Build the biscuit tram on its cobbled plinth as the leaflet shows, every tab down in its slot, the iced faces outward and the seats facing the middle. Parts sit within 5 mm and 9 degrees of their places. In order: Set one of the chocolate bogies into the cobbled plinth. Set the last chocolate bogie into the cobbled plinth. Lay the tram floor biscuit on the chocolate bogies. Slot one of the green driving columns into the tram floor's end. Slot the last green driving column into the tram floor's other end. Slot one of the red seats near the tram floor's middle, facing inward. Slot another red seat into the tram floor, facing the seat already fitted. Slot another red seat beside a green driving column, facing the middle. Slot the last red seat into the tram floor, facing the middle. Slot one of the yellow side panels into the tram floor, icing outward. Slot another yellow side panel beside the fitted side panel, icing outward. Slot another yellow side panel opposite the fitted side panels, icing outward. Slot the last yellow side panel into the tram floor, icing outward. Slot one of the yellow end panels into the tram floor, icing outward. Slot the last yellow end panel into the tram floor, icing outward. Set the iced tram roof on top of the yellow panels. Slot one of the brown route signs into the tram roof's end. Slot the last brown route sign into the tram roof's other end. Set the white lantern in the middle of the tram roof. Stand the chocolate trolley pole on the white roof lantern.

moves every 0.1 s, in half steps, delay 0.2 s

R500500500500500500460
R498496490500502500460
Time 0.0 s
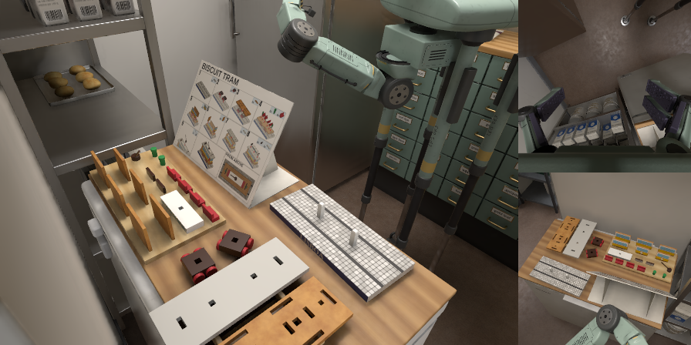C537 R536607595500600500526500404120e532576510

R493488477500502503460
R485476452504510511460
R479464428506522521461
R475458410507528529500
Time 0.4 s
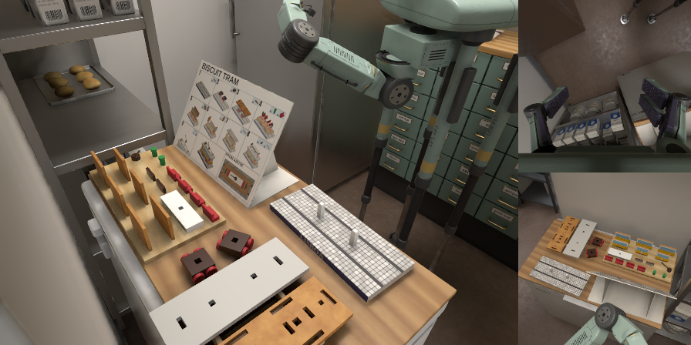C537 R535605592498600501525501403107e532576508

R478456404506530536500
R479454400504532539500e544504389
R481456400502532538500e561498384
R485456402500532538500e572500386
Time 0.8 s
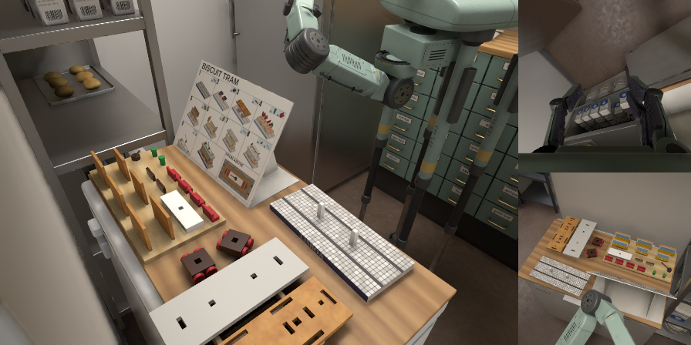C537 R530596572475596509502510401072e537577489

R483454404498530540500e584508388
R485456411497526539500e584516401
R486458419495522535500e580520415
R487462430497518526500e561524438
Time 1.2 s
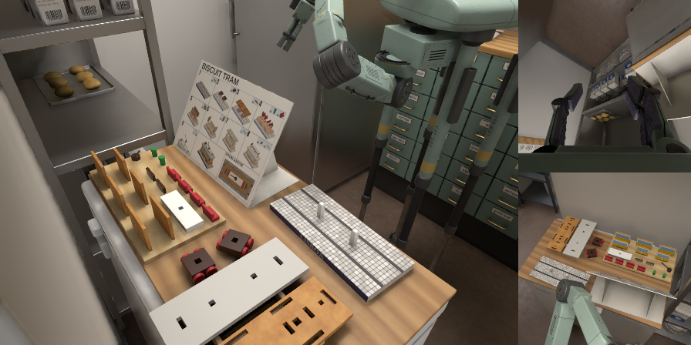C537 R526586550451585519476507403072e552578463

R492474450497508513500
R495488475499502504500
R496494492
hold
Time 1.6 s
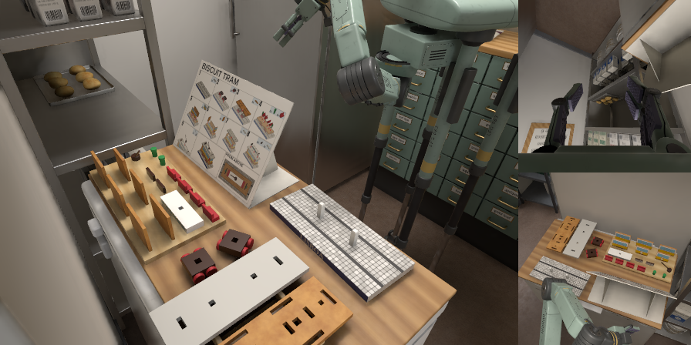C537 R524579537440576523465500406072e565583449

R500500500
hold
B501500502
B504499509
B509497518
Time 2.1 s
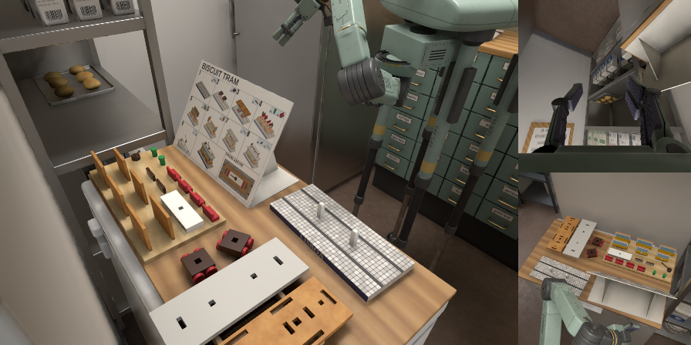C537 R524578536440576523465500406072e565584448

B514495528
B518494536
B522493544
B525492551
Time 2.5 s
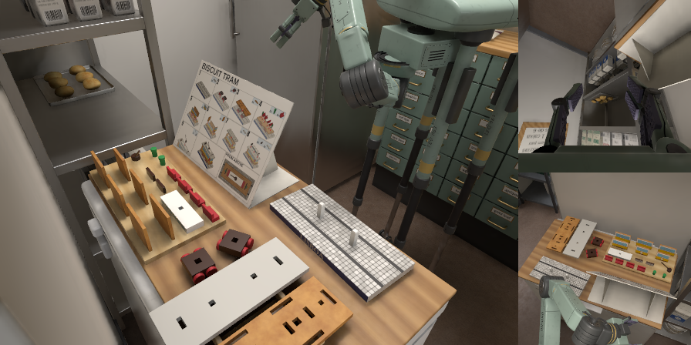C537 R520578529439576520470500405072e566584444

B529492558
B532491563
B534491567
B536490572
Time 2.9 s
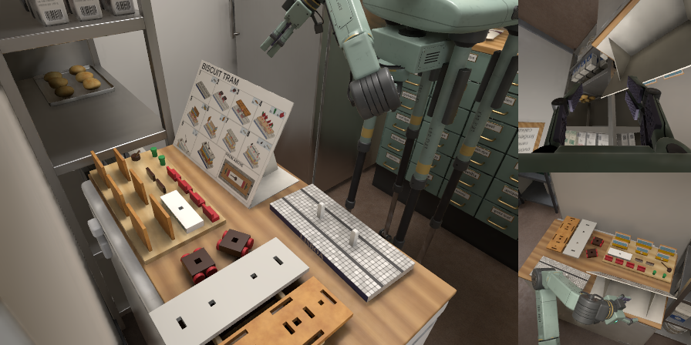C537 R511578507436576510485500401072e570584429

B538490577
B539489579
B540489579
B540489578
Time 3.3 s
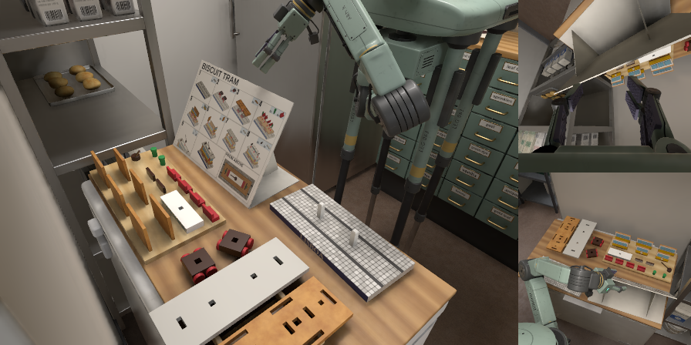C537 R504578469436576494509500400072e581584405

B538490576
B537490575
B536490572
B534491568
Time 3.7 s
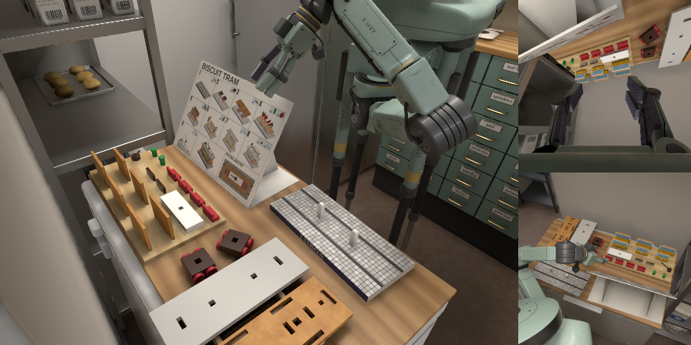C537 R506578431439576480532500405072e596584388

B531492562
B527492555
B523493547
R500500502 B519494539
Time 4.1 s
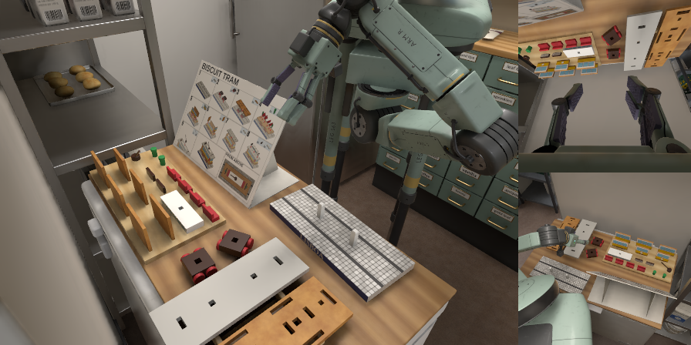C537 R515578400444576468551501414072e611584377

B516495532
B512496523
B507497514
B503499506
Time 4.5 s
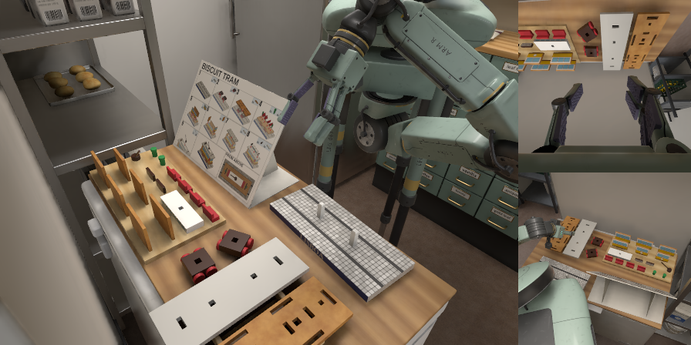C537 R522578385448576462559501420072e619584373

hold
hold
hold
hold
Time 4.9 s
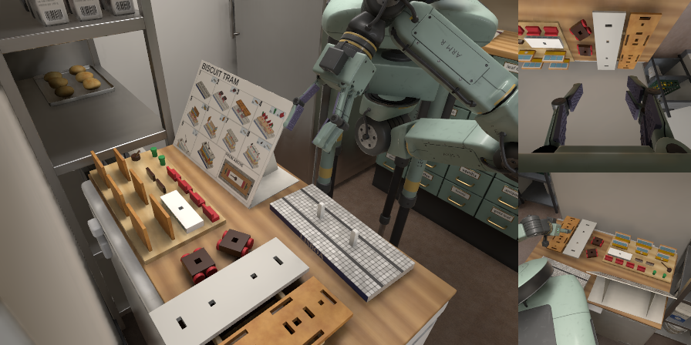C537 R524578382449576461562500421072e621584372

E493501
E473503
E442507
E409511
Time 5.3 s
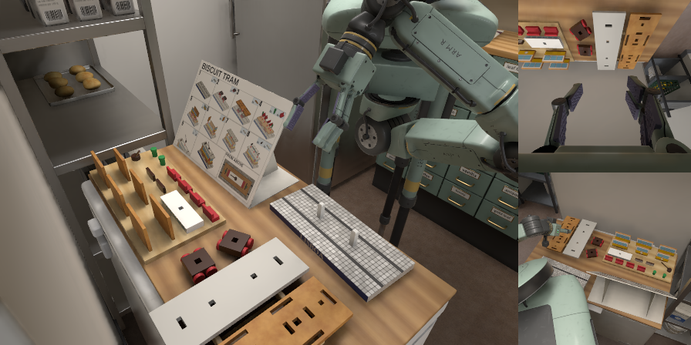C537 R524578382449576460562500421072e621584372

E380514
E362516
E354517
E359517
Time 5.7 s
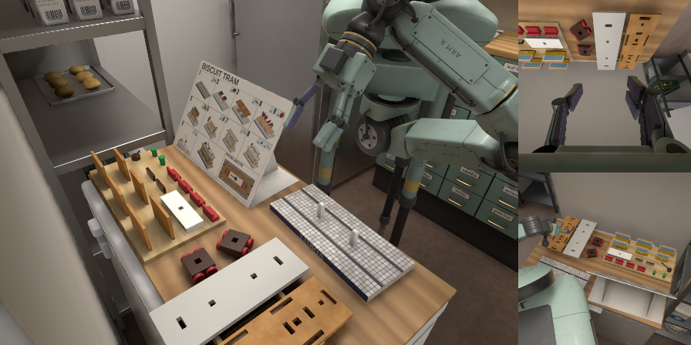C537 R524578382449576460562500421072e621584372

E374515
E400512
E434508
hold
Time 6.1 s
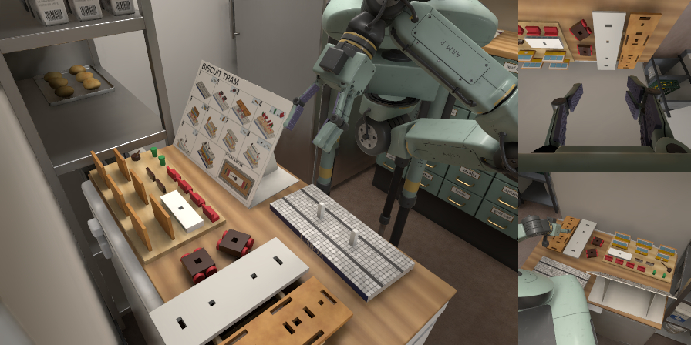C537 R524578382449576460562500421072e621584372

hold
hold
hold
hold
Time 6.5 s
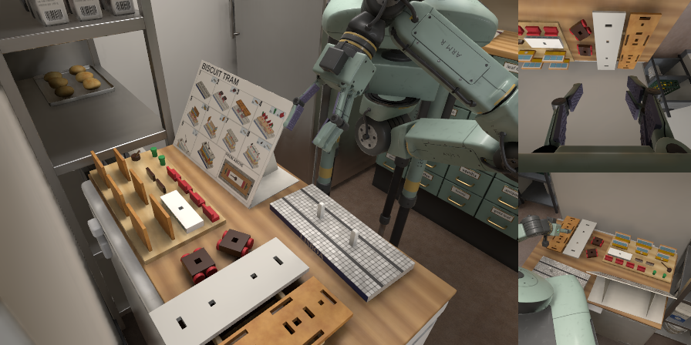C537 R524578382449576460562500421072e621584372

hold
R498502499500500500497
R492516502503496502500
R482534503508492502500
R477544503516482505500
R476550502525470505500
R472556505532460505500
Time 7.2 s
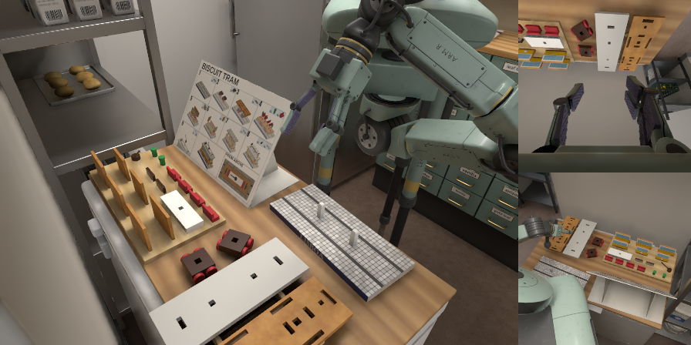C537 R522583382450578461565505424069e620585371

R469562505537452503500
R470560504537448503500
R471558502536448502500
R470562504536446502500
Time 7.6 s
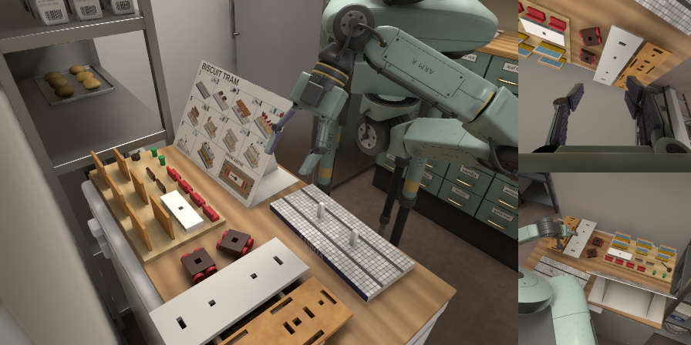C537 R516594383458584466583521448069e617582371

R468562503534444501500e464492491
R469560501531444499500e448516477
R469558501529444498500e447520476
R468562500528442495500
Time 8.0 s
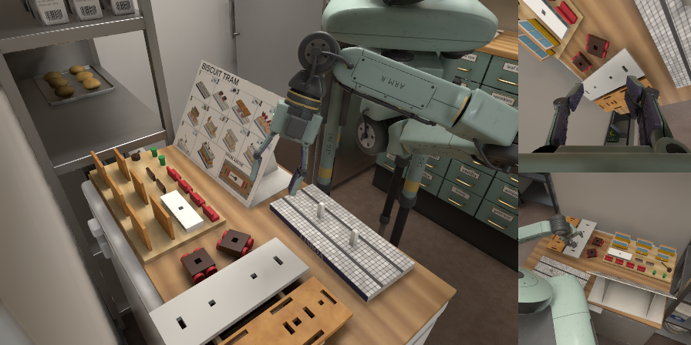C537 R509608384469592475595530493069e610578370

R469560501526442494500
R468560503525440493500e444524481
R467560504523440492500e441536478
R466562506521440491500
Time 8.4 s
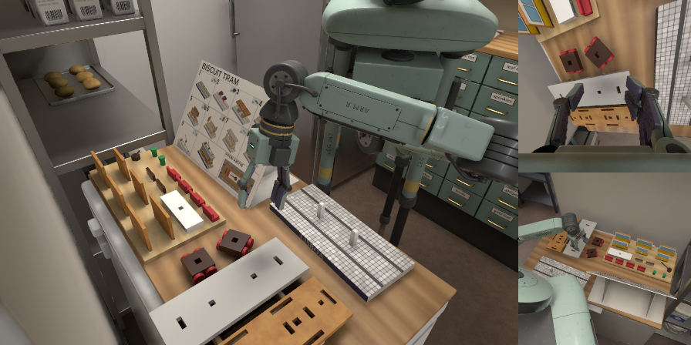C537 R503621384482597484589523540069e598580366

R466560506518440489500
R466556506513444489500
R466556506512450491500
R471548506507466495500
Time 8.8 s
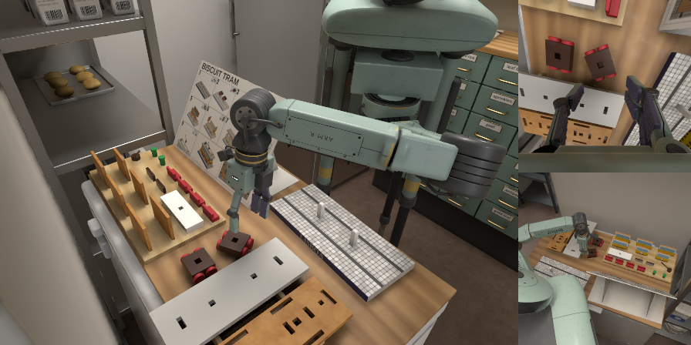C537 R495635385494600495562508578069e585585363

R479536504504484498500
R489518503500494500500
R497506501
R500500500
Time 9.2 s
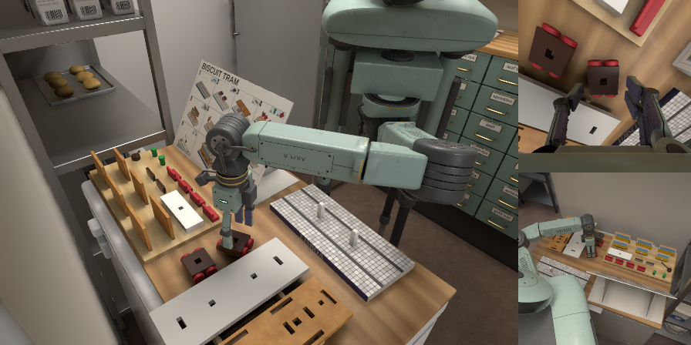C537 R489645386500600500540499592069e576587363

hold
hold
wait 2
R498506499
R499512497500502500500
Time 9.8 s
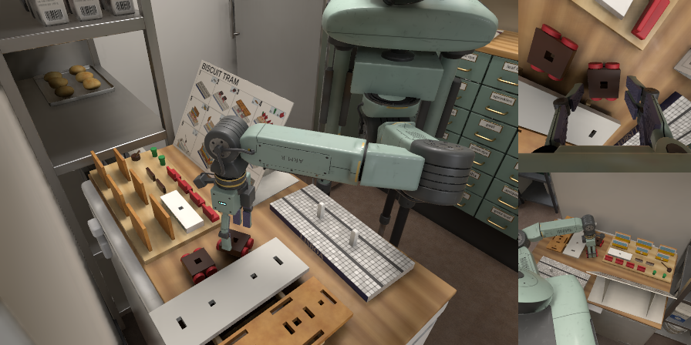C537 R489646386500600500539500592069e576587363

R499516497
R500520500
R499522502
R500520500
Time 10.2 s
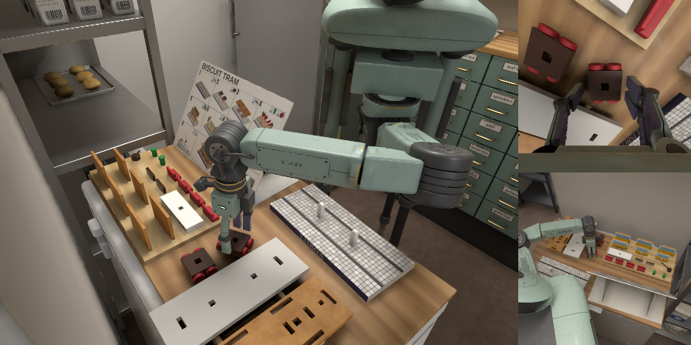C537 R488649386500600500540500592069e576589362

R500516500
R500510500
R500504500
R500502500
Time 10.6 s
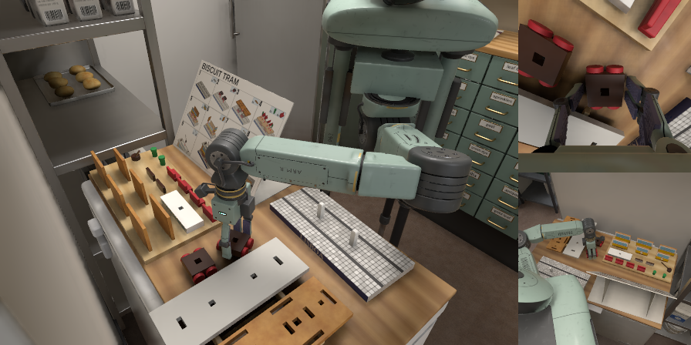C537 R488653386500600500540500592069e576590362

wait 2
R500500500500500500460
R500500500500500500460
R500500500500500500460
R500500500500500500460
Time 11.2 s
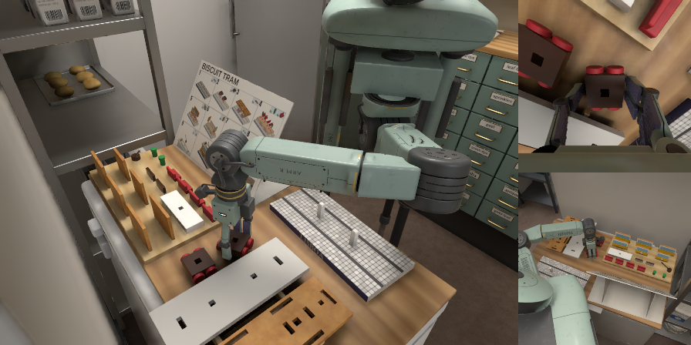C537 R488653386500600500540500592067e576591362

R500500500500500500460
R500500500500500500490
R500500500500500500490
R500500500500500500490
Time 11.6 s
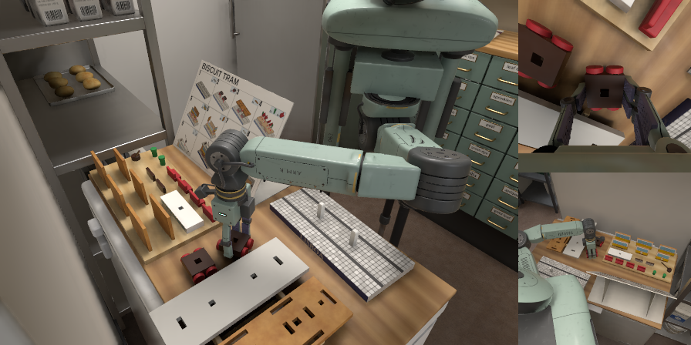C537 R488653386500600500540500592055e576591362

hold
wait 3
R500482500
R502462501
R509446501500494500500
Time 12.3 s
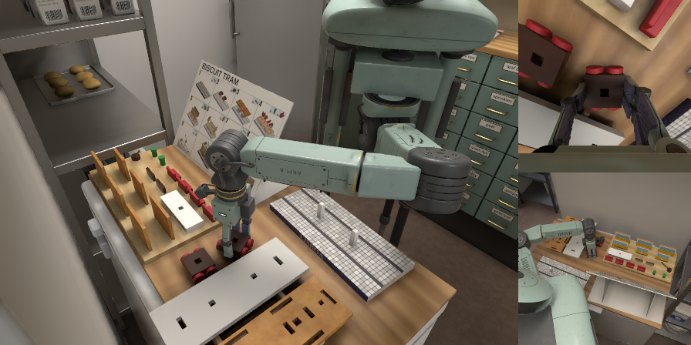C537 R488652386500600500540500592055e576590362

R523438500500486500500
R556448502498472499500e550488501
R589464505498460499500e578506497
R606478504498452499500e601498505
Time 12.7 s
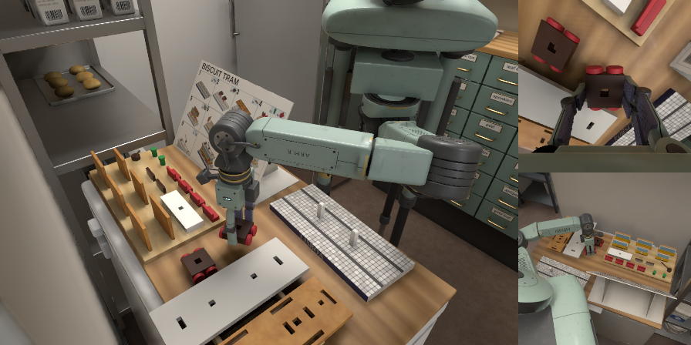C537 R492641386500600500532501595055e579585363

R615482501500448500500
R620484500501446498500
R620488496501446498500
R620490493503446499500
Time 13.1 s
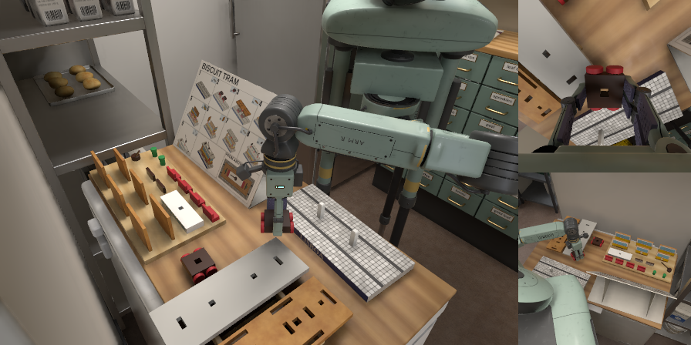C537 R519635386499600498491502600055e607583367

R618492492503448499500
R612496491504452498500
R600500491504460498500
R577504494503476499500
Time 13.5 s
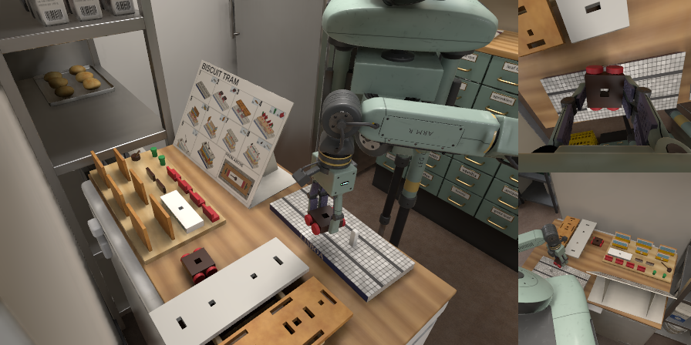C537 R545634385499600499454501589055e635584380

R549508496501490498500
R525506496
R508502498
hold
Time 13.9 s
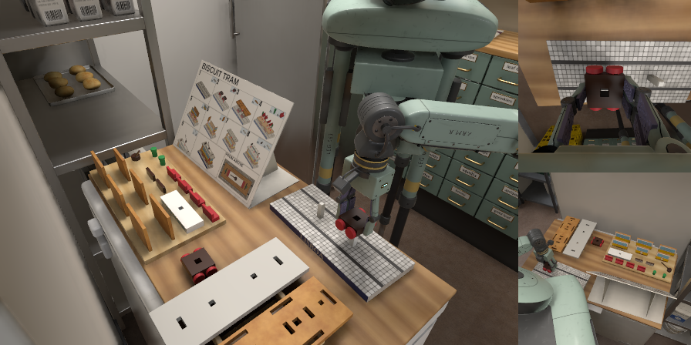C537 R556635384500600500444500583055e645587387

hold
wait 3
R498510499
R497522498
R498520499
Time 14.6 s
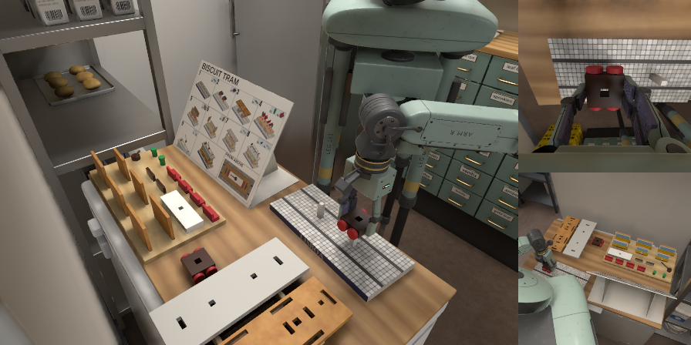C537 R557636383500600500444500583055e646588388

R500514500
R500514500
R500516500
R500518500
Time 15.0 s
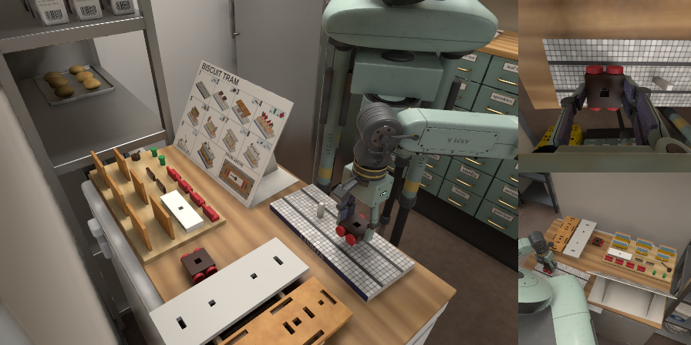C537 R556640383500600500444500583055e646589387

R500518500
R500520500
R500520500
R500518500
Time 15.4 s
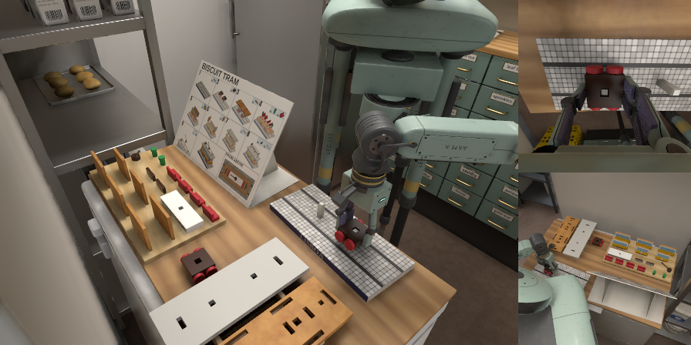C537 R556644383500600500444500583055e646590387

R500516500
R500514500e505514496
R500510500
hold
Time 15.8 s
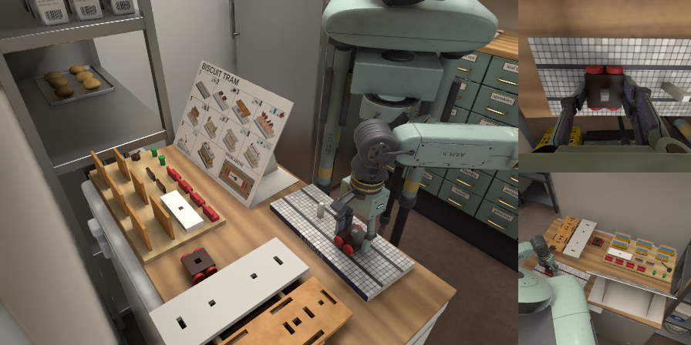C537 R556648383500600500444500583055e646592386

R500502500
hold
hold
R500502500500500500515
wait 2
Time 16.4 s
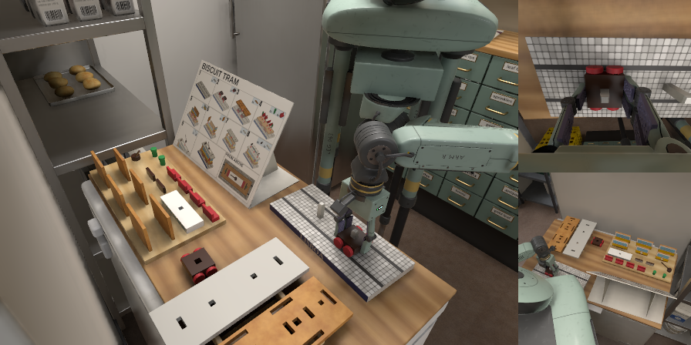C537 R556648383500600500444500583055e646594386

hold
hold
hold
hold
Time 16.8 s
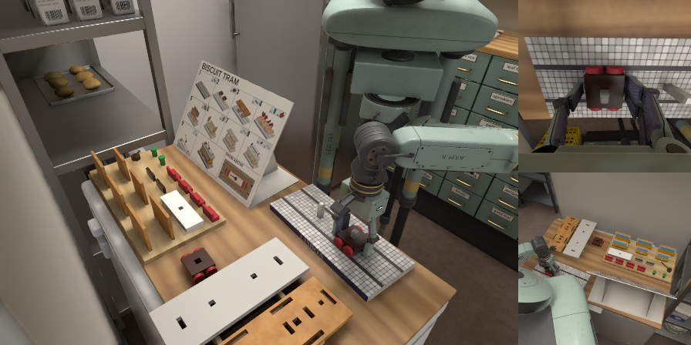C537 R556649383500600500444500583070e646594386

hold
R500478500
R497456501500502500500
R485454498500504500500
R466464492500510500500
R434476483502528501500
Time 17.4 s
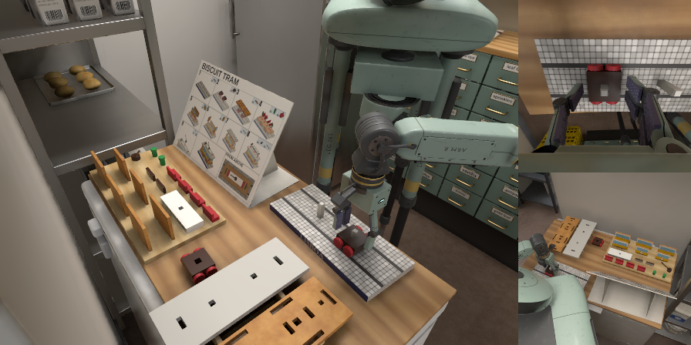C537 R555641383500600500445500584070e645590385

R409488478504546505500
R397498478504556505500
R396502479503560506500
R393504482504562509500
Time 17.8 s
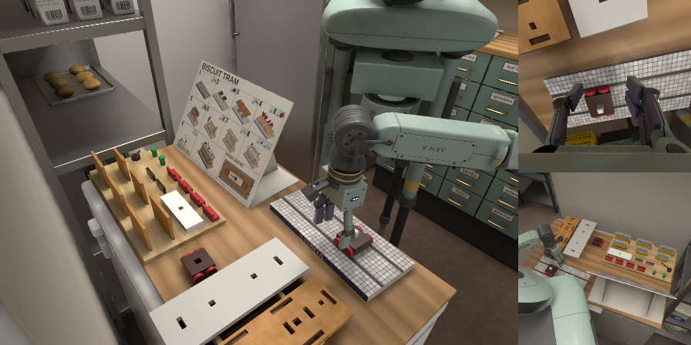C537 R540638379498600502467497594070e633589376

R396508484504560509500
R396510484503560511500
R397510487502558513500
R399510488502558513500
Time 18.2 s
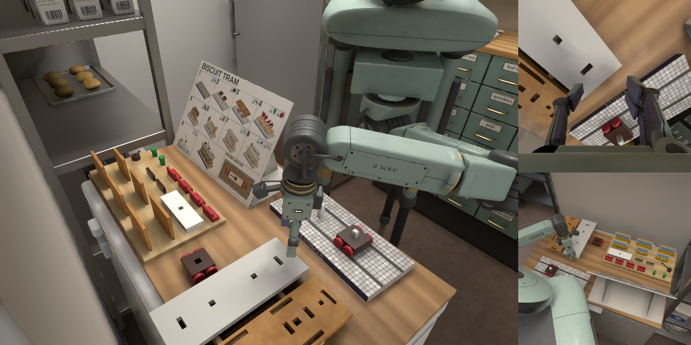C537 R517639375495600507513493599070e611594364

R399512488500558512500
R398514489500558512500
R398514489501558514500
R402514490501552514500
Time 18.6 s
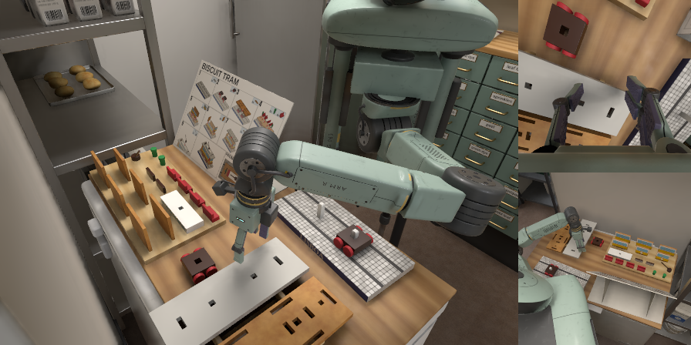C537 R492642373492599513559494580070e585601359

R411514490500542512500
R432512493499524509500
R452510495499510506500
R475506495
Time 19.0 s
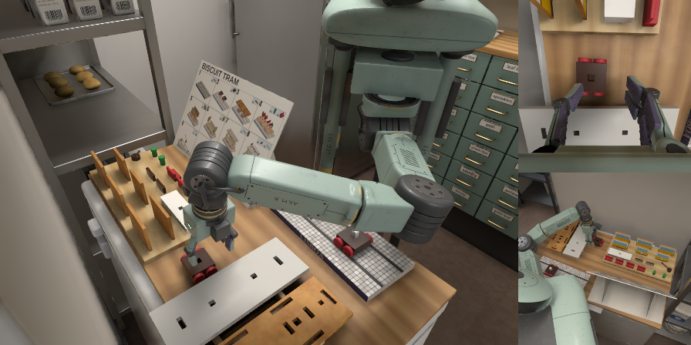C537 R474644371489598518581498559070e571605359

hold
hold
hold
hold
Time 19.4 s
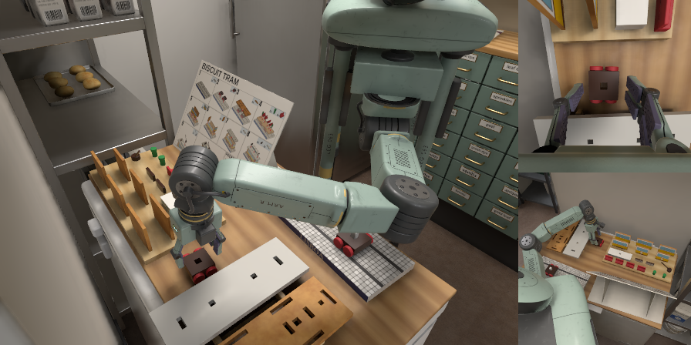C537 R470645370488598517582500557070e565606360

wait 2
R498506499500502500500
R498512496
R499520497
R500526500
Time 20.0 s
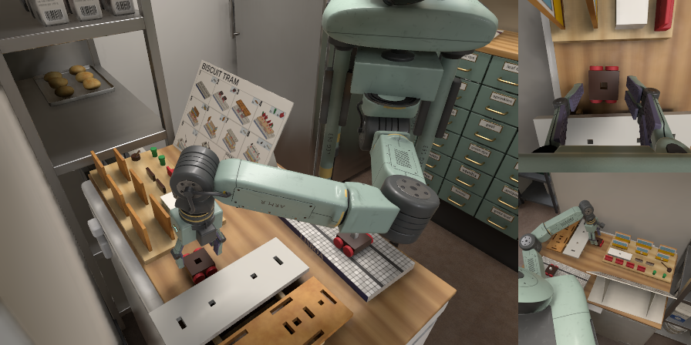C537 R470646370488598517582500557070e565606360

R500528500
R500526500
R500518500
R500512500
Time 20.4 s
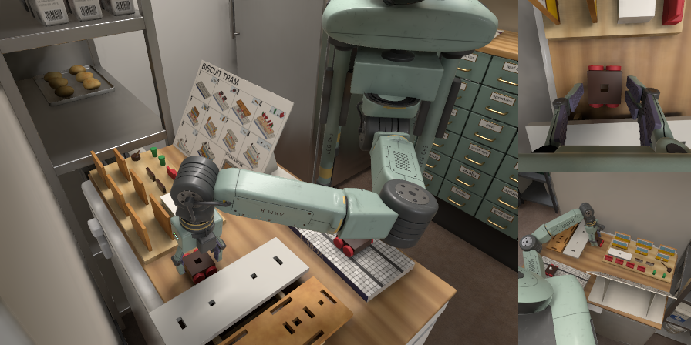C537 R469651370488598517582500557070e566609360

hold
hold
hold
R500500500500500500460
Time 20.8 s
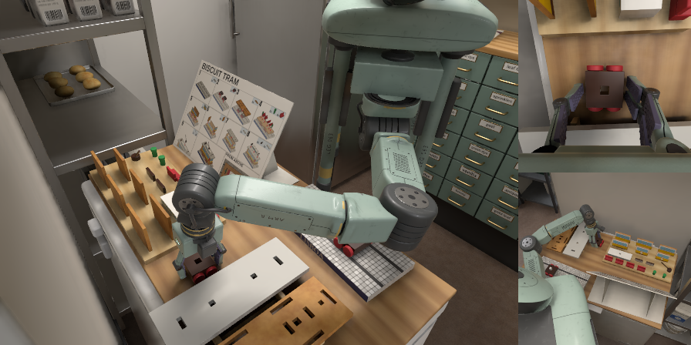C537 R470653370488598517582500557070e566610360

R500500500500500500460
R500500500500500500460
R500500500500500500460
R500500500500500500460
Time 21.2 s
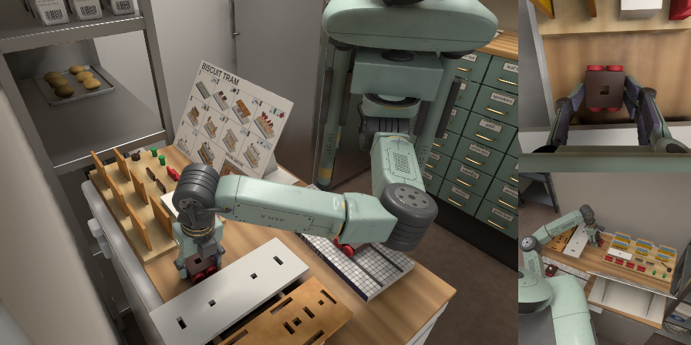C537 R470653370488598517582500557056e566610360

R500500500500500500490
R500500500500500500490
R500500500500500500490
hold
hold
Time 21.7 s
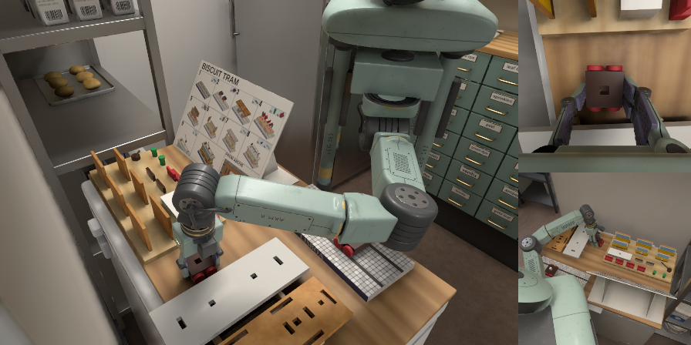C537 R470653370488598517582500557055e566610360

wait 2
R500482500
R502466501
R513468510498502499500
R529480521498508499500
R551480536497524501500
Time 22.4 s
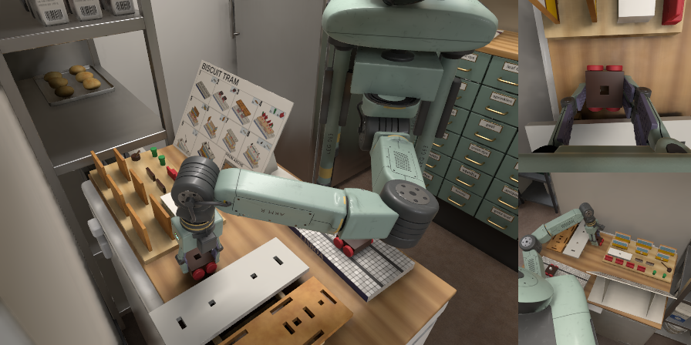C537 R471648371488598517583500556055e566607360

R569476549496542500500e543500493
R577474551492554498500
R579474548493560496500e542476499
R582474545496564495500e549456503
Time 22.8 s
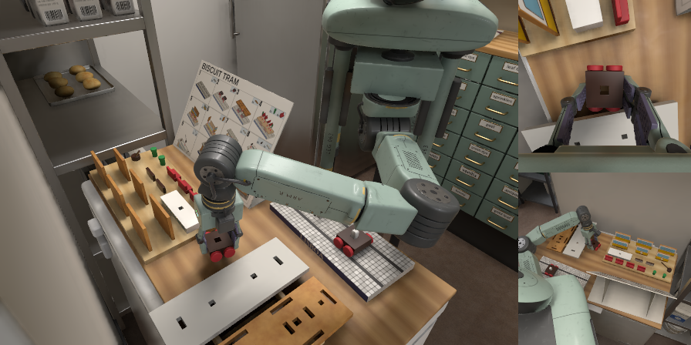C537 R484644380492599515595503531055e576606358

R585474545496564495500e553444508
R585476540499564495500e553458508
R586478538501564494500e553458512
R586480536503562495500e553468512
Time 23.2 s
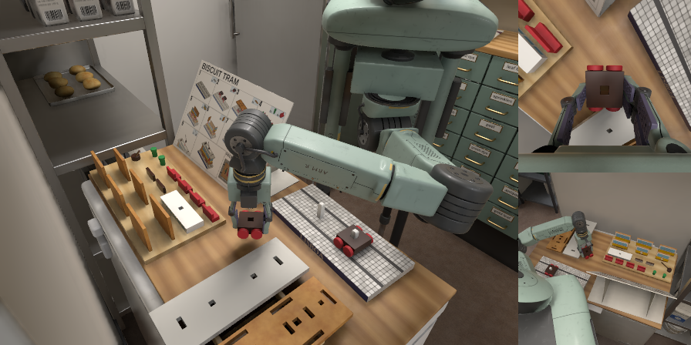C537 R503638390501599512599501484055e587597360

R587480537504564493500e554466515
R586482536506562494500e549482512
R586486536508560493500e550488513
R586490536508556493500e552490514
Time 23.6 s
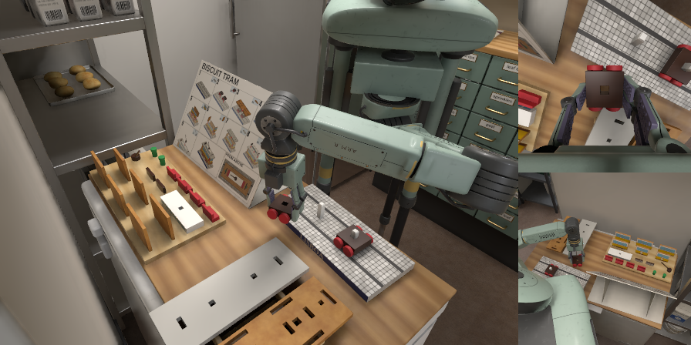C537 R519635397509599511584498446055e597591362

R580496533507546495500e556486519
R559506525506528497500e553480521
R539512516504512498500e537488517
R517508507
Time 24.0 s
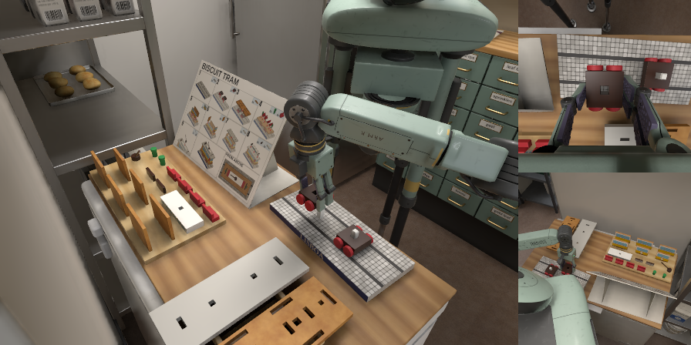C537 R538634405517598511557500418055e612588366

R503502502
hold
hold
hold
hold
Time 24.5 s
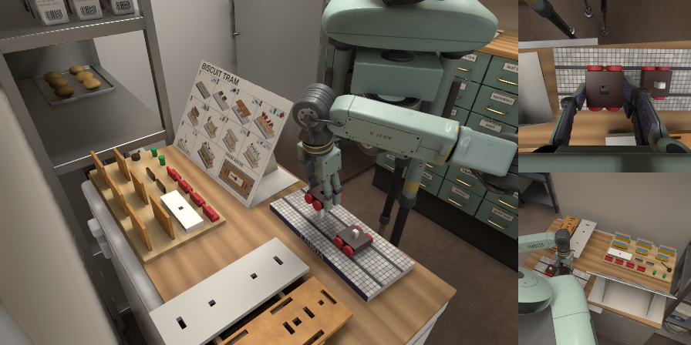C537 R540635405518598512556500417055e614587367

hold
R500510500
R500520500
R500520500
R500516500
R499514502
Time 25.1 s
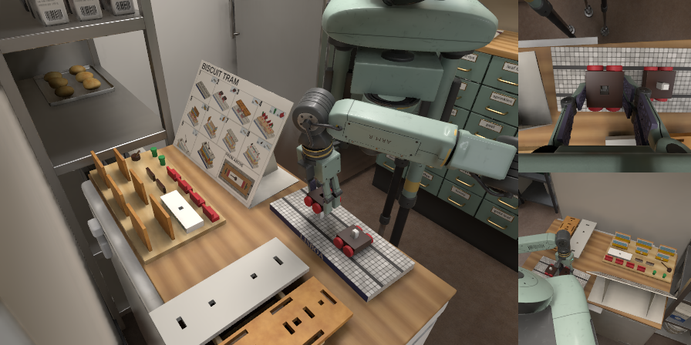C537 R540638405518598512556500417055e614589367

R500516500
R500518500
R500518500
R500518500
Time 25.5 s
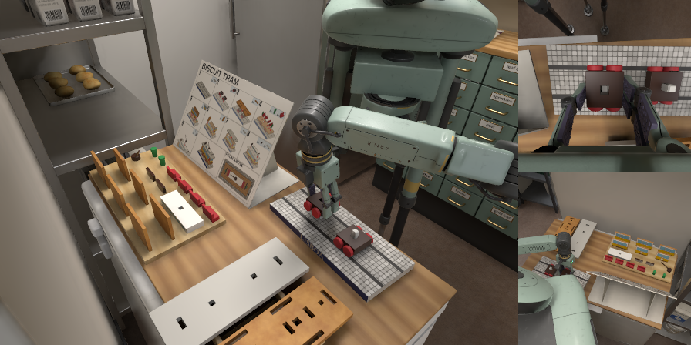C537 R540642405518598512556500417055e613591366

R500520500
R500520500
R500518500
R500514500
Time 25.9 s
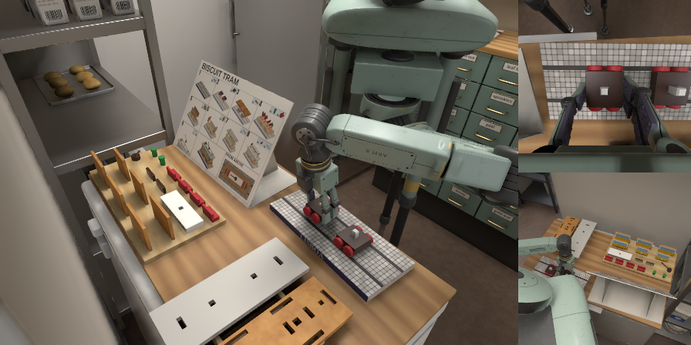C537 R540646406518598512556500417055e613593365

R500508500
R500504500
hold
hold
R500502500500500500511
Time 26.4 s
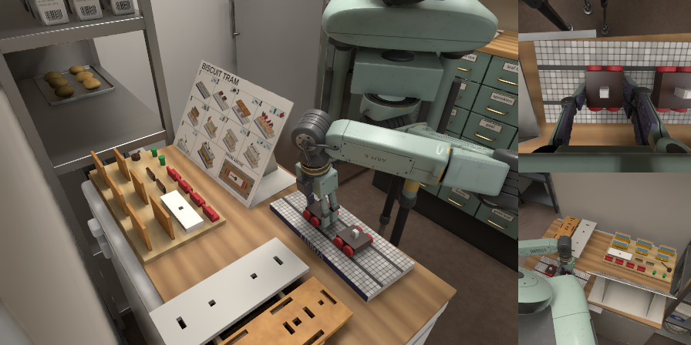C537 R540648405517598512556500417055e613594365

hold
hold
hold
hold
hold
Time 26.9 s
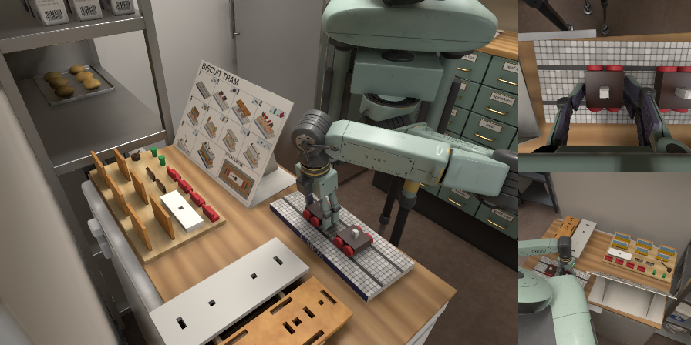C537 R540649405517598512556500417066e613594365

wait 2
R500474500500500500540e501482505
R499450497500500500540e502472508
R493462484499500502540e501484505
R486488464499500502540e497500501
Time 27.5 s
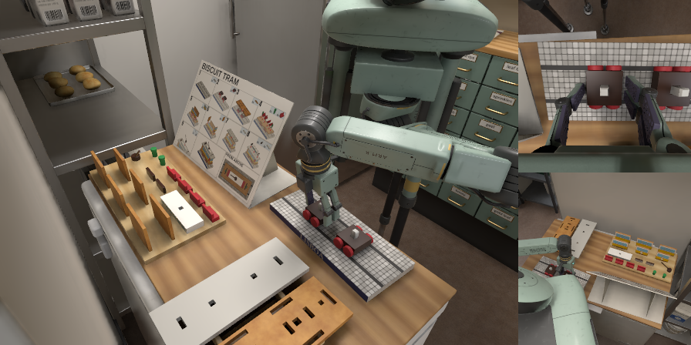C537 R540643405517598512556500417070e614591366

R473500434499500502536e494512494
R462500409496498502500e491512492
R458500397494498506500e492484502
R456502392493498508500e493474505
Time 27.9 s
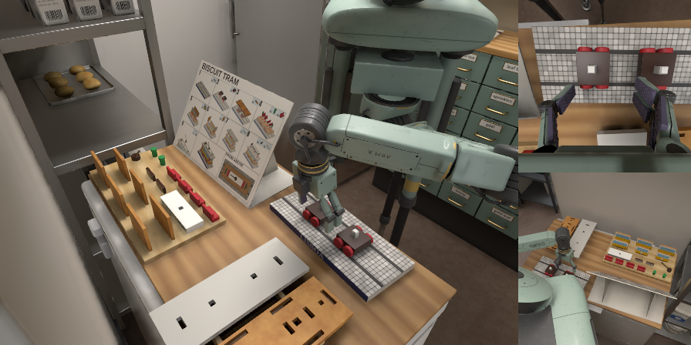C537 R536642395516598511556500417098e613592366

R457504387491496508500e485490498
R456506389491496508500
R456506389492498509500
R457506390492498509500
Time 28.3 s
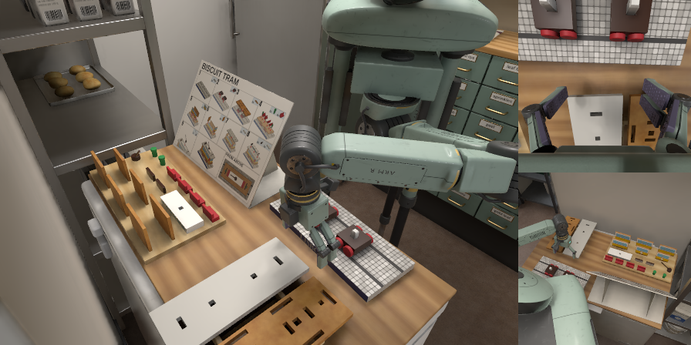C537 R526642371511599507558500419113e610590365

R457506387491496511500
R457506387491496511500
R459504395492498509500
R464502406494498506500
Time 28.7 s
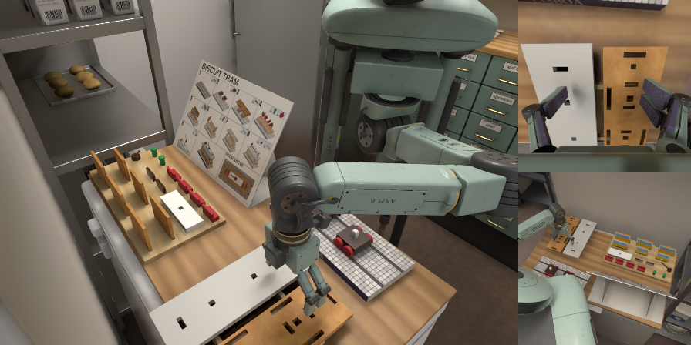C537 R516643343503600503560501420113e601595362

R472502428
R481502452496500502500
R491502476
hold
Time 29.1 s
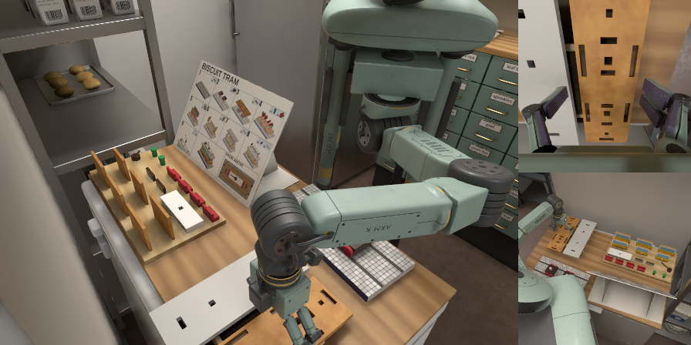C537 R510644328501600502561501421113e594596360

hold
hold
hold
hold
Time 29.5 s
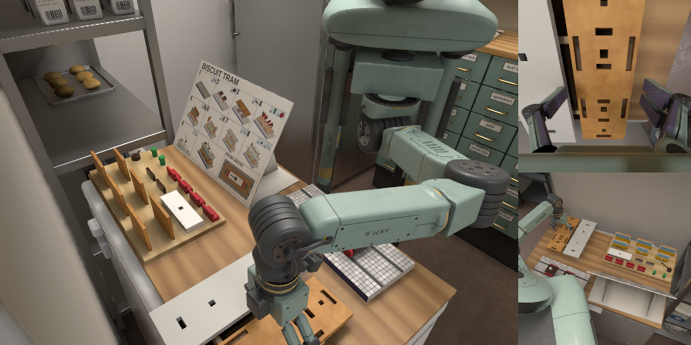C537 R509644326500600500561500420113e592596360

hold
R498504499
R496510500499500502500
R496520500
R498528499
R501532498
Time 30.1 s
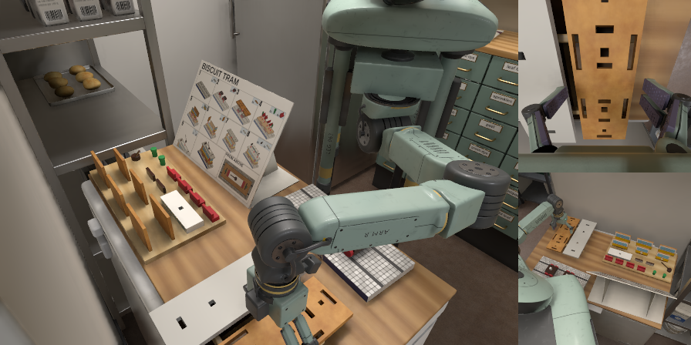C537 R509646326499600500561500420113e592598360

R500532500
R500522500
R500512500
R500504500
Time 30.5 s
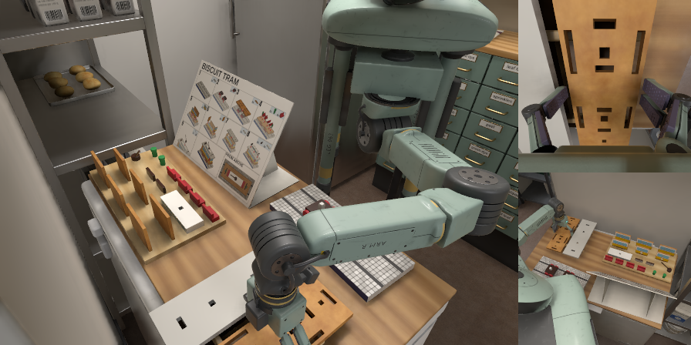C537 R509653326499600500561500420113e593601359

R500502500
hold
hold
R500500500500500500484
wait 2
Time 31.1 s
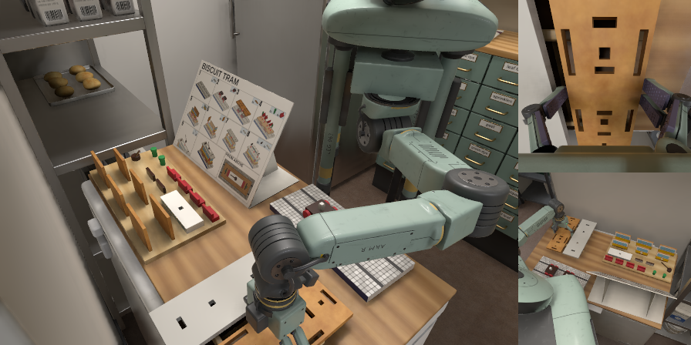C537 R509653326499600500561500420113e593601359

hold
hold
hold
hold
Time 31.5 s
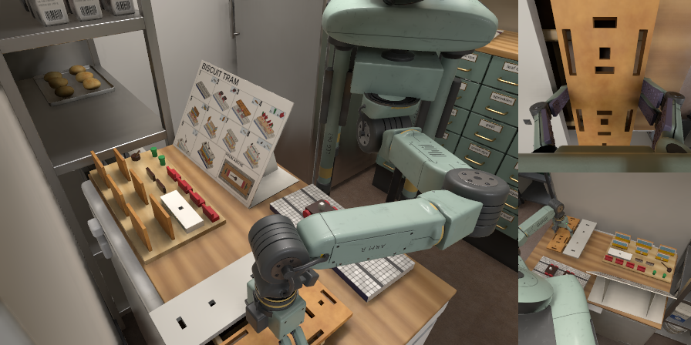C537 R509653326499600500561500420102e593601359

hold
R500482500500500500496
R502464501
R506454513500494500500
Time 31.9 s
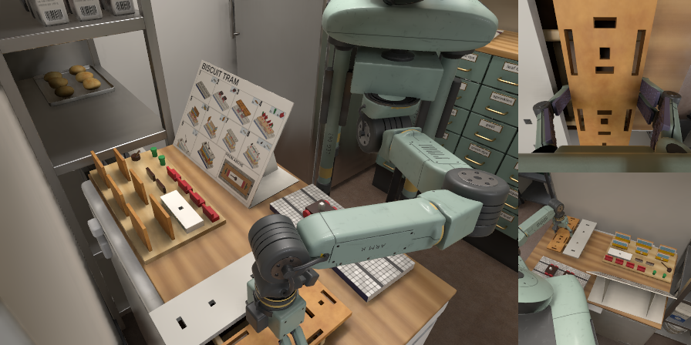C537 R509653326499600500561500421100e593601359

R515456527500486500500
R521466540500476500500
R525476549500466500500
R531482562500454500500
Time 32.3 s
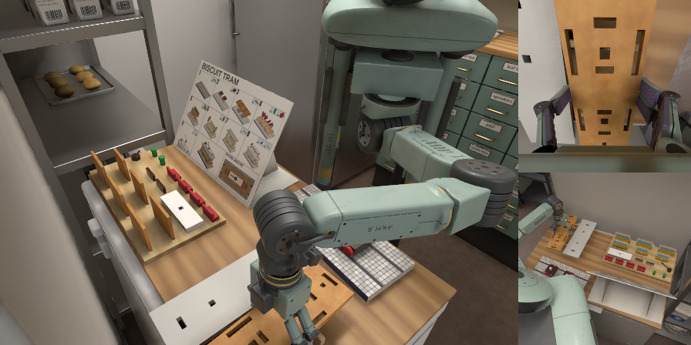C537 R511644330499600499567500426099e595596360

R536482574500446500500e549468519
R538486578503442499500e550466522
R537488579503440499500
R536492578502442501500
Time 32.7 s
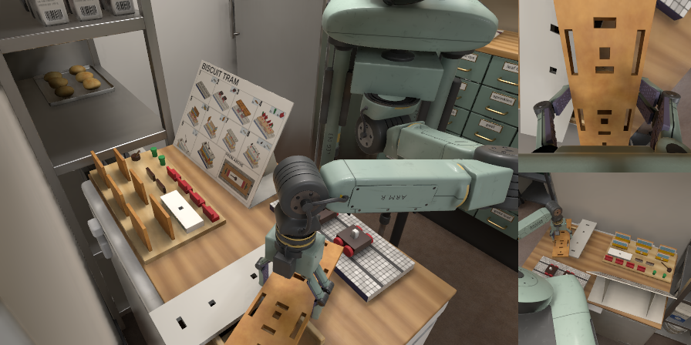C537 R518640344499600498589500455099e605591363

R536494581502442501500
R536496581503442499500e539500516
R537496579503440499500e538504515
R539496580504440500500e541492521
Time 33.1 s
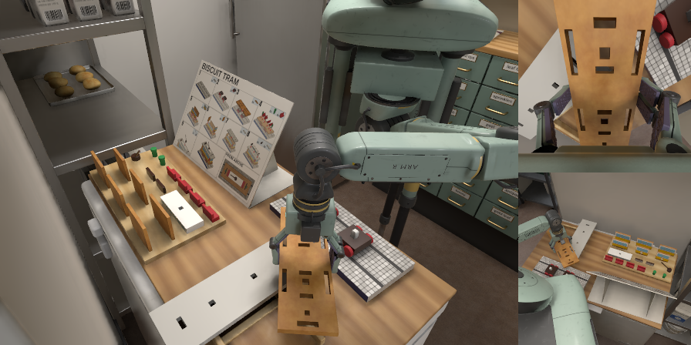C537 R527639364500600498600500504099e617584370

R538494578504444500500e537500517
R536496569503452499500e531506514
R532498557503460499500
R526496547503474499500
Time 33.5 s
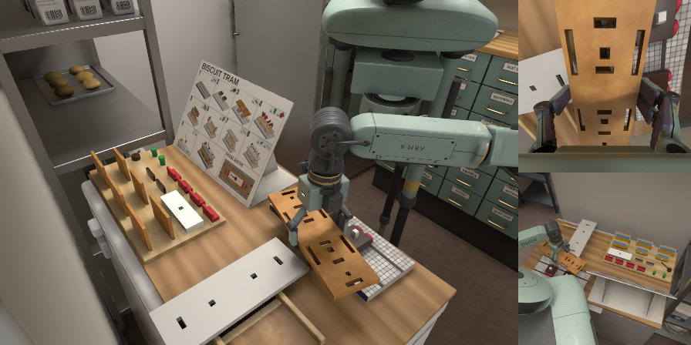C537 R535638380500600499590501544099e625584374

R523496541501486498500
R513498521
R503498506
R500498500502500501500
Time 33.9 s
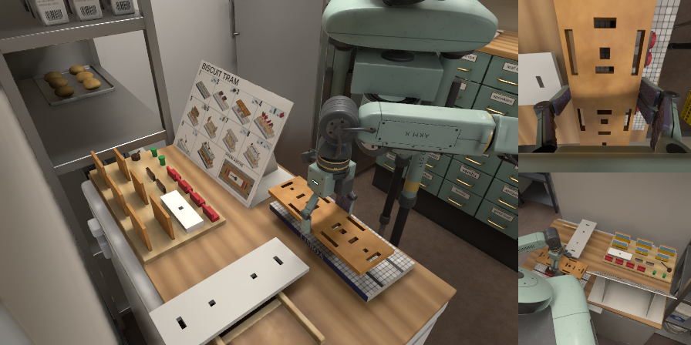C537 R540638389500600499583500556099e629582377

hold
hold
hold
hold
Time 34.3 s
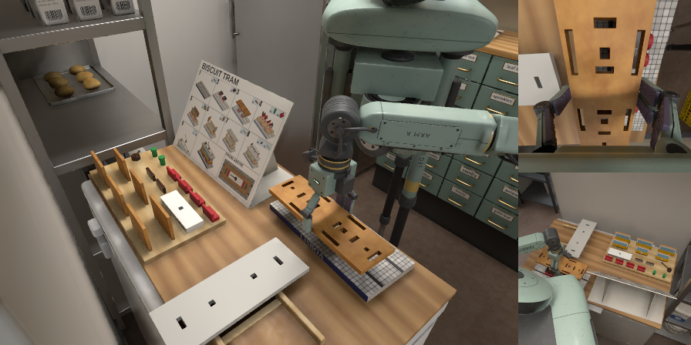C537 R540638389500600500583500556099e630582377

R508500507
R518500513
R525500517
R527502518
R525504517
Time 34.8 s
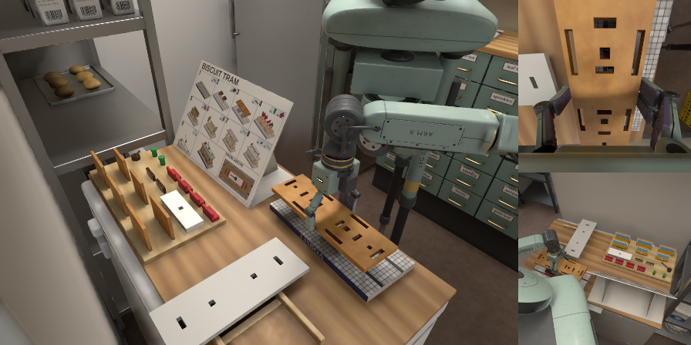C537 R543638390500600500583500556099e631583378

R520506514
R515508511
R510508506
R503508502
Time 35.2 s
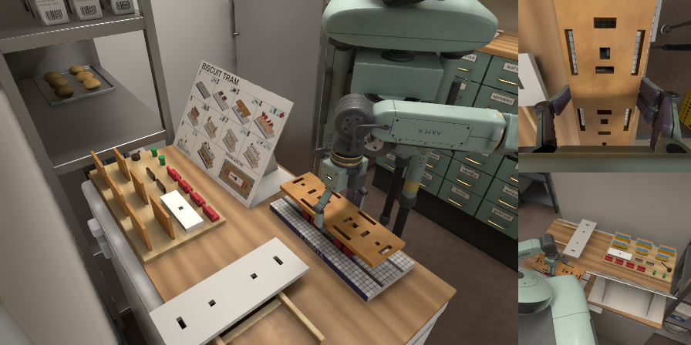C537 R548640394500600500583500556099e637585381

R502510501
R500512500
R500514500
R498514499
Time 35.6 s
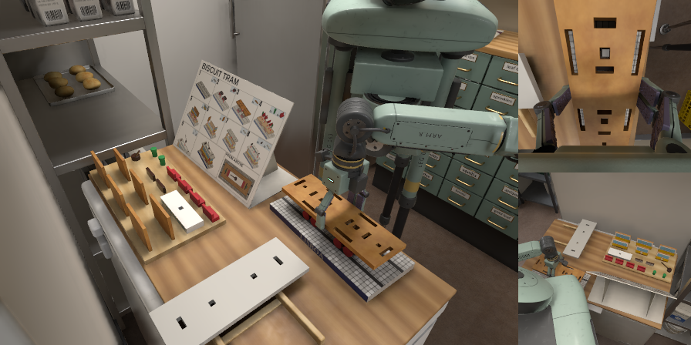C537 R549642394500600500583500556099e638586381

R498514499
R498510499
R498508499
hold
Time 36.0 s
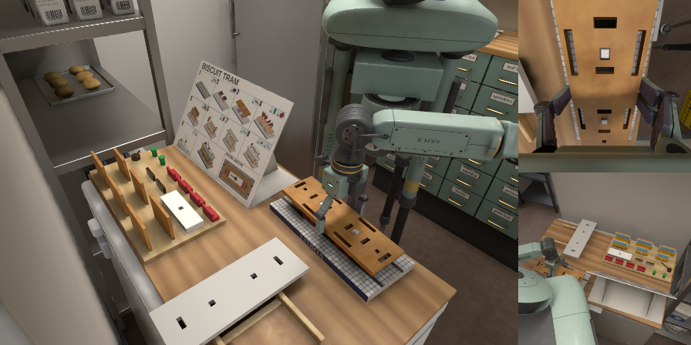C537 R549645395500600500583500556099e638587381

hold
R498502499
R498504499
hold
R498504499
hold
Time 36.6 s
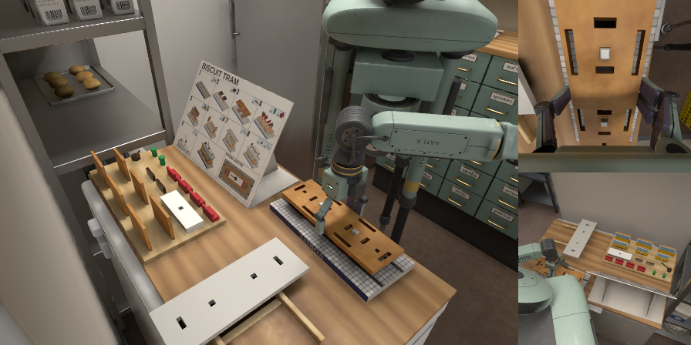C537 R549646395500600500583500556099e638587381

hold
R498506499500500500520
hold
hold
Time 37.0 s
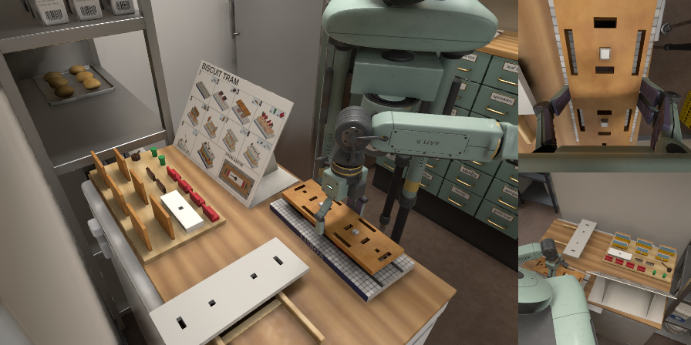C537 R549646395500600500583500556100e638587381

hold
hold
hold
R500490500
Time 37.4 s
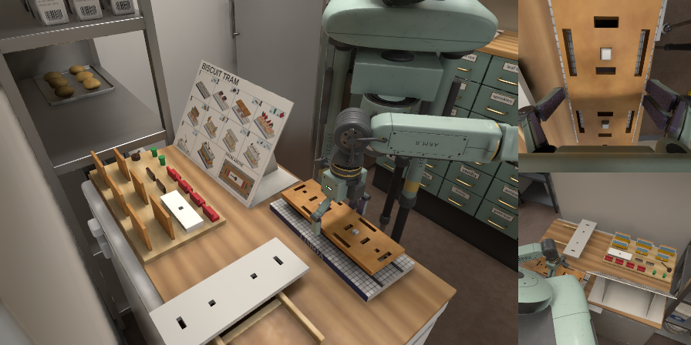C537 R548647394500600500583500556120e638587380

R500474500
R500466500
R500466500
R500476500
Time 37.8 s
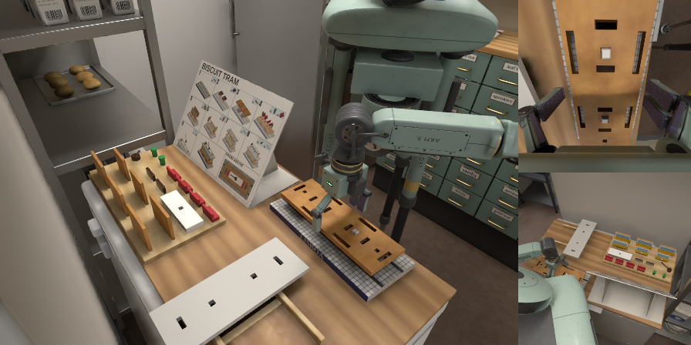C537 R548643394500600500583500556120e638586381

R500488500
hold
hold
hold
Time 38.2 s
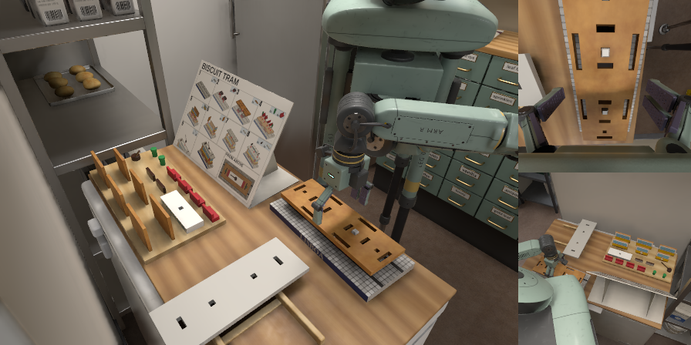C537 R548639394500600500583500556120e638585382

R500478500500500500460
R494454503500500500460
R466440511500498500460
R438438520500498500460e424468463
R408452528500500500460e388480442
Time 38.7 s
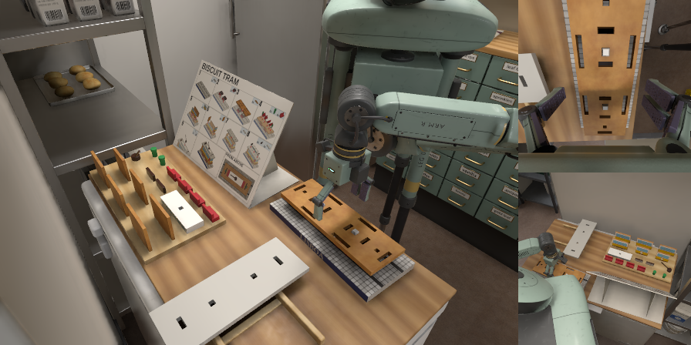C537 R547632395500600500583500556112e634580381

R390474534502500501460e368494437
R386492538504498505460e362514443
R385500542506498506460e370508462
R388504546508500507462e371516472
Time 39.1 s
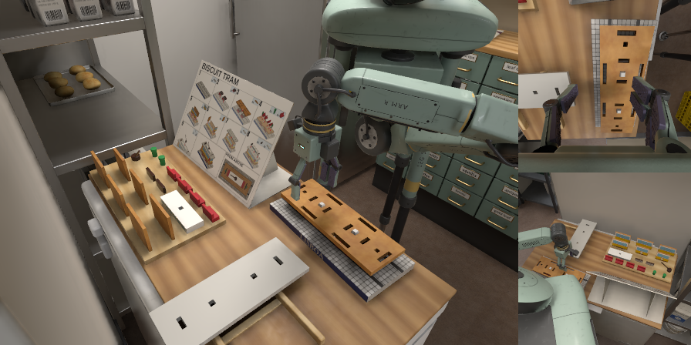C537 R530624400500600500583500556081e614577372

R389504552507500508500e377518482
R392508555507498508500e379518493
R392510560508498507500e375528500
R396512565508498507500e386522510
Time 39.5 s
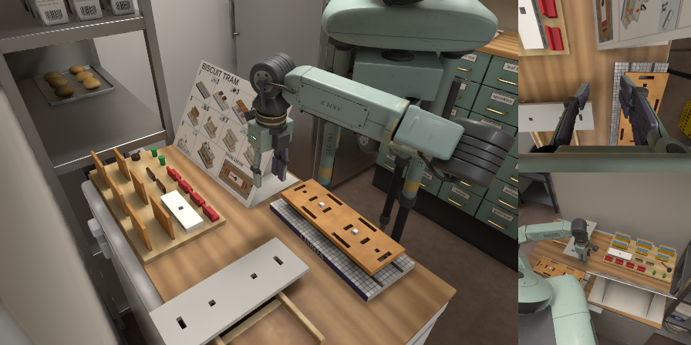C537 R505624410496600505582500557045e586580365

R398512568507498508500e396508523
R402512570507500508500
R402514573507500508500
R402514573508498507500
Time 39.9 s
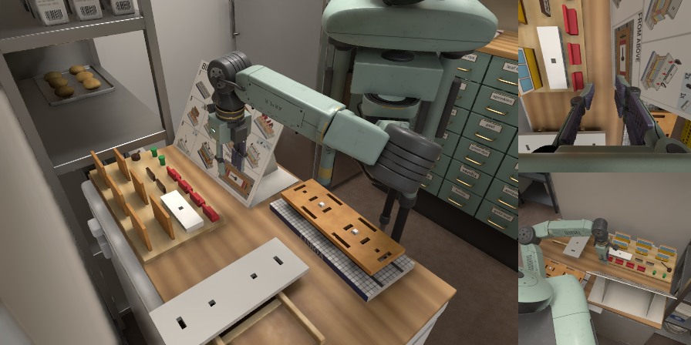C537 R479626426492599511581500558034e554584370

R404514574508498507500
R405516577508498509500
R405516577508498509500
R405516581508500507500
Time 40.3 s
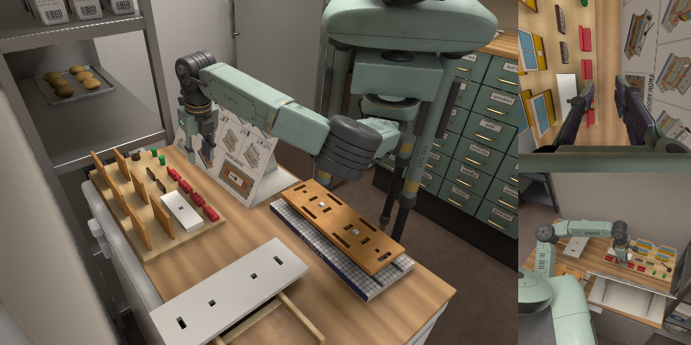C537 R461628440489598516581500559034e539584377

R409518581508500507500
R413518583508498507500
R413520583508498507500
R417526579
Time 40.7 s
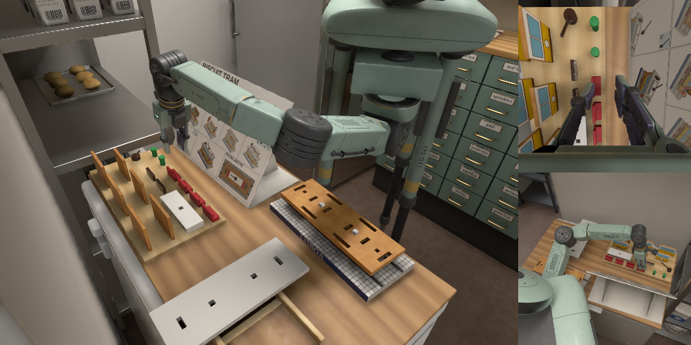C537 R441631458485597521581499559034e521588391

R427530571
R448532551500498504500
R470530529
R485518510
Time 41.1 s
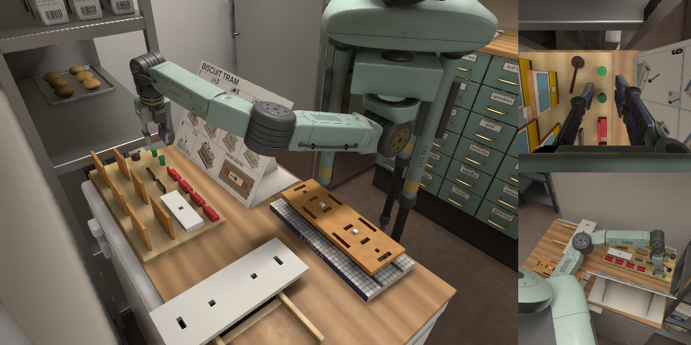C537 R422637477483595525580499560034e506593412

hold
R500502500
hold
hold
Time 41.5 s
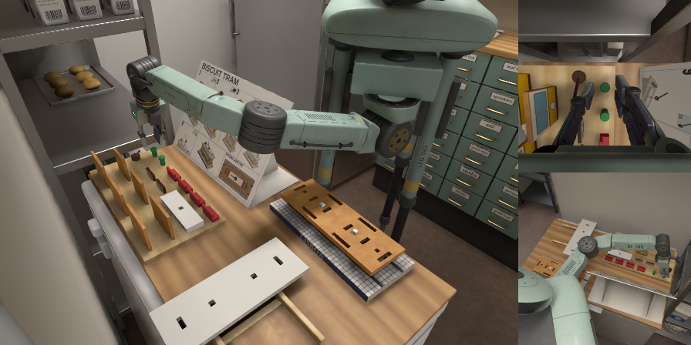C537 R419640479481595524580500560034e505594414

hold
hold
R500506500
R500514500
R500520500
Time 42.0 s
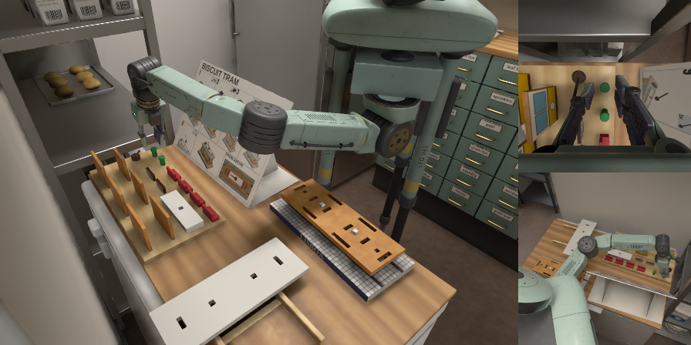C537 R419640479481595524580500560034e505594413

R500524500
R500526500
R500526500
R500518500
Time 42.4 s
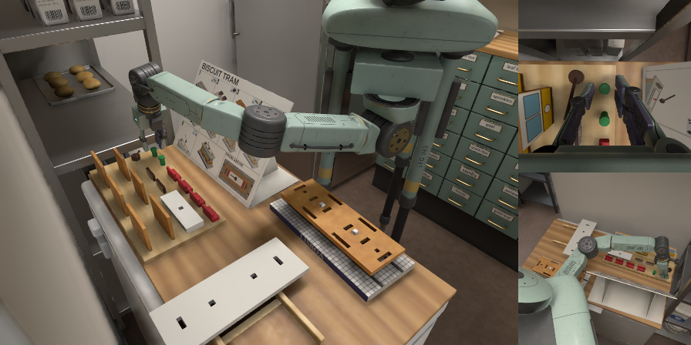C537 R419645479481595524580500560034e505596413

R500512500
hold
hold
hold
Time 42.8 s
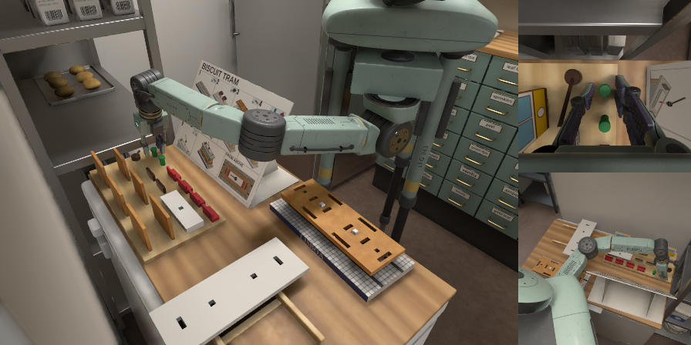C537 R419648479481595524580500560034e504598412

R500500500500500500466
hold
hold
hold
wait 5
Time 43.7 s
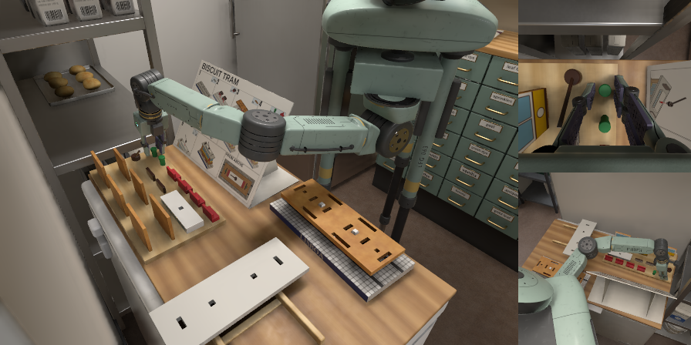C537 R419648479481595524580500560028e504598412

hold
hold
hold
hold
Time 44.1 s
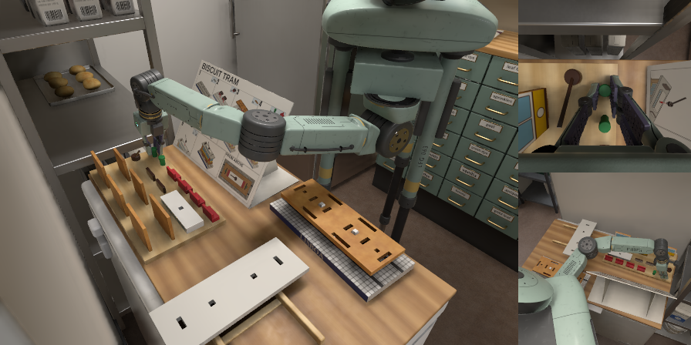C537 R419648479481595524580500560017e504598412

hold
R500480500
R503462499
R512448491
R526446478
R554452455
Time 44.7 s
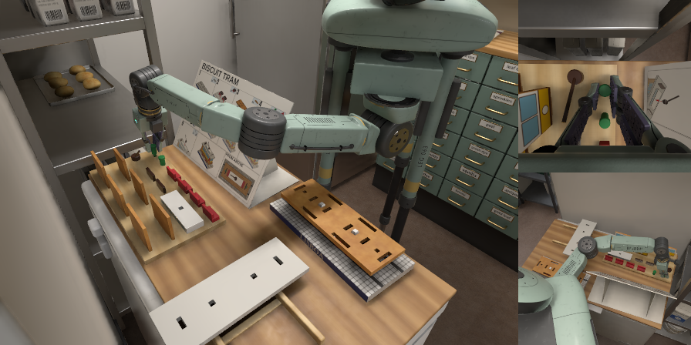C537 R419644479481595524580500560017e505596412

R582464434
R592482424501502498500
R595492423
R598498423
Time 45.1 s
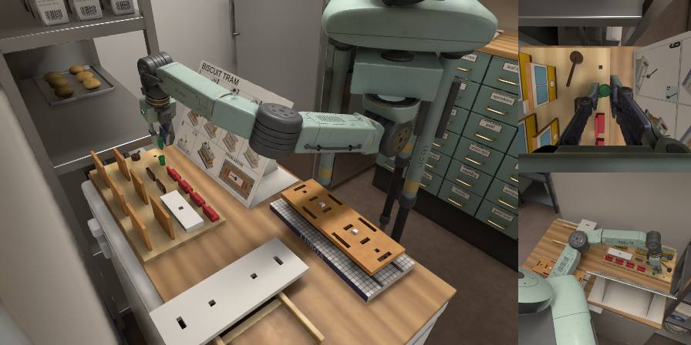C537 R431634470480595524579501561017e513590400

R601498422
R597498424502502497500
R597498424
R601498422499502497500
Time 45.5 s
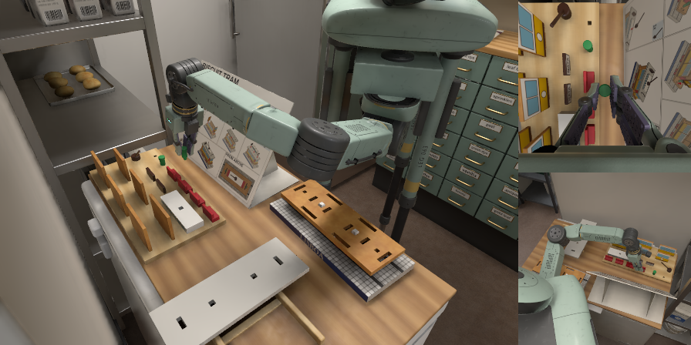C537 R454633451480595525580501560017e538589376

R599498425499504497500
R598498427
R599498428e611530460
R601498424501502498500
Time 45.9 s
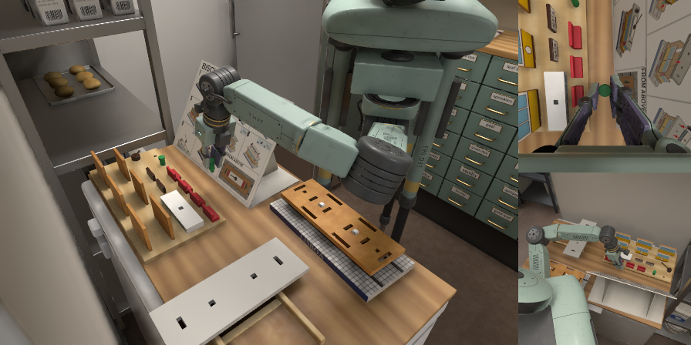C537 R474632436481595525581501559017e556591366

R599498428
R600498426499502497500
R600498426
R599498428
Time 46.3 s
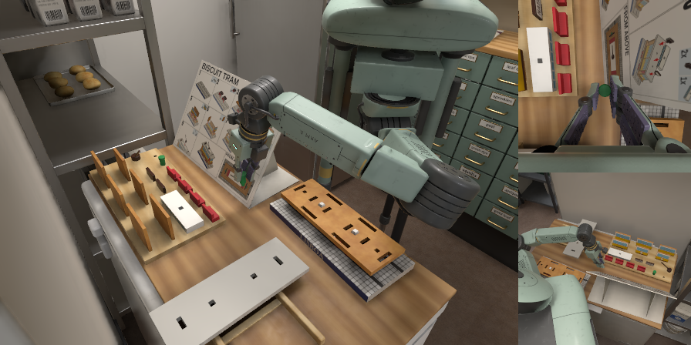C537 R498632418481595526582501558017e588599359

R599496428501502498500
R599496428
R600496426499502497500
R600496426e609508547
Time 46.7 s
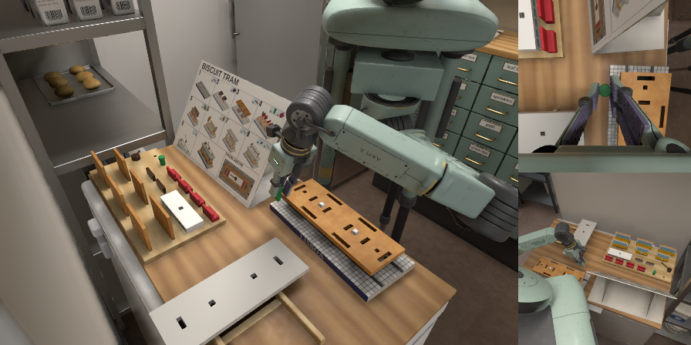C537 R520631402481595526582501557017e614609363

R599496428499502497500e618476563
R600494426e615454578
R598494427e598448582
R593498431e580456578
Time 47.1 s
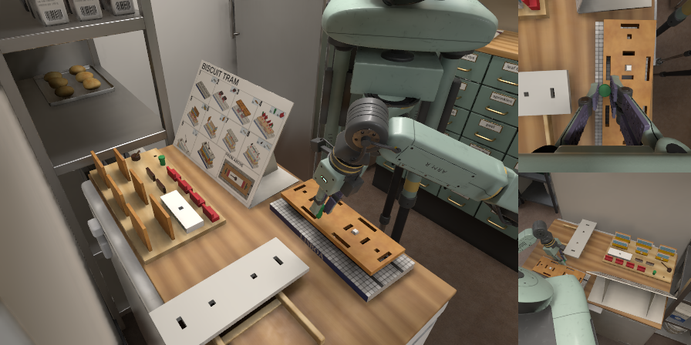C537 R539630388482595526583500556017e633609371

R586500439e559468566
R564502454e537470549
R541504468e525470537
R518504485e509482517
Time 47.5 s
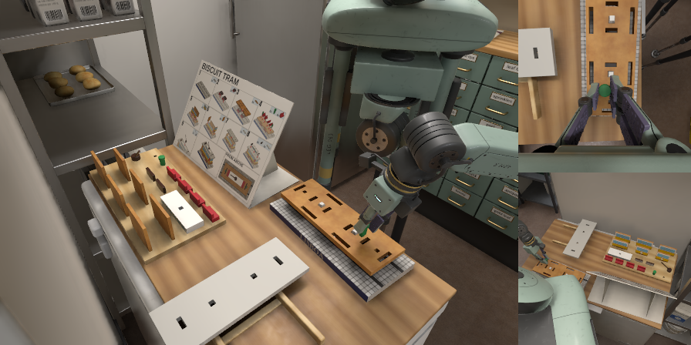C537 R562629372482595526583500556017e653599390

R505502496e503492506
Re500500500
hold
hold
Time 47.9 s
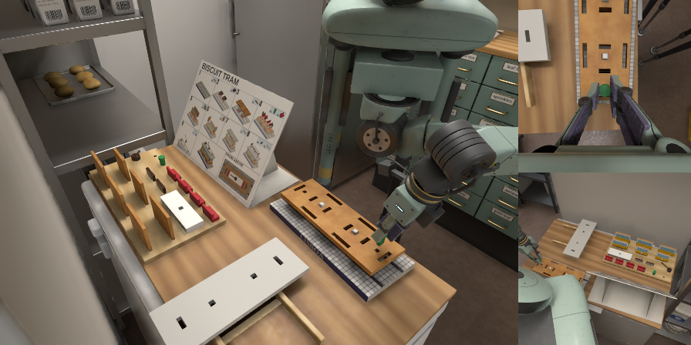C537 R565630370483595526583500556017e654596393

hold
hold
R499510502
R497520501500502500500
R498520499
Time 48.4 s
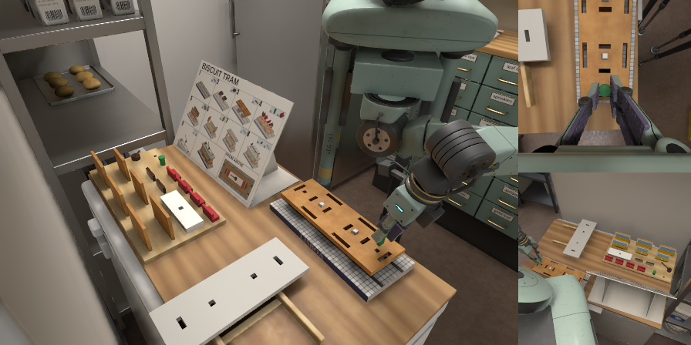C537 R565630370483595525583500556017e654596393

R500514500
R500510500
R500510500
R500510500
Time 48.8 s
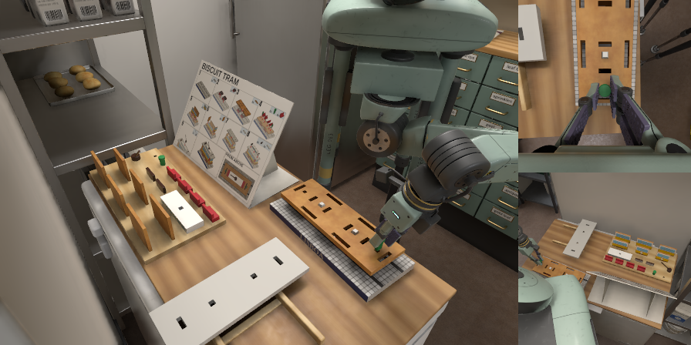C537 R565634370483595526583500555017e654599392

R500508500
R500508500
R500508500
hold
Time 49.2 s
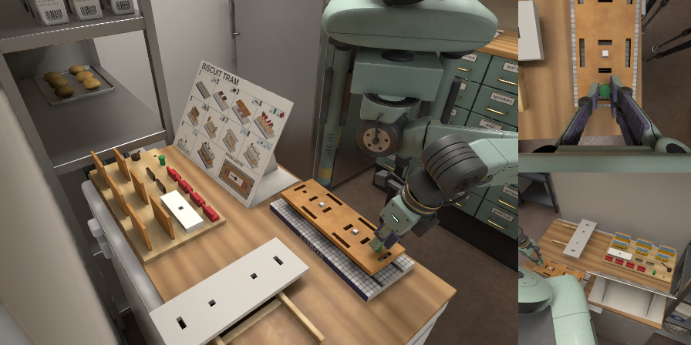C537 R565636370483595526583500555017e654600392

R500502500
hold
hold
R500500500500500500517
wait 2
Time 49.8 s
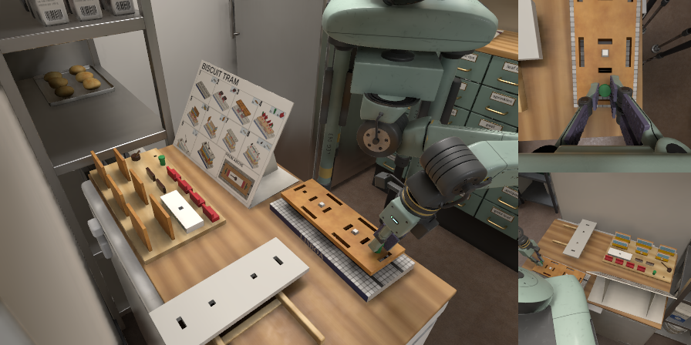C537 R565637370483595526583500555018e654600392

hold
hold
hold
hold
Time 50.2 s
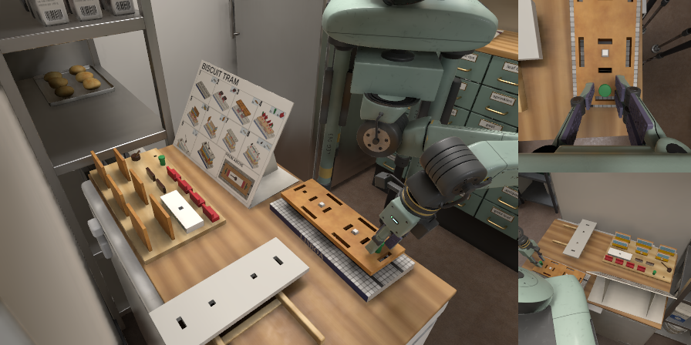C537 R565637370483595526583500555034e654600392

hold
R500474500
R498448503
R485450510
R470468520e481470489
R439484538e471468479
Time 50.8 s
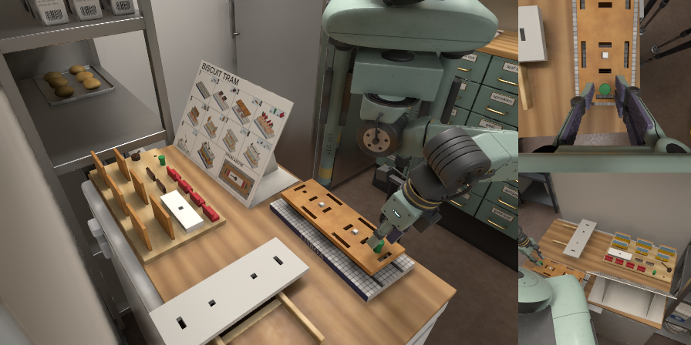C537 R564630370483595525583500556034e653596392

R412492556e454466464
R400498565499502502500e441462459
R399504567497504501500e431462456
R396508569497506501500e416474445
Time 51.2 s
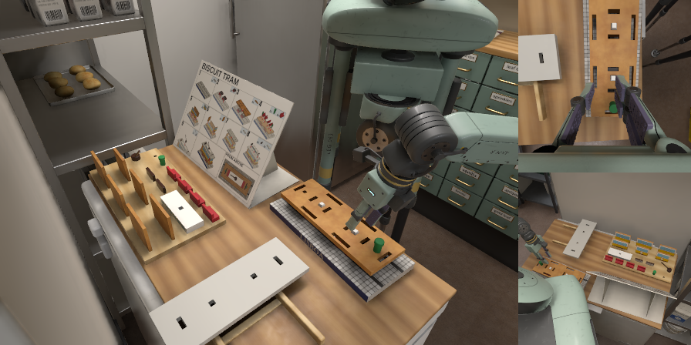C537 R552627378483595526583500555034e646590387

R397508567497506501500e404492438
R398508568497504501500e390508434
R397510570497504501500e378502443
R400512569497504498500e371506451
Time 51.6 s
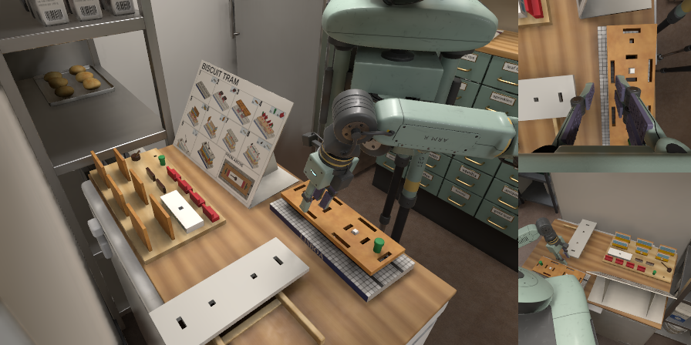C537 R530628392485596524585500552034e628584375

R400512569496506500500e366502464
R397512570497506501500e358510474
R400512569497504501500e362508487
R399514571497504501500e362498503
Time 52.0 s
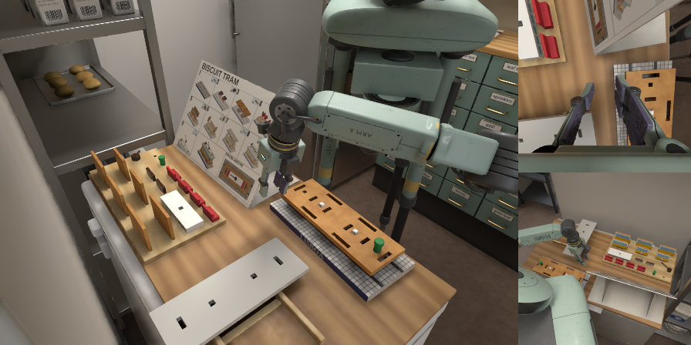C537 R508630408488597522588500548034e599584365

R402514570496504500500e361512512
R401514572497504501500e364516523
R401514572497504501500e374502538
R402512570497506501500
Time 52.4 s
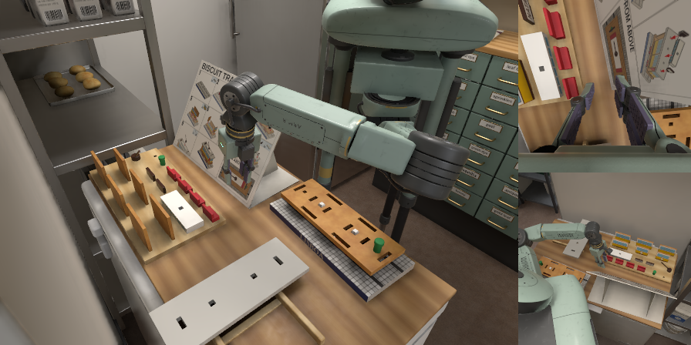C537 R486633424490598520589500545034e568586364

R402512570497506501500
R402512570497504501500
R401512572497504501500
R401512572497504501500
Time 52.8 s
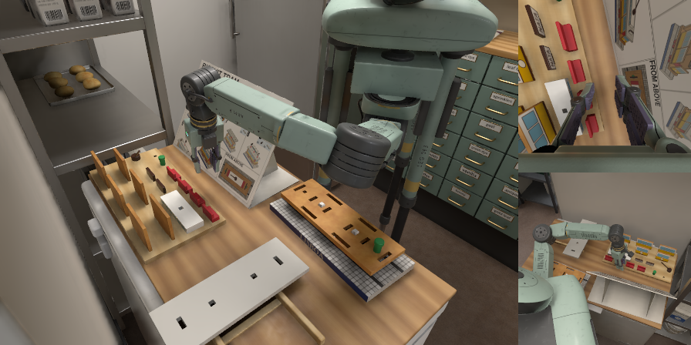C537 R464636440492598518591500541034e542586375

R400512574497504501500
R406512571497502501500
R416512562
R437510545499500502500
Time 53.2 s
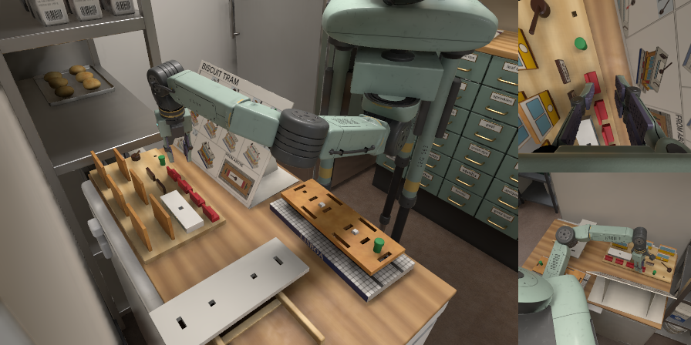C537 R443638456494598517592499538034e520588393

R459510527
R479506513
hold
hold
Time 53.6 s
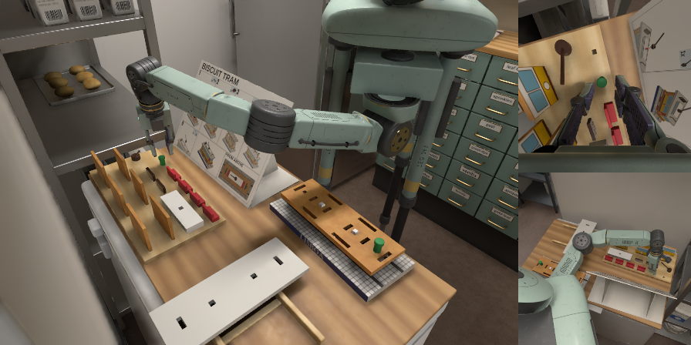C537 R429640467495599516593499538034e508591409

hold
hold
hold
hold
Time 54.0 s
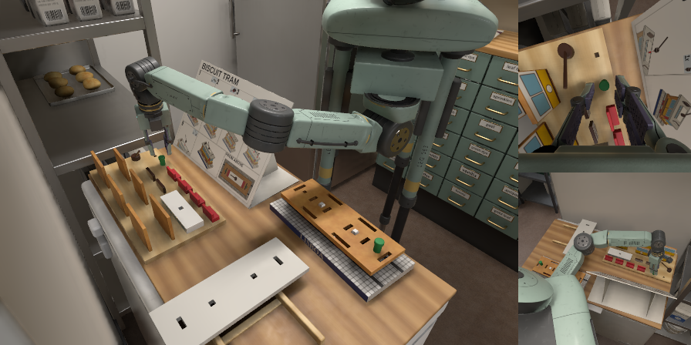C537 R428641467494599516593500538034e508591409

R498506499
R498510499
R498516499
R500522500
R500524500
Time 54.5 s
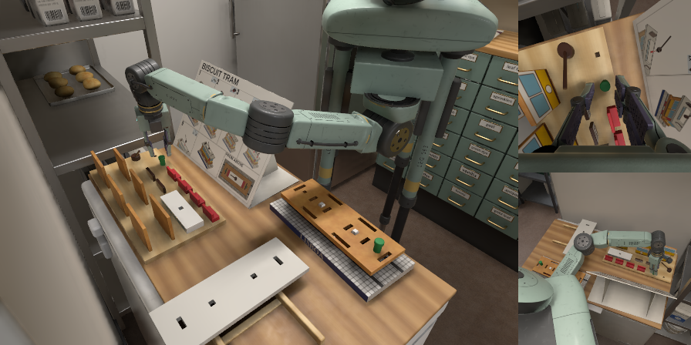C537 R428642467494598516593500538034e508591409

R500524500
R500516500
R500510500
hold
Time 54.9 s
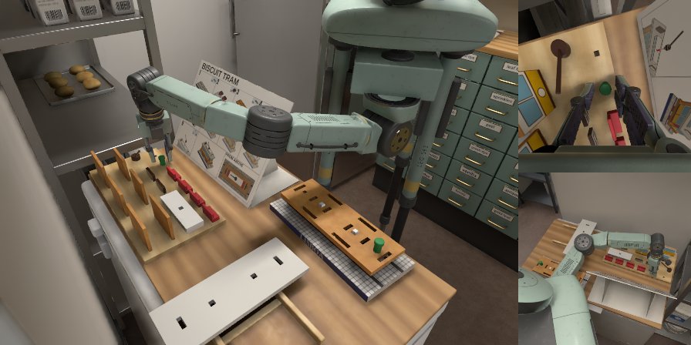C537 R428647467494598516593500538034e507594408

R500502500
hold
hold
R500500500500500500466
hold
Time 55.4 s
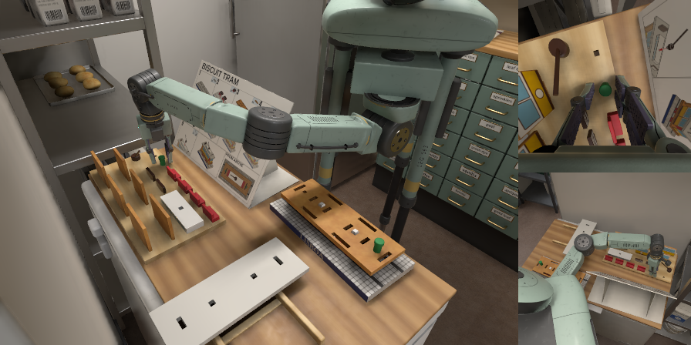C537 R428648467494598516593500538034e507594408

hold
hold
hold
hold
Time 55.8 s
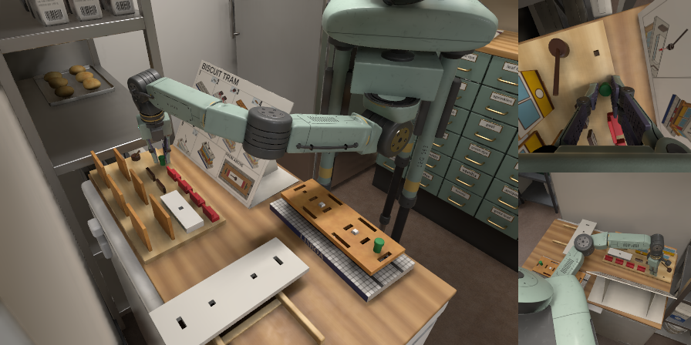C537 R428648467494598516593500538018e507594408

hold
hold
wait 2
R500482500
R501460498
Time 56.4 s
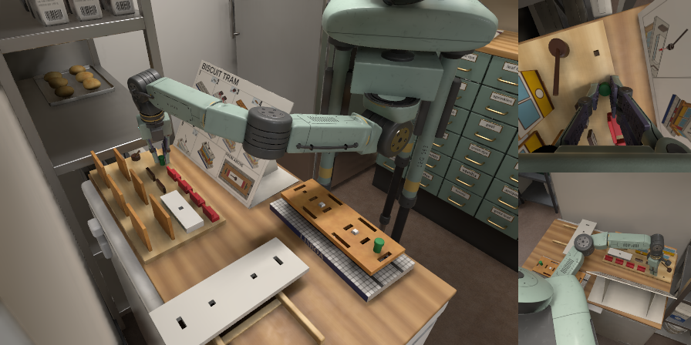C537 R428648467494598516593500538017e507594408

R504438498
R511424493
R531426479
R555434460500502500500
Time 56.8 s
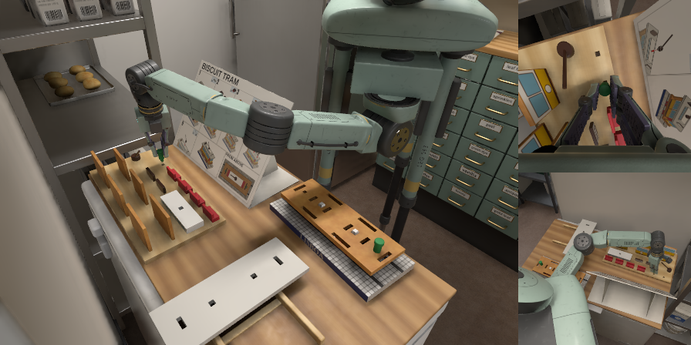C537 R428640467493598516592500538017e508591409

R578458445
R594478434499502497500e565504411
R599488428e571514409
R602490427499502497500
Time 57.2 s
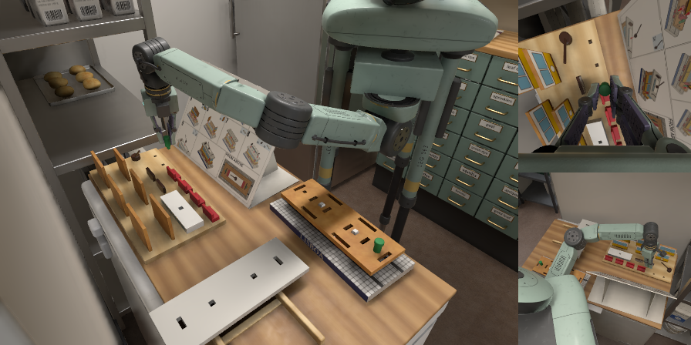C537 R439626459492598516593501537017e517583399

R602488432
R601486433500502496500
R601484433
R602482434501502498500
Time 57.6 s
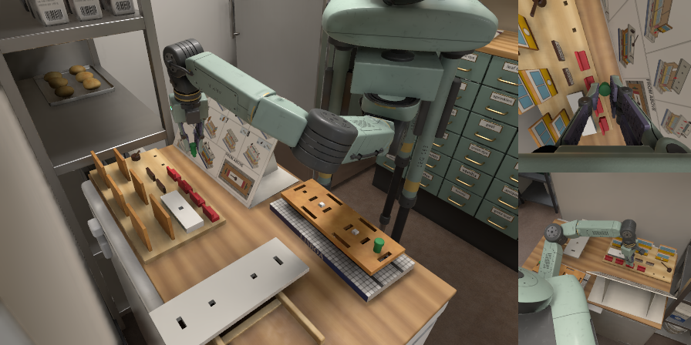C537 R464623442493599515593501536017e540584377

R604480440501504498500
R605480445
R609482452e607502471
R613480461e611502479
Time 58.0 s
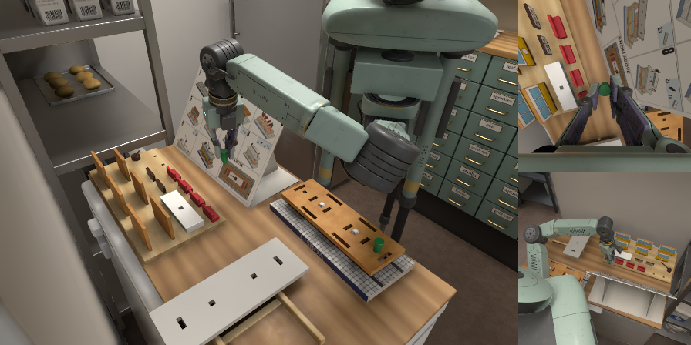C537 R484619430493598516594501535017e557585368

R618478471499502497500
R619482481501504498500
R613498489
R599520492e595528499
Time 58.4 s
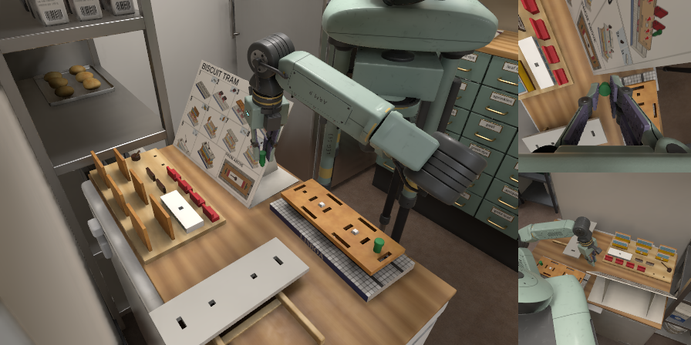C537 R508615421493599516594501534017e581586363

R570550494e578534501
R545570498e554544499
R522566499501502498500
R509548501
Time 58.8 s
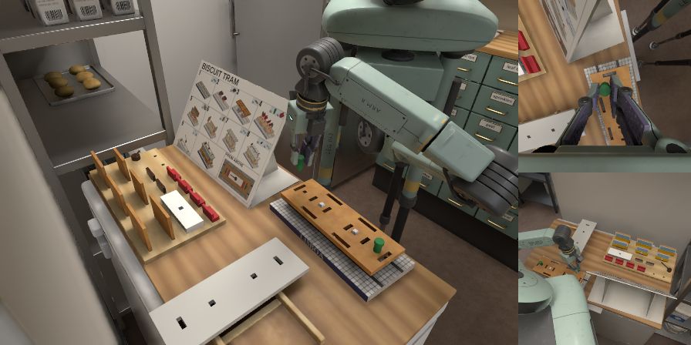C537 R529619419493599516594501533017e602594362

R503524499
R501508498
hold
hold
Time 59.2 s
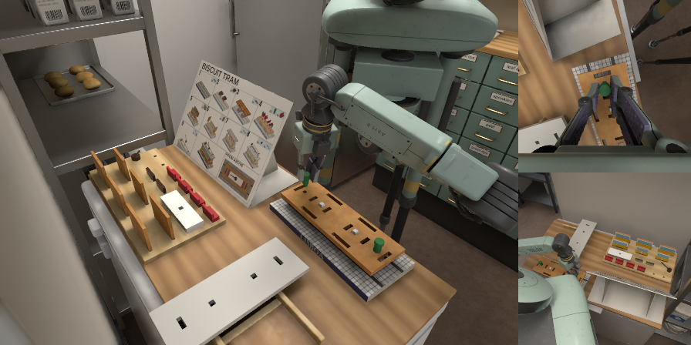C537 R532630419494598516595500532017e606601361

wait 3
R500512500
R500522500
R500520500
R500514500
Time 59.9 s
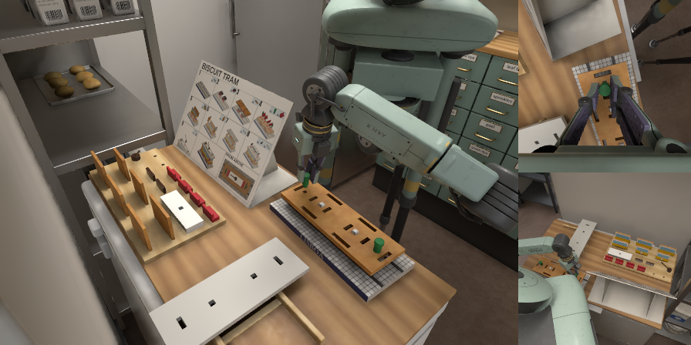C537 R532631419494598516595500532017e606601361

R500510500
R500510500
R500510500
R500508500
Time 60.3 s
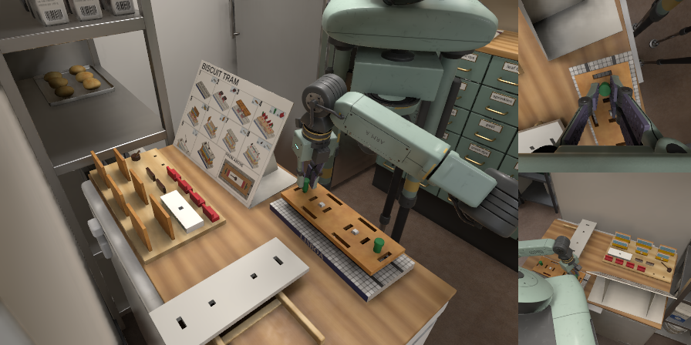C537 R532635419494598516595500532017e607604361

R500508500
R500508500
R500506500
hold
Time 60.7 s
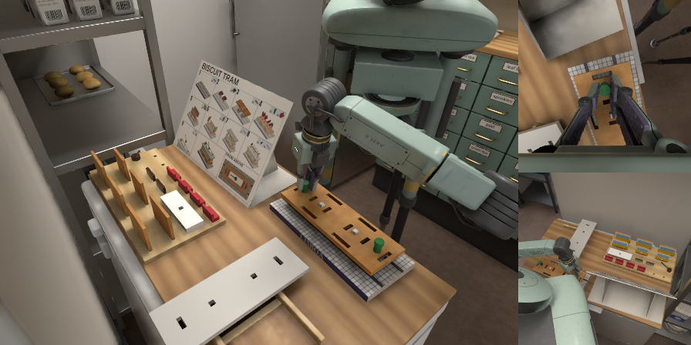C537 R532637419494598516595500532017e607605361

hold
hold
R500502500498500499513
hold
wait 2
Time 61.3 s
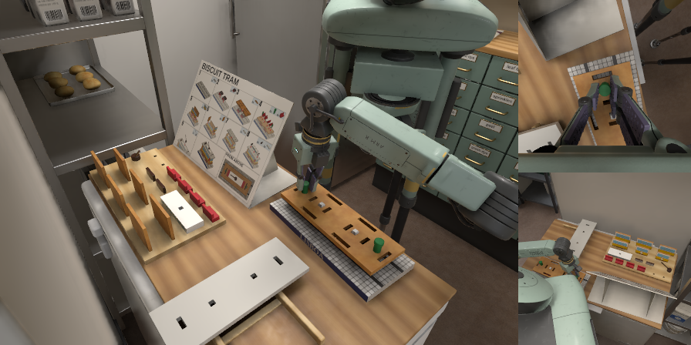C537 R532637419494598516595500532018e607605361

hold
hold
R500494500
R500480500
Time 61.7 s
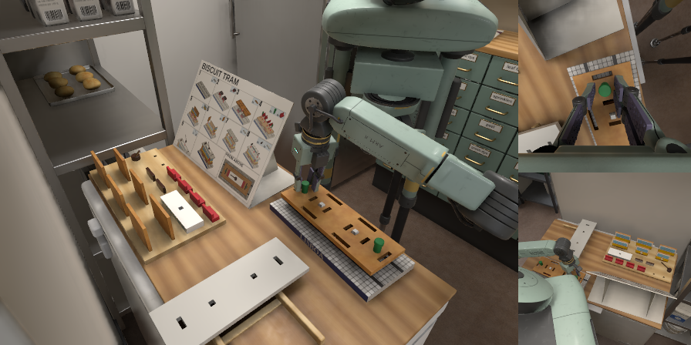C537 R532637419494599516595500532030e607604361

R500472500
R500472500
R500480500
R500492500
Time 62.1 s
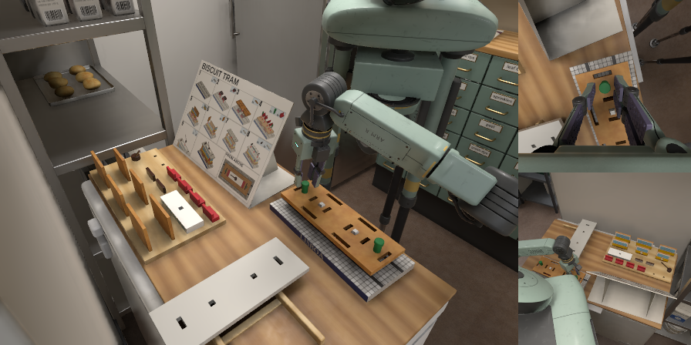C537 R532632419494599516595500532030e606601361

hold
hold
R493480500502500501486
R478462499
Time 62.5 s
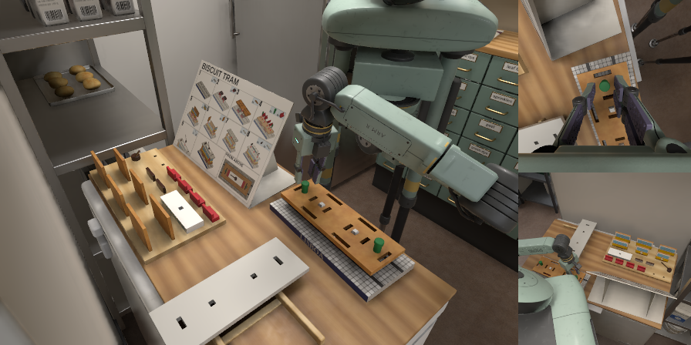C537 R532631419494599516595500532030e606601361

R442462497500496500500
R406472494498492499500
R386486497497490498500
R381498503496490500500
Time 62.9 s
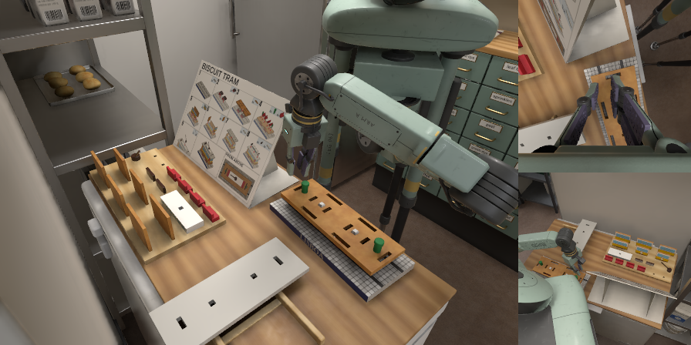C537 R523624418494598516594500534017e600596361

R377504512493488500500
R379506522490488501500
R384508533490488501500
R385510540492488502500e378498536
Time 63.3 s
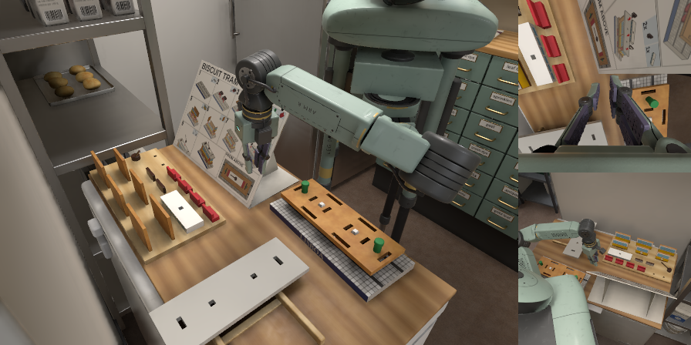C537 R497623420495599512591500542016e576586363

R385512547493488500500e374510543
R389516552494488499500e382500557
R391514557492488498500e389492568
R392512563495488497500
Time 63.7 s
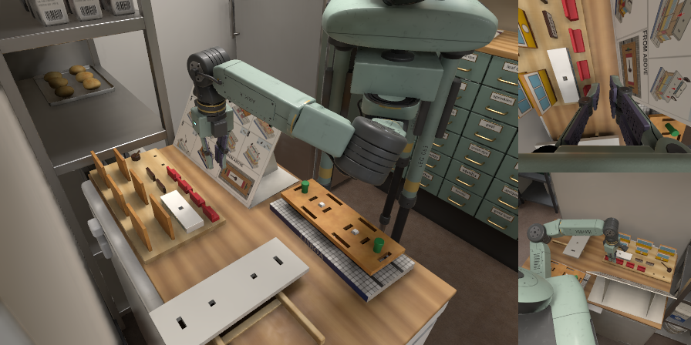C537 R472625429496600506587501549016e550583372

R395516566495488497500
R401522568494490499500
R423538557496492500500
R444556541497494501500
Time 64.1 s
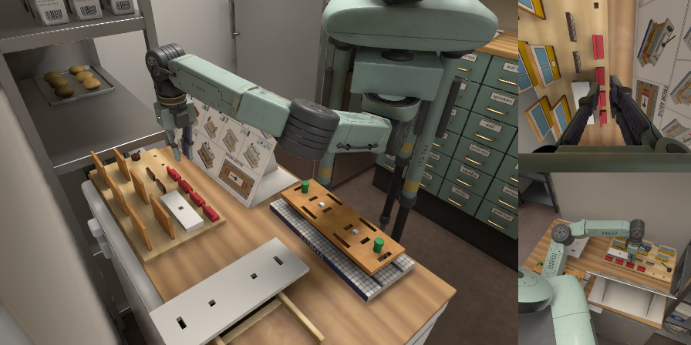C537 R449628442500600501582500557016e526582389

R466560522499496502500
R485548510
R496528502
hold
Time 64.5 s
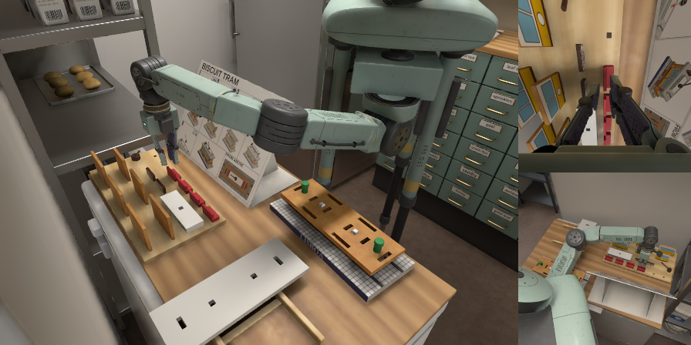C537 R438639450500600500580500560016e514587401

hold
hold
hold
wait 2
R502506501501500498500
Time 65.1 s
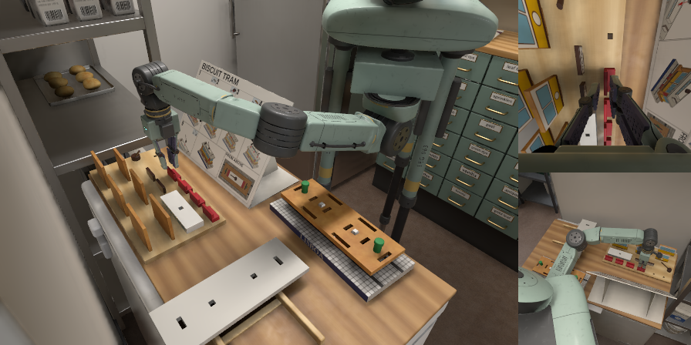C537 R438641450500600500580500560016e513589401

R502514501
R500524500
R500532500
R500524500
R500514500
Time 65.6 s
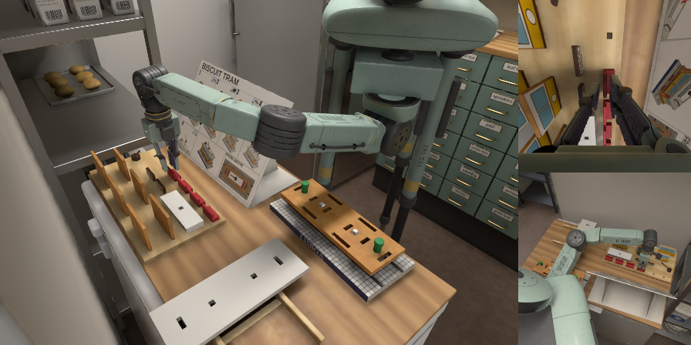C537 R438644450500600500580500560016e513590400

hold
hold
hold
R500500500500500500484
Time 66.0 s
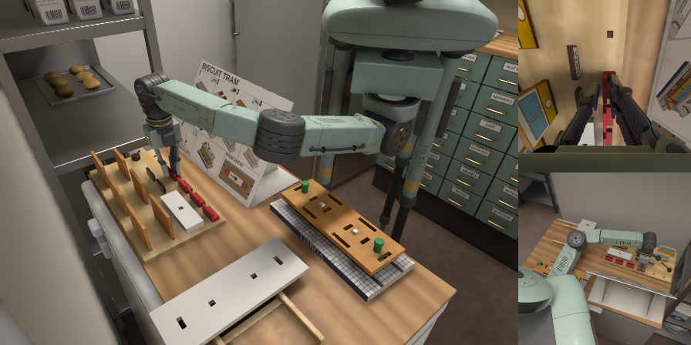C537 R438648450500600500580500560016e513592400

hold
hold
hold
hold
hold
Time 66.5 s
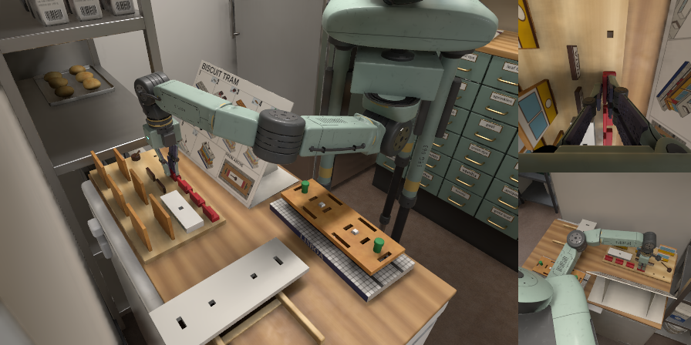C537 R438648450500600500580500560007e513592400

hold
hold
R500482500
R501460498
R506440497
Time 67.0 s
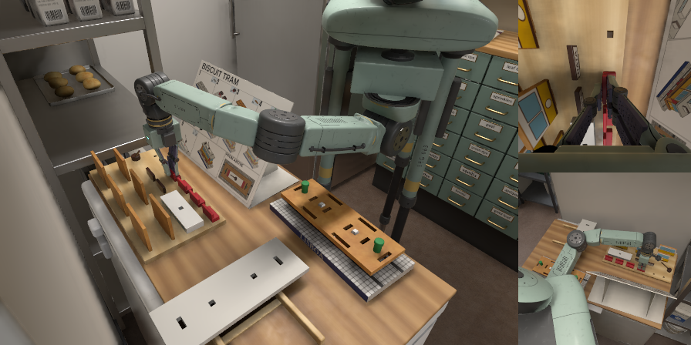C537 R438648450500600500580500560006e513592400

R516432488500504500500
R540438470500518500500
R568450454501530498500
R585468441501540498500
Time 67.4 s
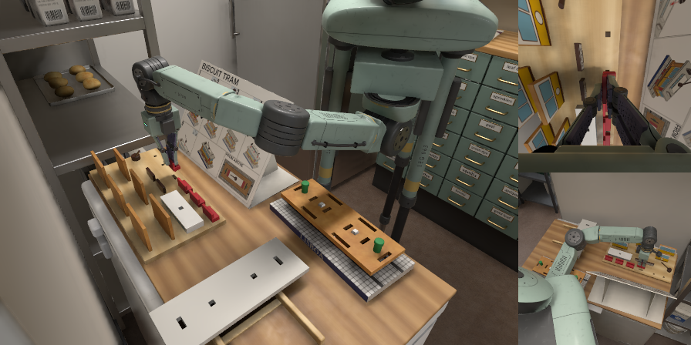C537 R440636449500600500581500559006e515586400

R598482434499548497500
R601492436499552497500
R601494441502552497500
R604496444502552497500
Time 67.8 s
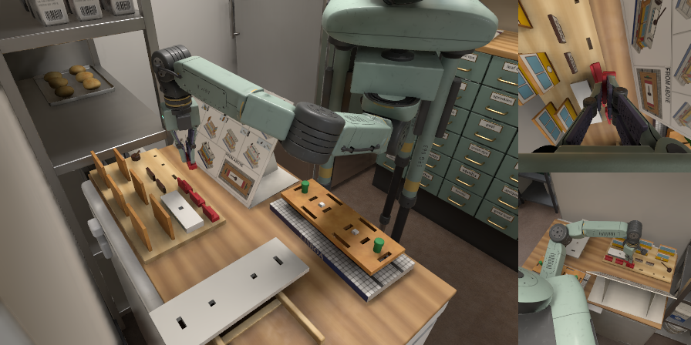C537 R461628435499600500596501528006e535583381

R605496445499552497500
R606498448499552497500
R608498449499552497500e607510458
R609498452501552498500e613506468
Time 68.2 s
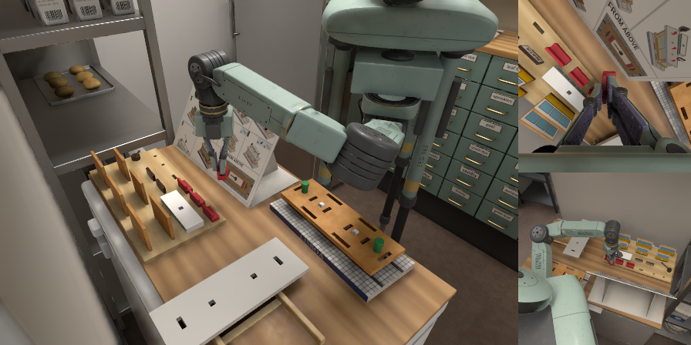C537 R483627423500600500599500490006e555588368

R611496456501552498500e621498478
R608496461499550497500e621498487
R608494465499550497500e626496499
R610494469501550498500e633496510
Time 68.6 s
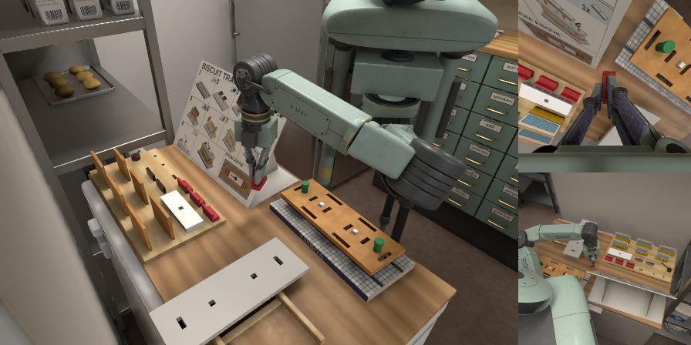C537 R507626413499600500588501453006e582588362

R611494472501550498500e638496522
R602502476501540498500e627500532
R591512479499532497500e614510534
R562522485499520497500e580506530
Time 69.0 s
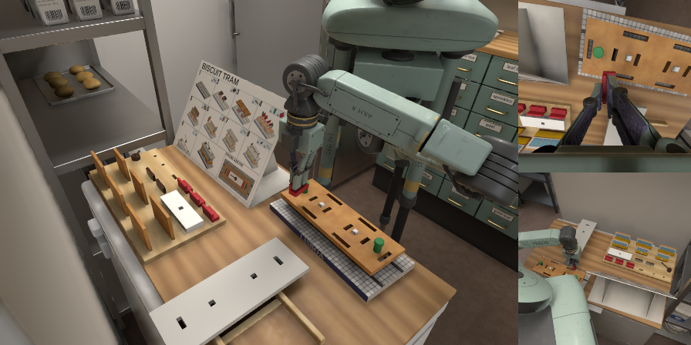C537 R528625407499600500568501427006e604588364

R535528492501508498500e554496527
R513518498501502498500e526492515
R504506500e510496506
hold
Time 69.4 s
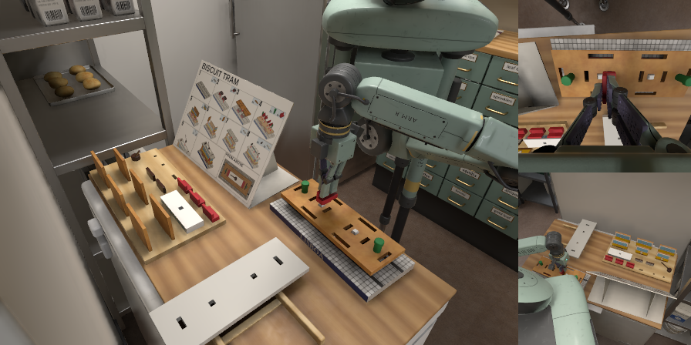C537 R542629404500600500556500417006e623589371

hold
hold
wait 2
R500510500
R501520498
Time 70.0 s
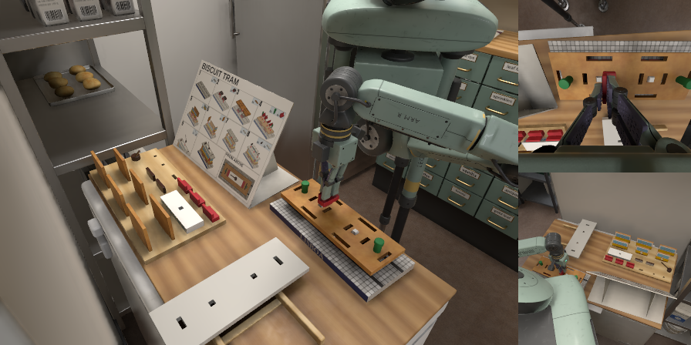C537 R542630404500600500555500417006e625588372

R501520498
R500514500
R500510500
R500510500
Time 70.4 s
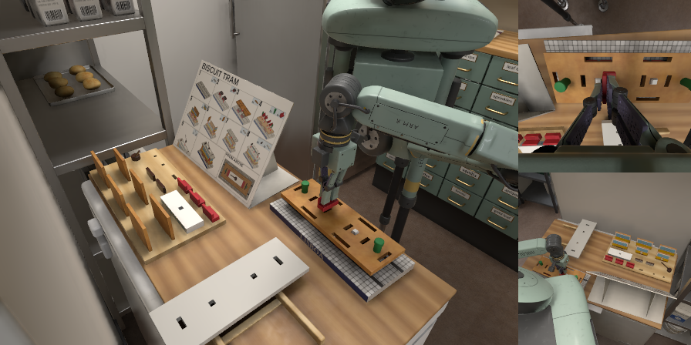C537 R543633403500600500556500417006e625590371

R500508500
R500508500
R500508500
R500508500
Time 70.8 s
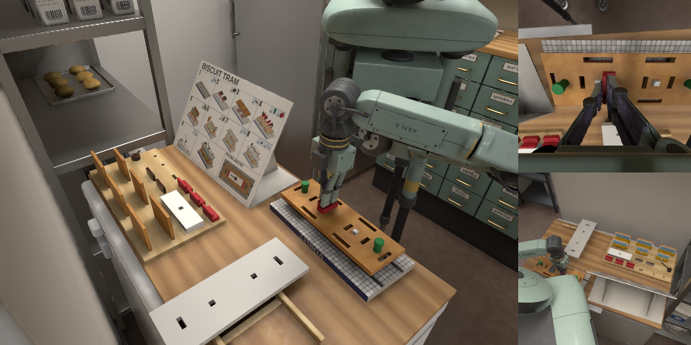C537 R543636403500600500556500417006e625591371

hold
R500502500
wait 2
R500502500500500500510
hold
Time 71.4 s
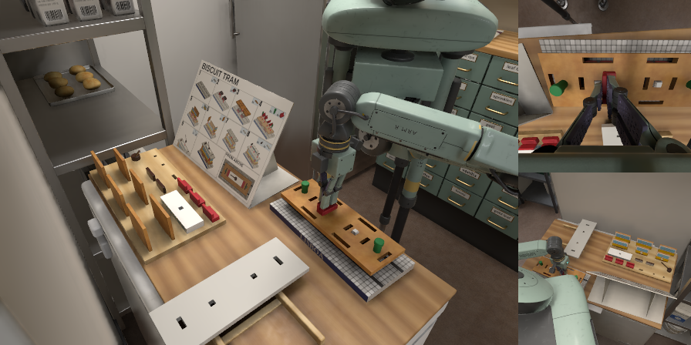C537 R542637403500600500556500417006e625592371

hold
hold
hold
hold
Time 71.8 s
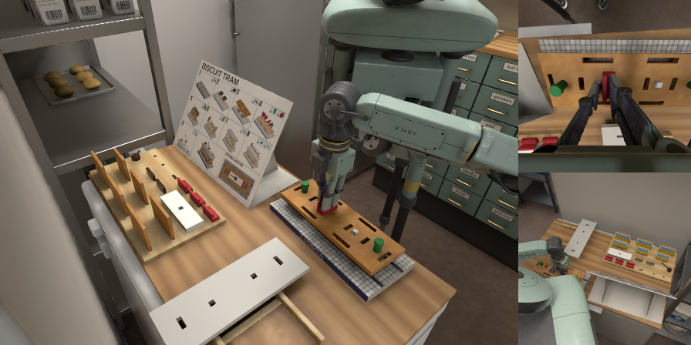C537 R542637403500600500556500417016e625592371

R500480500500500500540
R497462501
R484462504
R464468510e459462495
R430478517e424448488
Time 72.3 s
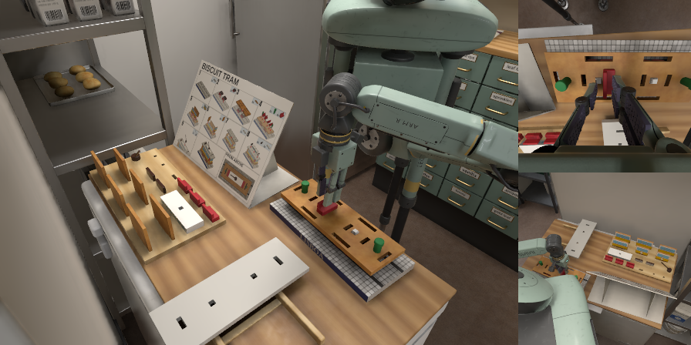C537 R541631404500600500556500417032e623589371

R400486525e389444484
R386498529500498500500e364476475
R384504533502496501500e357502475
R384512537e351520481
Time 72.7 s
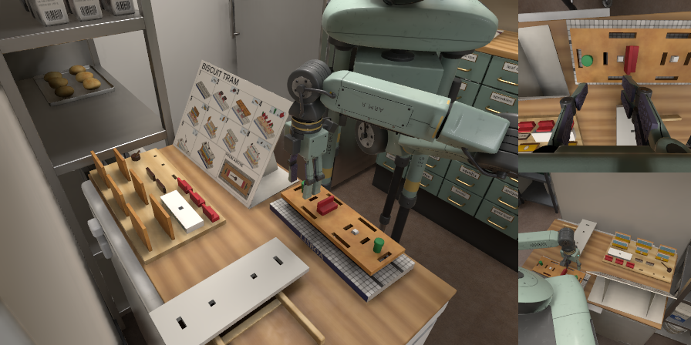C537 R522627409501600500556499417056e600579367

R382518540499498502500e360514495
R384524541499498502500
R389524540
R387524543500498504500e377532521
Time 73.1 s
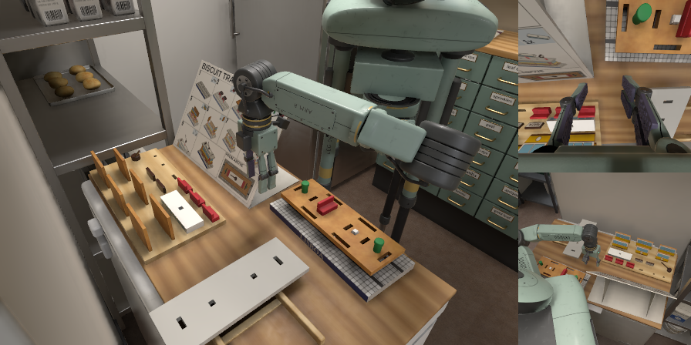C537 R500630416502600500557499418056e576581365

R391524545500496504500e383538527
R390522547
R388518551501498503500
R396518548499498502500
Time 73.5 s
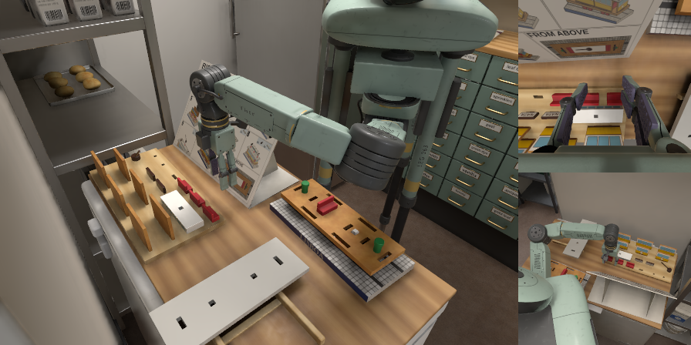C537 R472636427501600500559500419056e544585374

R405522545
R434524531
R460526516
R483518506
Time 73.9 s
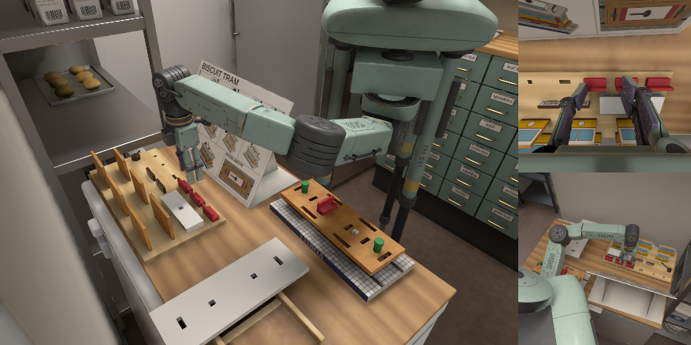C537 R454639436501600500560499420056e529587384

hold
hold
R500500500
hold
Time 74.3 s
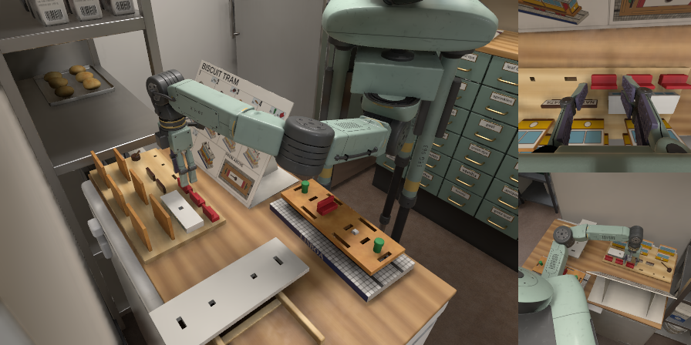C537 R450642437500600500560499420056e525589387

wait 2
R499504502
R499510502503500499500
R499520502
R500526500
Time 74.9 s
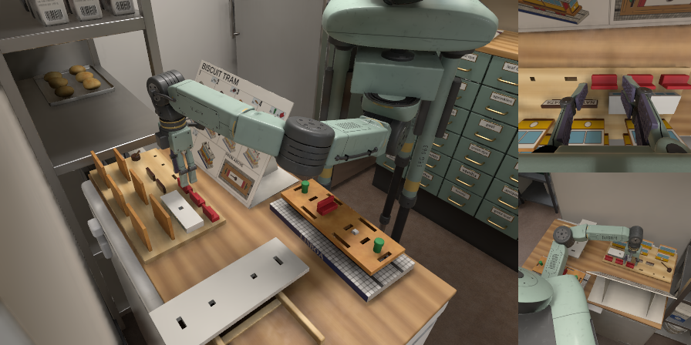C537 R450643437500600500560500420056e524590387

R502528501
R502526501
R500520500
R498512499
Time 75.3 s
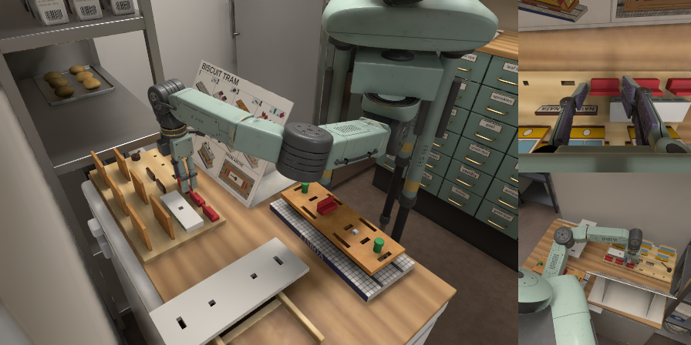C537 R450649438501600501560500420056e524593385

hold
R500502500
hold
hold
R500500500500500500460
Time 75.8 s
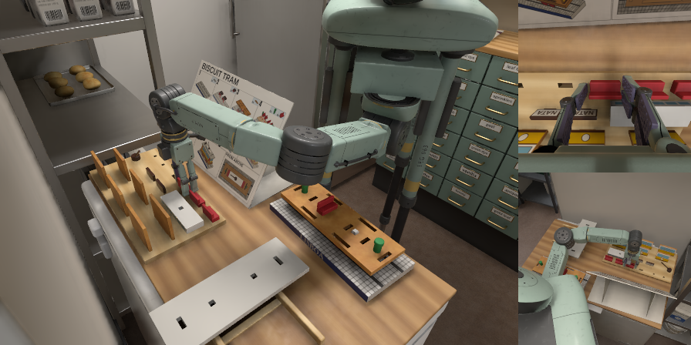C537 R450650438501600501560500420056e524594385

R500500500500500500460
R500500500500500500460
R500500500500500500460
R500500500500500500490
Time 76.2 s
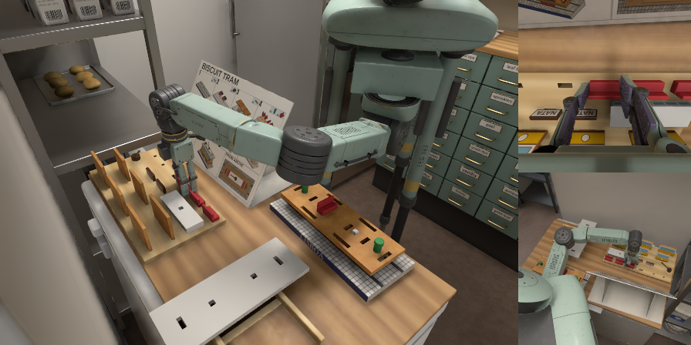C537 R450650438501600501560500420050e524594385

R500500500500500500490
R500500500500500500490
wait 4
R500482500
R503460499
R507444495500496500500
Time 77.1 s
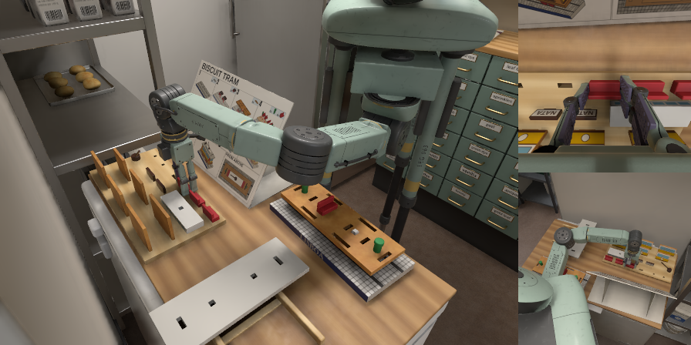C537 R450650438501600501560500420049e524594385

R518440489498492499500
R546446473498482499500
R573460457498470499500
R591476446500460500500
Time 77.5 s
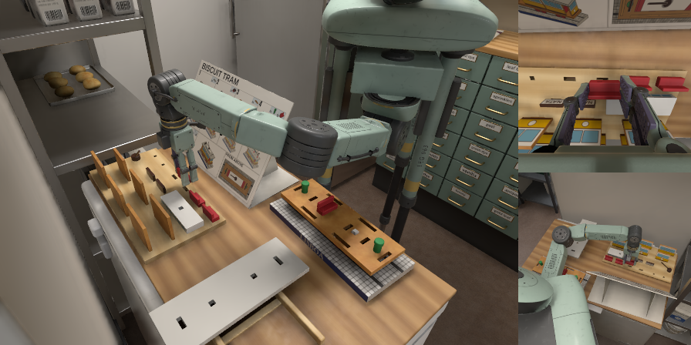C537 R453638436500600500563500423049e529587384

R597492443499456497500
R600496442499452497500
R602496443499452497500e600510451
R602494443499452497500e601516457
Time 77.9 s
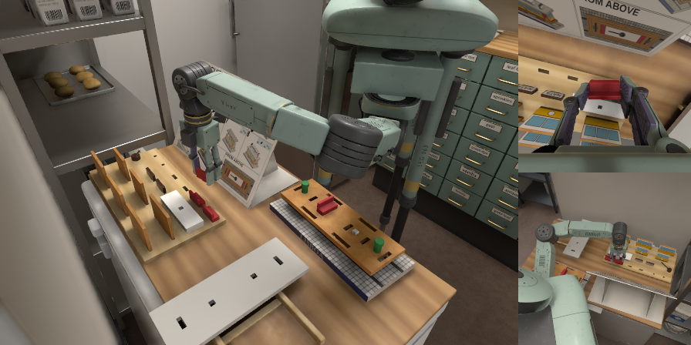C537 R473634424500600499584500446049e550582372

R600494442499452497500
R602492443498450499500
R604492444498450499500
R602492448501452498500
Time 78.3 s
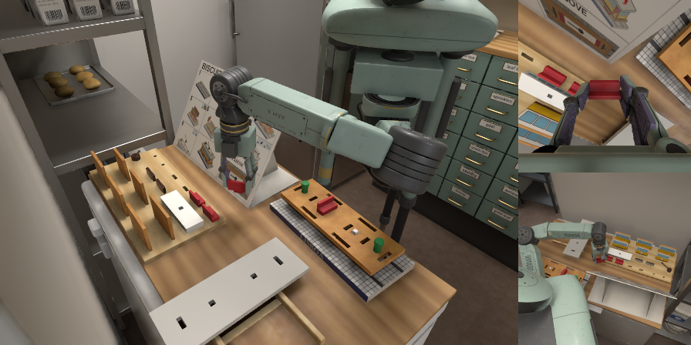C537 R492632413500600499597499474049e568583366

R603490449501452498500
R604490452501452498500
R608492454503452499500
R608492456502452501500
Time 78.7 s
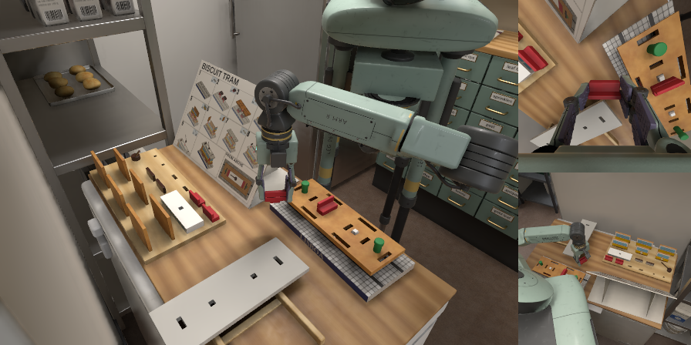C537 R515630402500600499599500511049e596583365

R608492461500454500500e631502557
R602498464501464498500e618504563
R594506469501474498500
R563518479501486498500
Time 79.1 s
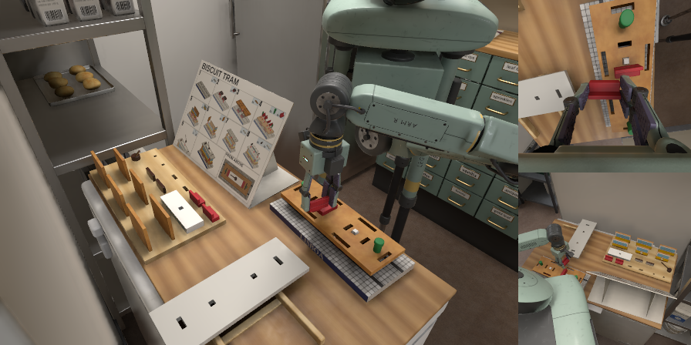C537 R538629392499600500589501545049e625585373

R535524488
R515516495
hold
hold
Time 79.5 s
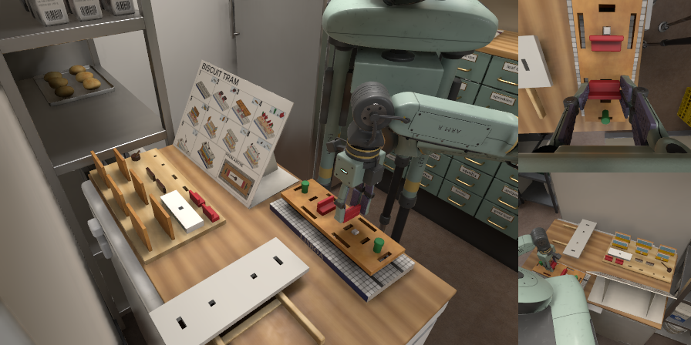C537 R553632387500600500583500556049e641590382

hold
hold
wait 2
R498512499
R498522499
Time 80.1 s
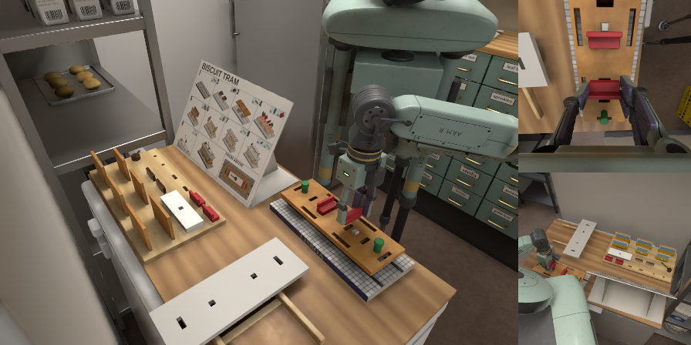C537 R553632387500600500583500556049e641591382

R500520500
R502514501
R500510500
R500510500
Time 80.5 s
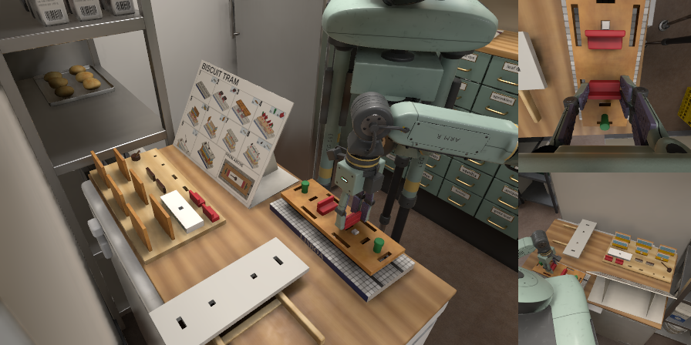C537 R553636387500600500583500556049e642592382

R500510500
R500510500
R500508500
R500506500
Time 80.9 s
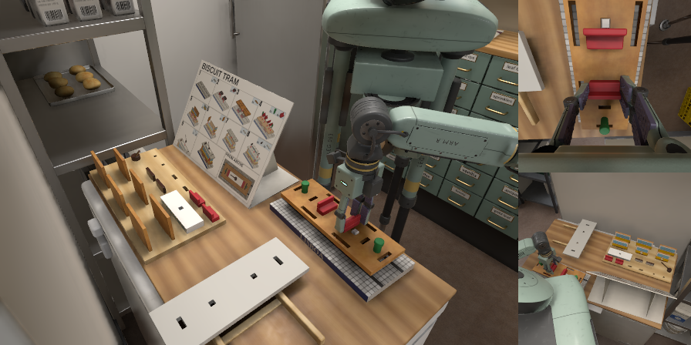C537 R553638387500600500583500556049e642593382

R500504500
R500504500
hold
hold
R500504500500500500510
R500504500500500500508
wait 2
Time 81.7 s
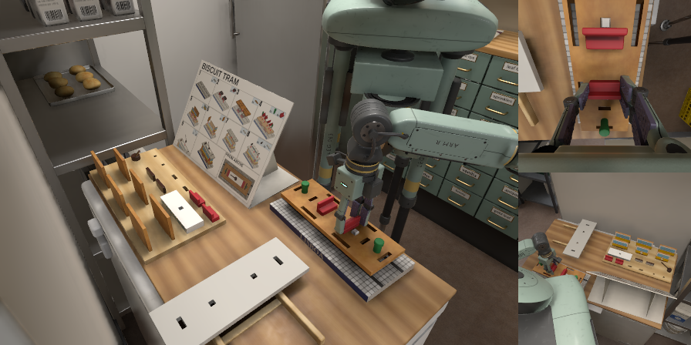C537 R553639387499600500583500556049e642594382

hold
hold
hold
hold
hold
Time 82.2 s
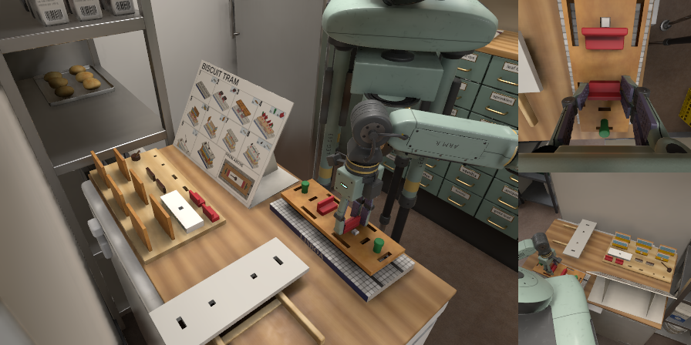C537 R553640387500600500583500556056e642595382

hold
R500472500
R497448501
R484450507500504500500
R464466514501508498500
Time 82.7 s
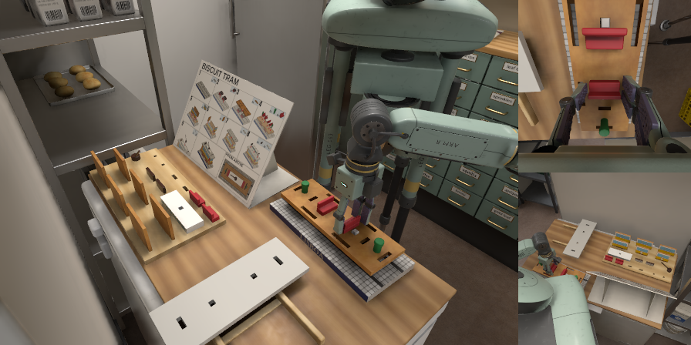C537 R553635387500600500583500556057e642592382

R429482526501524498500
R403494536500540500500
R391504541499550502500
R388510542501556503500
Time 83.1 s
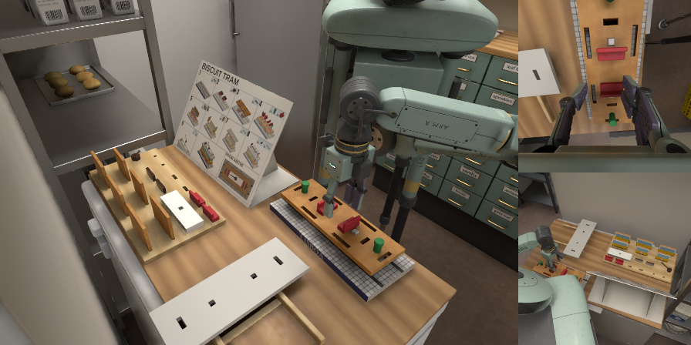C537 R542629392500600500590500544057e625585373

R386516541501560503500e368496461
R388520537499558502500
R387524539501560503500
R388526537501560503500
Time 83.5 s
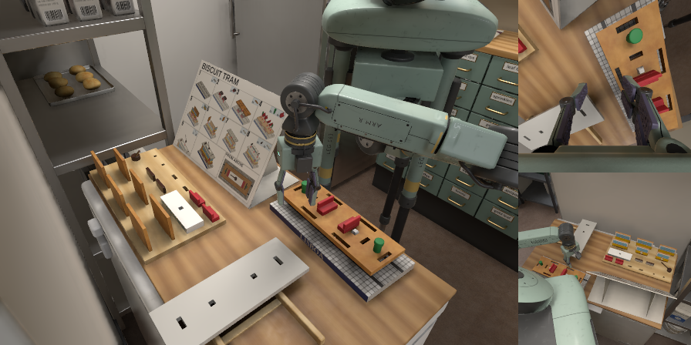C537 R521631399500600500600500509057e604584366

R390526538499558502500
R392524539499558502500
R393522542499558502500
R392520544499558502500
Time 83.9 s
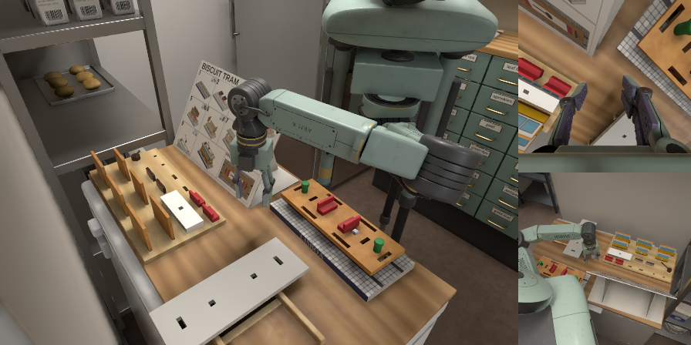C537 R493637409501600500592500460057e567588364

R394516547499554502500
R401514547501546503500
R427510534501528503500
R451508520499512502500
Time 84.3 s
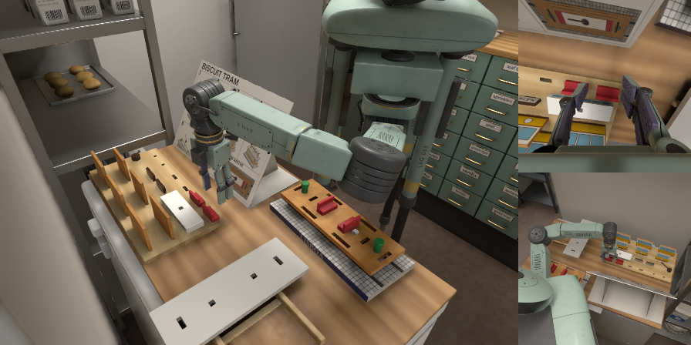C537 R472640418501600500570499429057e547591370

R476504509
R492502502
R498500499501500503500
R501500498
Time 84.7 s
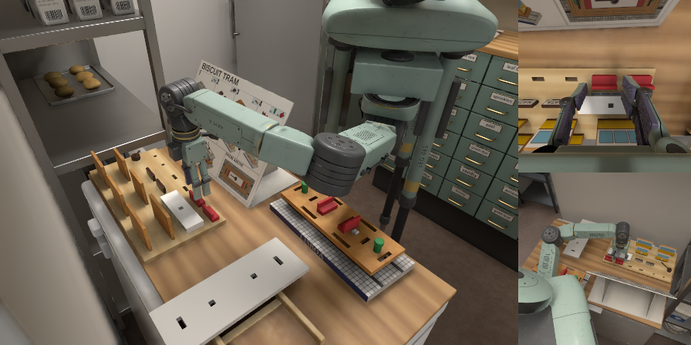C537 R461642424501600500560499420057e536593376

hold
hold
hold
R500506500
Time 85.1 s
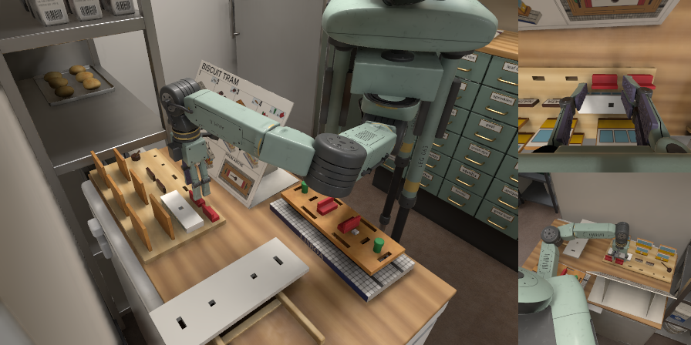C537 R461642423500600500560500420057e537593375

R501512498501500498500
R501520498
R500526500
R500528500
R500526500
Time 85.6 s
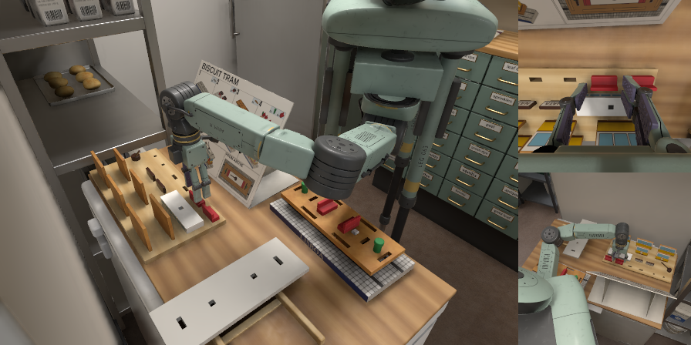C537 R461644423501600501560500420057e537594375

R500520500
R500512500
hold
hold
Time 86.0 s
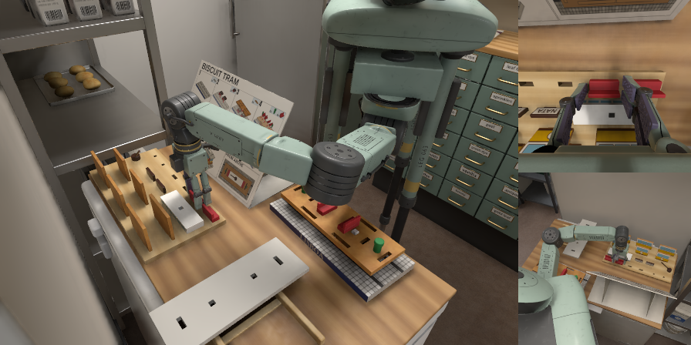C537 R461650423501600501560500420057e536597374

hold
R500500500500500500460
R500500500500500500460
R500500500500500500460
R500502500500500500460
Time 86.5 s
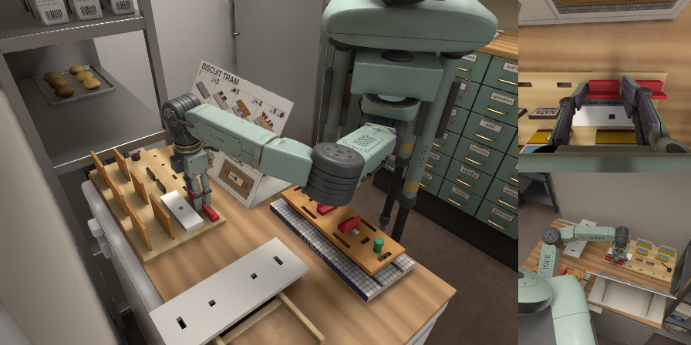C537 R461650423501600501560500420053e537597374

R500502500500500500490
R500502500500500500490
R500502500500500500490
hold
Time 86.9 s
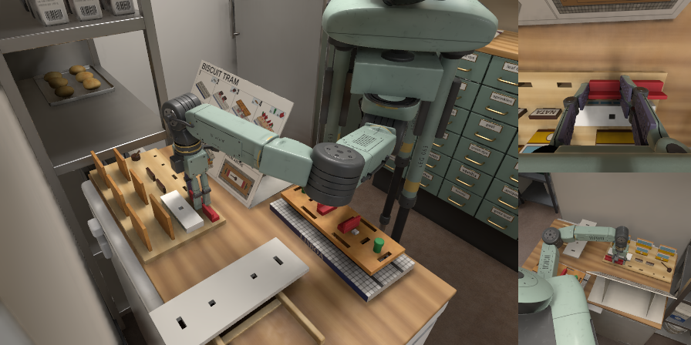C537 R461650423500600501560500420049e537597374

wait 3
R500482500
R503462499
R511444497500496500500
R525434489500490500500
R556442475498476499500
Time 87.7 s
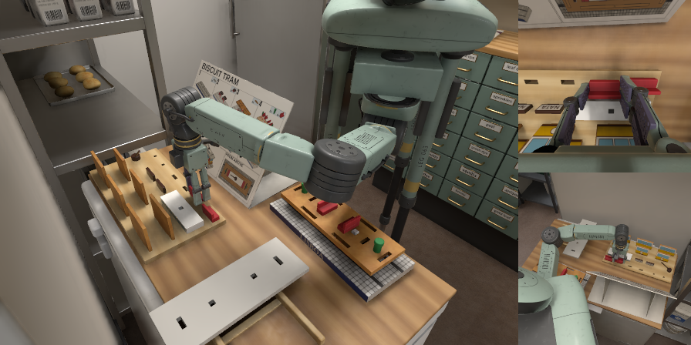C537 R462643423500600501561500421049e538593375

R589456461499462497500
R606470453499454497500
R611478451499448497500
R610482450499446497500
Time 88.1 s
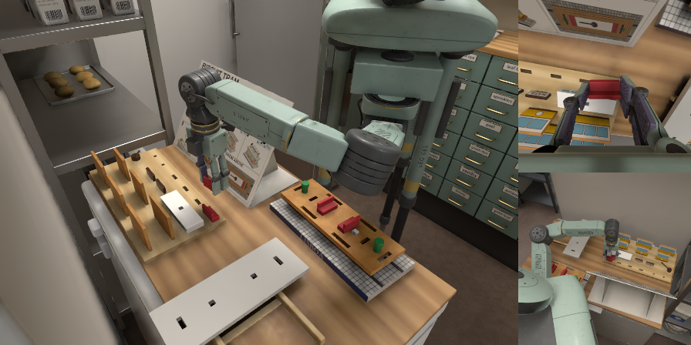C537 R476633417500600500577500436049e549588371

R608482449499448497500
R608482449499448497500
R609482447498446499500
R610482446498446499500
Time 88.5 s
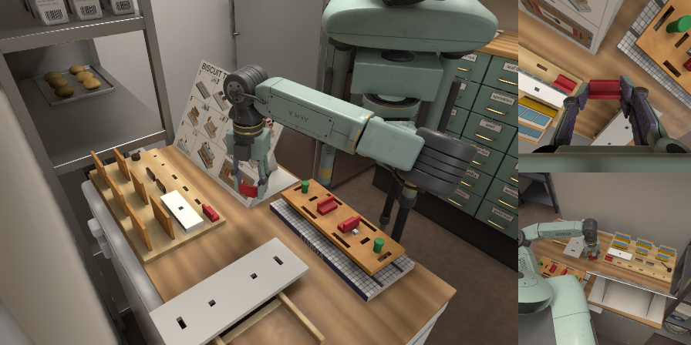C537 R500629406501600499596499471049e575584364

R609484447501446498500e632494523
R609488447501446498500
R610492446500446500500
R613496445502446501500
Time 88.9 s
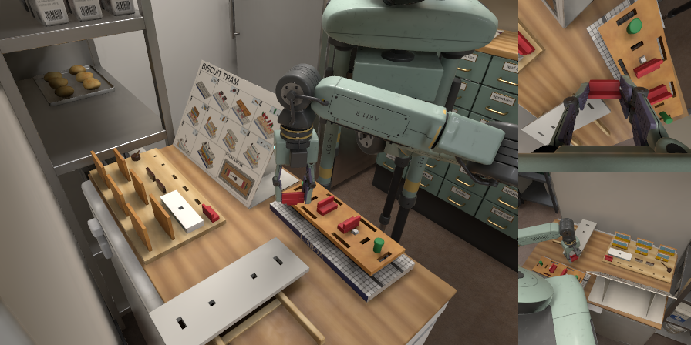C537 R524625394500600499599500511049e605582367

R611502448503450499500
R605514450501460498500e607526562
R593528454500472500500e591508574
R564536470e565508556
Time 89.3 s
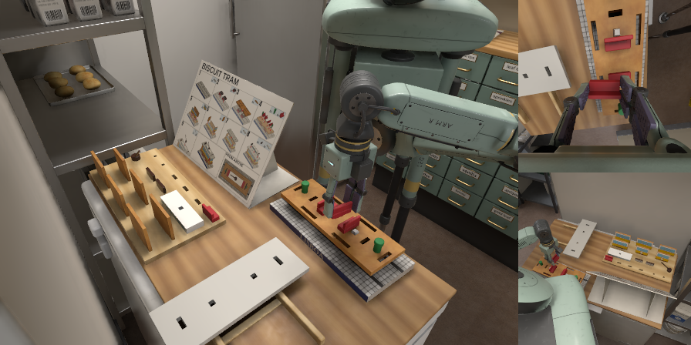C537 R551626381500600500586500550049e639588381

R532536484e533514526
R511524493499500497500
hold
hold
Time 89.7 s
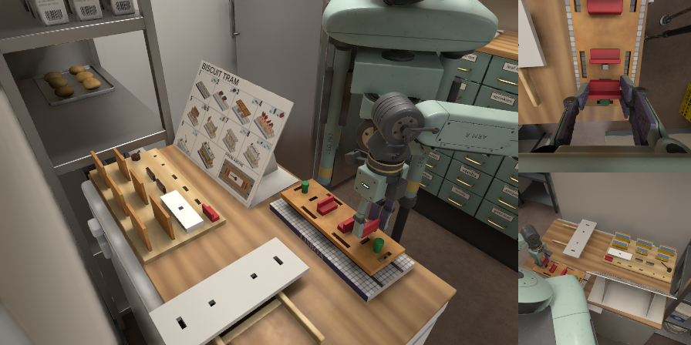C537 R560633377500600500583500555049e648590388

hold
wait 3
R500510500
R500520500
R500520500
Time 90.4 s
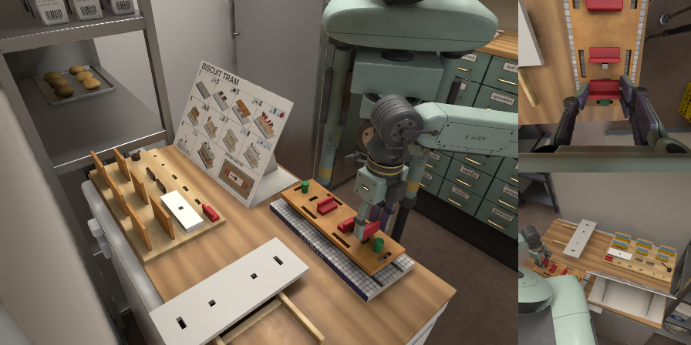C537 R560633377500600500583500555049e648591388

R500514500
R502510501
R502510501
R500508500
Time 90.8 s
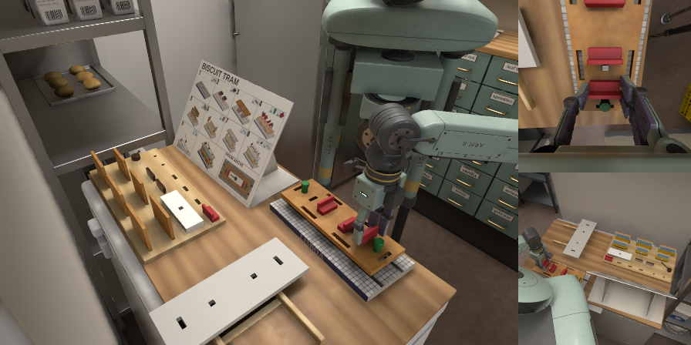C537 R560637377500600500583500555049e648592388

R498508499
R500508500
R500508500
R500506500
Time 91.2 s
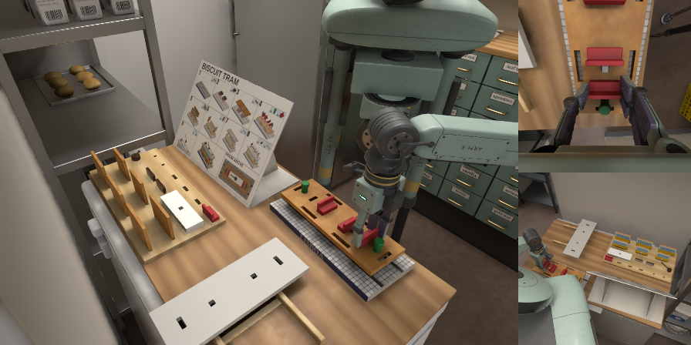C537 R560639377500600500583500555049e649593388

hold
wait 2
R500506500500500500510
R500506500500500500508
hold
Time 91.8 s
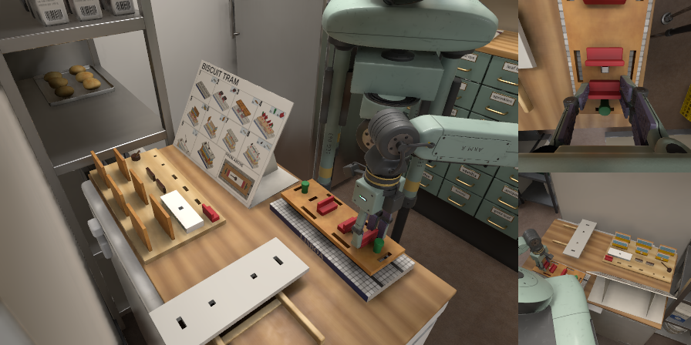C537 R560639377500600500583500555049e649594388

hold
hold
hold
R500472500
R497446501
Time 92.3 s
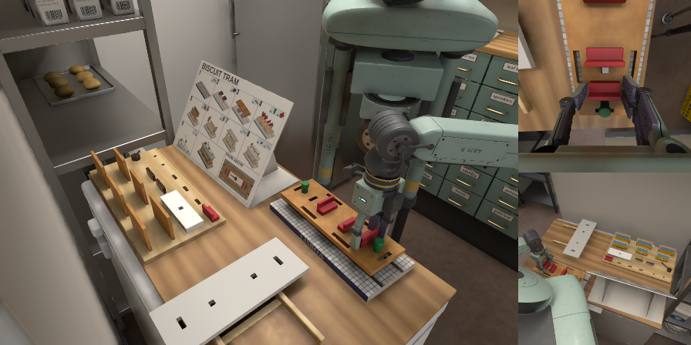C537 R560640377500600500583500555057e649594388

R483448506500496500500
R466464511500490500500
R447482516500480500500
R432494521500470500500
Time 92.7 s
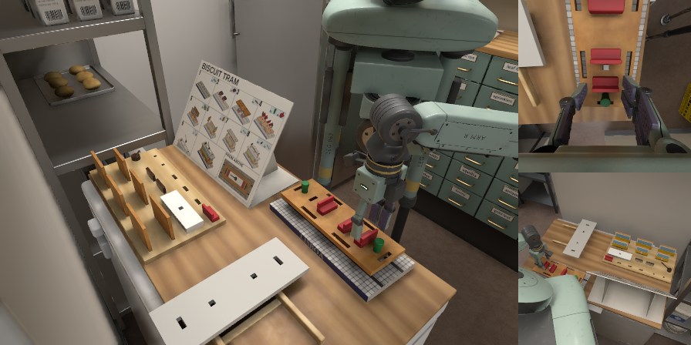C537 R558630378500600500582500557057e645587387

R420504523499460502500e432462465
R414508524501454503500e420494447
R411510527501450503500e411504442
R410512529499448502500e405510445
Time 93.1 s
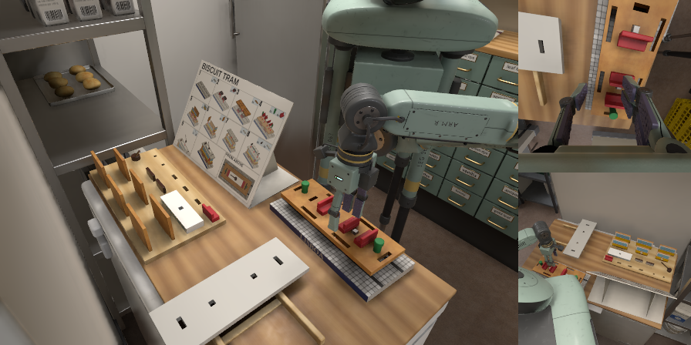C537 R545629382500600499568500573057e634580382

R410514529499446502500e398518448
R407516529501446503500e397522454
R404518530501446503500e394512467
R401520531499444502500e391508476
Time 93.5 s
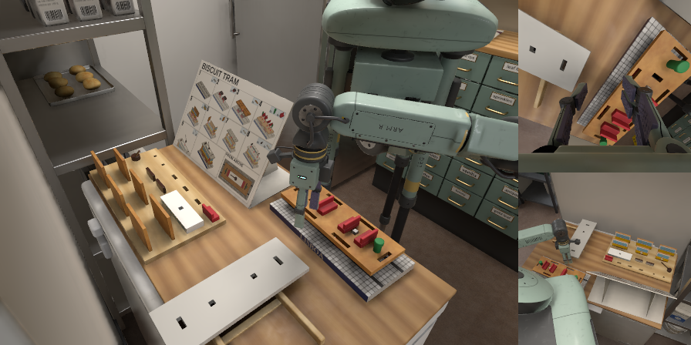C537 R522632388500600499530501595057e607582367

R403518532499442502500e392506486
R401518535501440503500e389512492
R401518540502442501500e387514500
R402520543500442500500e392502511
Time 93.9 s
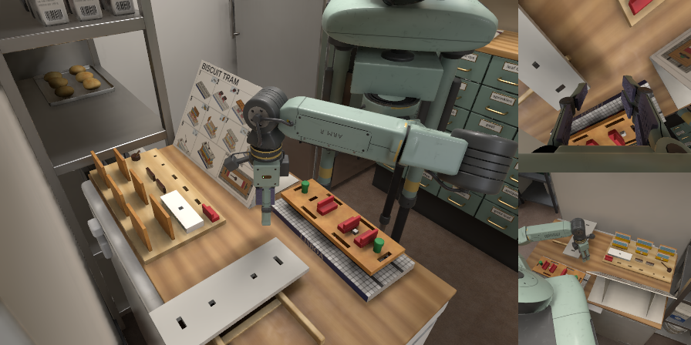C537 R501636396500600499487501599057e582584364

R409518542500448500500e403496520
R413514542499454502500e407518518
R432512534499470502500e425526514
R452510523501486503500
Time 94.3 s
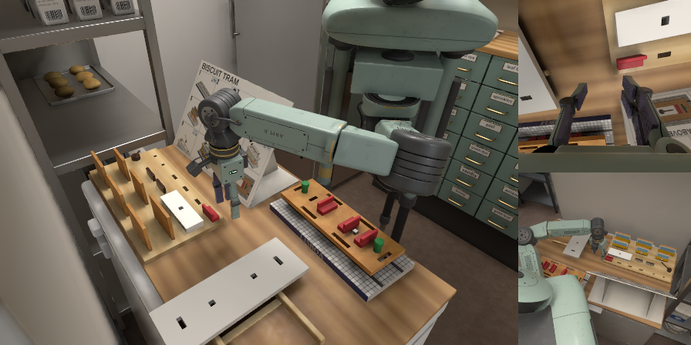C537 R482640404501600500452500588057e564584366

R478504510
hold
hold
hold
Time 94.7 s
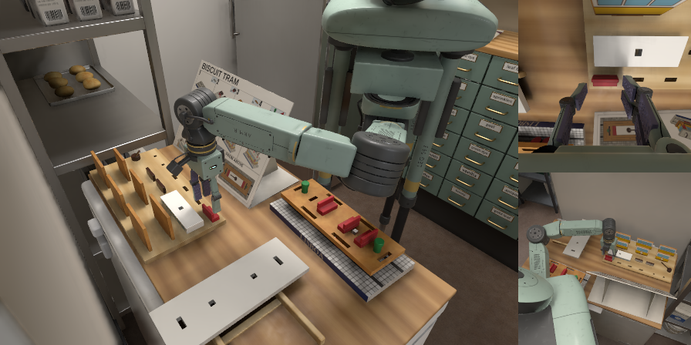C537 R471642409500600500440500580057e552587369

hold
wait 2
R498506499
R497514501
R497522501
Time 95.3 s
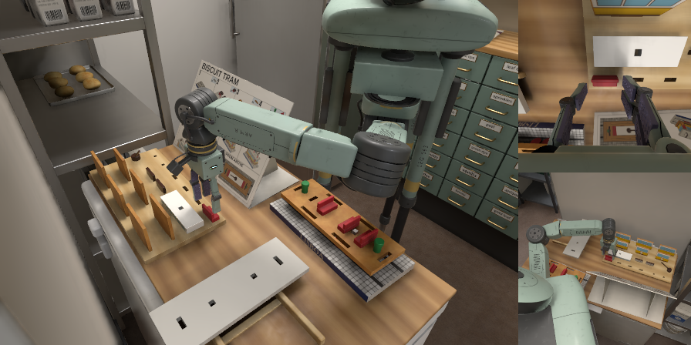C537 R472642409500600500440500580057e552588369

R500526500
R502528501
R500526500
R500518500
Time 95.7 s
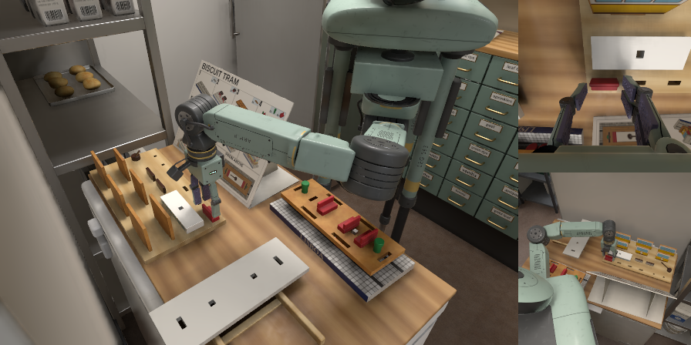C537 R471646409500600500440500580057e552589368

R500512500
hold
hold
hold
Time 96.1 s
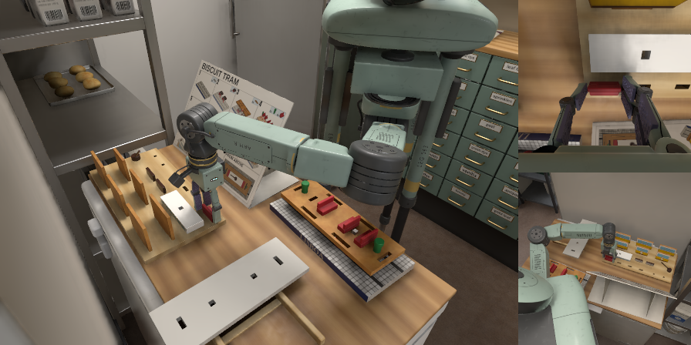C537 R471650409500600500440500580057e552591368

R500500500500500500460
R500500500500500500460
R500500500500500500460
R500500500500500500460
R500500500500500500490
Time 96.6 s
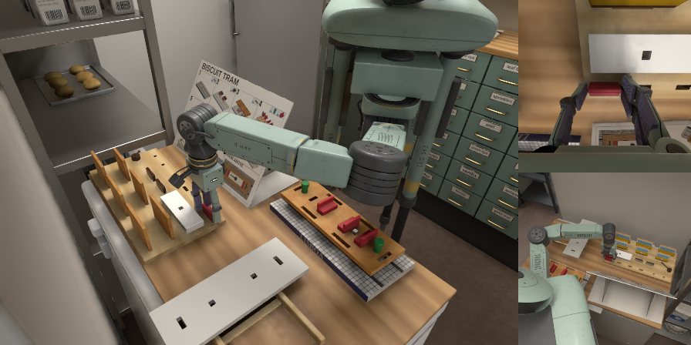C537 R471650409500600500440500580051e552591368

R500500500500500500490
R500500500500500500490
hold
hold
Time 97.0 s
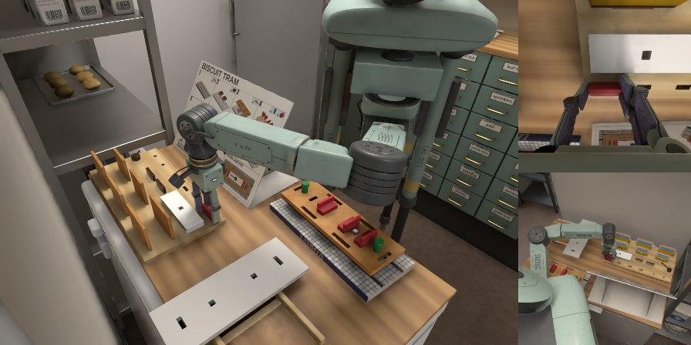C537 R471650409500600500440500580049e552591368

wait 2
R500482500
R500462500
R503442499498508499500
R508428498498520499500
R523426492501536498500
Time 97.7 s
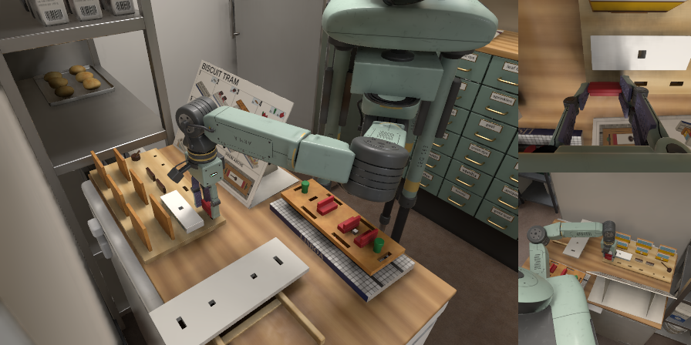C537 R471643409500600500442500581049e552588369

R540434486501548498500
R563454479498556499500
R580474477498558499500
R589488482501560498500e570530471
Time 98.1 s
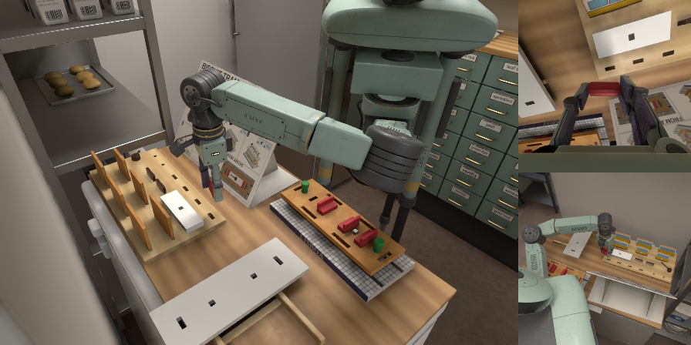C537 R478630407500600500467500594049e557584368

R592494488502560497500e570530475
R592498497499560497500e579504488
R591500506499560497500e580496493
R591500514501560498500e583492500
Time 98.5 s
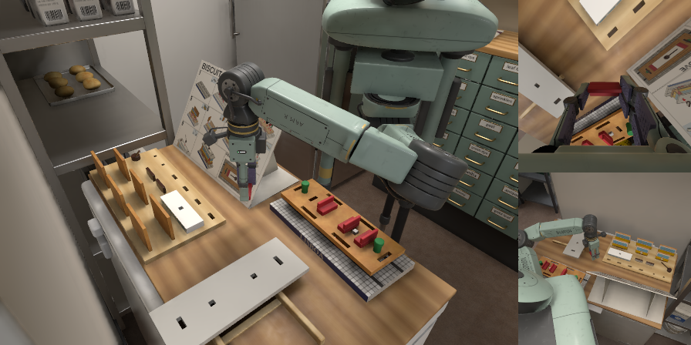C537 R497627404499600500512500599049e572589363

R592502516502562497500e581502500
R590504520501560498500e582502506
R588504523501560498500e578510506
R584508526501554498500e573508510
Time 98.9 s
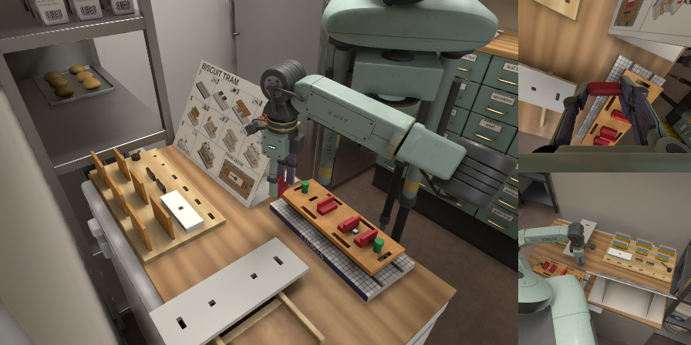C537 R519627407499600499559501580049e595588363

R572516523502544497500e564510509
R550524517502528497500e551502511
R528526512503512499500e540494514
R513518505e523490513
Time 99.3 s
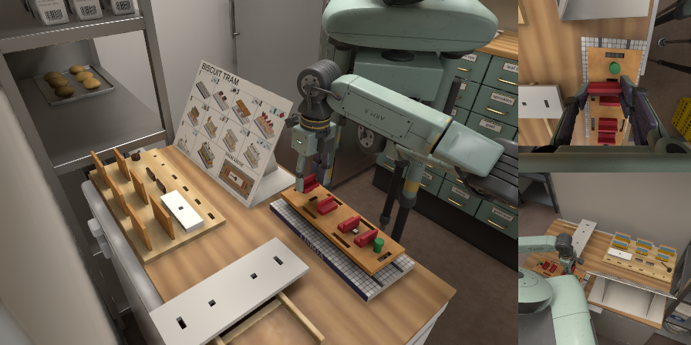C537 R534629411500600499581501558049e607590364

hold
hold
R500500500500500500500
R500500500
hold
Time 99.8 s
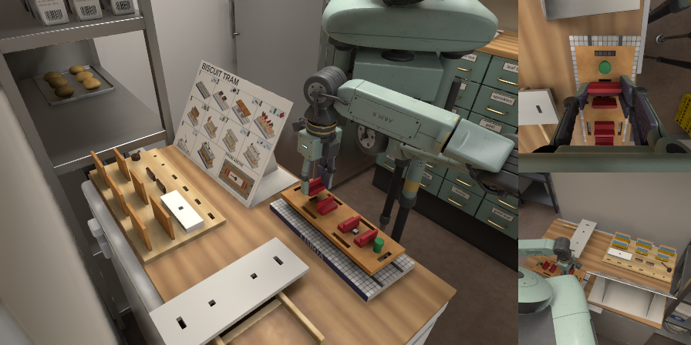C537 R536632412500600500583500556049e612589366

hold
R500512500
R500522500
R500520500
R500514500
R500510500
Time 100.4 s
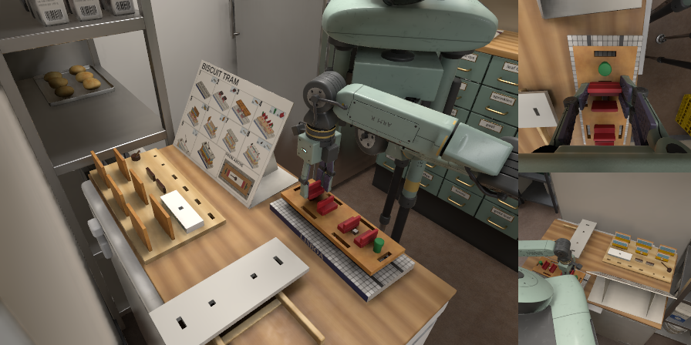C537 R536636412500600500583500556049e612590366

R500510500
R500510500
R500510500
R500508500
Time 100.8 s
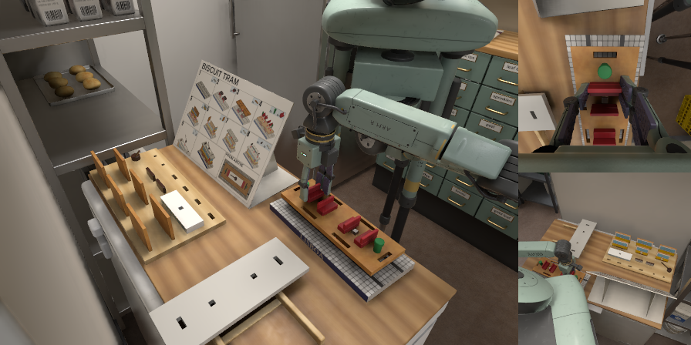C537 R536638413500600500583500556049e612591366

R500508500
hold
hold
R500504500500500500510
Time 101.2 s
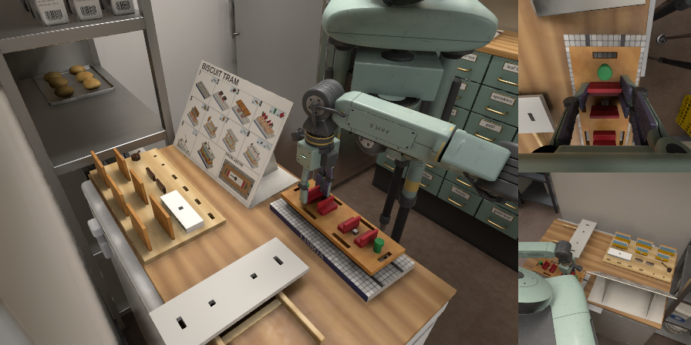C537 R536639413500600500583500556049e612591365

R500504500500500500508
hold
hold
R500492500
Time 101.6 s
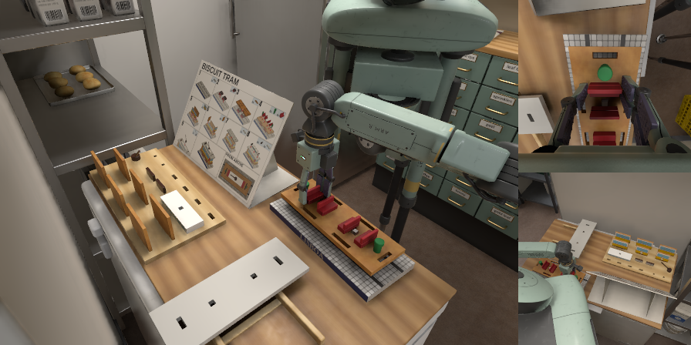C537 R536640413500600500583499556057e612591365

R500476500
R500466500
R500466500
R500476500
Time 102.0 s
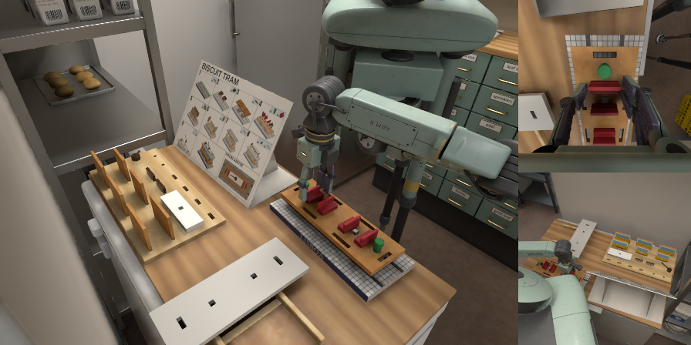C537 R536636413500600500583500556057e612591366

R500490500
hold
hold
R486486501500500500461
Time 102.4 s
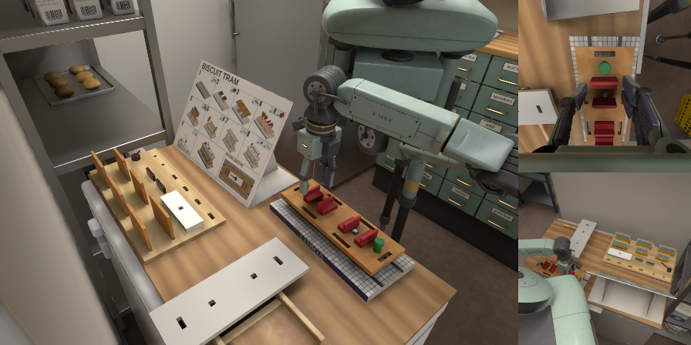C537 R536632413500600500583500556057e612588366

R466472503
R432472507
R402478510
R386484513501500503500
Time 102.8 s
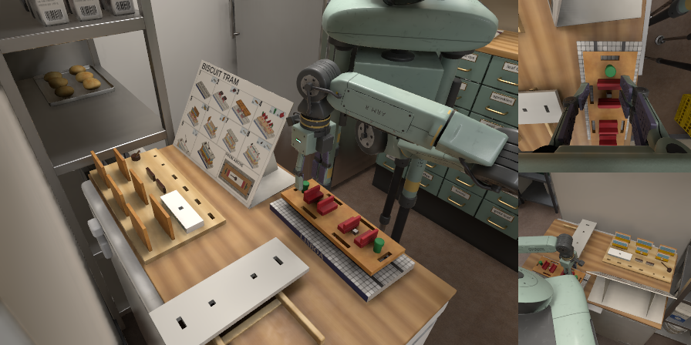C537 R531628413500600500583500556046e608586366

R381488514505500507500e385504491
R380492516510500510500e389528489
R379496518514498512500e402524499
R380498521514498512500
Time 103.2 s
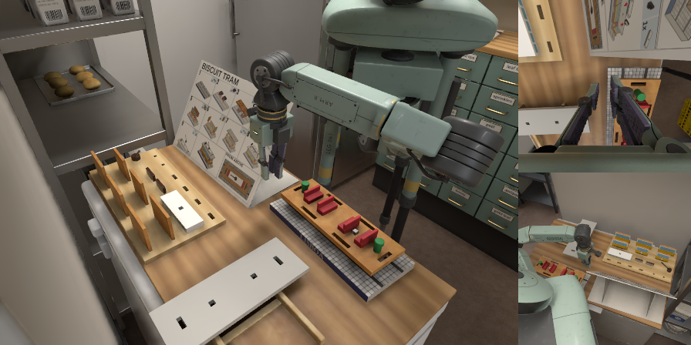C537 R506625416498600503583500556018e585580365

R379500522515498513500
R379502522515498513500
R380504523515498513500
R382506524514498515500
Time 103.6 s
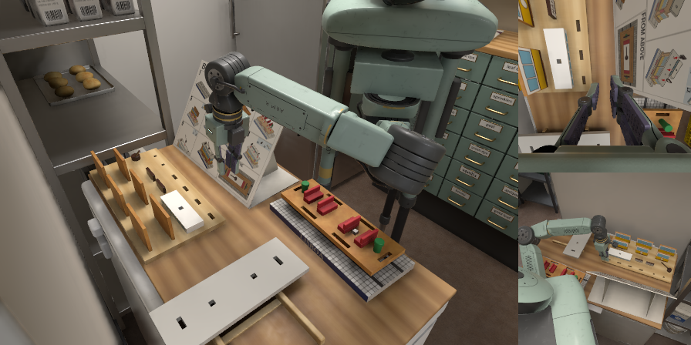C537 R476624421489598516582500557018e559585368

R378506527514498515500
R380506528517498514500
R380506528517498514500
R379504530517498514500
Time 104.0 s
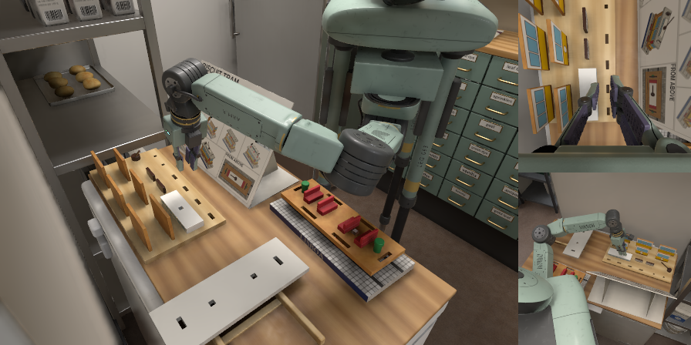C537 R454625426482595525581500558018e546589372

R380504532517498514500
R385502531517498514500
R383502532517498514500
R382502533515498513500
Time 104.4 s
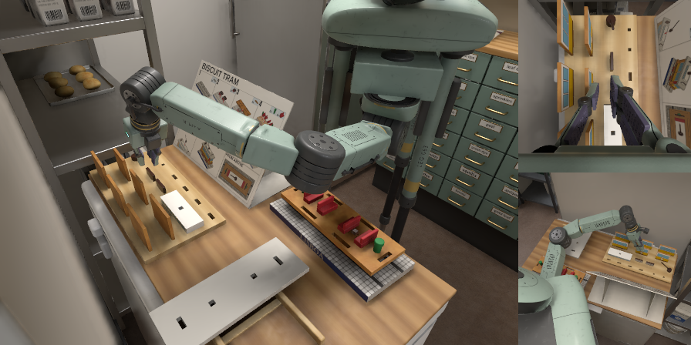C537 R428626433474589537581500559018e529595381

R386502534514498512500
R402504529510498510500
R422508524507498508500
R450510515
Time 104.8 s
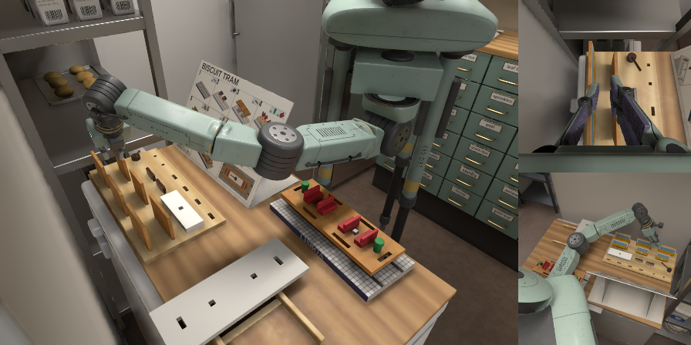C537 R403626440467582547581499559018e512599398

R471510506501498503500
R486506501
hold
hold
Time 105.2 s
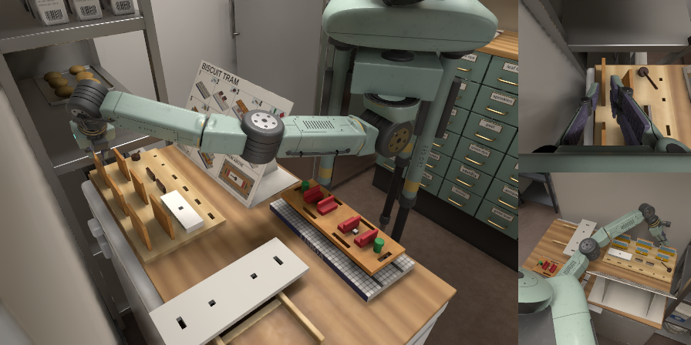C537 R393627443464580548580500560018e503600413

hold
hold
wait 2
R501506498501500498500
R501514498
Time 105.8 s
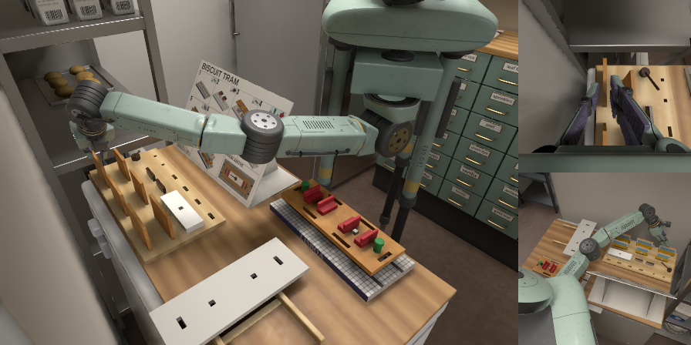C537 R393628443464580548580500560018e503600414

R500526500501500498500
R500534500
R500538500
R499536497
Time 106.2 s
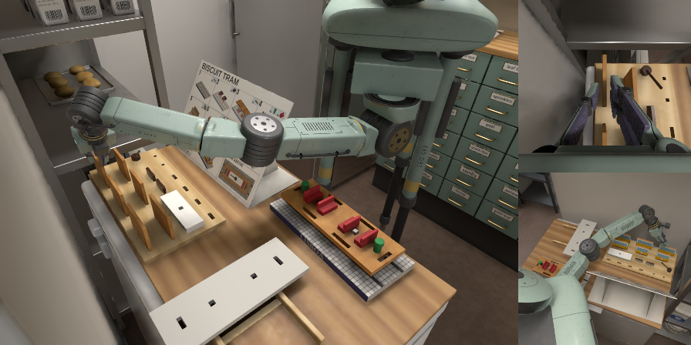C537 R393632443465580549580499560018e503602413

R501526498
R500512500
R500504500
hold
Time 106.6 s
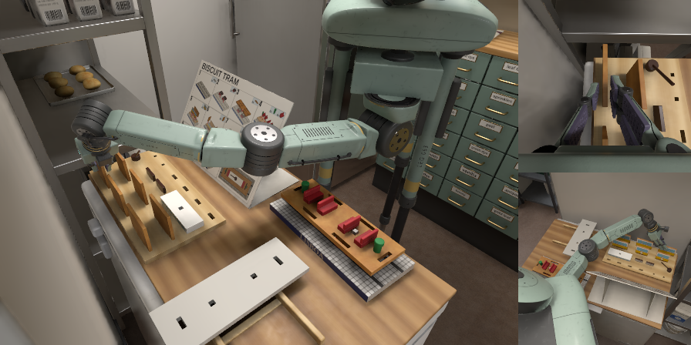C537 R393638443465580549580499560018e504606410

hold
hold
R500500500500500500482
hold
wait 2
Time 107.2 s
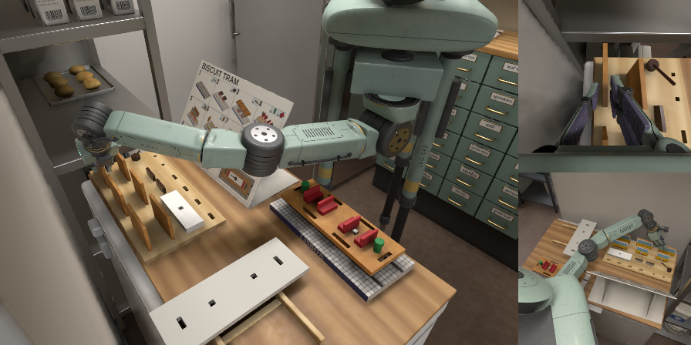C537 R393639443465580549580499560016e504607410

hold
hold
hold
hold
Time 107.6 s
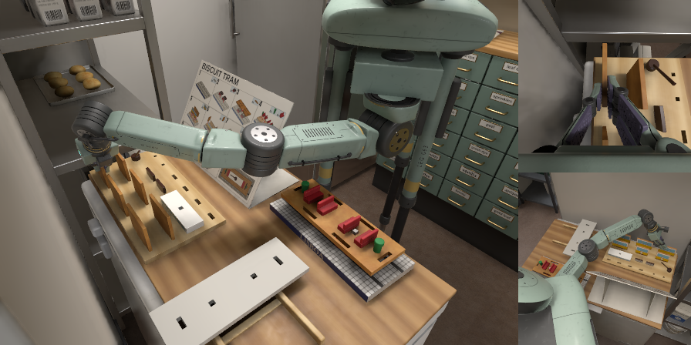C537 R393639443465580549580499560007e504607410

R500480500
R500460500
R505436499
R516422496
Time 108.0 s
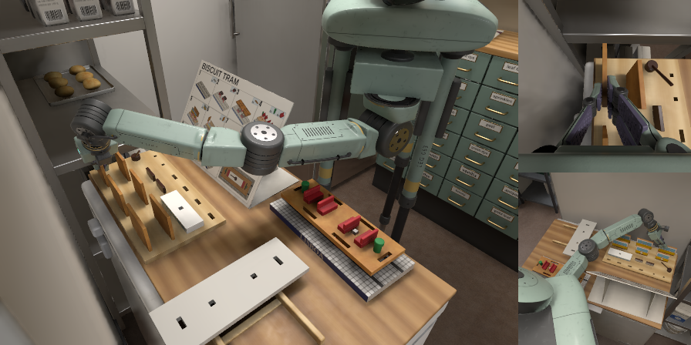C537 R393636443465580549580499560007e504606410

R541416485
R571424474
R593444466
R607464462500502500500
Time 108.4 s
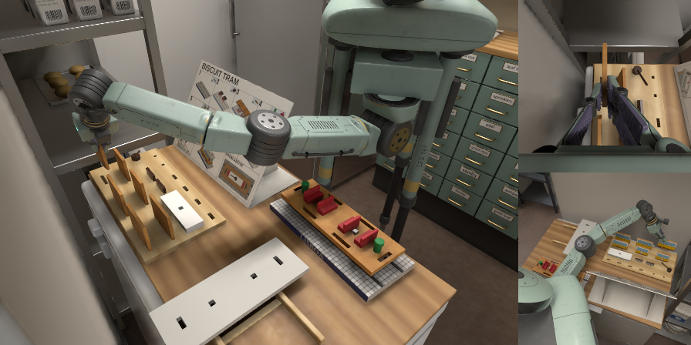C537 R402617440464580548580500561007e510596402

R614480459
R619490458500502500500
R619494458
R620494461501504498500
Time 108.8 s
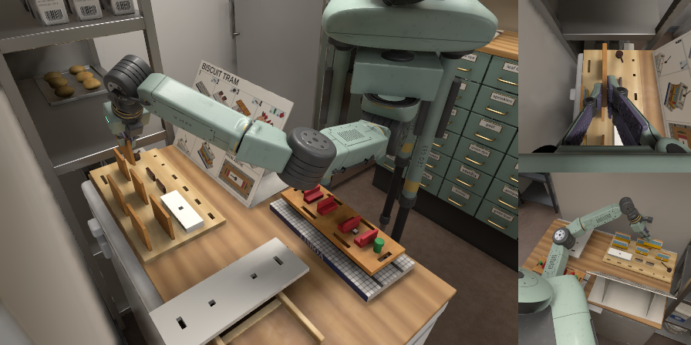C537 R426612431463580547580502560007e530595379

R620492461501504498500
R622492460
R624494461
R621494462501504498500
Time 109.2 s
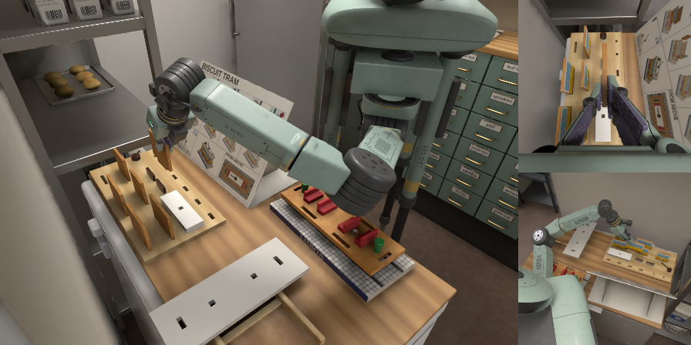C537 R453610422463580547580502560007e553598365

R620494463
R621494462
R624494461500502500500
R623494463
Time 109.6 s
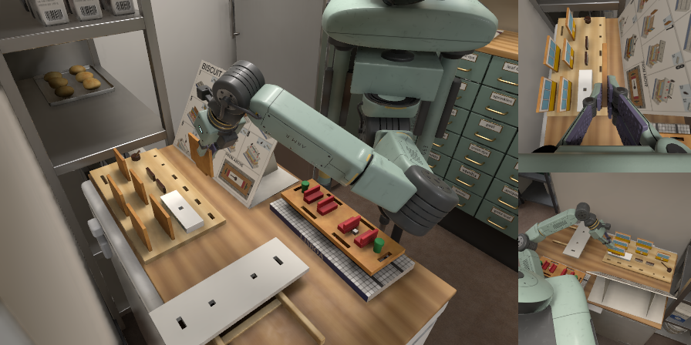C537 R479609414463580548581502559007e577602359

R619496465501504498500
R621496462
R620494461
R620494461501504498500
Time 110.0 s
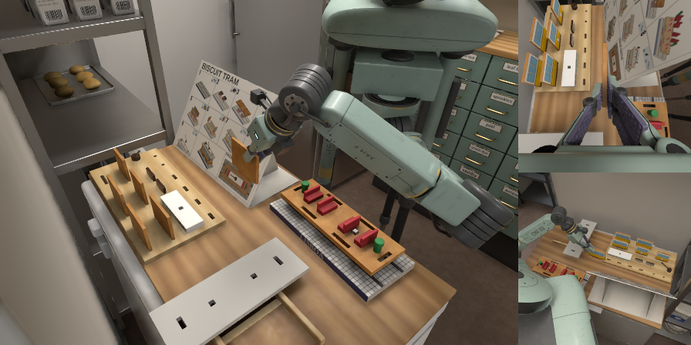C537 R502608407463580548582503558007e596608358

R621496459
R619496458
R620496456500502496500e605498549
R620496456500504496500e627464571
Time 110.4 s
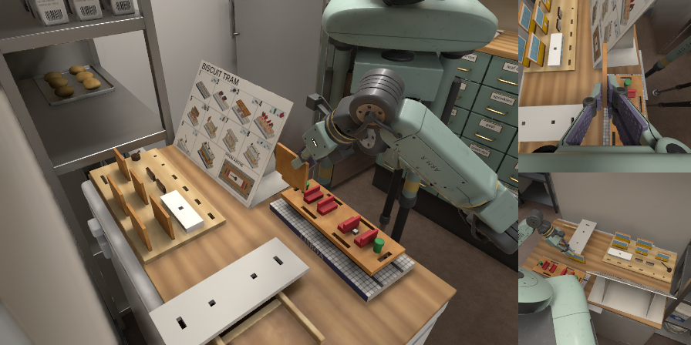C537 R529607398464580548582503557007e617616363

R620504456e632452592
R616516456e618460600
R598538462e595468596
R572556472e570480582
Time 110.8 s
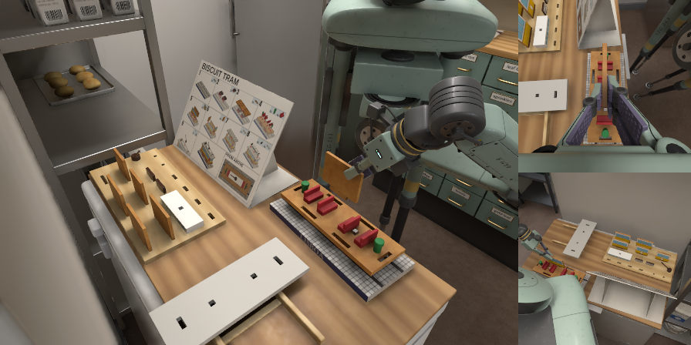C537 R558608387466580549583501556007e649610384

R544560484e544498556
R518546492500500500500
R504526498
hold
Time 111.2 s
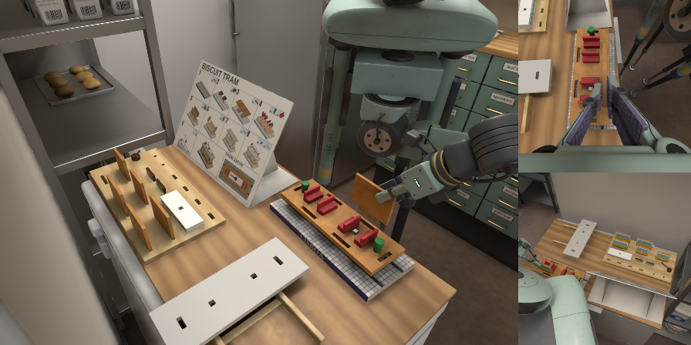C537 R569620383466580550583501556007e659610396

hold
hold
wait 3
R501510498
R501520498
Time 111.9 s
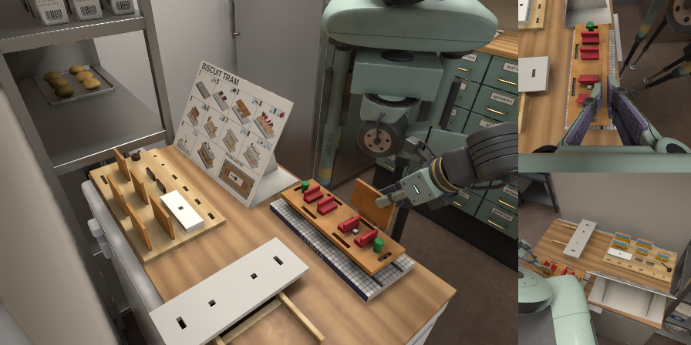C537 R569621383466580549583501556007e659611396

R501520498
R502514501
R502510501
R500510500
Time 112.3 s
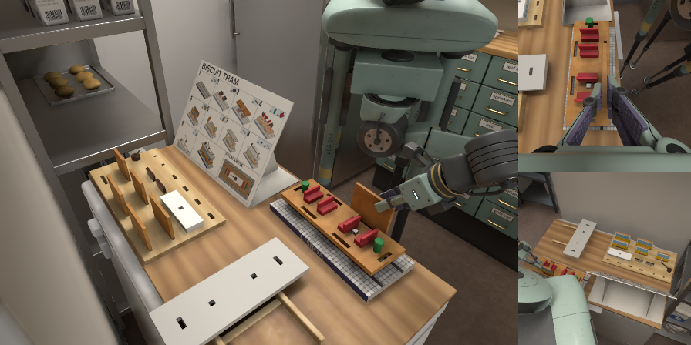C537 R569624383466580550583501556007e659614396

R498510499
R498508499
R500508500
R500508500
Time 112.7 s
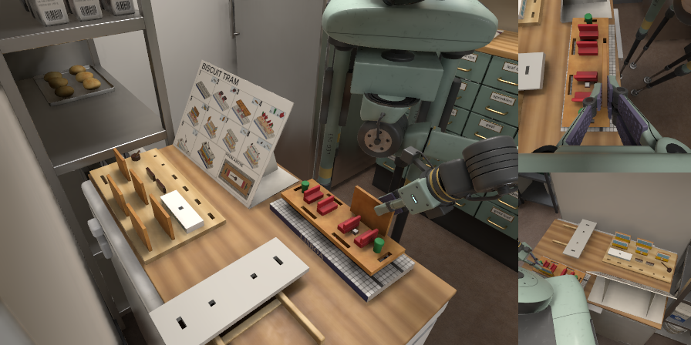C537 R569626383466580550583501555007e659615396

hold
hold
R500502500500500500511
hold
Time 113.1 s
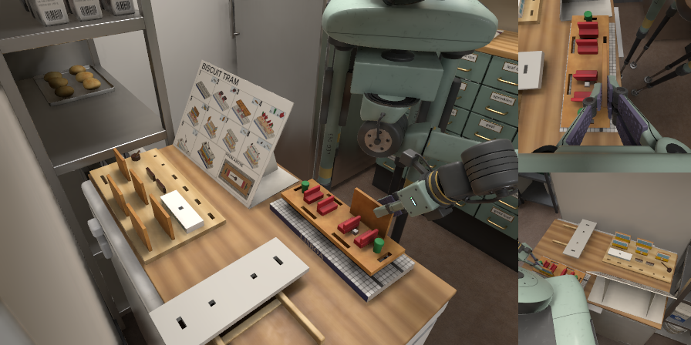C537 R569627383466580549583501556007e660616396

hold
hold
hold
hold
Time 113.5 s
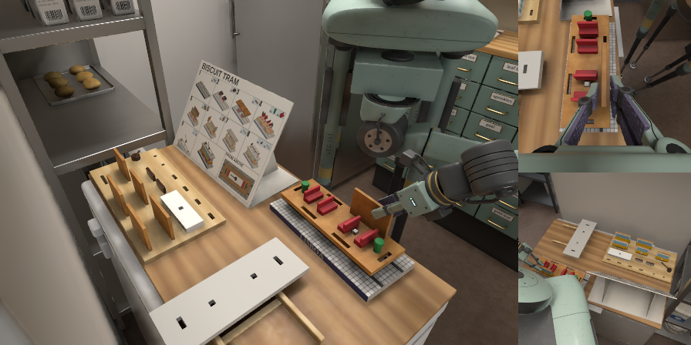C537 R569628383466580549583501556018e660616396

R500474500
R497446501e494460494
R490432501e486446488
R477434503e480448482
R444446509498500499500e464448466
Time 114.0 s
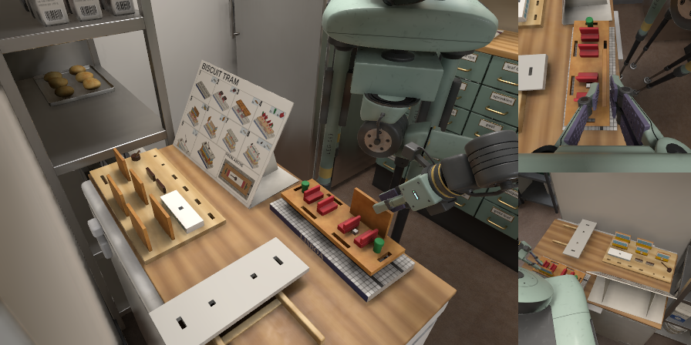C537 R568620383466580549583501556018e658609395

R409462514498498496500e447444451
R388486518494498494500e436442447
R381502519491498495500e426442448
R378510520491498495500e416442449
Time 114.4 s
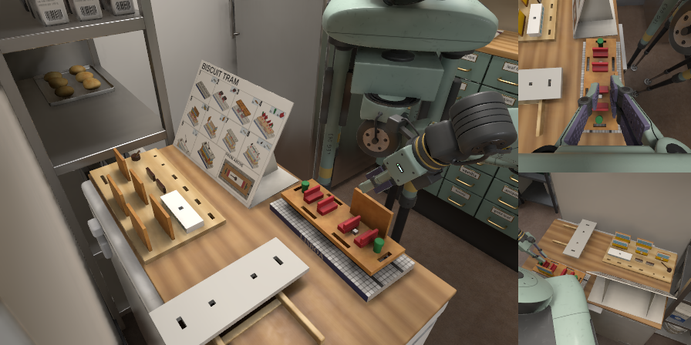C537 R557610385467581548583500556018e651600388

R376512519491498495500e408446452
R378514520490498494500e399458451
R380514521490498494500e388480447
R381514522489498496500e379502446
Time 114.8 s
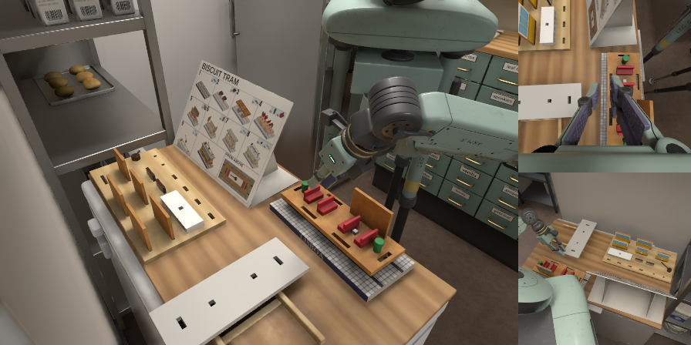C537 R530611389471586543583499556018e633587377

R379514522489498496500e371502456
R380514523491498495500e368506465
R378514524490496494500e364500479
R380516523489496496500e363508490
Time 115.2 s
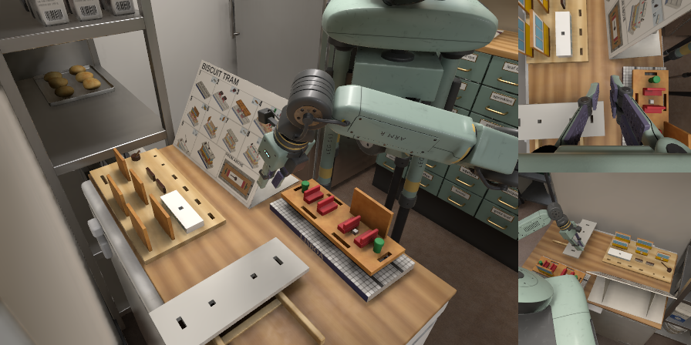C537 R505614393476590536582499557018e606584366

R379516525489498496500e365500505
R381516526490498494500e370498517
R381516526489498496500e368508525
R383520527489498496500e375508536
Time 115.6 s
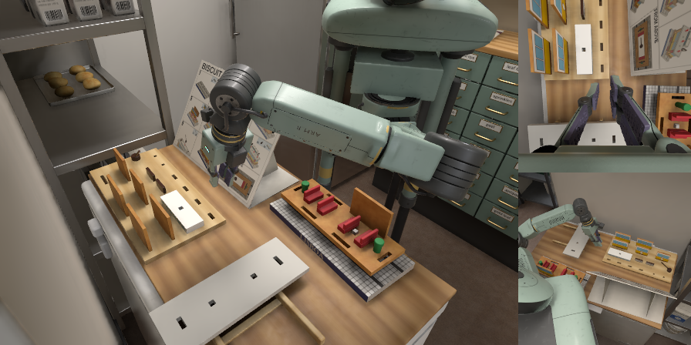C537 R475617400481594529581499558018e568584365

R382520529490498494500
R381518531489498496500
R383520532490496497500
R384524533492496498500
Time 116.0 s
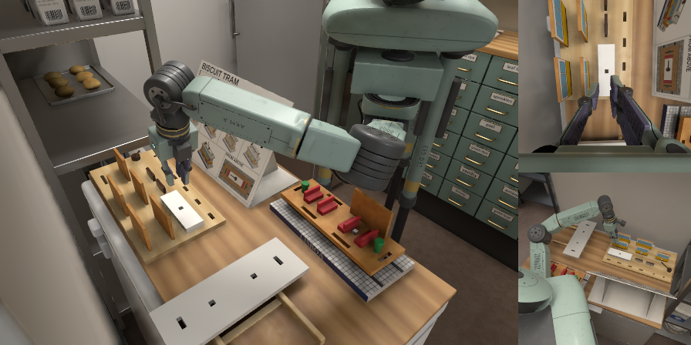C537 R452620405486596523581498559018e546585373

R387526532494498499500
R398524529
R414524524
R443522515
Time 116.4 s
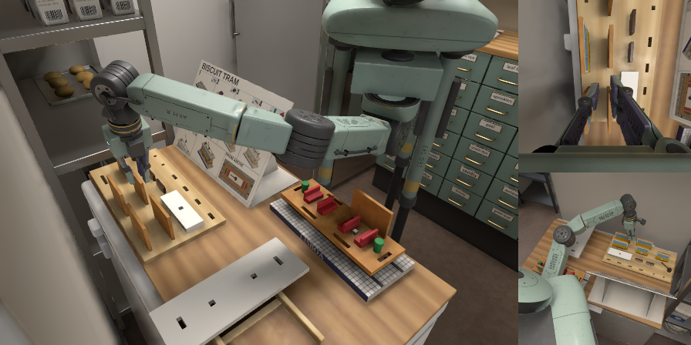C537 R428624412489598518580498560018e521587391

R463520509
R483510502
R494504499
hold
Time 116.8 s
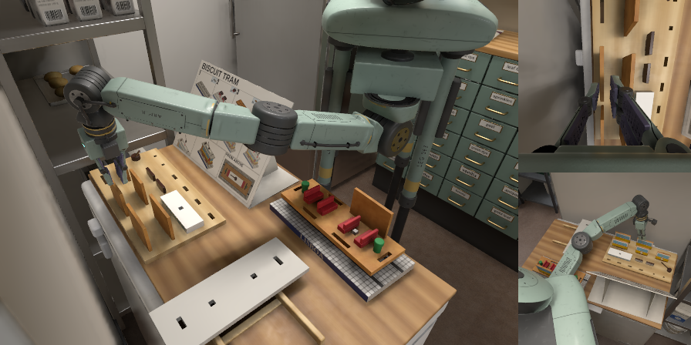C537 R414629416489598517580499560018e509591407

hold
hold
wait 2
R499506502
R499512502
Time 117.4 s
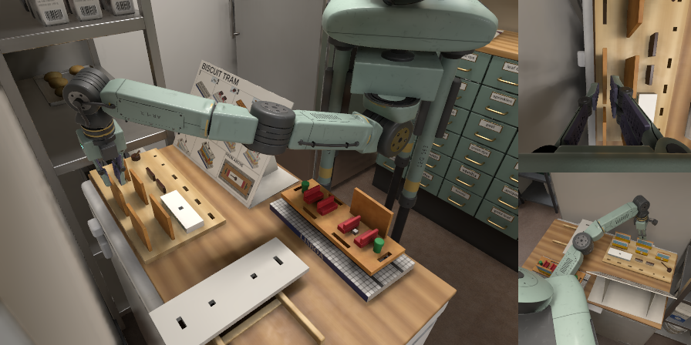C537 R413629416488598517580500560018e508591408

R500522500
R500528500
R500532500
R500530500
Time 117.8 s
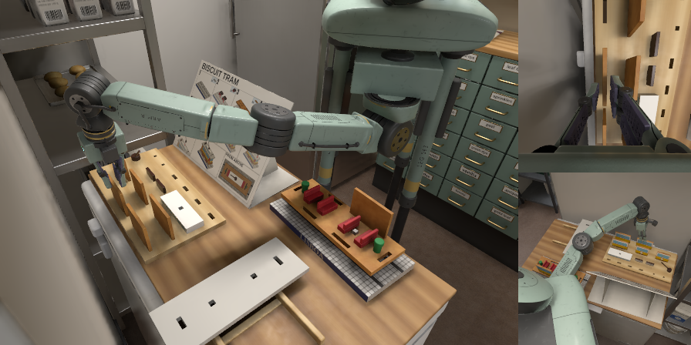C537 R413633417488598517580500560018e509593406

R500522500
R500512500
hold
hold
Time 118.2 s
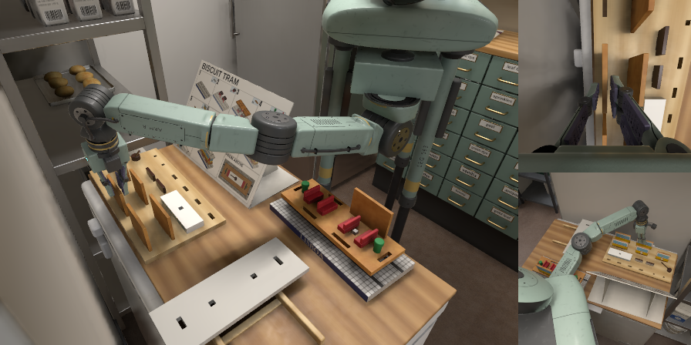C537 R413638417488598517580500560018e509595404

hold
R500500500499500502482
hold
hold
hold
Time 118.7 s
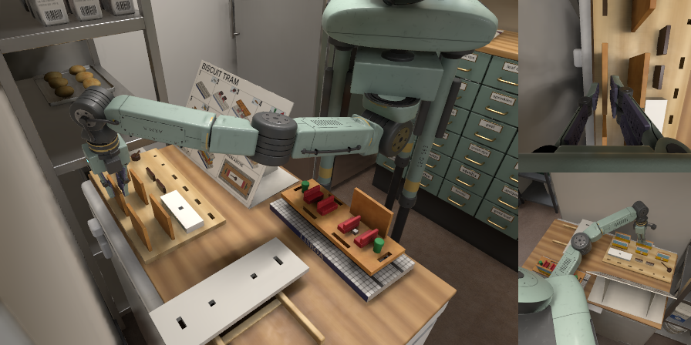C537 R413638417487598516580500560018e510595403

hold
hold
hold
hold
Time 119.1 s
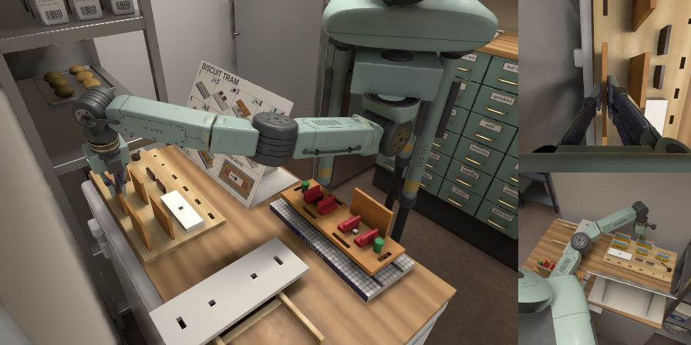C537 R413638417487598516580501560007e510595403

R500482500
R500460500
R504436500
R513420498
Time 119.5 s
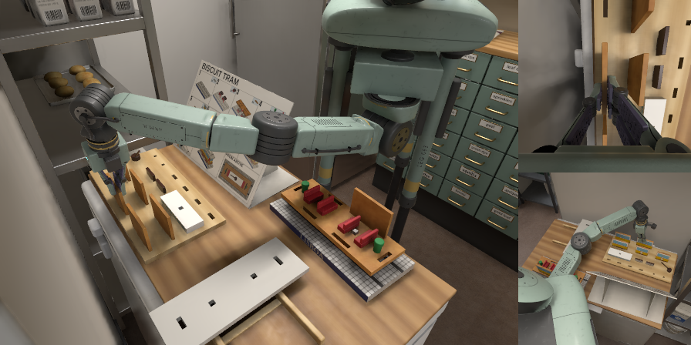C537 R413634417487598516580500560007e509593404

R539412497
R566420494500502500500
R591440490
R607464490
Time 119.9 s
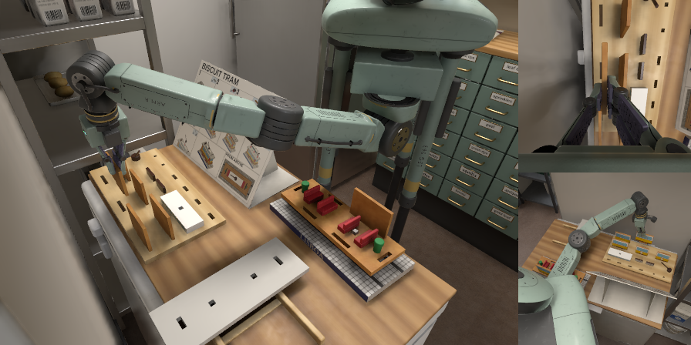C537 R419619416487598516580501560007e512587404

R616482491501502498500
R621488491
R622490492e594506429
R622490492e592514437
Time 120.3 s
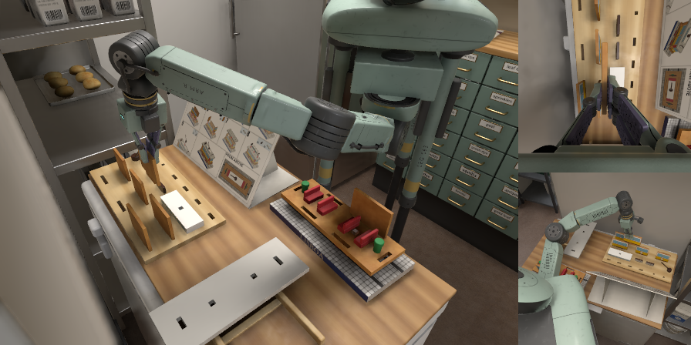C537 R446611414486598515581503559007e538579381

R622490492499502497500e596508449
R627490492e603502458
R628490495501502498500
R625490496
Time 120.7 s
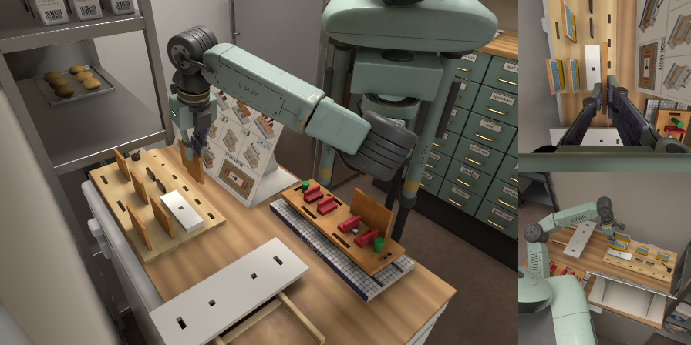C537 R473609412486598515581503559007e559580369

R626492494502502497500
R623494495
R626494494502502497500e612510493
R628496495e616514500
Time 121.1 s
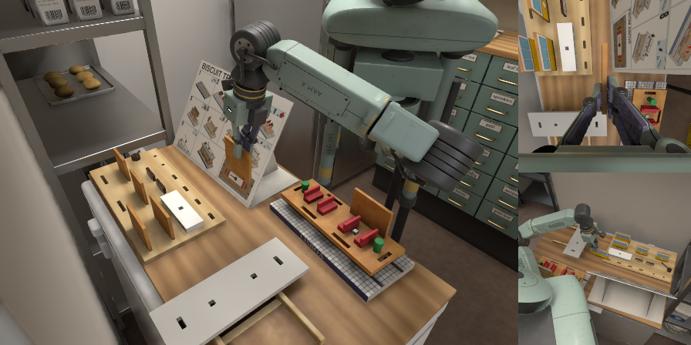C537 R500607411486598515582503558007e582583364

R625496496502502497500
R626500494e615530513
R626506494e636514537
R626516494501502498500e650512556
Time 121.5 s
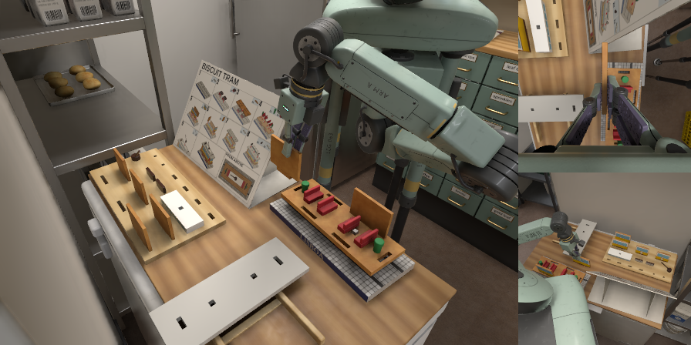C537 R524606410486598516582502557007e601586364

R600538495e624528553
R573560498e589548538
R539560500502502497500e547548515
R519548499
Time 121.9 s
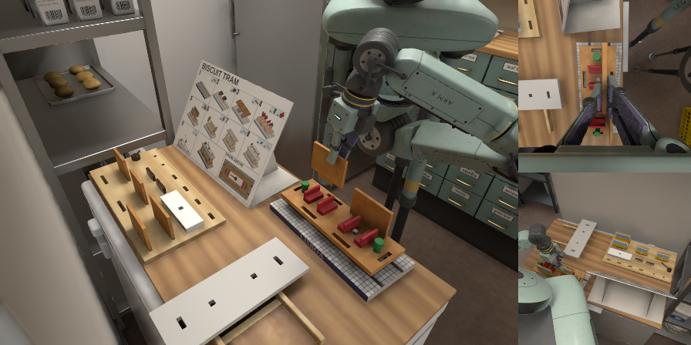C537 R547612409486598516583502556007e631591374

R505526499
hold
hold
hold
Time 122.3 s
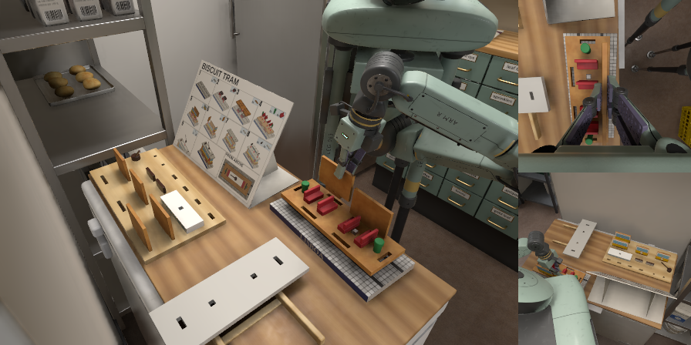C537 R551621409488598517583501556007e637599376

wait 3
R502510497e512502507
R506522494e520504514
R505520496e519498515
R501514498e517492514
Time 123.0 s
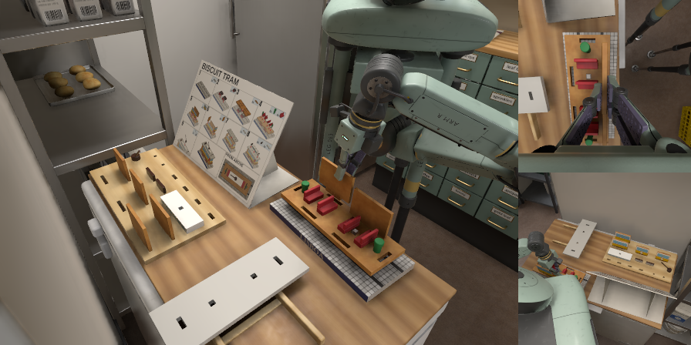C537 R551622409488598517583501556007e638599377

R500510500e510492510
R500508500
R500508500
R500510500
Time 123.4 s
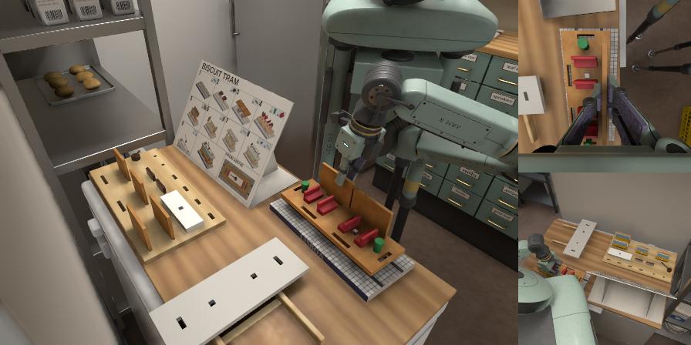C537 R552625408488598517583501556007e642598380

R500510500
R500508500
hold
hold
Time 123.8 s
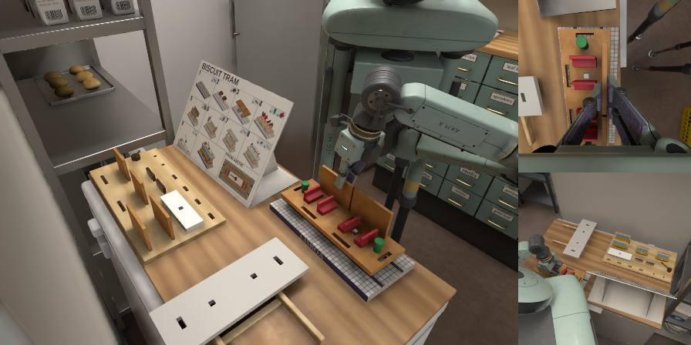C537 R552627408488598517583501556007e642599380

R500504500500500500511
hold
hold
hold
hold
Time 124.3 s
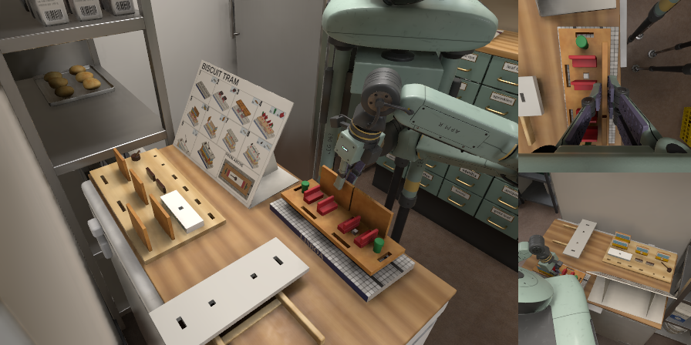C537 R552628408488598517583501556013e642600380

hold
R500472500
R497448501
R485448498
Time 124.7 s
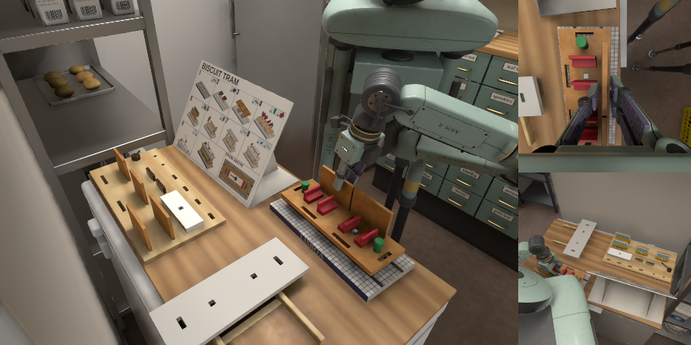C537 R552625408488598517583501556018e642599380

R466460494
R431478488498500499500
R402494482495498497500
R386504481493498496500
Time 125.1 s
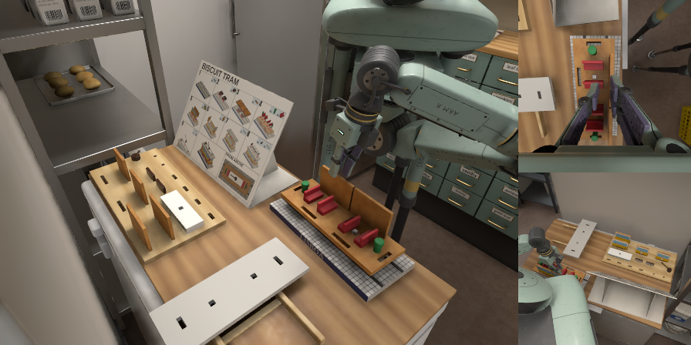C537 R546617407488598517583501556018e637592378

R382508480493498496500e380460463
R380510479493498496500e374482462
R380512479492498498500e374490471
R382512480492498498500e373506475
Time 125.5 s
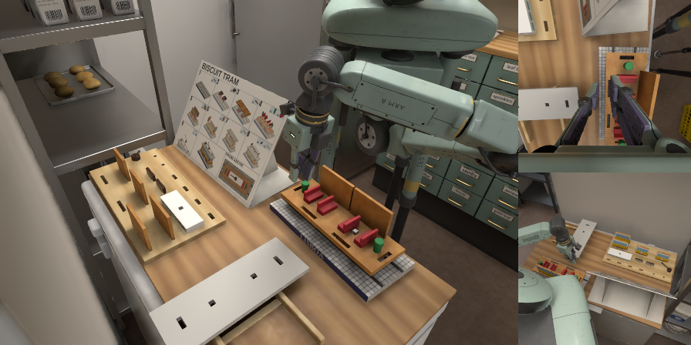C537 R522618403492599513583500556018e614581370

R382512480494498499500e376508486
R380514479494498499500
R380514479492498498500
R384512481492496498500
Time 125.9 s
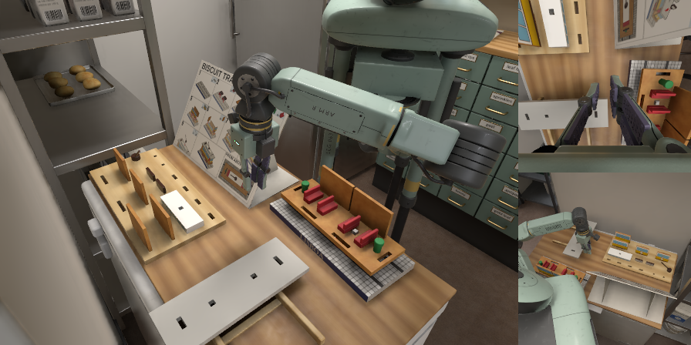C537 R492620398496600508582499558018e579580366

R381514482494496499500
R383516483494498499500
R383516483494498499500
R381516487494498499500
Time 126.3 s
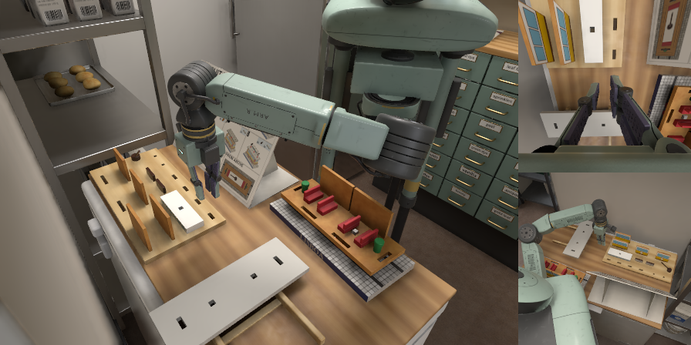C537 R470623395498600505581499559018e560579369

R384518489494498499500
R395520490
R411520490496500502500
R435520493
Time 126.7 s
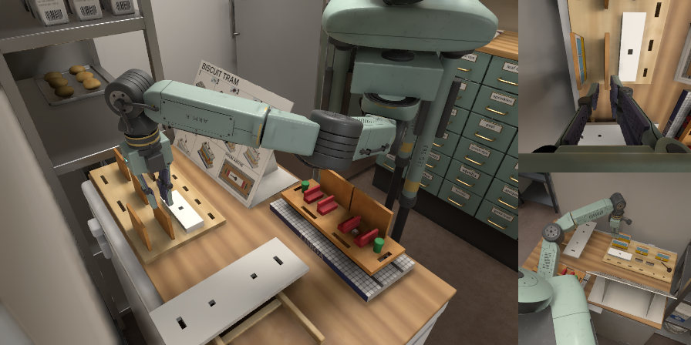C537 R445626392501600501580498560018e535583381

R461518496
R480512498
hold
hold
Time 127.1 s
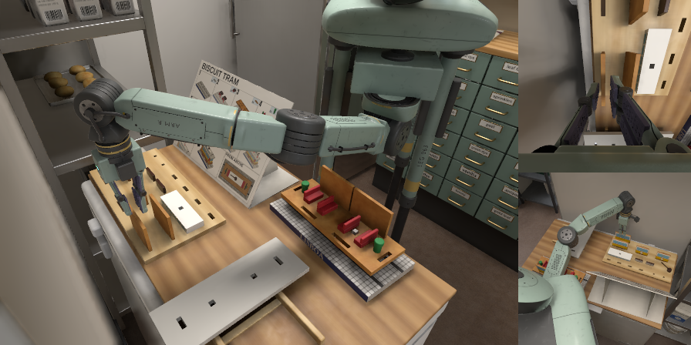C537 R433630391501600501580499560018e521587391

hold
hold
hold
hold
R499506497
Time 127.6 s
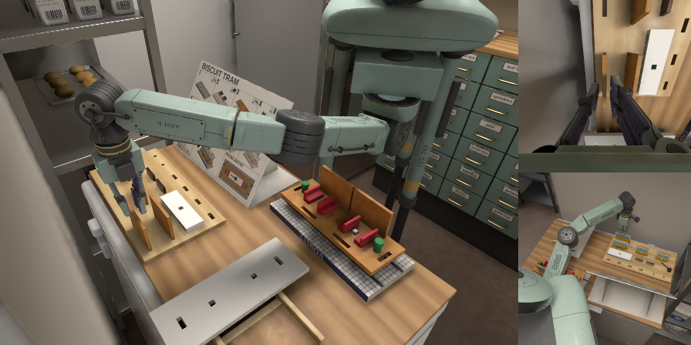C537 R432630391500600500580500560018e521587391

R499512497
R501520498
R500524500
R500526500
R500526500
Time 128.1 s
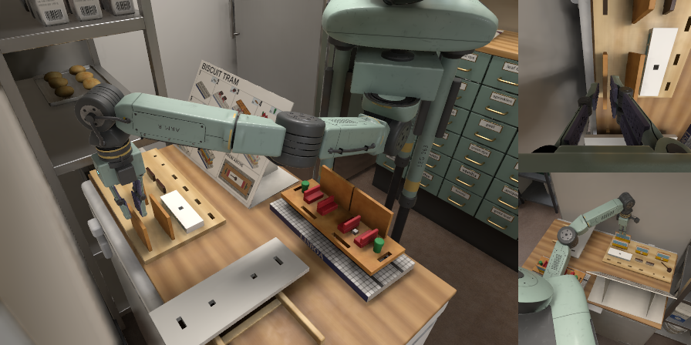C537 R432633391500600500580500560018e521589390

R500518500
R500512500
hold
hold
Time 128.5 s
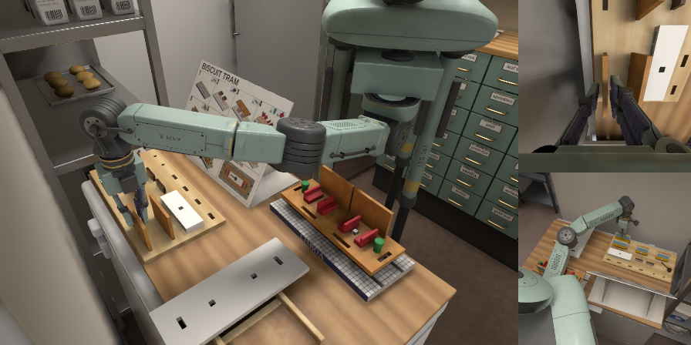C537 R432638391500600500580500560018e522591389

hold
R500500500500500500482
hold
hold
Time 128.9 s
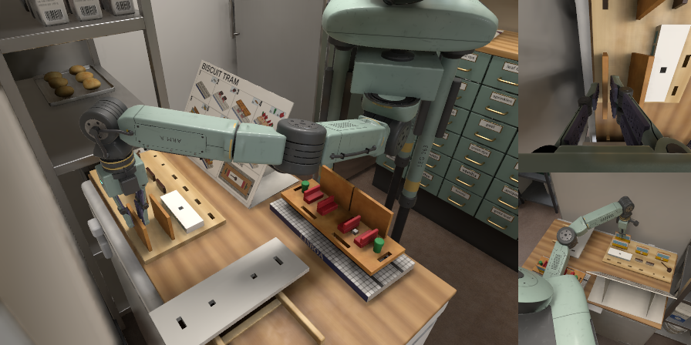C537 R432638391500600500580500560018e522591389

hold
hold
hold
hold
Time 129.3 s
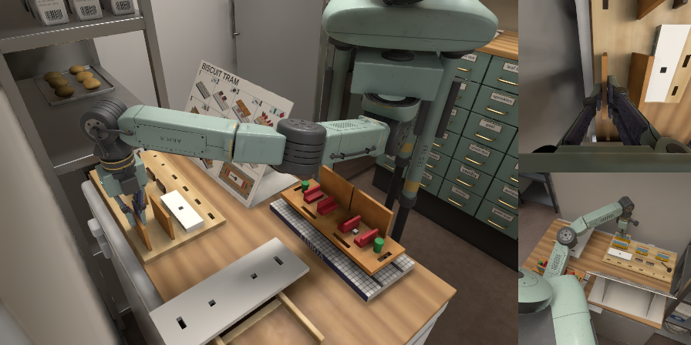C537 R432638391500600500580500560007e522591389

hold
R500480500
R500460500500498500500
R502436501500490500500
R509418501501478498500
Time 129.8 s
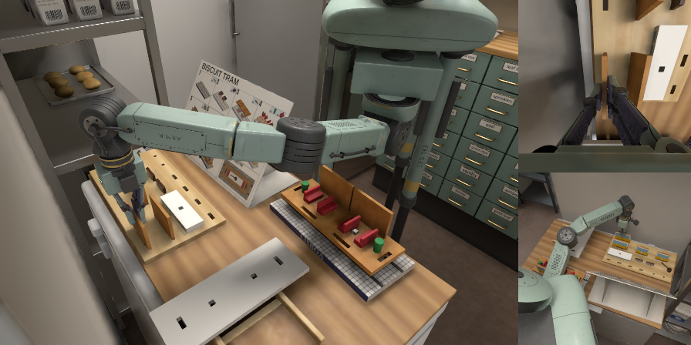C537 R432636391500600500580500560007e522590389

R523412500500462500500
R540420498500446500500
R558440496501438498500
R569462496501436498500
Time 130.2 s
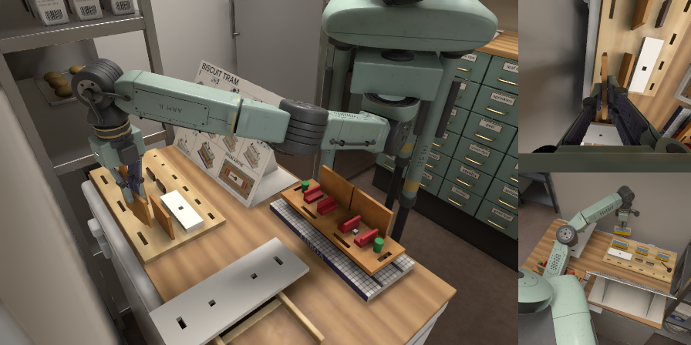C537 R436618391500600500565500576007e522583393

R577484494501438498500
R584498495501438498500e579484451
R585504496501436498500e579496451
R582504494502436497500e577496459
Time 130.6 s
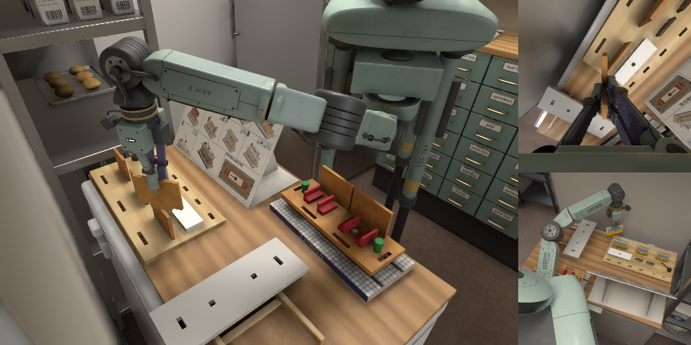C537 R452611390500600500521500598007e536575385

R583504492502436497500e576504461
R585506493501436498500e577504466
R586508492501434498500e578508469
R586506492501432498500e579510472
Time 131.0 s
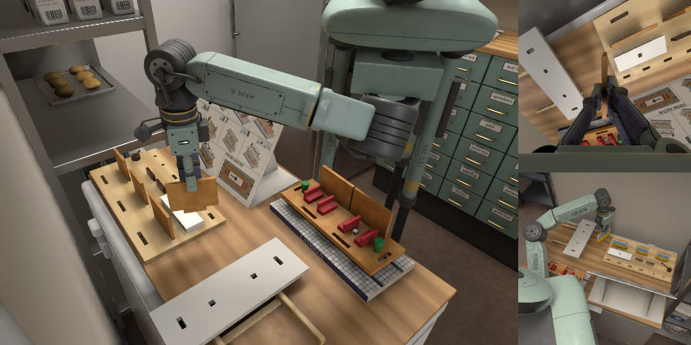C537 R470612389500600500473500596007e554574375

R587506490501434498500e583500481
R587508490502434497500e582504485
R587506490501432498500e582512485
R588508491501432498500e589504494
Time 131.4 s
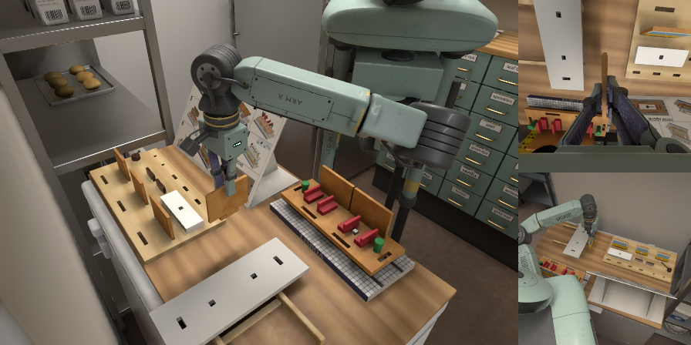C537 R489613386500600500430500571007e572574369

R587508490501434498500e593490507
R589508489501430498500e593502507
R589506486501430498500e589516505
R587508485501432498500e589508517
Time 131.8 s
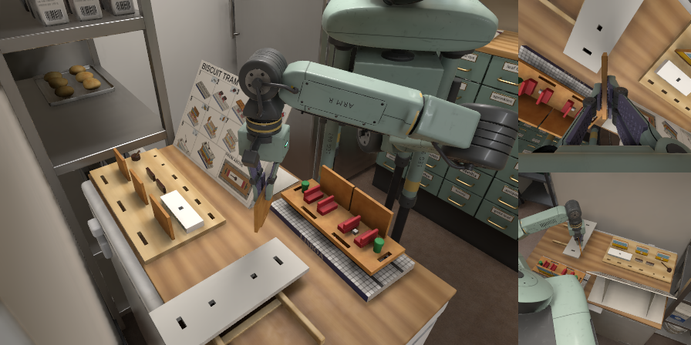C537 R508615384500600500404500527007e592574368

R587508485501432498500e593494531
R587506485499434497500e594488541
R592510484501438498500e596496546
R593512482500446500500e595508548
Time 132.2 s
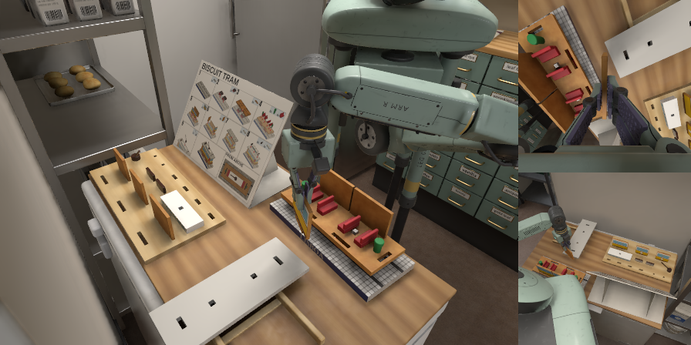C537 R527617381500600500403500475007e613576372

R575514486500468500500
R553514489501486498500
R525510493
hold
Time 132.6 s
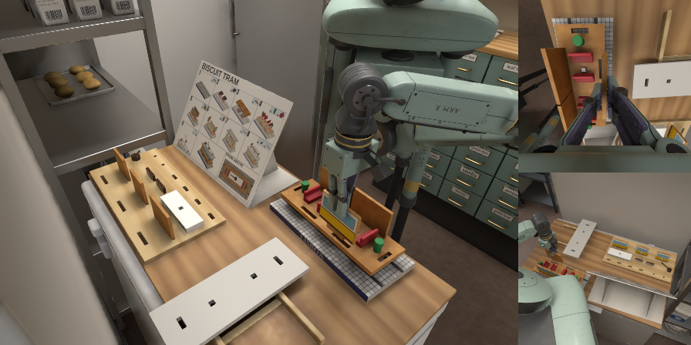C537 R545620378500600500417500445007e632577382

R500500500
hold
hold
hold
hold
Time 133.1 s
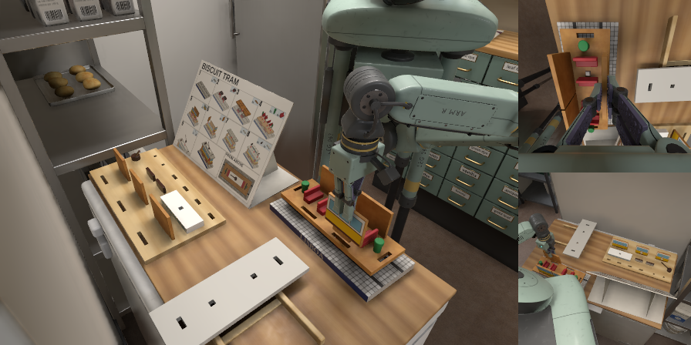C537 R547620378501600501417501445007e635578383

R500510500
R502518501
R502518501
R500512500
R500510500
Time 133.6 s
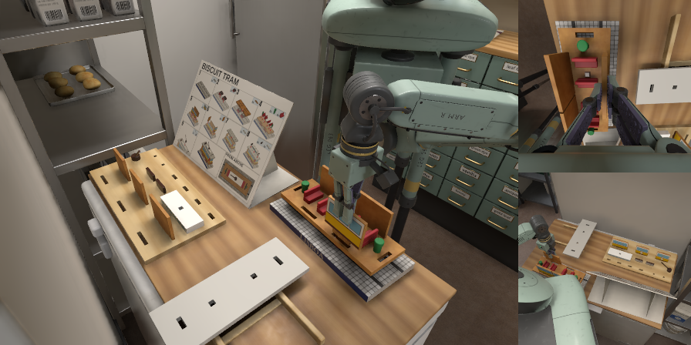C537 R547623378501600501417501445007e635579383

R500510500
R500510500
R500508500
R500508500
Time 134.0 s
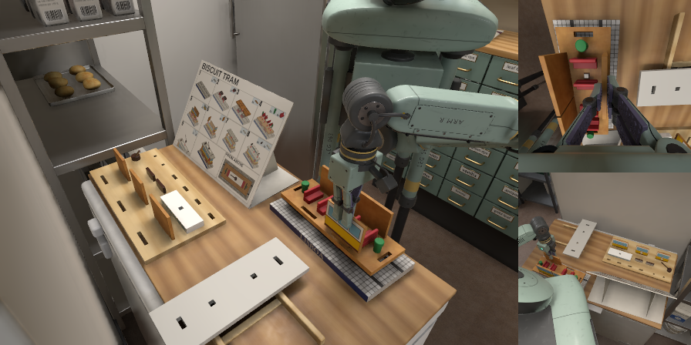C537 R547625378501600501417501445007e636580383

R500508500
hold
hold
hold
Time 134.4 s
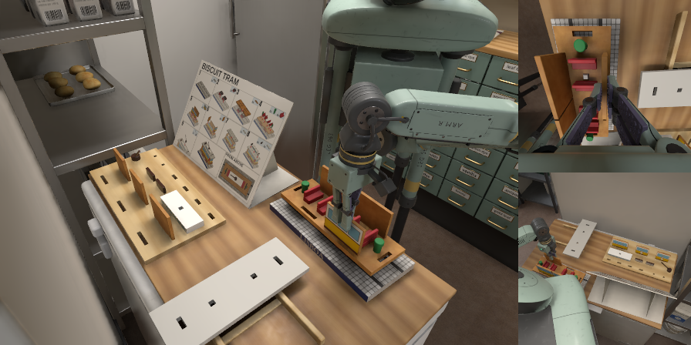C537 R547627378501600501417501445007e636580382

R500502500500500500511
hold
hold
hold
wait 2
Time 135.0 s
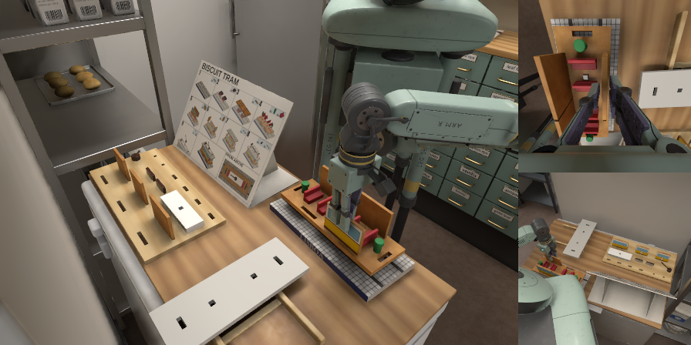C537 R547627378501600501417501445018e636580382

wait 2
R500472500
R497448501
R484456504
R463476509
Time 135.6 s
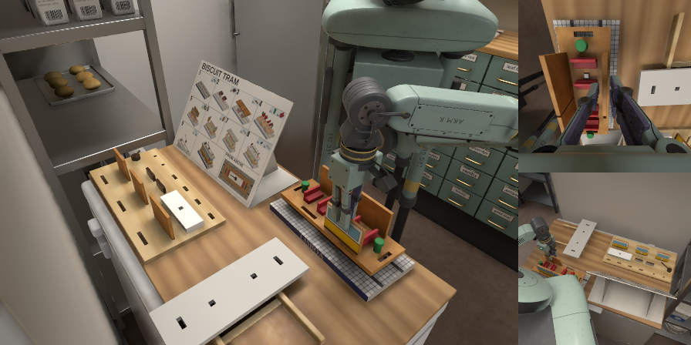C537 R547623378501600501417501445018e636579383

R427492515e427496455
R394500524500498500500e392506435
R376508528e370512434
R377512526499498502500e372502454
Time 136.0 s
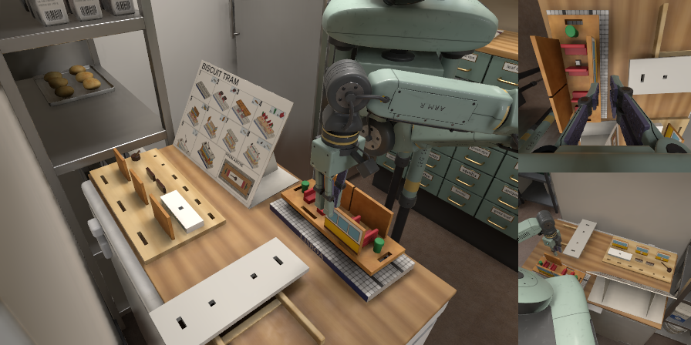C537 R535618380501600501417501444018e627575379

R376516528499498502500e373492473
R378516524499496502500e371512476
R377520521e372524482
R374524522e375512497
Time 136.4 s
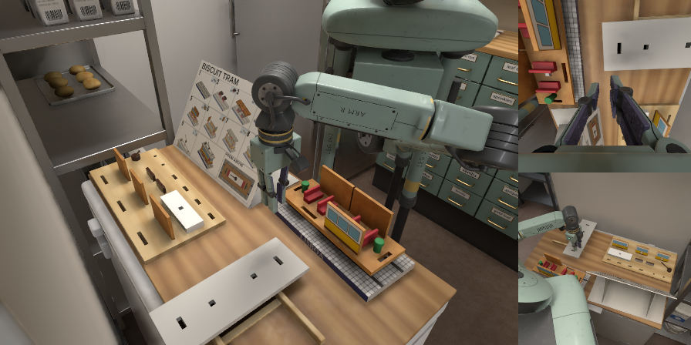C537 R508621386502600501418502443018e598575368

R374522522498498503500e380504512
R376520523498496503500e381506522
R375518525e384510530
R372516526498498503500e383514539
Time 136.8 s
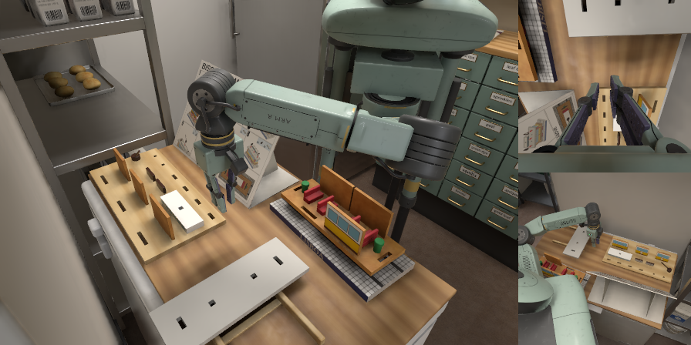C537 R477626392501600501419501441018e563579369

R378514524498498503500
R389512524
R416510518498498503500
R445506512
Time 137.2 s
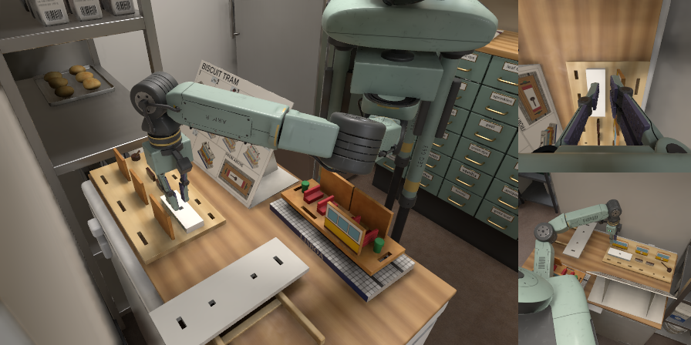C537 R451629398501600501420501440018e538582379

R473502503
hold
hold
hold
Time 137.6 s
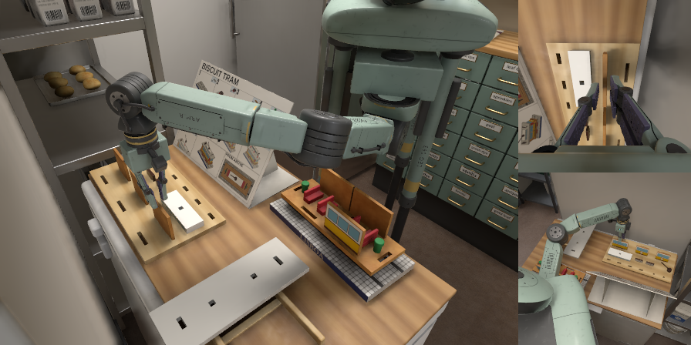C537 R444630400500600500420500440018e531584383

R500500500
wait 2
R500506500
R500512500
R498520499
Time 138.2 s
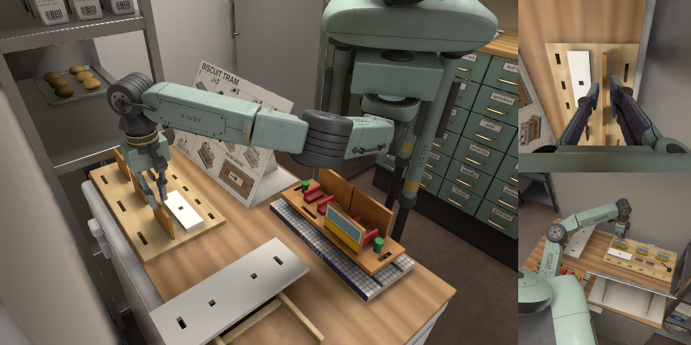C537 R444630400500600500420500440018e532583383

R500524500
R500526500
R500524500
R500518500
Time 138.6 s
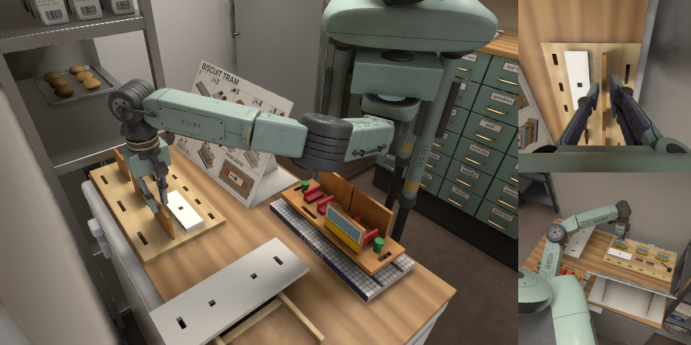C537 R444634400500600500420500440018e532585382

R500512500
R500506500
hold
hold
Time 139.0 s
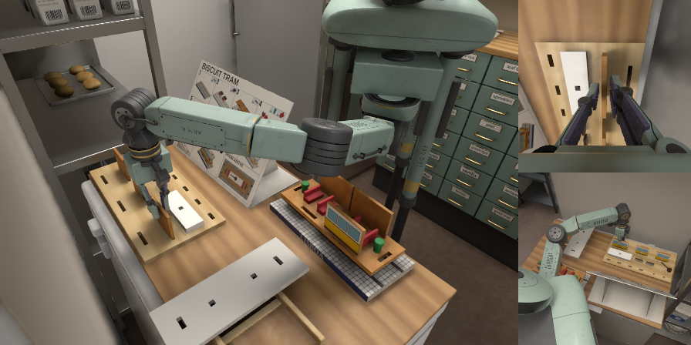C537 R444638400500600500420500440018e532587381

R500500500500502500482
hold
hold
hold
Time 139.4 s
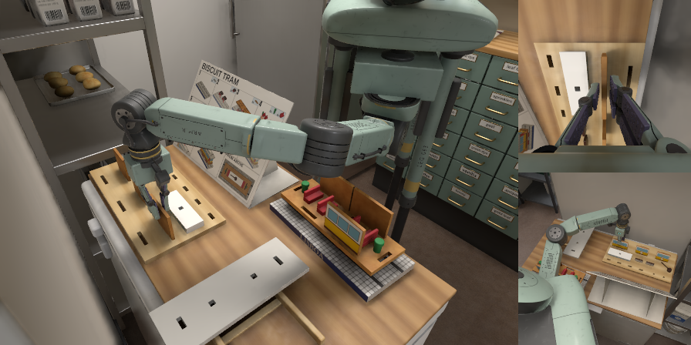C537 R444638400500600500420500440014e532587381

hold
hold
hold
hold
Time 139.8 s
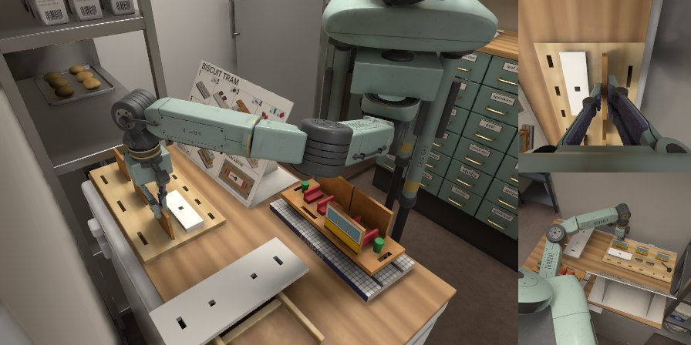C537 R444638400500600499420500440007e532587381

R500482500
R500460500
R502440501500512500500
R506428501500526500500
R516426500500544500500
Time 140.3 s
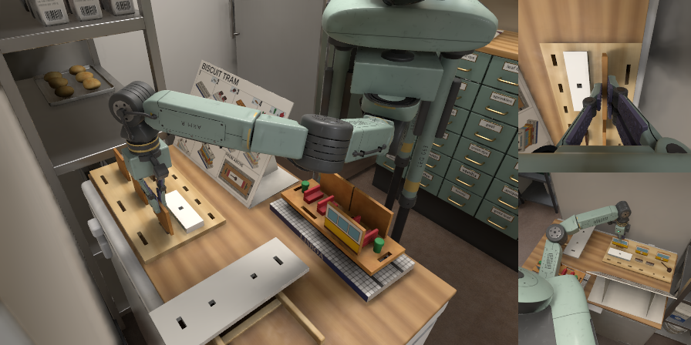C537 R444633400500600500419500441007e532585382

R528432500500562500500
R543450502501568498500
R556468502499570497500
R563486502500568500500
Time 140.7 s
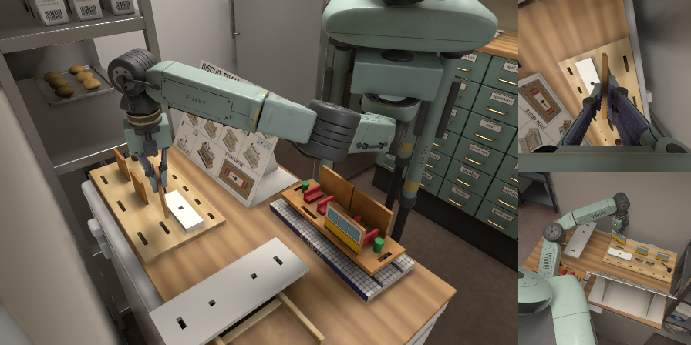C537 R450616400499600500402499482007e536579382

R568498502501570498500e551514460
R568504502501570498500
R568506502501570498500
R567506504501570498500
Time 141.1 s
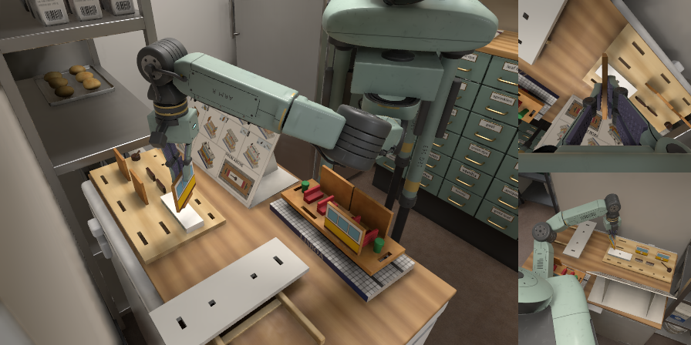C537 R462615400499600500404499528007e544579377

R566506506501570498500
R568508507501570498500
R568508507501568498500e553506480
R568508507501568498500e551504483
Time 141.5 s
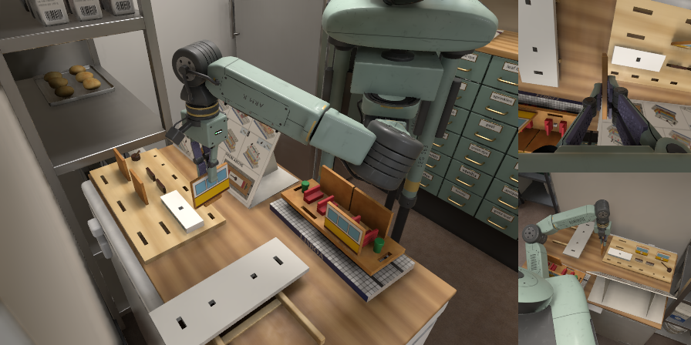C537 R479616401499600500437500578007e558585368

R565506507501568498500e552502486
R566508506501570498500e555502488
R567508504501568498500e558498492
R567506504501568498500e560502493
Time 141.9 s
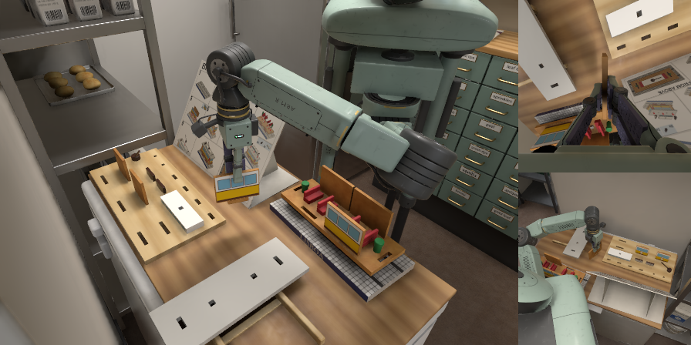C537 R492618403499600500478500598007e568585365

R563504502501568498500e559502495
R564506500501568498500e559502497
R565504499501566498500e566498501
R565502496501566498500e569496505
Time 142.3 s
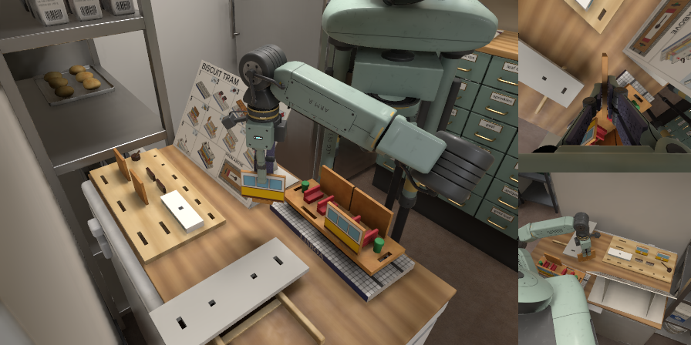C537 R509619403500600500536500593007e585585363

R563502495501564498500e565498507
R560502493501554498500e566498510
R555502493501542498500e561502510
R551502492501528498500e557498514
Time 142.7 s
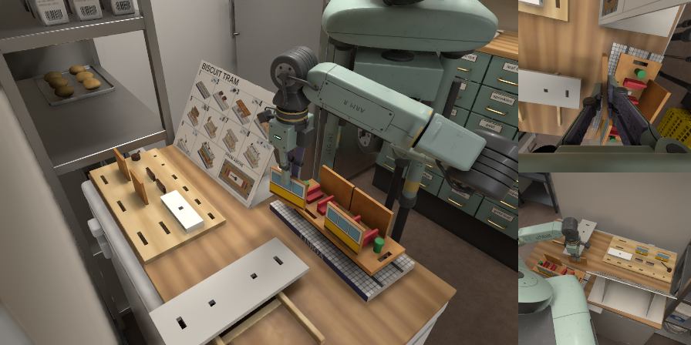C537 R521620403500600500572500570007e596585364

R544502495501514498500e555492518
R524500498e533490515
R507500500500502500500e510494506
hold
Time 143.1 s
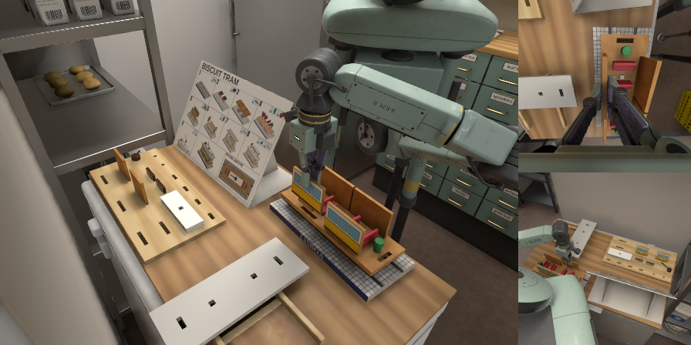C537 R531620401500600501583499556007e610585367

hold
hold
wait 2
R502502497
R504506493
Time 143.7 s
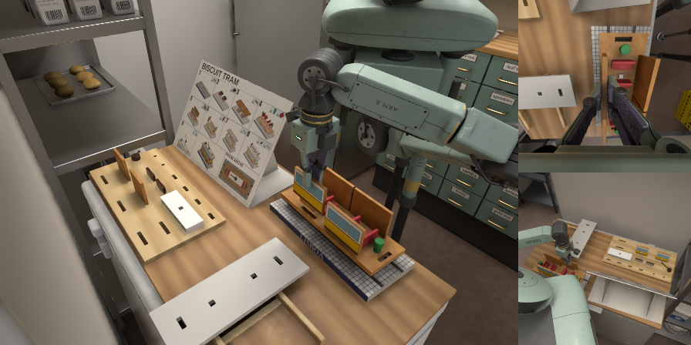C537 R531620401500600501583499555007e611584368

R504514493
R503518495
R501514498
R500512500
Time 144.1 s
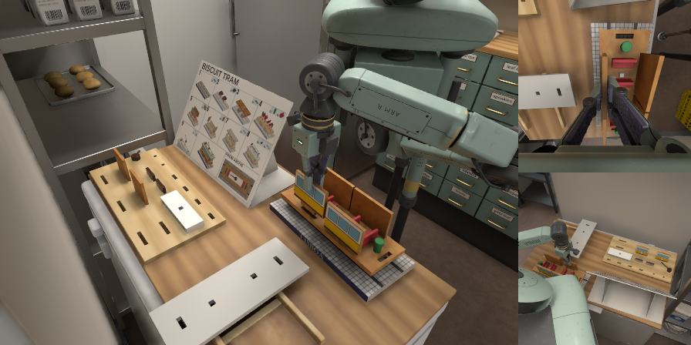C537 R532622400500600501583499555007e613586367

R500510500
R500510500
R500508500
R500508500
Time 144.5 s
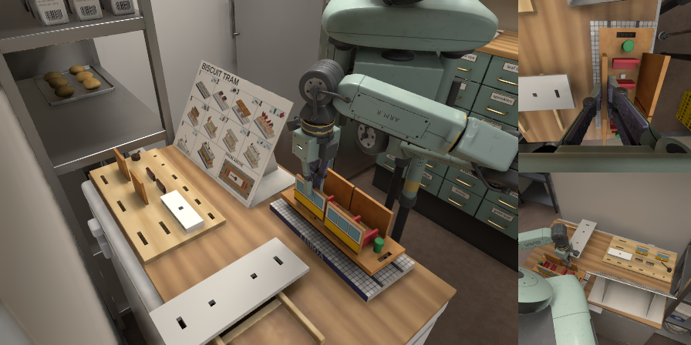C537 R532625400501600501583499556007e613587367

R500508500
R500508500
hold
R500502500
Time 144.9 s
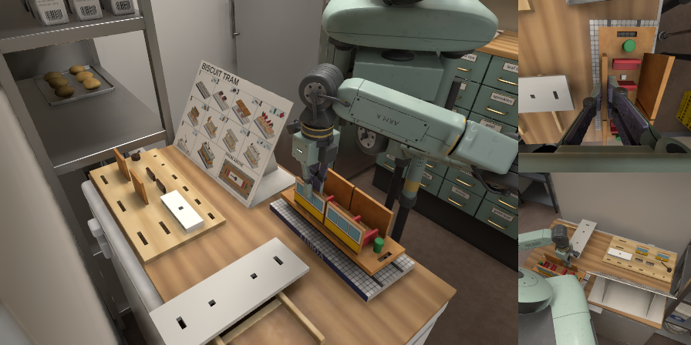C537 R532627400500600501583499555007e613588367

hold
hold
R500502500500500500511
hold
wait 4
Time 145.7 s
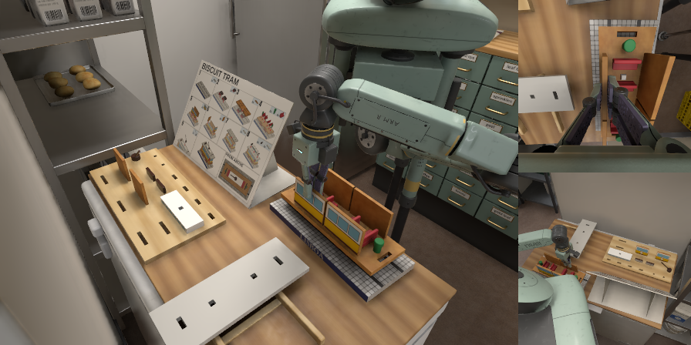C537 R532627400500600501583499555012e613588367

hold
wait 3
R500474500
R497450501
R484454504
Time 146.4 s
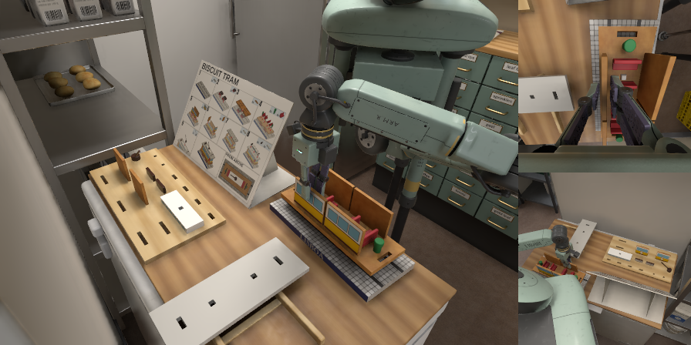C537 R532627400500600501583499555018e613587367

R464472507
R428488514499498497500
R397498522
R380504528
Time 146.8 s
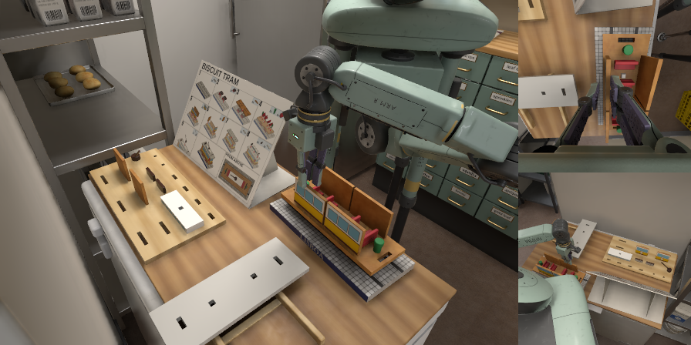C537 R528618401500600501583499555018e608583367

R377508529501498503500e374494499
R378510527e368514500
R380510528499498502500e377508512
R379510530498498503500e386498526
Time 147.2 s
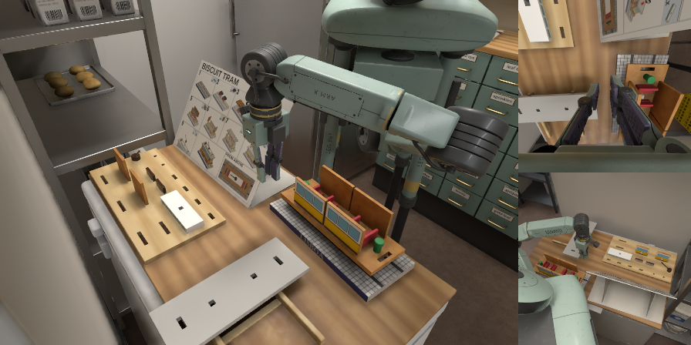C537 R504619406502600501582498557018e582576367

R378510531498498503500
R379512530
R379514530501498503500
R380516532500498504500
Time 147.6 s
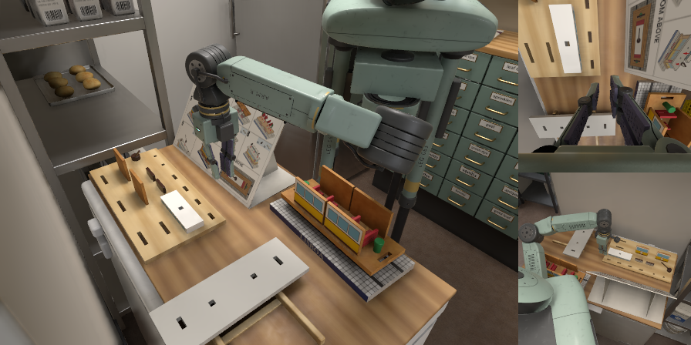C537 R477621412502600500581498558018e556577372

R379518534498498503500
R378520536498498503500
R381522535
R390522534
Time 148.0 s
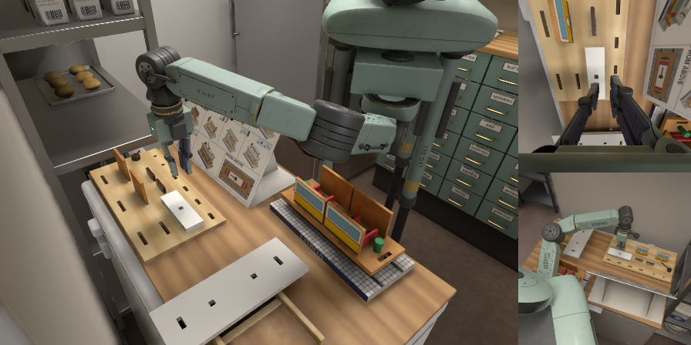C537 R448624420502600500581499559018e527581389

R407522529498498503500
R430520522
R455516513
R478510506
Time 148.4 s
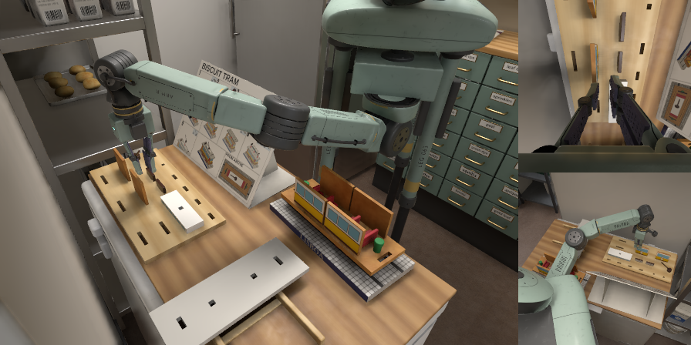C537 R426629427501600500580499560018e510587408

hold
hold
hold
hold
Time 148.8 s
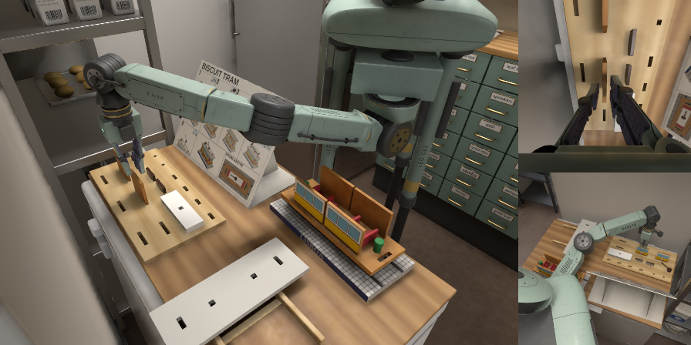C537 R422630429500600500580500560018e508588410

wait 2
R500506500
R500512500503500499500
R499518497
R499522497
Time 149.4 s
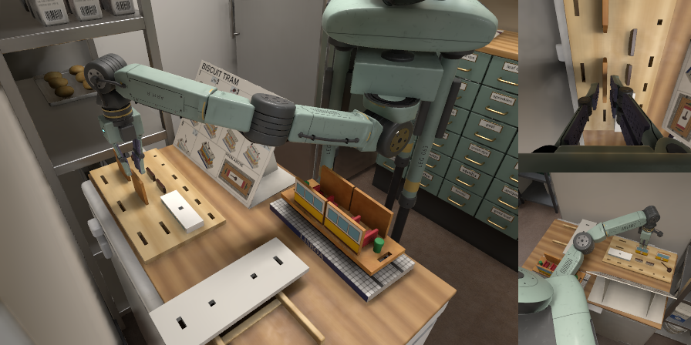C537 R422631429500600500580500560018e508588410

R500526500
R500526500
R500520500
R500512500
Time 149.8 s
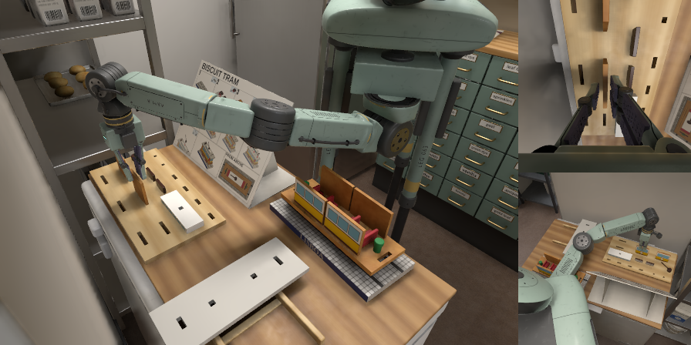C537 R422636428500600501580499560018e509591408

hold
hold
hold
R500500500500500500482
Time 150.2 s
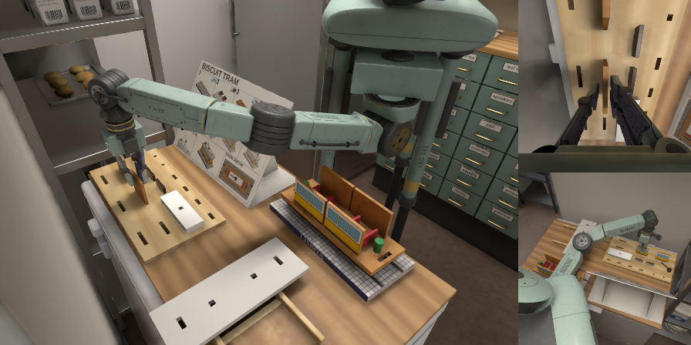C537 R422638428500600501580499560018e509591407

hold
hold
hold
hold
hold
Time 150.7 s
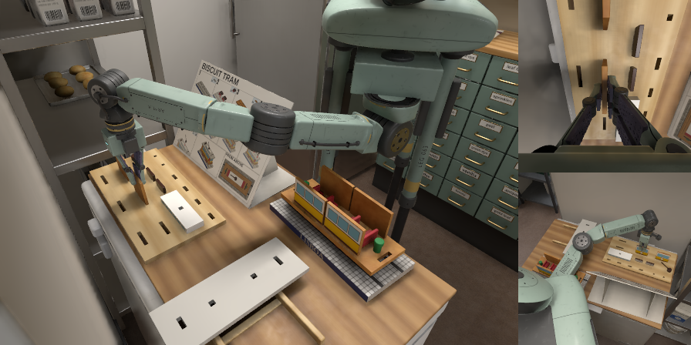C537 R422638428500600501580499560008e509591407

hold
hold
R500482500
R500460500
R502438501500498500500
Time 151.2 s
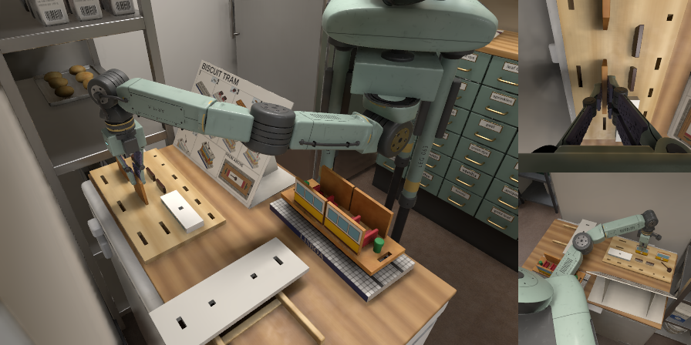C537 R422638428500600501580499560007e509591407

R508426502500492500500
R526414499498480499500
R549414498498468499500
R575434497501462498500
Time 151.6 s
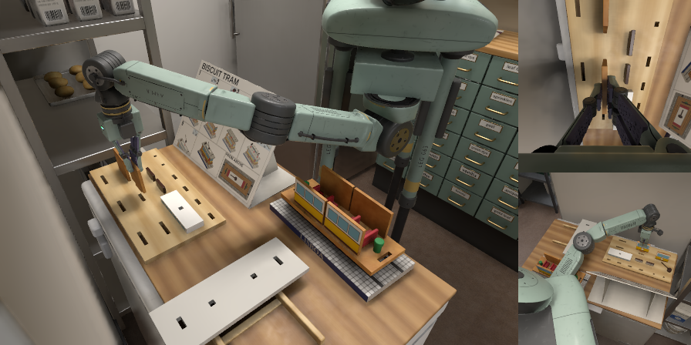C537 R422626428500600501578500563007e509586411

R593462496502462497500
R602480494502460497500
R610488497502456497500e581478424
R614488494500456496500e577488431
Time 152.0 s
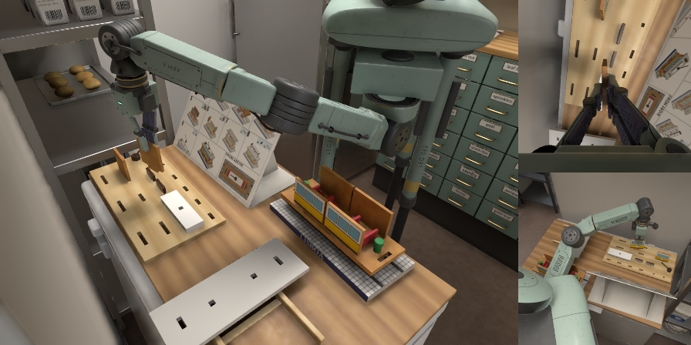C537 R440611428500600500556500583007e525574396

R612490491500458496500e572502435
R614490490502456497500e577506438
R614488490502456497500e585496449
R614488490500456496500e587494458
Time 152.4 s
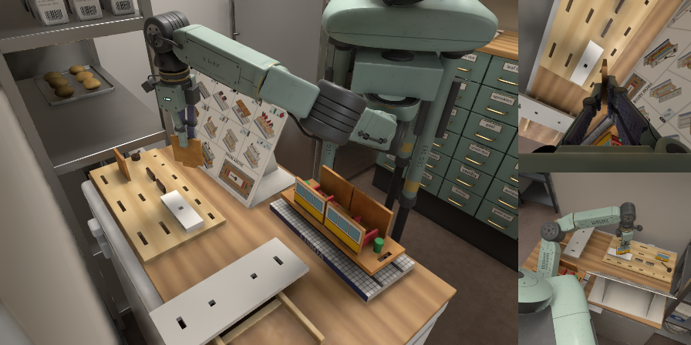C537 R462609427500600500530500595007e538573385

R614488490499456497500e581506459
R616490491499454497500e588504463
R615490493499454497500
R618490496499456497500
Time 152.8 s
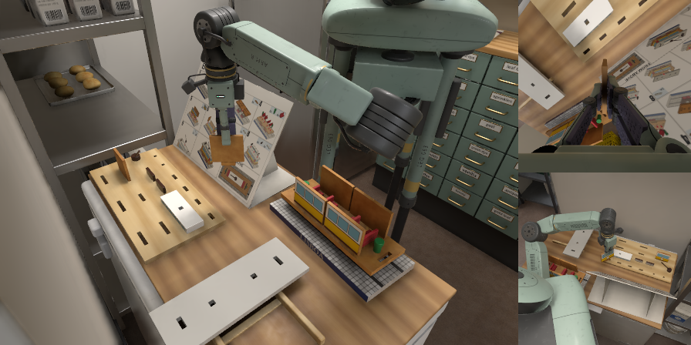C537 R487606424500600500497500600007e557572374

R617492498501456498500
R609506498501458498500
R598524499501464498500
R569550501501474498500e569524492
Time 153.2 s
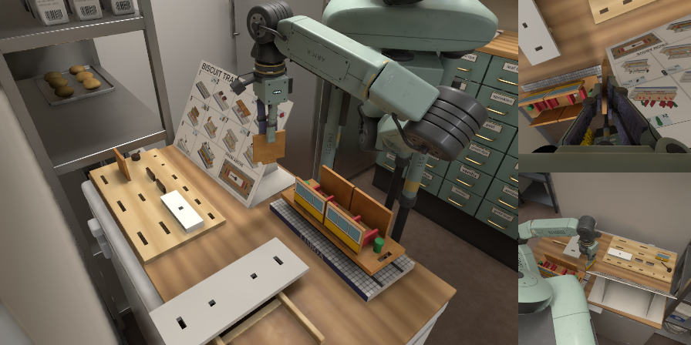C537 R515604423500600499460501592007e587570371

R544568500501482498500e544530488
R521562500e522526490
R509548501500498500500e509520492
R502524501
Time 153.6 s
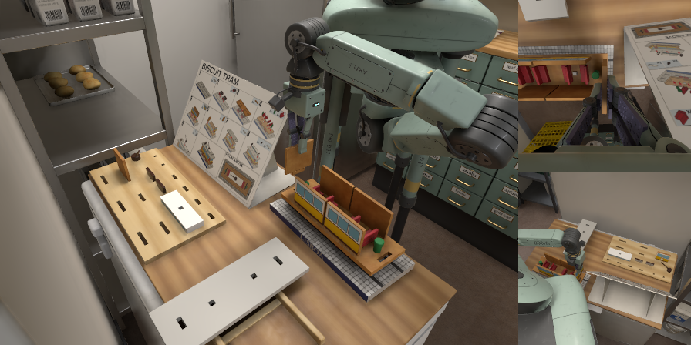C537 R528614423500600499445501584007e597574369

R500506500
hold
hold
hold
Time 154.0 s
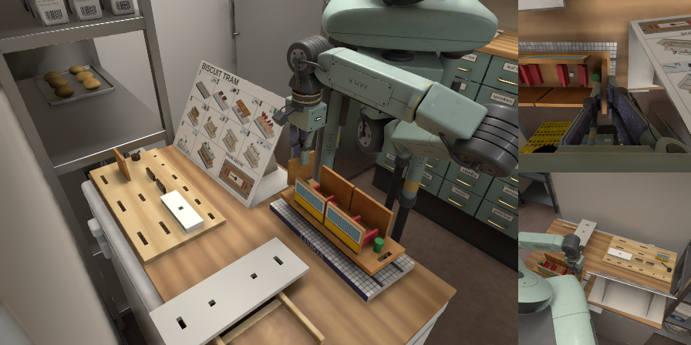C537 R529620423500600499444501583007e598576368

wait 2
R500510500
R500520500
R500520500
R500514500
R500510500
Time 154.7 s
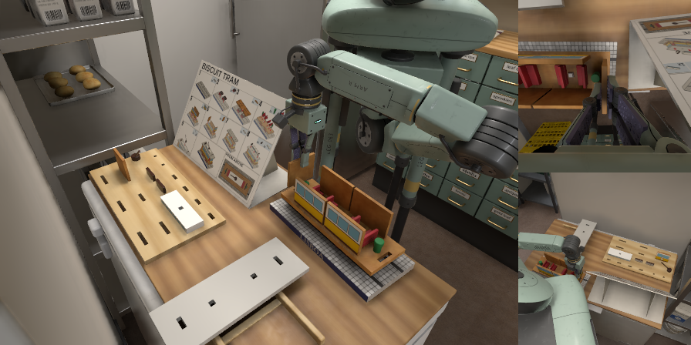C537 R529623423501600499444501583007e598577368

R500510500
R500508500
R500508500
R500508500
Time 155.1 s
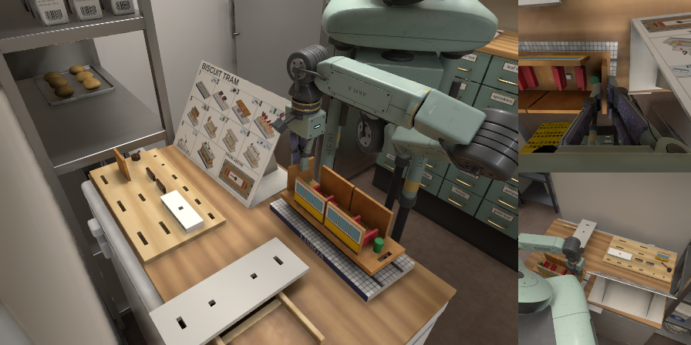C537 R529625423500600499444501583007e598578367

R500508500
hold
hold
R500502500500500500511
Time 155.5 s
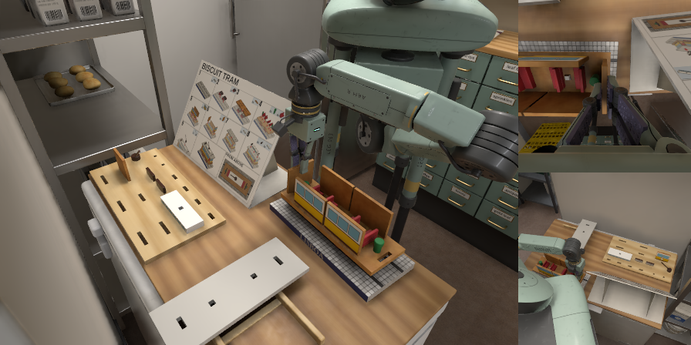C537 R529627423500600499444501583007e598578367

hold
hold
hold
hold
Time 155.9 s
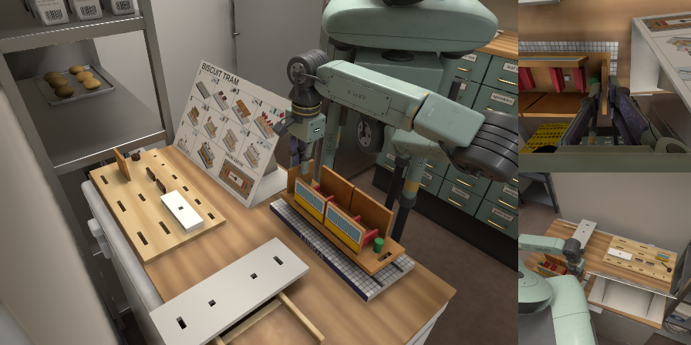C537 R529627423500600499444501583018e598578367

hold
R500474500
R498448499
R488440497
R471452495501496498500
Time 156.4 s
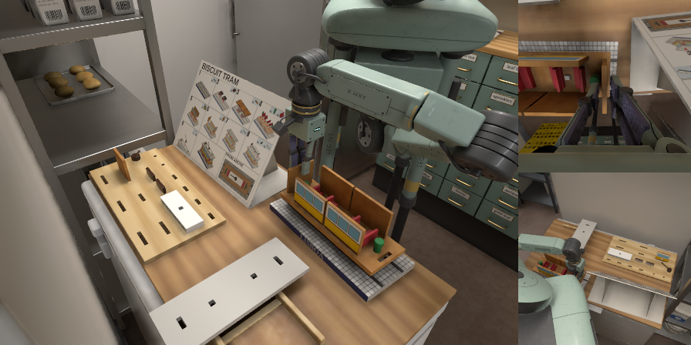C537 R529625423500600499444501583018e598578367

R434468490502488501500e435494497
R401482484501476503500e408506491
R386498485504464505500e403516492
R384506489508456507500e414514497
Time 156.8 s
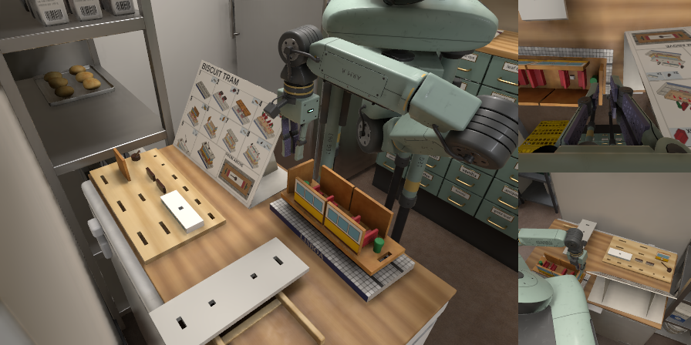C537 R522614422500600500441500581018e591574369

R386510494509454508500e416522498
R384512500509454508500e421516505
R385514507509454508500e421514512
R385514515510452506500e416524514
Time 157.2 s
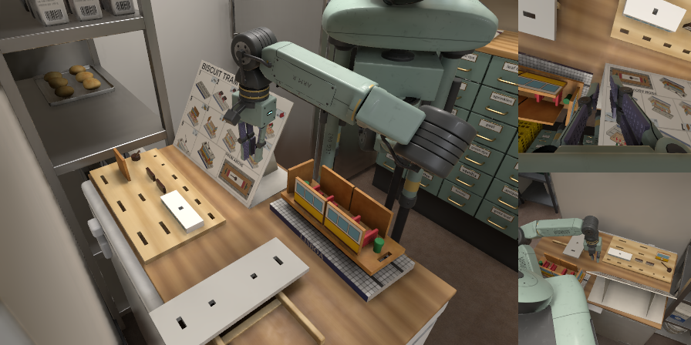C537 R496615420496600505419494559018e571577368

R386516522513452505500e416520521
R387518527513452505500e425508530
R388516530512452503500e417524533
R389514533513452501500e413536535
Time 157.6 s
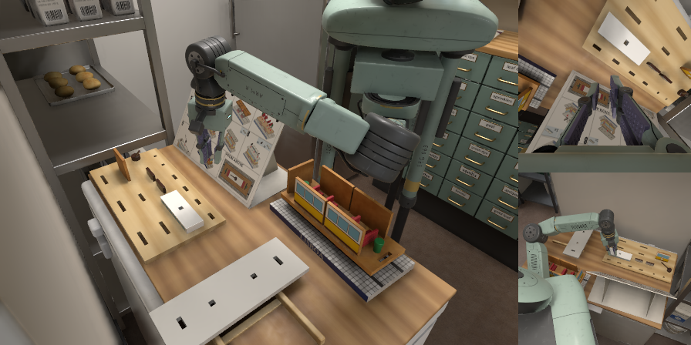C537 R471618422491599511404488526018e552581372

R389518536515454502500
R392518539514454499500
R393516545515454497500
R396516548515454497500
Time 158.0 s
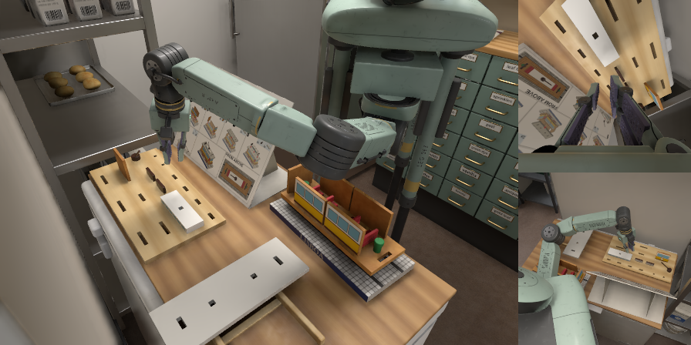C537 R444622430486597518402489485018e529586384

R394518552515454497500
R399516555514456496500
R410516552508466498500
R424516544504478498500
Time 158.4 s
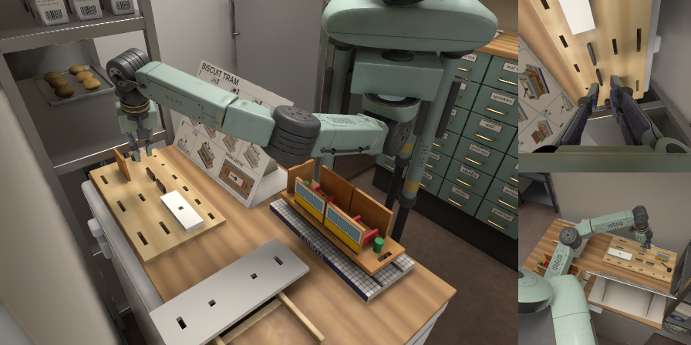C537 R424625440484596524410496456018e517588396

R446514529503488499500
R467510518
R484506507
hold
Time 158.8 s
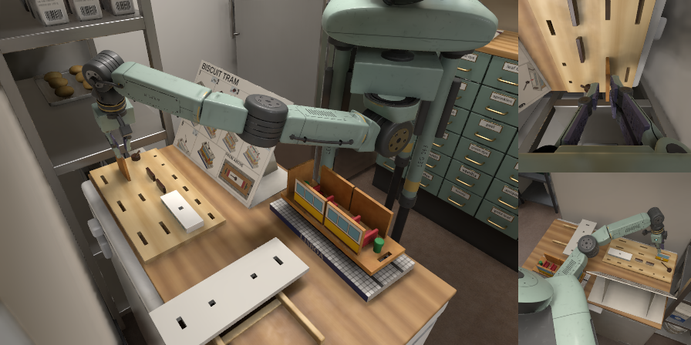C537 R408628449483595525420501441018e504591416

R498500499499498502500
hold
R500500500
hold
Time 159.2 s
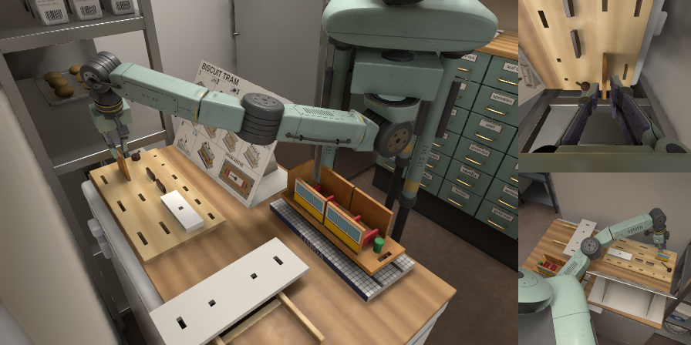C537 R406629450482595525420500440018e503592419

hold
R501506498
R501512498499498502500
R501522498
R500530500
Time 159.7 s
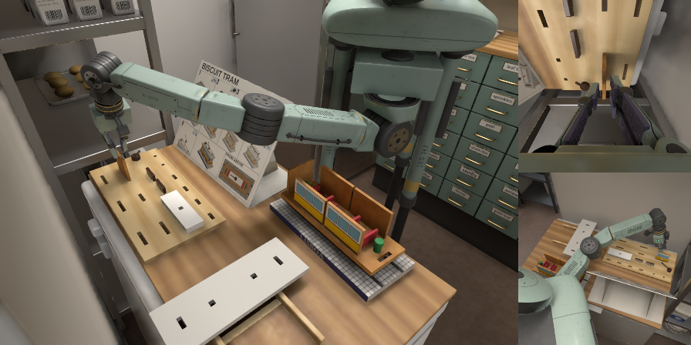C537 R406629450481595524420500439018e504592417

R500534500
R500532500
R500522500
R500512500
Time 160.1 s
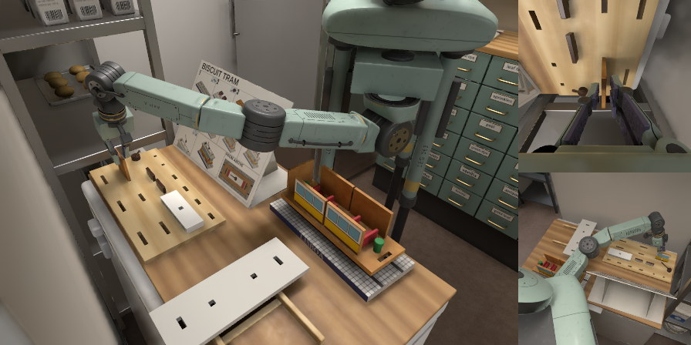C537 R406635450480595524421499439018e504594415

R500504500
hold
R500500500
hold
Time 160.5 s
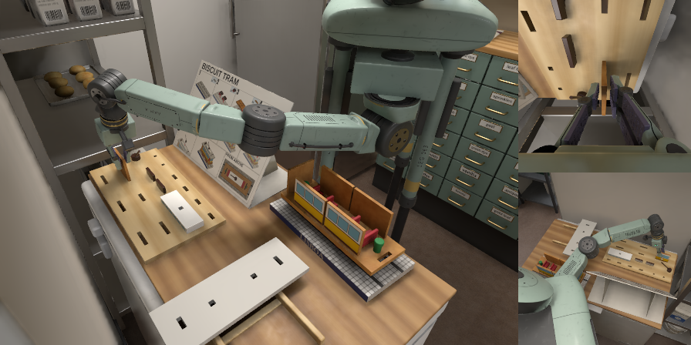C537 R406638450480595524421499439018e504596413

R500500500500500500482
hold
hold
hold
hold
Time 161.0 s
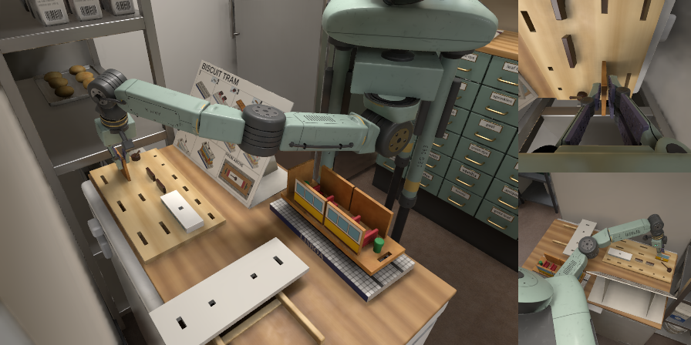C537 R406638450480595524421499439008e504596413

hold
hold
hold
R500482500
R503464499
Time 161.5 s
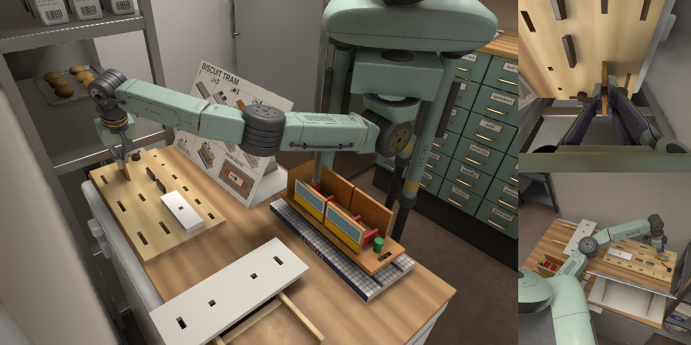C537 R406638450480595524421499439007e504596413

R514460492
R531466483
R559472462499506502500
R587474446498514503500
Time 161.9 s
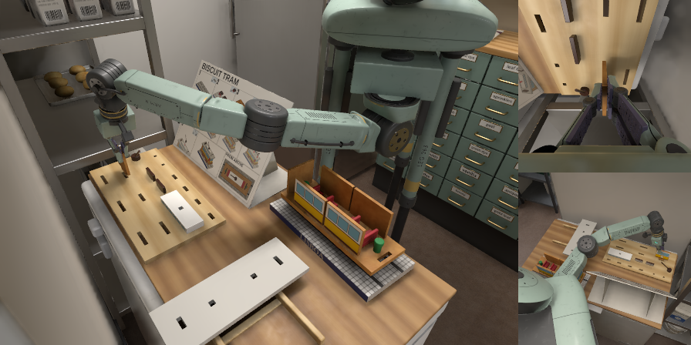C537 R408632449480595524421499439007e505593413

R603478437497524505500e584492387
R608484437493534508500
R605488438492540509500
R608484437492544509500
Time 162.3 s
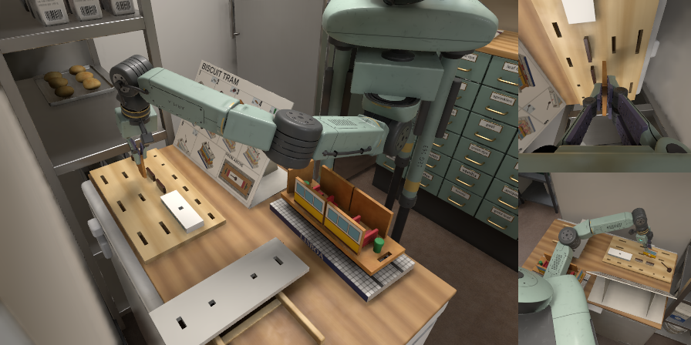C537 R430626435478595523412491453007e524589387

R607482439492544509500
R608480437491544508500
R608478437490546506500e586514450
R606476436490546501500e580514461
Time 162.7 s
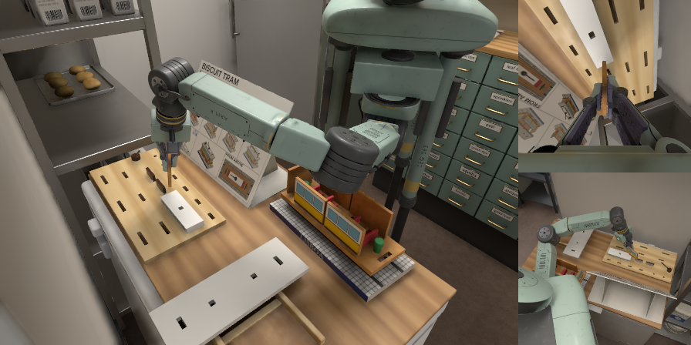C537 R450623424477594524404482480007e541589374

R608476437490546497500e578510469
R607476439490546497500e570512475
R607474439491546495500
R604472440494544494500e578486489
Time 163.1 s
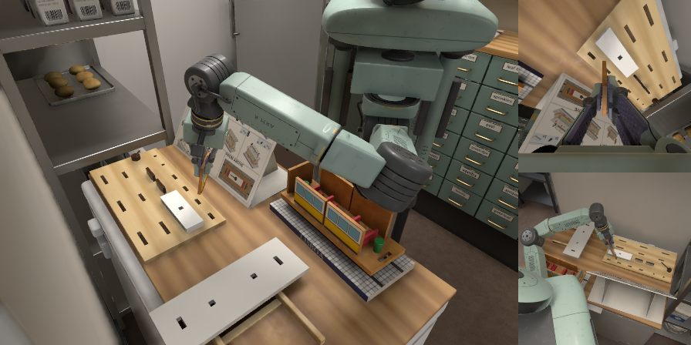C537 R477617408484596523404480519007e564592363

R607472439494546494500e595460499
R607472439494546494500e592464505
R606472441497546494500e585470510
R605472443498546492500e582470515
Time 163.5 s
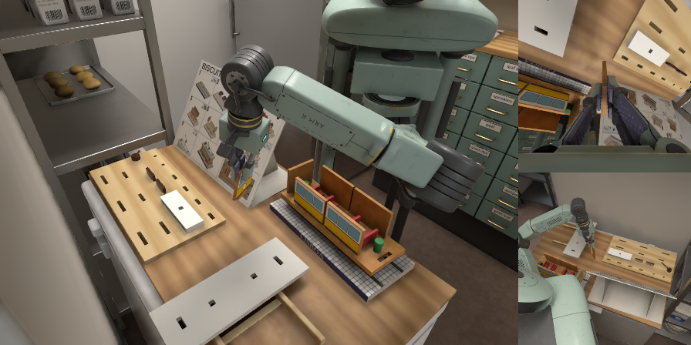C537 R497612397493597522413484546007e578589362

R604472444500546493500e573474517
R606472444500544493500e578470524
R605472445502534489500e579460534
R611470444501524487500e585434556
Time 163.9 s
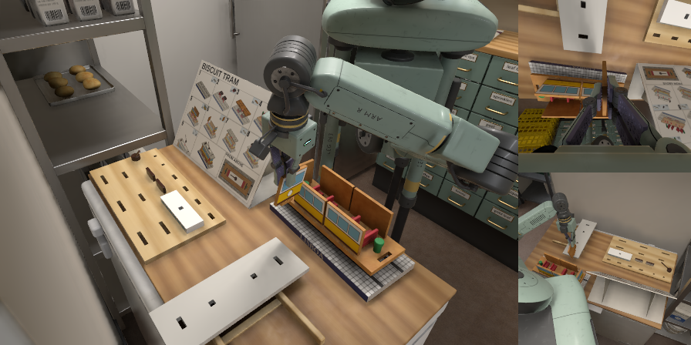C537 R519606384504598521433487573007e597583365

R614472443500514484500e584416578
R613482445498506483500e573420586
R606508448497502485500e562452568
R594534453498502487500e556490539
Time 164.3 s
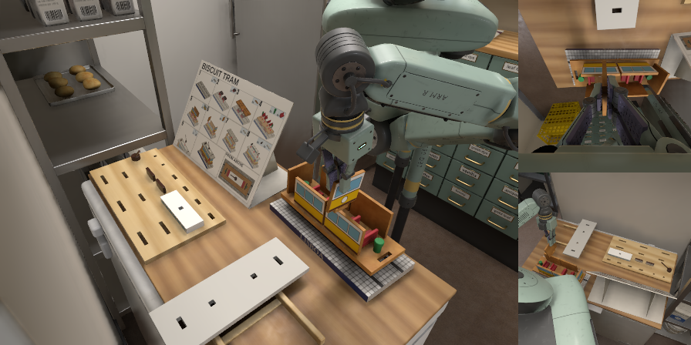C537 R544600372517597519444493582007e616571376

R566564466499502490500e544524507
R540586479
R518576489
R507556495
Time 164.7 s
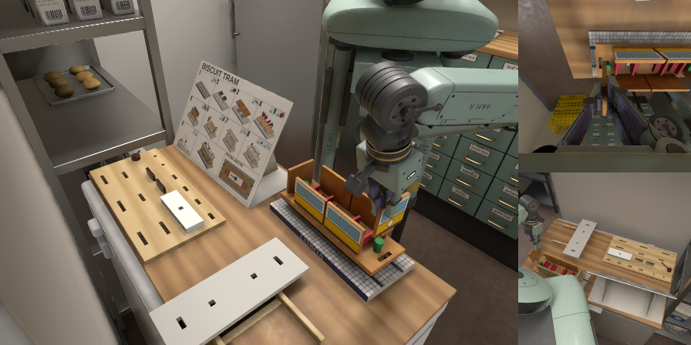C537 R561610364525595518444499583007e628567385

R503526499
hold
hold
R498500499
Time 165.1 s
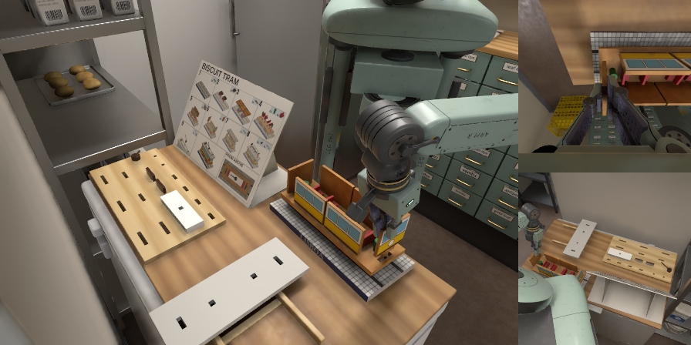C537 R563620363525595518444499583007e631573384

hold
hold
hold
R500510500
R500522500
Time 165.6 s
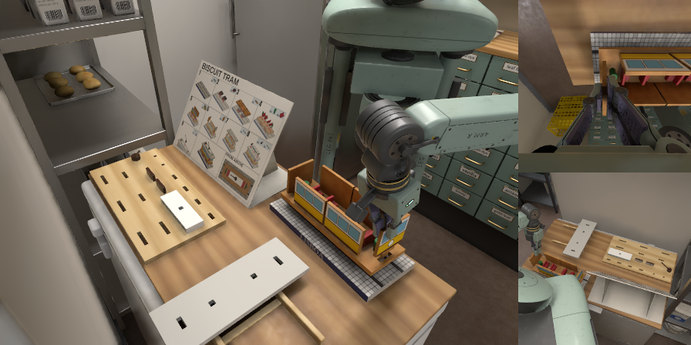C537 R563620363525595518444499583007e631573384

R498520499
R498514499
R500510500
R502510501
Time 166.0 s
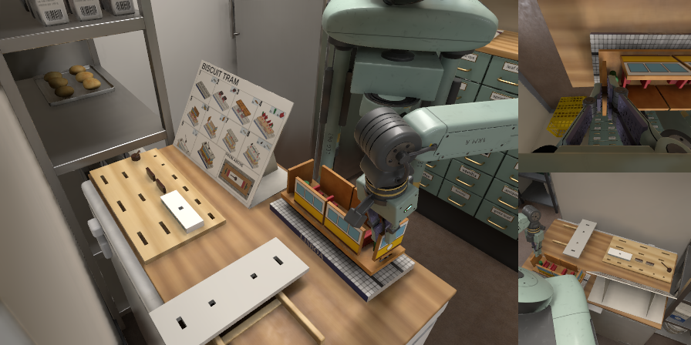C537 R563624363525595518444499583007e632574383

R500510500
R500510500
R500508500
R500506500
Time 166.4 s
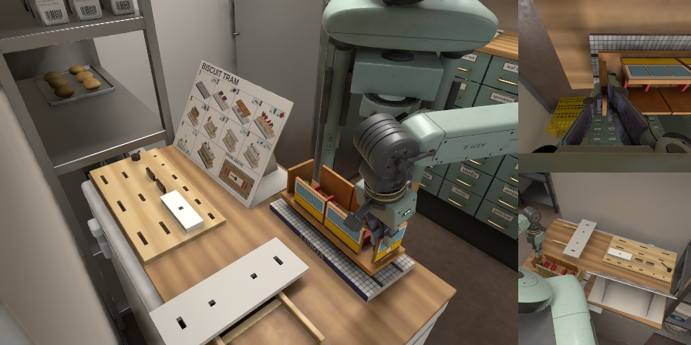C537 R563626363525595518444499583007e632575383

R500504500
hold
hold
R500504500500500500511
hold
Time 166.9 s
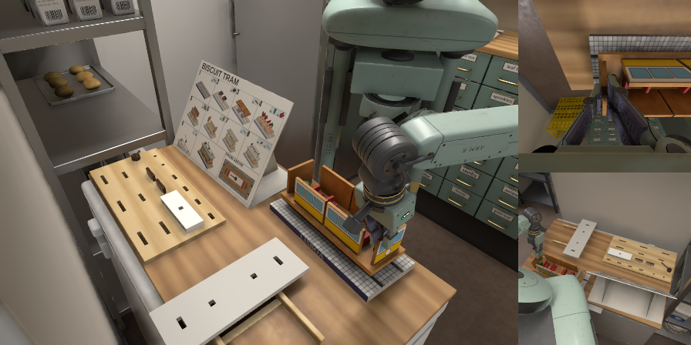C537 R563627363525595518444499583007e632576382

hold
hold
R500488500
R500472500
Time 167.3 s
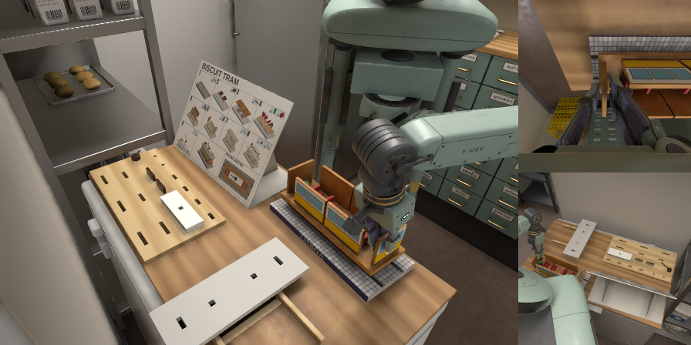C537 R563628363525595518444499583018e632576382

R500462500
R500462500
R500472500
hold
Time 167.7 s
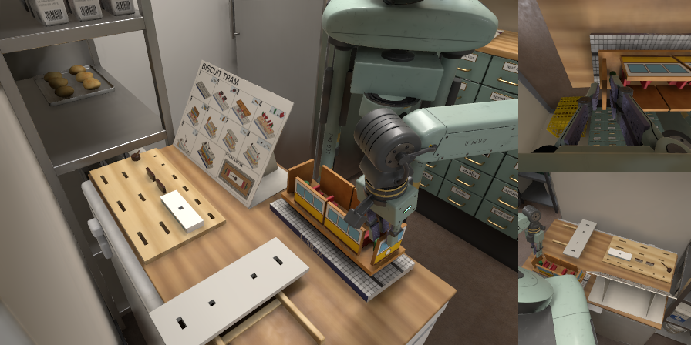C537 R563622363525595518444499583018e631573384

R500498500
hold
hold
R486492496500500500540
R467486493499500502540
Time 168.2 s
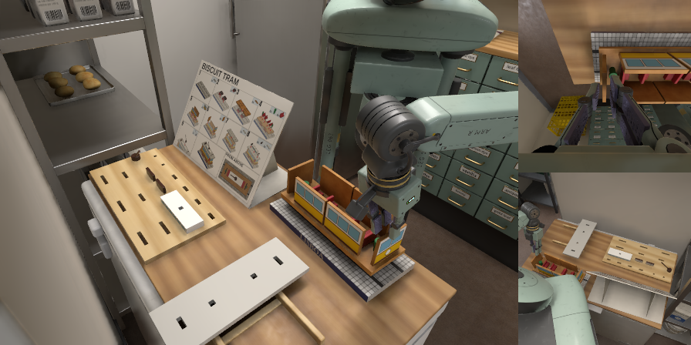C537 R563619363525595518444499583018e631572384

R431500488496498507540
R400522481491498511540
R381538478489498515540e429520452
R379546478488496516540e429544443
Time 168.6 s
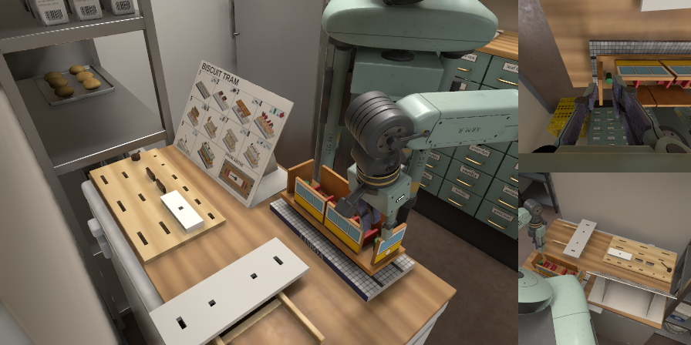C537 R555618361523596517444499583030e625571381

R382550480488496516540e429544450
R378552480488496516540
R378552483488496514540
R382550485488496514540
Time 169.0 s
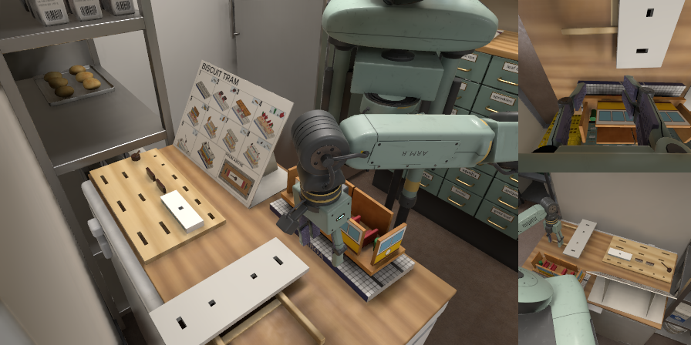C537 R529627356513599510442499581065e609578370

R384548484490498513537
R395544486491498511500
R417534491495498509500
R448522493497500505500
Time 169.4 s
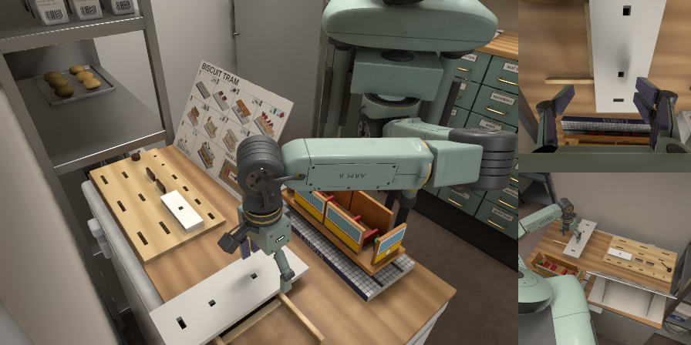C537 R500639352503600502440500580105e585584364

R475512495
R491504499
R498500499
hold
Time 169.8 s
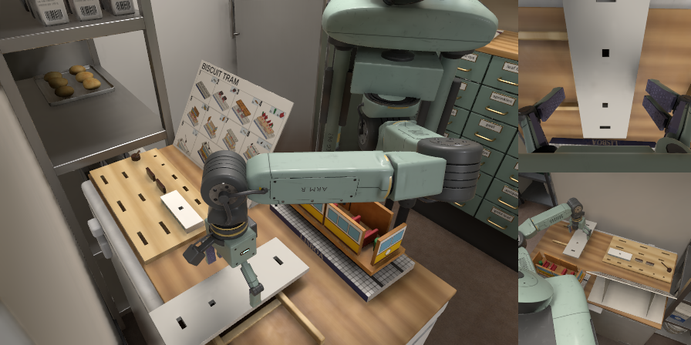C537 R490643351501600500439500580120e579586363

hold
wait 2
R498506499
R497512498
R498522499
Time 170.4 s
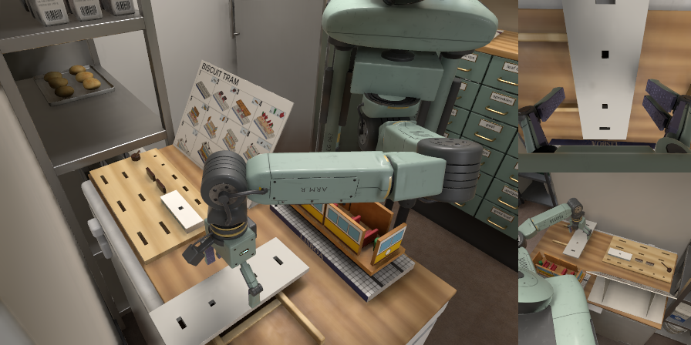C537 R490643351500600500439500580120e580586363

R500528500499500502500
R500532500
R500530500
R500522500
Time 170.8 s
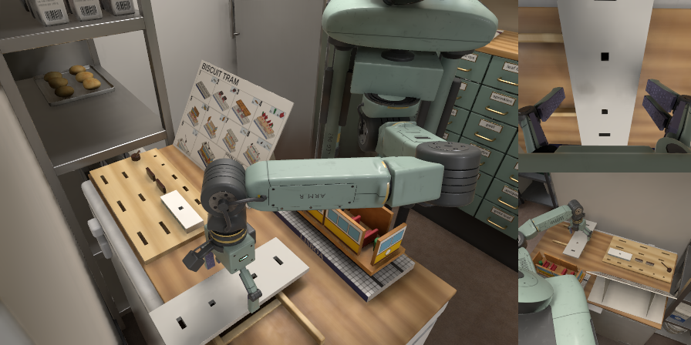C537 R490647351500600500439500580120e580588362

R500512500
hold
R500502500
hold
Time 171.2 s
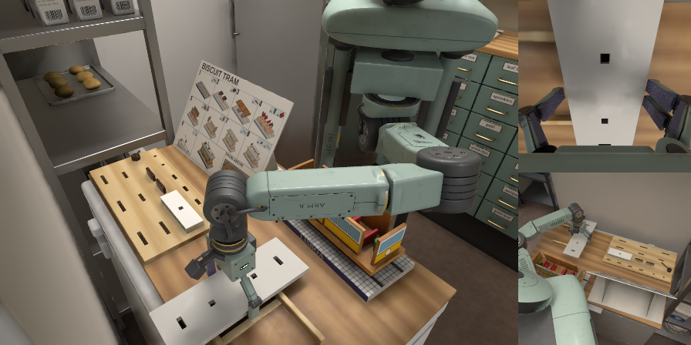C537 R490652351500600500439500580120e580590362

hold
R500500500500500500481
hold
hold
hold
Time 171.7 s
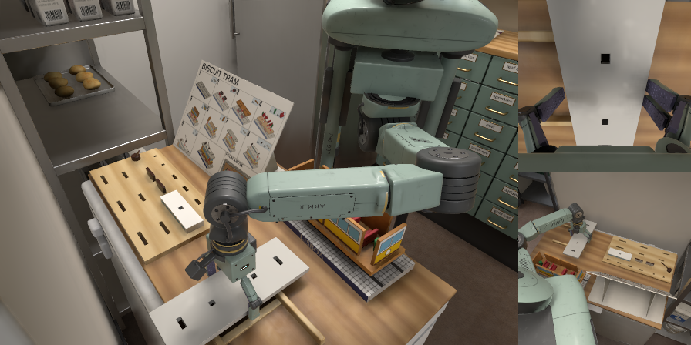C537 R490653351500600500439500580116e580590361

hold
R500500500
hold
hold
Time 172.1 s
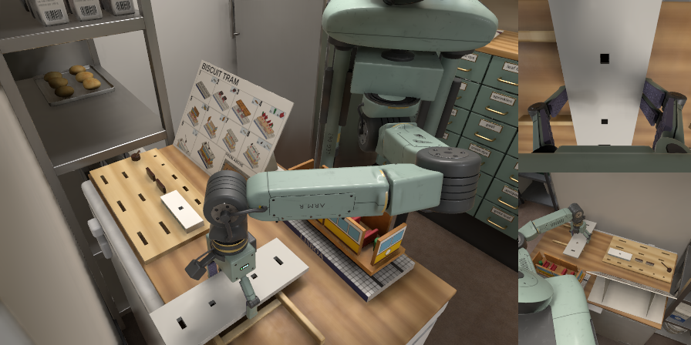C537 R490652351500600500439500580105e580590362

R500482500
R500462500500502500495
R500436500500508500500
R503418502500516500500
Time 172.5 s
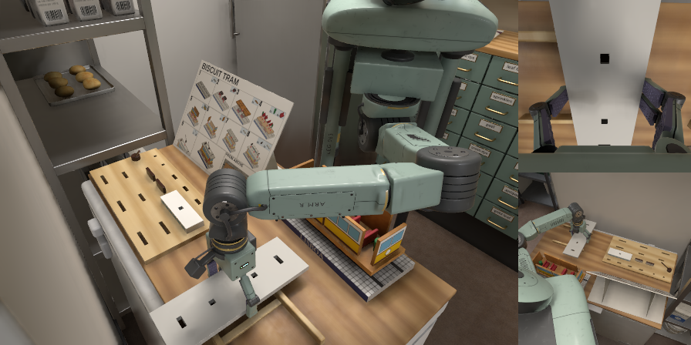C537 R490650351500600500440500580104e580590362

R511402509500534500500
R522402515500550500500
R535418527500556500500
R551442539498552499500
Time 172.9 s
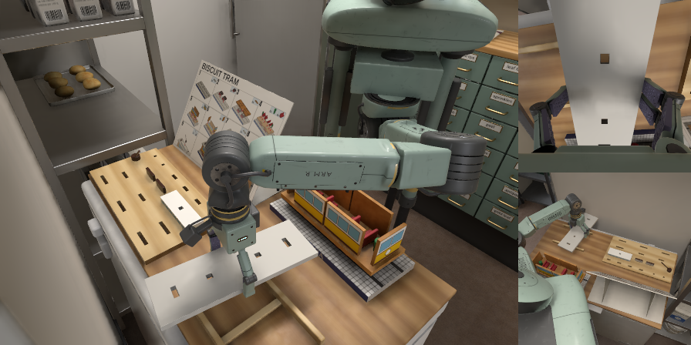C537 R492632352499600500457500590104e580583364

R569462552498556499500
R581480560501558498500
R583490564502558497500
R585496565502560497500
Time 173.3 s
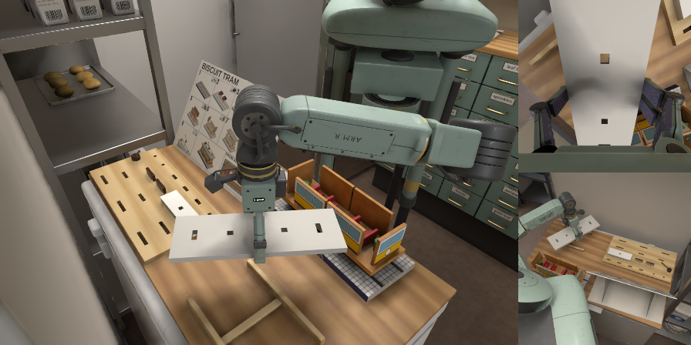C537 R504620362499600499498501600104e591579366

R584498567501562498500e569534501
R585500565503560499500e567536504
R585502565504560498500e574512520
R586502563502560497500e575504527
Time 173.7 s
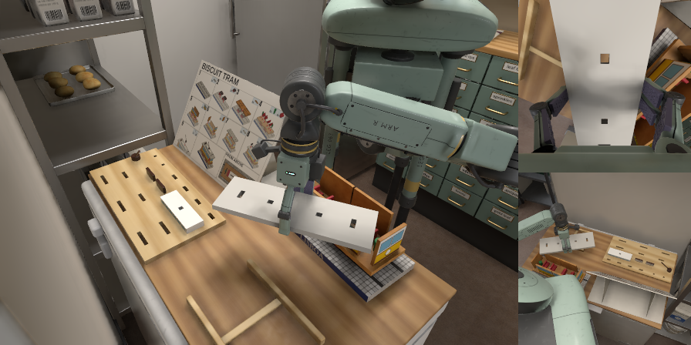C537 R522620376499600498544502590104e607583367

R583498560501554498500e575500534
R577500554503546499500e569508533
R561500542502528497500e555498532
R541500528502512497500e545482535
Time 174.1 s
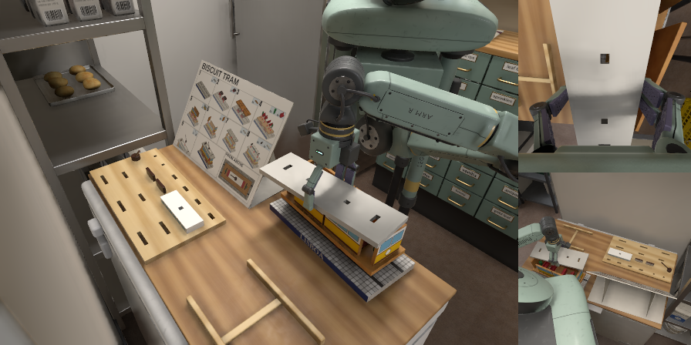C537 R540620389499600499577502563104e624586372

R520500514e525482524
hold
R500500500
hold
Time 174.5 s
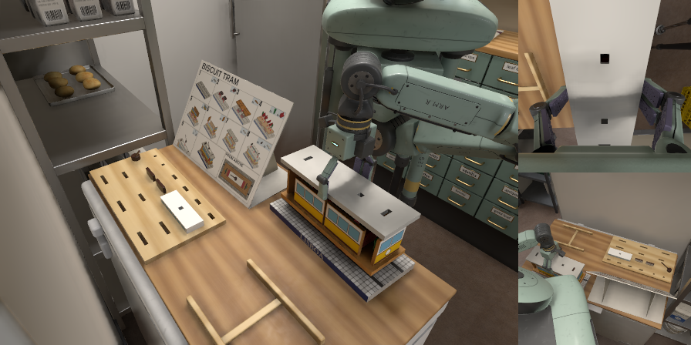C537 R548620394500600500583500556104e633584379

hold
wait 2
R501508503
R502518504
R503518502
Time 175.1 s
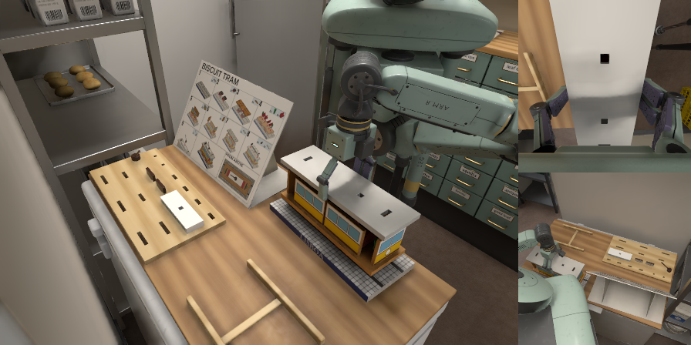C537 R548620394500600500583500556104e634584379

R502512501
R500508500
R500506500
R500504500
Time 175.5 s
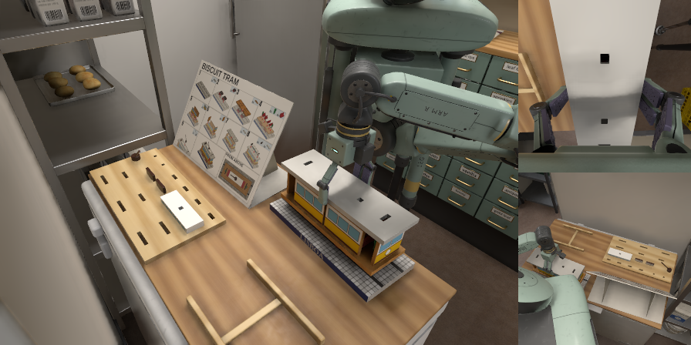C537 R549624395500600500583500556104e634586379

R500502500
hold
R500500500500500500500
hold
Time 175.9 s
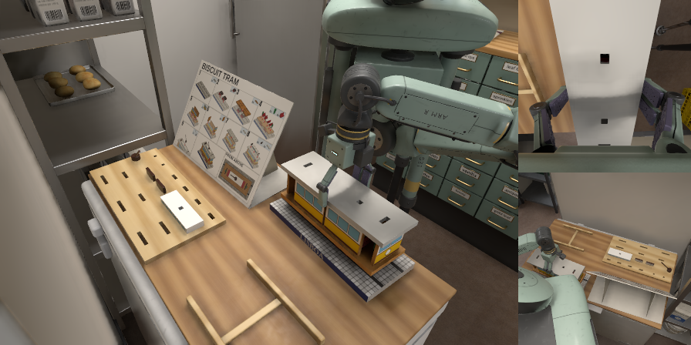C537 R548625395500600500583500556104e635586379

hold
R500502500500500500516
hold
hold
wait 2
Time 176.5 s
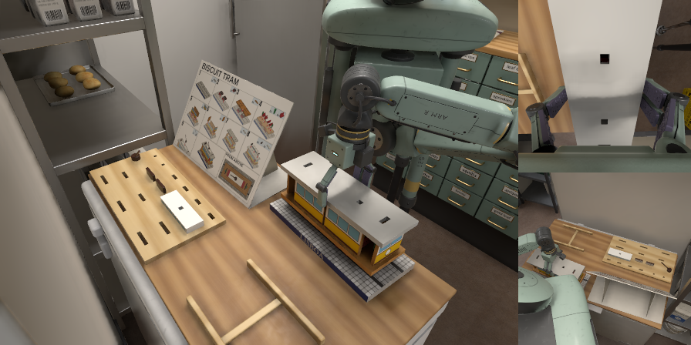C537 R548625395500600500583500556115e635587378

hold
R500490500
R500474500
R500464500
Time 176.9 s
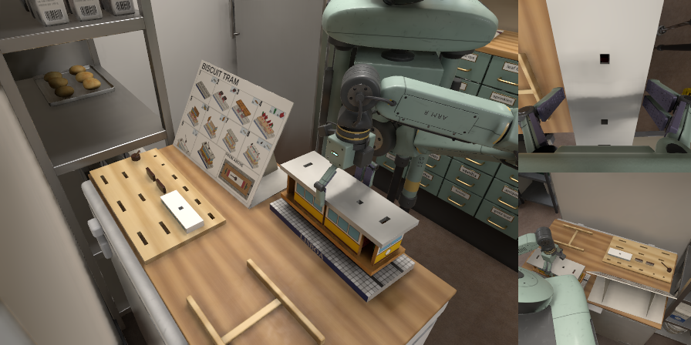C537 R549625395500600500583500556120e635587378

R500466500
R500474500
hold
hold
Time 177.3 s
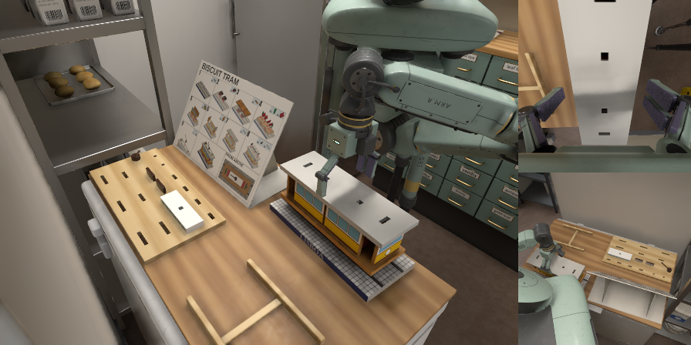C537 R549618395500600500583500556120e634584379

R500500500
hold
R492492502500500500460
R478480506500500500460
R451478513500500500460
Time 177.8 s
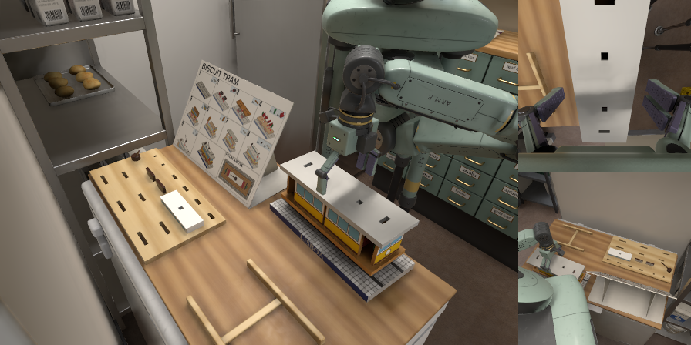C537 R548617395500600500583500556120e633583379

R414486522500500500460
R389498528500500500460e384462465
R380506532500498500460e360490454
R380512537500498500460e352506456
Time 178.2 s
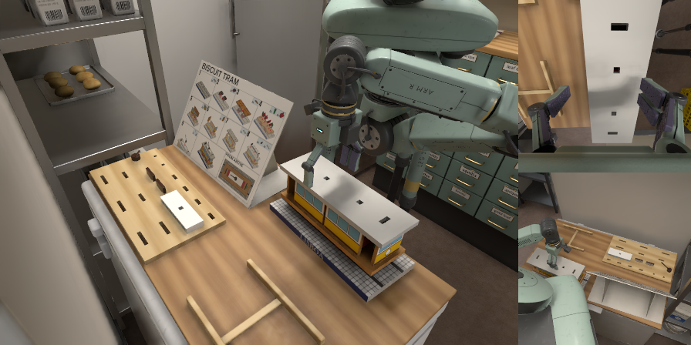C537 R538614398500600500583500556103e622575377

R383516539500498500460e355516467
R384520541502498501460e361514485
R385524542502498501460e370516497
R386528545499498502461e368524505
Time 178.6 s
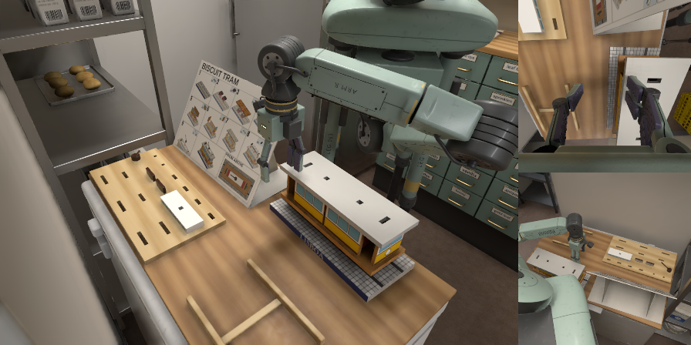C537 R511616405502600501582498557066e590575368

R385530547499498502500e374520518
R388532546e388510530
R388530546498498503500e392508539
R387530548
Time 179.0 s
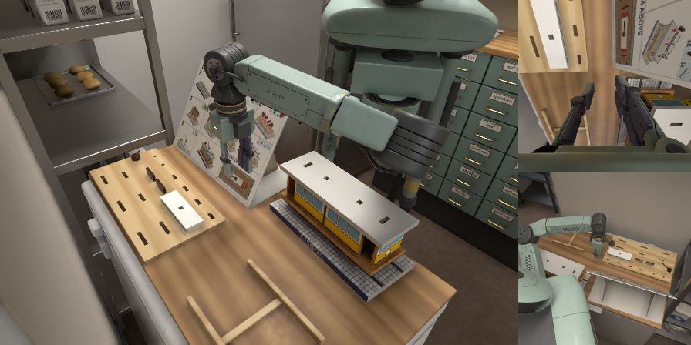C537 R487621415503600501581497558030e561578370

R387530548500498504500
R388528546500498504500
R386528545500498504500
R392536544
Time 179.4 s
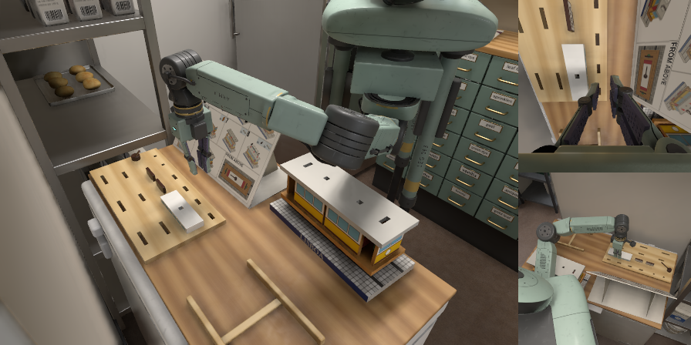C537 R462627426502600500580498559018e538580380

R406550538
R431556527498498503500
R461552515
R483538506
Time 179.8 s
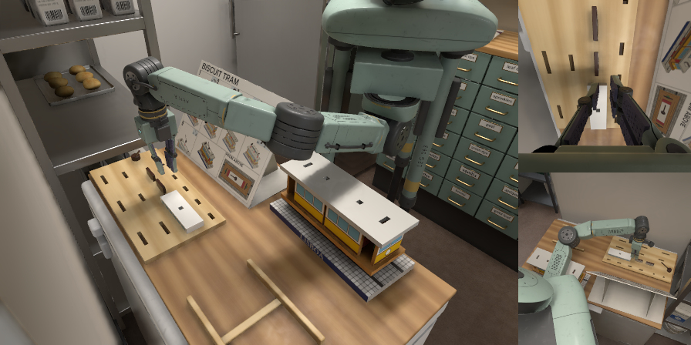C537 R439635435501600501580498560018e518586395

hold
hold
R500500500
hold
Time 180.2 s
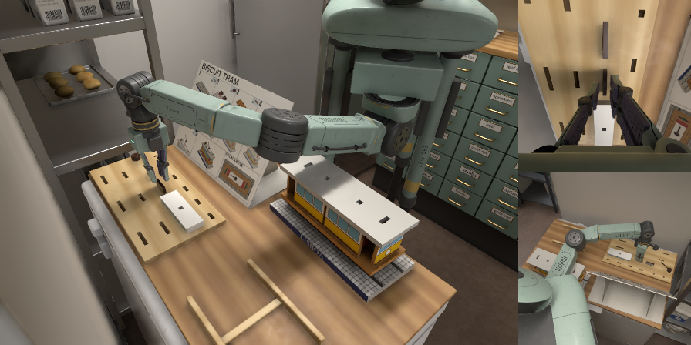C537 R433643437500600500579500561018e514590398

hold
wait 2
R500508500500502500500
R500514500
R500518500
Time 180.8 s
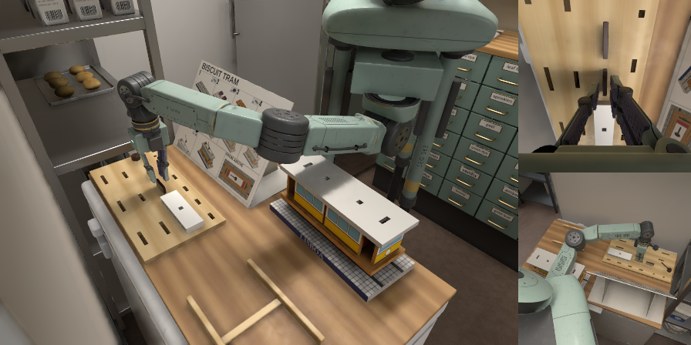C537 R433643437500600500579500561018e514591398

R500520500
R500520500
R501520498
R501516498
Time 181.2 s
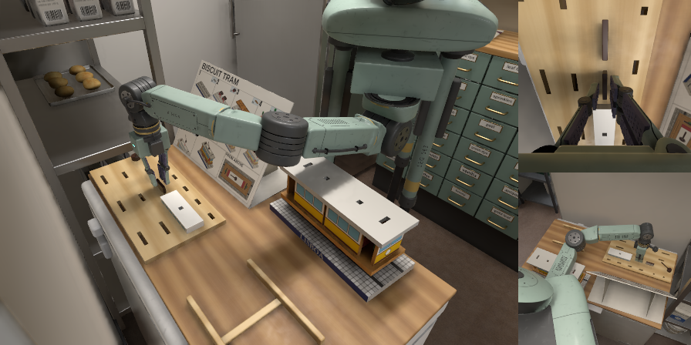C537 R433647437500600500580500560018e514593397

R500510500
hold
R500502500
hold
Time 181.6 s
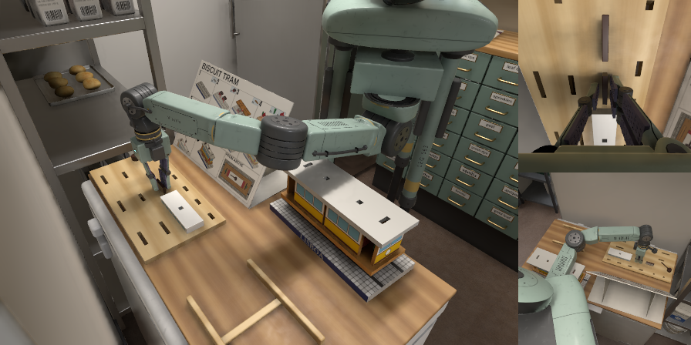C537 R433650437500600500580500560018e514594397

R500500500
R500500500500500500482
hold
hold
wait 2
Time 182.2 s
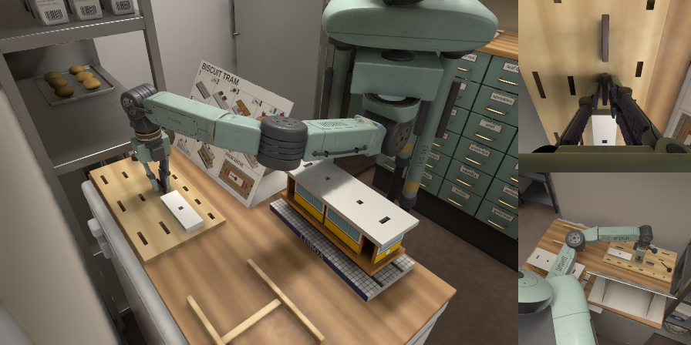C537 R433650437500600500580500560013e514594397

hold
hold
hold
R500480500
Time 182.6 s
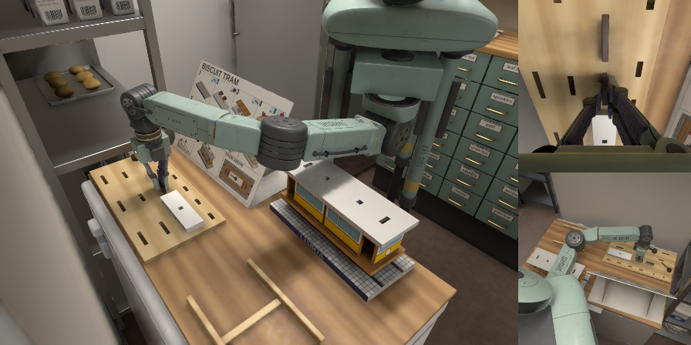C537 R433650437500600500580500560007e514594397

R503460499
R512444495500502500500
R528438484500506500500
R558442467501516498500
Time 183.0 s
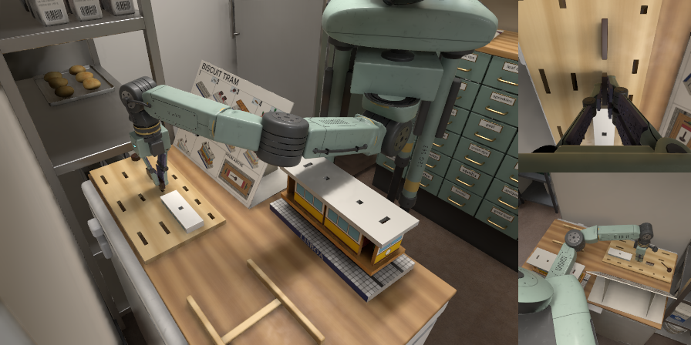C537 R434645437500600500580500560007e515592397

R588454451501528498500
R604464444501538498500
R607472442502544497500
R605476443500544496500
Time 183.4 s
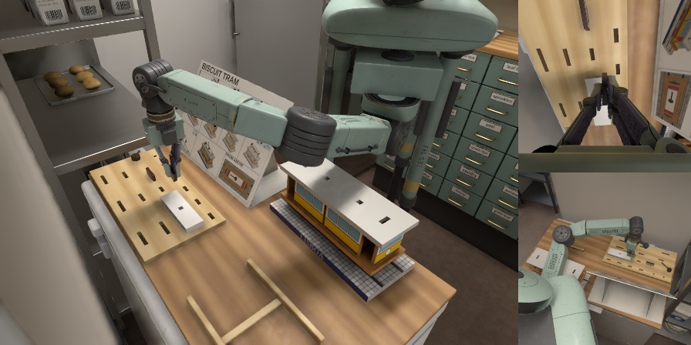C537 R452632427499600500590501543007e530584384

R605476443500546496500
R603474442500546496500
R603474442502546497500
R601474441501546498500
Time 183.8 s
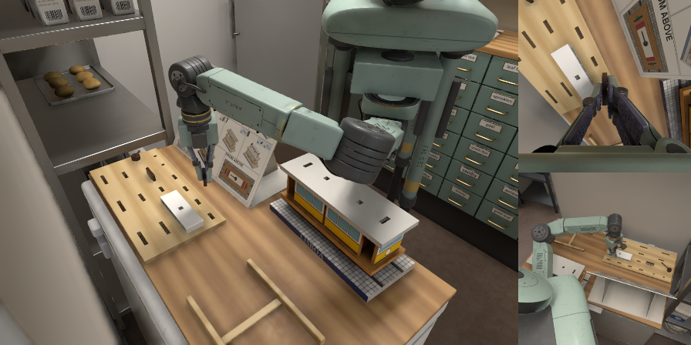C537 R472627416500600500599500514007e546584373

R602472439501546498500
R601470441500544496500e608494481
R599470440499544497500e619476495
R600472442501546498500e617484501
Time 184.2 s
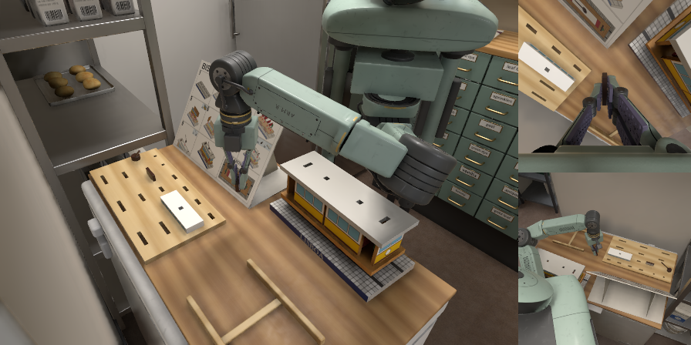C537 R497620402500600500597500476007e574586364

R598474446501544498500e615490509
R600476447501544498500e616494516
R602476448501544498500e616496523
R602478451500542500500e615490536
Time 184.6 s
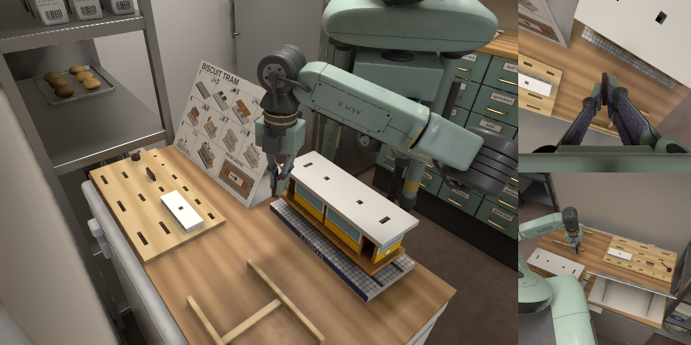C537 R516615391500600500586500449007e594584364

R602482455500542500500e614488547
R604484456501538498500e610488557
R607486458501532498500e601506553
R606490460500520500500e595508559
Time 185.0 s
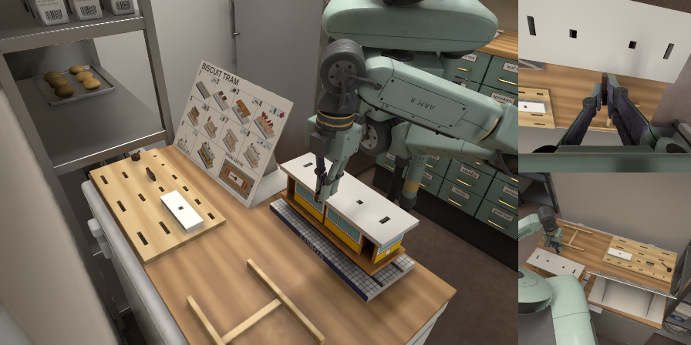C537 R541610379500600501563501423007e626582375

R600496463e583514557
R576504472501502498500e558518540
R548512481e537512528
R521510491e518498517
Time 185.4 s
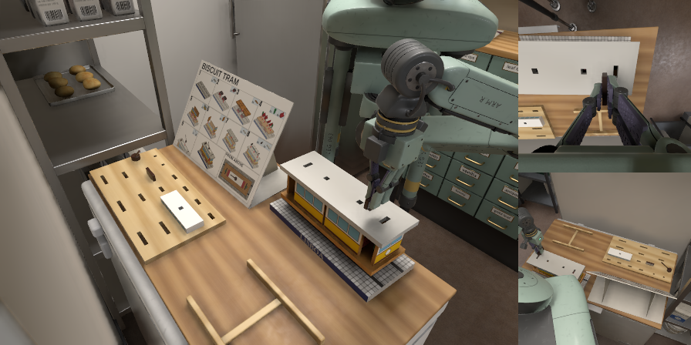C537 R562609372499600501556501417007e643586386

hold
hold
R499500497
hold
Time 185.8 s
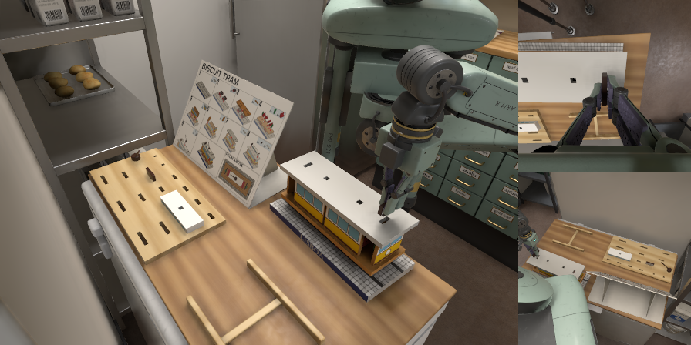C537 R565610371500600501556501417007e646585388

R500500500
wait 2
R500510500
R501520503
R501518503
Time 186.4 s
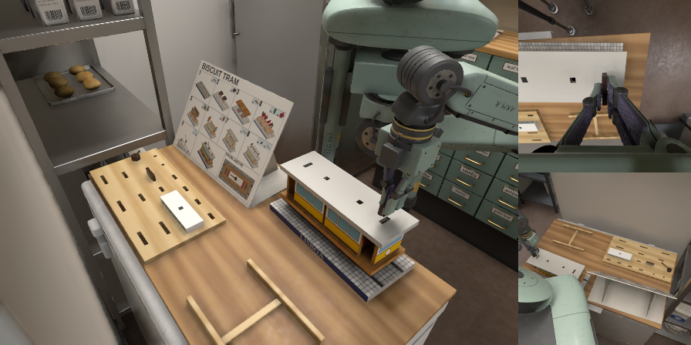C537 R565610371500600501556501417007e645585388

R500514500
R500510500
R500510500
R500510500
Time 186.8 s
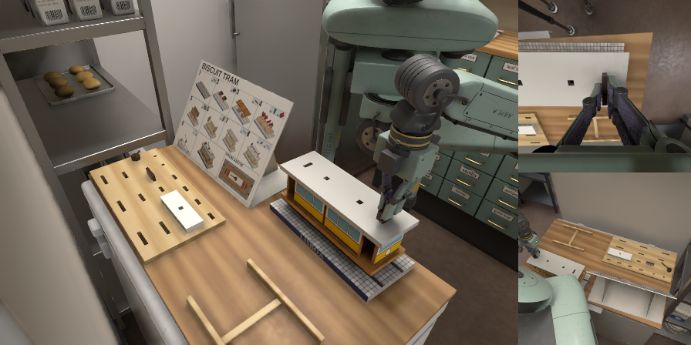C537 R565615371500600501556501417007e646588388

R500508500
R500508500
R500508500
hold
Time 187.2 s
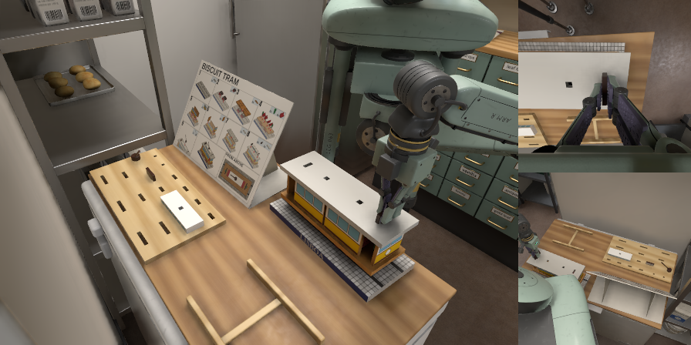C537 R565616371500600501556501417007e647589388

R500502500
hold
hold
R500500500500500500511
hold
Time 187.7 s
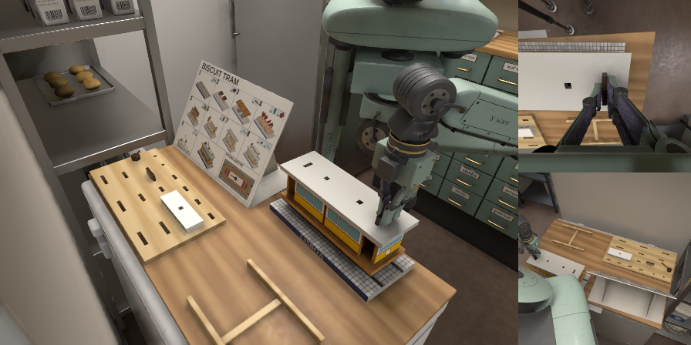C537 R565617371500600501556501417007e647590388

hold
hold
hold
hold
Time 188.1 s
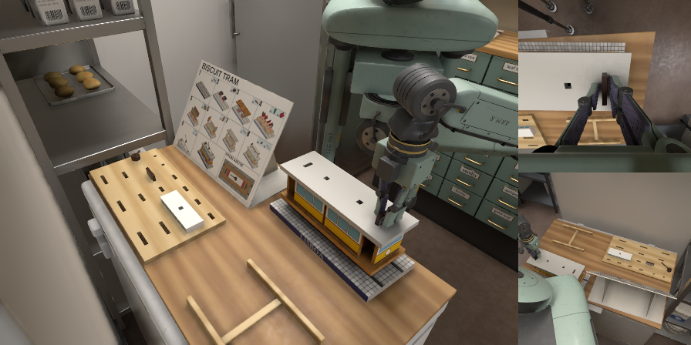C537 R565617371500600501556501417018e647590388

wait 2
R500478500
R497458501e493474505
R485458505500498500500
R466468515500496500500
R433486528500490500500
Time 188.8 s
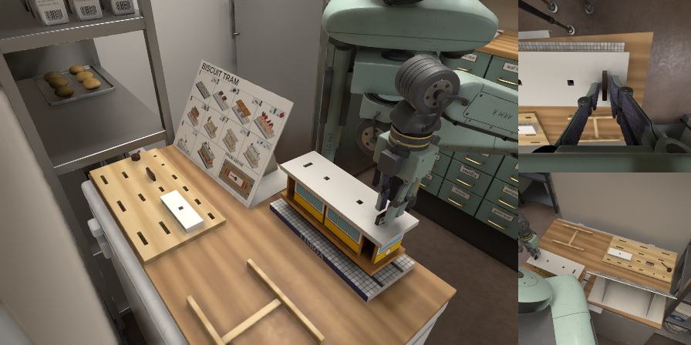C537 R564613371500600501556501417018e646587388

R404502542502480501500e436442479
R392514546502472501500e425448473
R391518548503466502500e413476455
R390522550503462502500e404500442
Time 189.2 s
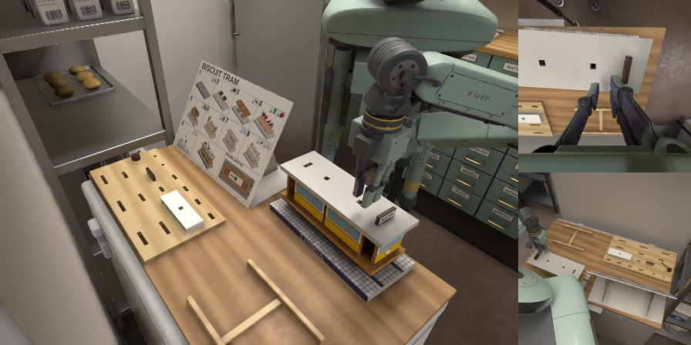C537 R548609378500600501565501424018e632574383

R396522548502464504500e399512444
R398520552502464504500e392520447
R397520554503462502500e385522455
R394524556503462502500e384514470
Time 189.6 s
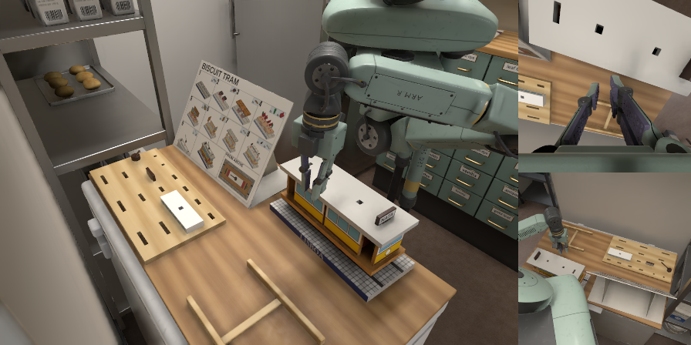C537 R527613388499600503581503441018e615574374

R394524559503462502500e381516478
R393522561503462502500e379518486
R396524560503462502500e382518497
R398524561503462502500e385518507
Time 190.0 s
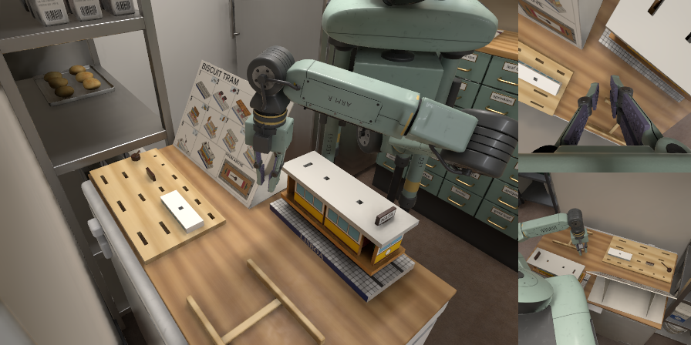C537 R502618402497600505595504470018e582578366

R397524563503462502500e384520516
R393524565504460500500e389510528
R394524564504462500500e392514535
R396522565502462501500e391524541
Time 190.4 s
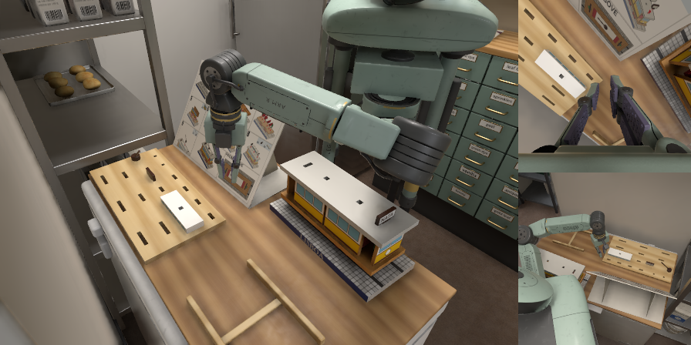C537 R479624415496600507600504499018e556581370

R396524565502460501500e399518550
R395524566503460502500
R395522566503462502500
R398524566503462499500
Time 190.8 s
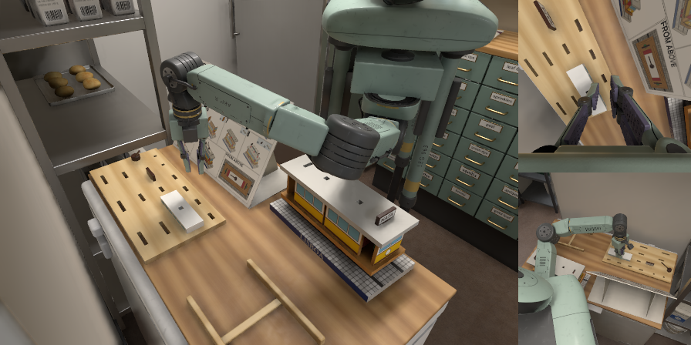C537 R459628428496600508597502524018e538584378

R398528566503462499500
R405536561502470501500
R419544553501478503500
R445544535499488502500
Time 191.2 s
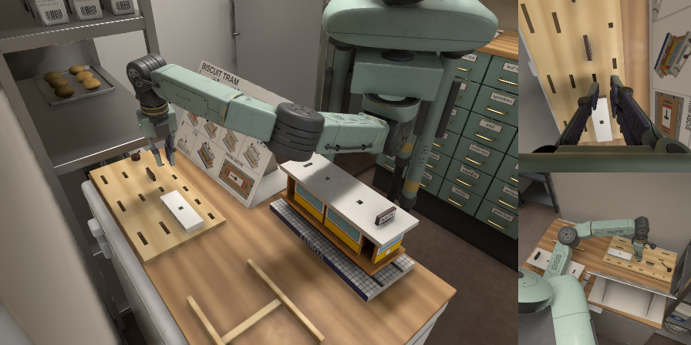C537 R436633443495600509586500551018e518586396

R468540519499494502500
R487526506
hold
R499502497
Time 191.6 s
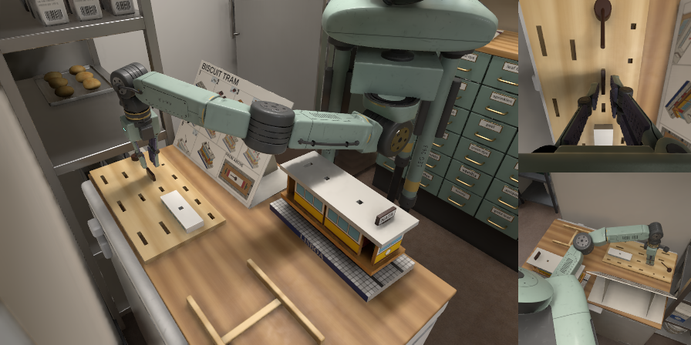C537 R423642451495600508580499560018e508592408

hold
hold
hold
hold
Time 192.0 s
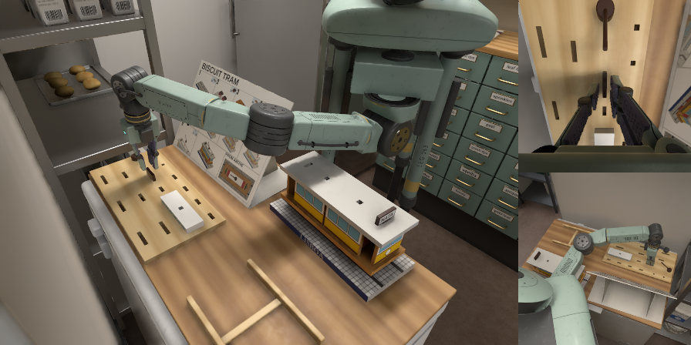C537 R423643451494599508580500560018e508592408

R500506500
R500512500
R500518500
R500520500
R500522500
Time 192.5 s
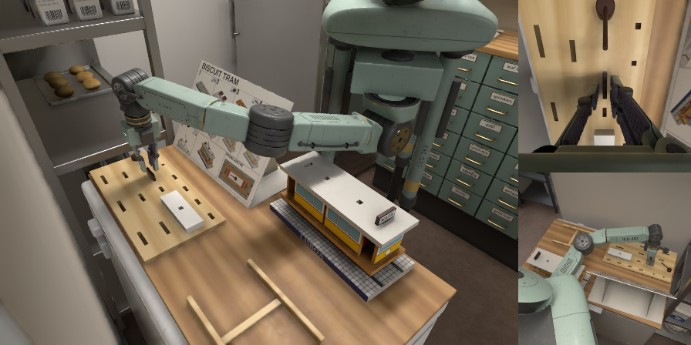C537 R423645451494599508580500560018e508593407

R500522500
R500516500
R500510500
R500506500
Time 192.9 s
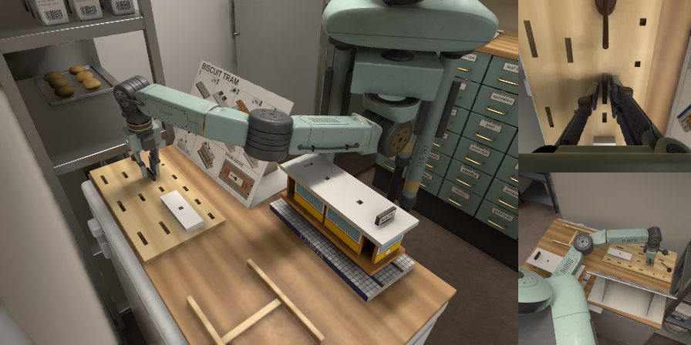C537 R423650451494599508580500560018e508595406

hold
hold
hold
R500500500500500500482
hold
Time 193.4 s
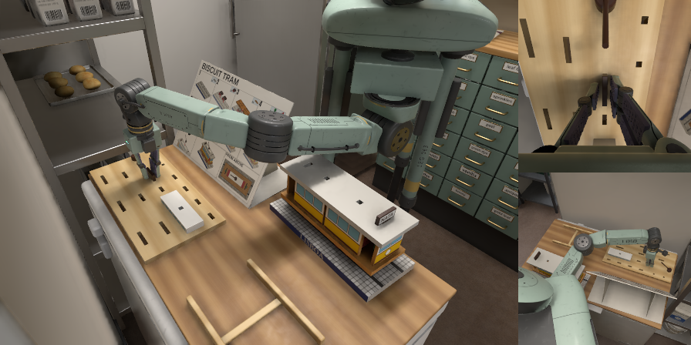C537 R423650451494599508580500560018e508596406

hold
hold
hold
hold
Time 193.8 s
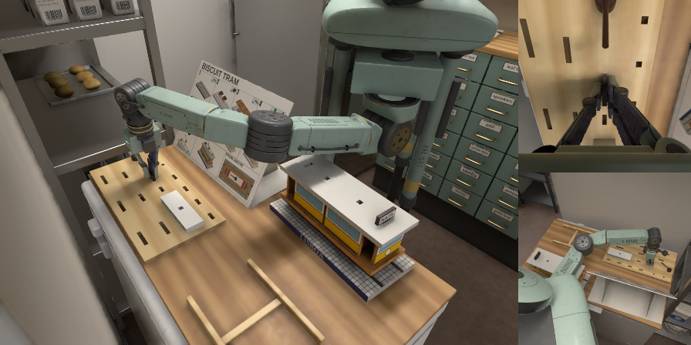C537 R423650451494599508580500560007e508596406

hold
hold
R500480500
R503462499
R515452495500498500500
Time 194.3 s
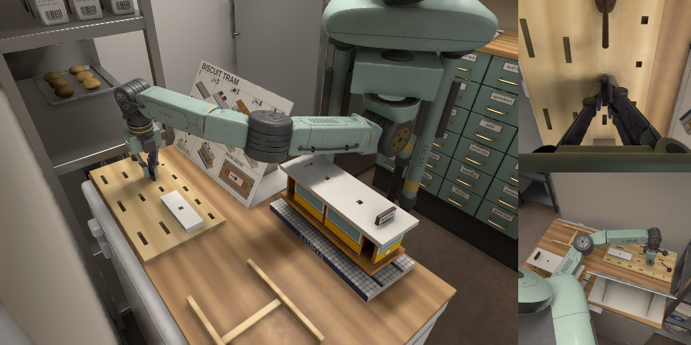C537 R423649451494599508580500560007e508595407

R533452487501494498500
R563458474501482498500
R592464465502468497500
R606472460500460496500e574474420
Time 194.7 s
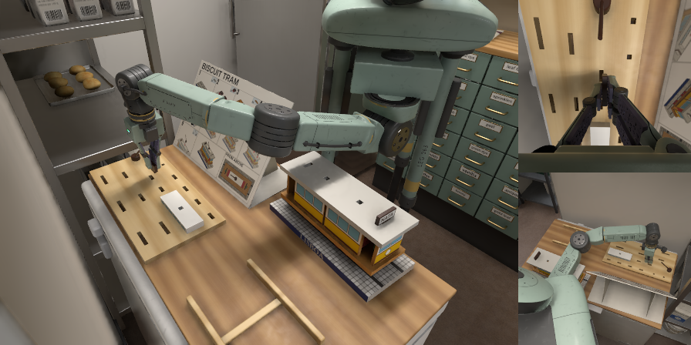C537 R428640449493599508577500563007e510591404

R606474460499456495500e574484427
R603474462498454496500e568500435
R603470462496452495500e570496443
R604466460498452496500e578478453
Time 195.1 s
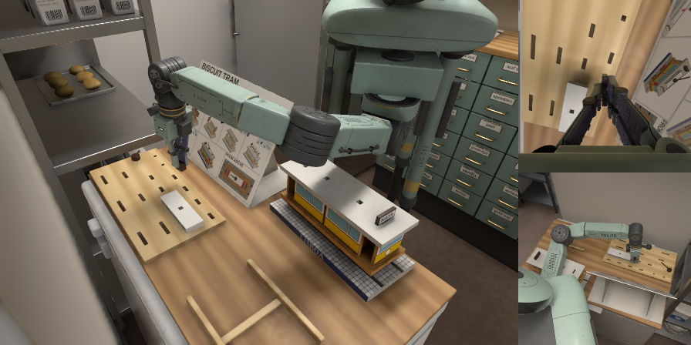C537 R450634441492600505555500584007e526584387

R603464462498454496500e578484457
R602460464498454496500e574496460
R602460464498452499500e582486466
R603460465498452499500
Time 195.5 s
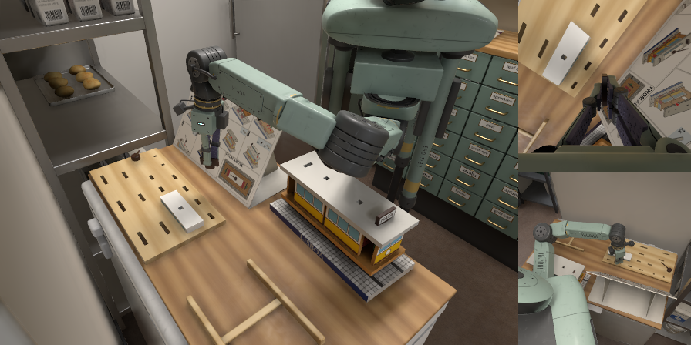C537 R476625431492600500517502598007e548582373

R607458467498452499500
R605460470498454499500
R608462472500452500500
R610464478502452501500e610486497
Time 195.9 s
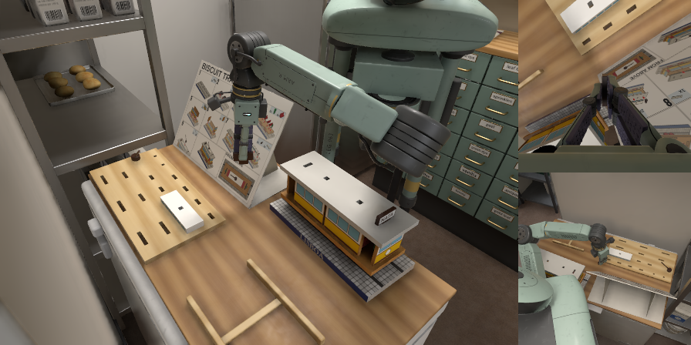C537 R496617425491600496486503599007e564577369

R609466482502454501500e607494502
R606474485503460499500e604504504
R593486487504472498500e590514504
R568502491501484498500e564518500
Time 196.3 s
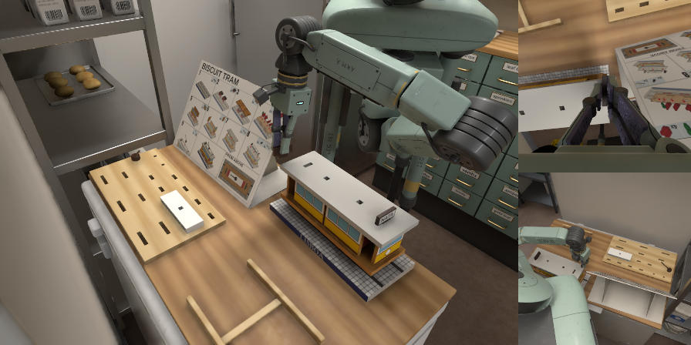C537 R520609420490599493453502588007e589573369

R538512494501492498500
R515510497
hold
R500500500
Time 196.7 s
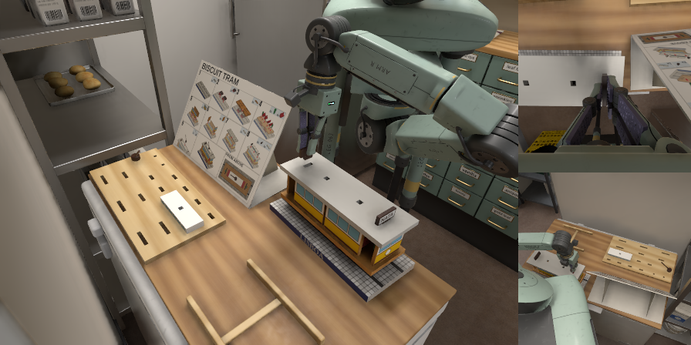C537 R532610419491599493444501583007e604577369

hold
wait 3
R500512500
R503524499
R503524499
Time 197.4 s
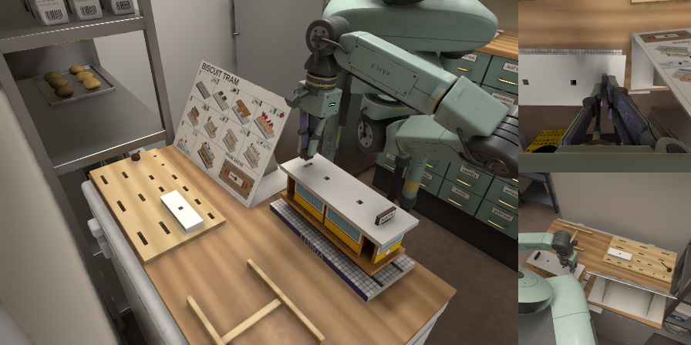C537 R532611419492599493444501583007e605578369

R500514500
R500510500
R500510500
R500510500
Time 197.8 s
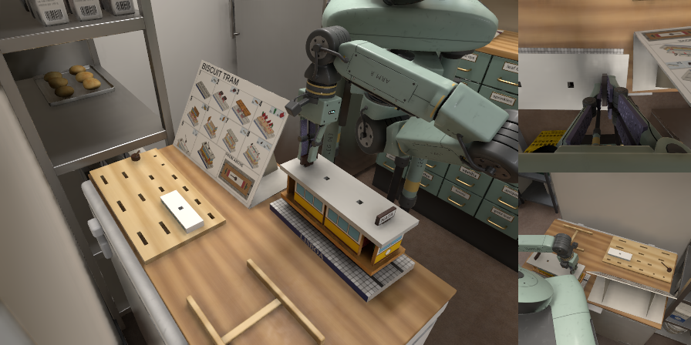C537 R533615418492599493444501583007e605579368

R500508500
R500508500
R500508500
hold
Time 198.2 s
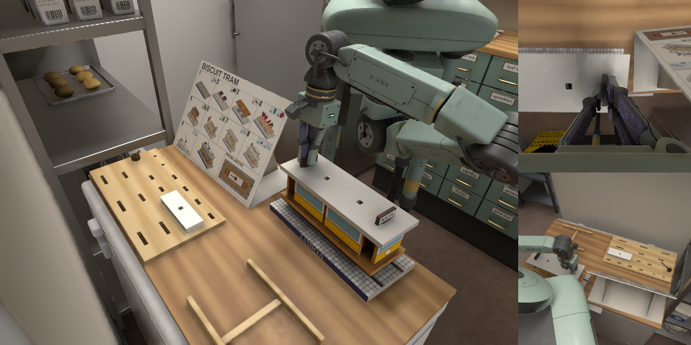C537 R533617419492599493444501583007e606580368

R500504500
hold
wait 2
R500502500500502500511
hold
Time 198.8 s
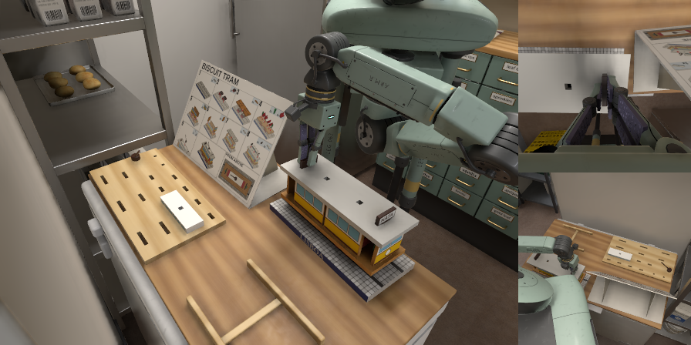C537 R533617419492599494444501583007e606580368

hold
hold
R500498500
R500486500
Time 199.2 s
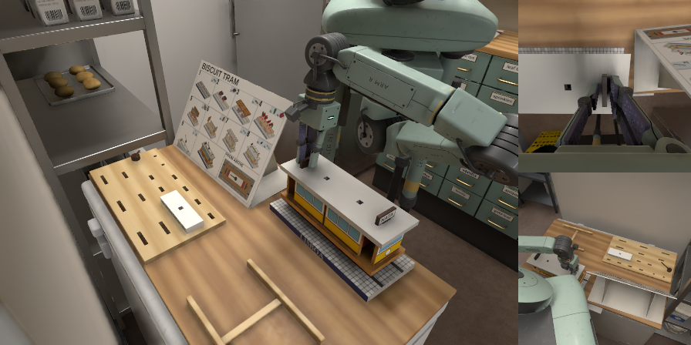C537 R533618419492599494444501583018e606580368

R500474500
R500472500
R500476500
R500486500
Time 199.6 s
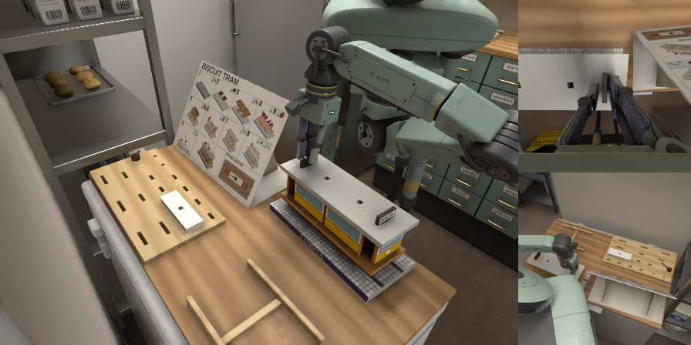C537 R533614419492599494444501583018e606579368

R500496500
hold
hold
R485490498500496500540
R463482497500490500500
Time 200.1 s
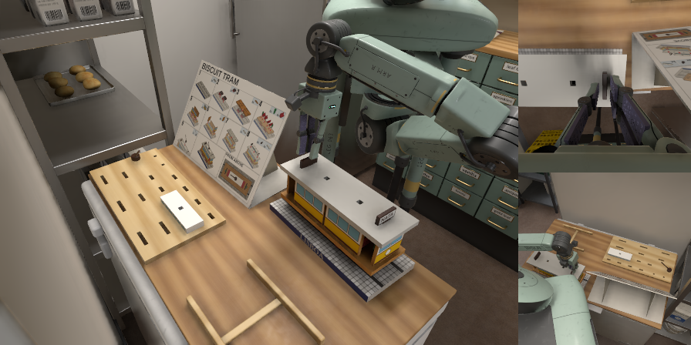C537 R533612419492599494444501583018e605578369

R430490494502476501500e450464510
R401504491503458502500e416480498
R390516487506446501500e394504487
R389524484508440502500e394518487
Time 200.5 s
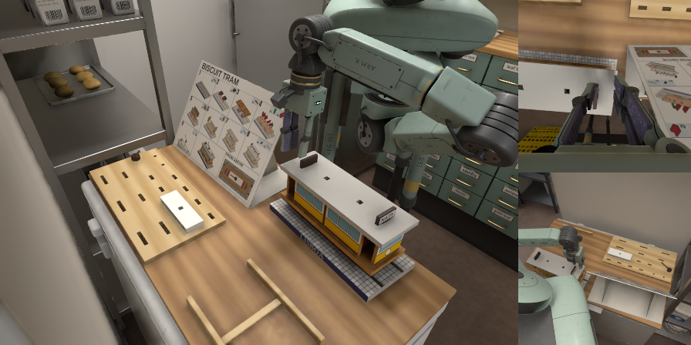C537 R518610417493600494430500571039e594572370

R392530484505436503500e406518494
R393532482505436503500e407526497
R391536481505436503500e412520505
R393536482503438502500e420510514
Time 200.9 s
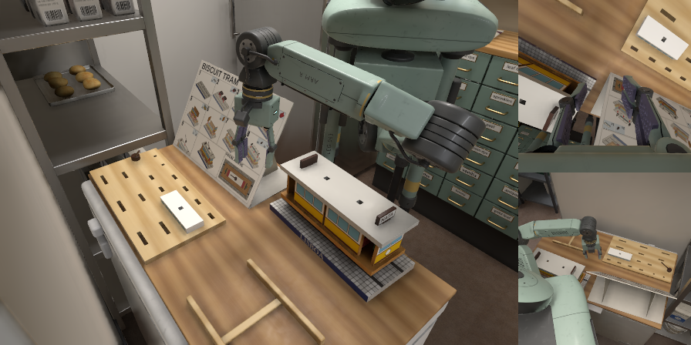C537 R494616414496600496405497532058e571576368

R393534489503438502500e410526515
R390534494504438500500e406526522
R391538502503436499500e408514535
R397544507503438499500
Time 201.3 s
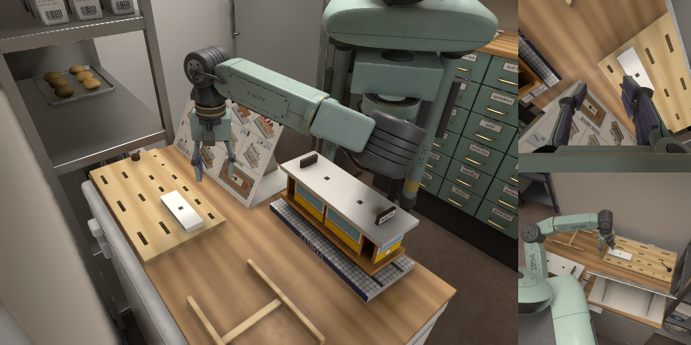C537 R474622411498600498400497491058e557579371

R422564508503444499500
R449584505502450501500
R474578501499468502500
R490554501499486502500
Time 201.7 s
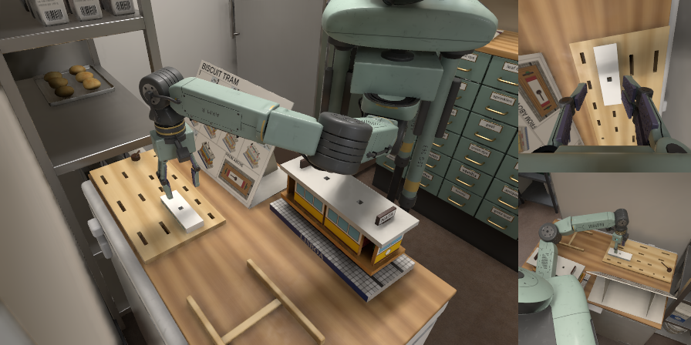C537 R454634412501600500414501449058e538583378

R498530503
hold
hold
hold
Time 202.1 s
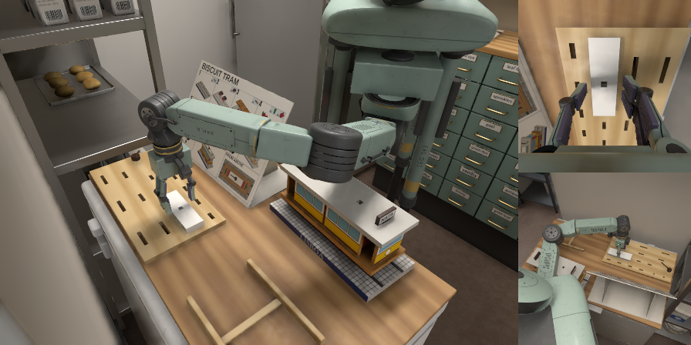C537 R452645412500600500420500440058e536588378

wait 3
R500504500
R500512500
R500524500
R500530500
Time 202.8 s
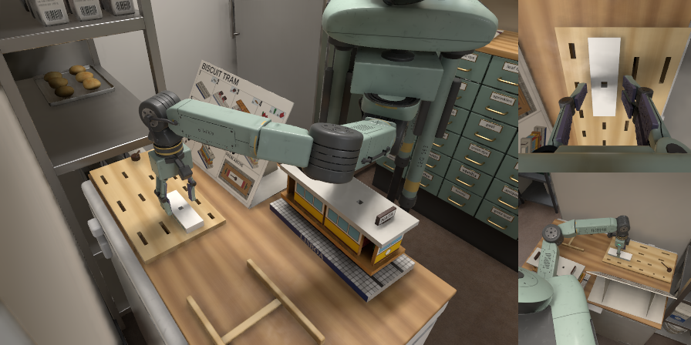C537 R452645412500600500420500440058e536588378

R500524500
R501514498
hold
hold
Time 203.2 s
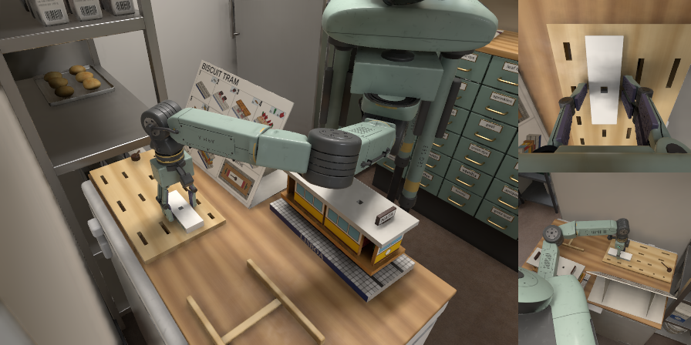C537 R452650412500600500420500440058e535590377

hold
R499500502500500500460
R500500500500500500460
R500500500500500500460
R500500500500500500460
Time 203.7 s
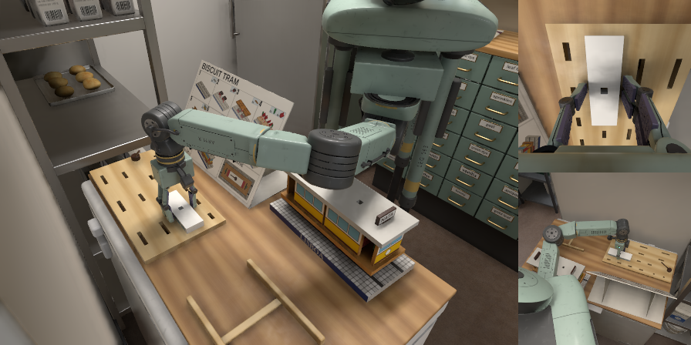C537 R452651412500600500420500440057e535590377

R500500500500500500460
R500500500500500500490
R500500500500500500490
R500500500500500500490
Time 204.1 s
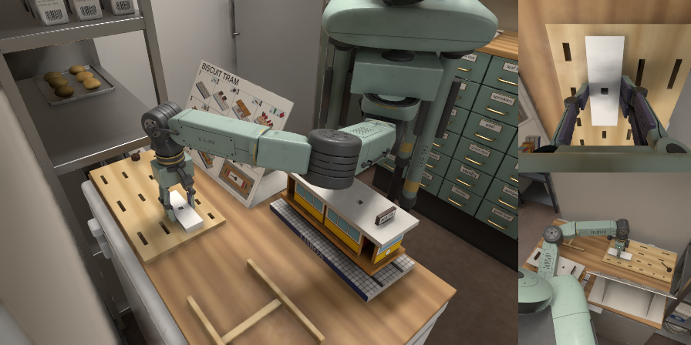C537 R452651412500600500420500440048e535590377

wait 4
R500482500
R500460500
R503438499
R510424499
R535418495
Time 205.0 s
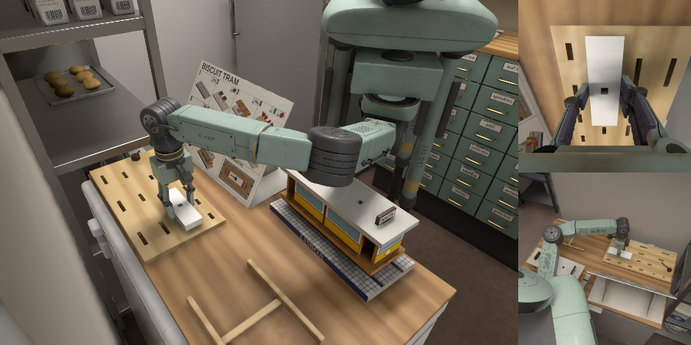C537 R452647412500600500420500440048e536588378

R563420488e554464483
R589438482500502500500
R605460478
R612468474499502497500
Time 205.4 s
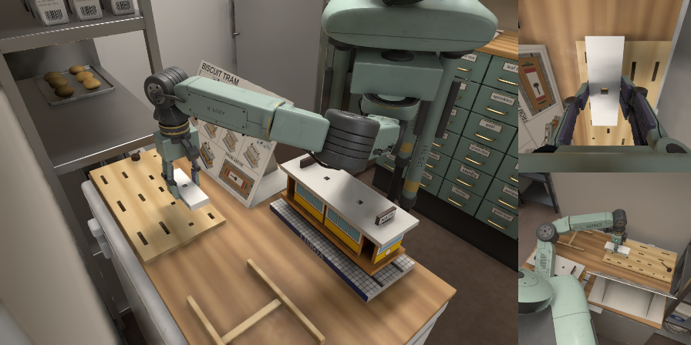C537 R460629411499600499420499440048e543580377

R610470473e601490473
R611470472501502498500e604498477
R613470468e606504480
R611470467502502497500
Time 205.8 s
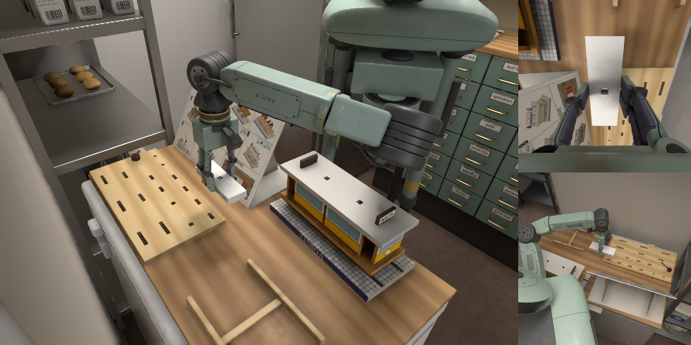C537 R483621406499600499419498441048e565576370

R611472467
R613474473501502498500e605516498
R612474477501504498500e603524502
R618476480e618504524
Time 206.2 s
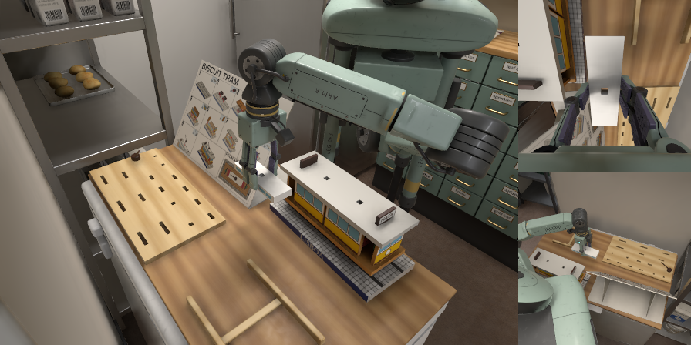C537 R507615399499600499418499442048e589577367

R617480489e620498537
R611488495e616500546
R596498498e602504547
R567508500e569512533
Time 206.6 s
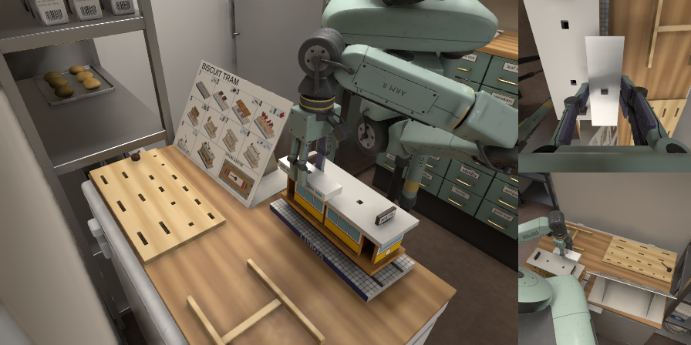C537 R535609395499600499417498444048e621579374

R541516501e540520514
R519512499e516512505
Re506504501
hold
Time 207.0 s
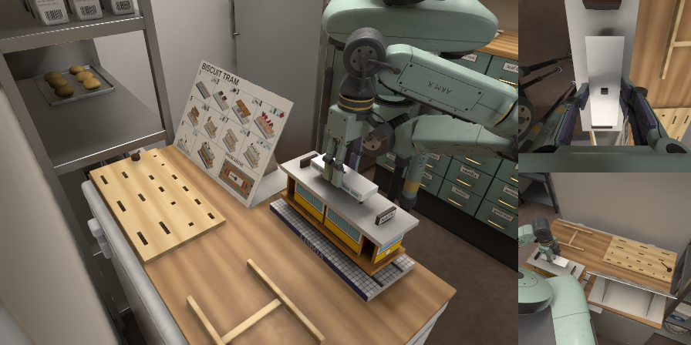C537 R548611395500600500417499444048e632582378

R500500500
hold
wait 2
R498510499e506496506
R498520499500502500500e510492510
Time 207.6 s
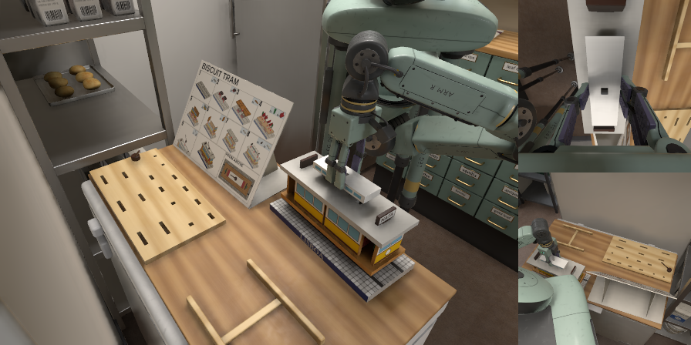C537 R549611395500600500417500444048e632582378

R500520500e511490513
R500512500e511490513
R500508500e507494508
R500508500
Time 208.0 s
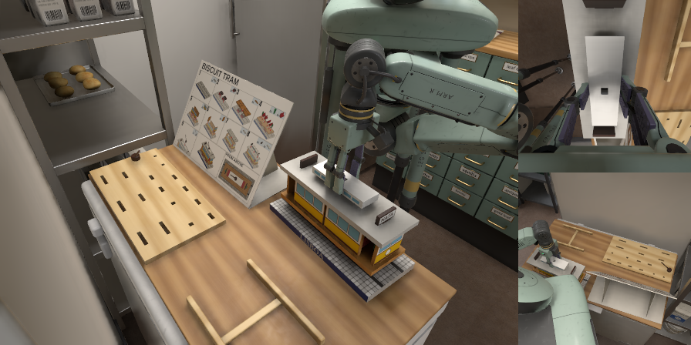C537 R548615395500600500417500444048e633581380

R500510500
R500510500
R500508500
R500506500
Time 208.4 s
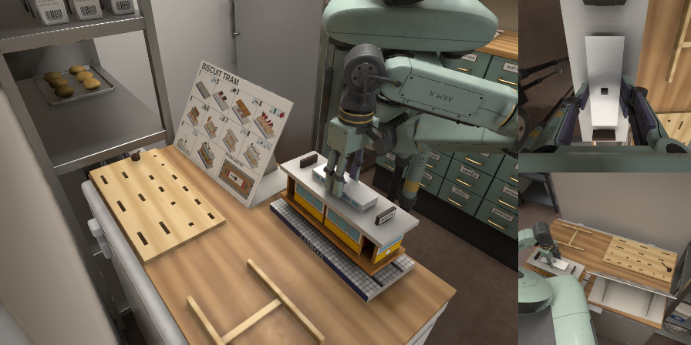C537 R548617395500600500417500444048e634581381

hold
R500504500
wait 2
R500506500500500500510
hold
R500504500
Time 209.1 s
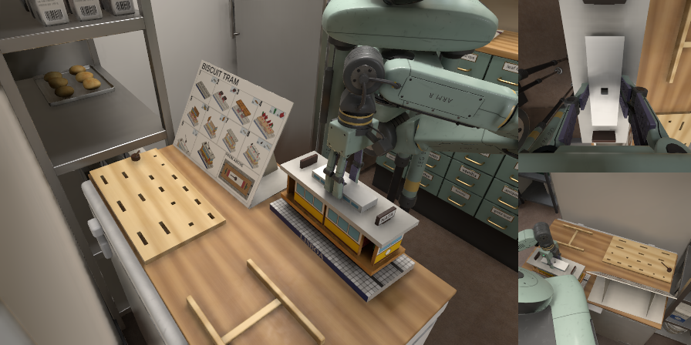C537 R548618395500600500417500444048e634581381

hold
hold
hold
R500494500
R500484500
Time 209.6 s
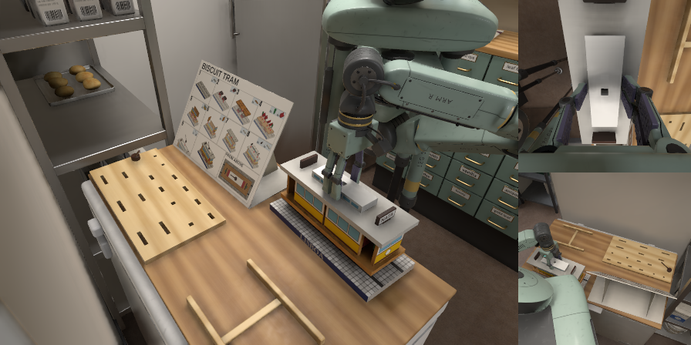C537 R549618395500600500417500444058e635581381

R500478500
R500476500
R500482500
hold
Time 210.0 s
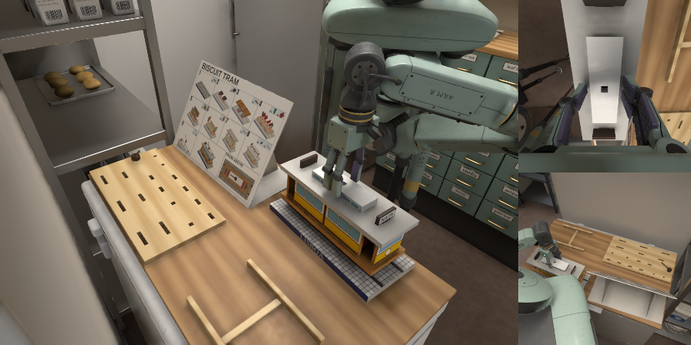C537 R549615395500600500417500444058e634580381

hold
hold
R497476501500502500462
R490452506500506500500
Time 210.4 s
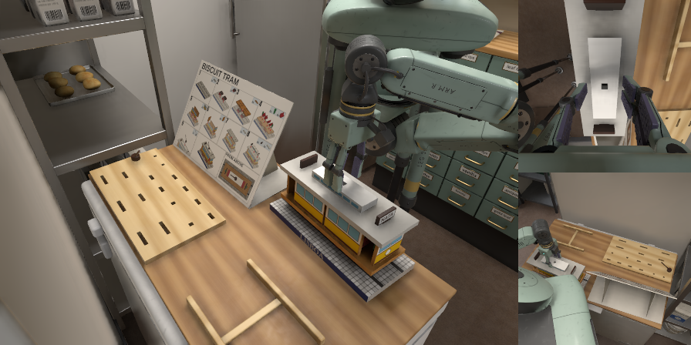C537 R549613395500600500417500444058e634579382

R463438516502516501500e451466488
R433436528502530501500e419460476
R409452538502544504500e396466468
R401474544504556505500e390482462
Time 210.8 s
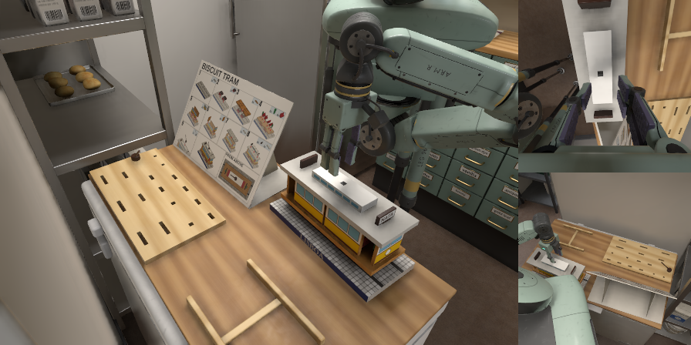C537 R543602397499600501412500452039e629574381

R395486546505562507500e383494463
R394494547506564510500e383504467
R396498548505564512500e387508476
R395498550504564514500e384512484
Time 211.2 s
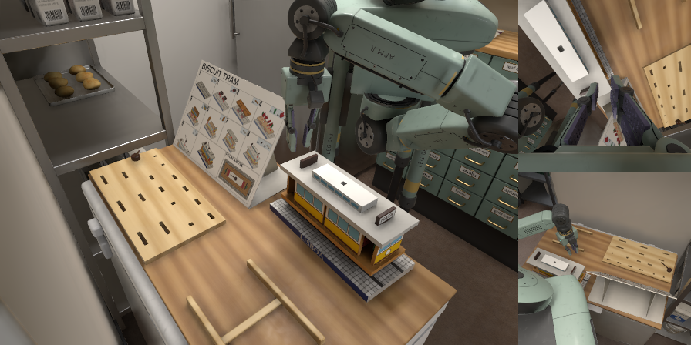C537 R521596406497600504400497492020e605569374

R395498550504564514500e385516491
R399500550501562514500e390518499
R398500552500562516500
R397500554502564517500
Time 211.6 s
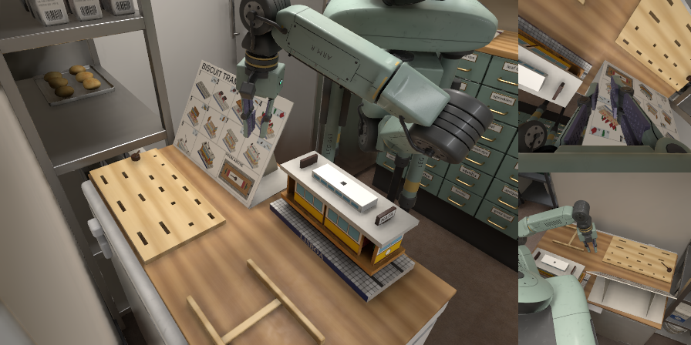C537 R496596419491599510411487544020e573572371

R399502555500562516500
R399502555499562518500
R402500554499562518500
R402500554499562518500e405524540
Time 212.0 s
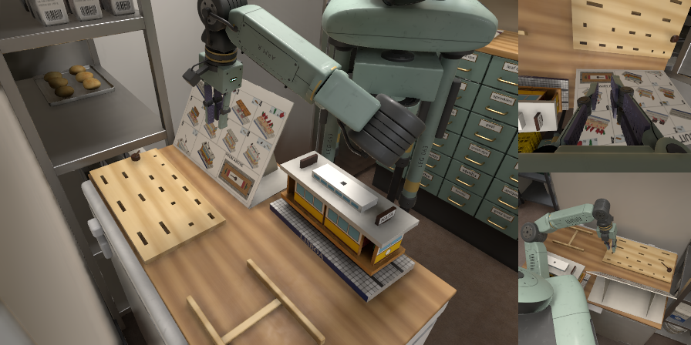C537 R474595431487598516443479579020e550575376

R402500554498560520500e411524546
R404500555497558521500e419518553
R405498553497556521500
R405496553495558520500
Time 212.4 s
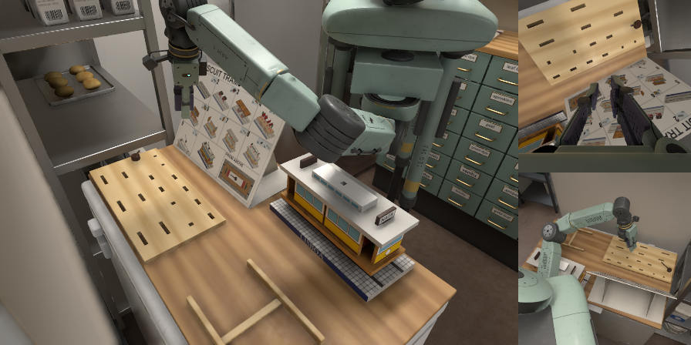C537 R453595443483596522487476596020e530579386

R405494553494558522500
R410494552496554523500
R410498552496554523500
R410508552493554524500
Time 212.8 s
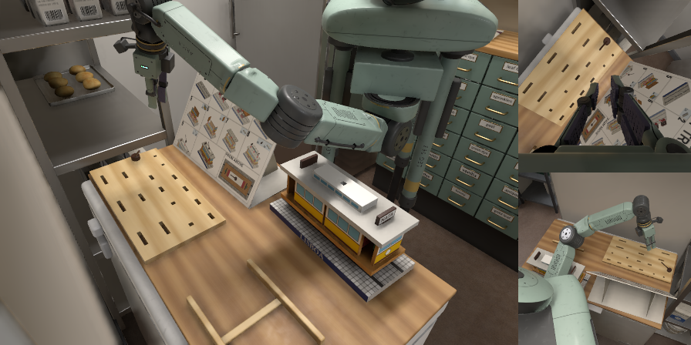C537 R433593454480594528532480593020e516581403

R416532549493552524500
R425560542491552523500
R445590528491544520500
R468600516493532517500
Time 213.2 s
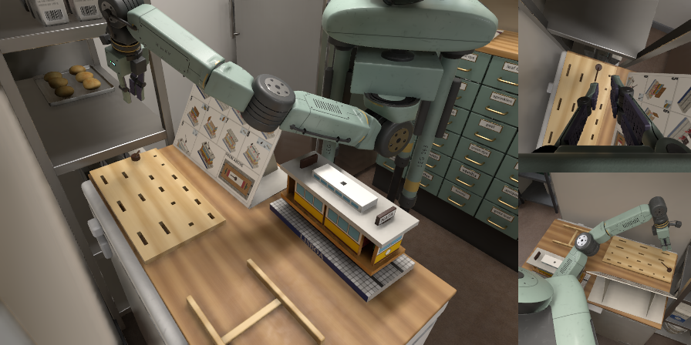C537 R417597464478592532565490575020e508582417

R485584505496518511500
R495562501500508504500
R497530501
hold
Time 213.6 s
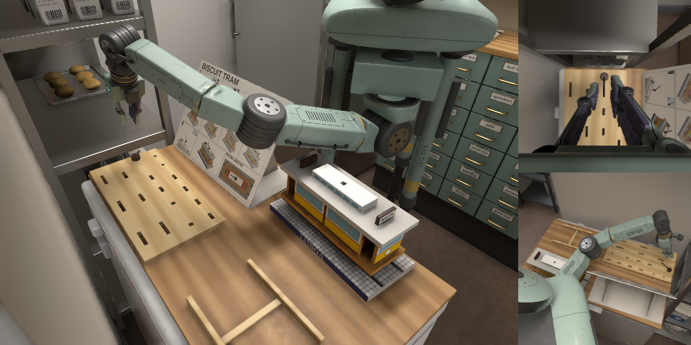C537 R411617468476591533580500561020e504594416

R501500498499500502500
hold
hold
hold
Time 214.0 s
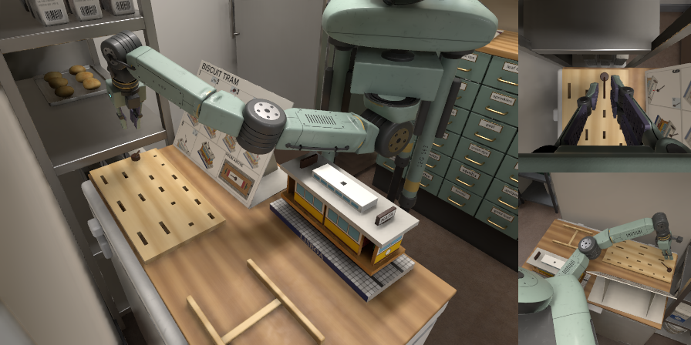C537 R411618467475591532580500560020e504595415

R499500502e504484500
Re509468501
Re512460500
Re513458501
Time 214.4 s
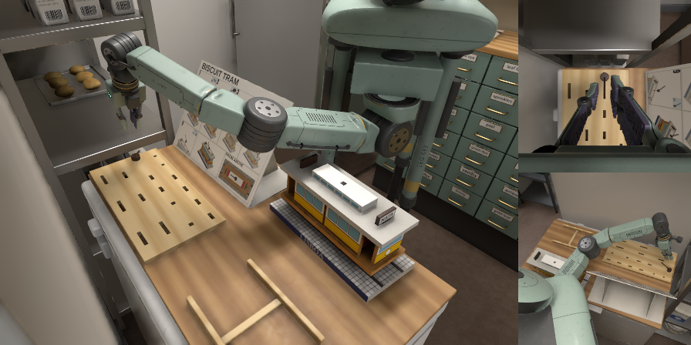C537 R411618468475591532580500560020e505592415

Re514456504
Re512460507
Re512460511
R500500500e513460514
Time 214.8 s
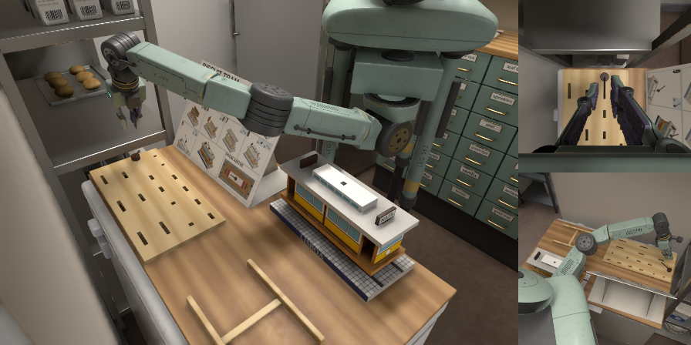C537 R411618468475591532580500560020e508583416

Re509472512
hold
hold
R500502500
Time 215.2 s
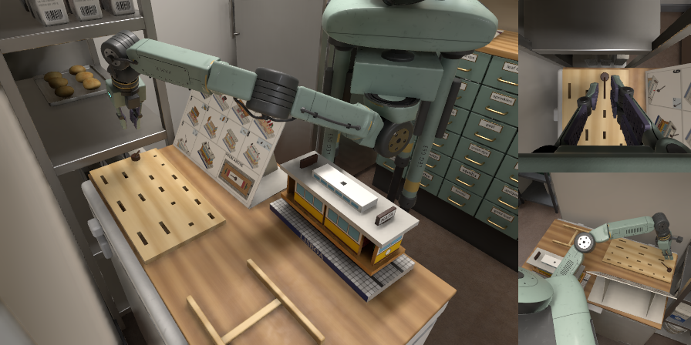C537 R411618468475591532580500560020e510577418

R502514501
R501528503e495520485
R502548501e488538477
R501558498e490540473
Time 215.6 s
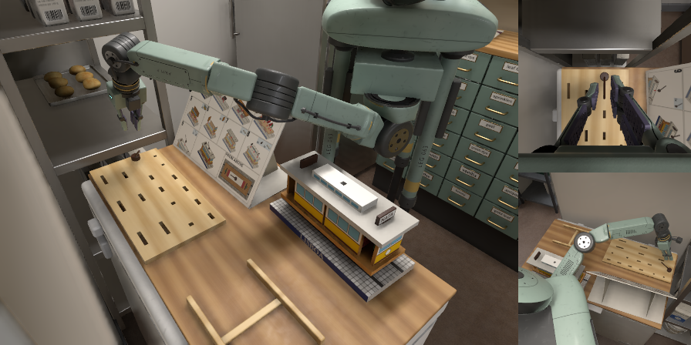C537 R411620468475591532580500560020e510577417

R499552497501500498500
R500532500
R501518498
hold
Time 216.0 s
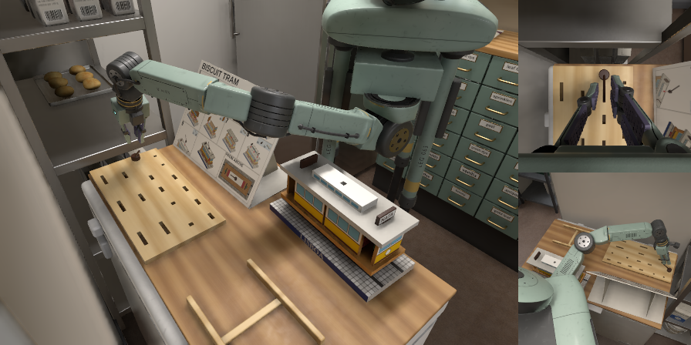C537 R411631468476591533580499560020e508585413

hold
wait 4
R499506502
R497514501499500502500
R500524500
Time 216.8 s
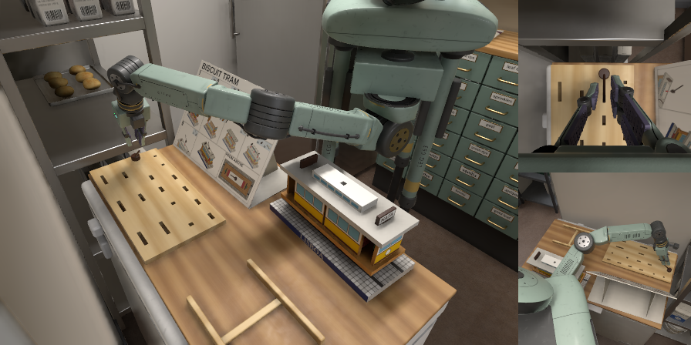C537 R411633467476591533580499560020e508585412

R500532500
R500538500
R500538500
R498524499
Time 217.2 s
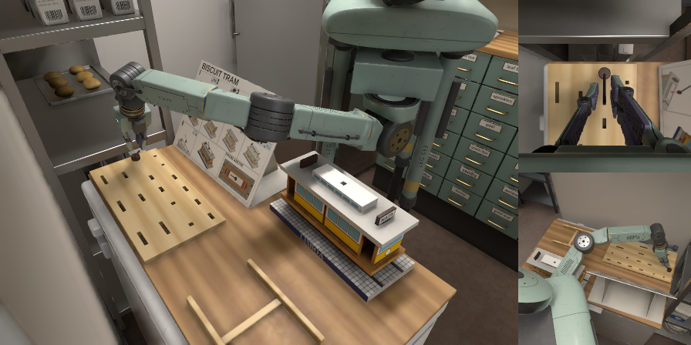C537 R411637468475591532580500560020e508587411

R500512500
R500504500
R500502500
hold
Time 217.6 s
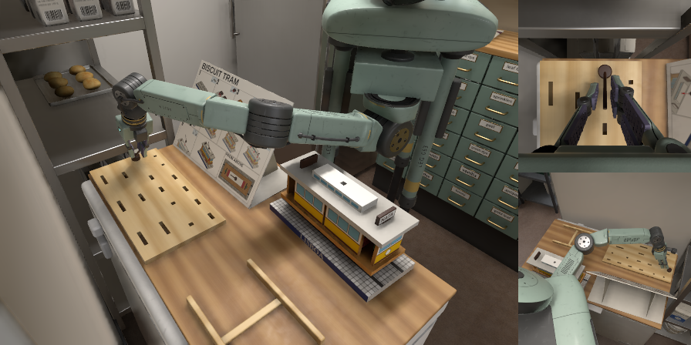C537 R411643468475591532580500560020e508590410

hold
R500500500500500500480
hold
hold
hold
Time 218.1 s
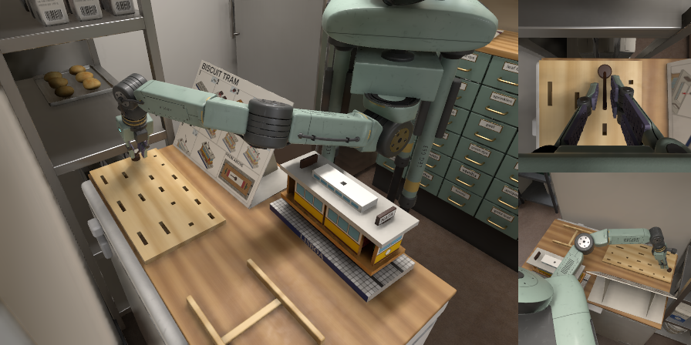C537 R411644468475591532580500560016e508590410

hold
hold
hold
hold
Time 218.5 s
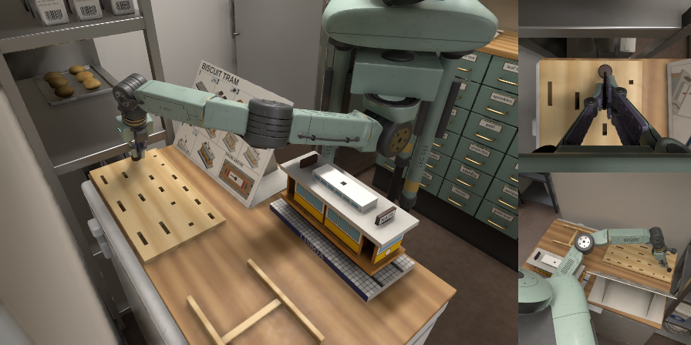C537 R410644468475591532580500560004e508590410

R502480501
R502460501
R501436498501496498500
R501422498503488495500
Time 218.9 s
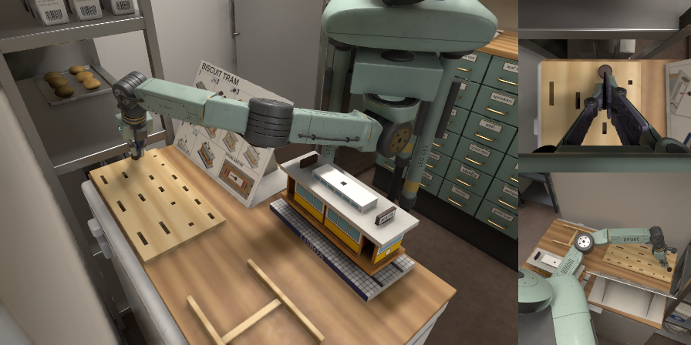C537 R411641468475591532580500560004e508589410

R504406493508472491500e505468515
R511392485512456486500e506480506
R520396473513450482500e506490497
R527406460514446480500e508488491
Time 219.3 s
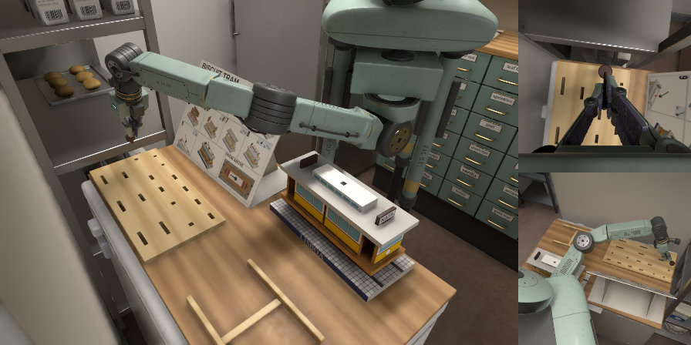C537 R411622467475591532569494572004e509583413

R538424446510444478500e518486476
R549444431509442477500e526486462
R557470422506444478500e535494447
R560494417503446479500e540502438
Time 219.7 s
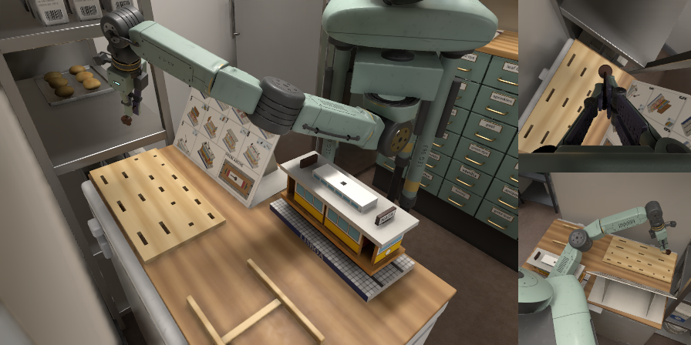C537 R420601455475592530526477594004e514579407

R563506414501442478500e549496436
R567508416501442478500
R570508418503442479500
R570508423502442480500e556496447
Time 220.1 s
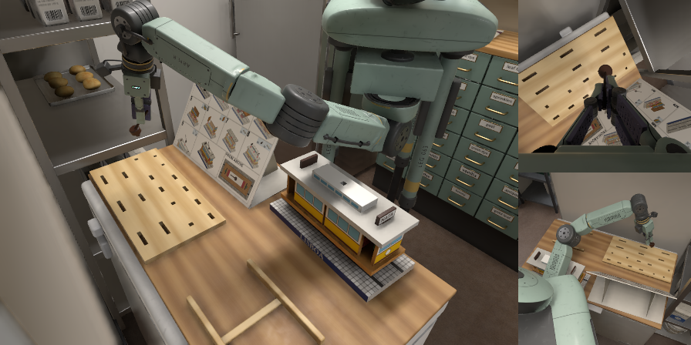C537 R434601436478595521481474595004e525578393

R573506422499442481500e555504449
R576504424499442481500e561496454
R577502427498440483500e568484463
R581502427497438485500
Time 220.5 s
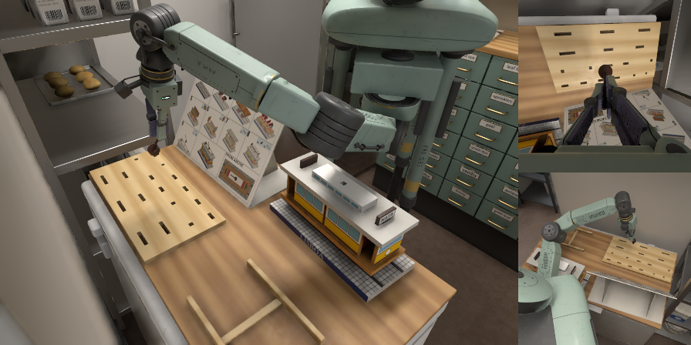C537 R447602422482597515444478580004e535577384

R582502430497440485500
R581500431497440485500e565498471
R583498432496440486500e562502473
R584498431494440487500e571488481
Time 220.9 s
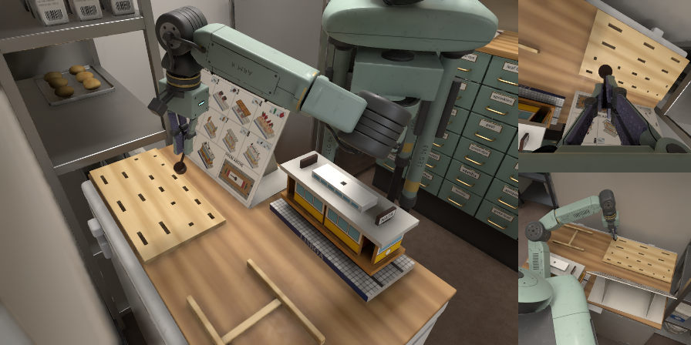C537 R465602406488599506412486546004e551573377

R582498430491440488500e574476492
R581498427491442488500e574478496
R582498418490454490500
R581498411488468489500
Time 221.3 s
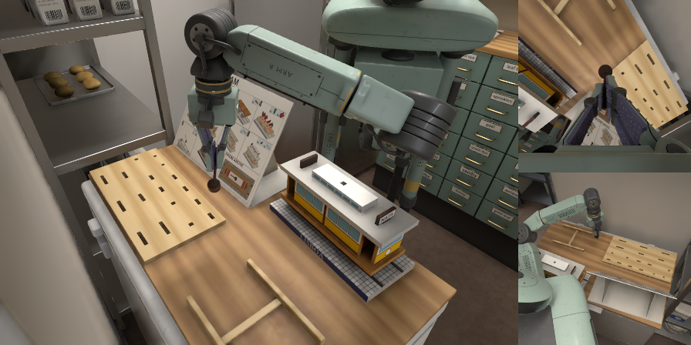C537 R483601391495600497400495503004e566571372

R581496404486482488500
R576496401485494487500
R572496396485500487500
R564496394486500488500
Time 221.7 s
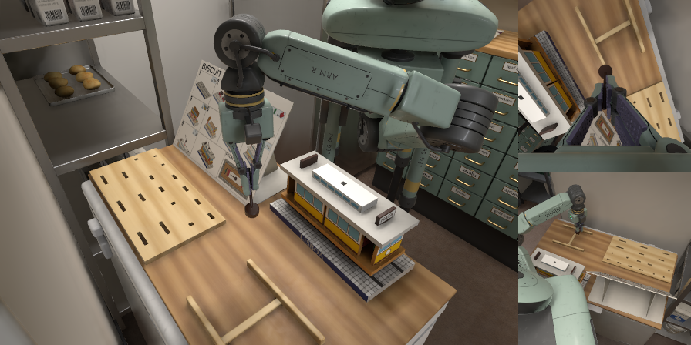C537 R501600371504599488402502482004e582568372

R556496387486500488500
R551496388488500489500
R546496393489502491500e515510495
R545498399491502495500
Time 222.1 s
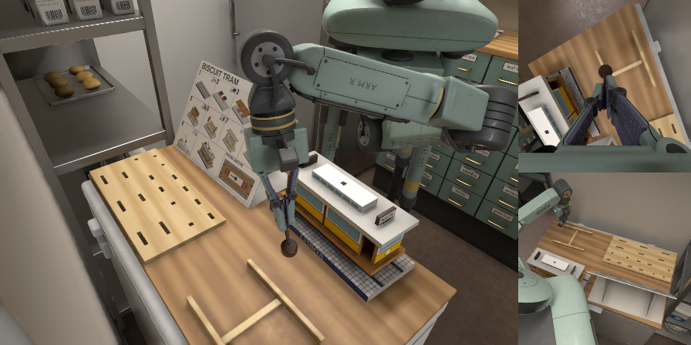C537 R515599345514597478402510481004e591568372

R532500424
R521500447
R508498474
R502500492
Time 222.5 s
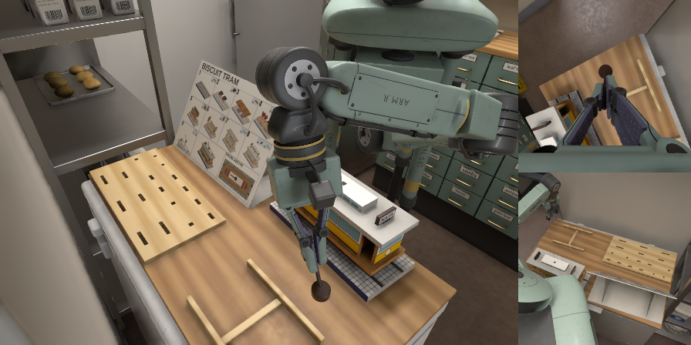C537 R523598328516596475403512481004e593570371

R500500500
hold
B499500500
B494500500
B485500500
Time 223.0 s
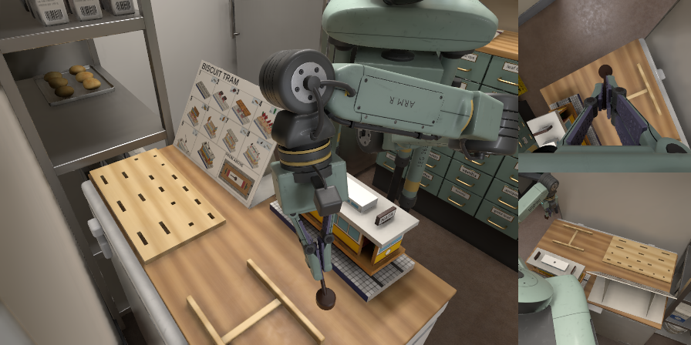C537 R523598327516595475403511481004e594570371

B474501500
B462501500
B453501500
B446501501
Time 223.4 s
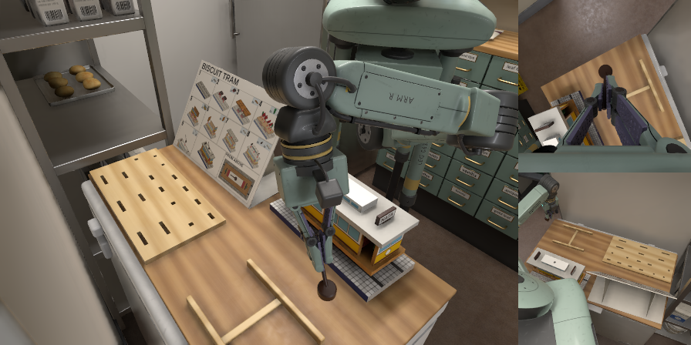C537 R526599334516595475403512481004e597570381

B441501501
B436501500
B435502500
B434502500
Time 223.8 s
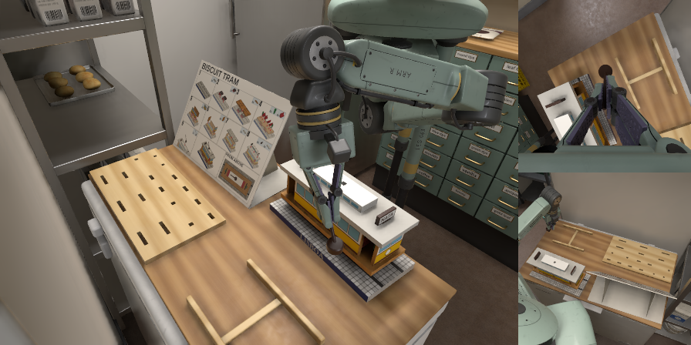C537 R532599354516595475403511481004e602570398

B437501501
B440501501
B445501500
B453501500
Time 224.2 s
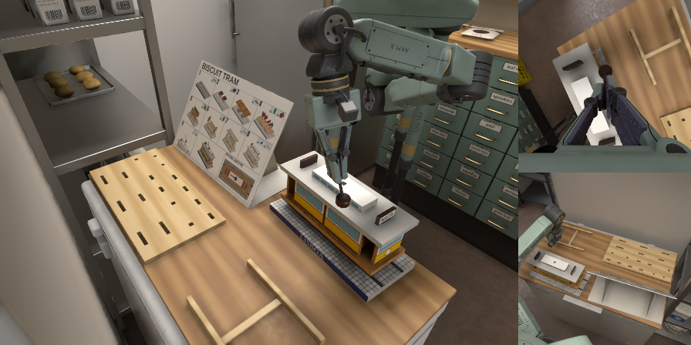C537 R542598385516595475403511481004e613570432

B462501500
B471501500
B482500500
B492500500
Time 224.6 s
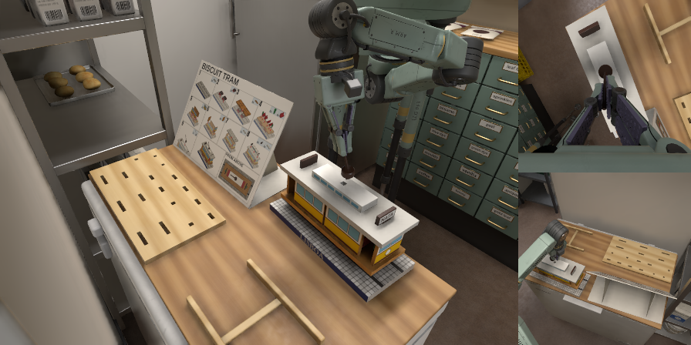C537 R547598402516595474403511481004e617570446

hold
hold
hold
hold
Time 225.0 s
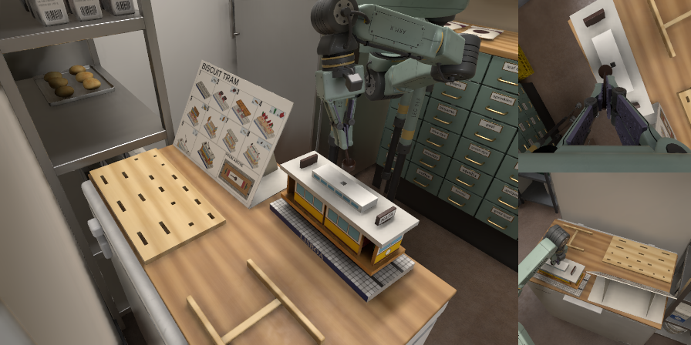C537 R548598407516595475403511481004e619570451

hold
hold
hold
E502499
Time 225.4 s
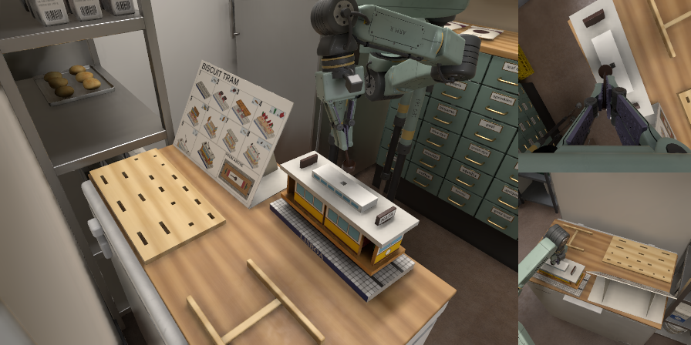C537 R549598407516595475403511481004e619570451

E517490
E546474
E579456
E602443
E607440
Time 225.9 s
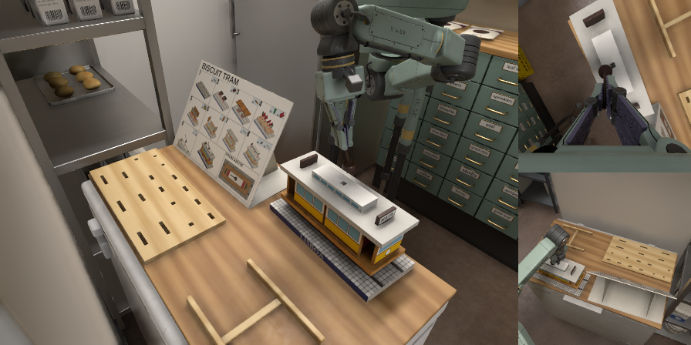C537 R549598407516595475403511481004e619570451

E592448
E560466
hold
hold
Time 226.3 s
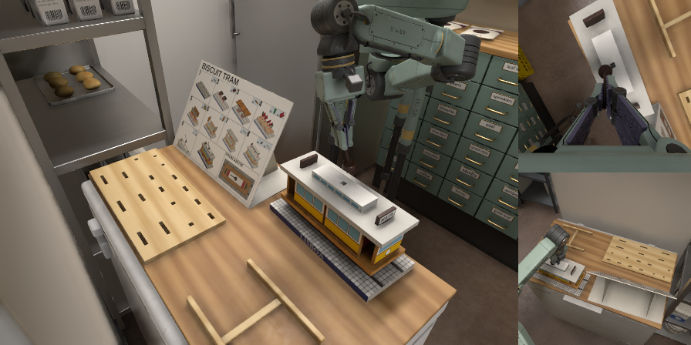C537 R549598407516595475403511481004e619570451

hold
hold
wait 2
R501492497496492502500
R499486494493484503500
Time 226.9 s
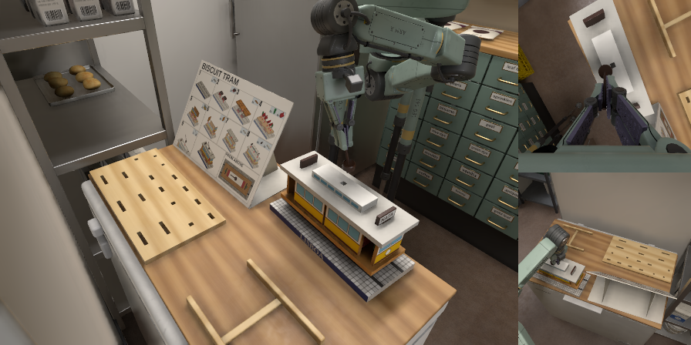C537 R549598407516595475403511481004e619570451

R493494486489472505500
R487506477485464505500
R483510482482464504500
R479508492484468503500
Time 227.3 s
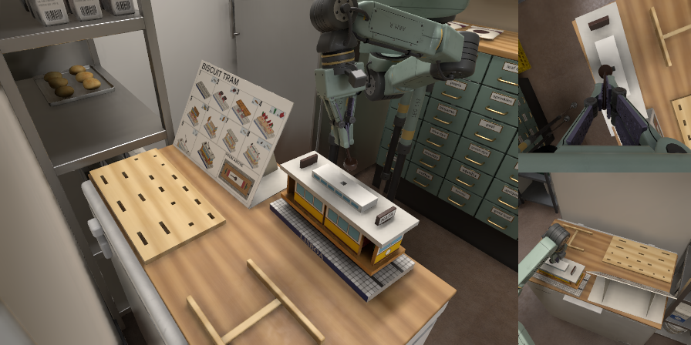C537 R548597405517594472405508468004e617569452

R480506500490478502500
R486506502495486503500
R494504501496494502500
hold
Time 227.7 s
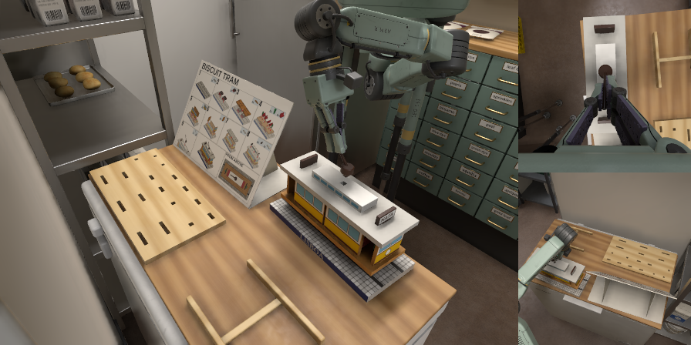C537 R544598403522592467415501447004e612568452

hold
hold
hold
hold
hold
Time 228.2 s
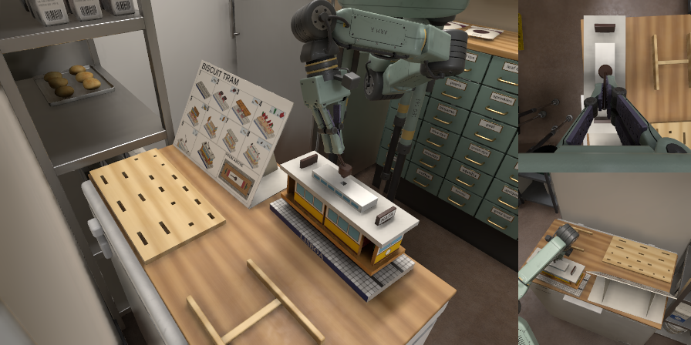C537 R543599403523591466417500444004e612568452

R500514500
R502526499
R502522499502500499500
R500514500
R498510501
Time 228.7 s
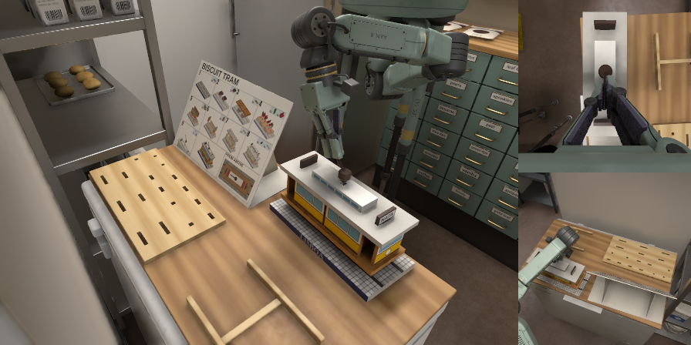C537 R543603403523591466417500444004e613570451

R500510500
R500510500
R500508500
R500508500
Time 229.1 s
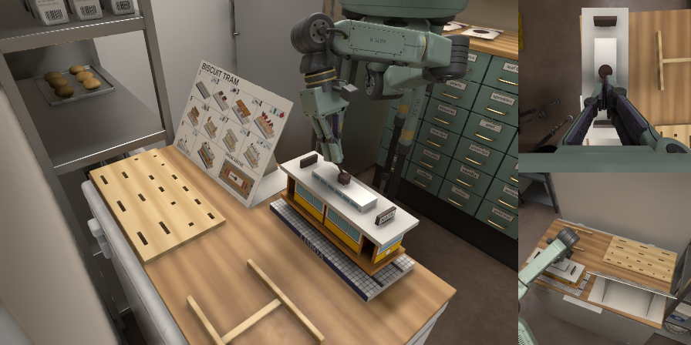C537 R543605403523591467417500444004e613570451

R500508500
hold
hold
R499506498500500500510
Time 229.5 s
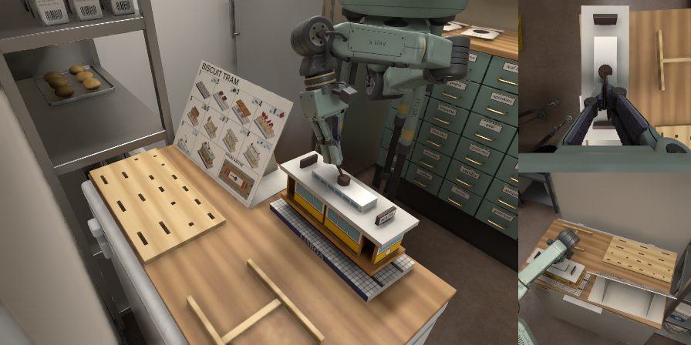C537 R543606403523591466417500444004e613571450

hold
hold
R502498499
hold
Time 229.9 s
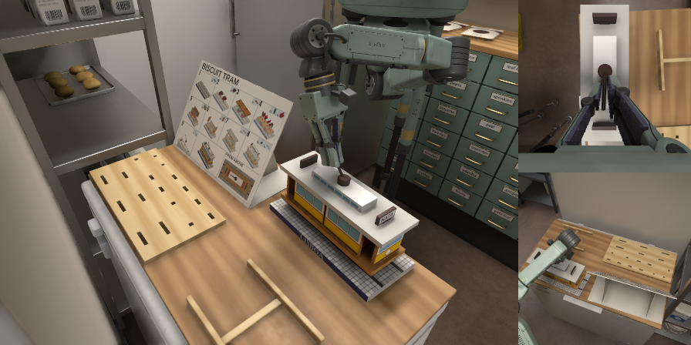C537 R543607403523591466417500444015e613571450

hold
hold
R500468500500500500524
R499438503501500502500
R492446517503502512500
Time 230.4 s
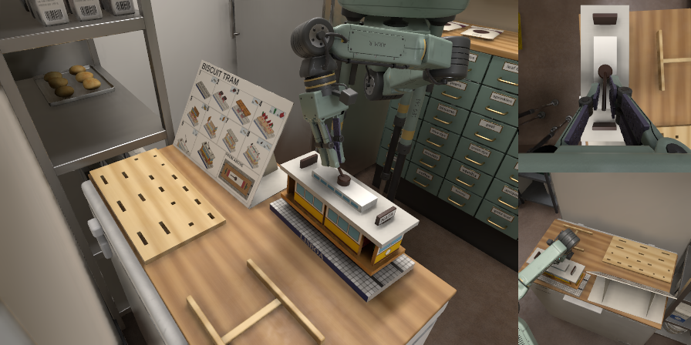C537 R543606403523591466417500444016e613570451

R489468529508504523500
R489470534512506541500
R491454537515508557500
R495438542514508564500e588536494
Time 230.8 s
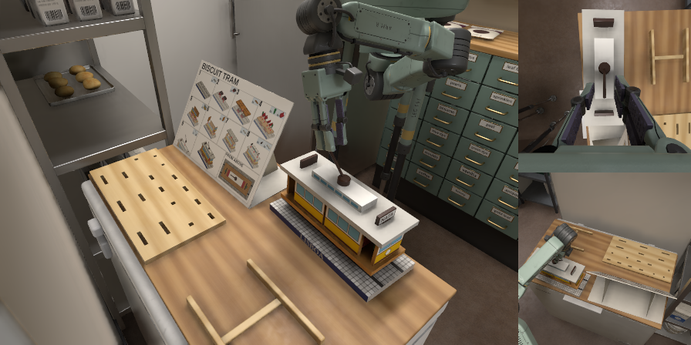C537 R542596406514594469416495446038e614568452

R499436540510508559500e582542495
R501446535505506544500
R502460528504504527500
R500480515501502513500
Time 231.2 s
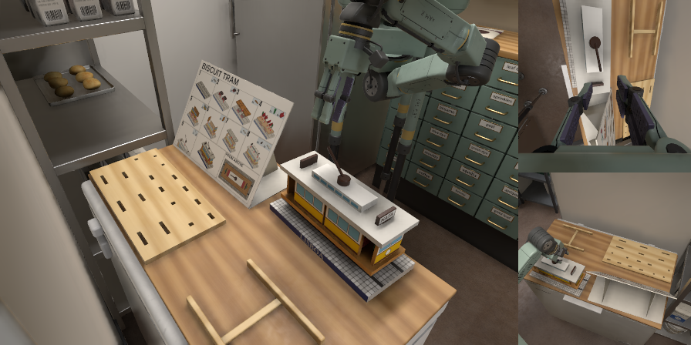C537 R541584414472593477422464449040e632574452

hold
hold
hold
hold
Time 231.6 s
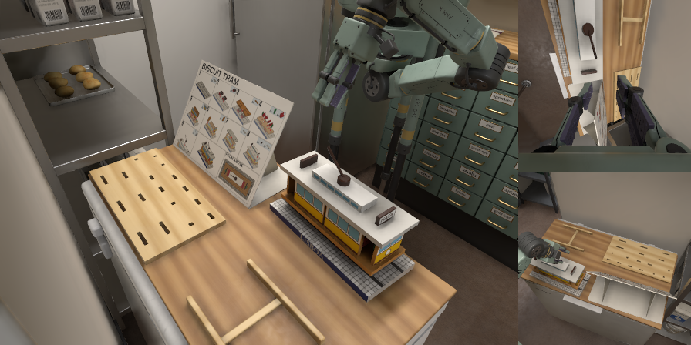C537 R541579418460589479426455450040e637576452

hold
hold
hold
hold
R500502500
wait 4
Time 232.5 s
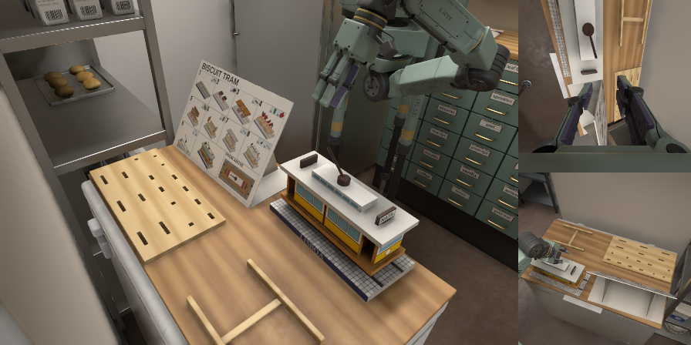C537 R541579418460589479426455450040e637576452

hold
hold
hold
hold
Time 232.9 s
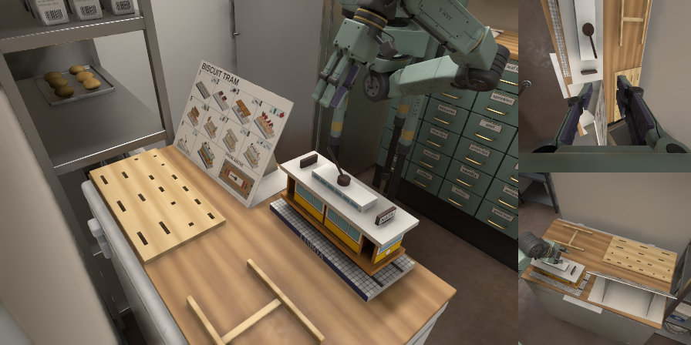C537 R541579418460589479426455450040e637576452

hold
hold
hold
hold
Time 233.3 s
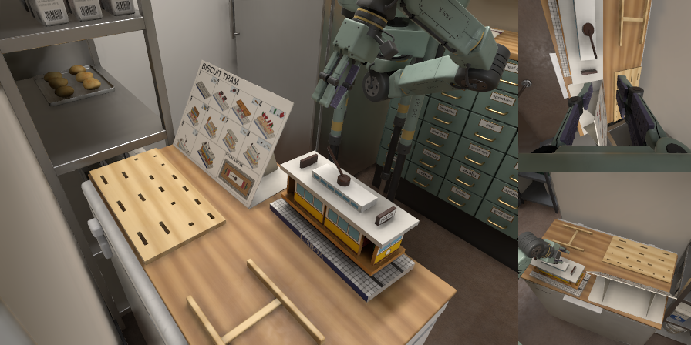C537 R541579418460589479426455450040e637576452

done
